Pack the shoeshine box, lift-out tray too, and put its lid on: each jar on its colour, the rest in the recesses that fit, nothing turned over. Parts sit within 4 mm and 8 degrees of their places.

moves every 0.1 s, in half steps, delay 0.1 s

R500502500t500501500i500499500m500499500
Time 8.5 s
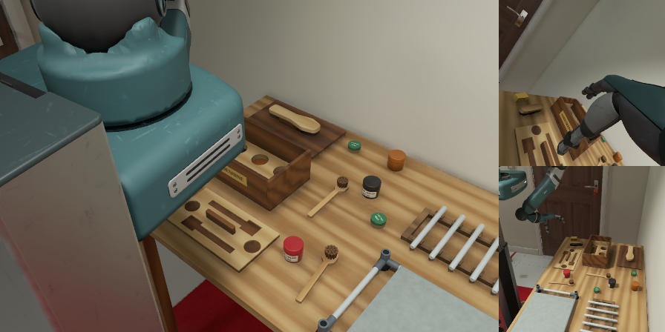C540 R460647429496588546502454589096t515488623i521606624m504606625e464552442

R494500510499496498500t500512501i500488501m500488500
R486498528495492496500t500511501i500486501
R476496552492488493500t500514501i500487500m500488500
R467494576491484491500t500513500i500488500m500488500
R455492589491480489500t500512500i500488500m500488500
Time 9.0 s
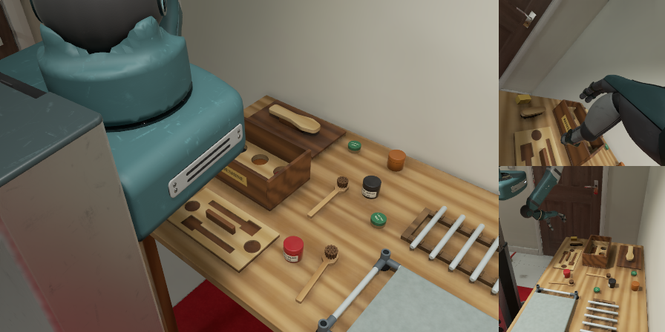C540 R455646440497591542492458590070t515504625i521588625m504591625e459539443

R445488590489478488500t500512500i500488500m500488500
R437486588488476486500t500504500i500495500m500494500
R432488583487476484500t500503500i500496500m500495500
R425488567487474484500t500503500m500496500
R418484546488470482500
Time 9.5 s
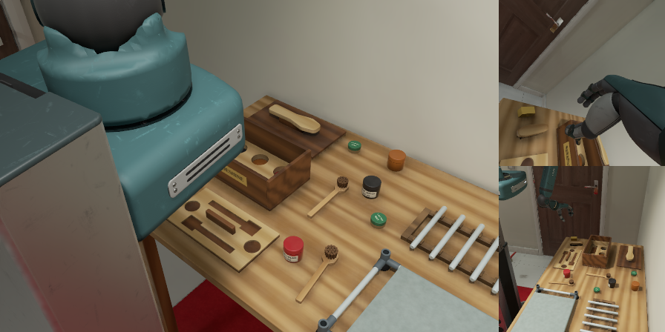C540 R438643462501595531467471590048t515514625i521577625m504578625e446515438

R417484519487466480500t500504500i500497500
R420484492487466480500t501512498i500492499m500495499
R423484476487466480500t500501500i500501500m500499500
R424484471487464480500i500503500m500501500
R427484467488464479500
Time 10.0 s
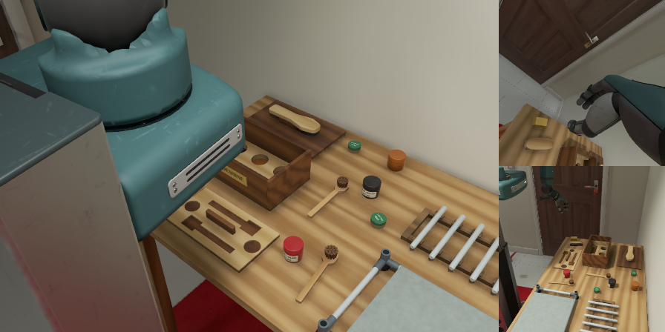C540 R418639460512597522436491576040t515520624i521575625m504575625e433502428

R428486465489464481500
R432486460489466481500
R441486455490466483500
R451490461492472486500
R462494473494480490500
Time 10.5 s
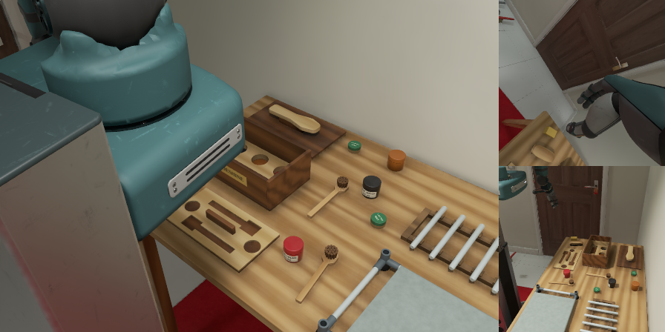C540 R402634450523595519415510552043t515518624i521576625m504576625e424494418

R476498486496488493500
R488500495
hold
hold
hold
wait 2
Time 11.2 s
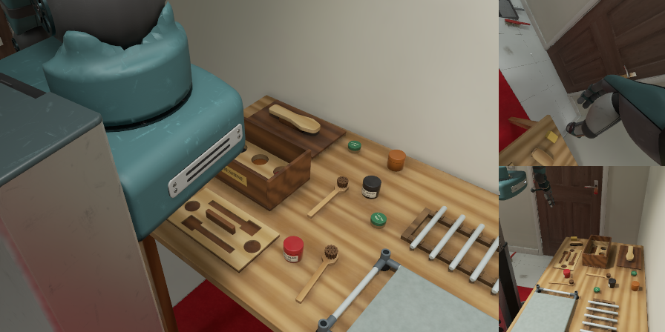C540 R399634449525595519413513547043t515518624i521576625m504576625e422493416

R501504497500500500500
hold
R500502500
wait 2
R500504500
R500510500e502504499
R500520500e502516499
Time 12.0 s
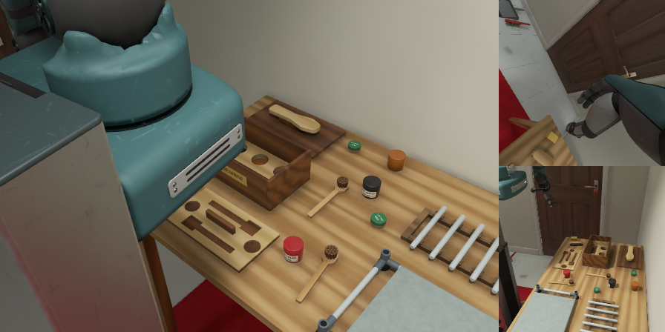C540 R399634448525595519413513547043t515518624i521576625m504576625e422494416

R502534499e502528499
R502544499e500538500
R500554500e497546504
R500548500e498544501
R500542500e501538497
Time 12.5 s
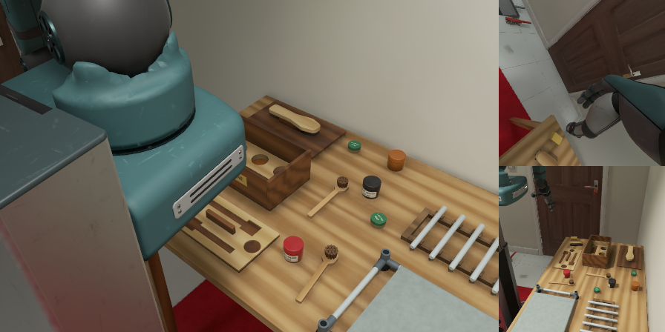C540 R399645448525595519413513547043t515518624i521576625m504576625e421505417

R500540500e503536496
R500542500e501538497
R500544500e502538499
R500544500e502538499
R502546499e502540499
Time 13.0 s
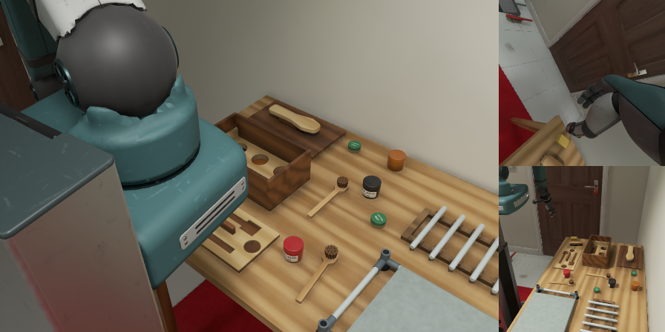C540 R399656449525595519413513547043t515518624i521576625m504576625e421517417

R502546499e502540499
R500544500e501538497
R500540500e503536496
R499542498e501538497
R499542498e501536497
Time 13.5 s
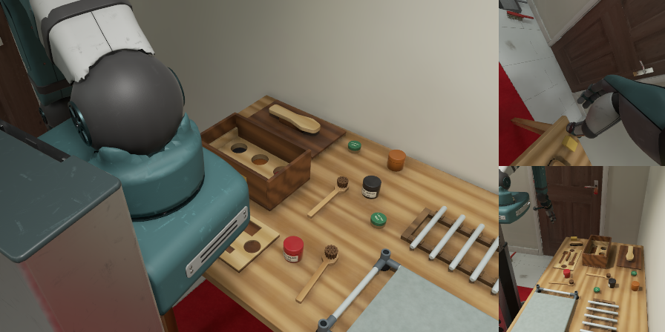C540 R399668449525595519413513547043t515518624i521576625m504576625e421528417

R500534500e504530495
R500520500e505516493
R502508499
hold
hold
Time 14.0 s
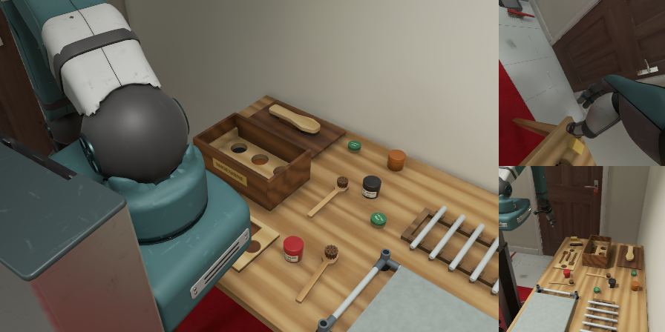C540 R399673448525595519413513547043t515518624i521576625m504576625e422533416

hold
hold
R500502500 B503500498
B514500490
B529499479
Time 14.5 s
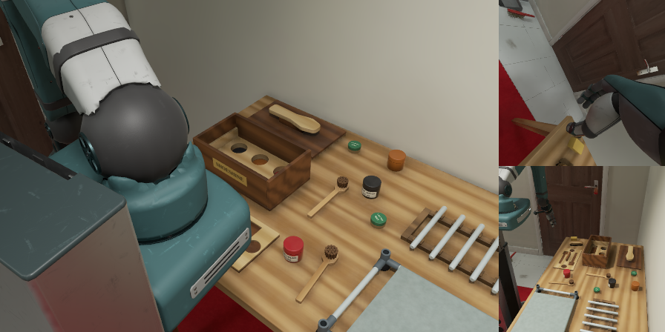C540 R400673449525595519413513548043t515518624i521576625m504576625e424533418

R506504506 B541499470
B545499468
B540499472
B527499480
R495502496 B512500490
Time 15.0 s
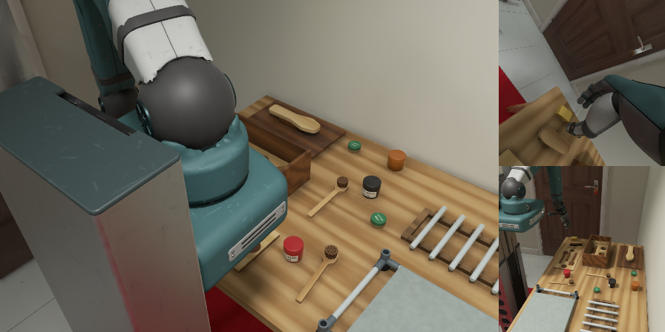C540 R424674472526595516419513557043t515518624i521576625m504576625e444533437

B512500486
R499500498 B523499470
B535498454
B538498450
B534499457
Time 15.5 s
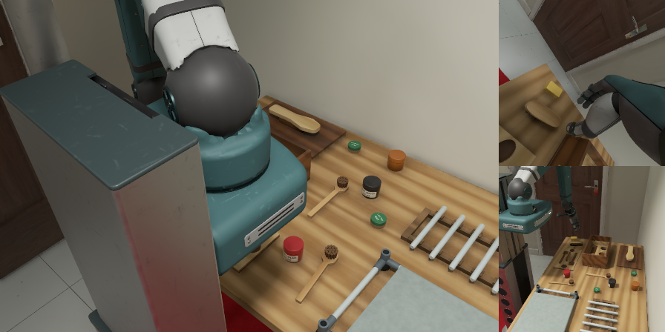C540 R445674485528595513426513565043t515518624i521576625m504576625e464533450

B522499472
hold
R496502497
hold
R502502499
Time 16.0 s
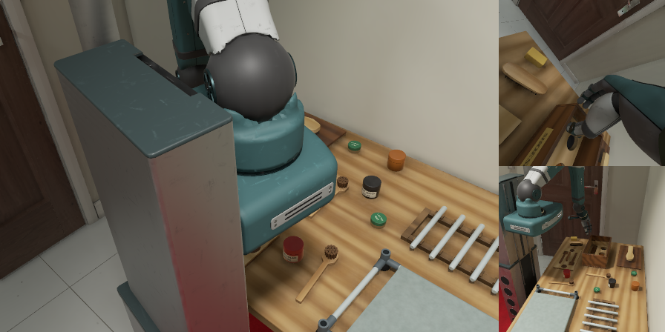C540 R458674491529595511430513570043t515518624i521576625m504576625e471533454

hold
hold
hold
hold
hold
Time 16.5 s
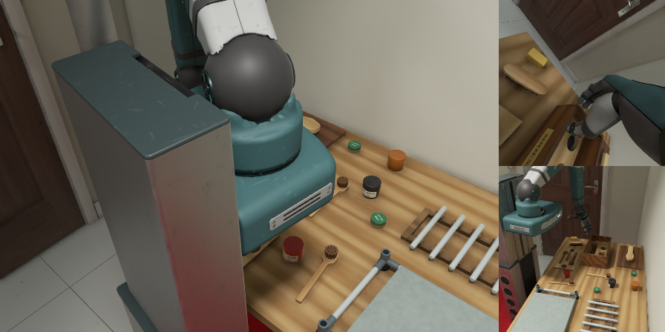C540 R458674492529595511430513570043t515518624i521576625m504576625e471533454

R486506499500496500500
R466512496500492500500
R445518492500486500500
R426524486500482500500
R415528483500480500500
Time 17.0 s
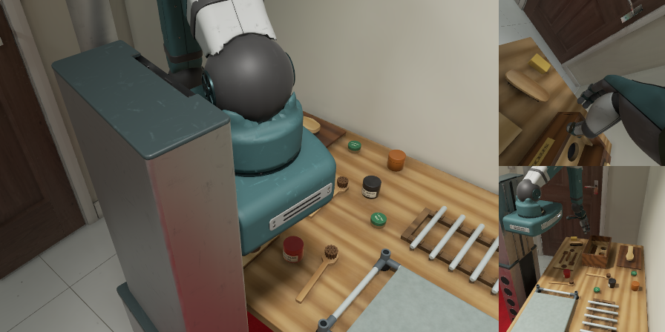C540 R450676491528595513425513564043t515518624i521576625m504576625e464536453

R411528476500480500500
R408528471501480502500
R412528469501480502500
R422534470500482500500
R434540472498486501500
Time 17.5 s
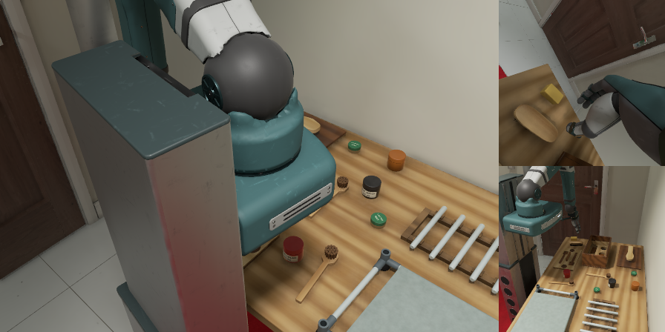C540 R427684485525595518414513549043t515518624i521576625m504576625e450544449

R459540479498492501500
R483536489501496502500
R495522496
hold
R499502498500500500500
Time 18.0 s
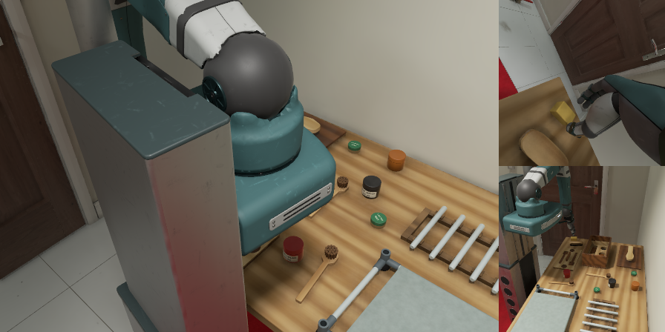C540 R419691482524595520411513544043t515518624i521576625m504577625e445551449

hold
R499504498
R500514500
R500526500
R502534499
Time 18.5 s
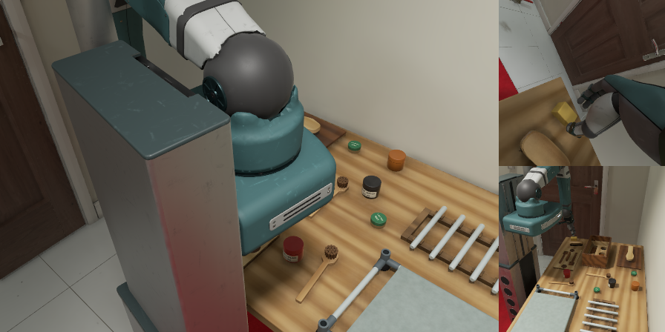C540 R419694481524595519411513544043t515518624i521576625m504577625e445554449

R501536497
R501534497
R501530497
R500518500
hold
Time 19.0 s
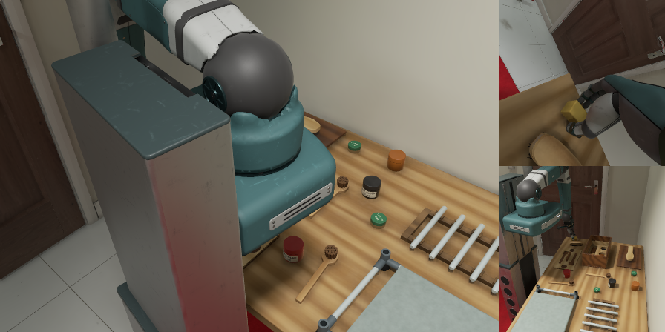C540 R419702481524595519411513544043t515518624i521576625m504577625e443561451

hold
Rt500506500i500495500m500495500
hold
Ri500495500m500495500
Rt500505500i500495500m500495500
Rt500504500i500495500m500495500
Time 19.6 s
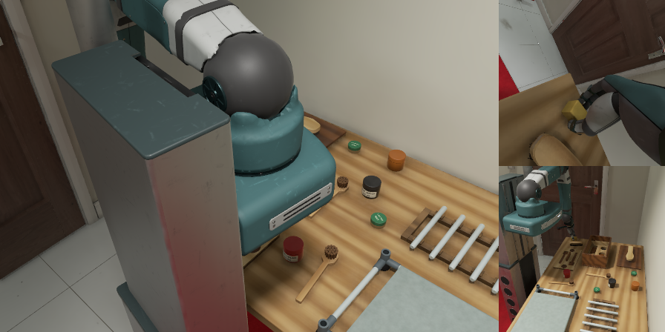C540 R419702481524595519411513544031t515524625i521570625m504570625e443561451

Rt500504500i500495500m500495500
Rt500499500i500501500m500495500
Rt500507498i500497499m500499499
Rt501514496i500492498m500497498
Rt502520494i500488497m500496498
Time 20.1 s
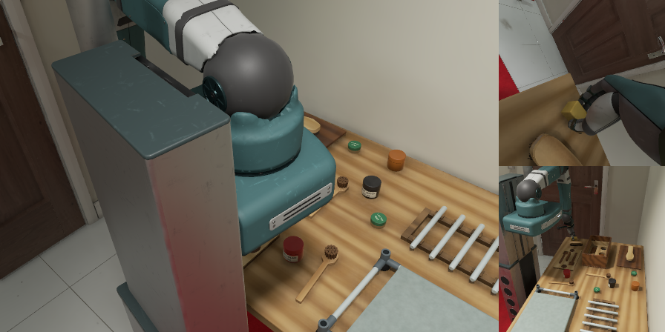C540 R419702481524595519411513544026t515527624i521568625m504568625e443561451

Rm500494498
Ri499488497
Rt501516496
hold
hold
R500482500499500498500
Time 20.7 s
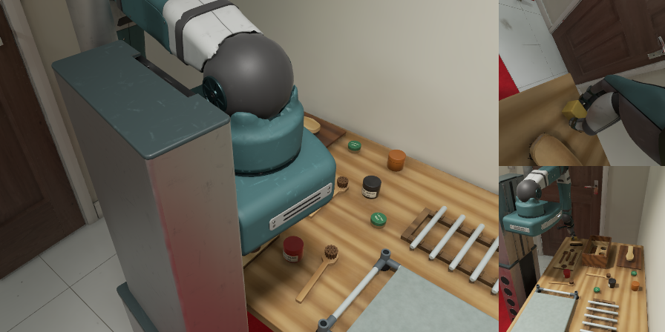C540 R419702481524595519411513544024t515528624i521567625m504567625e443561451

R501458502
R501432506498498497500
R500414512498494492500
R501406513495494491500
R502410515495494491500
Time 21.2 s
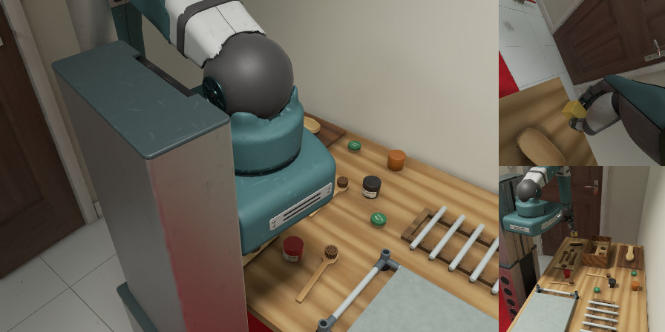C540 R419685483527595519411517541024t515528624i521567625m504567625e447543446

R502428512496496493500
R502450508497498495500
R502478503498498497500
R501496502
hold
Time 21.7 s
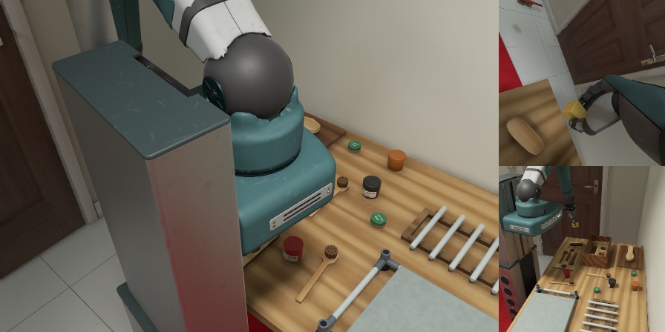C540 R420671484531594517410522538024t515528624i521567625m504567625e451533443

hold
B500500499
B499500491
B498500475
R503500501 B497500457
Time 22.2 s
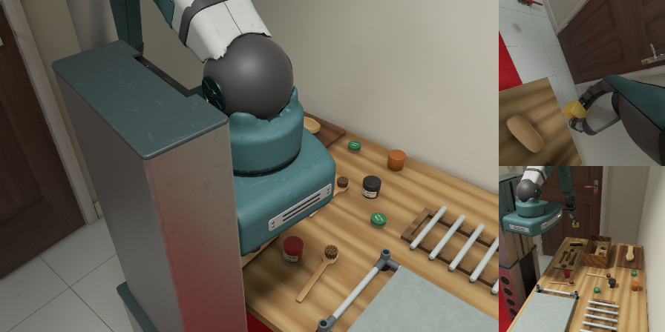C540 R423671486531594516412523541024t515528624i521567625m504567625e453533444

B496500444
R503502501 B495500436
B495500433
B495500436
B496500446
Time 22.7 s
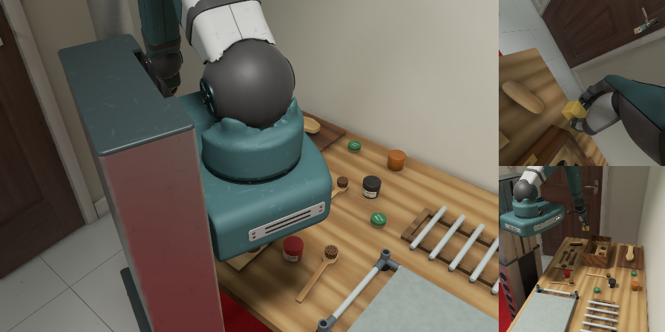C540 R448671496534594509423523560024t515528624i521567625m504567625e467533448

B496500459
B497500477
R497502499 B498500491
B495500494
B489500489
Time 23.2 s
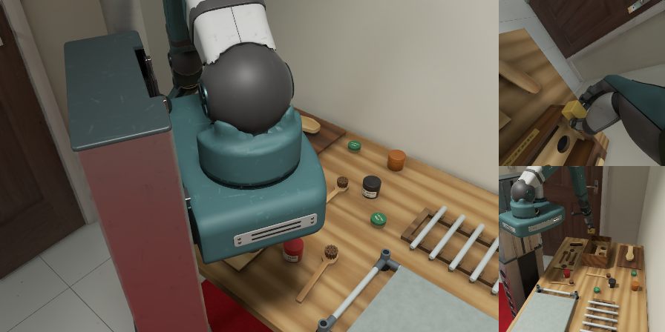C540 R457671498535594506428522566024t515528624i521567625m504567625e472533448

B482500479
B476501468
B470501459
B465502452
R500500500 B460503445
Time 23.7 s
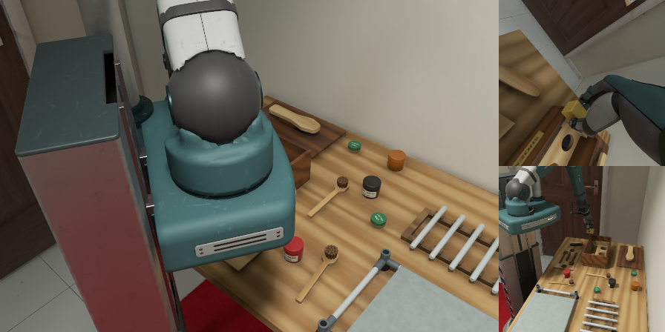C540 R456671496535594502436523573024t515528624i521567625m504567625e466533445

B454503439
R502502499 B450504437
R500502500500502500500 B445505431
B441505428
B438505426
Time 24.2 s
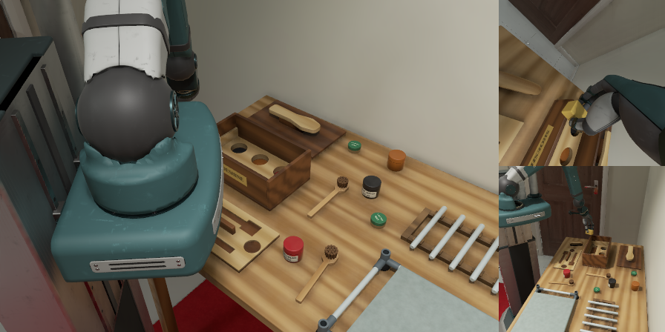C540 R459671493534594493456522587024t515528624i521567625m504567625e456533440

B436506423
B433506421
B431507420
B430507419
B429507420
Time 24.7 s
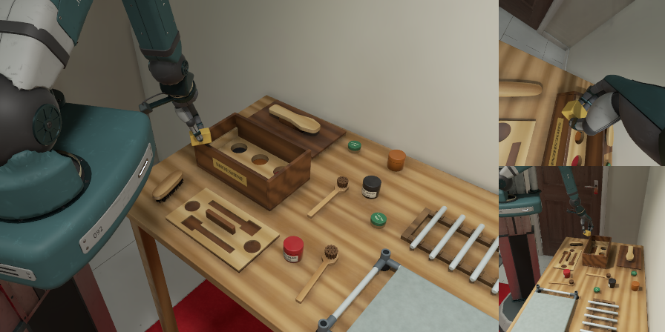C540 R460671487531594483484522596024t515528624i521567625m504567625e442533438

B429506421
B430506421
B431506420
B432506421
B434506424
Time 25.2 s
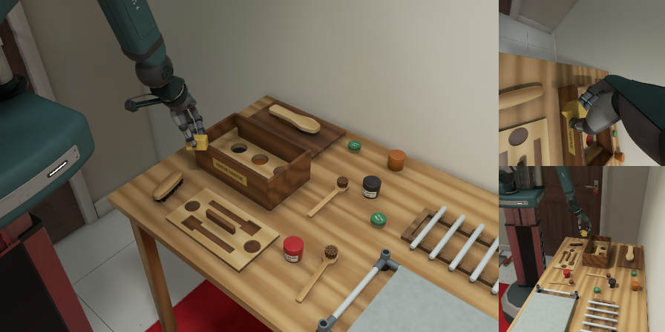C540 R458671482524594475515522596024t515528624i521567625m504567625e425533441

B436505428
B440505432
B443505435
B447504441
B452504448
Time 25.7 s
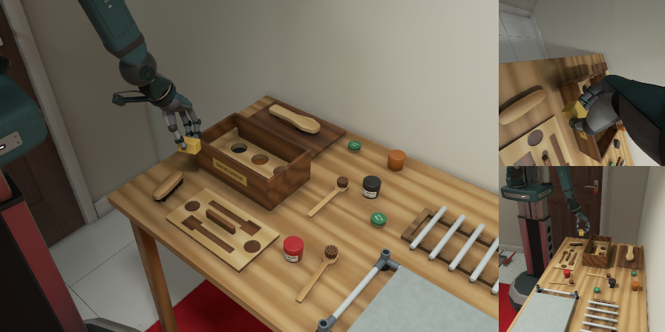C540 R454671480517593468540523589024t515528624i521567625m504567625e413533447

B457503452
B462503460
R504502491 B467502467
R508504486501498502500 B473502475
B480501482
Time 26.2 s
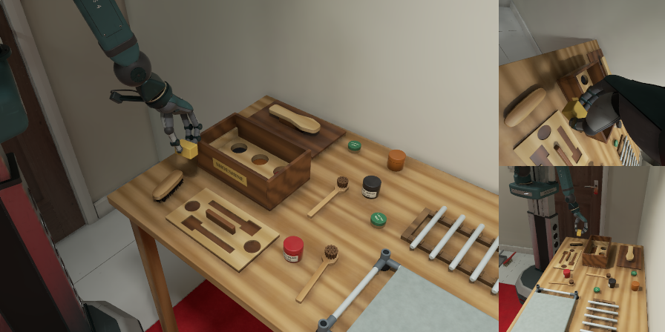C540 R453671477511593466554523581024t515528624i521567625m504567625e407533452

R506500490 B485501489
B491501494
R507502487
hold
hold
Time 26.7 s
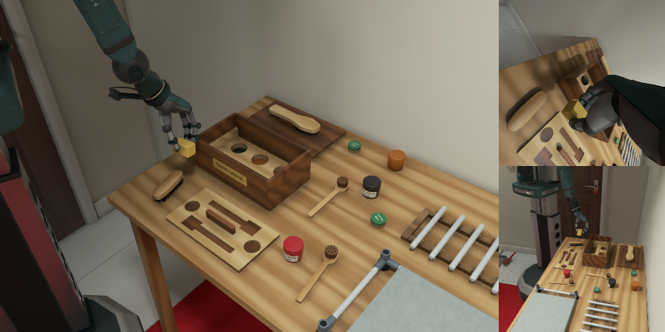C540 R452671479510593466556523580024t515528624i521567625m504567625e405533455

hold
hold
hold
hold
hold
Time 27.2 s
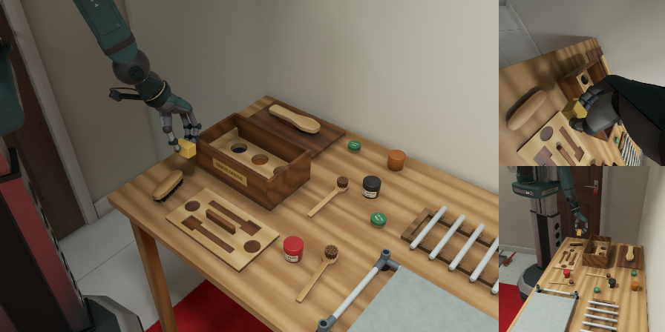C540 R452671478510593466556523580024t515528624i521567625m504567625e405533455

hold
R509486488 B500500500
R521472488
R549478489501504502500
R578496491501506502500
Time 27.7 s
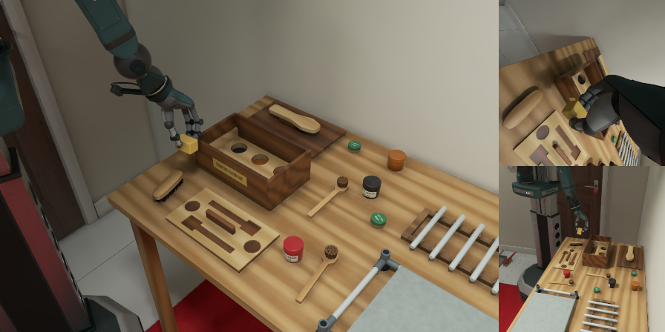C540 R456667478510593465557523579024t515528624i521567625m504567625e405531453

R597512490501508502500
R603520488501508502500
R602520487503508501500
R600522483502508499500
R599526481502506499500
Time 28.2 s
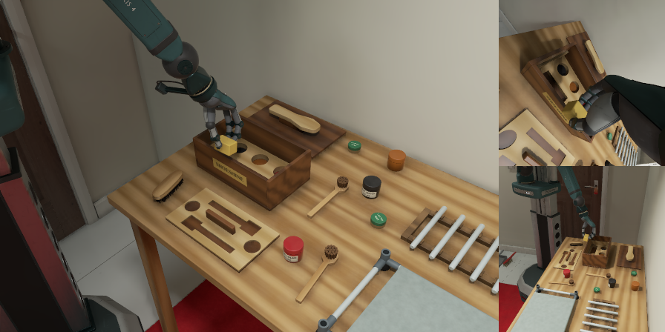C540 R482671478506593464563524574024t515528624i521567625m504567625e414546451

R594532480502506499500
R574544482502504499500
R550556484502502499500
R527564487502502499500
R512568489
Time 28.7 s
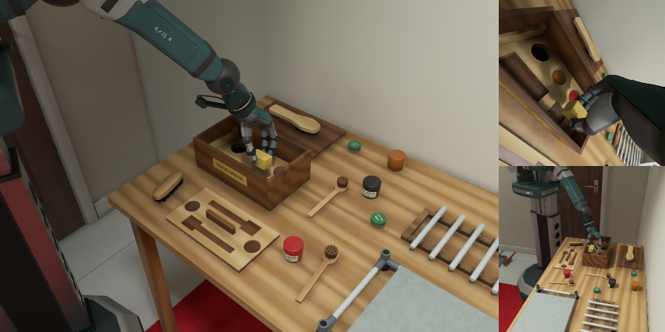C540 R498683477503593464566525571024t515528624i521567625m504567625e420567449

R506558490
R503544489
R501524490
hold
hold
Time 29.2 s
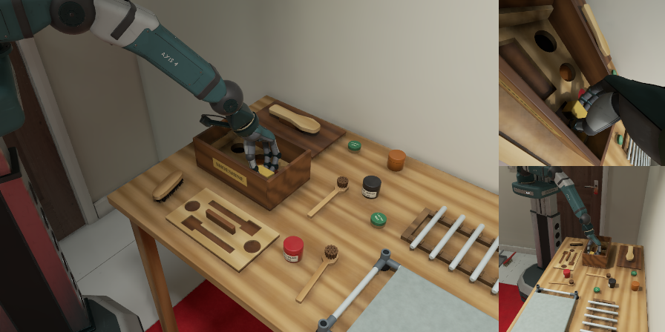C540 R499692477504593464566524571024t515528624i521567625m504567625e421575450

R504502491
hold
R503504489
R500506488
R500508488
R500510488
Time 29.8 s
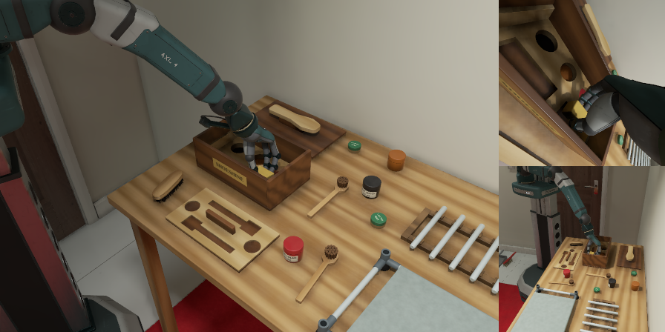C540 R498693476504593464566524571024t515528624i521567625m504567625e421576450

R503510489
R503510489
R503510489
R503512489
R504512491
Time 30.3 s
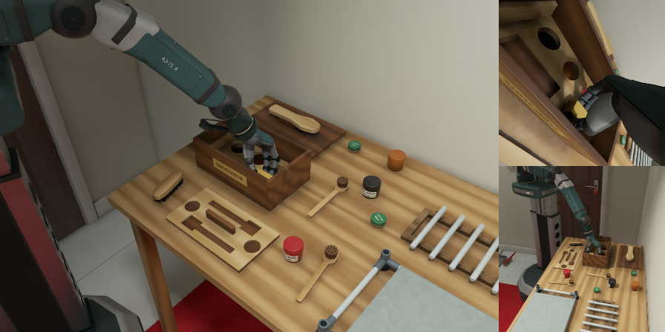C540 R498696476504593464566524571024t515528624i521567625m504567625e421578450

Rt503516496i499487496
hold
hold
Rt501509498i500494498m500498499
Rt499500500i501500500m500501500
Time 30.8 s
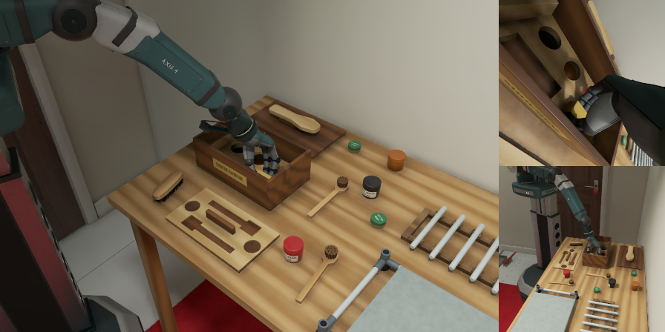C540 R498696476504593464566524571025t516526624i520566625m504566625e421578450

Rt499498500i500503500m500503500
R503502489501498502500t500497499i500505500m500505500
hold
Rt500499500m500502500
Ri500503501
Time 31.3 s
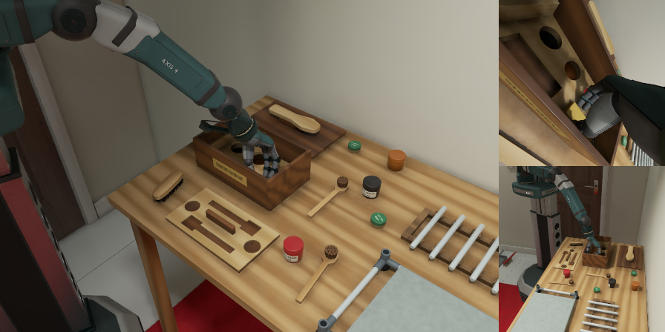C540 R498696476504593464566525571033t515522624i521569625m504571625e421578450

hold
Ri500503501
hold
Ri500504501
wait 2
R505484488i501505501
R503458489503500501500
R502428492504506500500t500499500i501500500
R501414493509512500500t500497500i500500499m500502500
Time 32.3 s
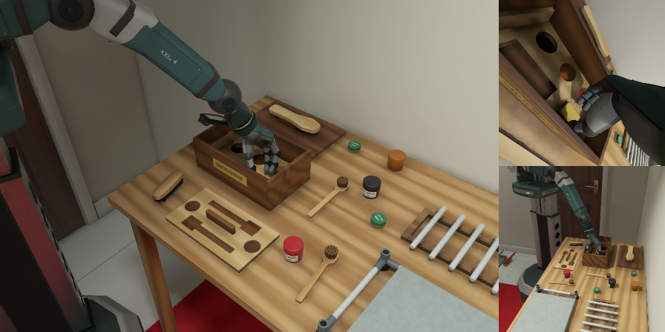C540 R498687477504594465567524570035t515522624i521574626m504571625e420569450

R499432498517522497500
R495460503523532496500
R492480502526536497500m500501500
R492490502528534496500
R492494502528532496500
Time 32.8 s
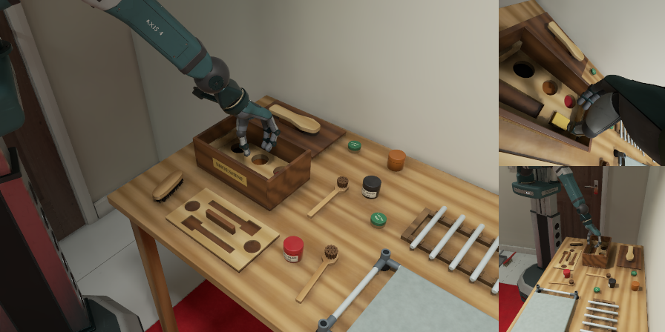C540 R495676480500599483585508551039t515520624i521574625m504573625e418556449

R494496501526530497500
R496496497521524497500
R499498494515516498500
R501500490507508501500
R503502489503502501500
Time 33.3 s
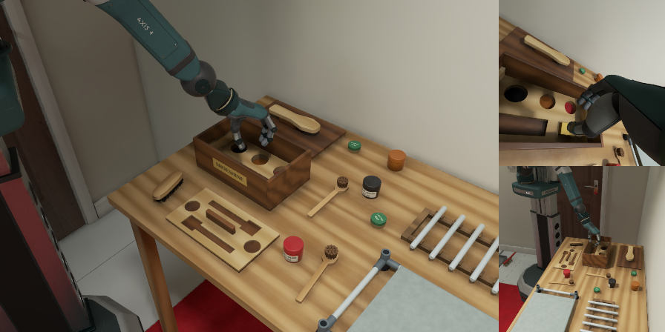C540 R493674483501600499594500534039t515520624i521574625m504574625e417553450

hold
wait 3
R506502485
R506502483
R507502480
R507502480
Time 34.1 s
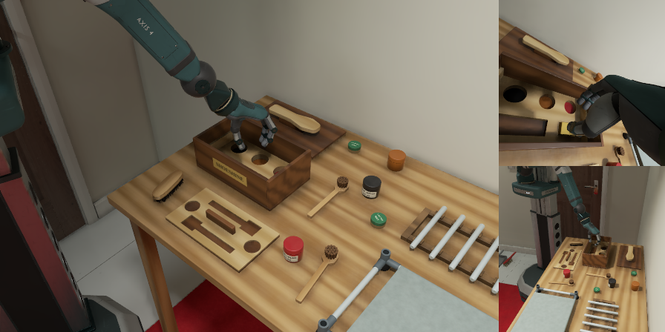C540 R493674482501600499594500534039t515520624i521574625m504574625e417553449

hold
hold
hold
B503500501
B510500502
B519500504
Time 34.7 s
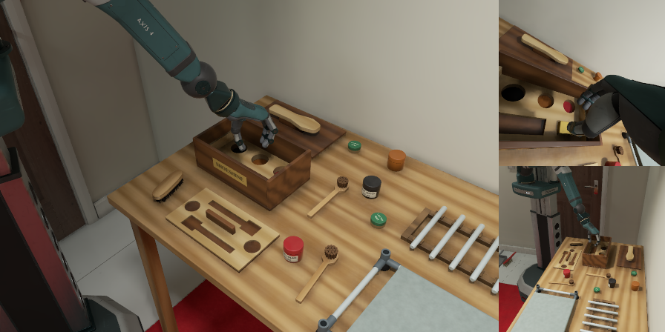C540 R494674482501600499594500534039t515520624i521574625m504574625e418553448

B528500505
B537500506
B545500507
B551500510
B558501514
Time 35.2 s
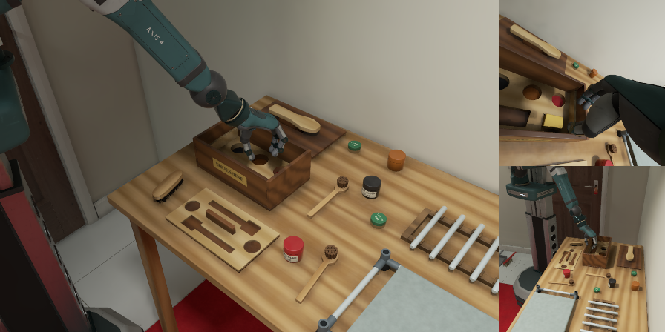C540 R501674469501600499593500536039t515520624i521574625m504574625e427553432

B562501514
B565501513
B569500512
B569501515
B569501516
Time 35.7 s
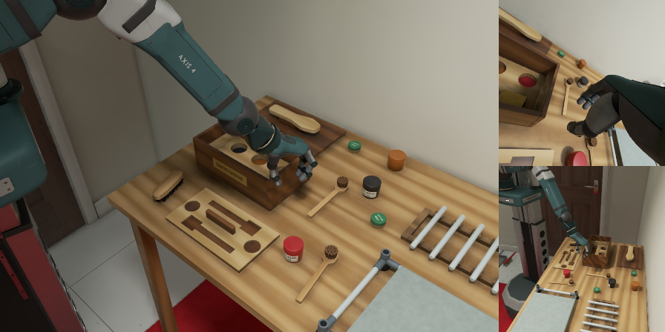C540 R517674445501600500591500541039t515520624i521574625m504574625e444553405

B567501515
B565501514
B561501513
B556500511
B550500510
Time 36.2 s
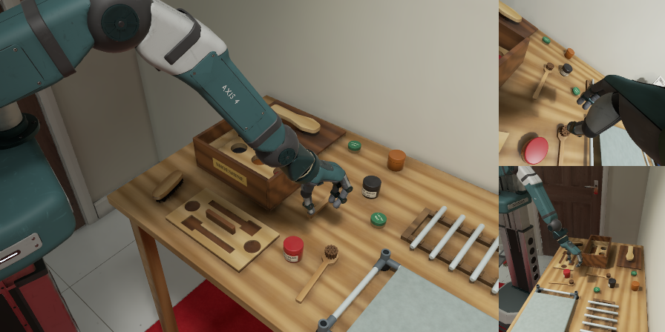C540 R532674424501600500588500547039t515520624i521574625m504574625e462553380

B544500511
R498502501 B536500510
B527500507
B518500504
B510500502
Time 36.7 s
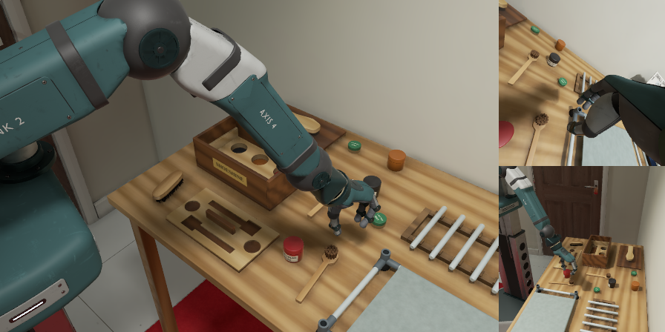C540 R542674412500600500587500549039t515520624i521574625m504574625e472553368

hold
hold
hold
hold
R498504501
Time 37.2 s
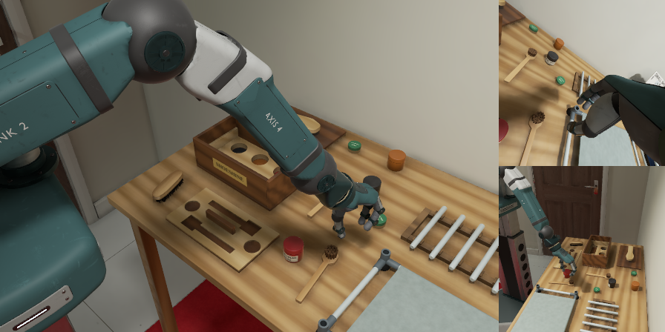C540 R542674411501600500587500549039t515520624i521574625m504574625e472553367

R491518509500498500500
R483538519500496500500
R473558526500494500500
R468570534500492500500
R469562531500494500500
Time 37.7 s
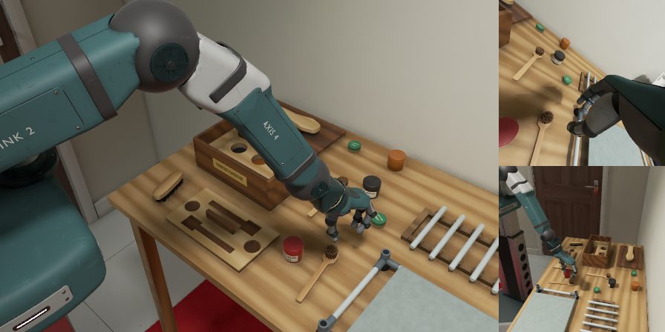C540 R538684416500600500585500553039t515520624i521574625m504574625e472562372

R478544522500496500500
R488522511
R496508505
hold
hold
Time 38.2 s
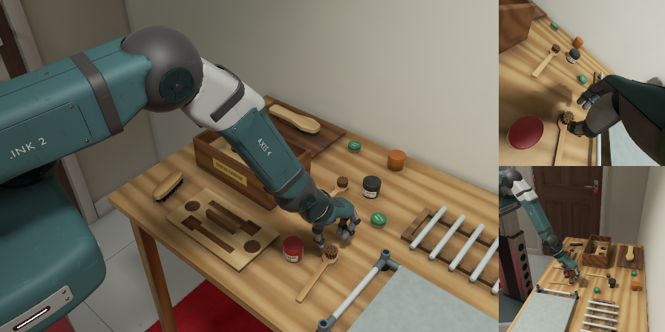C540 R534691420500600500584500555039t515520624i521574625m504574625e471566374

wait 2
R498502501500500500500
R497502504
R497500506
R497500506
R497502504500500500500
hold
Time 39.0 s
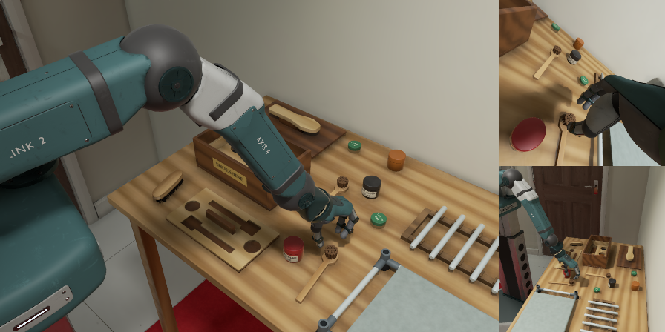C540 R534691421500600500583500555039t515520624i521574625m504574625e471566375

hold
R499504498
R502514495
R507526492
R505534493
R503538496
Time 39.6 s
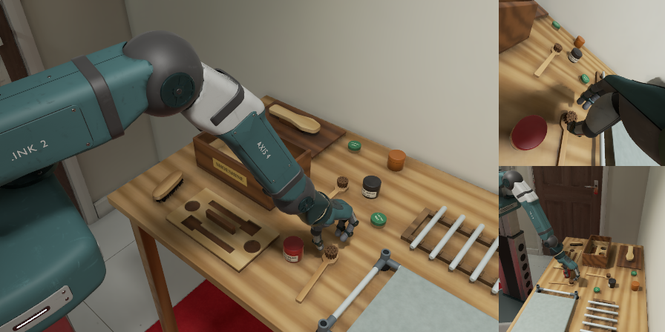C540 R534695420500600500583500555039t515520624i521574625m504574625e472571374

R501536497502500499500
R500530500
R500518500
R500508500500500500500
hold
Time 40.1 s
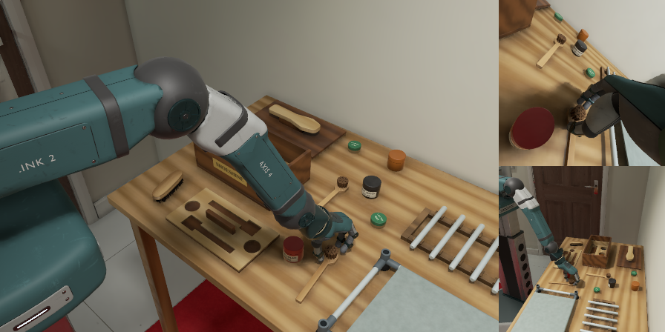C540 R534702420500600500584500555039t515520624i521574625m504574625e472577374

Rt500505500i500496500m500496500
hold
Rt500505500i500496500m500496500
Rt500504500i500496500m500496500
Rt500504500i500496500m500496500
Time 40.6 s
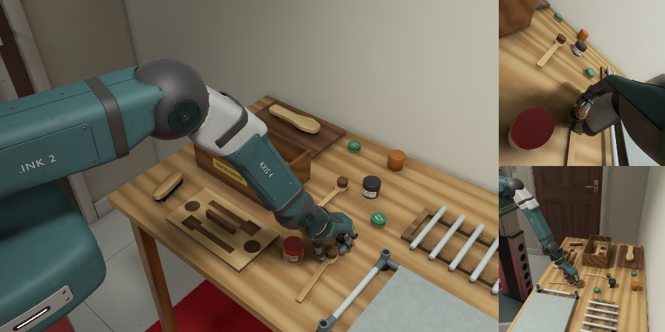C540 R535702420500600500584500555030t515525624i521570625m504569625e472577374

Rt500504500i500496500m500496500
Rt500504500i500496500m500496500
Rt500499500i500501500m500496500
Rt500499500i500501500m500498500
Rt501506498i500496499m500500499
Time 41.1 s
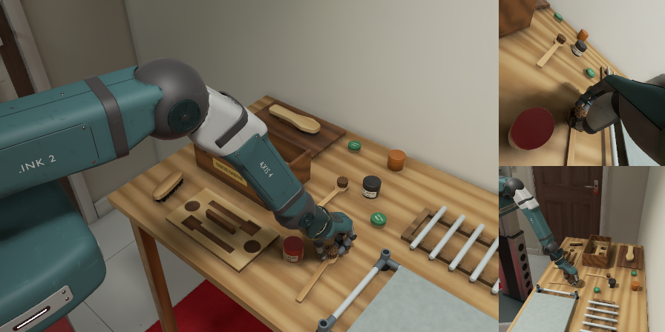C540 R535702420500600500584500555024t515527625i521567625m504564625e472577374

Rt501513497i500492498m500499499
Rt501510498i500495499
Rt500509498i499494499m500497499
hold
hold
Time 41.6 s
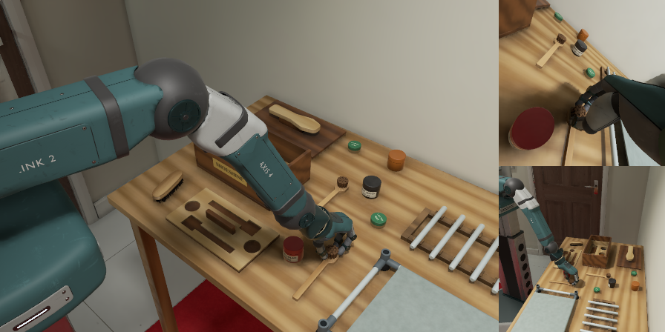C540 R535702420500600500584500555021t515530624i521566625m504565625e472577374

R497482502m501497499
R491460509500498500500
R480444530500494500500
R464436547500490500500
R455432559500486500500
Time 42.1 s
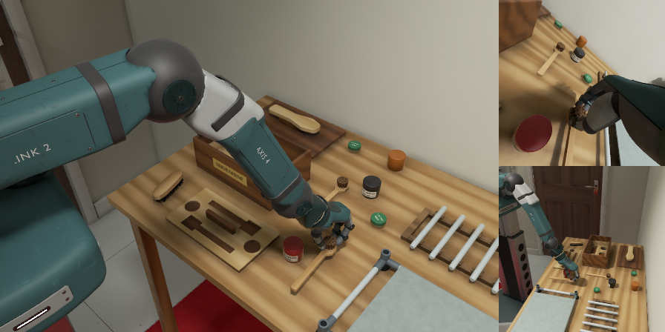C540 R531692424500600500582500557021t515530624i521566626m504565625e469566377

R450432562498486501500t501509498i500493498
R449434560498486501500t501510497
R450440555500488500500t501511497i500492498m500496499
R460454543500490500500t501512497
R471470530498494501500t501513496i499491497
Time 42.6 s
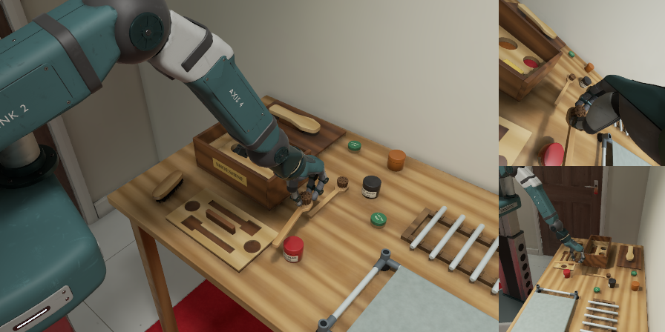C540 R519675439501600500574499567020t515530624i521565625m504565625e461551382

R485486518
R495496507500500500500
R498500501500500500500
hold
R498502501
hold
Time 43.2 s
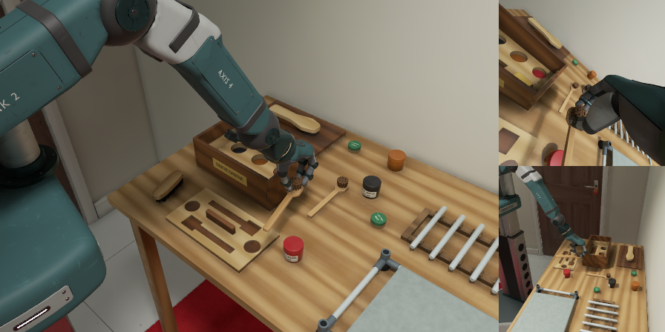C540 R516671442500600500573500569020t515530624i521565625m504564625e459549383

hold
R498502501
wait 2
R500502500
hold
B502500501
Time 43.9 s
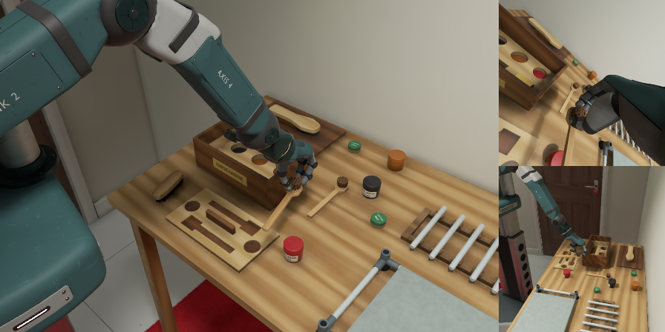C540 R516672442500600500572500569020t515530624i521565625m504564625e459549383

B505500507
B511500515
B517500523
R500502500 B523501530
B529501537
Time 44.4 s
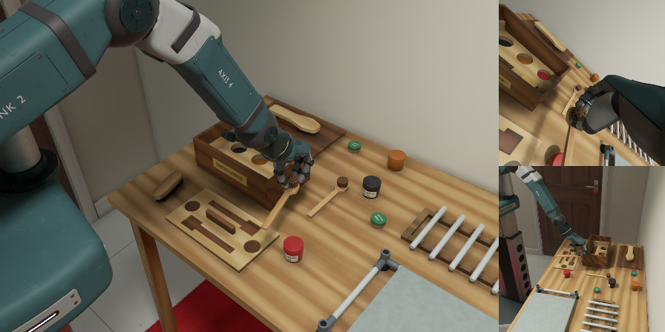C540 R513672445500600500568500573020t515530624i521565625m504564625e461550382

R498502501 B534501543
B539502550
B544502557
B548503561
R500502500500500500500 B551503567
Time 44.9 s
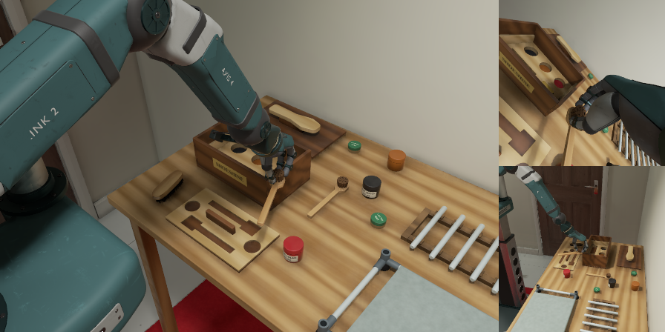C540 R505672450500600500552500585020t515530624i521565625m504564625e466550378

Rt500512497m500495498 B555504570
B558504574
B560504576
B562505579
B563505582
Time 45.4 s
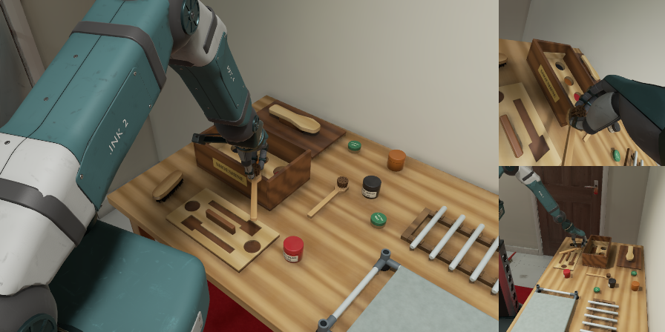C540 R490672455500600500525500597020t515529624i521565625m503564625e474550375

B564505581
B565505581
R500502500 B564505582
B563505581
B561505578
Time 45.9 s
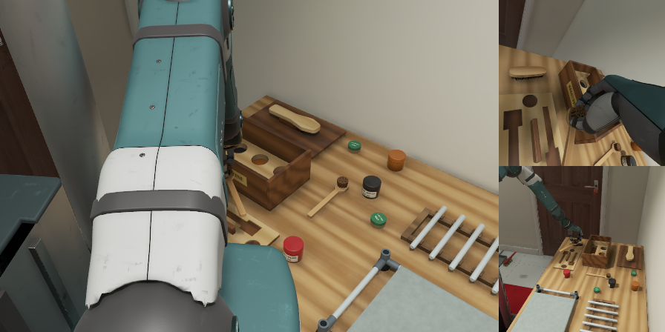C540 R475672455500600500494500600020t515529624i521565625m503564625e484550374

B559505575
B557505572
B554504567
B550504562
R500502500 B546503558
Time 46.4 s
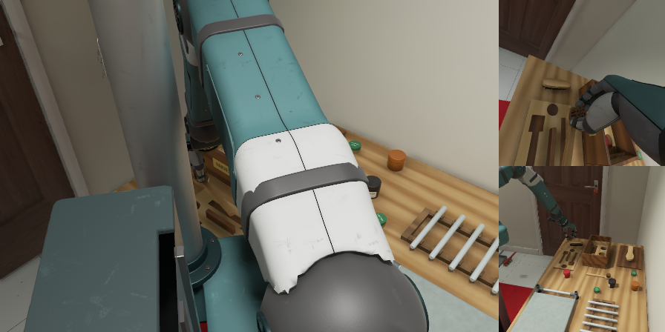C540 R461672452500600500467500594020t515529624i521565625m503564625e492550376

B542503553
B537503547
R500502500 B532502540
R500502500 B527502531
B521501524
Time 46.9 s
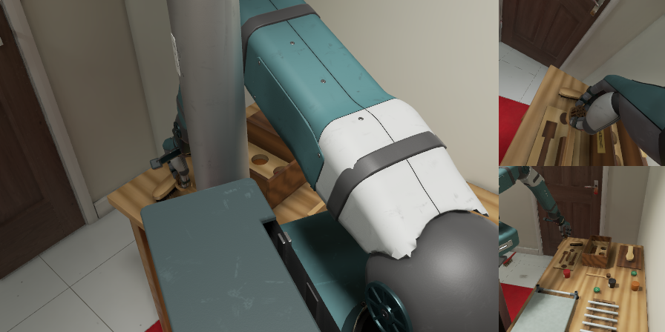C540 R453672447500600500451500587020t515529624i521565625m503564625e497550378

B515501516
R500500500 B509501510
B504501505
R500502500
hold
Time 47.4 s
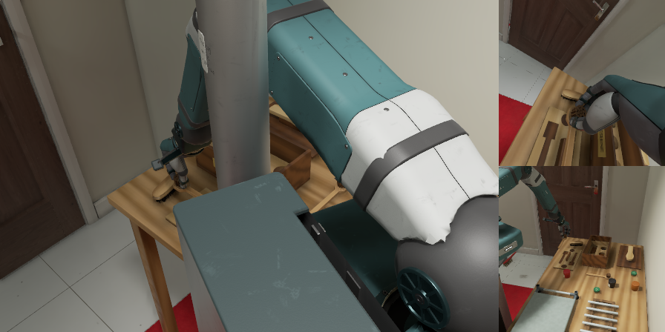C540 R453672447500600500448500586020t515529624i521565625m503564625e499550379

hold
hold
hold
hold
hold
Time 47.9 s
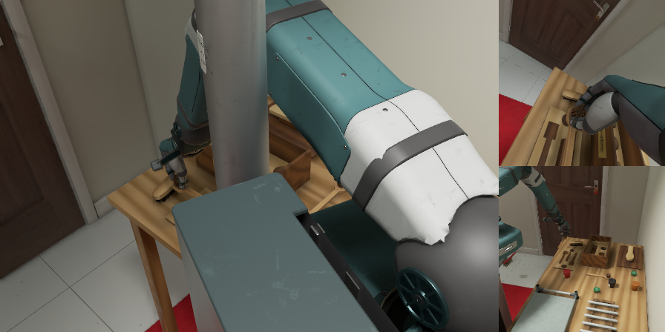C540 R453672447500600500448500585020t515529624i521565625m503564625e499550379

hold
hold
R502518499 B500500500
R504536500
R506556499500502500500
R508572498
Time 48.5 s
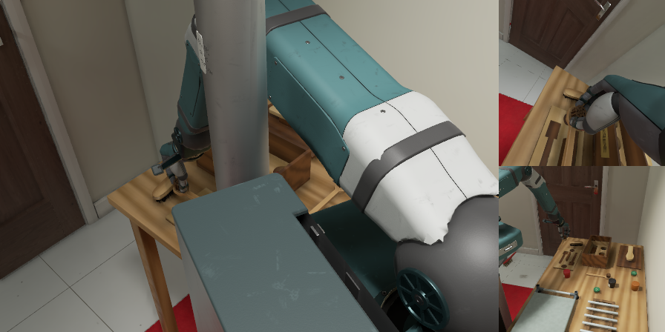C540 R453677447500600500448500585020t515529624i521565625m503564625e498555380

R508578498498502501500
R509574500
R506558499500502500500
R506540499
R503520498
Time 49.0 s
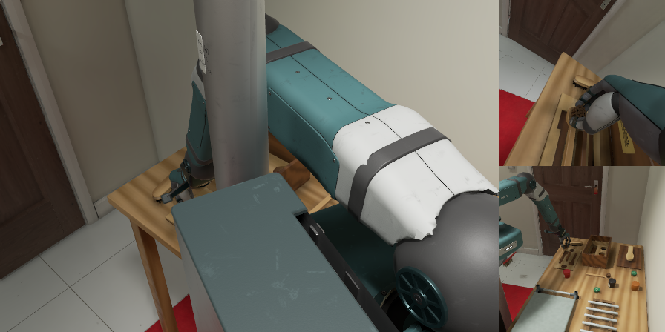C540 R455695446500600499450501586020t515529624i521565625m503564625e497569383

R502508499
hold
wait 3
R500500500
R501500502
hold
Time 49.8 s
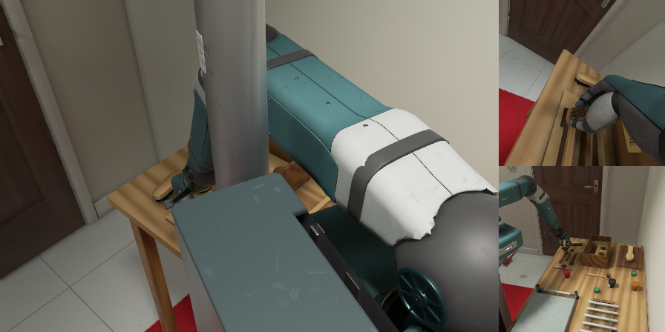C540 R455696446500600499450501586020t515529624i521565625m503564625e497570383

hold
hold
R500504500
R500508500
R499512498497500499500
R499512498
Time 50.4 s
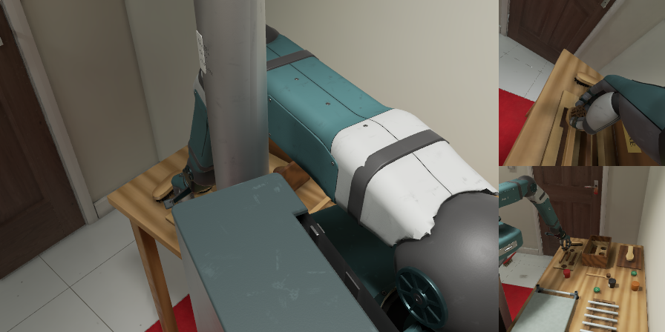C540 R455697447500600499450501586020t515529624i521565625m503564625e497571383

R500512500
R500512500
R500512500
R500512500
R500512500
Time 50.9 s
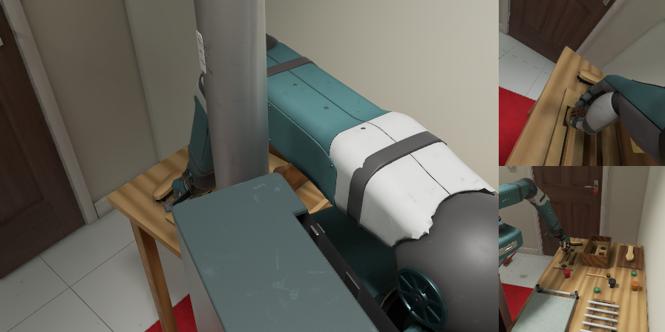C540 R455700447501600498450502586020t515529624i521565625m503564625e497574383

R500512500
R500510500
hold
hold
R500502500
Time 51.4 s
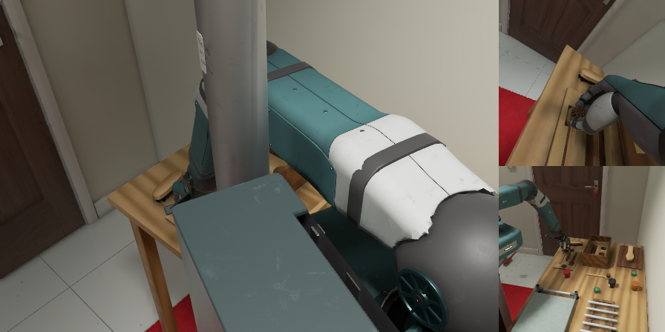C540 R455701447500600498450502586020t515529624i521564625m503564624e497575383

hold
hold
hold
R500502500
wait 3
Rt501509498i500494499m501497499
R502504499t500503500i500498500m500499500
R501506497t500499500i500501500m500501500
Rt500497500i500503500m500504500
R502506499t500494500i500505500m500506500
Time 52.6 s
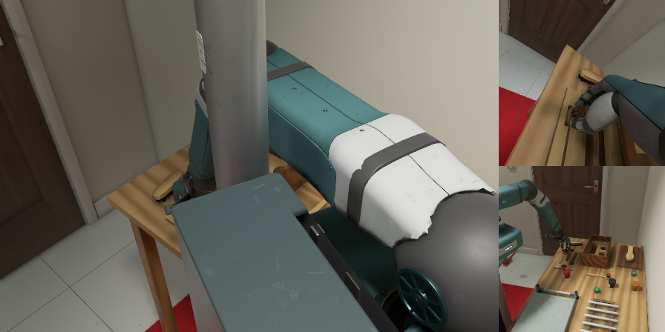C540 R455701447500600498450502586023t515528624i521566625m504565625e497575383

Rt500493500i500507500m500507501
Rt500492500i500504500m500506501
Rm500502500
Rt501495500
Rt501496500
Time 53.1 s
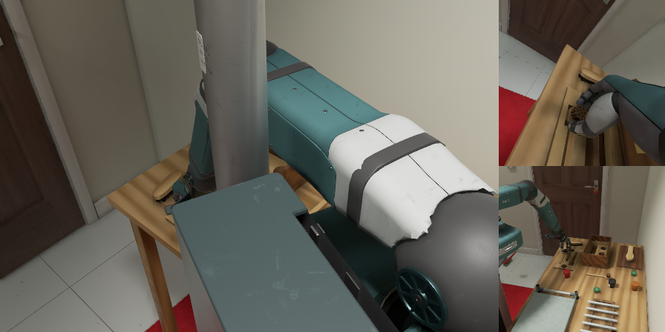C540 R455701447501600498450502587036t515521624i521572625m504572625e497575383

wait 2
R499500498t501498501
R499484498t501499501
R500460500t500501500
R501432502t500503500
R504414503
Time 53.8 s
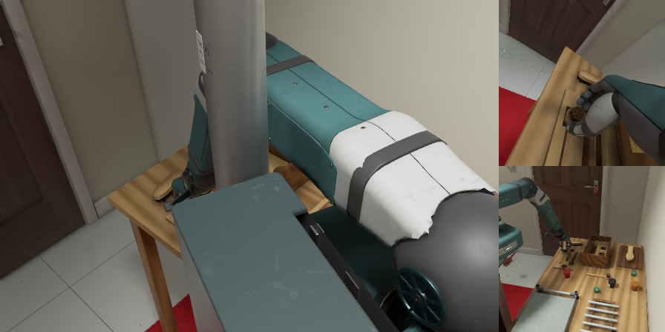C540 R455695446500600498450502586038t516519624i521572625m504572625e498567383

R518408504500504500500
R541416507500508500500t499494500i500507500m500507500
R570444511499512498500
R592474513499516498500
R605496513500518500500t500498500
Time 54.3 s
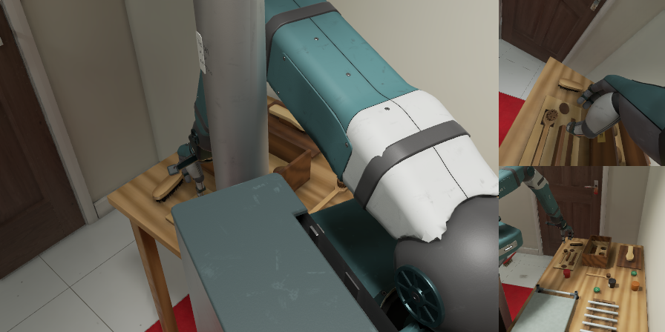C540 R467675448500600498456502590047t515516624i521578625m504578625e506548382

R608504509500518500500
R609504503500518500500
R611504502500520500500
R612506500500520500500
R611506498499520498500
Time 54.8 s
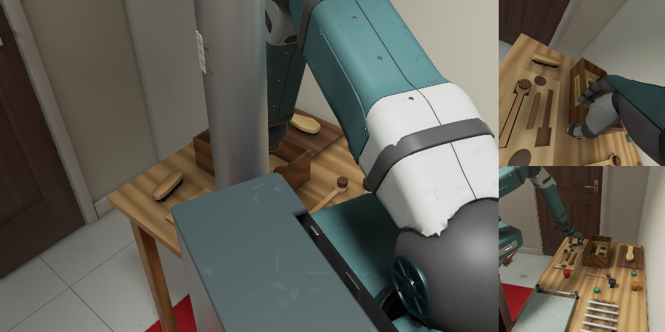C540 R495675450499600499473501596049t515515624i521579625m504579625e520544386

R611506498499520498500
R612506495502520499500
R612506495502520499500
R612506495500522500500
R611506493500522500500
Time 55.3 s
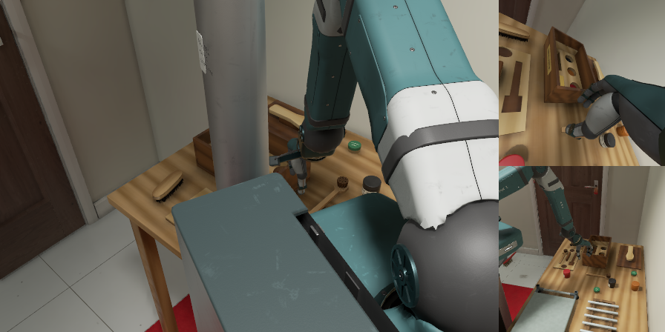C540 R524676449499600499492501600049t515515624i521579625m504579625e536543388

R612506491502520499500
R613506490501522497500
R610508487499522498500
R601518485500520500500
R591530482502518499500
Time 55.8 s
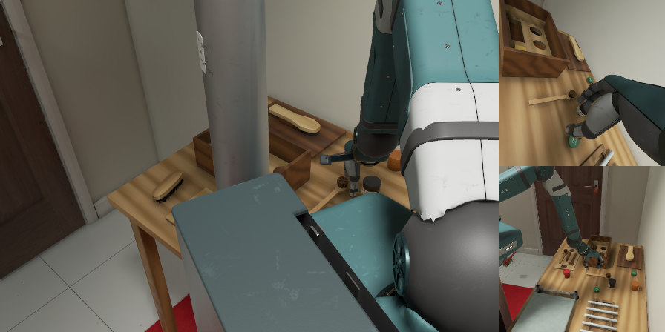C540 R553678446499600499513501599049t515515624i521579625m504579625e552544387

R565548485500512500500
R539562492499506498500
R519560497
R506546499
R502526499
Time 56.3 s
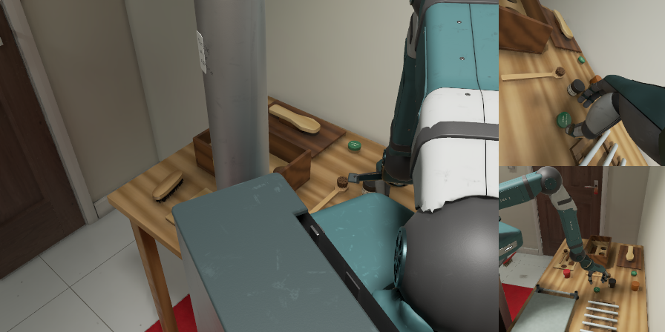C540 R565691444500600499520501598049t515515624i521579625m504579625e558555391

hold
hold
hold
R500514500
R500526500501502502500
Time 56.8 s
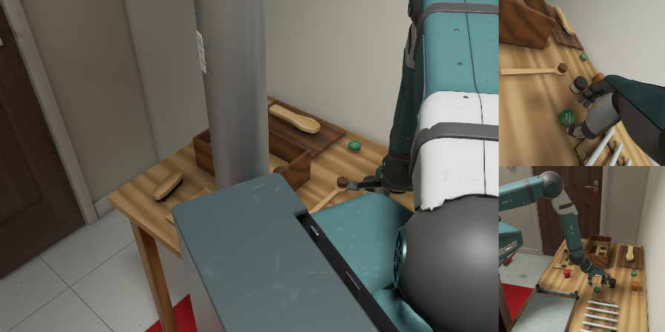C540 R565694443500600499520500598049t515515624i521579625m504579625e558557391

R500534500
R499536498
R498534501
R498528501
R500516500502500499500
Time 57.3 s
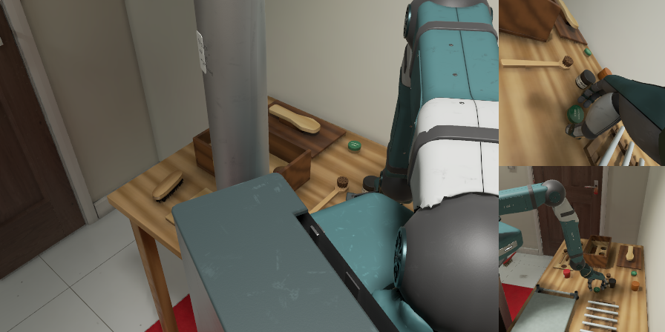C540 R565702444499600500521500598049t515515624i521579625m504579625e558565393

hold
hold
R500502500t500506500i500495500m501496500
hold
Ri500495500m500496500
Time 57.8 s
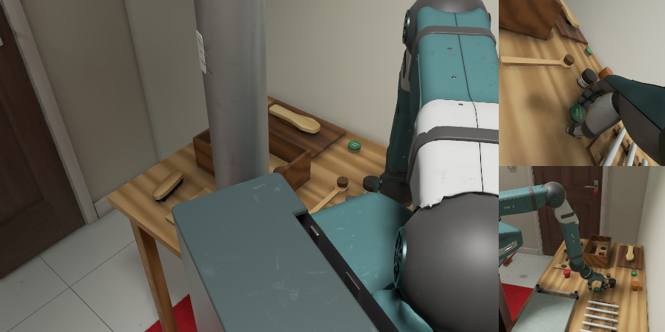C540 R565703444500600500521500598042t515519625i521575625m504576625e558566393

Rt500505500i500495500m500496500
Rt500504500i500495500m500496500
Rt500504500i500495500m500496500
Rt500504500i500495500m500496500
Rt500499500i500501500m500496501
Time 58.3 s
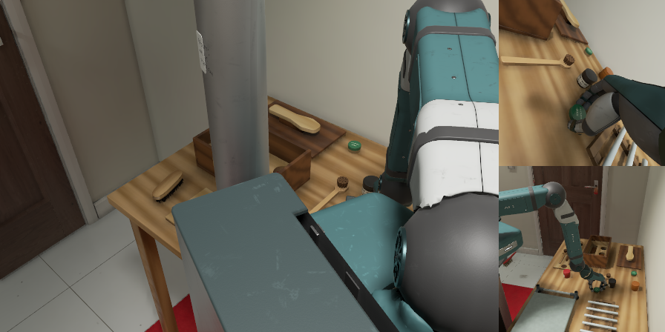C540 R565703444500600500521500598031t515523625i521569626m504570625e558566393

Rt500499500i500501500m500496501
Rt500504499i500497499m500500499
Rt501511498i500493499m500499499
Rt501511498
Rt501511498i499493499m500498499
Rm500497499
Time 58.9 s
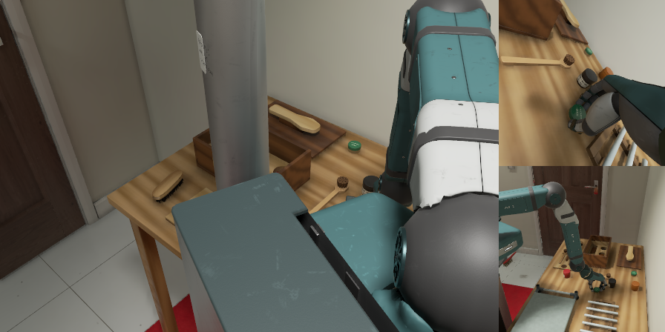C540 R565703444500600500521500598030t515524624i522569626m504569625e558566393

Rt500511498i499492498
hold
Rm500497499
R500500500t501512497i500492498
R496486500500498500500
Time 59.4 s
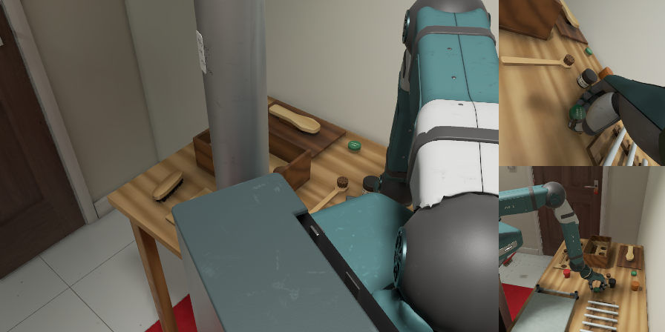C540 R565703444500600500521500598029t515525625i521569625m504569625e558566393

R487470501
R457470501500492500500t501513497i499491498m500496499
R428478501500484500500
R408488499500480500500
R400494496500480500500
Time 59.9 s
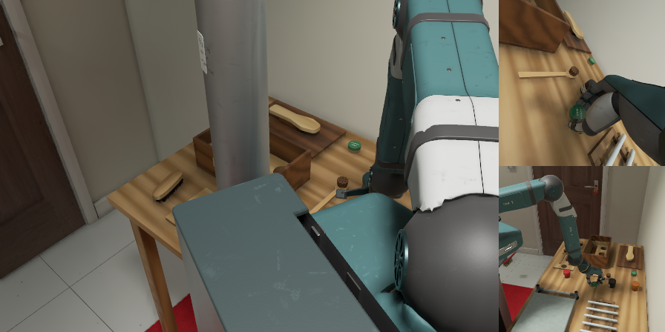C540 R554696444500600501513499599029t515525624i521569625m504569625e550559393

R397498491500478500500t502514497i500490498
R396500487498478501500i500490497
R396498482498478501500
R397498479500478500500
R399498474501478502500
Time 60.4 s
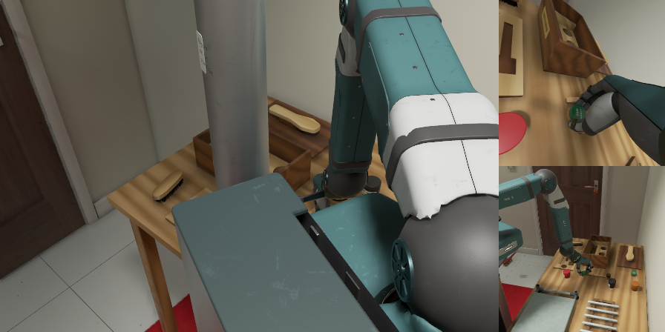C540 R527695441500600500492500600029t515525624i521569625m504569625e533557392

R398498469501478502500
R400498464500478500500
R403498460498478501500
R410502461498480501500
R420508462500482500500
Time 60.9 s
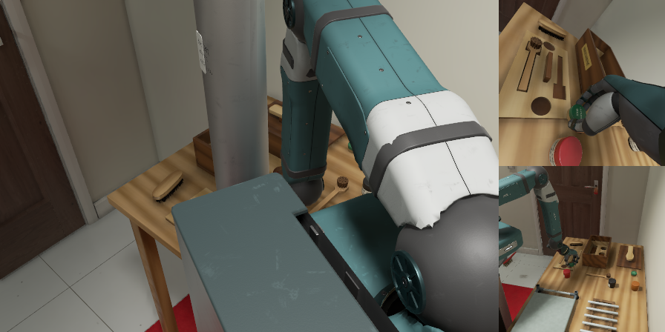C540 R501694432500600500472500596029t515525624i521569625m504569625e516556389

R446520473501488502500
R473530485500494500500
R490522494
hold
R497502499
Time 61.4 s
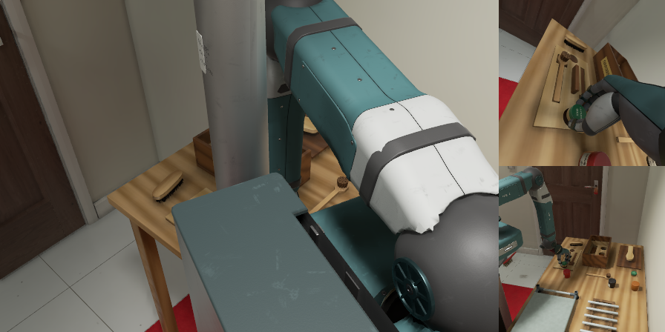C540 R491699427500600500464500593029t515525624i521569625m504569625e511560388

hold
hold
hold
R502504499
R502506499501502502500
R503508501
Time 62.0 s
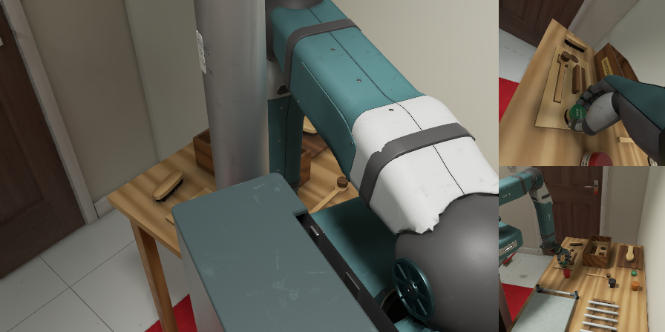C540 R491699427499600500465500594029t515525624i521569625m504569625e511561388

R503510501
R502512499t500514497
R502512499
R500510500
R500510500
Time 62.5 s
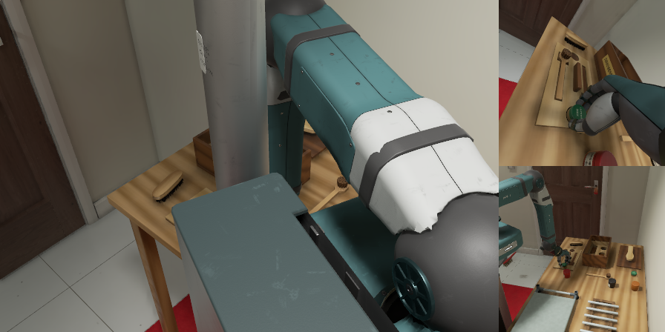C540 R492702427499600500465499594029t514525624i521568625m504569625e511563388

hold
R500502500
hold
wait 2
Rt502515496m501495498
hold
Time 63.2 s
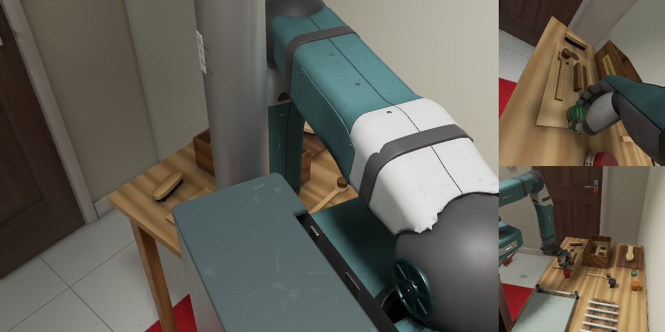C540 R492702427499600500465499594029t514525624i521568625m504569625e511563389

Rt502514496i499491498m501496498
R501502497t501507499i500496499m500498499
Rt500499500i500501500m499500500
Rt500497500i500502500m499502500
Rt500496500i500504500m500504500
Rt500493500i500507500m500508500
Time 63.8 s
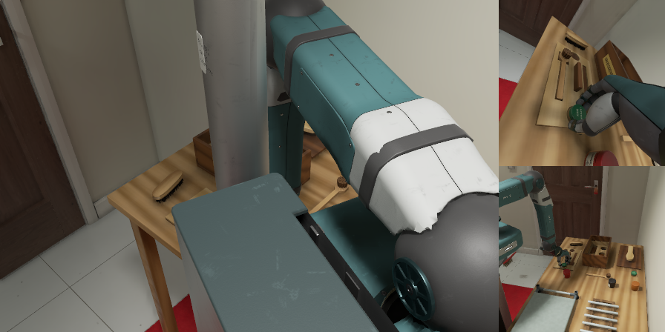C540 R492702427499600500465499594033t514522624i521570625m503570625e511563388

Rm500505500
Rt501497500i500503500
hold
hold
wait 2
R500482500
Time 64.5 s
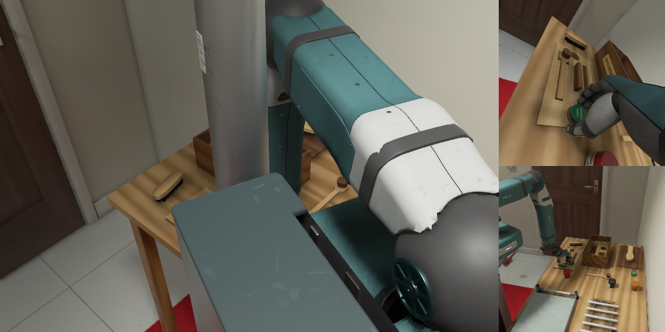C540 R492702427499600500465499594044t515517624i521576625m504576625e511563389

R500460500
R501436502
R505420504500502500500
R518418524500506500500
R532432546499510498500t500501500m501501500
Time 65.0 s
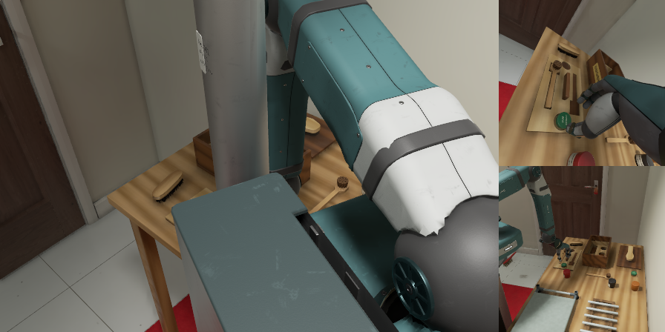C540 R493684429499600501467499594044t515517624i521576625m504576625e514547385

R549460564499514498500t500506499i500497500m501499500
R561484576500516500500t500503500m500498500
R569496579500518500500t500505500m500499500
R576498575500518500500t500499500m500499500
R580498570500518500500t500499500
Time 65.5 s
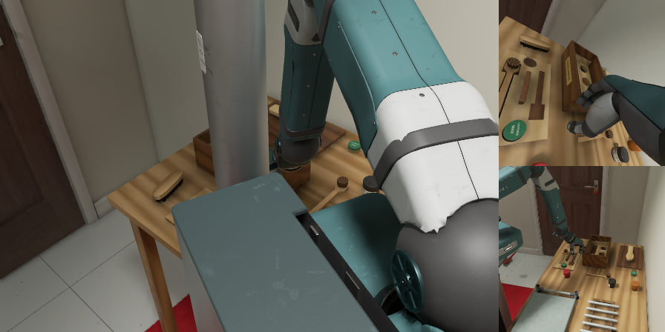C540 R509678448499600500481500598037t515522624i521574625m504575625e525545387

R582498569500516500500
R584498565502516499500
R587498562502516499500
R589498558500516500500
R591502553500516500500
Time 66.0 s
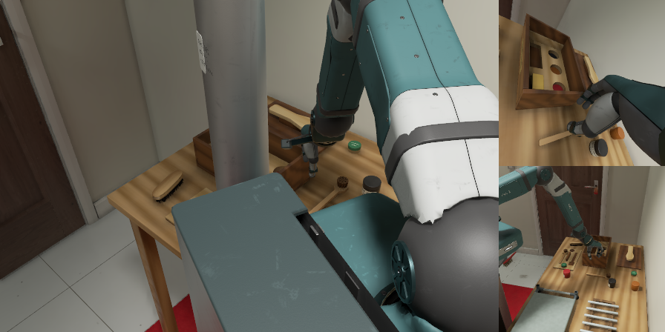C540 R531677466500600500497500600039t515520624i521573625m504574625e538550391

R588512547502514499500
R576528538502512499500
R555546525500508500500
R533558514500504500500
R515556506502502499500
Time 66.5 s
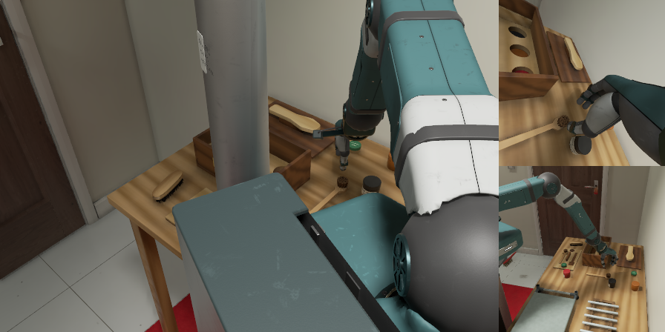C540 R548686475500600499507501600039t515520624i521573625m504574625e546563394

R506544499
R502524499
R502510499
R500502500
hold
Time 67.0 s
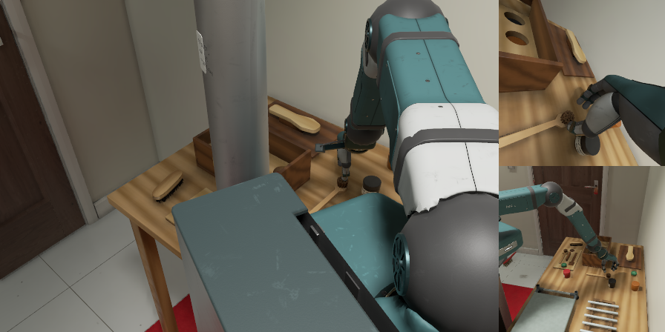C540 R549692475500600500507500600039t515520624i521573625m504574625e547568395

R500504500
R500514500
R499526498
R497534499
R498536501
R499536498
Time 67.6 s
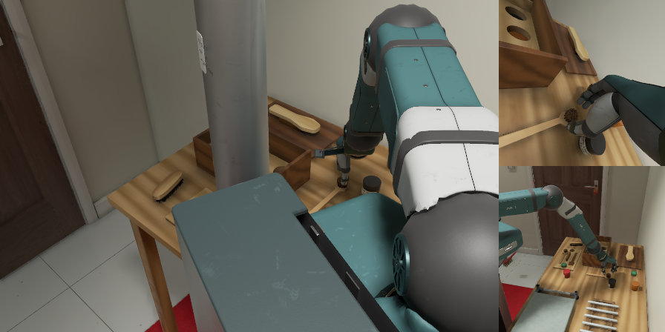C540 R548697475500600500507500600039t515520624i521573625m504574625e547575395

R499530498
R500518500
hold
R500502500500500500500
Rt500504500i500496500m500496500
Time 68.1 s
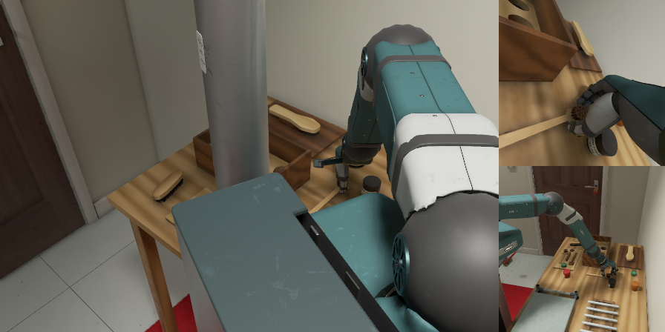C540 R548702475500600500507500600039t515520624i521573625m504574625e547578395

hold
Rt500504500i500496500m500496500
Rt500504500i500496500m500496500
Ri500496500m500496500
Rt500503500i500496500m500496500
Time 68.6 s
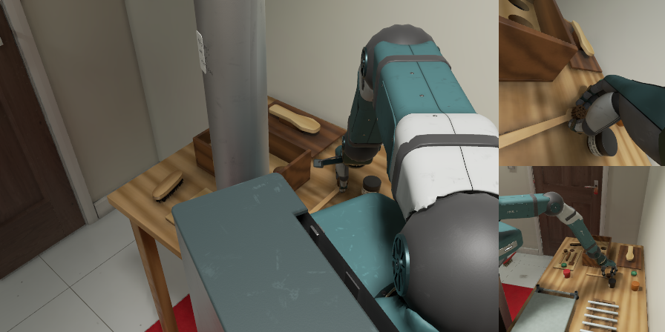C540 R548702475500600500507500600027t515526624i521567625m504568625e547578395

Rt500504500i500496500m500496500
Ri500496500m500496500
Rt500499500i500498500m500499500
Rt500504499i500498499
Rt501511497i499495498m500498499
Rt501515496i499492498m500497499
Rm500496499
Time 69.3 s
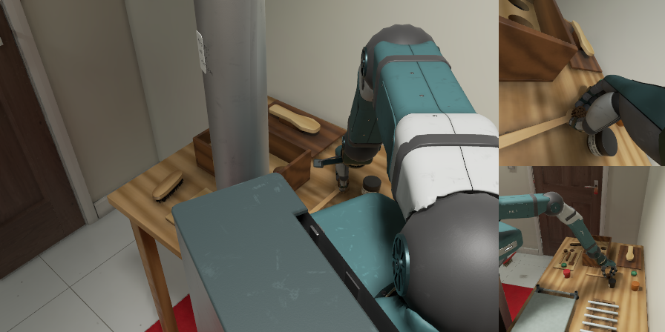C540 R548702475500600500507500600020t516529624i521564625m504565625e547578395

Rt500508498i500494499
hold
hold
R500482500
R500458500
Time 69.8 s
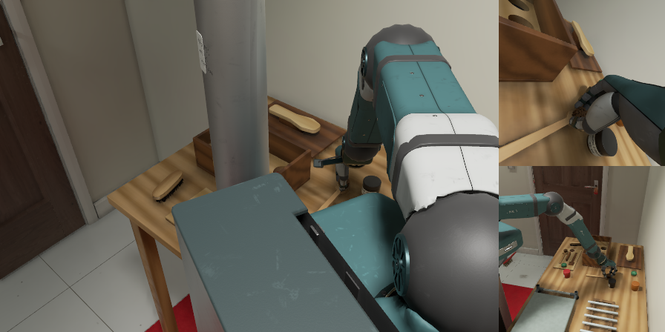C540 R548700475500600500507500600019t516530624i521562625m504565625e547577395

R500432500t500508498
R500416500
R500408500
R500410500t500510498i499495498m500495498
R500428500t500511497i499494498
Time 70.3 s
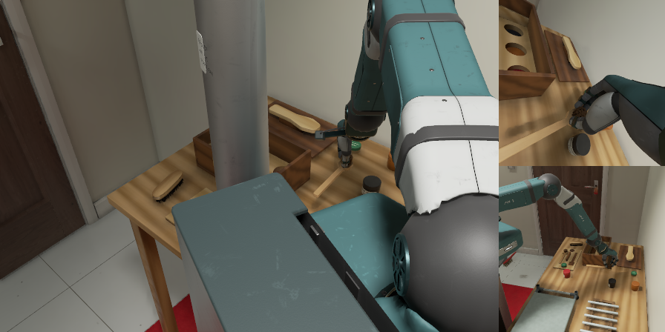C540 R548678475500600500507500600019t516530624i521562625m504565625e547556392

R500452500t500512497m500494498
R500478500t500510497i500495498m501495498
Rt500507498i500497499m501496499
R500502500
hold
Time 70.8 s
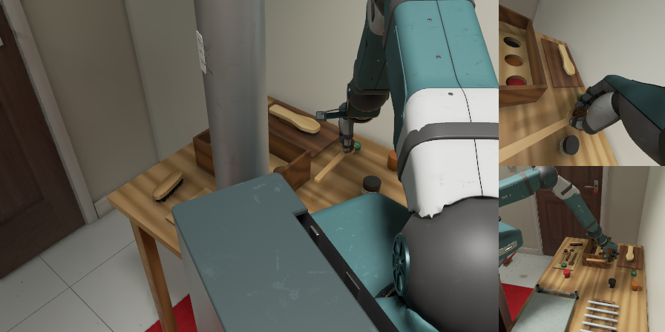C540 R548671475500600500507500600019t515529624i521562625m504565625e546551391

Rt500508498m500496498
B497500496
B492500490
B487500482
B482500474
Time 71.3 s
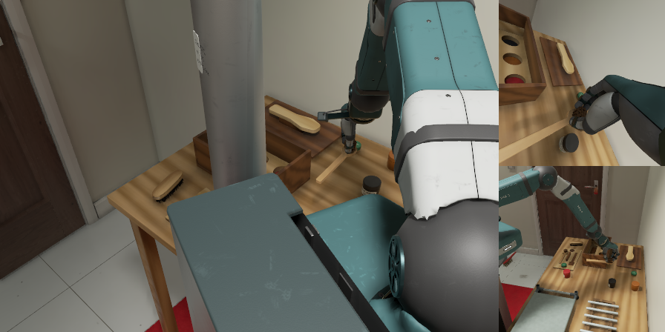C540 R550672473500600500510500600019t515530624i521562625m504565625e546551389

R502502499 B476501467
B471501460
B466501455
R499500498 B462502449
B458502441
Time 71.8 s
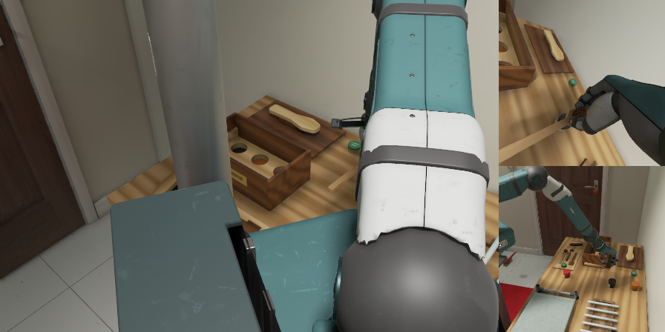C540 R561672462500600500525500597019t515530624i521562625m504565625e544551379

B454503437
R500502500 B450503433
B447503429
B445504425
B443504422
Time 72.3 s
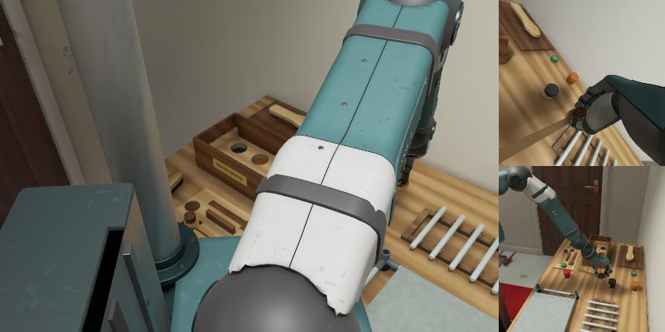C540 R575671439500600500550500587019t515530624i521562625m504565625e537551364

R502502499 B441505421
B440505419
B439505419
R502502499 B439505419
B439505418
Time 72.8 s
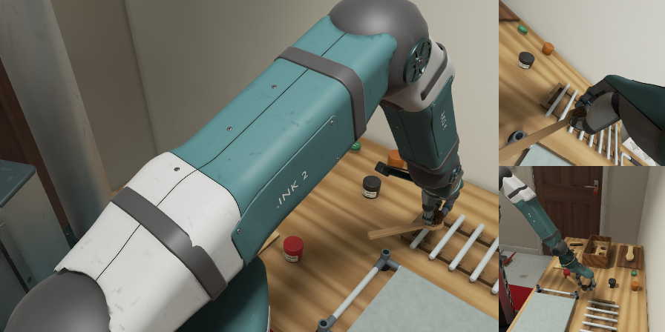C540 R583671409500600500574500567019t515530624i521562625m504565625e523551350

B440505419
B441505422
R500502500 B443505424
B445504427
B448504431
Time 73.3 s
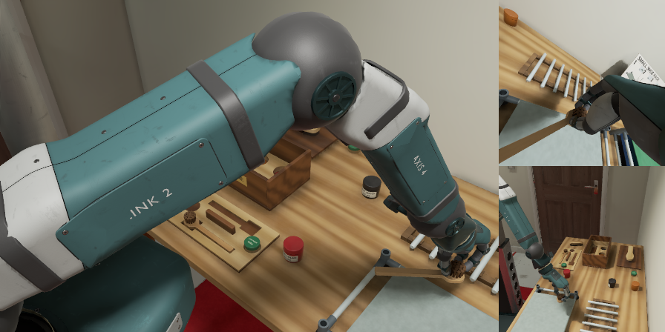C540 R581671379500600500591500542019t515530624i521562625m504565625e506551340

B451504434
B455503439
R500502500 B459503446
B463503451
B467502457
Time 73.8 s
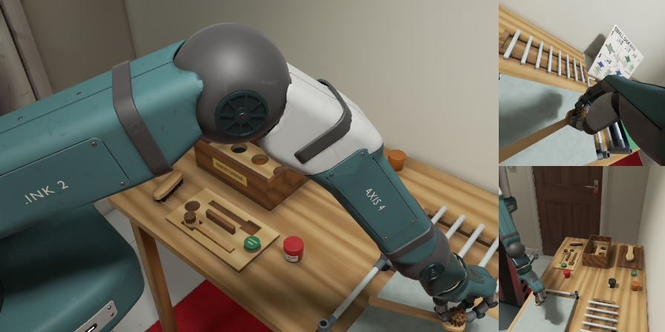C540 R573671357500600500598500520019t515530624i521562625m504565625e492551337

R500502500 B472502465
R501502502 B477502471
B482501478
B488501486
R501502502 B493501492
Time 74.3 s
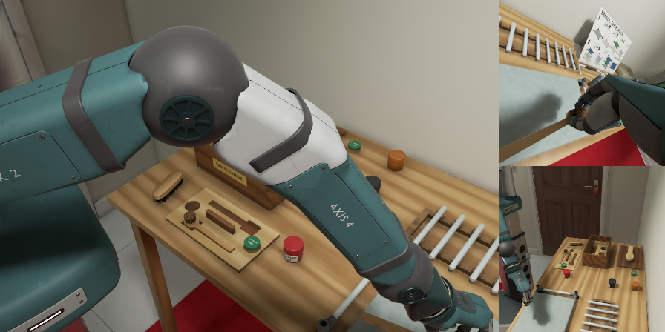C540 R568671349500600500600500509019t515530624i521562625m504565625e485551337

hold
B495501498
R499502498 B489501498
B481501500
B474501503
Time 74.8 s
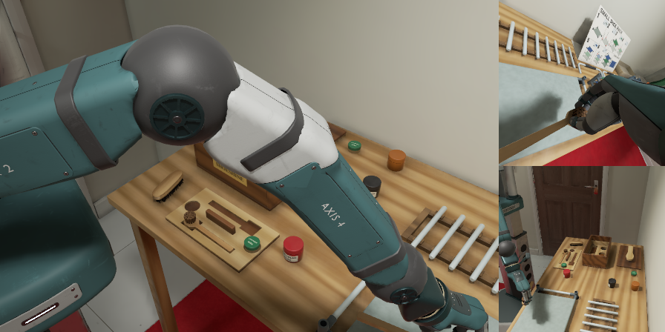C540 R566671350500600500600500508019t515530624i521562625m504565625e482551340

B467501506
Rt499508498m500495498 B461500508
B455500509
B449500508
B445499507
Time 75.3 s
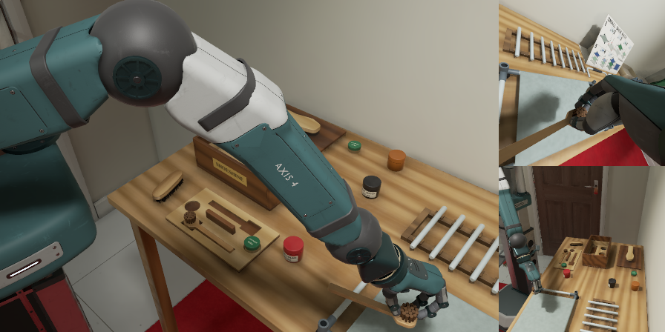C540 R554671368500600500600500507019t515530624i521562625m504565625e470551358

B441499507
B436499506
B433498504
Rt500509498i500496499 B431498504
B429498501
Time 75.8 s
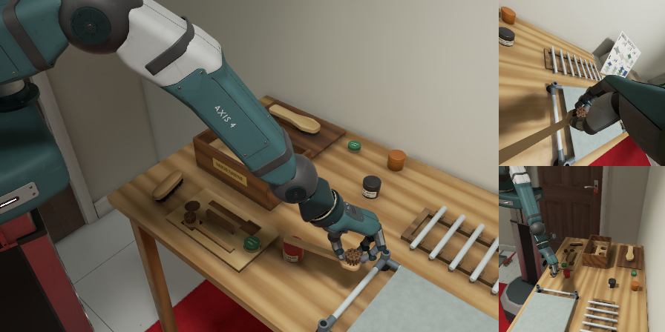C540 R535671400500600500600500508019t515530624i521562625m504565625e451551388

B428498500
Rt500510497 B428499499
B428499497
B429499498
B432499498
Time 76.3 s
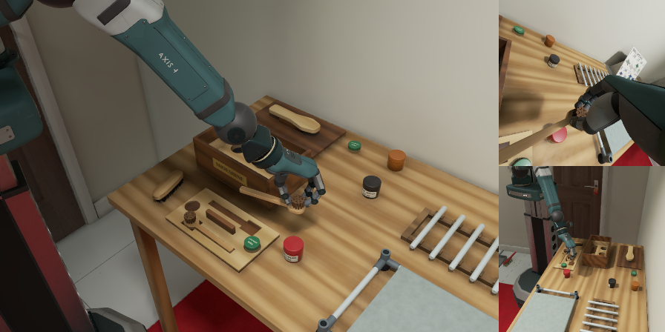C540 R513671435500600499600500508019t515530624i521562625m504565625e430551422

B434499497
B437499497
B441499497
B445499497
B450499497
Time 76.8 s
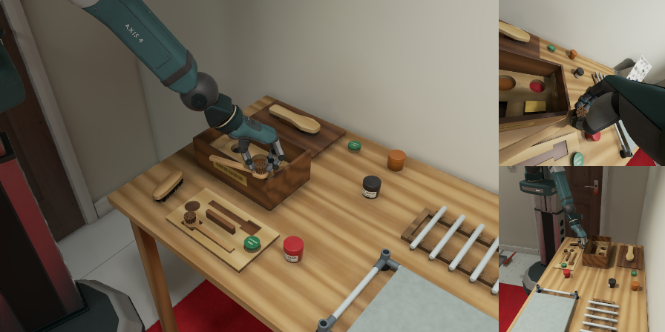C540 R495671462500600500600500508019t515530624i521562625m504565625e412552450

B456500497
B462500496
B468500498
B474499500
B481499500
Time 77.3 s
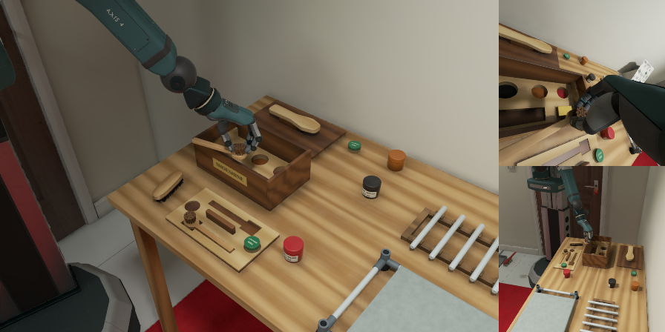C540 R484671478500600500600500507019t515530624i521562625m504565625e401552466

B489500499
B495500499
hold
hold
hold
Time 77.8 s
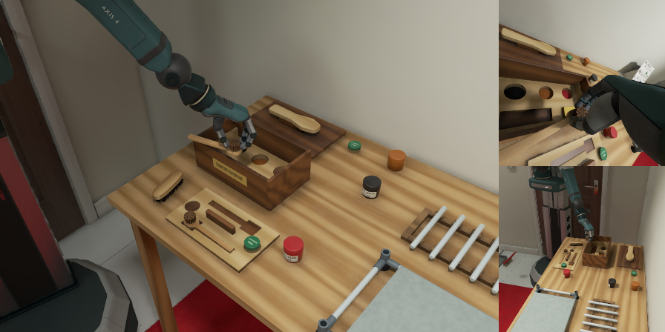C540 R483671479500600500600500507019t515530624i521562625m504565625e400552468

R505488481 B500500500
R509478467502502499500
R518498442502508499500
R525528417503512501500
R528548402502514499500
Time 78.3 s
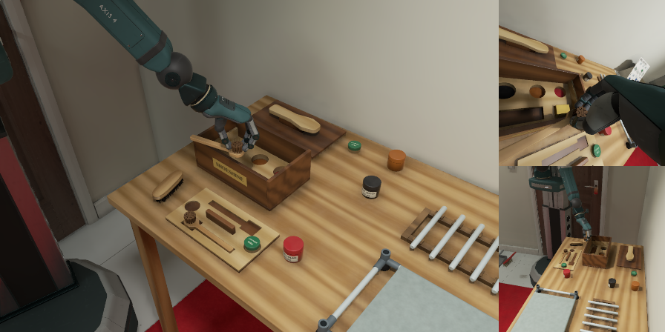C540 R486671470500600500600500500019t515530624i521562625m504566625e400553463

R526554399502514499500i499495499m501493498
R522556399502514499500t500511497i499494498
R518558401501514497500
R513564417501510497500
R508566436500508500500
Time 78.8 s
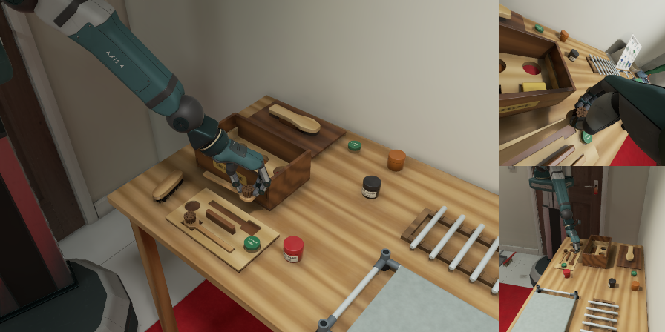C540 R491686447501600500599499487018t515530624i521561625m504565625e403571452

R504558459
R504546477
R502528487501500497500t500509498i500497499m500494498
Rt500507498i500498499m500495498
hold
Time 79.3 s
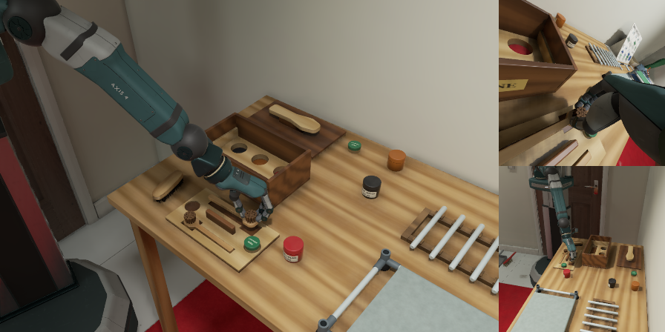C540 R492695443501600500599499485019t515529624i521561625m504565625e403581450

R501504490m501495498
Rt500508498
R501508490
R500512491
R500514491502500499500t500509498
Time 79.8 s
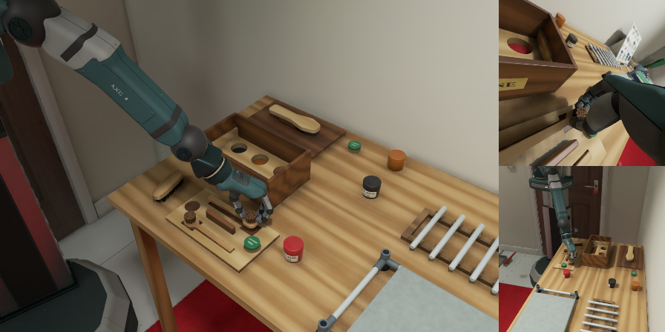C540 R492696443501600500599499485019t515529624i521562624m504565625e403581450

R501512490m500494498
R501514490t501510498i499497500
R500514491
R500514491i500496499
R502512492t500510497
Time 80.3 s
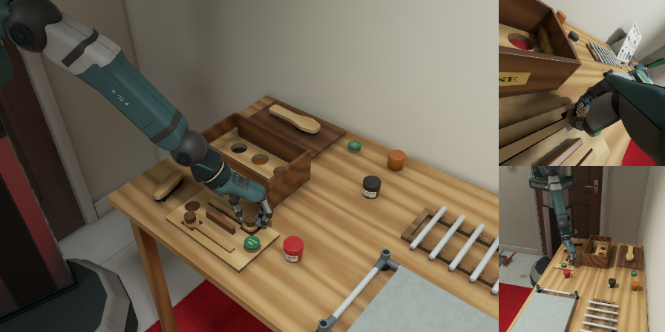C540 R492699443502600500599498485019t515530624i521562625m504565625e403584450

R502514492i500495498
R501514490
R501514490
R501512490
hold
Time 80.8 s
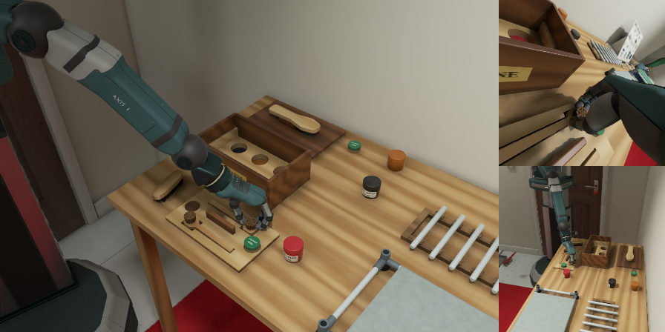C540 R492701443502600500599498485018t515530624i521561625m504565625e403587450

Rt500512497m501493497
hold
hold
R502504492
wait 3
Rt500510497
R501506490t500505499i500498500m500497499
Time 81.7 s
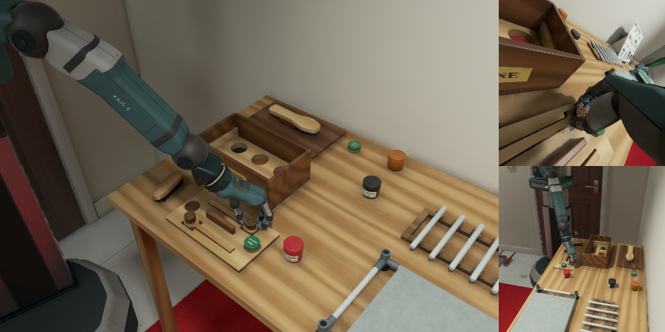C540 R492701443502600500599498485018t515530624i521562625m505565625e403587450

R500508491t500499500i500501500m500501500
Rt500497500i500503500m500503500
Rt500495500i500504500m500504500
R501508490t500492500i500508500m500506500
Rt500491500m500504500
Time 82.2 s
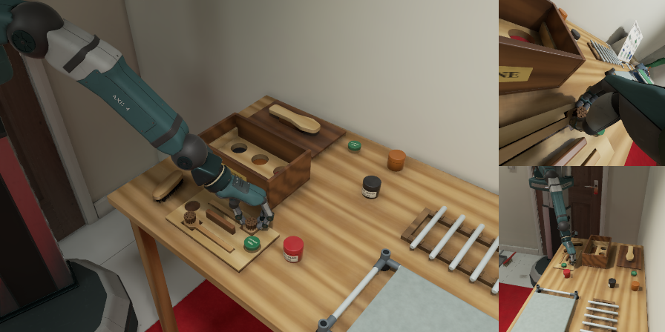C540 R492701443502600500599498485024t515528623i522565625m504569625e403587450

Rt500491501m500501500
R500508491t500493501
R501506490502500499500t500498501
Rt500502500
hold
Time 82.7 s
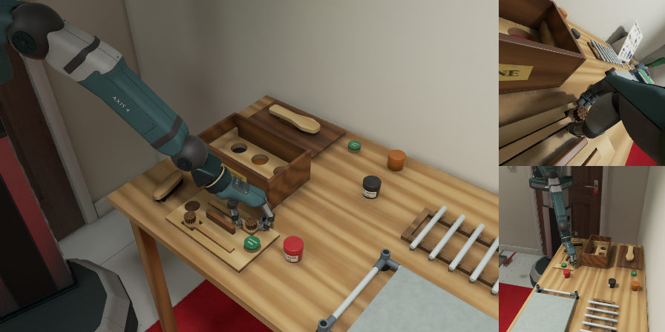C540 R492702443502600500599498484036t515520624i522571625m504571625e402587450

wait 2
Rt500501500
R503504489
R503506485
R503506485
hold
R501504490
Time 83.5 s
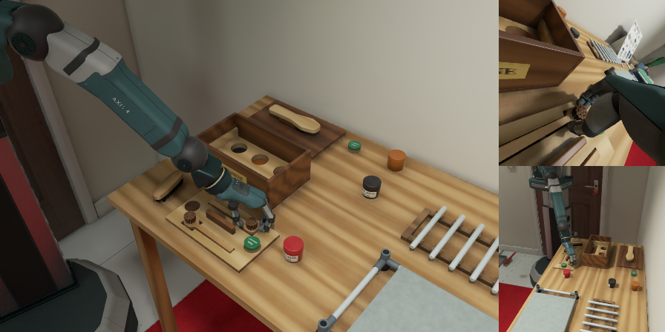C540 R492702442502600500599498484035t515521624i522571625m504571625e402588450

hold
hold
R501488490
R501468490
R501446490
R501430490
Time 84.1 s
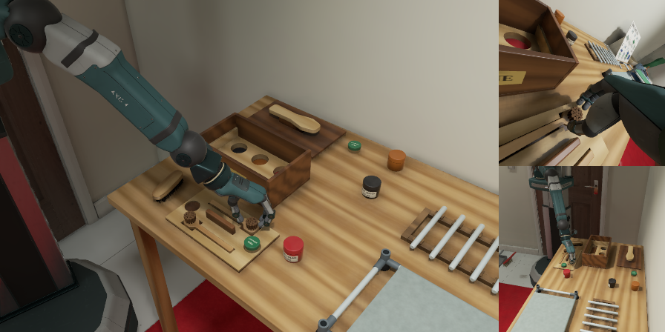C540 R492695442502600500599498484035t515522624i522571625m504571625e403580450

R502424492
R502426492
R501444490501500502500
R501464490
R501484490
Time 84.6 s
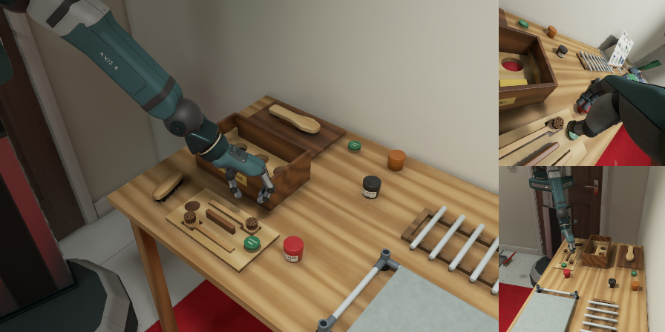C540 R492677441502600500599498484035t515522624i522571625m504571625e402564450

hold
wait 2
R501502490t500499500i500502501
Rt499492501i498511502m500492496
Rt499480502i496520502m501476477
Rt500475500i495528498m501475462
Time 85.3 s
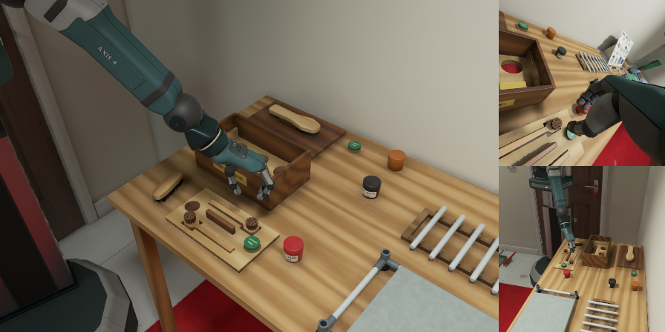C540 R492676441502600500599498484040t515517625i521578627m504566622e402563450

Rt501475497i496522497m503484462
Ri498514497m502494476
Rm500499488
Ri499501499m500500493
hold
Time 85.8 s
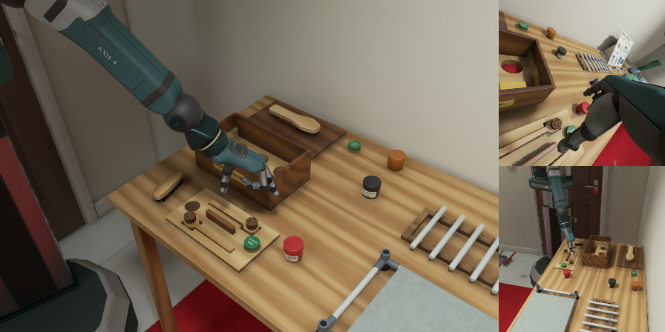C540 R492676441502600500599498484071t515489623i516605624m506544577e402563450

R501502493t499502501i499498501
R497488495t500503501
R489476504504502500500t500510501i500494500
R465488524510506501500t500515501i500487501
R443506541515510503500t500513500i500487500
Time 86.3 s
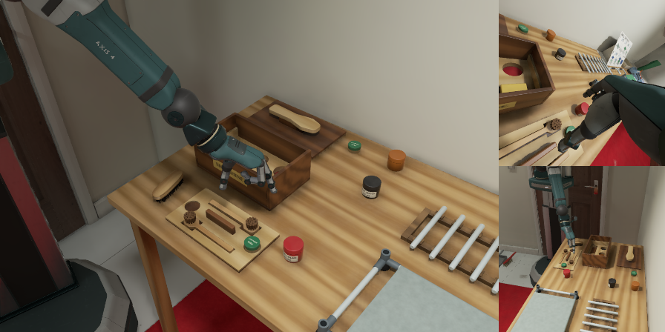C540 R490673444502600502598498482061t515495624i515598625m506544574e401557451

R431516549518514504500t500512500i500489500
R425522551521516504500t500512500i500489500
R421524551519516505500t500504500i500498500
R420524549519514505500t500508500i500494500m500500498
R418522546519516505500t500503500m500499500
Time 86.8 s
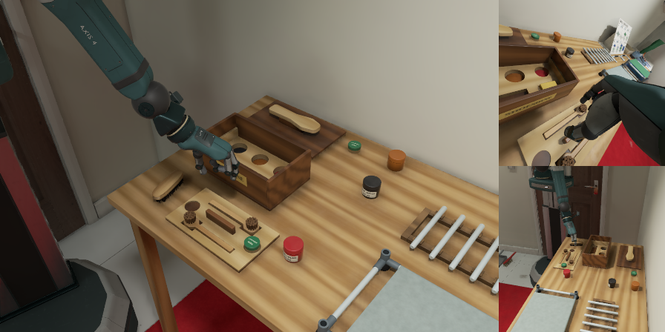C540 R470677460500598518595505469037t515511624i515583626m506544574e398548458

R414524543519516505500t500503500
R414524539519516505500t500503500i500496500
R415526536517516506500t501509499i501490499m500500497
R421532530517516506500t499500500i500501500m500501500
R430538523515514506500t500497500i500503500
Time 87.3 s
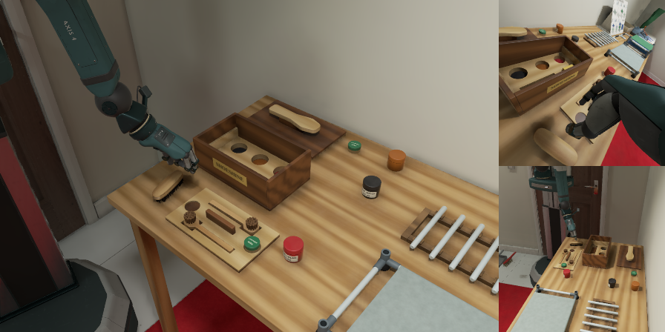C540 R446682474500594533589515456023t516520624i516573625m506543573e398546464

R455540509509508504500m500500502
R483540498t500498500
R498526492
hold
hold
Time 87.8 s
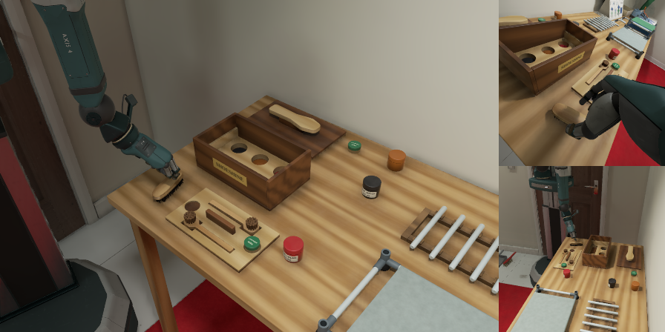C540 R438690477500592538586519452030t515515624i515578625m506543575e400551466

hold
hold
hold
R503502485
hold
hold
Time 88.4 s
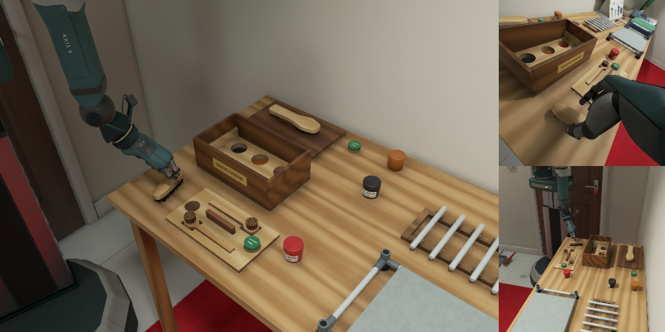C540 R438690477500593538586519452030t515515624i515578625m506543575e400551466

hold
R501516490
R501530490501500502500
R503538489
R503538489
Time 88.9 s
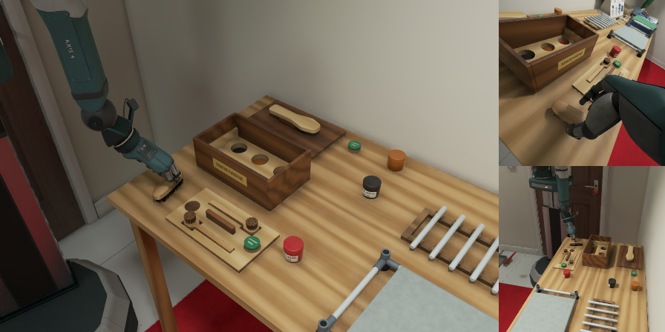C540 R438695477500592538585520452030t515515624i515578625m506543575e401555466

R502536487
R502530487
R500520488
hold
hold
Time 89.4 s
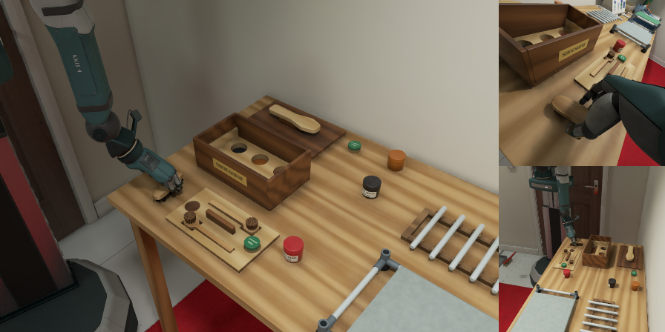C540 R438701477500592538585520452030t515515624i515578625m506543575e402561466

R502502487t500506500i500495500
hold
Ri500495500
Rt500504500i500495500
Rt500504500i500495500
Rt500504500i500495500
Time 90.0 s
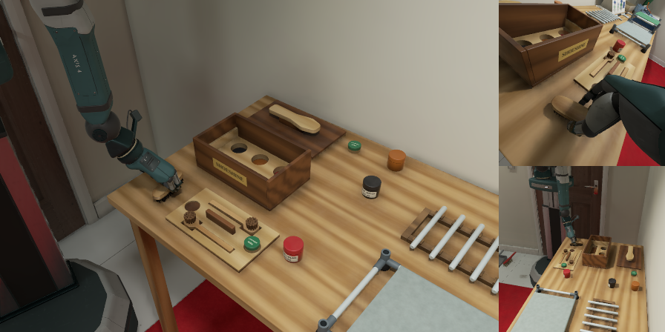C540 R438701477500592538585520452021t515522624i515571626m506543574e402561466

Rt500499500i500499500
Rt500507498i500492498m500500499
Rt501515497i502485496m500500497
Rt502521495i503480494
Rm500500497
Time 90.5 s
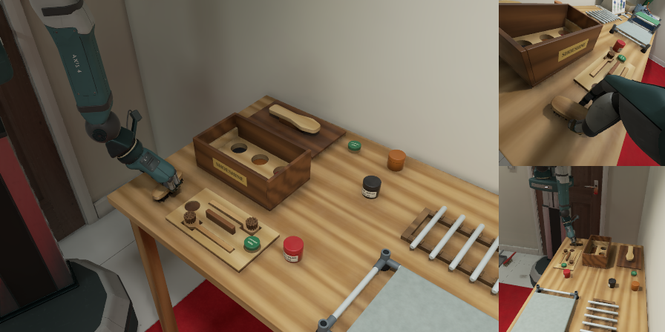C540 R438701477500592538585520452017t515524624i516569625m506543572e402561466

Rt501520495i502479494m500500497
Rm500500497
Rm500500497
hold
R501500490t502520494m500500497
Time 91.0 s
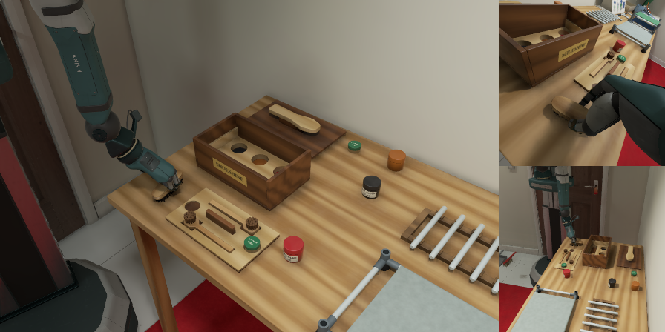C540 R438701477500592538585520452016t515524624i515568625m506543568e402561466

R502488492
R503470498501498502500m500500497
R505454518502496503500
R503448539503492505500
R503444555503490505500m500501498
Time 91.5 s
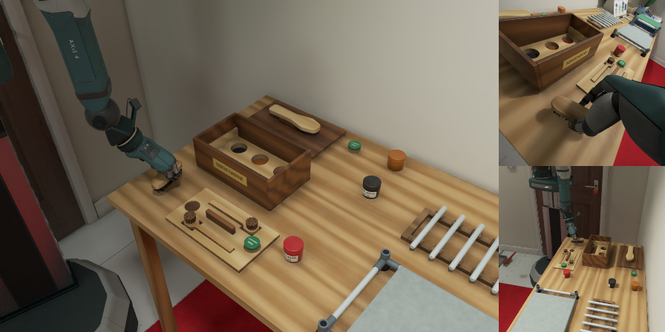C540 R438691483497592539586522455016t515525624i515569625m506543564e400552470

R503444563505488504500
R502444565505488504500
R497444565503488505500
R496446564503488505500
R497454557503488505500
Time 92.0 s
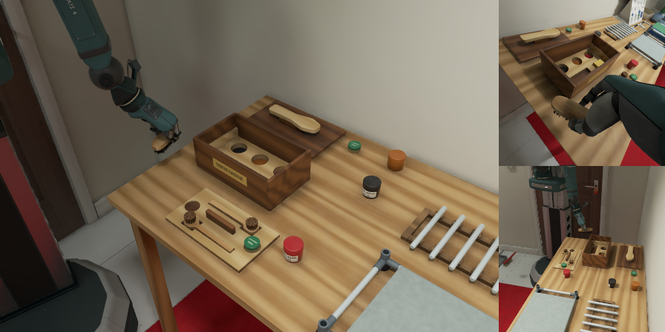C540 R437675502489591540590526465017t515525624i515569625m506544563e392538481

R496466541503492505500
R497476524502494503500
R500488509
hold
hold
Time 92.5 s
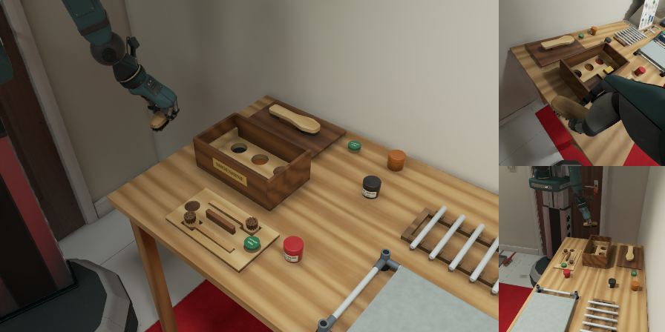C540 R435669511485591540591528469016t515525624i515569625m506544563e388533484

hold
hold
R505502488
R507502487
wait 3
B504500501
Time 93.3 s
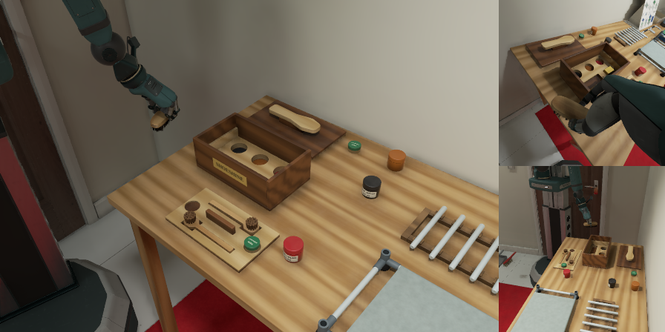C540 R436670511485591540591528469016t515525624i515569625m506544563e388533484

B517500502
B532500505
Rt501519494i504479493m500501500 B542500506
B543500507
B535500506
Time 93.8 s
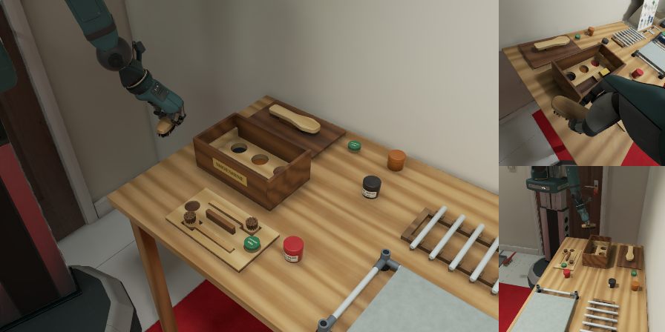C540 R443670500485591540591528470017t515525624i515568625m506545563e397533472

B520500504
hold
hold
B502500497
B504500498
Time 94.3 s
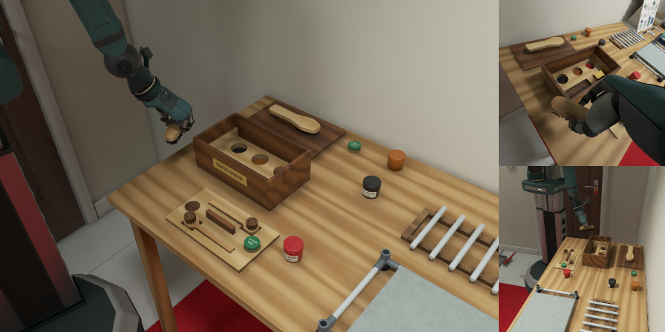C540 R446669496484591539592528471017t515524624i516568625m506545563e399533468

B505500499
B505500500
B505500500
R505502488 B506500501
B507500502
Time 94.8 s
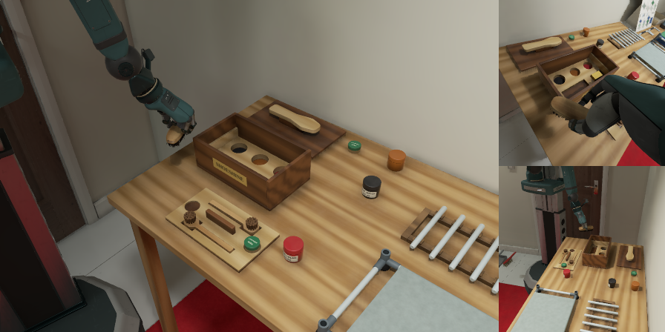C540 R448670493484591539591528471017t515524624i516568625m506545563e401533465

B507500503
B507500503
B508500503
B509500502
B510500502
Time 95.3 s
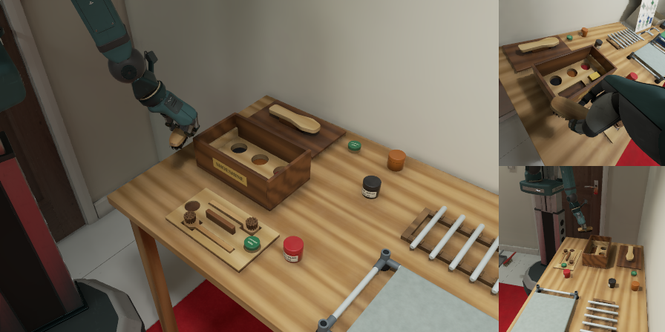C540 R450670490484591539592528471017t515524624i516568625m506545563e404533462

Rt503520495i502480494 B510500502
B510500502
B510500502
B511500502
B511500502
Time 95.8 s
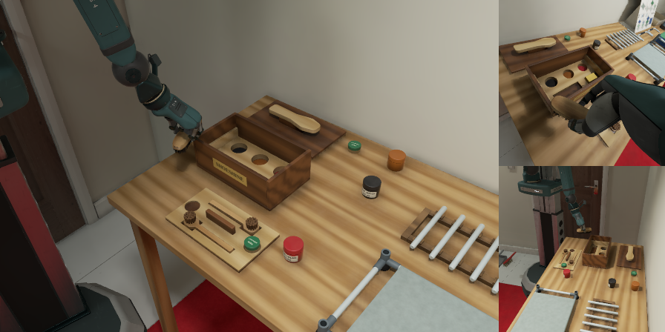C540 R453670486484591539592528472017t516525624i515568625m506545563e407533458

B511500502
B510500501
B510500501
B510500501
B510500502
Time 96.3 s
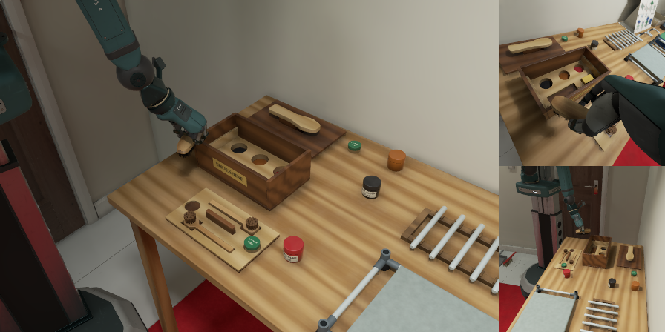C540 R456670482484591539592528473017t516525624i515568625m506545563e410533454

B509500502
B509500501
B508500501
B507500501
B507500501
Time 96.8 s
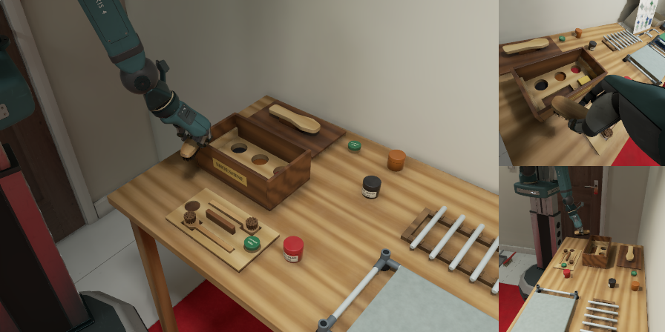C540 R459670479483591539592528473017t516525624i515568625m506545563e412533450

B506500501
B505500501
B504500500
B504500500
hold
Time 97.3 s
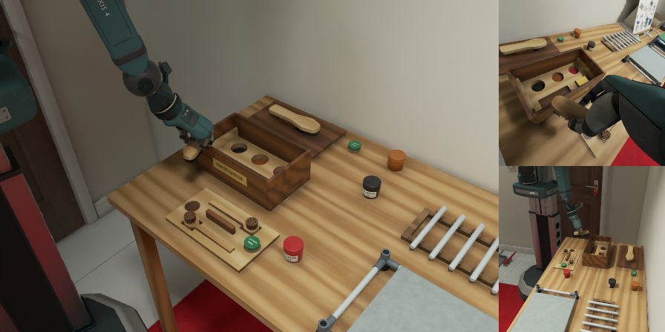C540 R460670477483591539592528473017t516525624i515568625m506545563e414533448

B502500500
hold
hold
hold
hold
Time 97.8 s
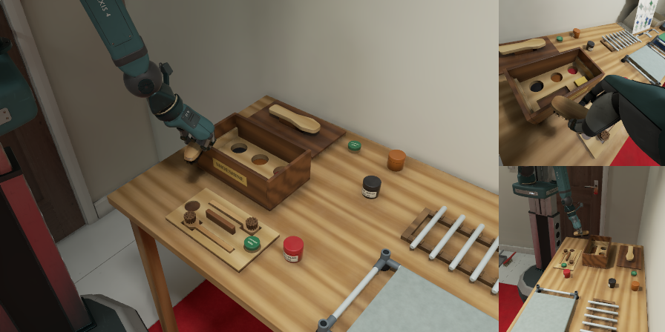C540 R460670476483591539592528473017t516525624i515568625m506545563e414533448

hold
hold
hold
hold
hold
hold
hold
Rt501520495
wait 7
B499500499
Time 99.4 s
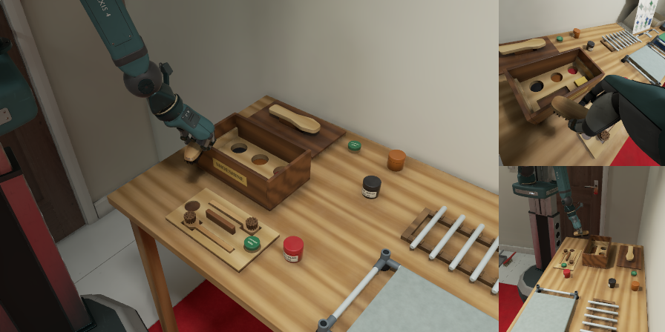C540 R460670476483591539592528473017t515525624i515568625m506545563e414533448

B492500493
B480500482
B465501469
R501500490 B453502458
B445502452
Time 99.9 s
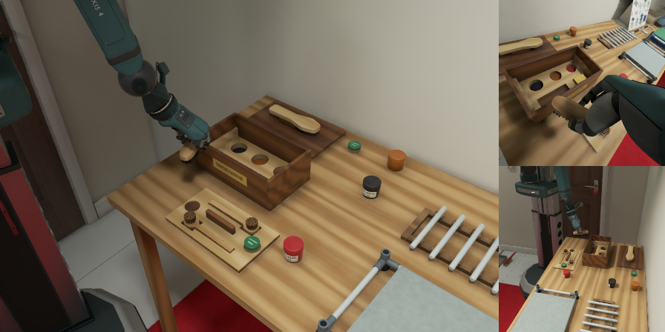C540 R456669477487591540590528466017t515525624i515568625m506545563e408533453

R504502486 B441503450
B441503448
B444503452
B451502459
B462501468
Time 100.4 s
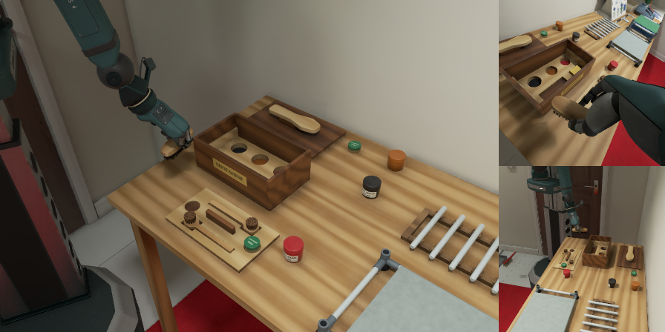C540 R447669482494591542582528450017t515525624i515568625m506545563e395533466

B477501478
B492500490
R503504485 B509500492
B525500482
R502502483 B538499470
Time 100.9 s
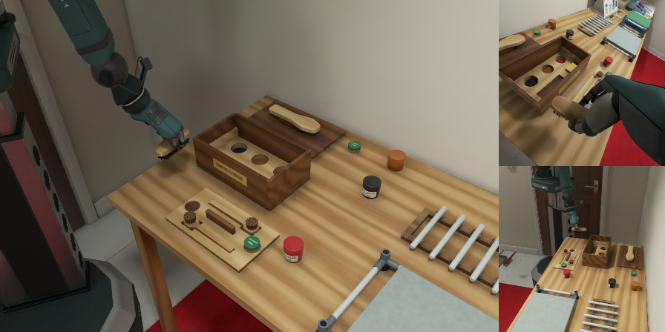C540 R446670476497591542579528445017t515525624i515568625m506545563e394533463

B544499462
B540499467
B526500479
hold
B504500506
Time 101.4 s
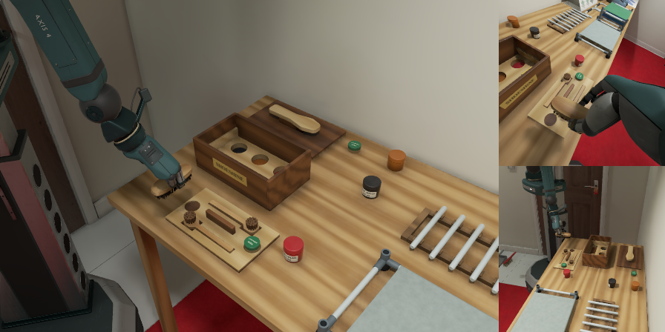C540 R449669446501590543573529438017t515525624i515568625m506545563e396533440

B509500515
B516501522
R500502479 B523501527
B529501532
B534501538
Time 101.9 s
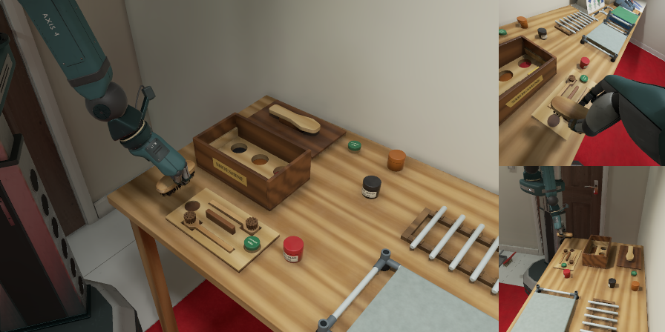C540 R453669449497591542578528445017t515525624i515568625m506545563e400533437

B538502545
R501502486 B544502551
B549502555
B553503562
B557504568
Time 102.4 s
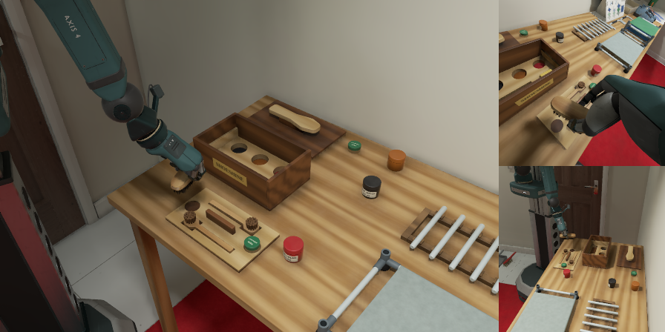C540 R459669452489591541588528462017t515525624i515568625m506545563e410533430

R503502489 B561504571
B564504574
B566505577
B568505579
B570505580
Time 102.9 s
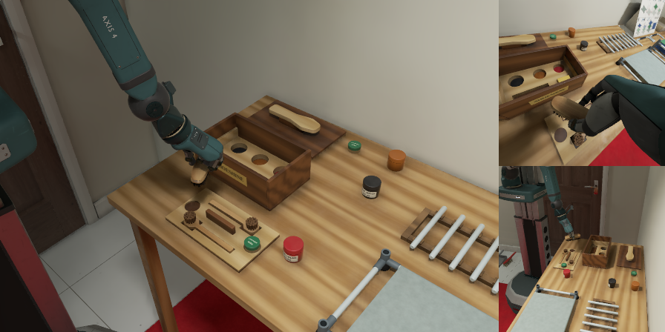C540 R467669459477591536595528488017t515525624i515568625m506545563e426533423

B572506582
R501506502 B572506584
B571506583
B570506581
R503502496500500500500 B569506580
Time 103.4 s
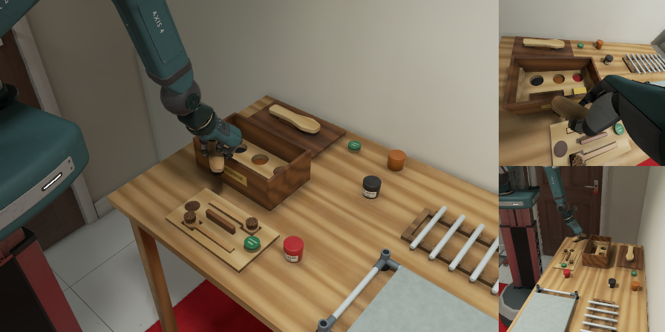C540 R474669468467590527594529519017t515525624i515568625m506545563e445533422

B568505578
B566505576
B563505574
B560505570
R502502499 B557504565
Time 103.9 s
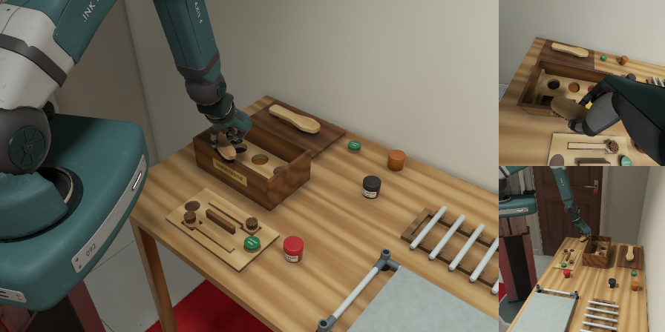C540 R477670478460590516584529546017t515525624i515568625m506545563e462533425

B553504560
B549504555
B544503549
B539503541
B533502535
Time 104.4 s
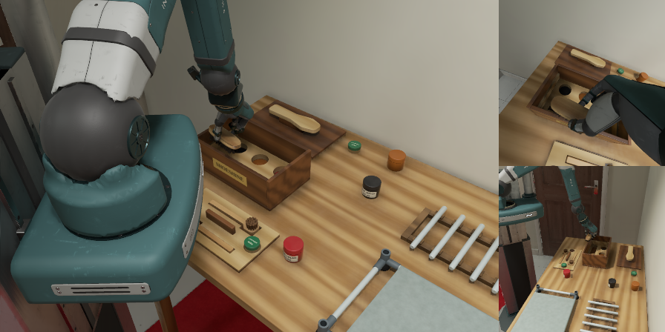C540 R477670486458590507572529563017t515525624i515568625m506545563e474533432

B527502528
B522501521
R499500498 B517501514
R503500498 B510501507
R502502499 B504501503
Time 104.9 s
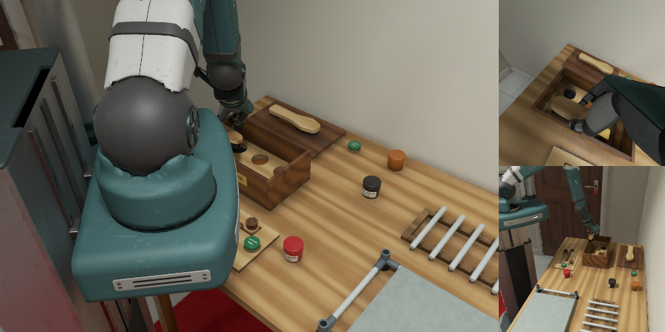C540 R478670489457590504567529568017t515525624i515568625m506545563e479533434

hold
hold
hold
hold
R499516507 B500500500
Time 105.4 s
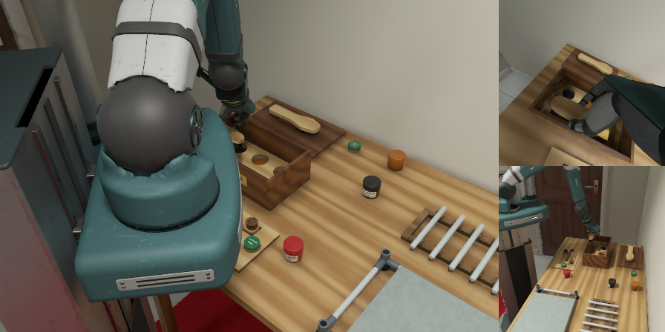C540 R478670489457590504567529568017t515525624i515568625m506545563e479533435

R500532516500498500500
R500552521
R502564520500498500500
R502568515
R502564508
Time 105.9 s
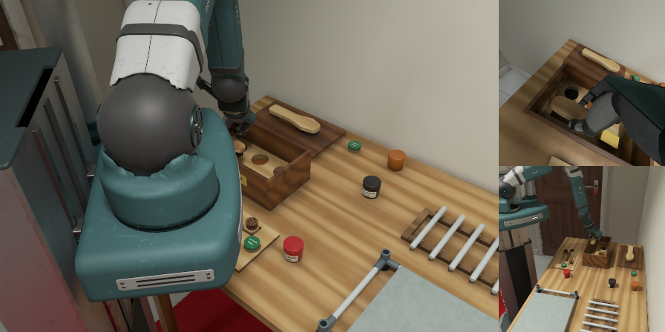C540 R478683493458591503566529569017t515525624i515568625m506545563e480546441

R502552503
R503540501
R502522499
hold
hold
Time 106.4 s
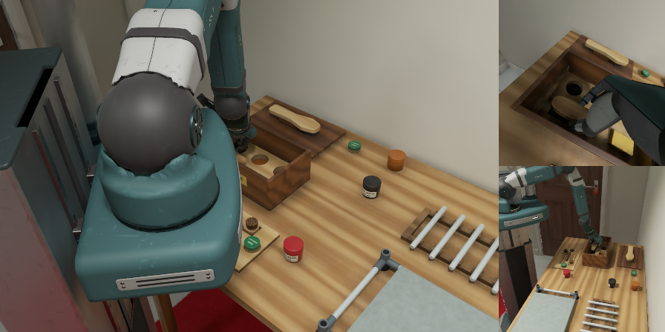C540 R478692494458591503566529569017t515525624i515568625m506545563e480554444

R501502497500498500500
hold
R500504500
R500508500502500499500
R500510500
R500512500
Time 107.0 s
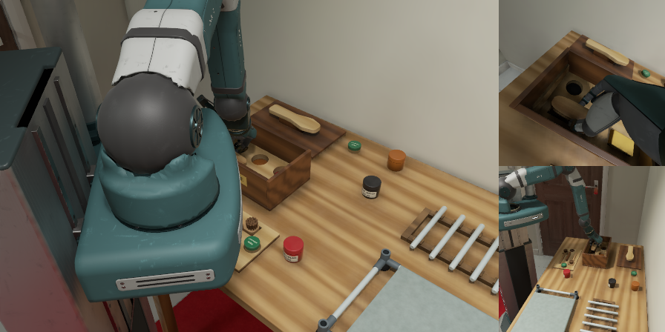C540 R479693494458591503566528570017t515525624i515568625m506545563e480555444

R500512500
R500512500
R500512500
R502512499
R502508499
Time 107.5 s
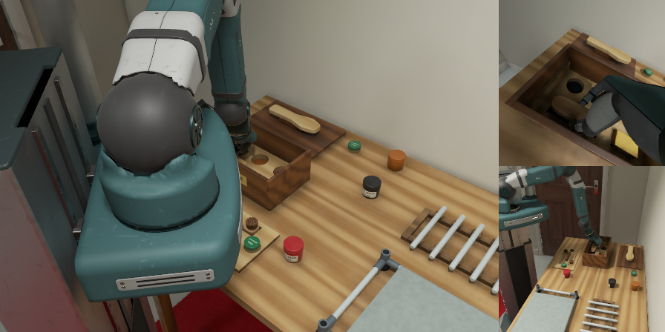C540 R478696494458591503566528570017t515525624i515568625m506545563e481558445

R500504500
hold
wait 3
R497502499
R495502498
R491502500500500500500
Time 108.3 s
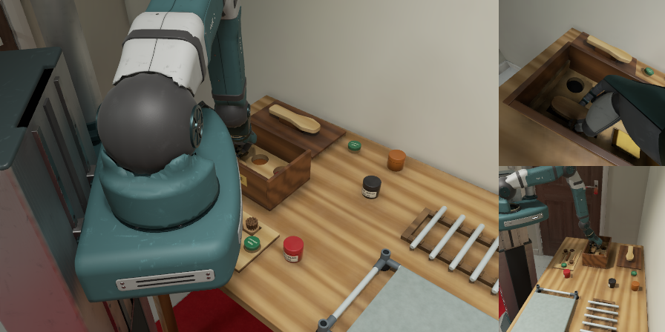C540 R478696494458591503566528570017t515525624i515568625m506545563e480558445

hold
R496504500500500500500
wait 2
Rt501515496i502484495
Rt500505499i500495499
R499502498t500499500i500501500
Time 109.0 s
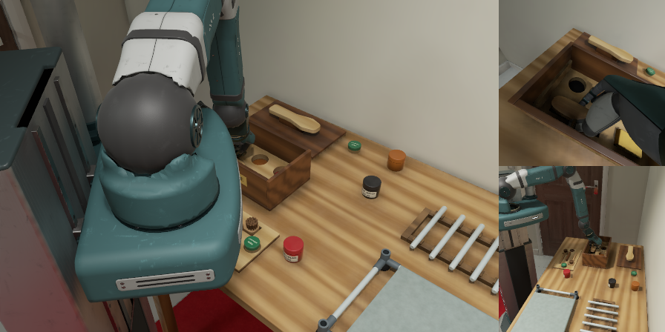C540 R477696494458591504566528570018t515524624i515568625m506545563e480558445

Rt500497500i500503500
Rt500496500i500504500
Ri500503500
Rt500495500i500503500
Rt500494500
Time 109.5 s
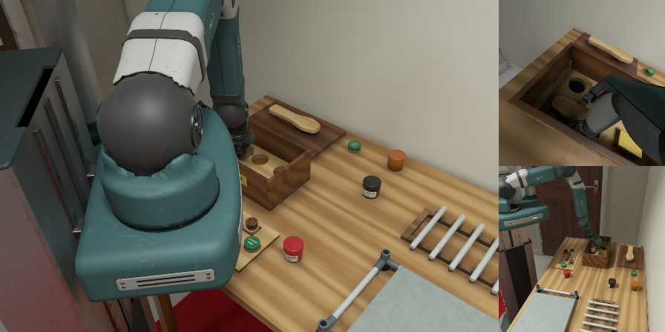C540 R477696494458591503566528570019t515524624i515571625m506545563e480558445

Rt500493500i500503501
Rt500492500i500504501
hold
Rt500491501
Rt501490501i500505501
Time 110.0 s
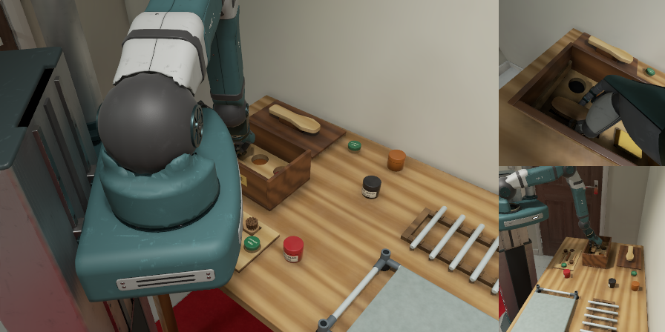C540 R477696494458591504566528570020t515524624i515571625m506545563e480558445

Rt501489501
Ri500506501
Rt501488500
hold
R498500497t501487500i500507500
R498484497i499506500
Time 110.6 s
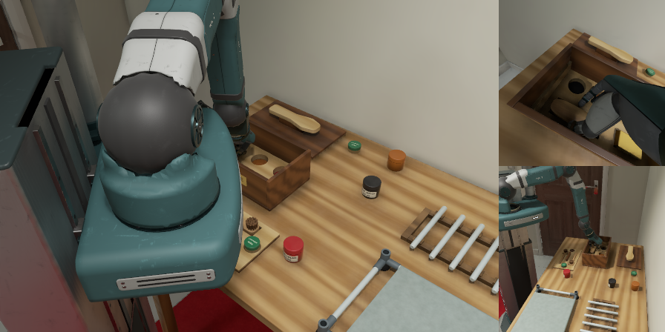C540 R477696495458591504566528570024t515520624i516574626m506545563e480558445

R500460496
R501432497i500498500
R507412501501498497500t500484500i500505500m500499503
R534418511503494494500t500488500i500506500m500499506
R564438524503492489500t500496500
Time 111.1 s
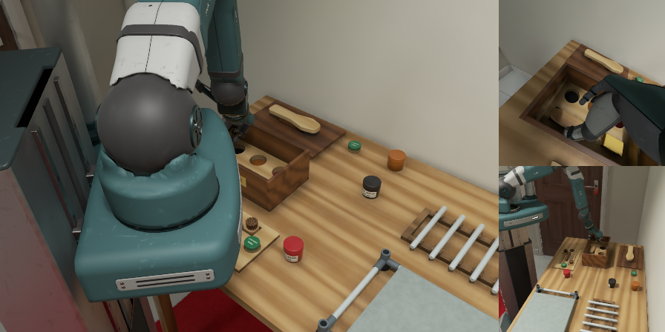C540 R480678495460592504565525572043t516504624i515581626m506544565e481542439

R585470530503490485500t499505500m500500506
R599494530505488481500m500500505
R603504525504486479500t499505500m500499505
R606504521504488479500
R607504516503488480500t500501500
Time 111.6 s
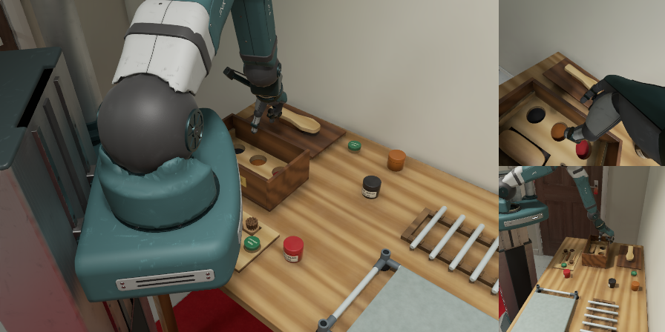C540 R506674503475597504560512579039t515510624i515583626m506543574e493543437

R607506512502488478500
R610506508502488478500
R609506503502490478500
R608504497502490478500
R608504493499490478500
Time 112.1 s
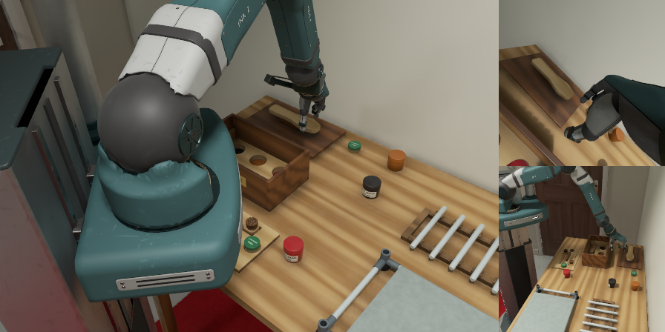C540 R536676505495600503552501585038t515510624i515583626m506543574e506550434

R608504488499492478500
R608506484497492479500
R607506479497492479500
R605506476496492477500
R604506472495492478500
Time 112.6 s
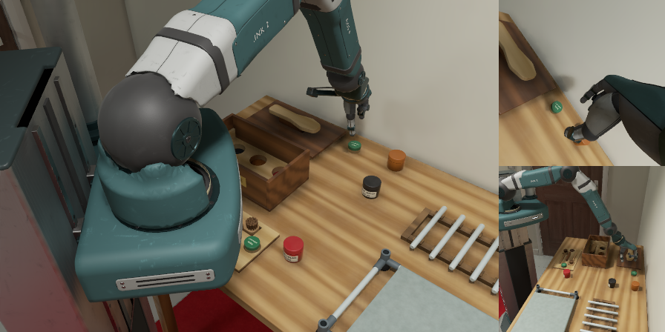C540 R565676501515599500544493589038t515510624i515583626m506543574e517557430

R600512470493494479500
R585528471495494482500
R563546477497496486500
R536550487
R515544494
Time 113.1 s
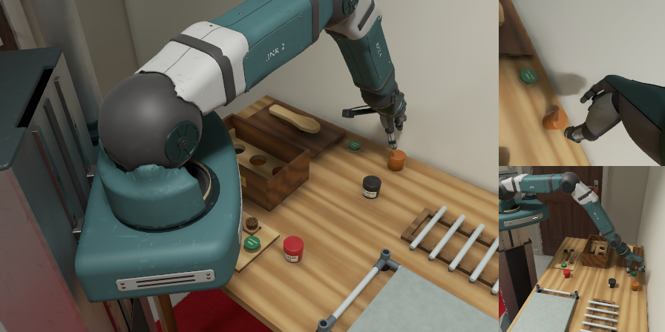C540 R585685495528596497539492592038t515510624i515583626m506543574e525569426

R504526495
R501510497
hold
hold
R500516500
R502530499
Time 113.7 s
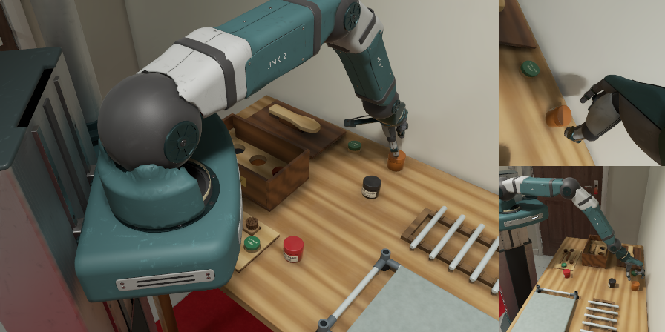C540 R586688495529596497539491591038t515510624i515583626m506543574e526573426

R503538501
R501538502
R501534502
R500530500
R500520500
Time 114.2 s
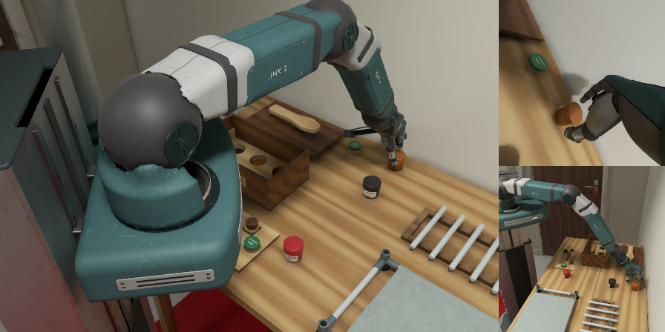C540 R586697495528596496540492591038t515510624i515583626m506543574e526582426

hold
hold
Rt500505500i500495500
hold
hold
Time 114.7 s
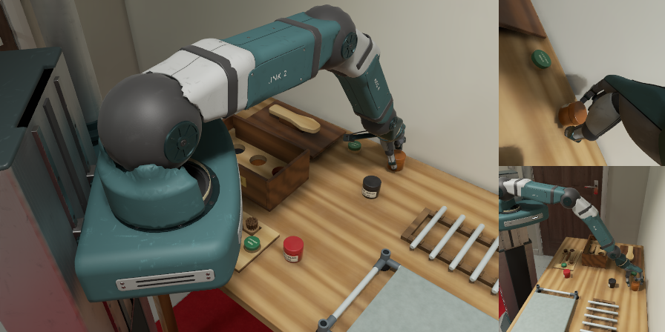C540 R586699495528596497539491591033t515513624i515580626m506543574e526583426

Rt500504500i500495500
Rt500504500i500495500
Ri500494500
Rt500504500i500499500
Rt500504500
Rt500503500i500495499
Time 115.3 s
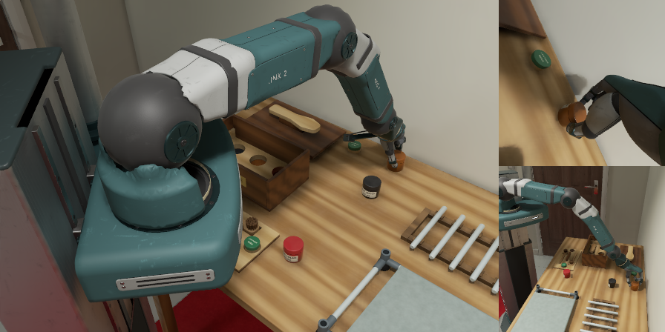C540 R586699495528596497539491591026t515518624i515575626m506543574e526583426

Rt501507499i501488498m500500498
Rt501512498i502483497m500500497
Rt501513498m500500497
Rt501515498i502485497m500500497
Rt501515497m500500497
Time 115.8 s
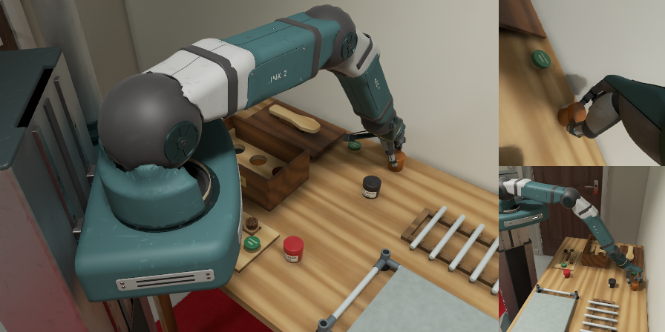C540 R586699495528596497539491591024t515519624i516572625m506543569e526583426

Rm500500497
Rm500500497
hold
R500498500m500500497
R496482500500498500500
R484464504
R453456515500492500500m500501498
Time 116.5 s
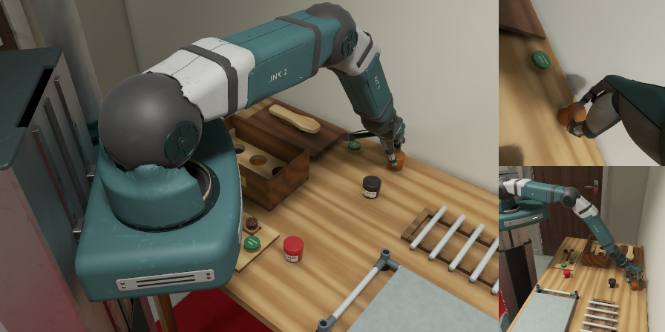C540 R585696495529596497539491592024t515519624i516572625m506543565e525578427

R424458524500488500500
R407462526500484500500
R397466525500484500500
R394468520500484500500
R393470518498482501500
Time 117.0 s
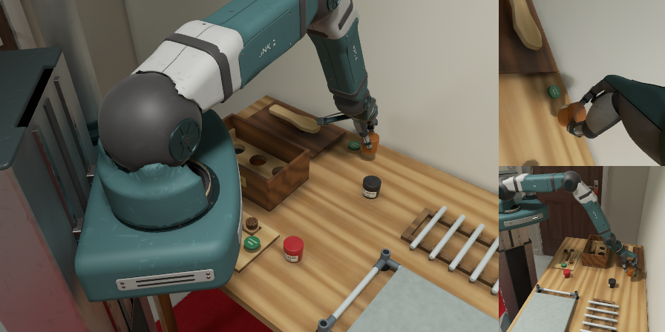C540 R563685501529596501527491596024t515519624i516572625m506544563e515562432

R391470514498482501500
R391468510498484501500
R391468506501484502500
R392468503500482500500
R392466498498482501500
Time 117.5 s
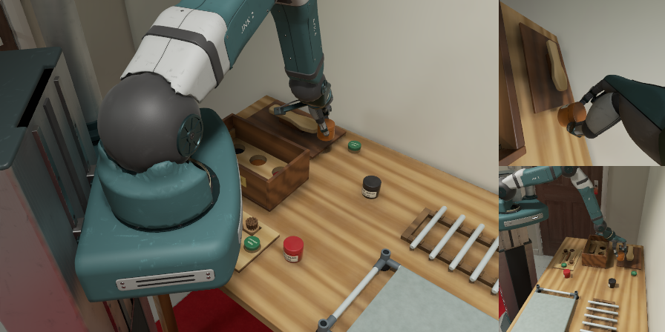C540 R534676503529596506511491599024t515519624i516572625m506544563e502548436

R391466494498482501500
R390466488500482500500
R393470484500482500500
R403490483498484501500
R418516484498486501500
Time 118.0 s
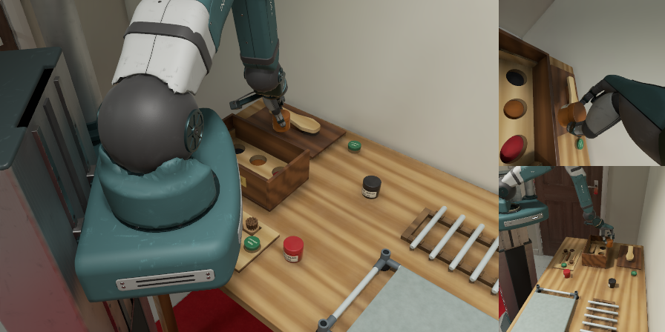C540 R506667500528595510494491599024t515519624i516572625m506544563e488537435

R447546491
R475568496500496500500
R492578498
R497576499
R497564499t502515497m500501499
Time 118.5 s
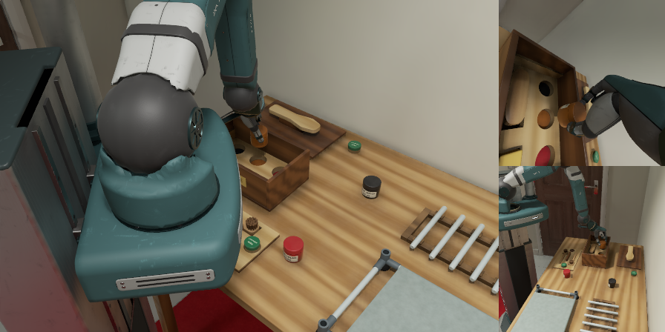C540 R497682498527596511488492599024t515519624i516572625m506544563e485551442

R497550499
R499528498
hold
hold
hold
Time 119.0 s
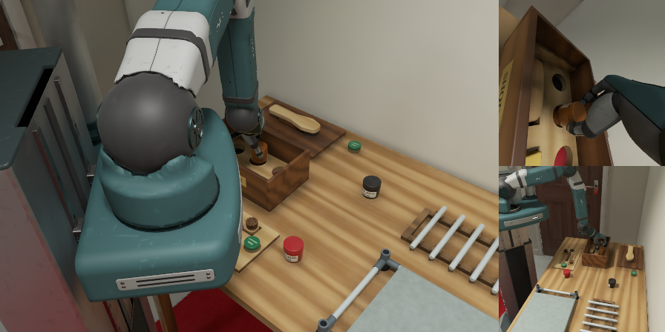C540 R497690498527596512488492599025t516519624i516572626m506545562e486557444

R500502500
R498502501500500500500
R495504498
R494506497500498500500
R496510497
R499510498
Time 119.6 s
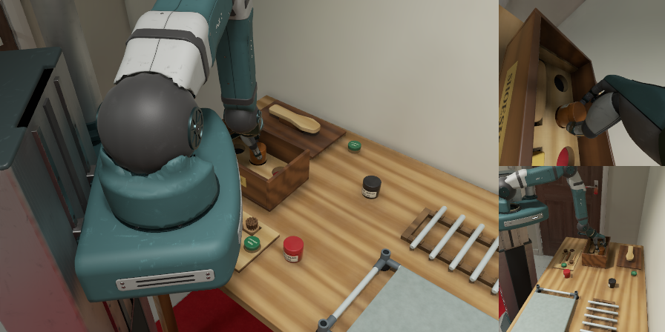C540 R496692498527596512487492599025t516519624i516572626m506545562e485558444

R500510500
R500510500
R500512500
R502512499
R502512499
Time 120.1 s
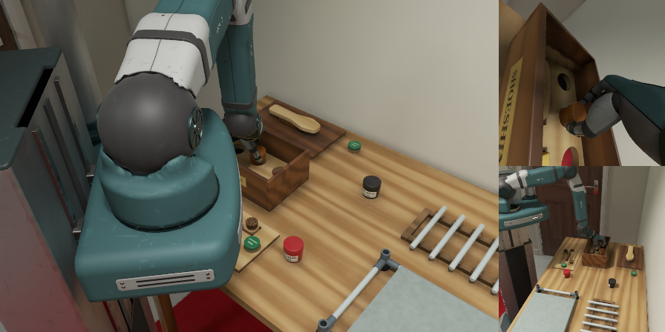C540 R496694498527596512487492599025t516519624i516572625m506545562e485560444

R500510500
R499510498
R499508498
hold
hold
R500506500t500507499i500492499
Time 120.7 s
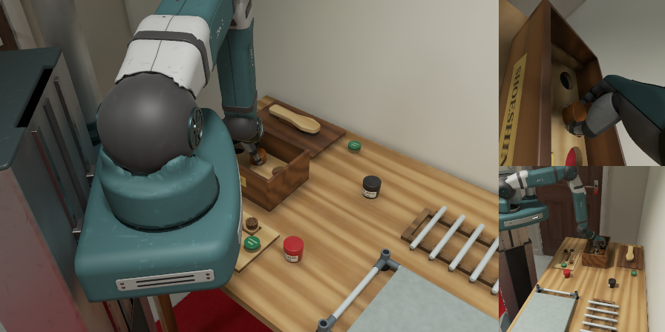C540 R496696498527596512487492599025t515519624i515572626m506545562e485562445

Rt501500500i500499500
Rt500498500i500502500
Rt500496500i500504500
Rt500495500i500507500m500499503
Rt500495500m500499506
Rt500499500
Ri500501500m500500506
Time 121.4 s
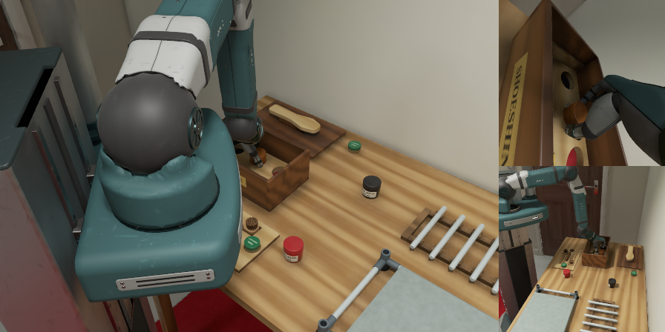C540 R496696498527596512487492599034t515513624i515580626m506544566e485562445

Rm500500506
hold
R502500499m500500503
hold
hold
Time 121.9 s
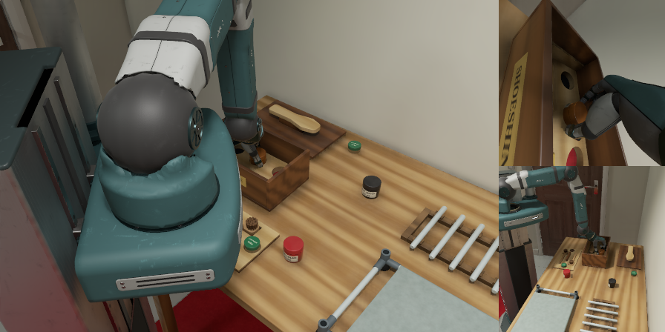C540 R496696498527596512487492599033t515514624i515580626m506544573e485562445

hold
R500482500
R500458500
R499430498
R503410498500500500500
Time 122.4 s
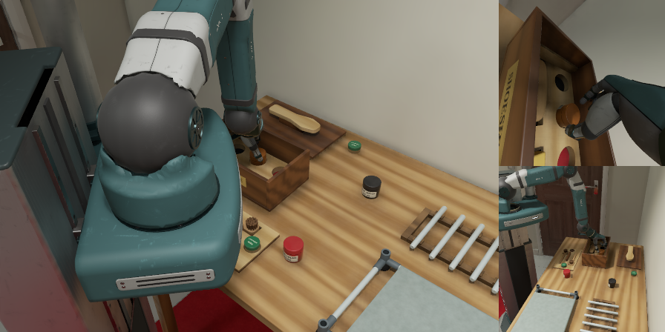C540 R496687498527596512487491599033t515514624i515580626m506544574e485553443

R523410496501506502500
R549422493502514503500t500496500i500503499
R577458487502520503500
R599496480503526505500t500497500i500503500
R607514475503530505500
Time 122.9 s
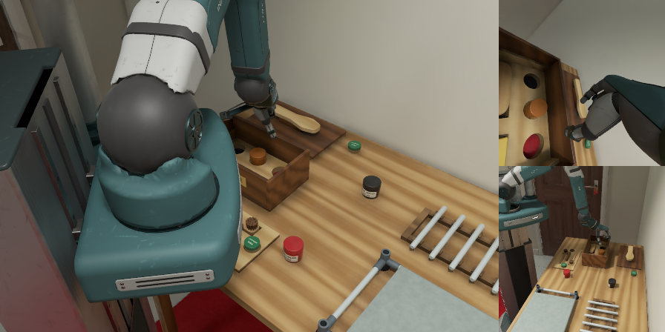C540 R511671495526596510502489599038t515511624i515583625m506544574e492540435

R609520469503530505500
R606520464505528504500
R606520460506528503500
R603520454505530504500
R603522450505530504500
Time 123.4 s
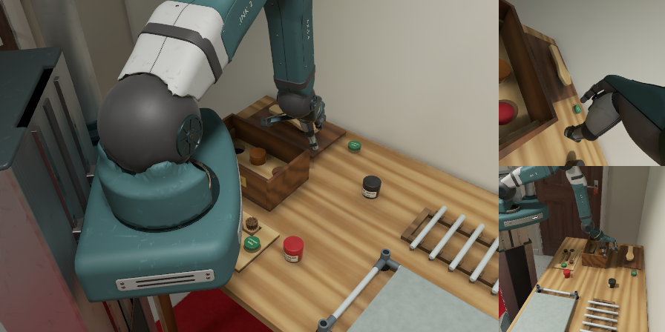C540 R538676486523597507530486594038t515511624i515584625m506544574e509545431

R601520446506528503500
R596522442506528503500
R589526442505526502500
R576532447504522503500
R549538464503514501500
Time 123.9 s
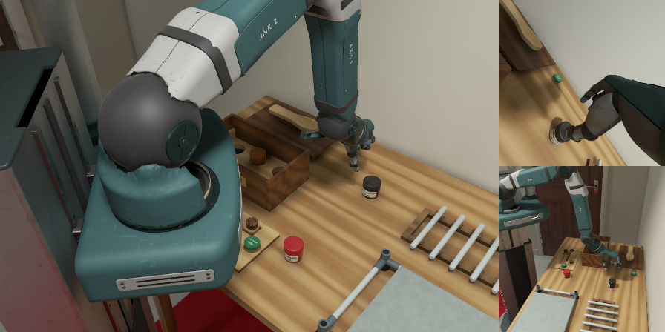C540 R562683472521598506553483583038t515511624i515584625m506544574e523552424

R523538480502506499500
R509526491
R503510496500500500500
hold
hold
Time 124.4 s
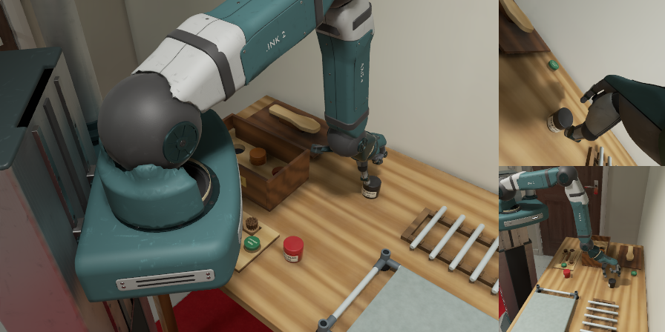C540 R565688469521597506555483582038t515511624i515584625m506544574e525557423

R501514502
R501528502
R501536502
R500540500
R500536500
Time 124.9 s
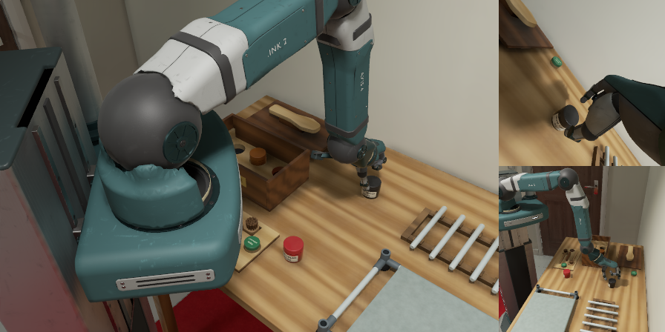C540 R565695469521597506555483582038t515511624i515584625m506544574e526564424

R500530500
R503518501
hold
R500502500
Rt500506500i500495500
hold
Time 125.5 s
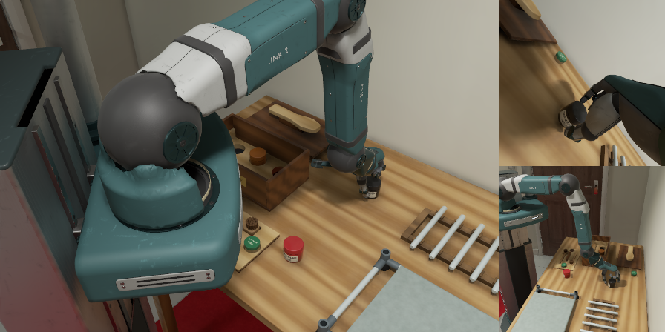C540 R566699470522597506555483582038t515511624i515584626m506544574e527567424

Ri500495500
Rt500504500i500495500
Rt500503500i500495500
Rt500503500i500495500
Rt500503500i500499500
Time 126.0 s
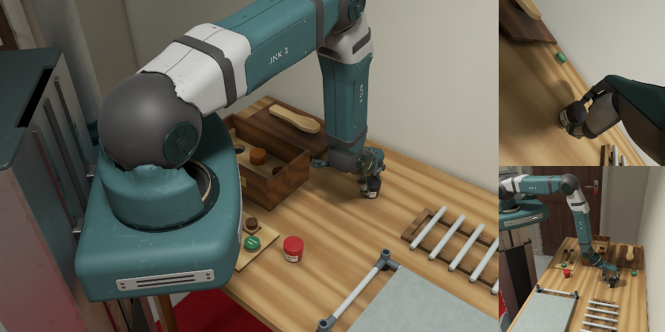C540 R566699470522597506555483582027t515518624i515575626m506544574e527567424

Rt500499500i500499500
Rt500505499i500494499
Rt501510499i501488498m500500497
Rt501514498i502485497
Rm500500497
Rt501515497i501485497m500500497
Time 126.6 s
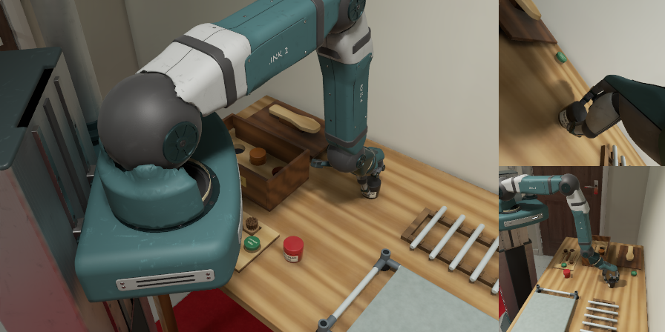C540 R566699470521597506555483582024t515519624i516573625m506544571e527567424

Ri501485497m500500497
Rm500500497
R500498500m500500497
R500480500
R500458500m500500497
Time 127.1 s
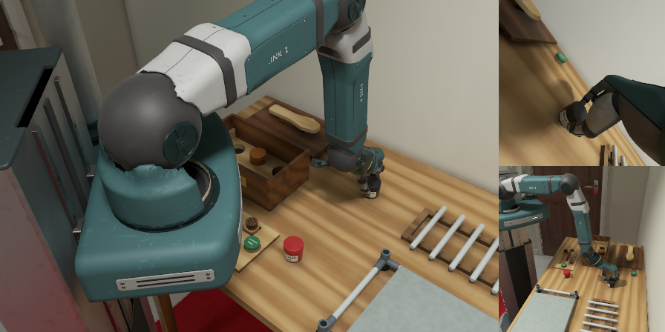C540 R566697470522597506555483582024t515520624i515573625m506544566e527566424

R500430500
R496410505
R474412523500494500500m500501498
R451428543498488501500
R433454560498482501500
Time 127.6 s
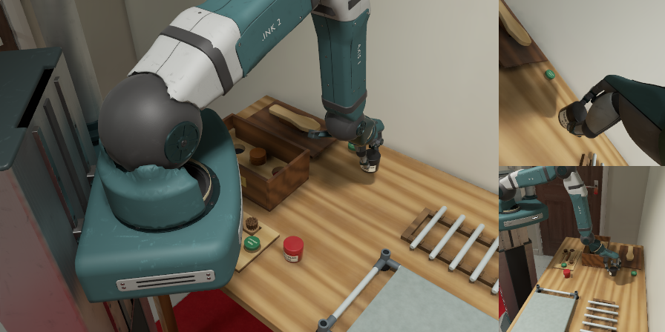C540 R560676474521597508551482584024t515520624i515573625m506545563e520546423

R421478567500480500500
R412490567500478500500
R406492566500478500500
R404492562501478502500
R401492557501478502500
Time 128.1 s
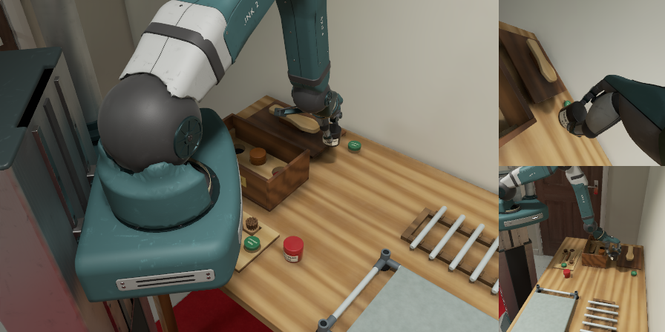C540 R537671492519598511533483593025t515520624i515573625m506545563e506543431

R399492554500478500500
R396492548500478500500
R394492545501478502500
R393494541501480502500
R390494536501478502500
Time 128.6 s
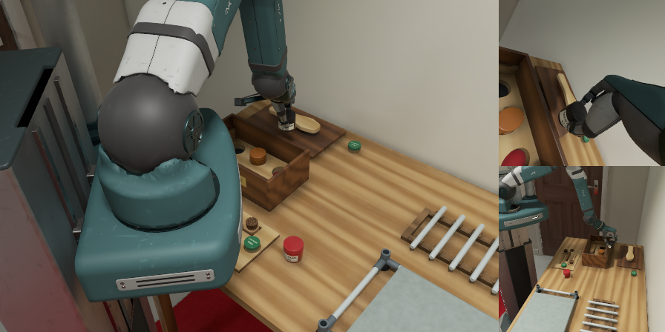C540 R510669505516598515514483598025t515520624i515573625m506545563e491541436

R389494532500478500500
R393502525500480500500
R399514520501480502500
R421536514501486502500
R449556508501490502500
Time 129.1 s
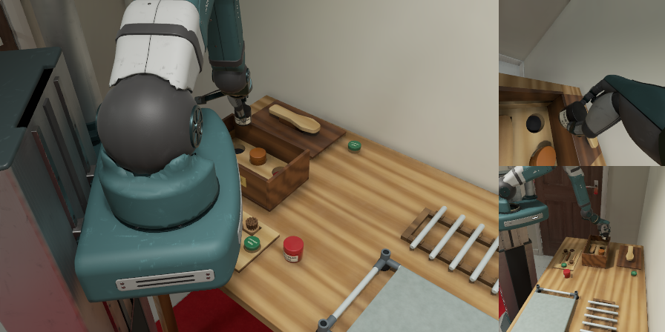C540 R484672511513598518496483598025t515520624i515573625m506545563e478544441

R474570503
R491574500
R497564499
R497548499
R499528498
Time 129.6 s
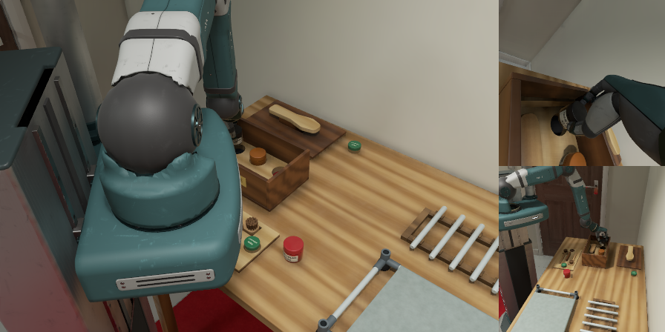C540 R480689512513598518494483598025t515520624i515573625m506545563e477559446

hold
hold
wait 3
R502502499
R504504495499500498500
R506508494
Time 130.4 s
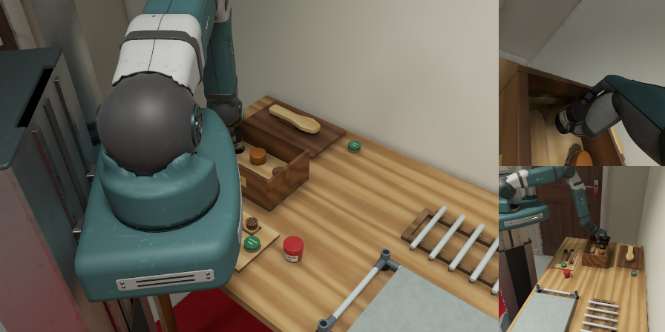C540 R481690511513598518494483598025t515520624i515573625m506545563e477561446

R504510495
R503510496
R502512499t500515497
R502512499
R500512500
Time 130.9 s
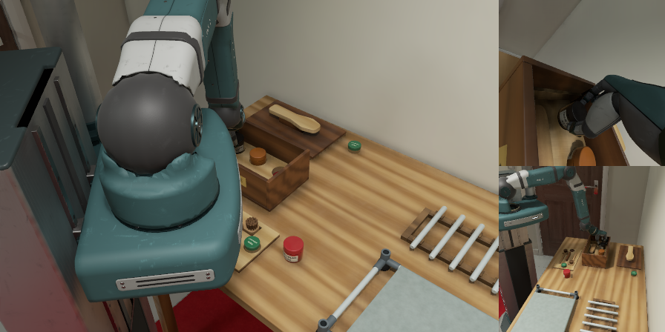C540 R481693511513598518494483598024t515520624i515573625m506545563e477563446

R500512500
R499512498
R499512498
R500512500
R500510500
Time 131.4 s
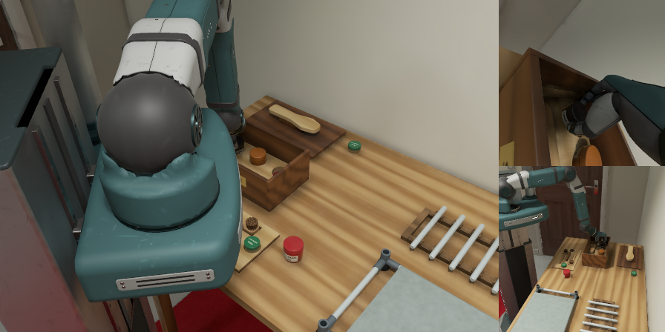C540 R481696511513598518494483598024t514520624i515573625m506545563e477566447

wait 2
Rt500507499i501492499
Rt501500500i500499500
Rt500498500i500502500
Rt500496500i500504500
Rt500495500i500505500m500499503
Rt501496500i500504500m500499506
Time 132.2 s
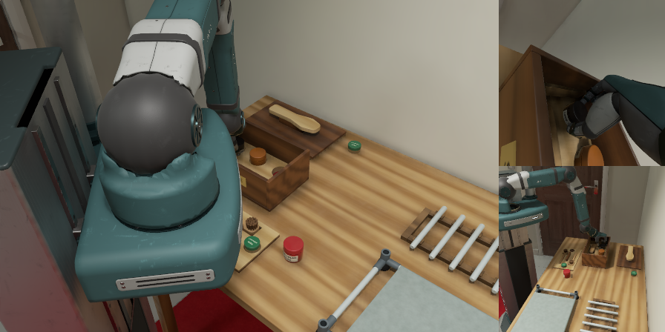C540 R481696511513598518494483598030t514516624i515578625m506545563e477566447

Rt501497500
Rt501497500m500500506
Rt501498500m500500506
R500502500
hold
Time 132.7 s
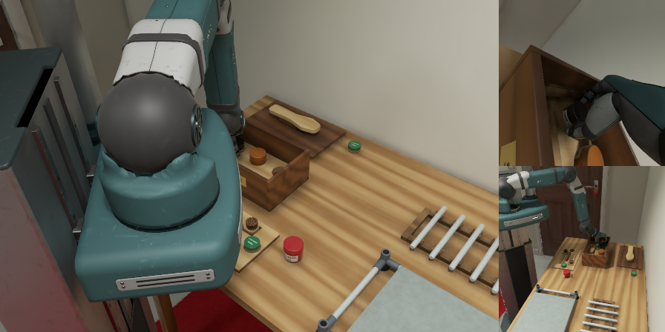C540 R481696511513598518494483598033t515514624i515580625m506544573e477566447

Rt501498501
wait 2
R500484500t501499500
R500460500m500500501
R500434500t500501500
R503416501
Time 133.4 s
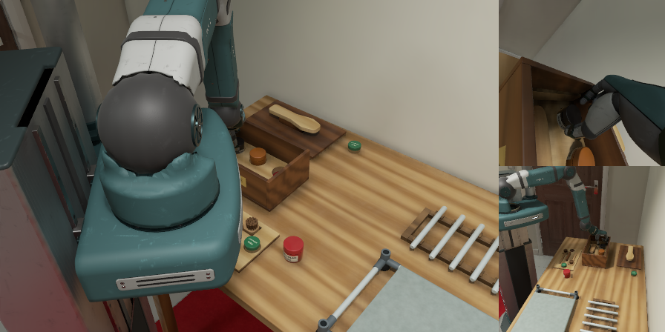C540 R481688511513597518494483598034t516513625i515580625m506544574e477558445

R517410506498504501500
R538420511497510502500i500499500
R567458518496516505500t500505499i501495499m500500499
R591494523494520506500t499501500i500499500m500499500
R602516523492522507500
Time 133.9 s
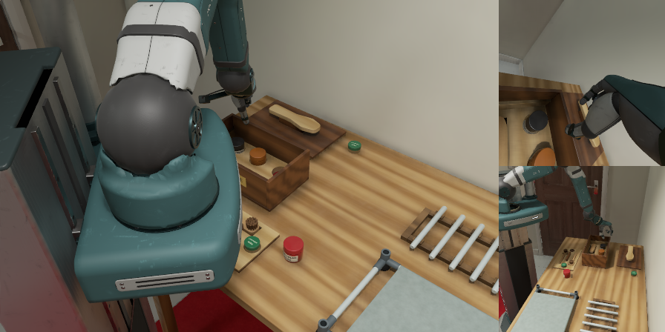C540 R494672514512598513506486599029t515516624i515577625m506544574e483546440

R605522520494524506500
R605522513497524506500
R605524508497522506500
R608524504496522505500
R608522502496522505500
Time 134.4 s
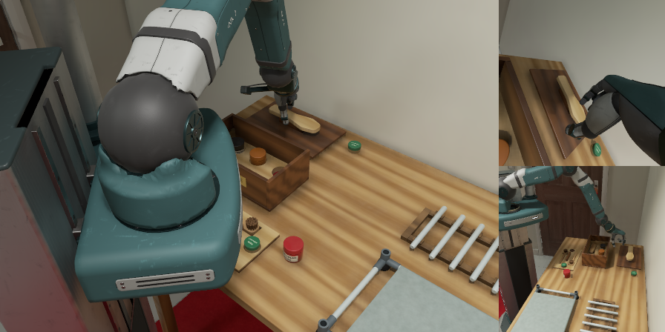C540 R522678518508600506528492596031t515515625i515579625m506543574e497555440

R606522498497522506500
R606522494497522506500
R606522489497522506500
R604524486497520506500
R597530485497518504500
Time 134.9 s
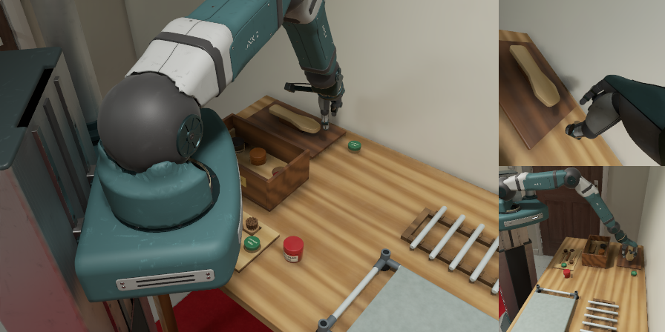C540 R550684516502600501547498588031t515515625i515579625m506543574e510568436

R583536484497516504500
R553538489499512503500
R526536493
R510524497
R503510498
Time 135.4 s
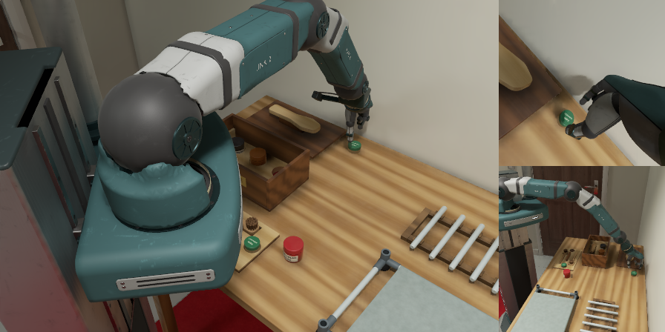C540 R562692514500600500554501584031t515515625i515579625m506543574e515580434

hold
hold
R500514500
R500528500
R500538500
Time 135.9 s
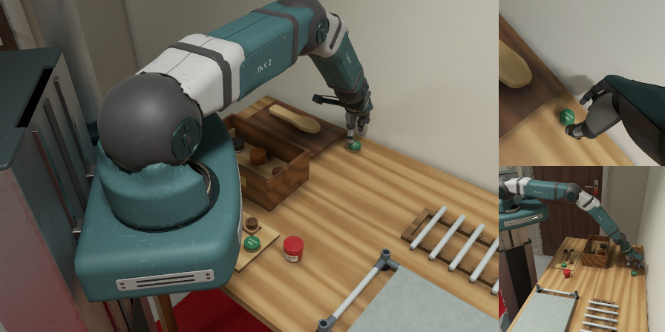C540 R563695514500600500554500584031t515515625i515579625m506543574e515583434

R500538500
R500534500
R501528502
R500518500
R500508500
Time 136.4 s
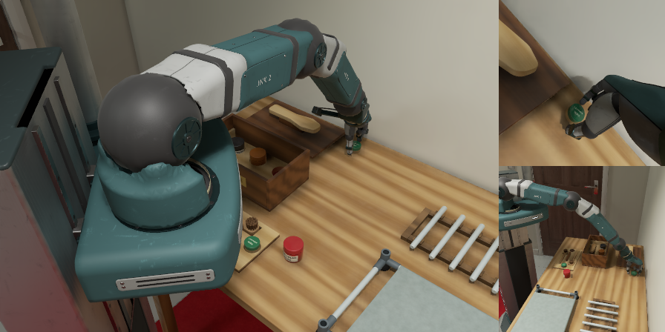C540 R563703514500600500554500584031t515515625i515579625m506543574e515592433

hold
Rt500505500i500495500
hold
Rt500505500i500495500
Rt500505500i500495500
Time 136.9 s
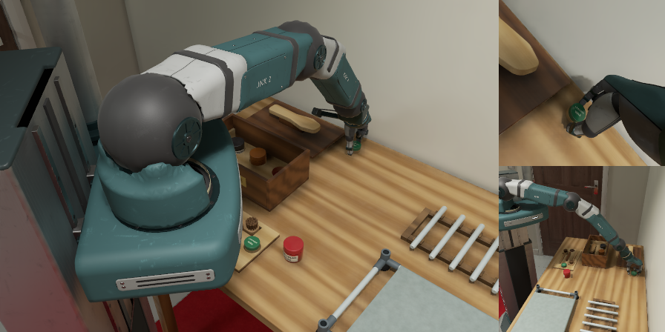C540 R563703514500600500554500584025t515519625i515574625m506543574e515592433

Rt500505500i500495500
Rt500505500i500494500
Rt500506500i500494500
Rt501504499i501496499
Rt501510498i502491498m500500498
Rt501515496i502486496m500500497
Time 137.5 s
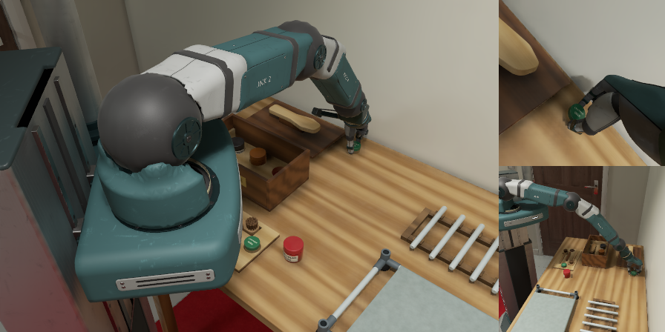C540 R563703514500600500554500584018t515523625i515570626m507543574e515592433

Ri502486496m500500497
Rt501516496i502484496m500500497
Rm500500497
Rm500500497
Rm500500497
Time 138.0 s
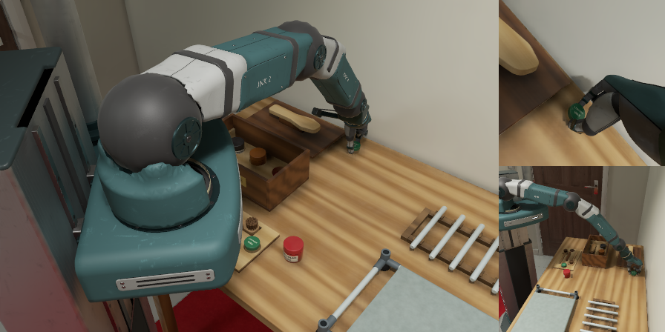C540 R563703514500600500554500584017t515524625i516569625m507543569e515592433

R500498500
R496482497m500500497
R489466492
R469454476500498500500m500500497
R447448458500496500500
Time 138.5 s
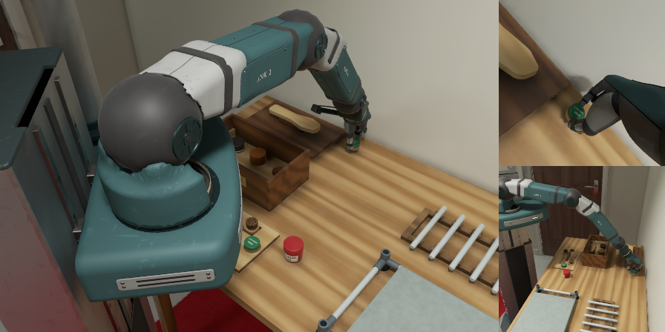C540 R561698513500600500554500584017t515524625i516569625m507543565e515580434

R432446448500496500500
R427448442498494501500t502515496m500501499
R428448440498494501500
R430448440498494501500
R433450441
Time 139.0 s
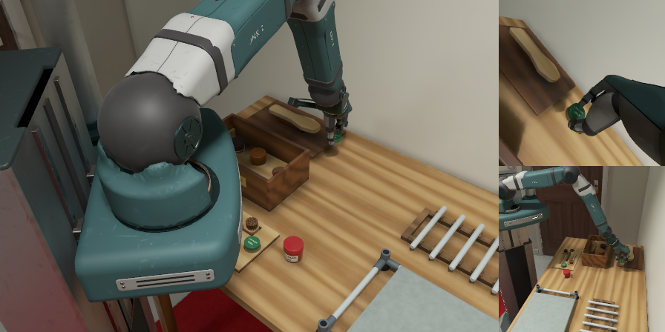C540 R543683498501600501550499587017t515524624i516569625m507544563e510552433

R438456445498496501500
R451466456498496501500
R467478470
R483490486
hold
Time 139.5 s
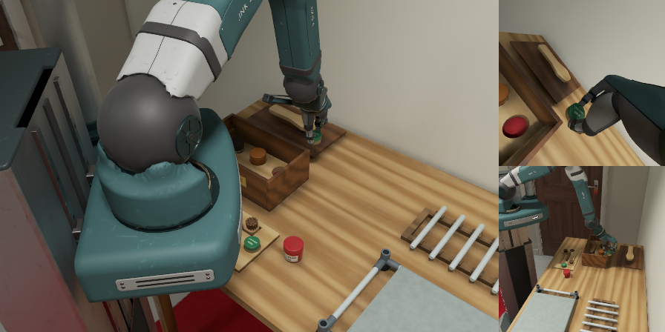C540 R530673486500600501547499588017t516524624i516569625m507544563e505539430

hold
hold
hold
B494500499
B483500498
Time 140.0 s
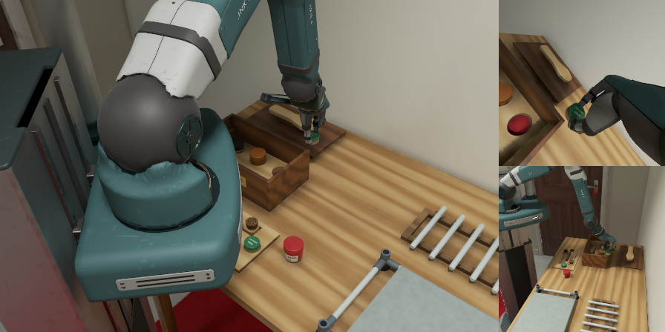C540 R530673486500600500547500588017t516524624i516569625m507544563e504539430

B470500496
B459500495
B450500494
B443500494
B439500493
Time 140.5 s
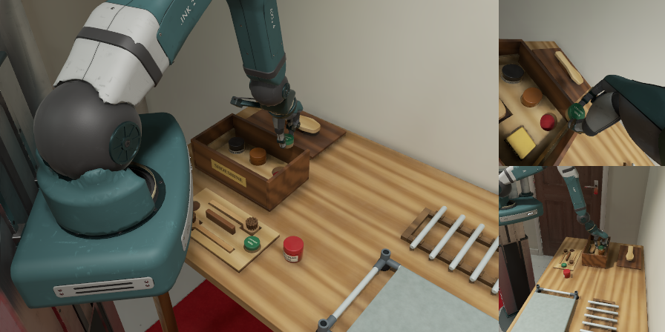C540 R509673482500600500549500587017t516524624i516569625m507544563e482539427

B436501492
B436501492
B438500494
B444500495
R500502500 B451500494
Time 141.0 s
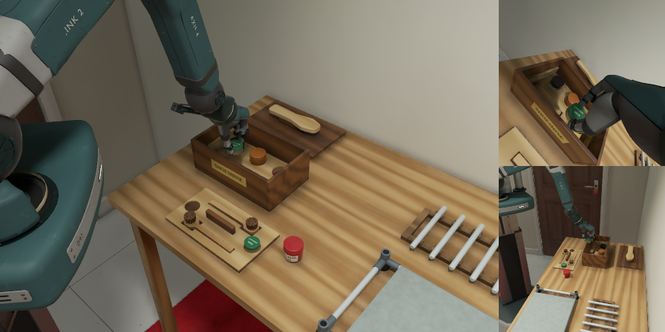C540 R478673478500600500551500586017t516524624i516569625m507544563e450539423

B460500495
B471500496
B484500497
hold
hold
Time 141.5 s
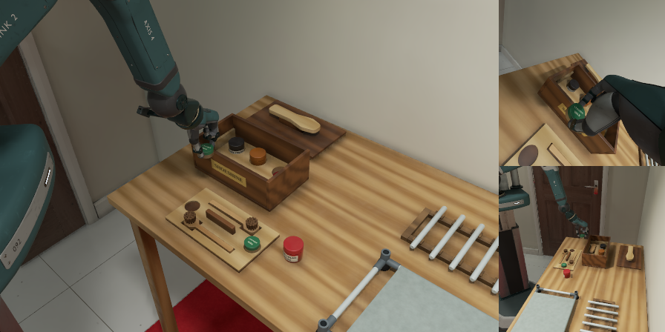C540 R466673476500600500552500585017t516524624i516569625m507544563e438539421

hold
hold
R494488494500500500500
R491482489
R481514474500498500500
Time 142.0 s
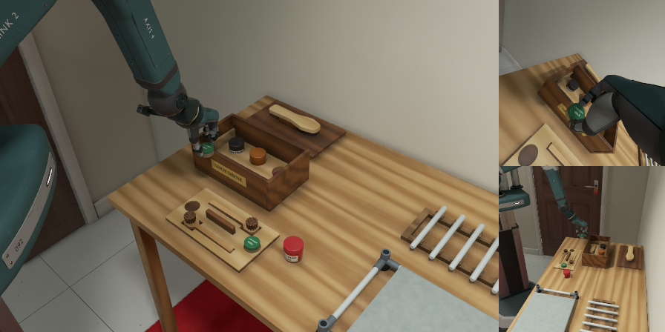C540 R466670475500600500552500585017t516524624i516569625m507544563e437537420

R468554463
R465578458500498500500
R464584456500498500500
R467582457500498500500
R472576463500498500500
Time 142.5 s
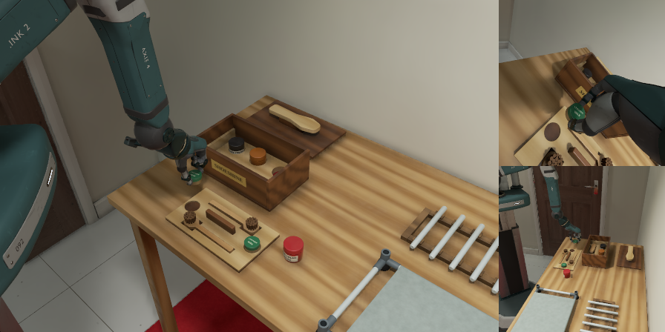C540 R457689464500600500550500586017t516524624i516569625m507544563e439550426

R484562479
R492544490
R498524497
hold
hold
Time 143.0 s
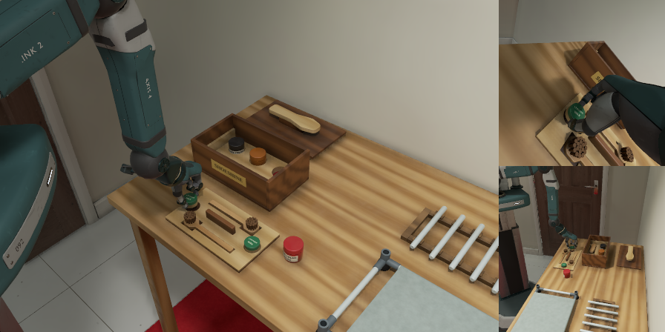C540 R455699461500600500550500587017t516524624i516569625m507544563e440559428

hold
R500504500
R503506498
R503508498
R503510498500500500500
R502512499
R502510499
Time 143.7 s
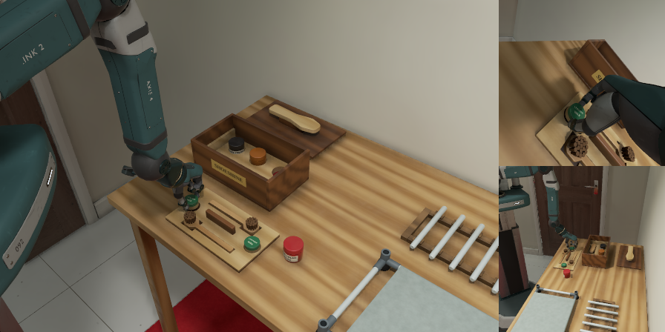C540 R455700460500600500550500586017t516524624i516569625m507544563e441561428

R502510499
R500512500
R500510500
hold
R500502500
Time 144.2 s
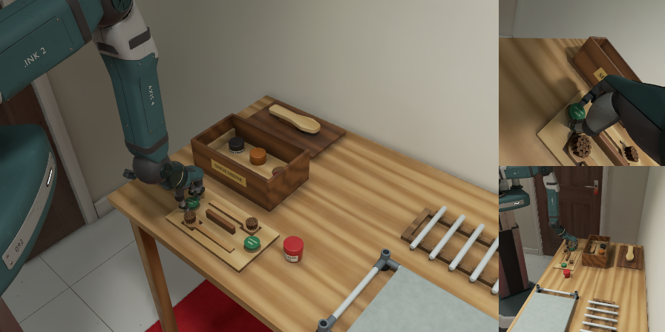C540 R455702460500600500550500586017t516524624i516569625m507544563e441563428

hold
hold
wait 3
Rt501508498i500492498
Rt500501500i500499500
Rt500498500i500502500
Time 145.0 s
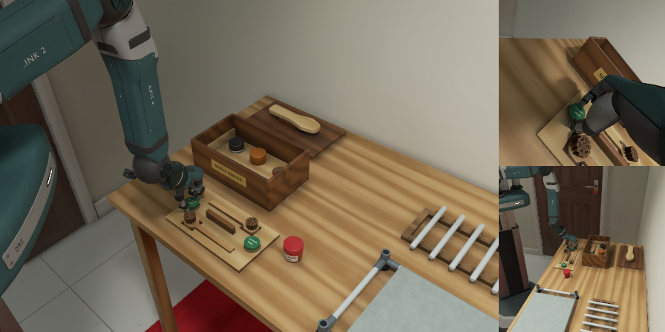C540 R455702460500600500550500586018t516524624i515569625m507544563e441562428

Rt500496500i501504500
Rt500494500i500506500m500499503
Ri500506500m500500506
Rt500497500m500500506
Rm500500506
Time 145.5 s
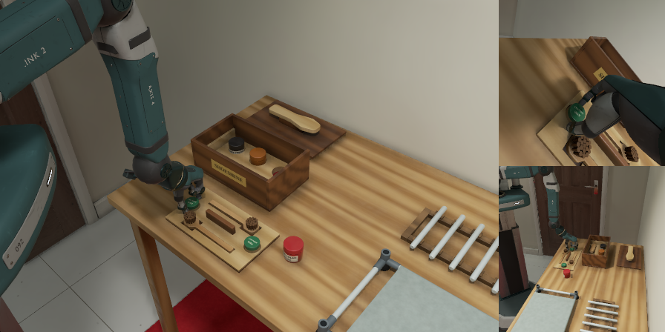C540 R455702460500600500550500586027t515517624i516576625m507544567e441562428

Rm500500505
Ri500499500m500500504
hold
hold
R500482500
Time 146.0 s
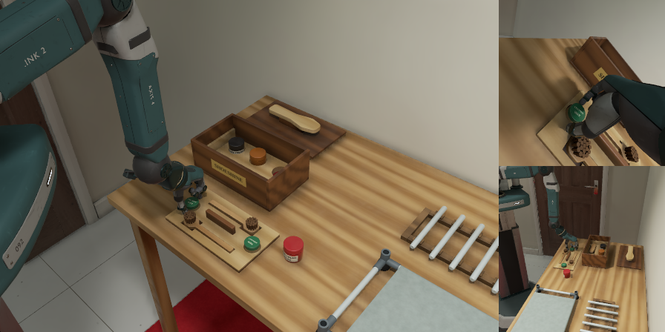C540 R455702460500600500550500586028t515517624i516576625m507544574e441562428

R503458505498498501500t500505500i500495500
R514440522489494501500
R528430542483490503500t500505500i500495500
R541430562476484502500t500504500i500495500
R547438572471480505500t500504500i500495500
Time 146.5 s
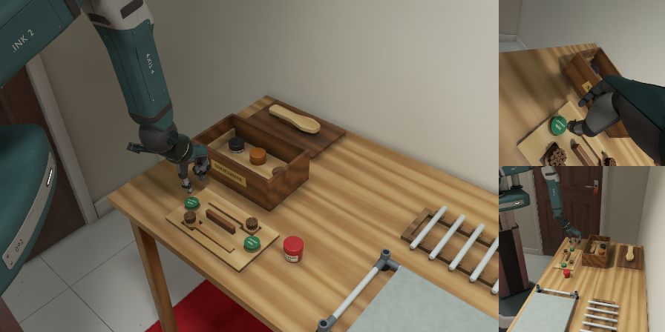C540 R461686469500599488544511589020t516522624i516570626m507544574e439547425

R550440578469480506500t500504500i500495500
R550442578470478508500t500504500i500495500
R552450577472478507500t500504500i500495500
R548466570474478507500t500505500i500495500
R533508548481484506500t499505500i500494500
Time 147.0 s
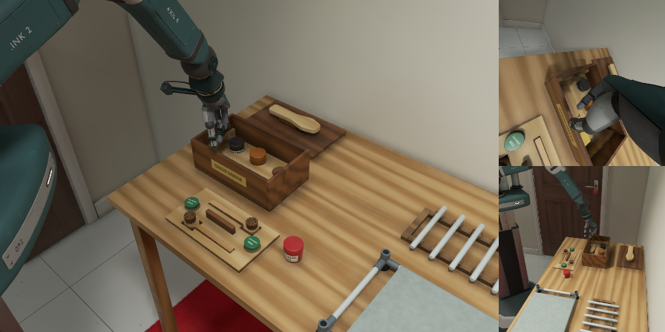C540 R474672488499592462524537590010t516528625i516563626m507544574e440552426

R519550526490492503500t499505500i500494500
R508572510t499505500i500494500
R503574501500500500500t500505500i501494500
R499564498t500505500i501494500
R499548498t500505500i501495500
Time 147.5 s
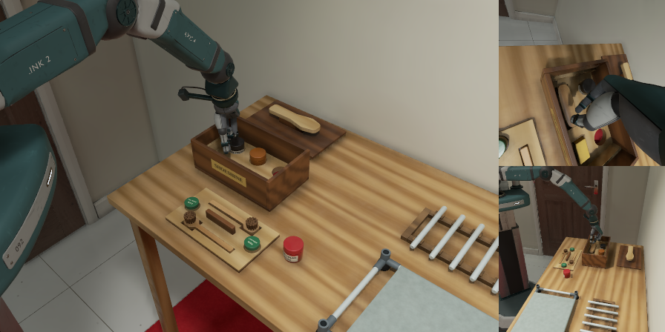C540 R477687491499590457520543588000t515536625i516554626m507544574e442571429

R500528500t500505500
Rt500505500
Rt500503499i500497499
Rt500505498i500496499m500500499
Ri500497499m500500498
Rt501506499i501497499m500500497
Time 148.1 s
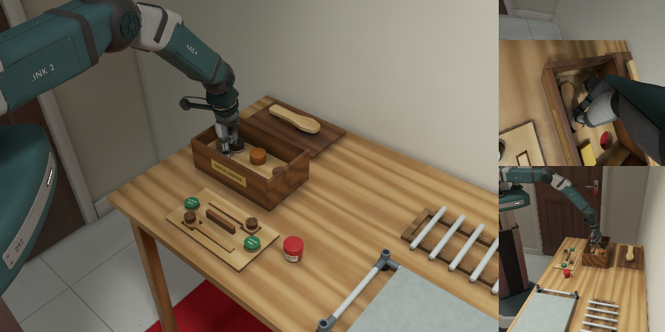C540 R477691491499590457520542589000t515539624i517551625m507544573e442574430

R500504500t501505499i501496499m500500497
R500508500m500500497
R501510502
R501512502
R501512502m500500499
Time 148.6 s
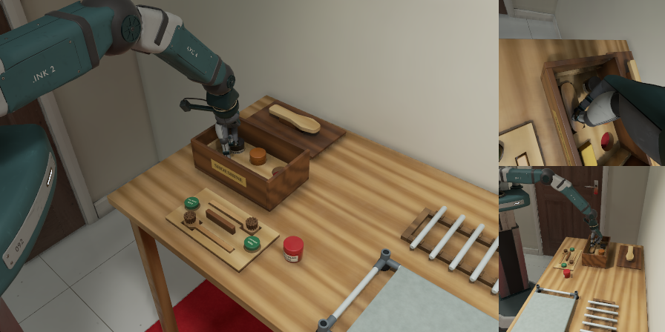C540 R477692492499590457520542589000t515540625i517551626m507544569e442576430

R502510499
Rt500503498i500497499
Ri500498499m500500501
R501506497
R503506496
R504504495t500504499i500501500
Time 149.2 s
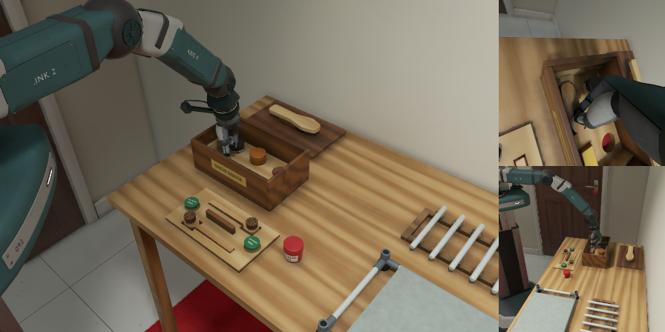C540 R477693492499590457520542589000t514538624i517548625m507544569e442577430

hold
R503504498
hold
Ri500502500m500500501
hold
Rt500504498
hold
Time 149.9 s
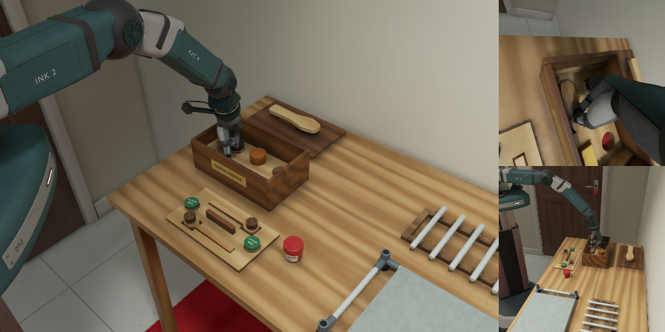C540 R478693491499590457520542589000t514537624i518548624m507544570e442577429

R502502499i500503500
R502496499t500499500i499508502m500500501
R500488500502502499500t500489500i498519502m500500503
R500488500502504499500t500482500i498525502m500500504
R500494500502504499500t501483500i499521500
R500500500502504499500t500490500i499513499
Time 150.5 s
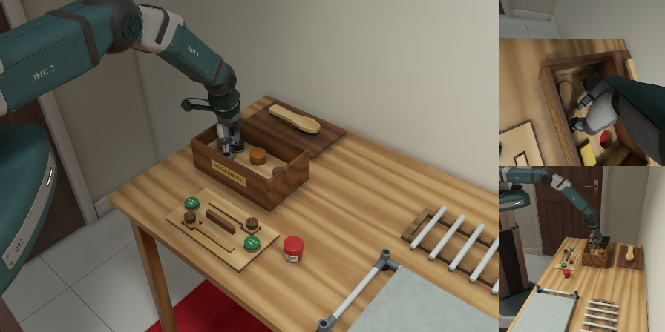C540 R478691491499591458522541589019t514522624i516568626m507544574e442574429

R498504501500504500500t500497500i499509499
R498504501500504500500i499507499
R498504501502504499500
R501502502502504499500i500502500
R501500502502504499500t501501500i500498500
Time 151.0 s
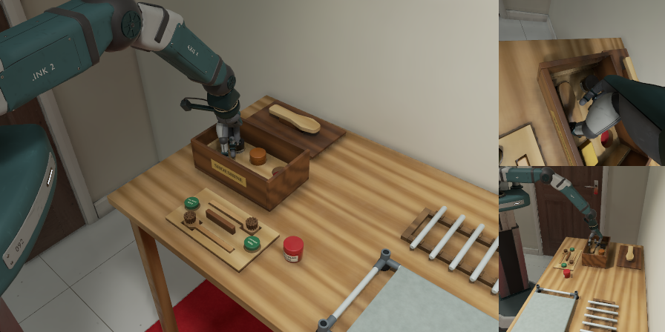C540 R478691492497592460525540588026t514519624i515577625m507544574e442573429

R500500500502504499500
R500502500503504501500i500498500
R500502500i500498500
R500502500500504500500
R500502500503504501500
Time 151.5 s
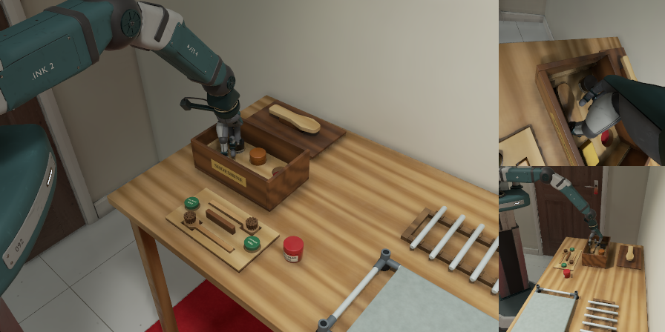C540 R478691492495592461528538588024t515520624i515574625m507544574e442573429

R500502500503504501500
R498500501503504501500
R498500501503504501500
R500502500503504501500
R500502500
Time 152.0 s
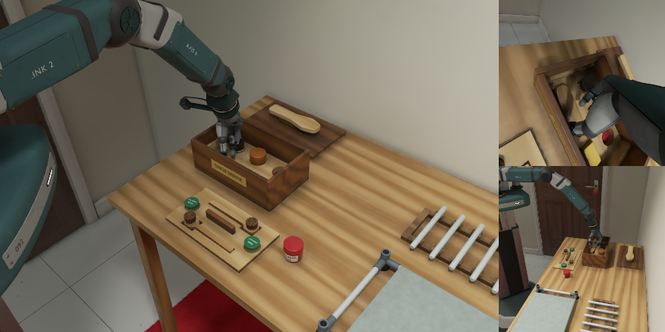C540 R478691492494593464532536588024t515520624i515573625m507544574e442572429

R500502500503504501500
hold
R500500500503504501500
R501500502503504501500
R501500502503504501500
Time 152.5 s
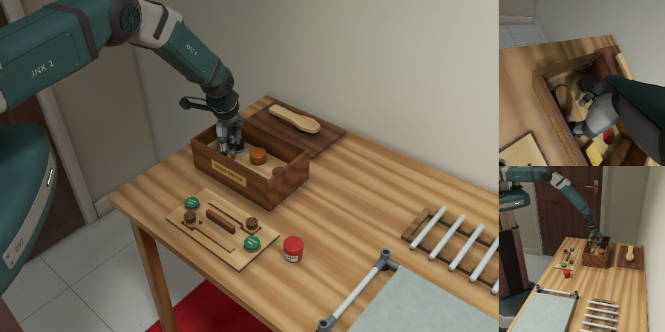C540 R477691492492594466535535587023t515520624i515573625m507544574e442571429

R500502500503504501500
R498502501
R498500501503504501500
hold
R500502500503504501500
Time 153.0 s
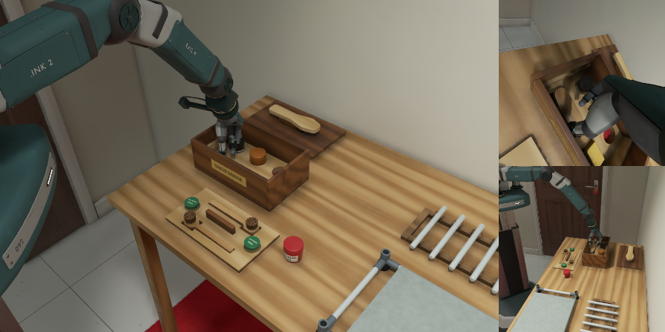C540 R477690493491594468538533586023t515520624i515573625m507544574e442570429

R500502500503504501500
R500500500503504501500
hold
R500502500503504501500
R500502500
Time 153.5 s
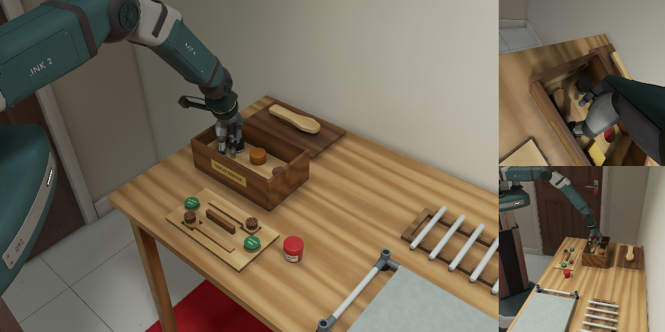C540 R477690493490595470541532586023t515520624i515573625m507544574e442569429

R500502500503504501500
R500502500503504501500
R500500500503504501500
hold
R501500502503504501500
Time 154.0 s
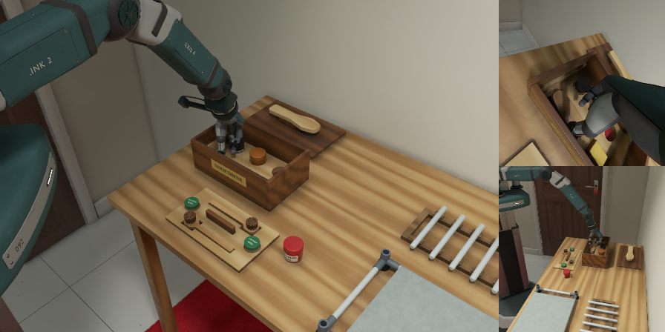C540 R477690493489595472544530585023t515520624i515573625m507544574e442569429

hold
R500502500503504501500
R498502501503504501500
R498500501503504501500
hold
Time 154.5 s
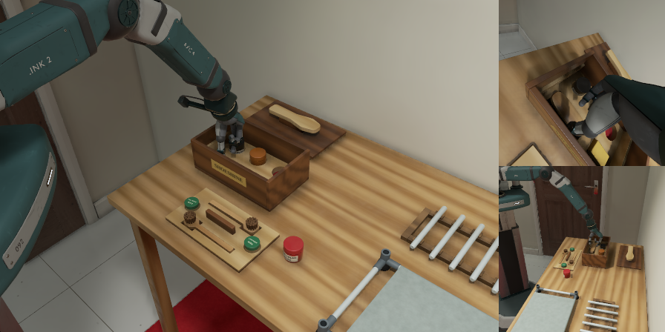C540 R477690494487596475547528584023t515520624i515573625m507544574e442568429

R500502500501504502500
R500502500503504501500
hold
R500500500500502500500
hold
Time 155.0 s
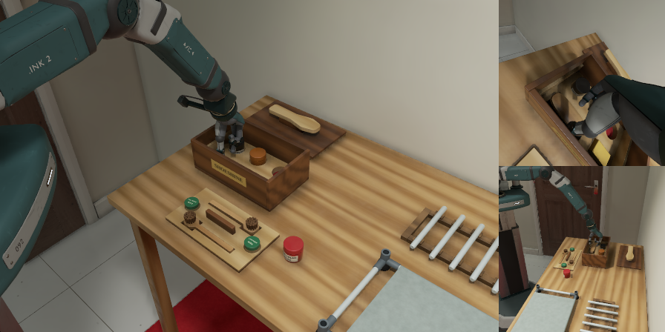C540 R477690494486596476549528583023t515520624i515573625m507544574e442568429

hold
R500512500
R500520500
R500524500
R499522498
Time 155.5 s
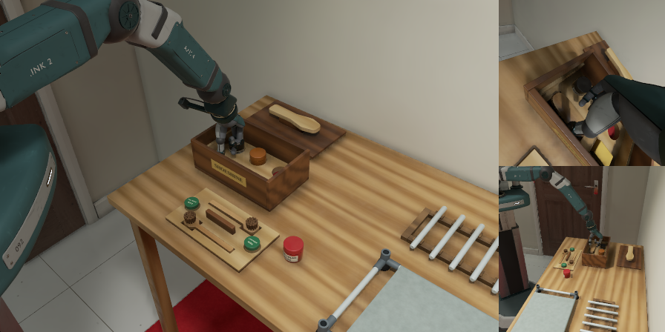C540 R477693494486596476549528582023t515520624i515573625m507544574e442571429

R500518500
R500516500
R499512498
R500506500t500504500i500496500
hold
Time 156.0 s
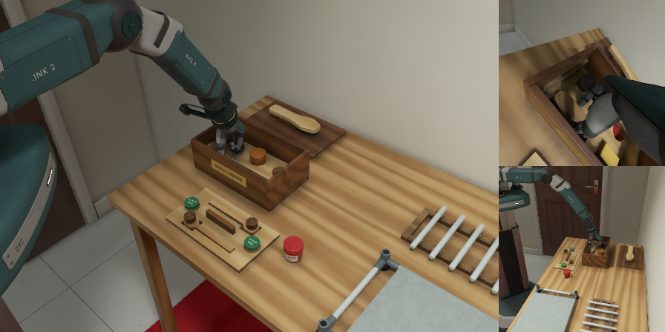C540 R477696494486596476549528583022t515521624i515572625m507544574e442574429

R499504498i500496500
R499502498t500504500i500496500
Ri500496500
Rt500503500i500496500
Rt500501500i500498500
Rt500505499i501495499m500500497
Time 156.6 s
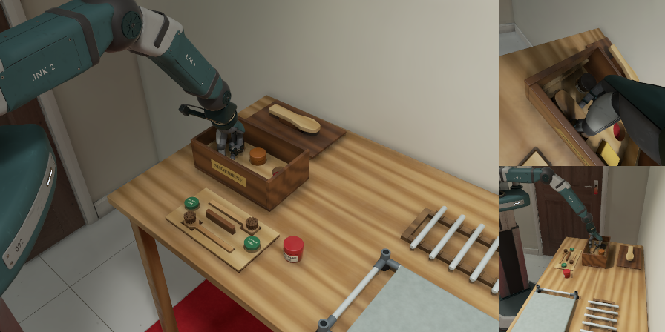C540 R477696494486596476549528583016t515525624i515568625m507544574e442573429

R502502499
R503502496t500507499i501493499m500500497
R504502495m500500497
Rm500500497
R502502499m500500497
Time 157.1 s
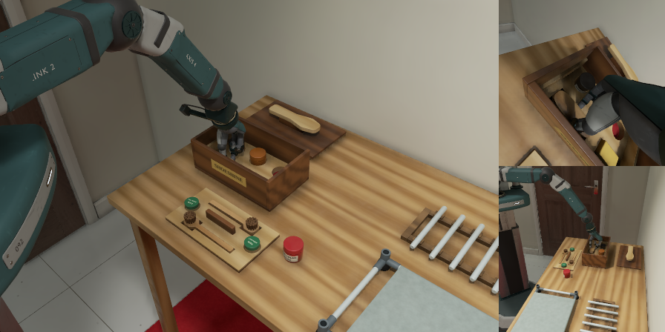C540 R477696493486596476549528582014t516527624i516566626m507544569e443573429

Rm500500497
hold
Rm500500497
Rt500505499i500496499m500500498
Rt500501500i500499500m500500501
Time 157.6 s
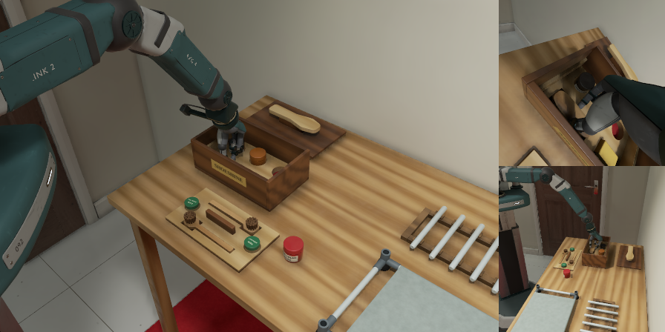C540 R477696493486596476549528582013t516527624i515566626m507544565e443573429

Rt500499500i500501500
Rt500496500i500503500
Rt500495500i500505500
hold
Ri500503500m500500501
Ri500503500m500500502
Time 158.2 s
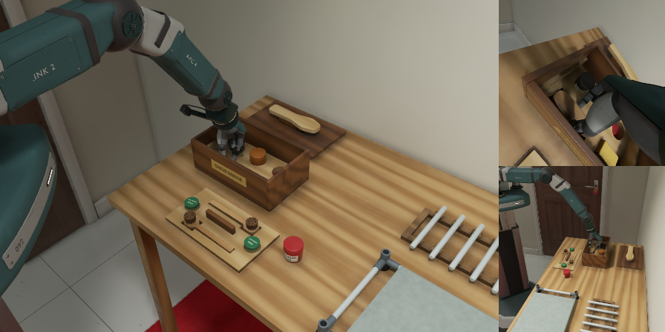C540 R477696493486596476549528582021t515522624i515572626m507544568e443573429

hold
hold
R502502499
hold
R501502502
hold
R500502500i500501500
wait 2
R500482500
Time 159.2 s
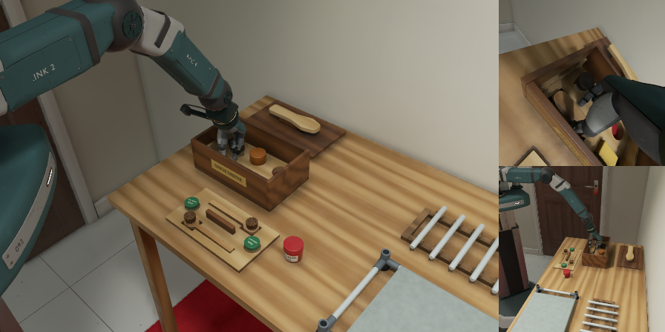C540 R477696493486596476549528582022t515521624i516573625m507544569e443573429

R500460500
R501436497i500499500m500500502
R505418493502500499500t500494500i500505500m500500504
R520420475502498495500t500489500i500510500
R538436454504494491500m499500503
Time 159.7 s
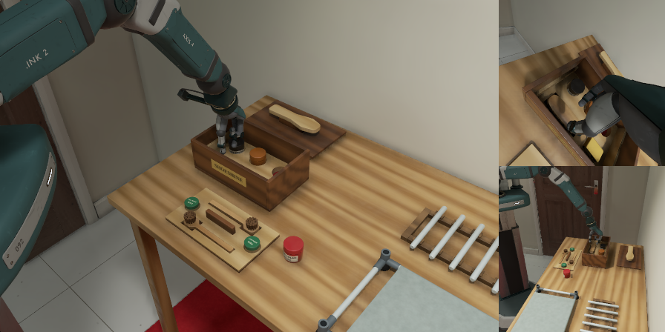C540 R478680492487597477549526583026t515519625i515576626m507544572e443556426

R553466434504494486500
R559492421505492484500
R561506416505492481500
R556508412504492479500
R554508408502492478500
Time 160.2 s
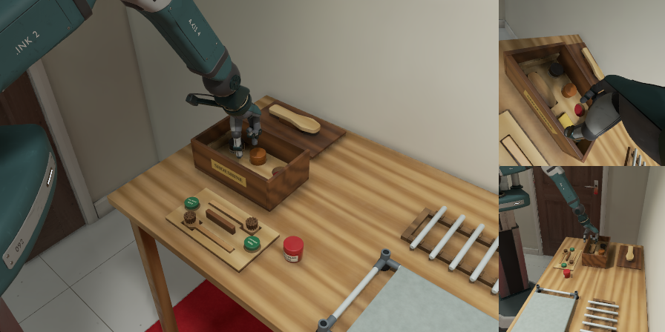C540 R493674473504598482547515587038t515511624i515583626m506544574e450546416

R551510406500494479500
R546510406499494478500
R542510403500494475500
R539510401497494474500
R535510398495496475500
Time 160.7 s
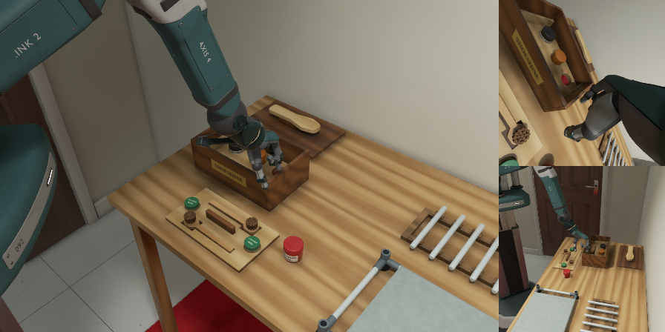C540 R506676448526595483544504590038t515511624i515583626m506544574e459543406

R531512398494496473500
R525518401493496474500
R520534420493498479500
R514550442494498485500
R507552467
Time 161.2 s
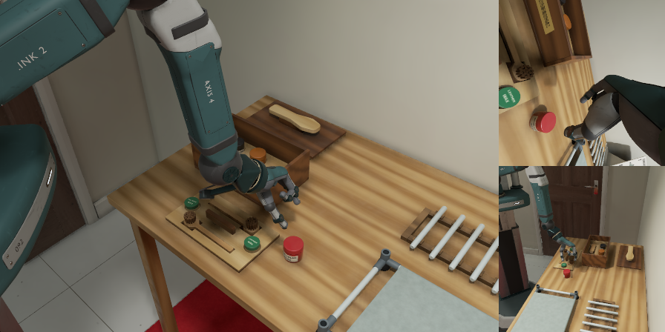C540 R513681425546586480541500591038t515511624i515583626m506544574e467550398

R504544486498500497500
R500526496
hold
hold
R500514500
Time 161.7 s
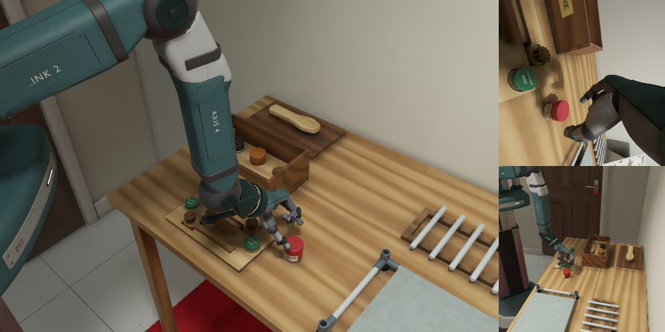C540 R514688422549585479540500591038t515510624i515583626m506544574e469555398

R500526500
R498534501
R499536503
R498534501
R498528501500500500500
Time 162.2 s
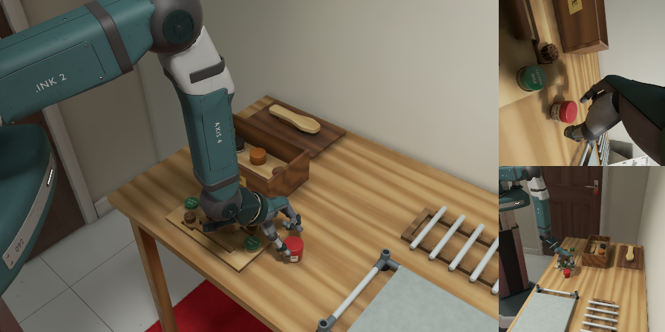C540 R514696422548585479540500591038t515510624i515583626m506544574e471563399

R498518501
hold
hold
Rt500507500i500495500
hold
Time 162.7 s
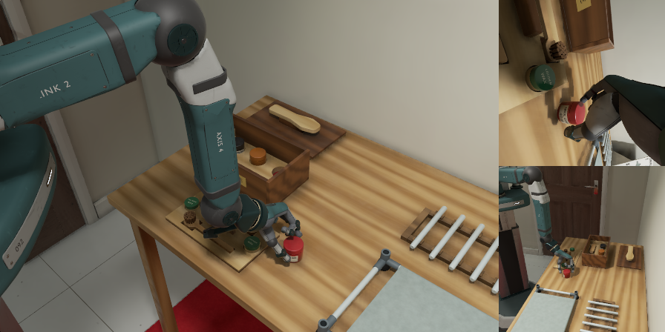C540 R514698422548585479540500592036t515512624i515582626m506544574e471565400

Ri500495500
Rt500504500i500495500
Rt500503500i500495500
Rt500503500i500495500
Rt500504500i499500500
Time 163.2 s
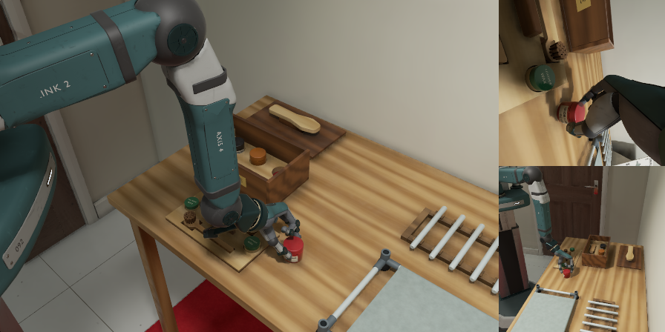C540 R514698422548585479540500592026t515518625i515575626m506544574e471565400

Rt500503499i500496499
Rt500508498i501491498m500500498
Rt501513497i502485497m500500497
Rt500514497
Ri501486498m500500497
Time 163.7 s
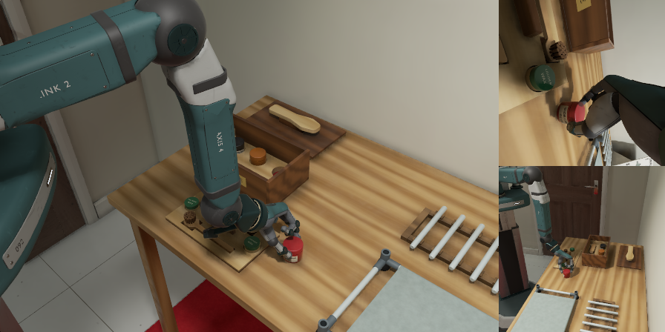C540 R514698422548585479540500592024t515520624i516574625m506544571e471565400

Rt501514498m501500497
Rm501500497
Rm500500497
R500498500
R500482504m500500497
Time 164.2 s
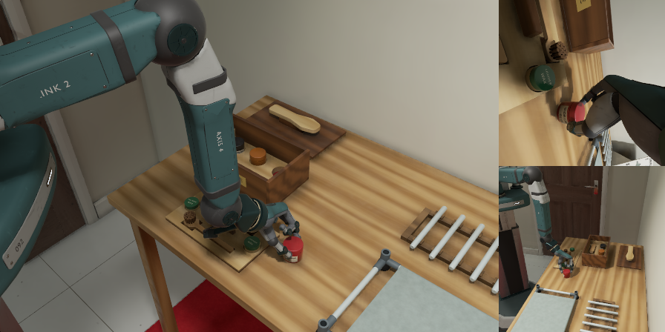C540 R514698422548585479540500592024t516520624i515574626m506544567e471565400

R502464512500498500500
R504450537500494500500m500500497
R507444562500490500500
R508444580500486500500
R507448590500486500500m500501499
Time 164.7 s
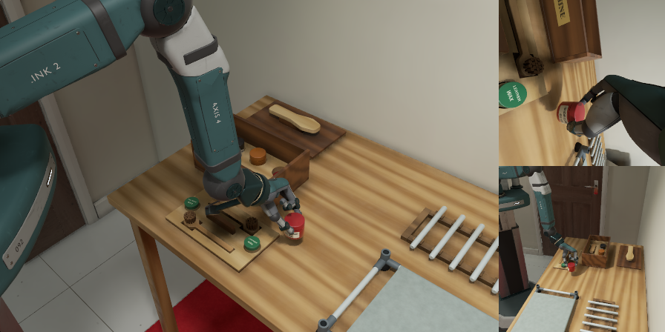C540 R515685435550585482534500594024t516520624i515574626m506544563e465553403

R501450593500486500500
R498448595500486500500
R493450595500486500500
R489450595500486500500
R486450595500486500500
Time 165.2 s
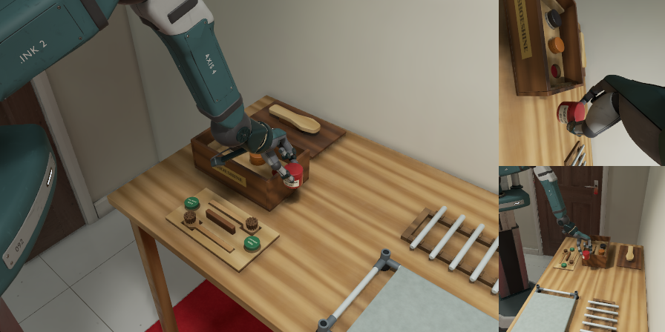C540 R515671460552585489521500598024t516520624i515574626m506545563e457546410

R482454595500486500500
R479462594502486499500
R479476590502488499500
R481514565500490500500
R487550539500494500500
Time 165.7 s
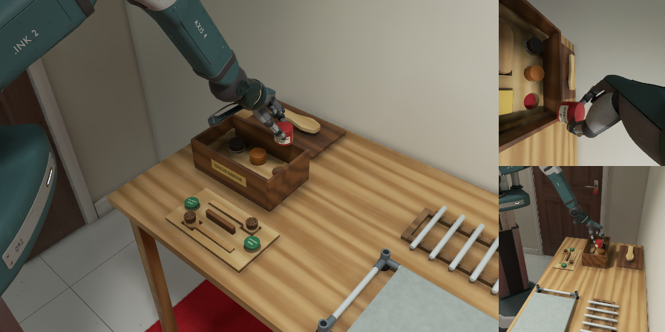C540 R510664483553585495509500600024t516520624i515574626m506545563e450547417

R492570518
R496574505
R498576501
R498574501
R497562499
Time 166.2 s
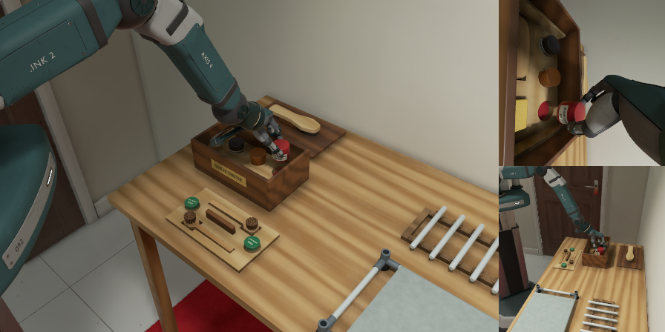C540 R510683485553585496508500600024t516520624i515574626m506545563e452564421

R497546499
R498526501
Rt500513497i502485497
hold
R499500498
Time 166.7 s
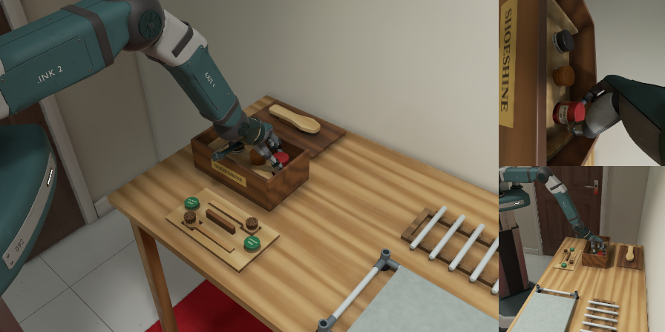C540 R509690486553585496508500600024t515520624i516574626m506545563e453570422

hold
R501504497
R501508497
R501510497
R502510499
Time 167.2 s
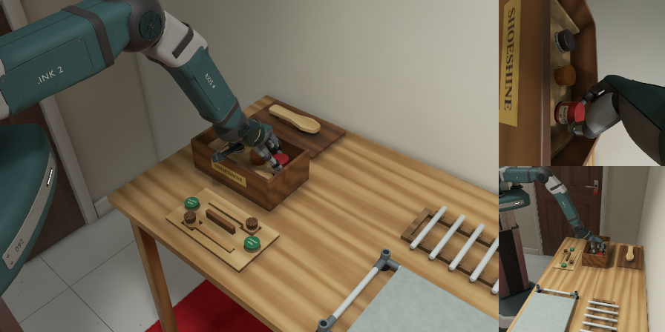C540 R509691485553585496508500600024t515520624i516574626m506545563e453571422

R502512499
R500512500
R500510500
R500510500
R499512498
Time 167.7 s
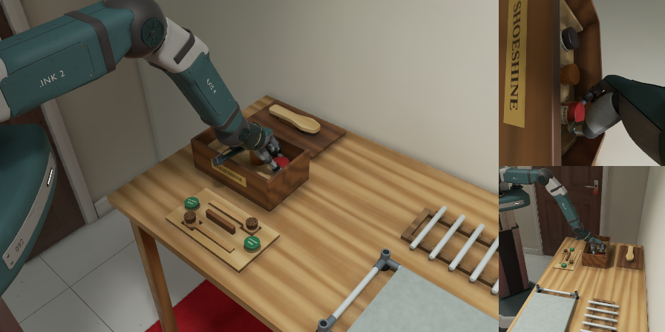C540 R510693485553585496508500600024t515520624i516574626m506545563e453573422

R499512498
R500510500
R500510500
hold
hold
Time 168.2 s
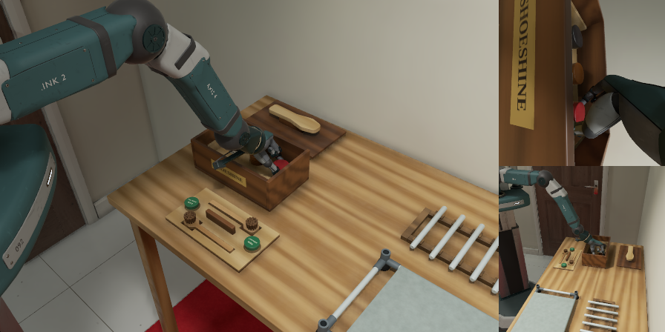C540 R510695485553585496508500600024t515520624i516573625m506545563e453575422

R500504500t501511498i501490498
R500504500499500503500t500504500i500496500
Rt500499500i500501500
R500502500500500500500t500497500i500503500
Rt500495500i500505500
Rt500495500i500505500m500499505
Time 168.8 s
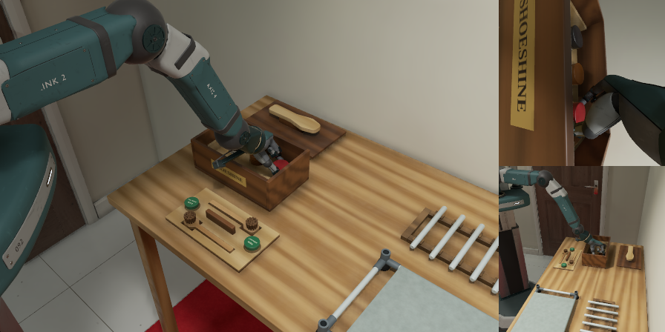C540 R510696485552585496508500600028t515517624i515576626m506545563e453575422

Rt500497500m500499506
Ri500501500m500500506
Rm500500506
Rm500500505
Rm500500504
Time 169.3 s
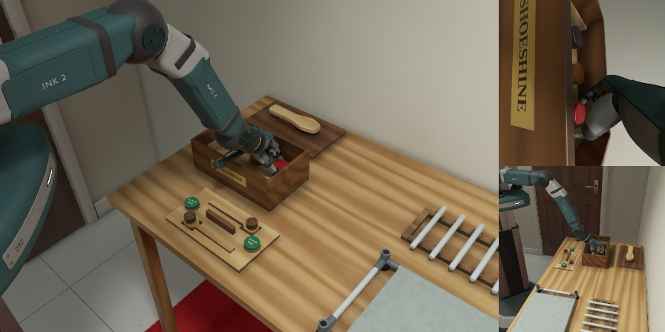C540 R510696485552585496508500600033t515514624i515580626m506544571e453575422

Rm500500502
hold
hold
R500482500
R500460500
R500438500
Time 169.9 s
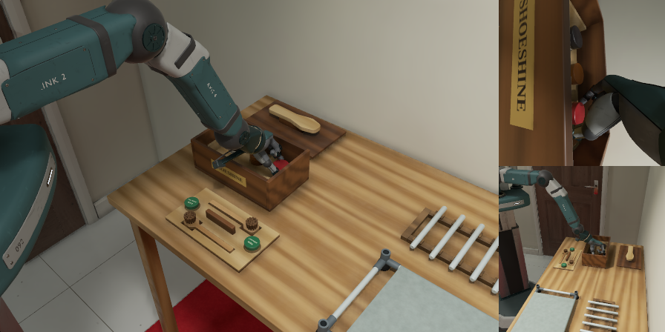C540 R510693485552585496508500600033t515513624i515580626m506544574e453571422

R501426497
R501434497
R502454499
R502478499
hold
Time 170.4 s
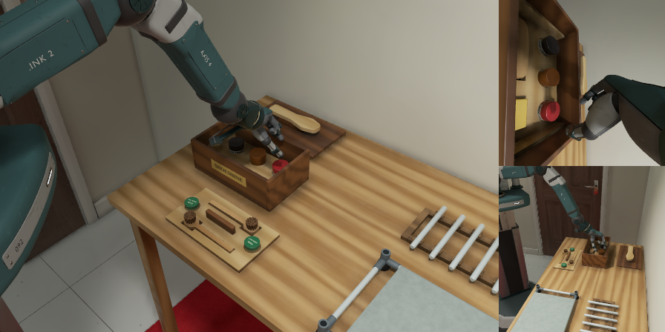C540 R510677485553585496508500600033t515513624i515580626m506544574e452558420

hold
hold
Ri500502500m500500501
Rt500494501i501508501m499501512
Rt500485501i503517501m498514535
Rt501479500i505519500m498537547
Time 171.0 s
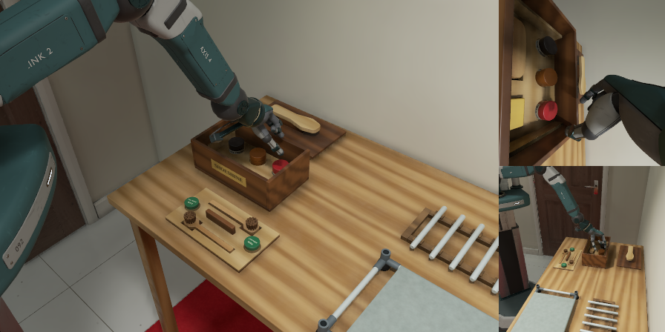C540 R510676485552585496508500600045t515507625i516589627m505545589e452558420

Rt501481498i505517498m499557537
Rm500542516
Rm500525501
Rm500512499
Ri500501500
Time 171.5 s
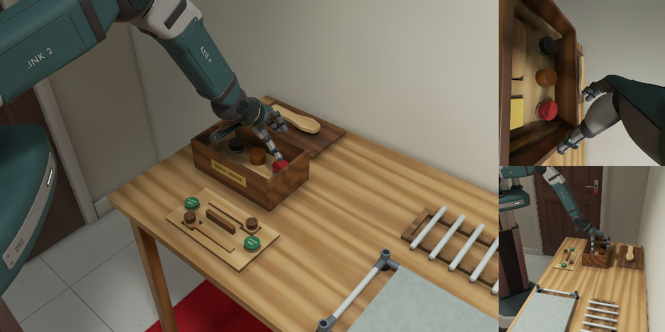C540 R510676485552585496508500600096t515488623i521605624m504602625e452558420

R500498500t500502501i500498501m500501500
R495484496501502502500
R488474486503506505500t500506501i500489501m500493500
R472484465506514515500t500512501i500488501m500488500
R455500447508522523500t500513501i500489500m500488500
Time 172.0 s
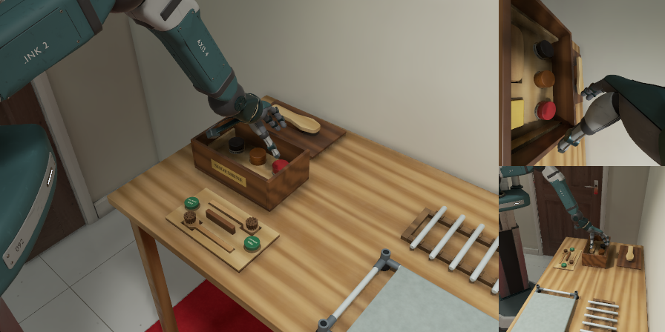C540 R506673481548588495514498599088t515494624i521595626m504598625e451552418

R446510436510526526500i500490499m500488500
R444512433512528525500i500489500m500488500
R443514431510530526500t499502498i500488500m500488500
R443514431510530526500t499507499i500488500m500488500
R444514433509530525500t500509500i500488500m500488500
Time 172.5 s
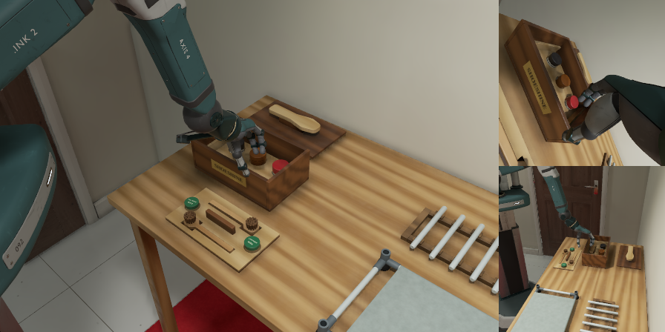C540 R490675463524597495541495591057t515506625i521578625m504579625e450543415

R443516431509530525500t500510500i500489500m500488500
R446518432509532525500t500511500i500495500m500495500
R448524435508530523500t500510500i500496500m500496500
R458540450505524518500t500511500
R472554465504516511500t500502499i500496499m500497499
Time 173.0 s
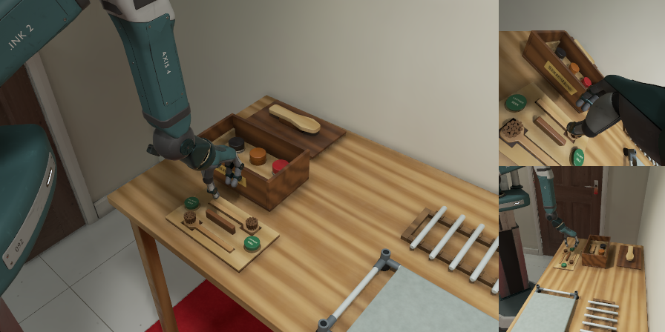C540 R475682447503600500564499576031t515522625i521567626m504568625e451543414

R488554482501508506500t501506498i500494498m500496499
R496542493t500503500i500499500m500499500
R499522498t500508499i500497500m500499500
R500508500500500500500t501512498i500495499m500498499
Rt500499500i500503500m500502500
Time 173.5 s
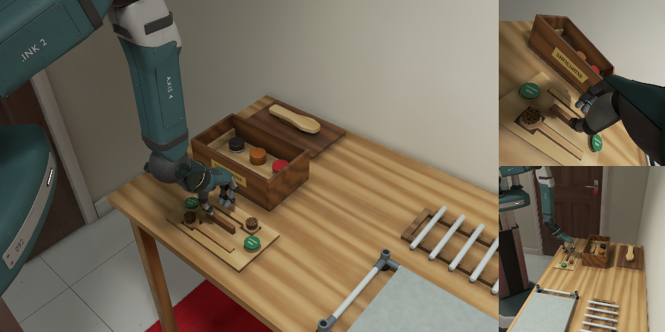C540 R473690444500600500567500574017t516531623i521562624m504565625e453550416

Ri500505501m500502501
R500504500
R500516500
R500528500
R500536500
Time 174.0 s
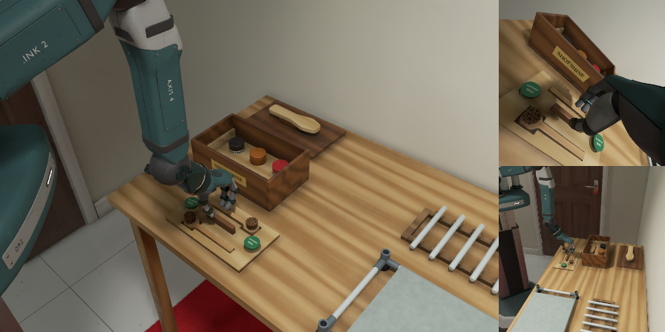C540 R473693444500600500567500574025t515527624i521566625m504567625e454553417

R499538498
R501534497
R501528497
R500516500
R500506500
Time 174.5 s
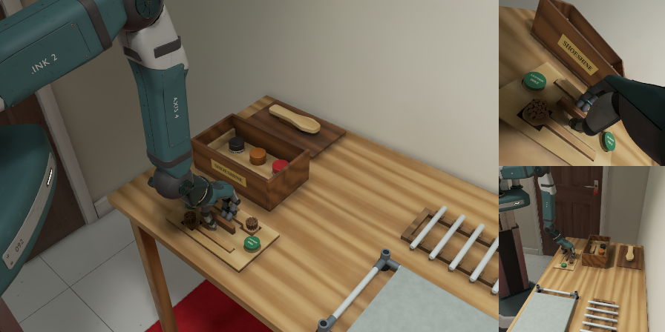C540 R473701444500600500567500574025t515527624i521566625m504567625e455561418

hold
Rt500504501i500495500m500495500
hold
Rt500505500i500495500m500494500
Rt500506500i500495500m500494500
Rt500505500i500495500m500494500
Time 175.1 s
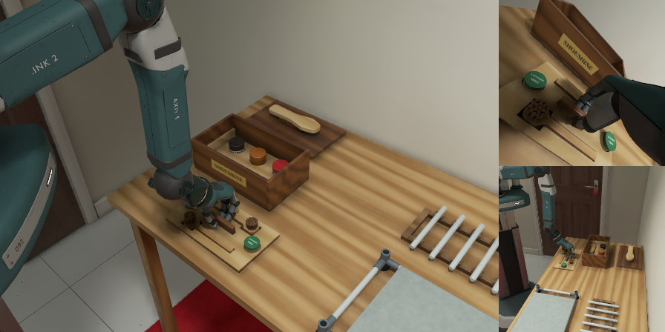C540 R473701444500600500567500574014t515532625i521561626m504560626e455561418

Rt500505500i500494500m500499500
Ri500498500m500501499
Rt500507498i500496498m500496498
Rt501513495i499491496m500493497
Rt502517493i499488495m500492497
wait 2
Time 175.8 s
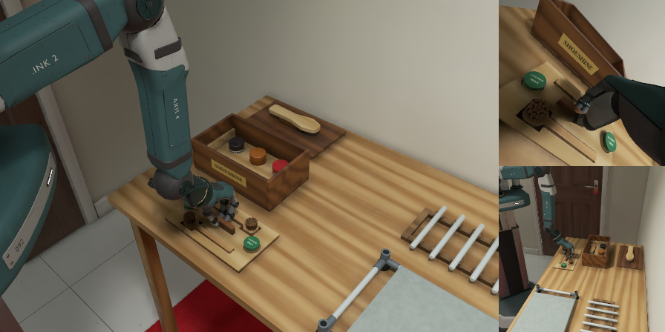C540 R473701444500600500567500574007t515536624i521557625m504558625e455561418

R500482500
R500460500
R500436500
R500416500
R503402501
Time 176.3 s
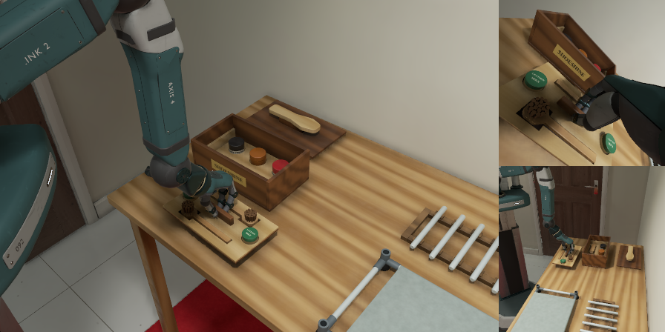C540 R473688444500600500567500574007t516536624i521557625m504557625e452548415

R507402505
R529422523
R552446544500502500500
R570472560
R577494565500502500500
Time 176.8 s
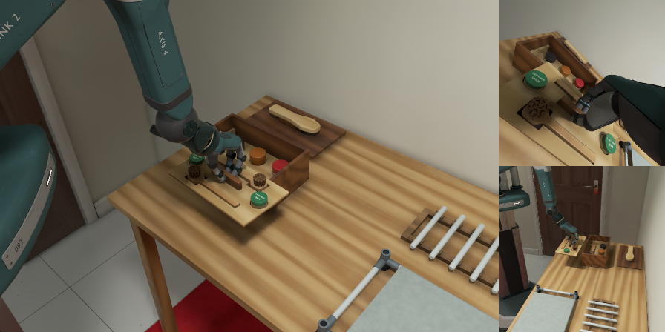C540 R483669453500600500568500573007t516536624i521557625m504557625e448534410

R577504560500504500500
R571504554
R555502541
R538500527
R518500513
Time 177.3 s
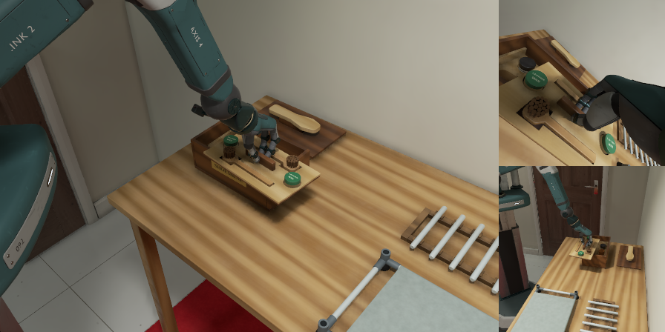C540 R500670466500600499569501572007t516536624i521557625m504557625e452541411

Rt500516495
hold
R500500500
B499500500
B490500504
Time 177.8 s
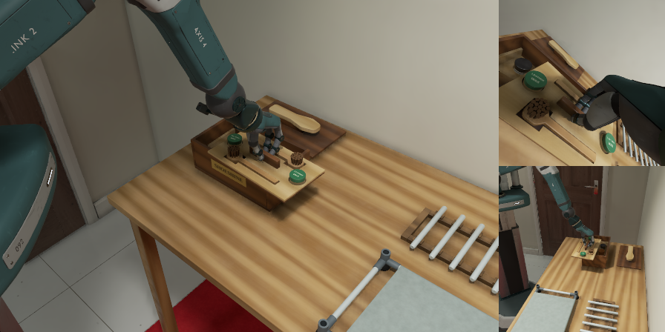C540 R500670466500600500569500572007t515536624i521557625m504558625e452542412

B475500511
B461499517
B453499521
B453499519
B461500516
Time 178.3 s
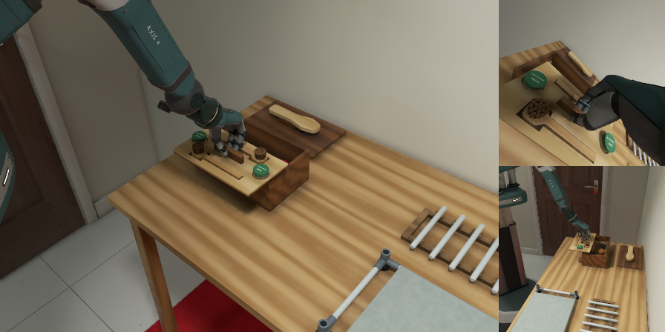C540 R473670472500600500565500576007t515536624i521557625m504558625e429542414

B475500510
hold
hold
hold
hold
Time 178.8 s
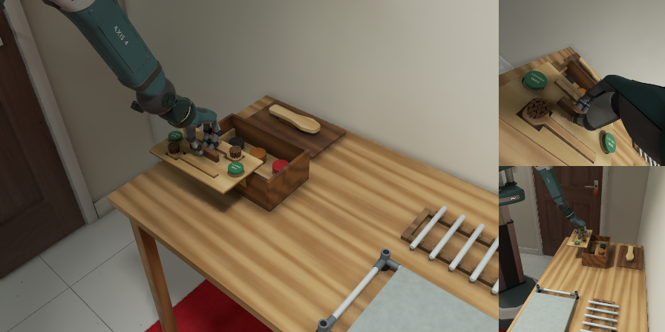C540 R465670473500600500564500577007t515536624i521557625m504558625e422542414

hold
R504482503
R514470508500500500500
R532474525
R555488545502502499500
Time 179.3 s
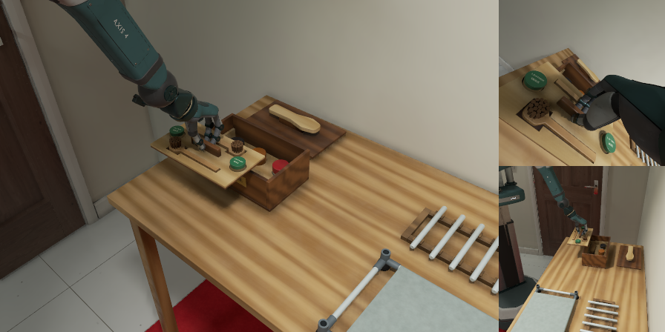C540 R468666475500600500564500577007t515536624i521557625m504558625e422540414

R572502556
R579512559502502499500
R574514555502502499500
R565518546501502497500
R542526530
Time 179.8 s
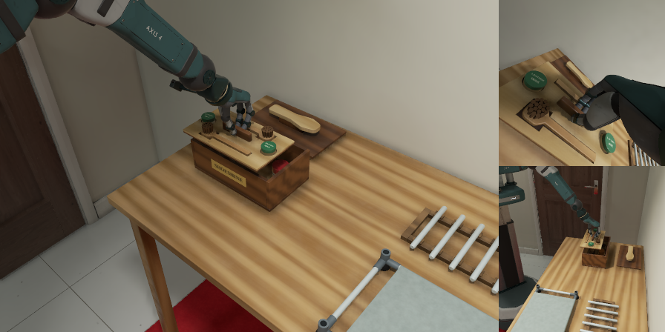C540 R487668490501600500565500576007t515536624i521557625m504558625e427558417

R521532513
R506522503
hold
hold
R502500499502500499500
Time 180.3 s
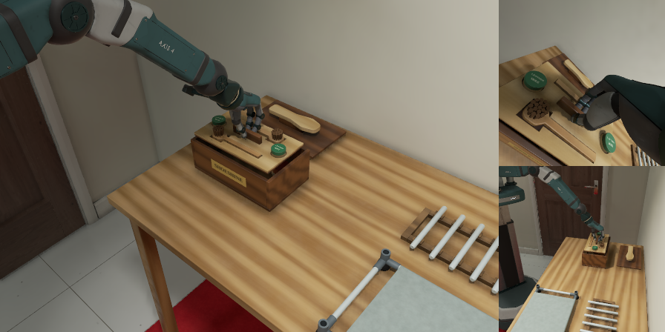C540 R490673492502600500565499576007t515536624i521557625m504558625e428564418

R502502499505502497500
R502506499508502493500
R502508499506500494500
R501512497
R502512499
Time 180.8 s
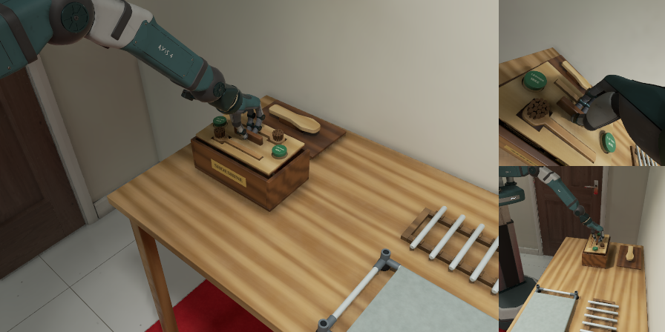C540 R490674492505600504566494575007t515536624i521557625m504558625e429565418

R499508498
R495504496
R495504496498500501500
R500506500496500505500
R504510503494500506500
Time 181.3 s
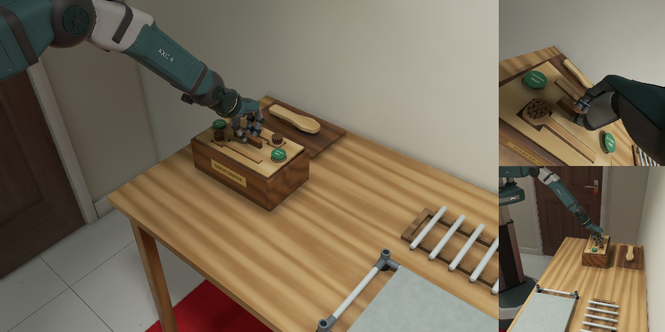C540 R490676492504600503566496575007t515536624i521557625m504558625e429566418

R504512503494500506500
R500510500
R500510500
R500512500
R500512500
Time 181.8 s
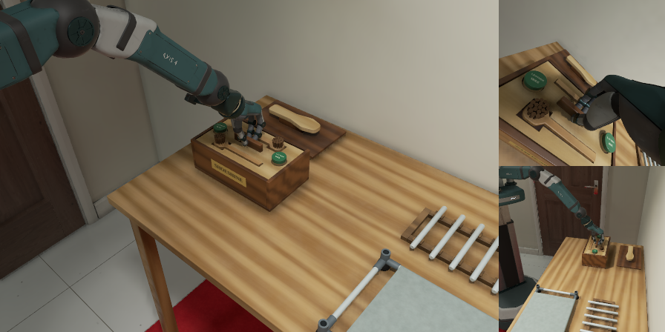C540 R490679492501600500566499575007t515536624i521557625m504558625e429570418

R500510500
R499510498
R499512498
R500512500
R500512500
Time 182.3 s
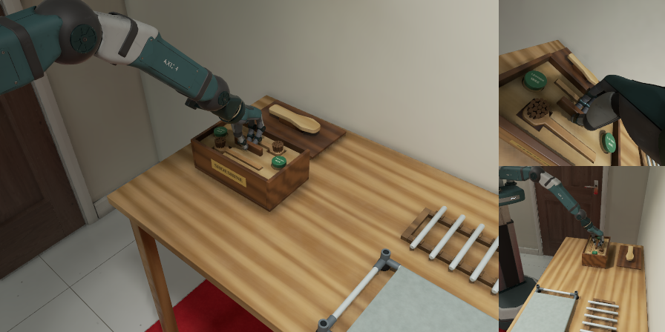C540 R490683492501600500566499575007t515536624i521557625m504558625e429573418

R500510500
R502510499
R502512499
R500512500
R500510500
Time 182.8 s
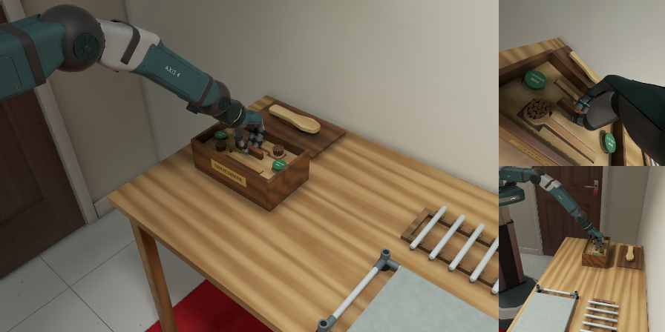C540 R490686492501600500566499575007t515536624i521557625m504558625e429576418

R500508500
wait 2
Rt501511497i499493498m500496499
Rt500503500i500498500m500499500
Rt500499500i500502500m500502500
Rt500497500i500504500m500504500
Rt500496499i500504499m500505499
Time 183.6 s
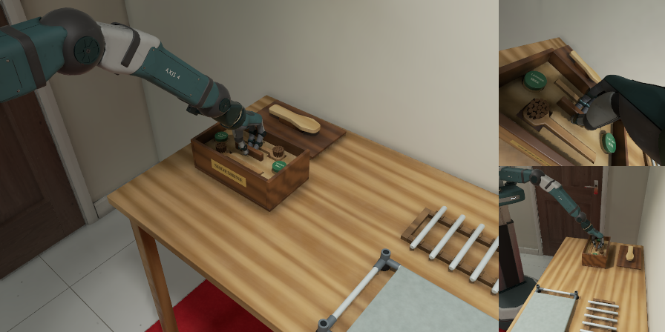C540 R490686492501600500566499575010t515534625i521559626m504559625e429577418

Ri500503500m500503500
Rm500502500
Rt500499500i500501500
Ri500501500
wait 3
R501482497500502500500
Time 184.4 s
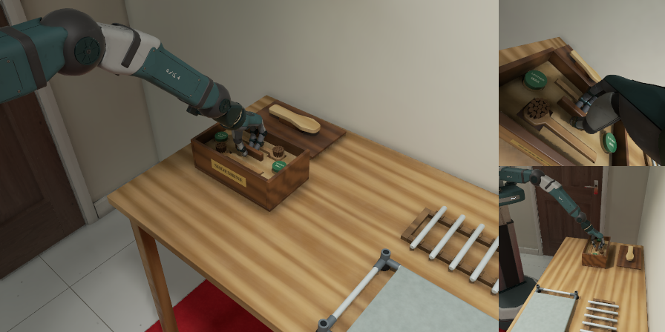C540 R490686492501600500566499575018t515530624i521563625m504563625e429577418

R504462495503504501500t500494500i500506500m500506500
R516452487507516505500t500482500i500518500m501516500
R524452477511526512500t500481500i500519500m501516500
R530466472512532514500i500513500m500513500
R528482473514532513500m500507500
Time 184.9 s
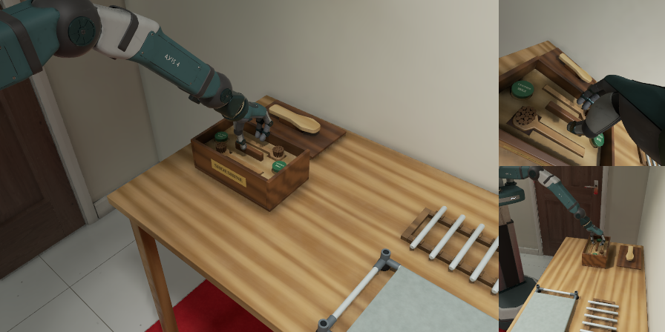C540 R494676489496600507576499565051t515514624i521580625m504578625e431566415

R523492476510524510500
R516496484508516507500
R509500491
R504502495501502502500
hold
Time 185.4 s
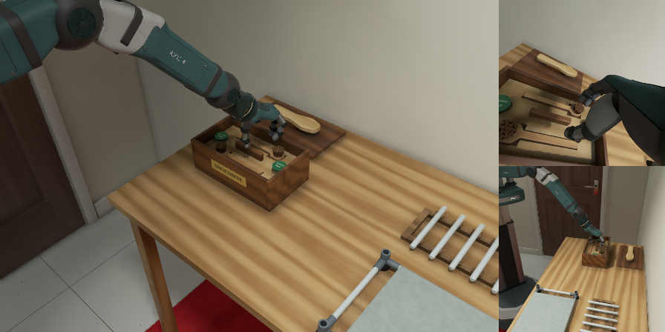C540 R498674485491598515586500551058t515510624i521583625m504583625e433565413

R500502500500500500500
hold
B507500505
B518500514
B530501522
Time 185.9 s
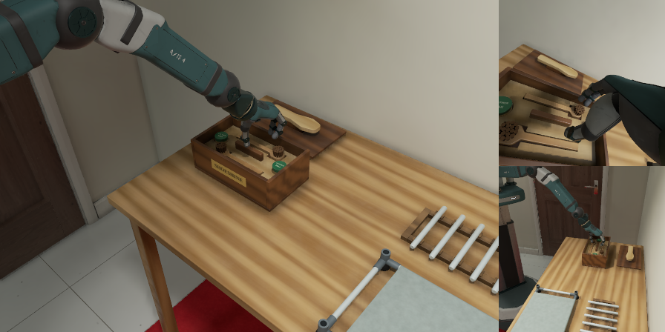C540 R498673489491598515585499553058t515510624i521583625m504583625e435565416

B541501530
R501504502 B551501536
B558502542
B562502548
R498502501 B564503550
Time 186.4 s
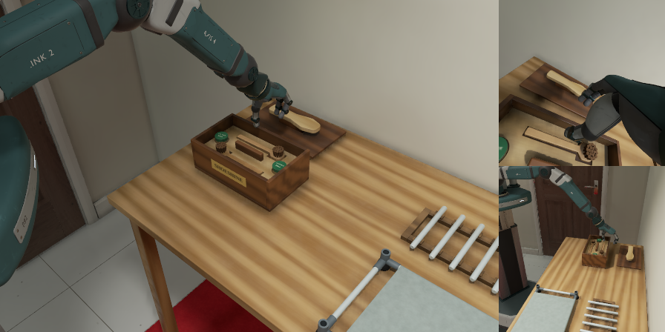C540 R504674514489598514576500565058t515510624i521583625m504583625e452565432

R498502501 B563503550
B559502546
B552502540
B544502535
R499500498 B534501527
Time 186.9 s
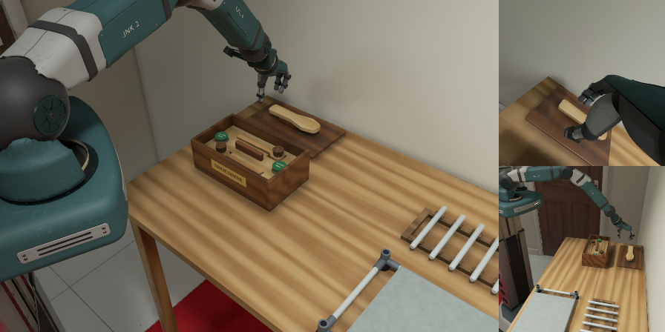C540 R505674543486598511564500577058t515510624i521583625m504583625e467565453

B522501516
R501500497 B510500507
hold
hold
hold
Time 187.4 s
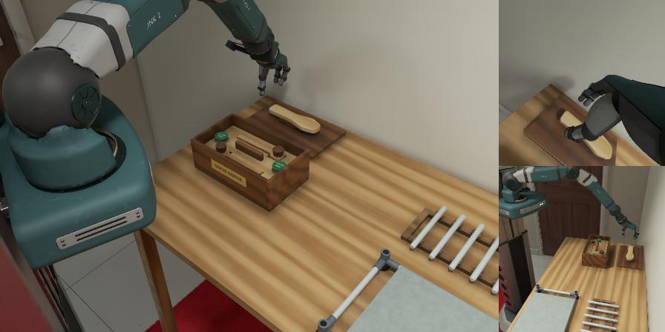C540 R506673548486598511562500579058t515510624i521583625m504583625e470565457

hold
R502502499
hold
hold
hold
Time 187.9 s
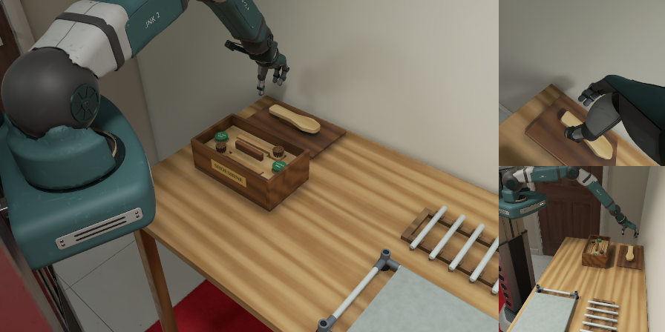C540 R505674548486598511562500579058t515510624i521583625m504583625e470565457

hold
R500480500
R500456500
R500428500
R505414497
R533424486500506500500
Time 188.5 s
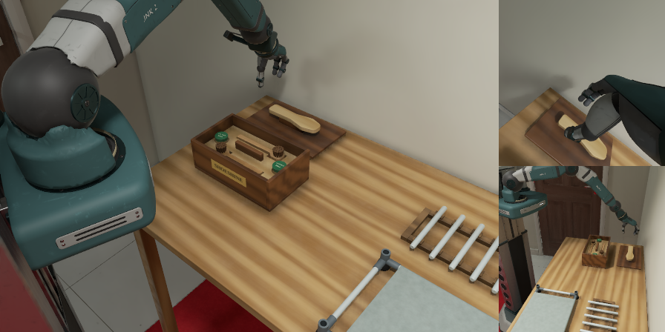C540 R505662548486598511562499579058t515510624i521583625m504583625e469553455

R562450472498510501500
R574490468498512501500
R569524468500512500500
R546554479
R520570491
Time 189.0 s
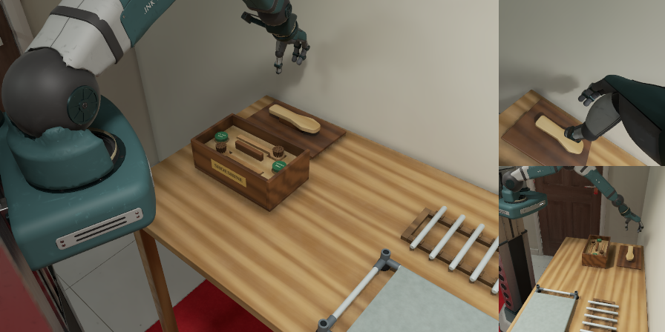C540 R521656541487598512569500573058t515510624i521583625m504583625e476553451

R507580496
R502580499500500500500
R501578497
R501576497
R500566500
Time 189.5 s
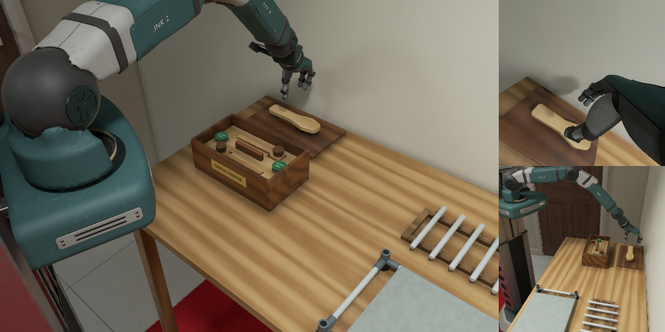C540 R522677540487599511569500573058t515510624i521583625m504583625e478570454

R500550500
R499528498
hold
hold
hold
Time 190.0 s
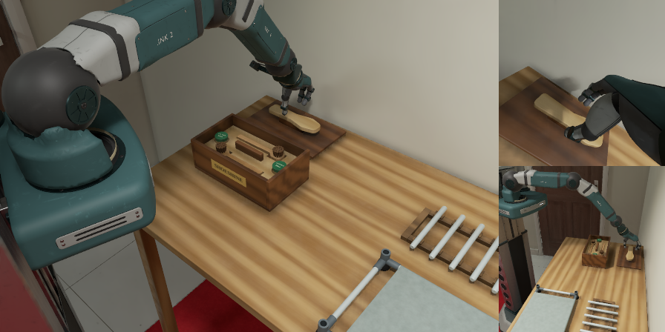C540 R522686540488599512569500573058t515510624i521583625m504583625e478576454

hold
R503514501
R503526501
R500536500
R500538500
R499536498
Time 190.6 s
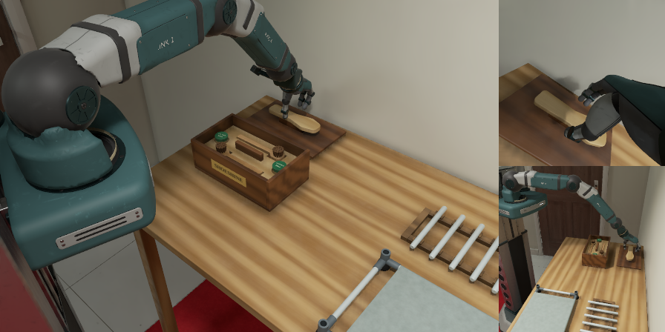C540 R522691540487599512569500573058t515510624i521583625m504583625e478583454

R502528499
R503518501
R500508500
hold
Rt500506500i500495500m500495500
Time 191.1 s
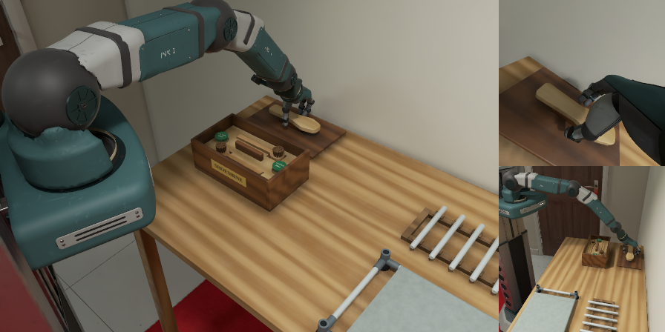C540 R522696540488599512569500573058t515510624i521583625m504583625e478587454

hold
Rt500506500i500495500m500495500
Rt500504500i500495500m500495500
Rt500504500i500495500m500495500
Rt500504500i500495500m500499500
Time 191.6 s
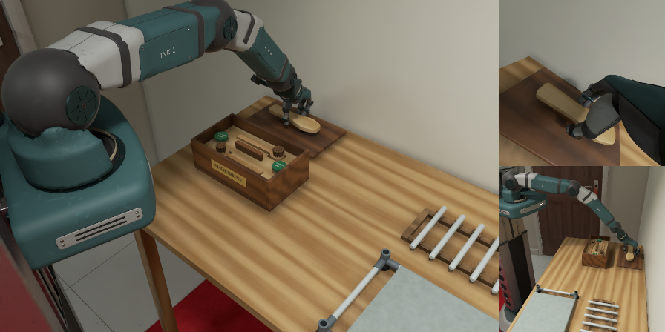C540 R522696540488599512569500573045t515517624i521576626m504577626e478587454

Rt500499500i500499500m500499500
Rt501507499i500495499m500497499
Rt501516497i499489498m500493498
Rt502522495i499485496m500491497
Ri499486497
Rt502522495i500485497m500491498
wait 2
R500482500
R500460500
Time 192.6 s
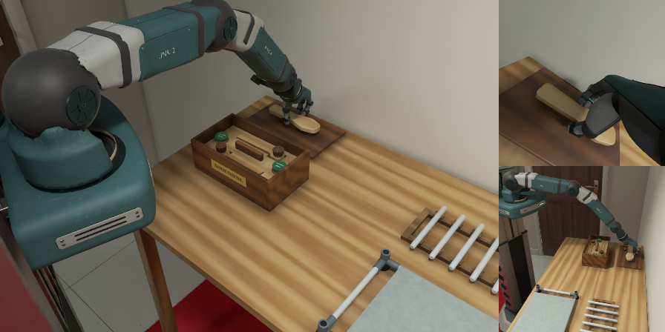C540 R522695540487599511569500573040t515519624i521574625m504575625e478586454

R504430503
R501410497
R496398493
R488402482
R470426457
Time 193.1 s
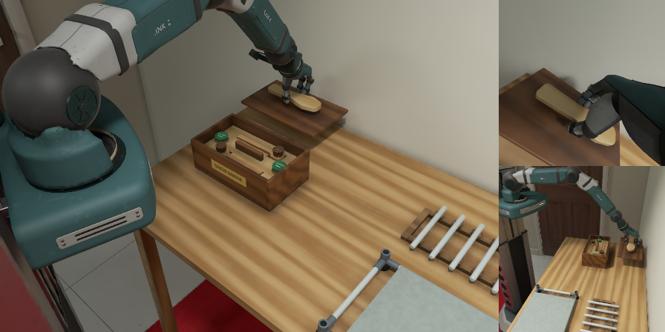C540 R521672538488599512569499572040t515519624i521574625m504575625e478562453

R451452433
R444474419498498501500
R442486416
R442492416498498501500
R441492414
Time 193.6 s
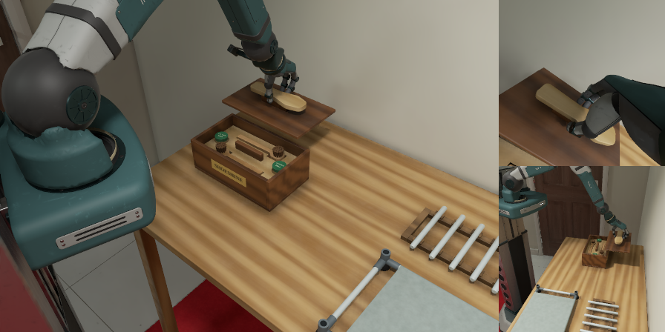C540 R507665518488599512568499573040t515519624i521573625m504575625e473540447

R442492411498498501500
R443492413
R447496417498498501500
R452502426
R468516451
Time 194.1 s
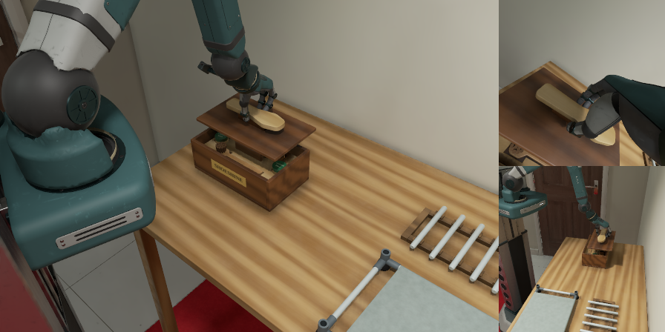C540 R492663495488599512567499574040t515519624i521573625m504575625e469529442

R485528476
R494522494
hold
R499500498
hold
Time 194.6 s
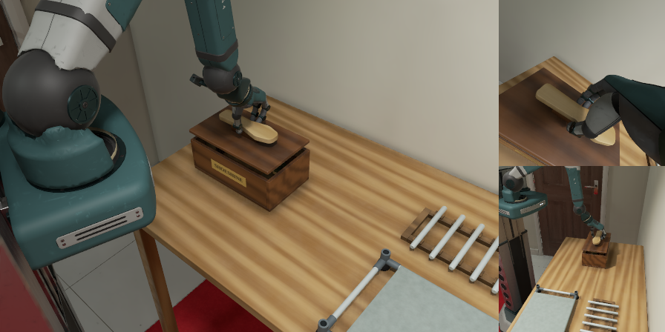C540 R490667492487599511567500574040t515519624i521573625m504575625e470531443

R500502500502498499500
R502506499504498495500
R500508496508498493500
R500510496507500496500
R499510498503500498500
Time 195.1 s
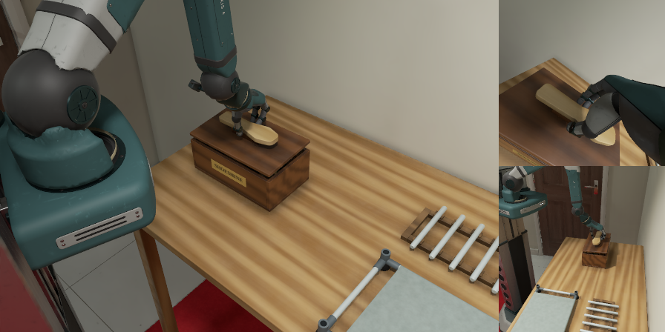C540 R491669491491598515566495575040t515519624i521573625m504575625e471534445

R500512500
R499510498
R498504497
R497502495498500501500
R500504500495500503500
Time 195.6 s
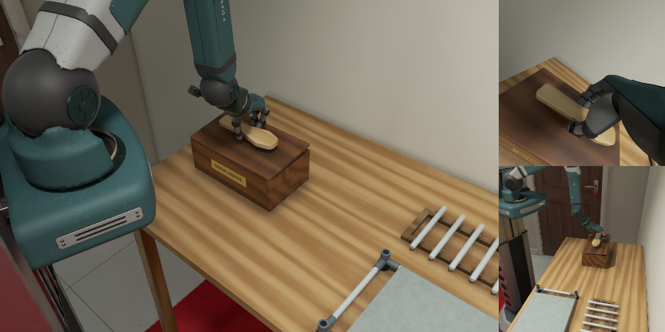C540 R490671491491598515566495575040t515519624i521574625m504575625e471536446

R502508503493500504500
R502510503493500504500t501522495
R501508502
R500506500
hold
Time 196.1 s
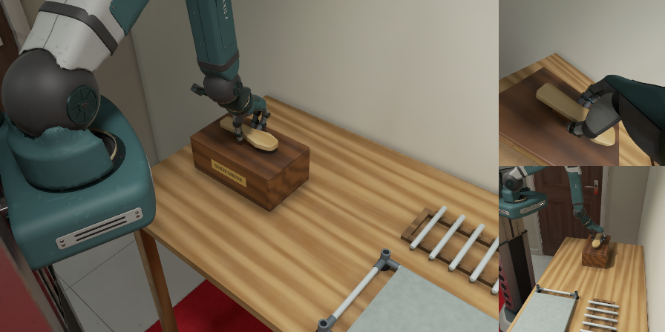C540 R491673492488599511566500575040t515519624i521573625m504575625e472536446

hold
R500500500
hold
hold
hold
R500500500
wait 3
R500502500t500517497i499489498m500494499
Rt500506499i500496499m500498499
Rt500499500i500501500m500501500
Rt500497500i500503500m500503500
Rt500495500i500505500m500505500
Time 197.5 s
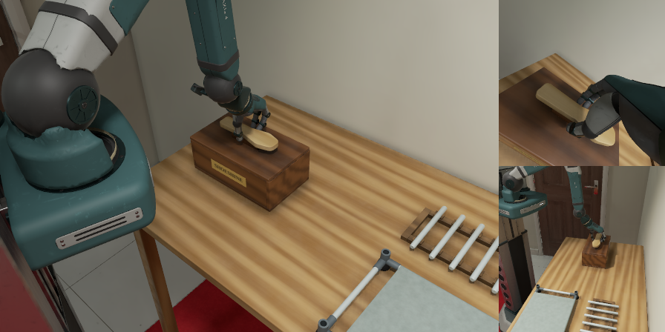C540 R491673492488599511566500575044t515517624i521575625m504576625e471536446

hold
Rt500498500i500503500m500502500
hold
R499500498t500495500i500506500m500505500
R499488498
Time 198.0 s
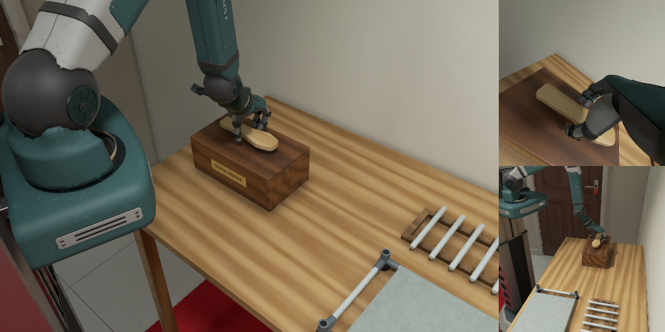C540 R491673492488599511566500575054t515512624i521581625m504581625e471536446

R499472498
R497448490
R492428482
R484426468
R479436459
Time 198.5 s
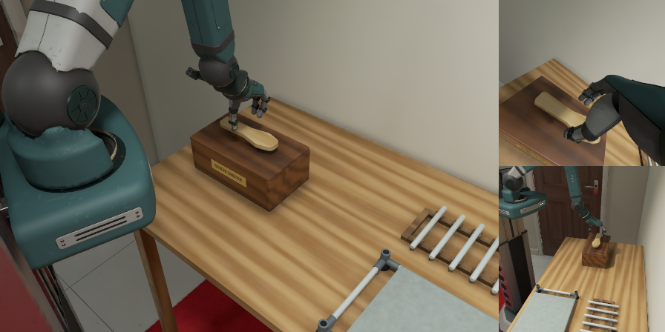C540 R489657488489599511566499575061t515509624i521585625m504585625e467522437

R480454463
R486470476
R493486488
R498498497
hold
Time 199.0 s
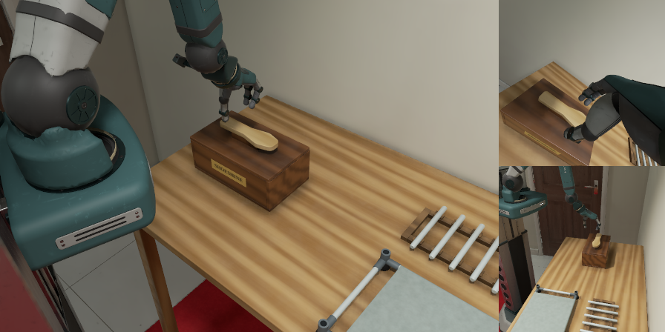C540 R486650482489599511566499575062t515508624i521585625m504585625e463515431

hold
hold
hold
hold
hold
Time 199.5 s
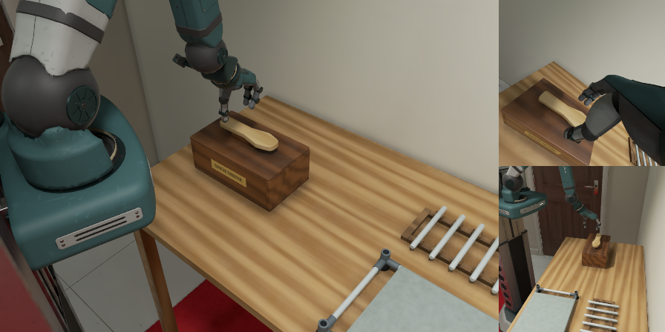C540 R485650482488599511566500575062t515508624i521585625m504585625e463515431

hold
hold
hold
hold
hold
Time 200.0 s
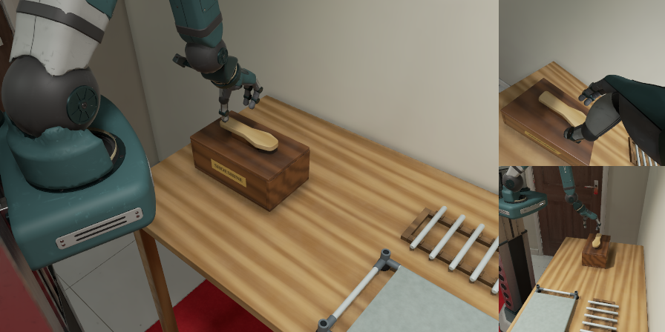C540 R485650482488599511566500575062t515508624i521585625m504585625e463515431

done
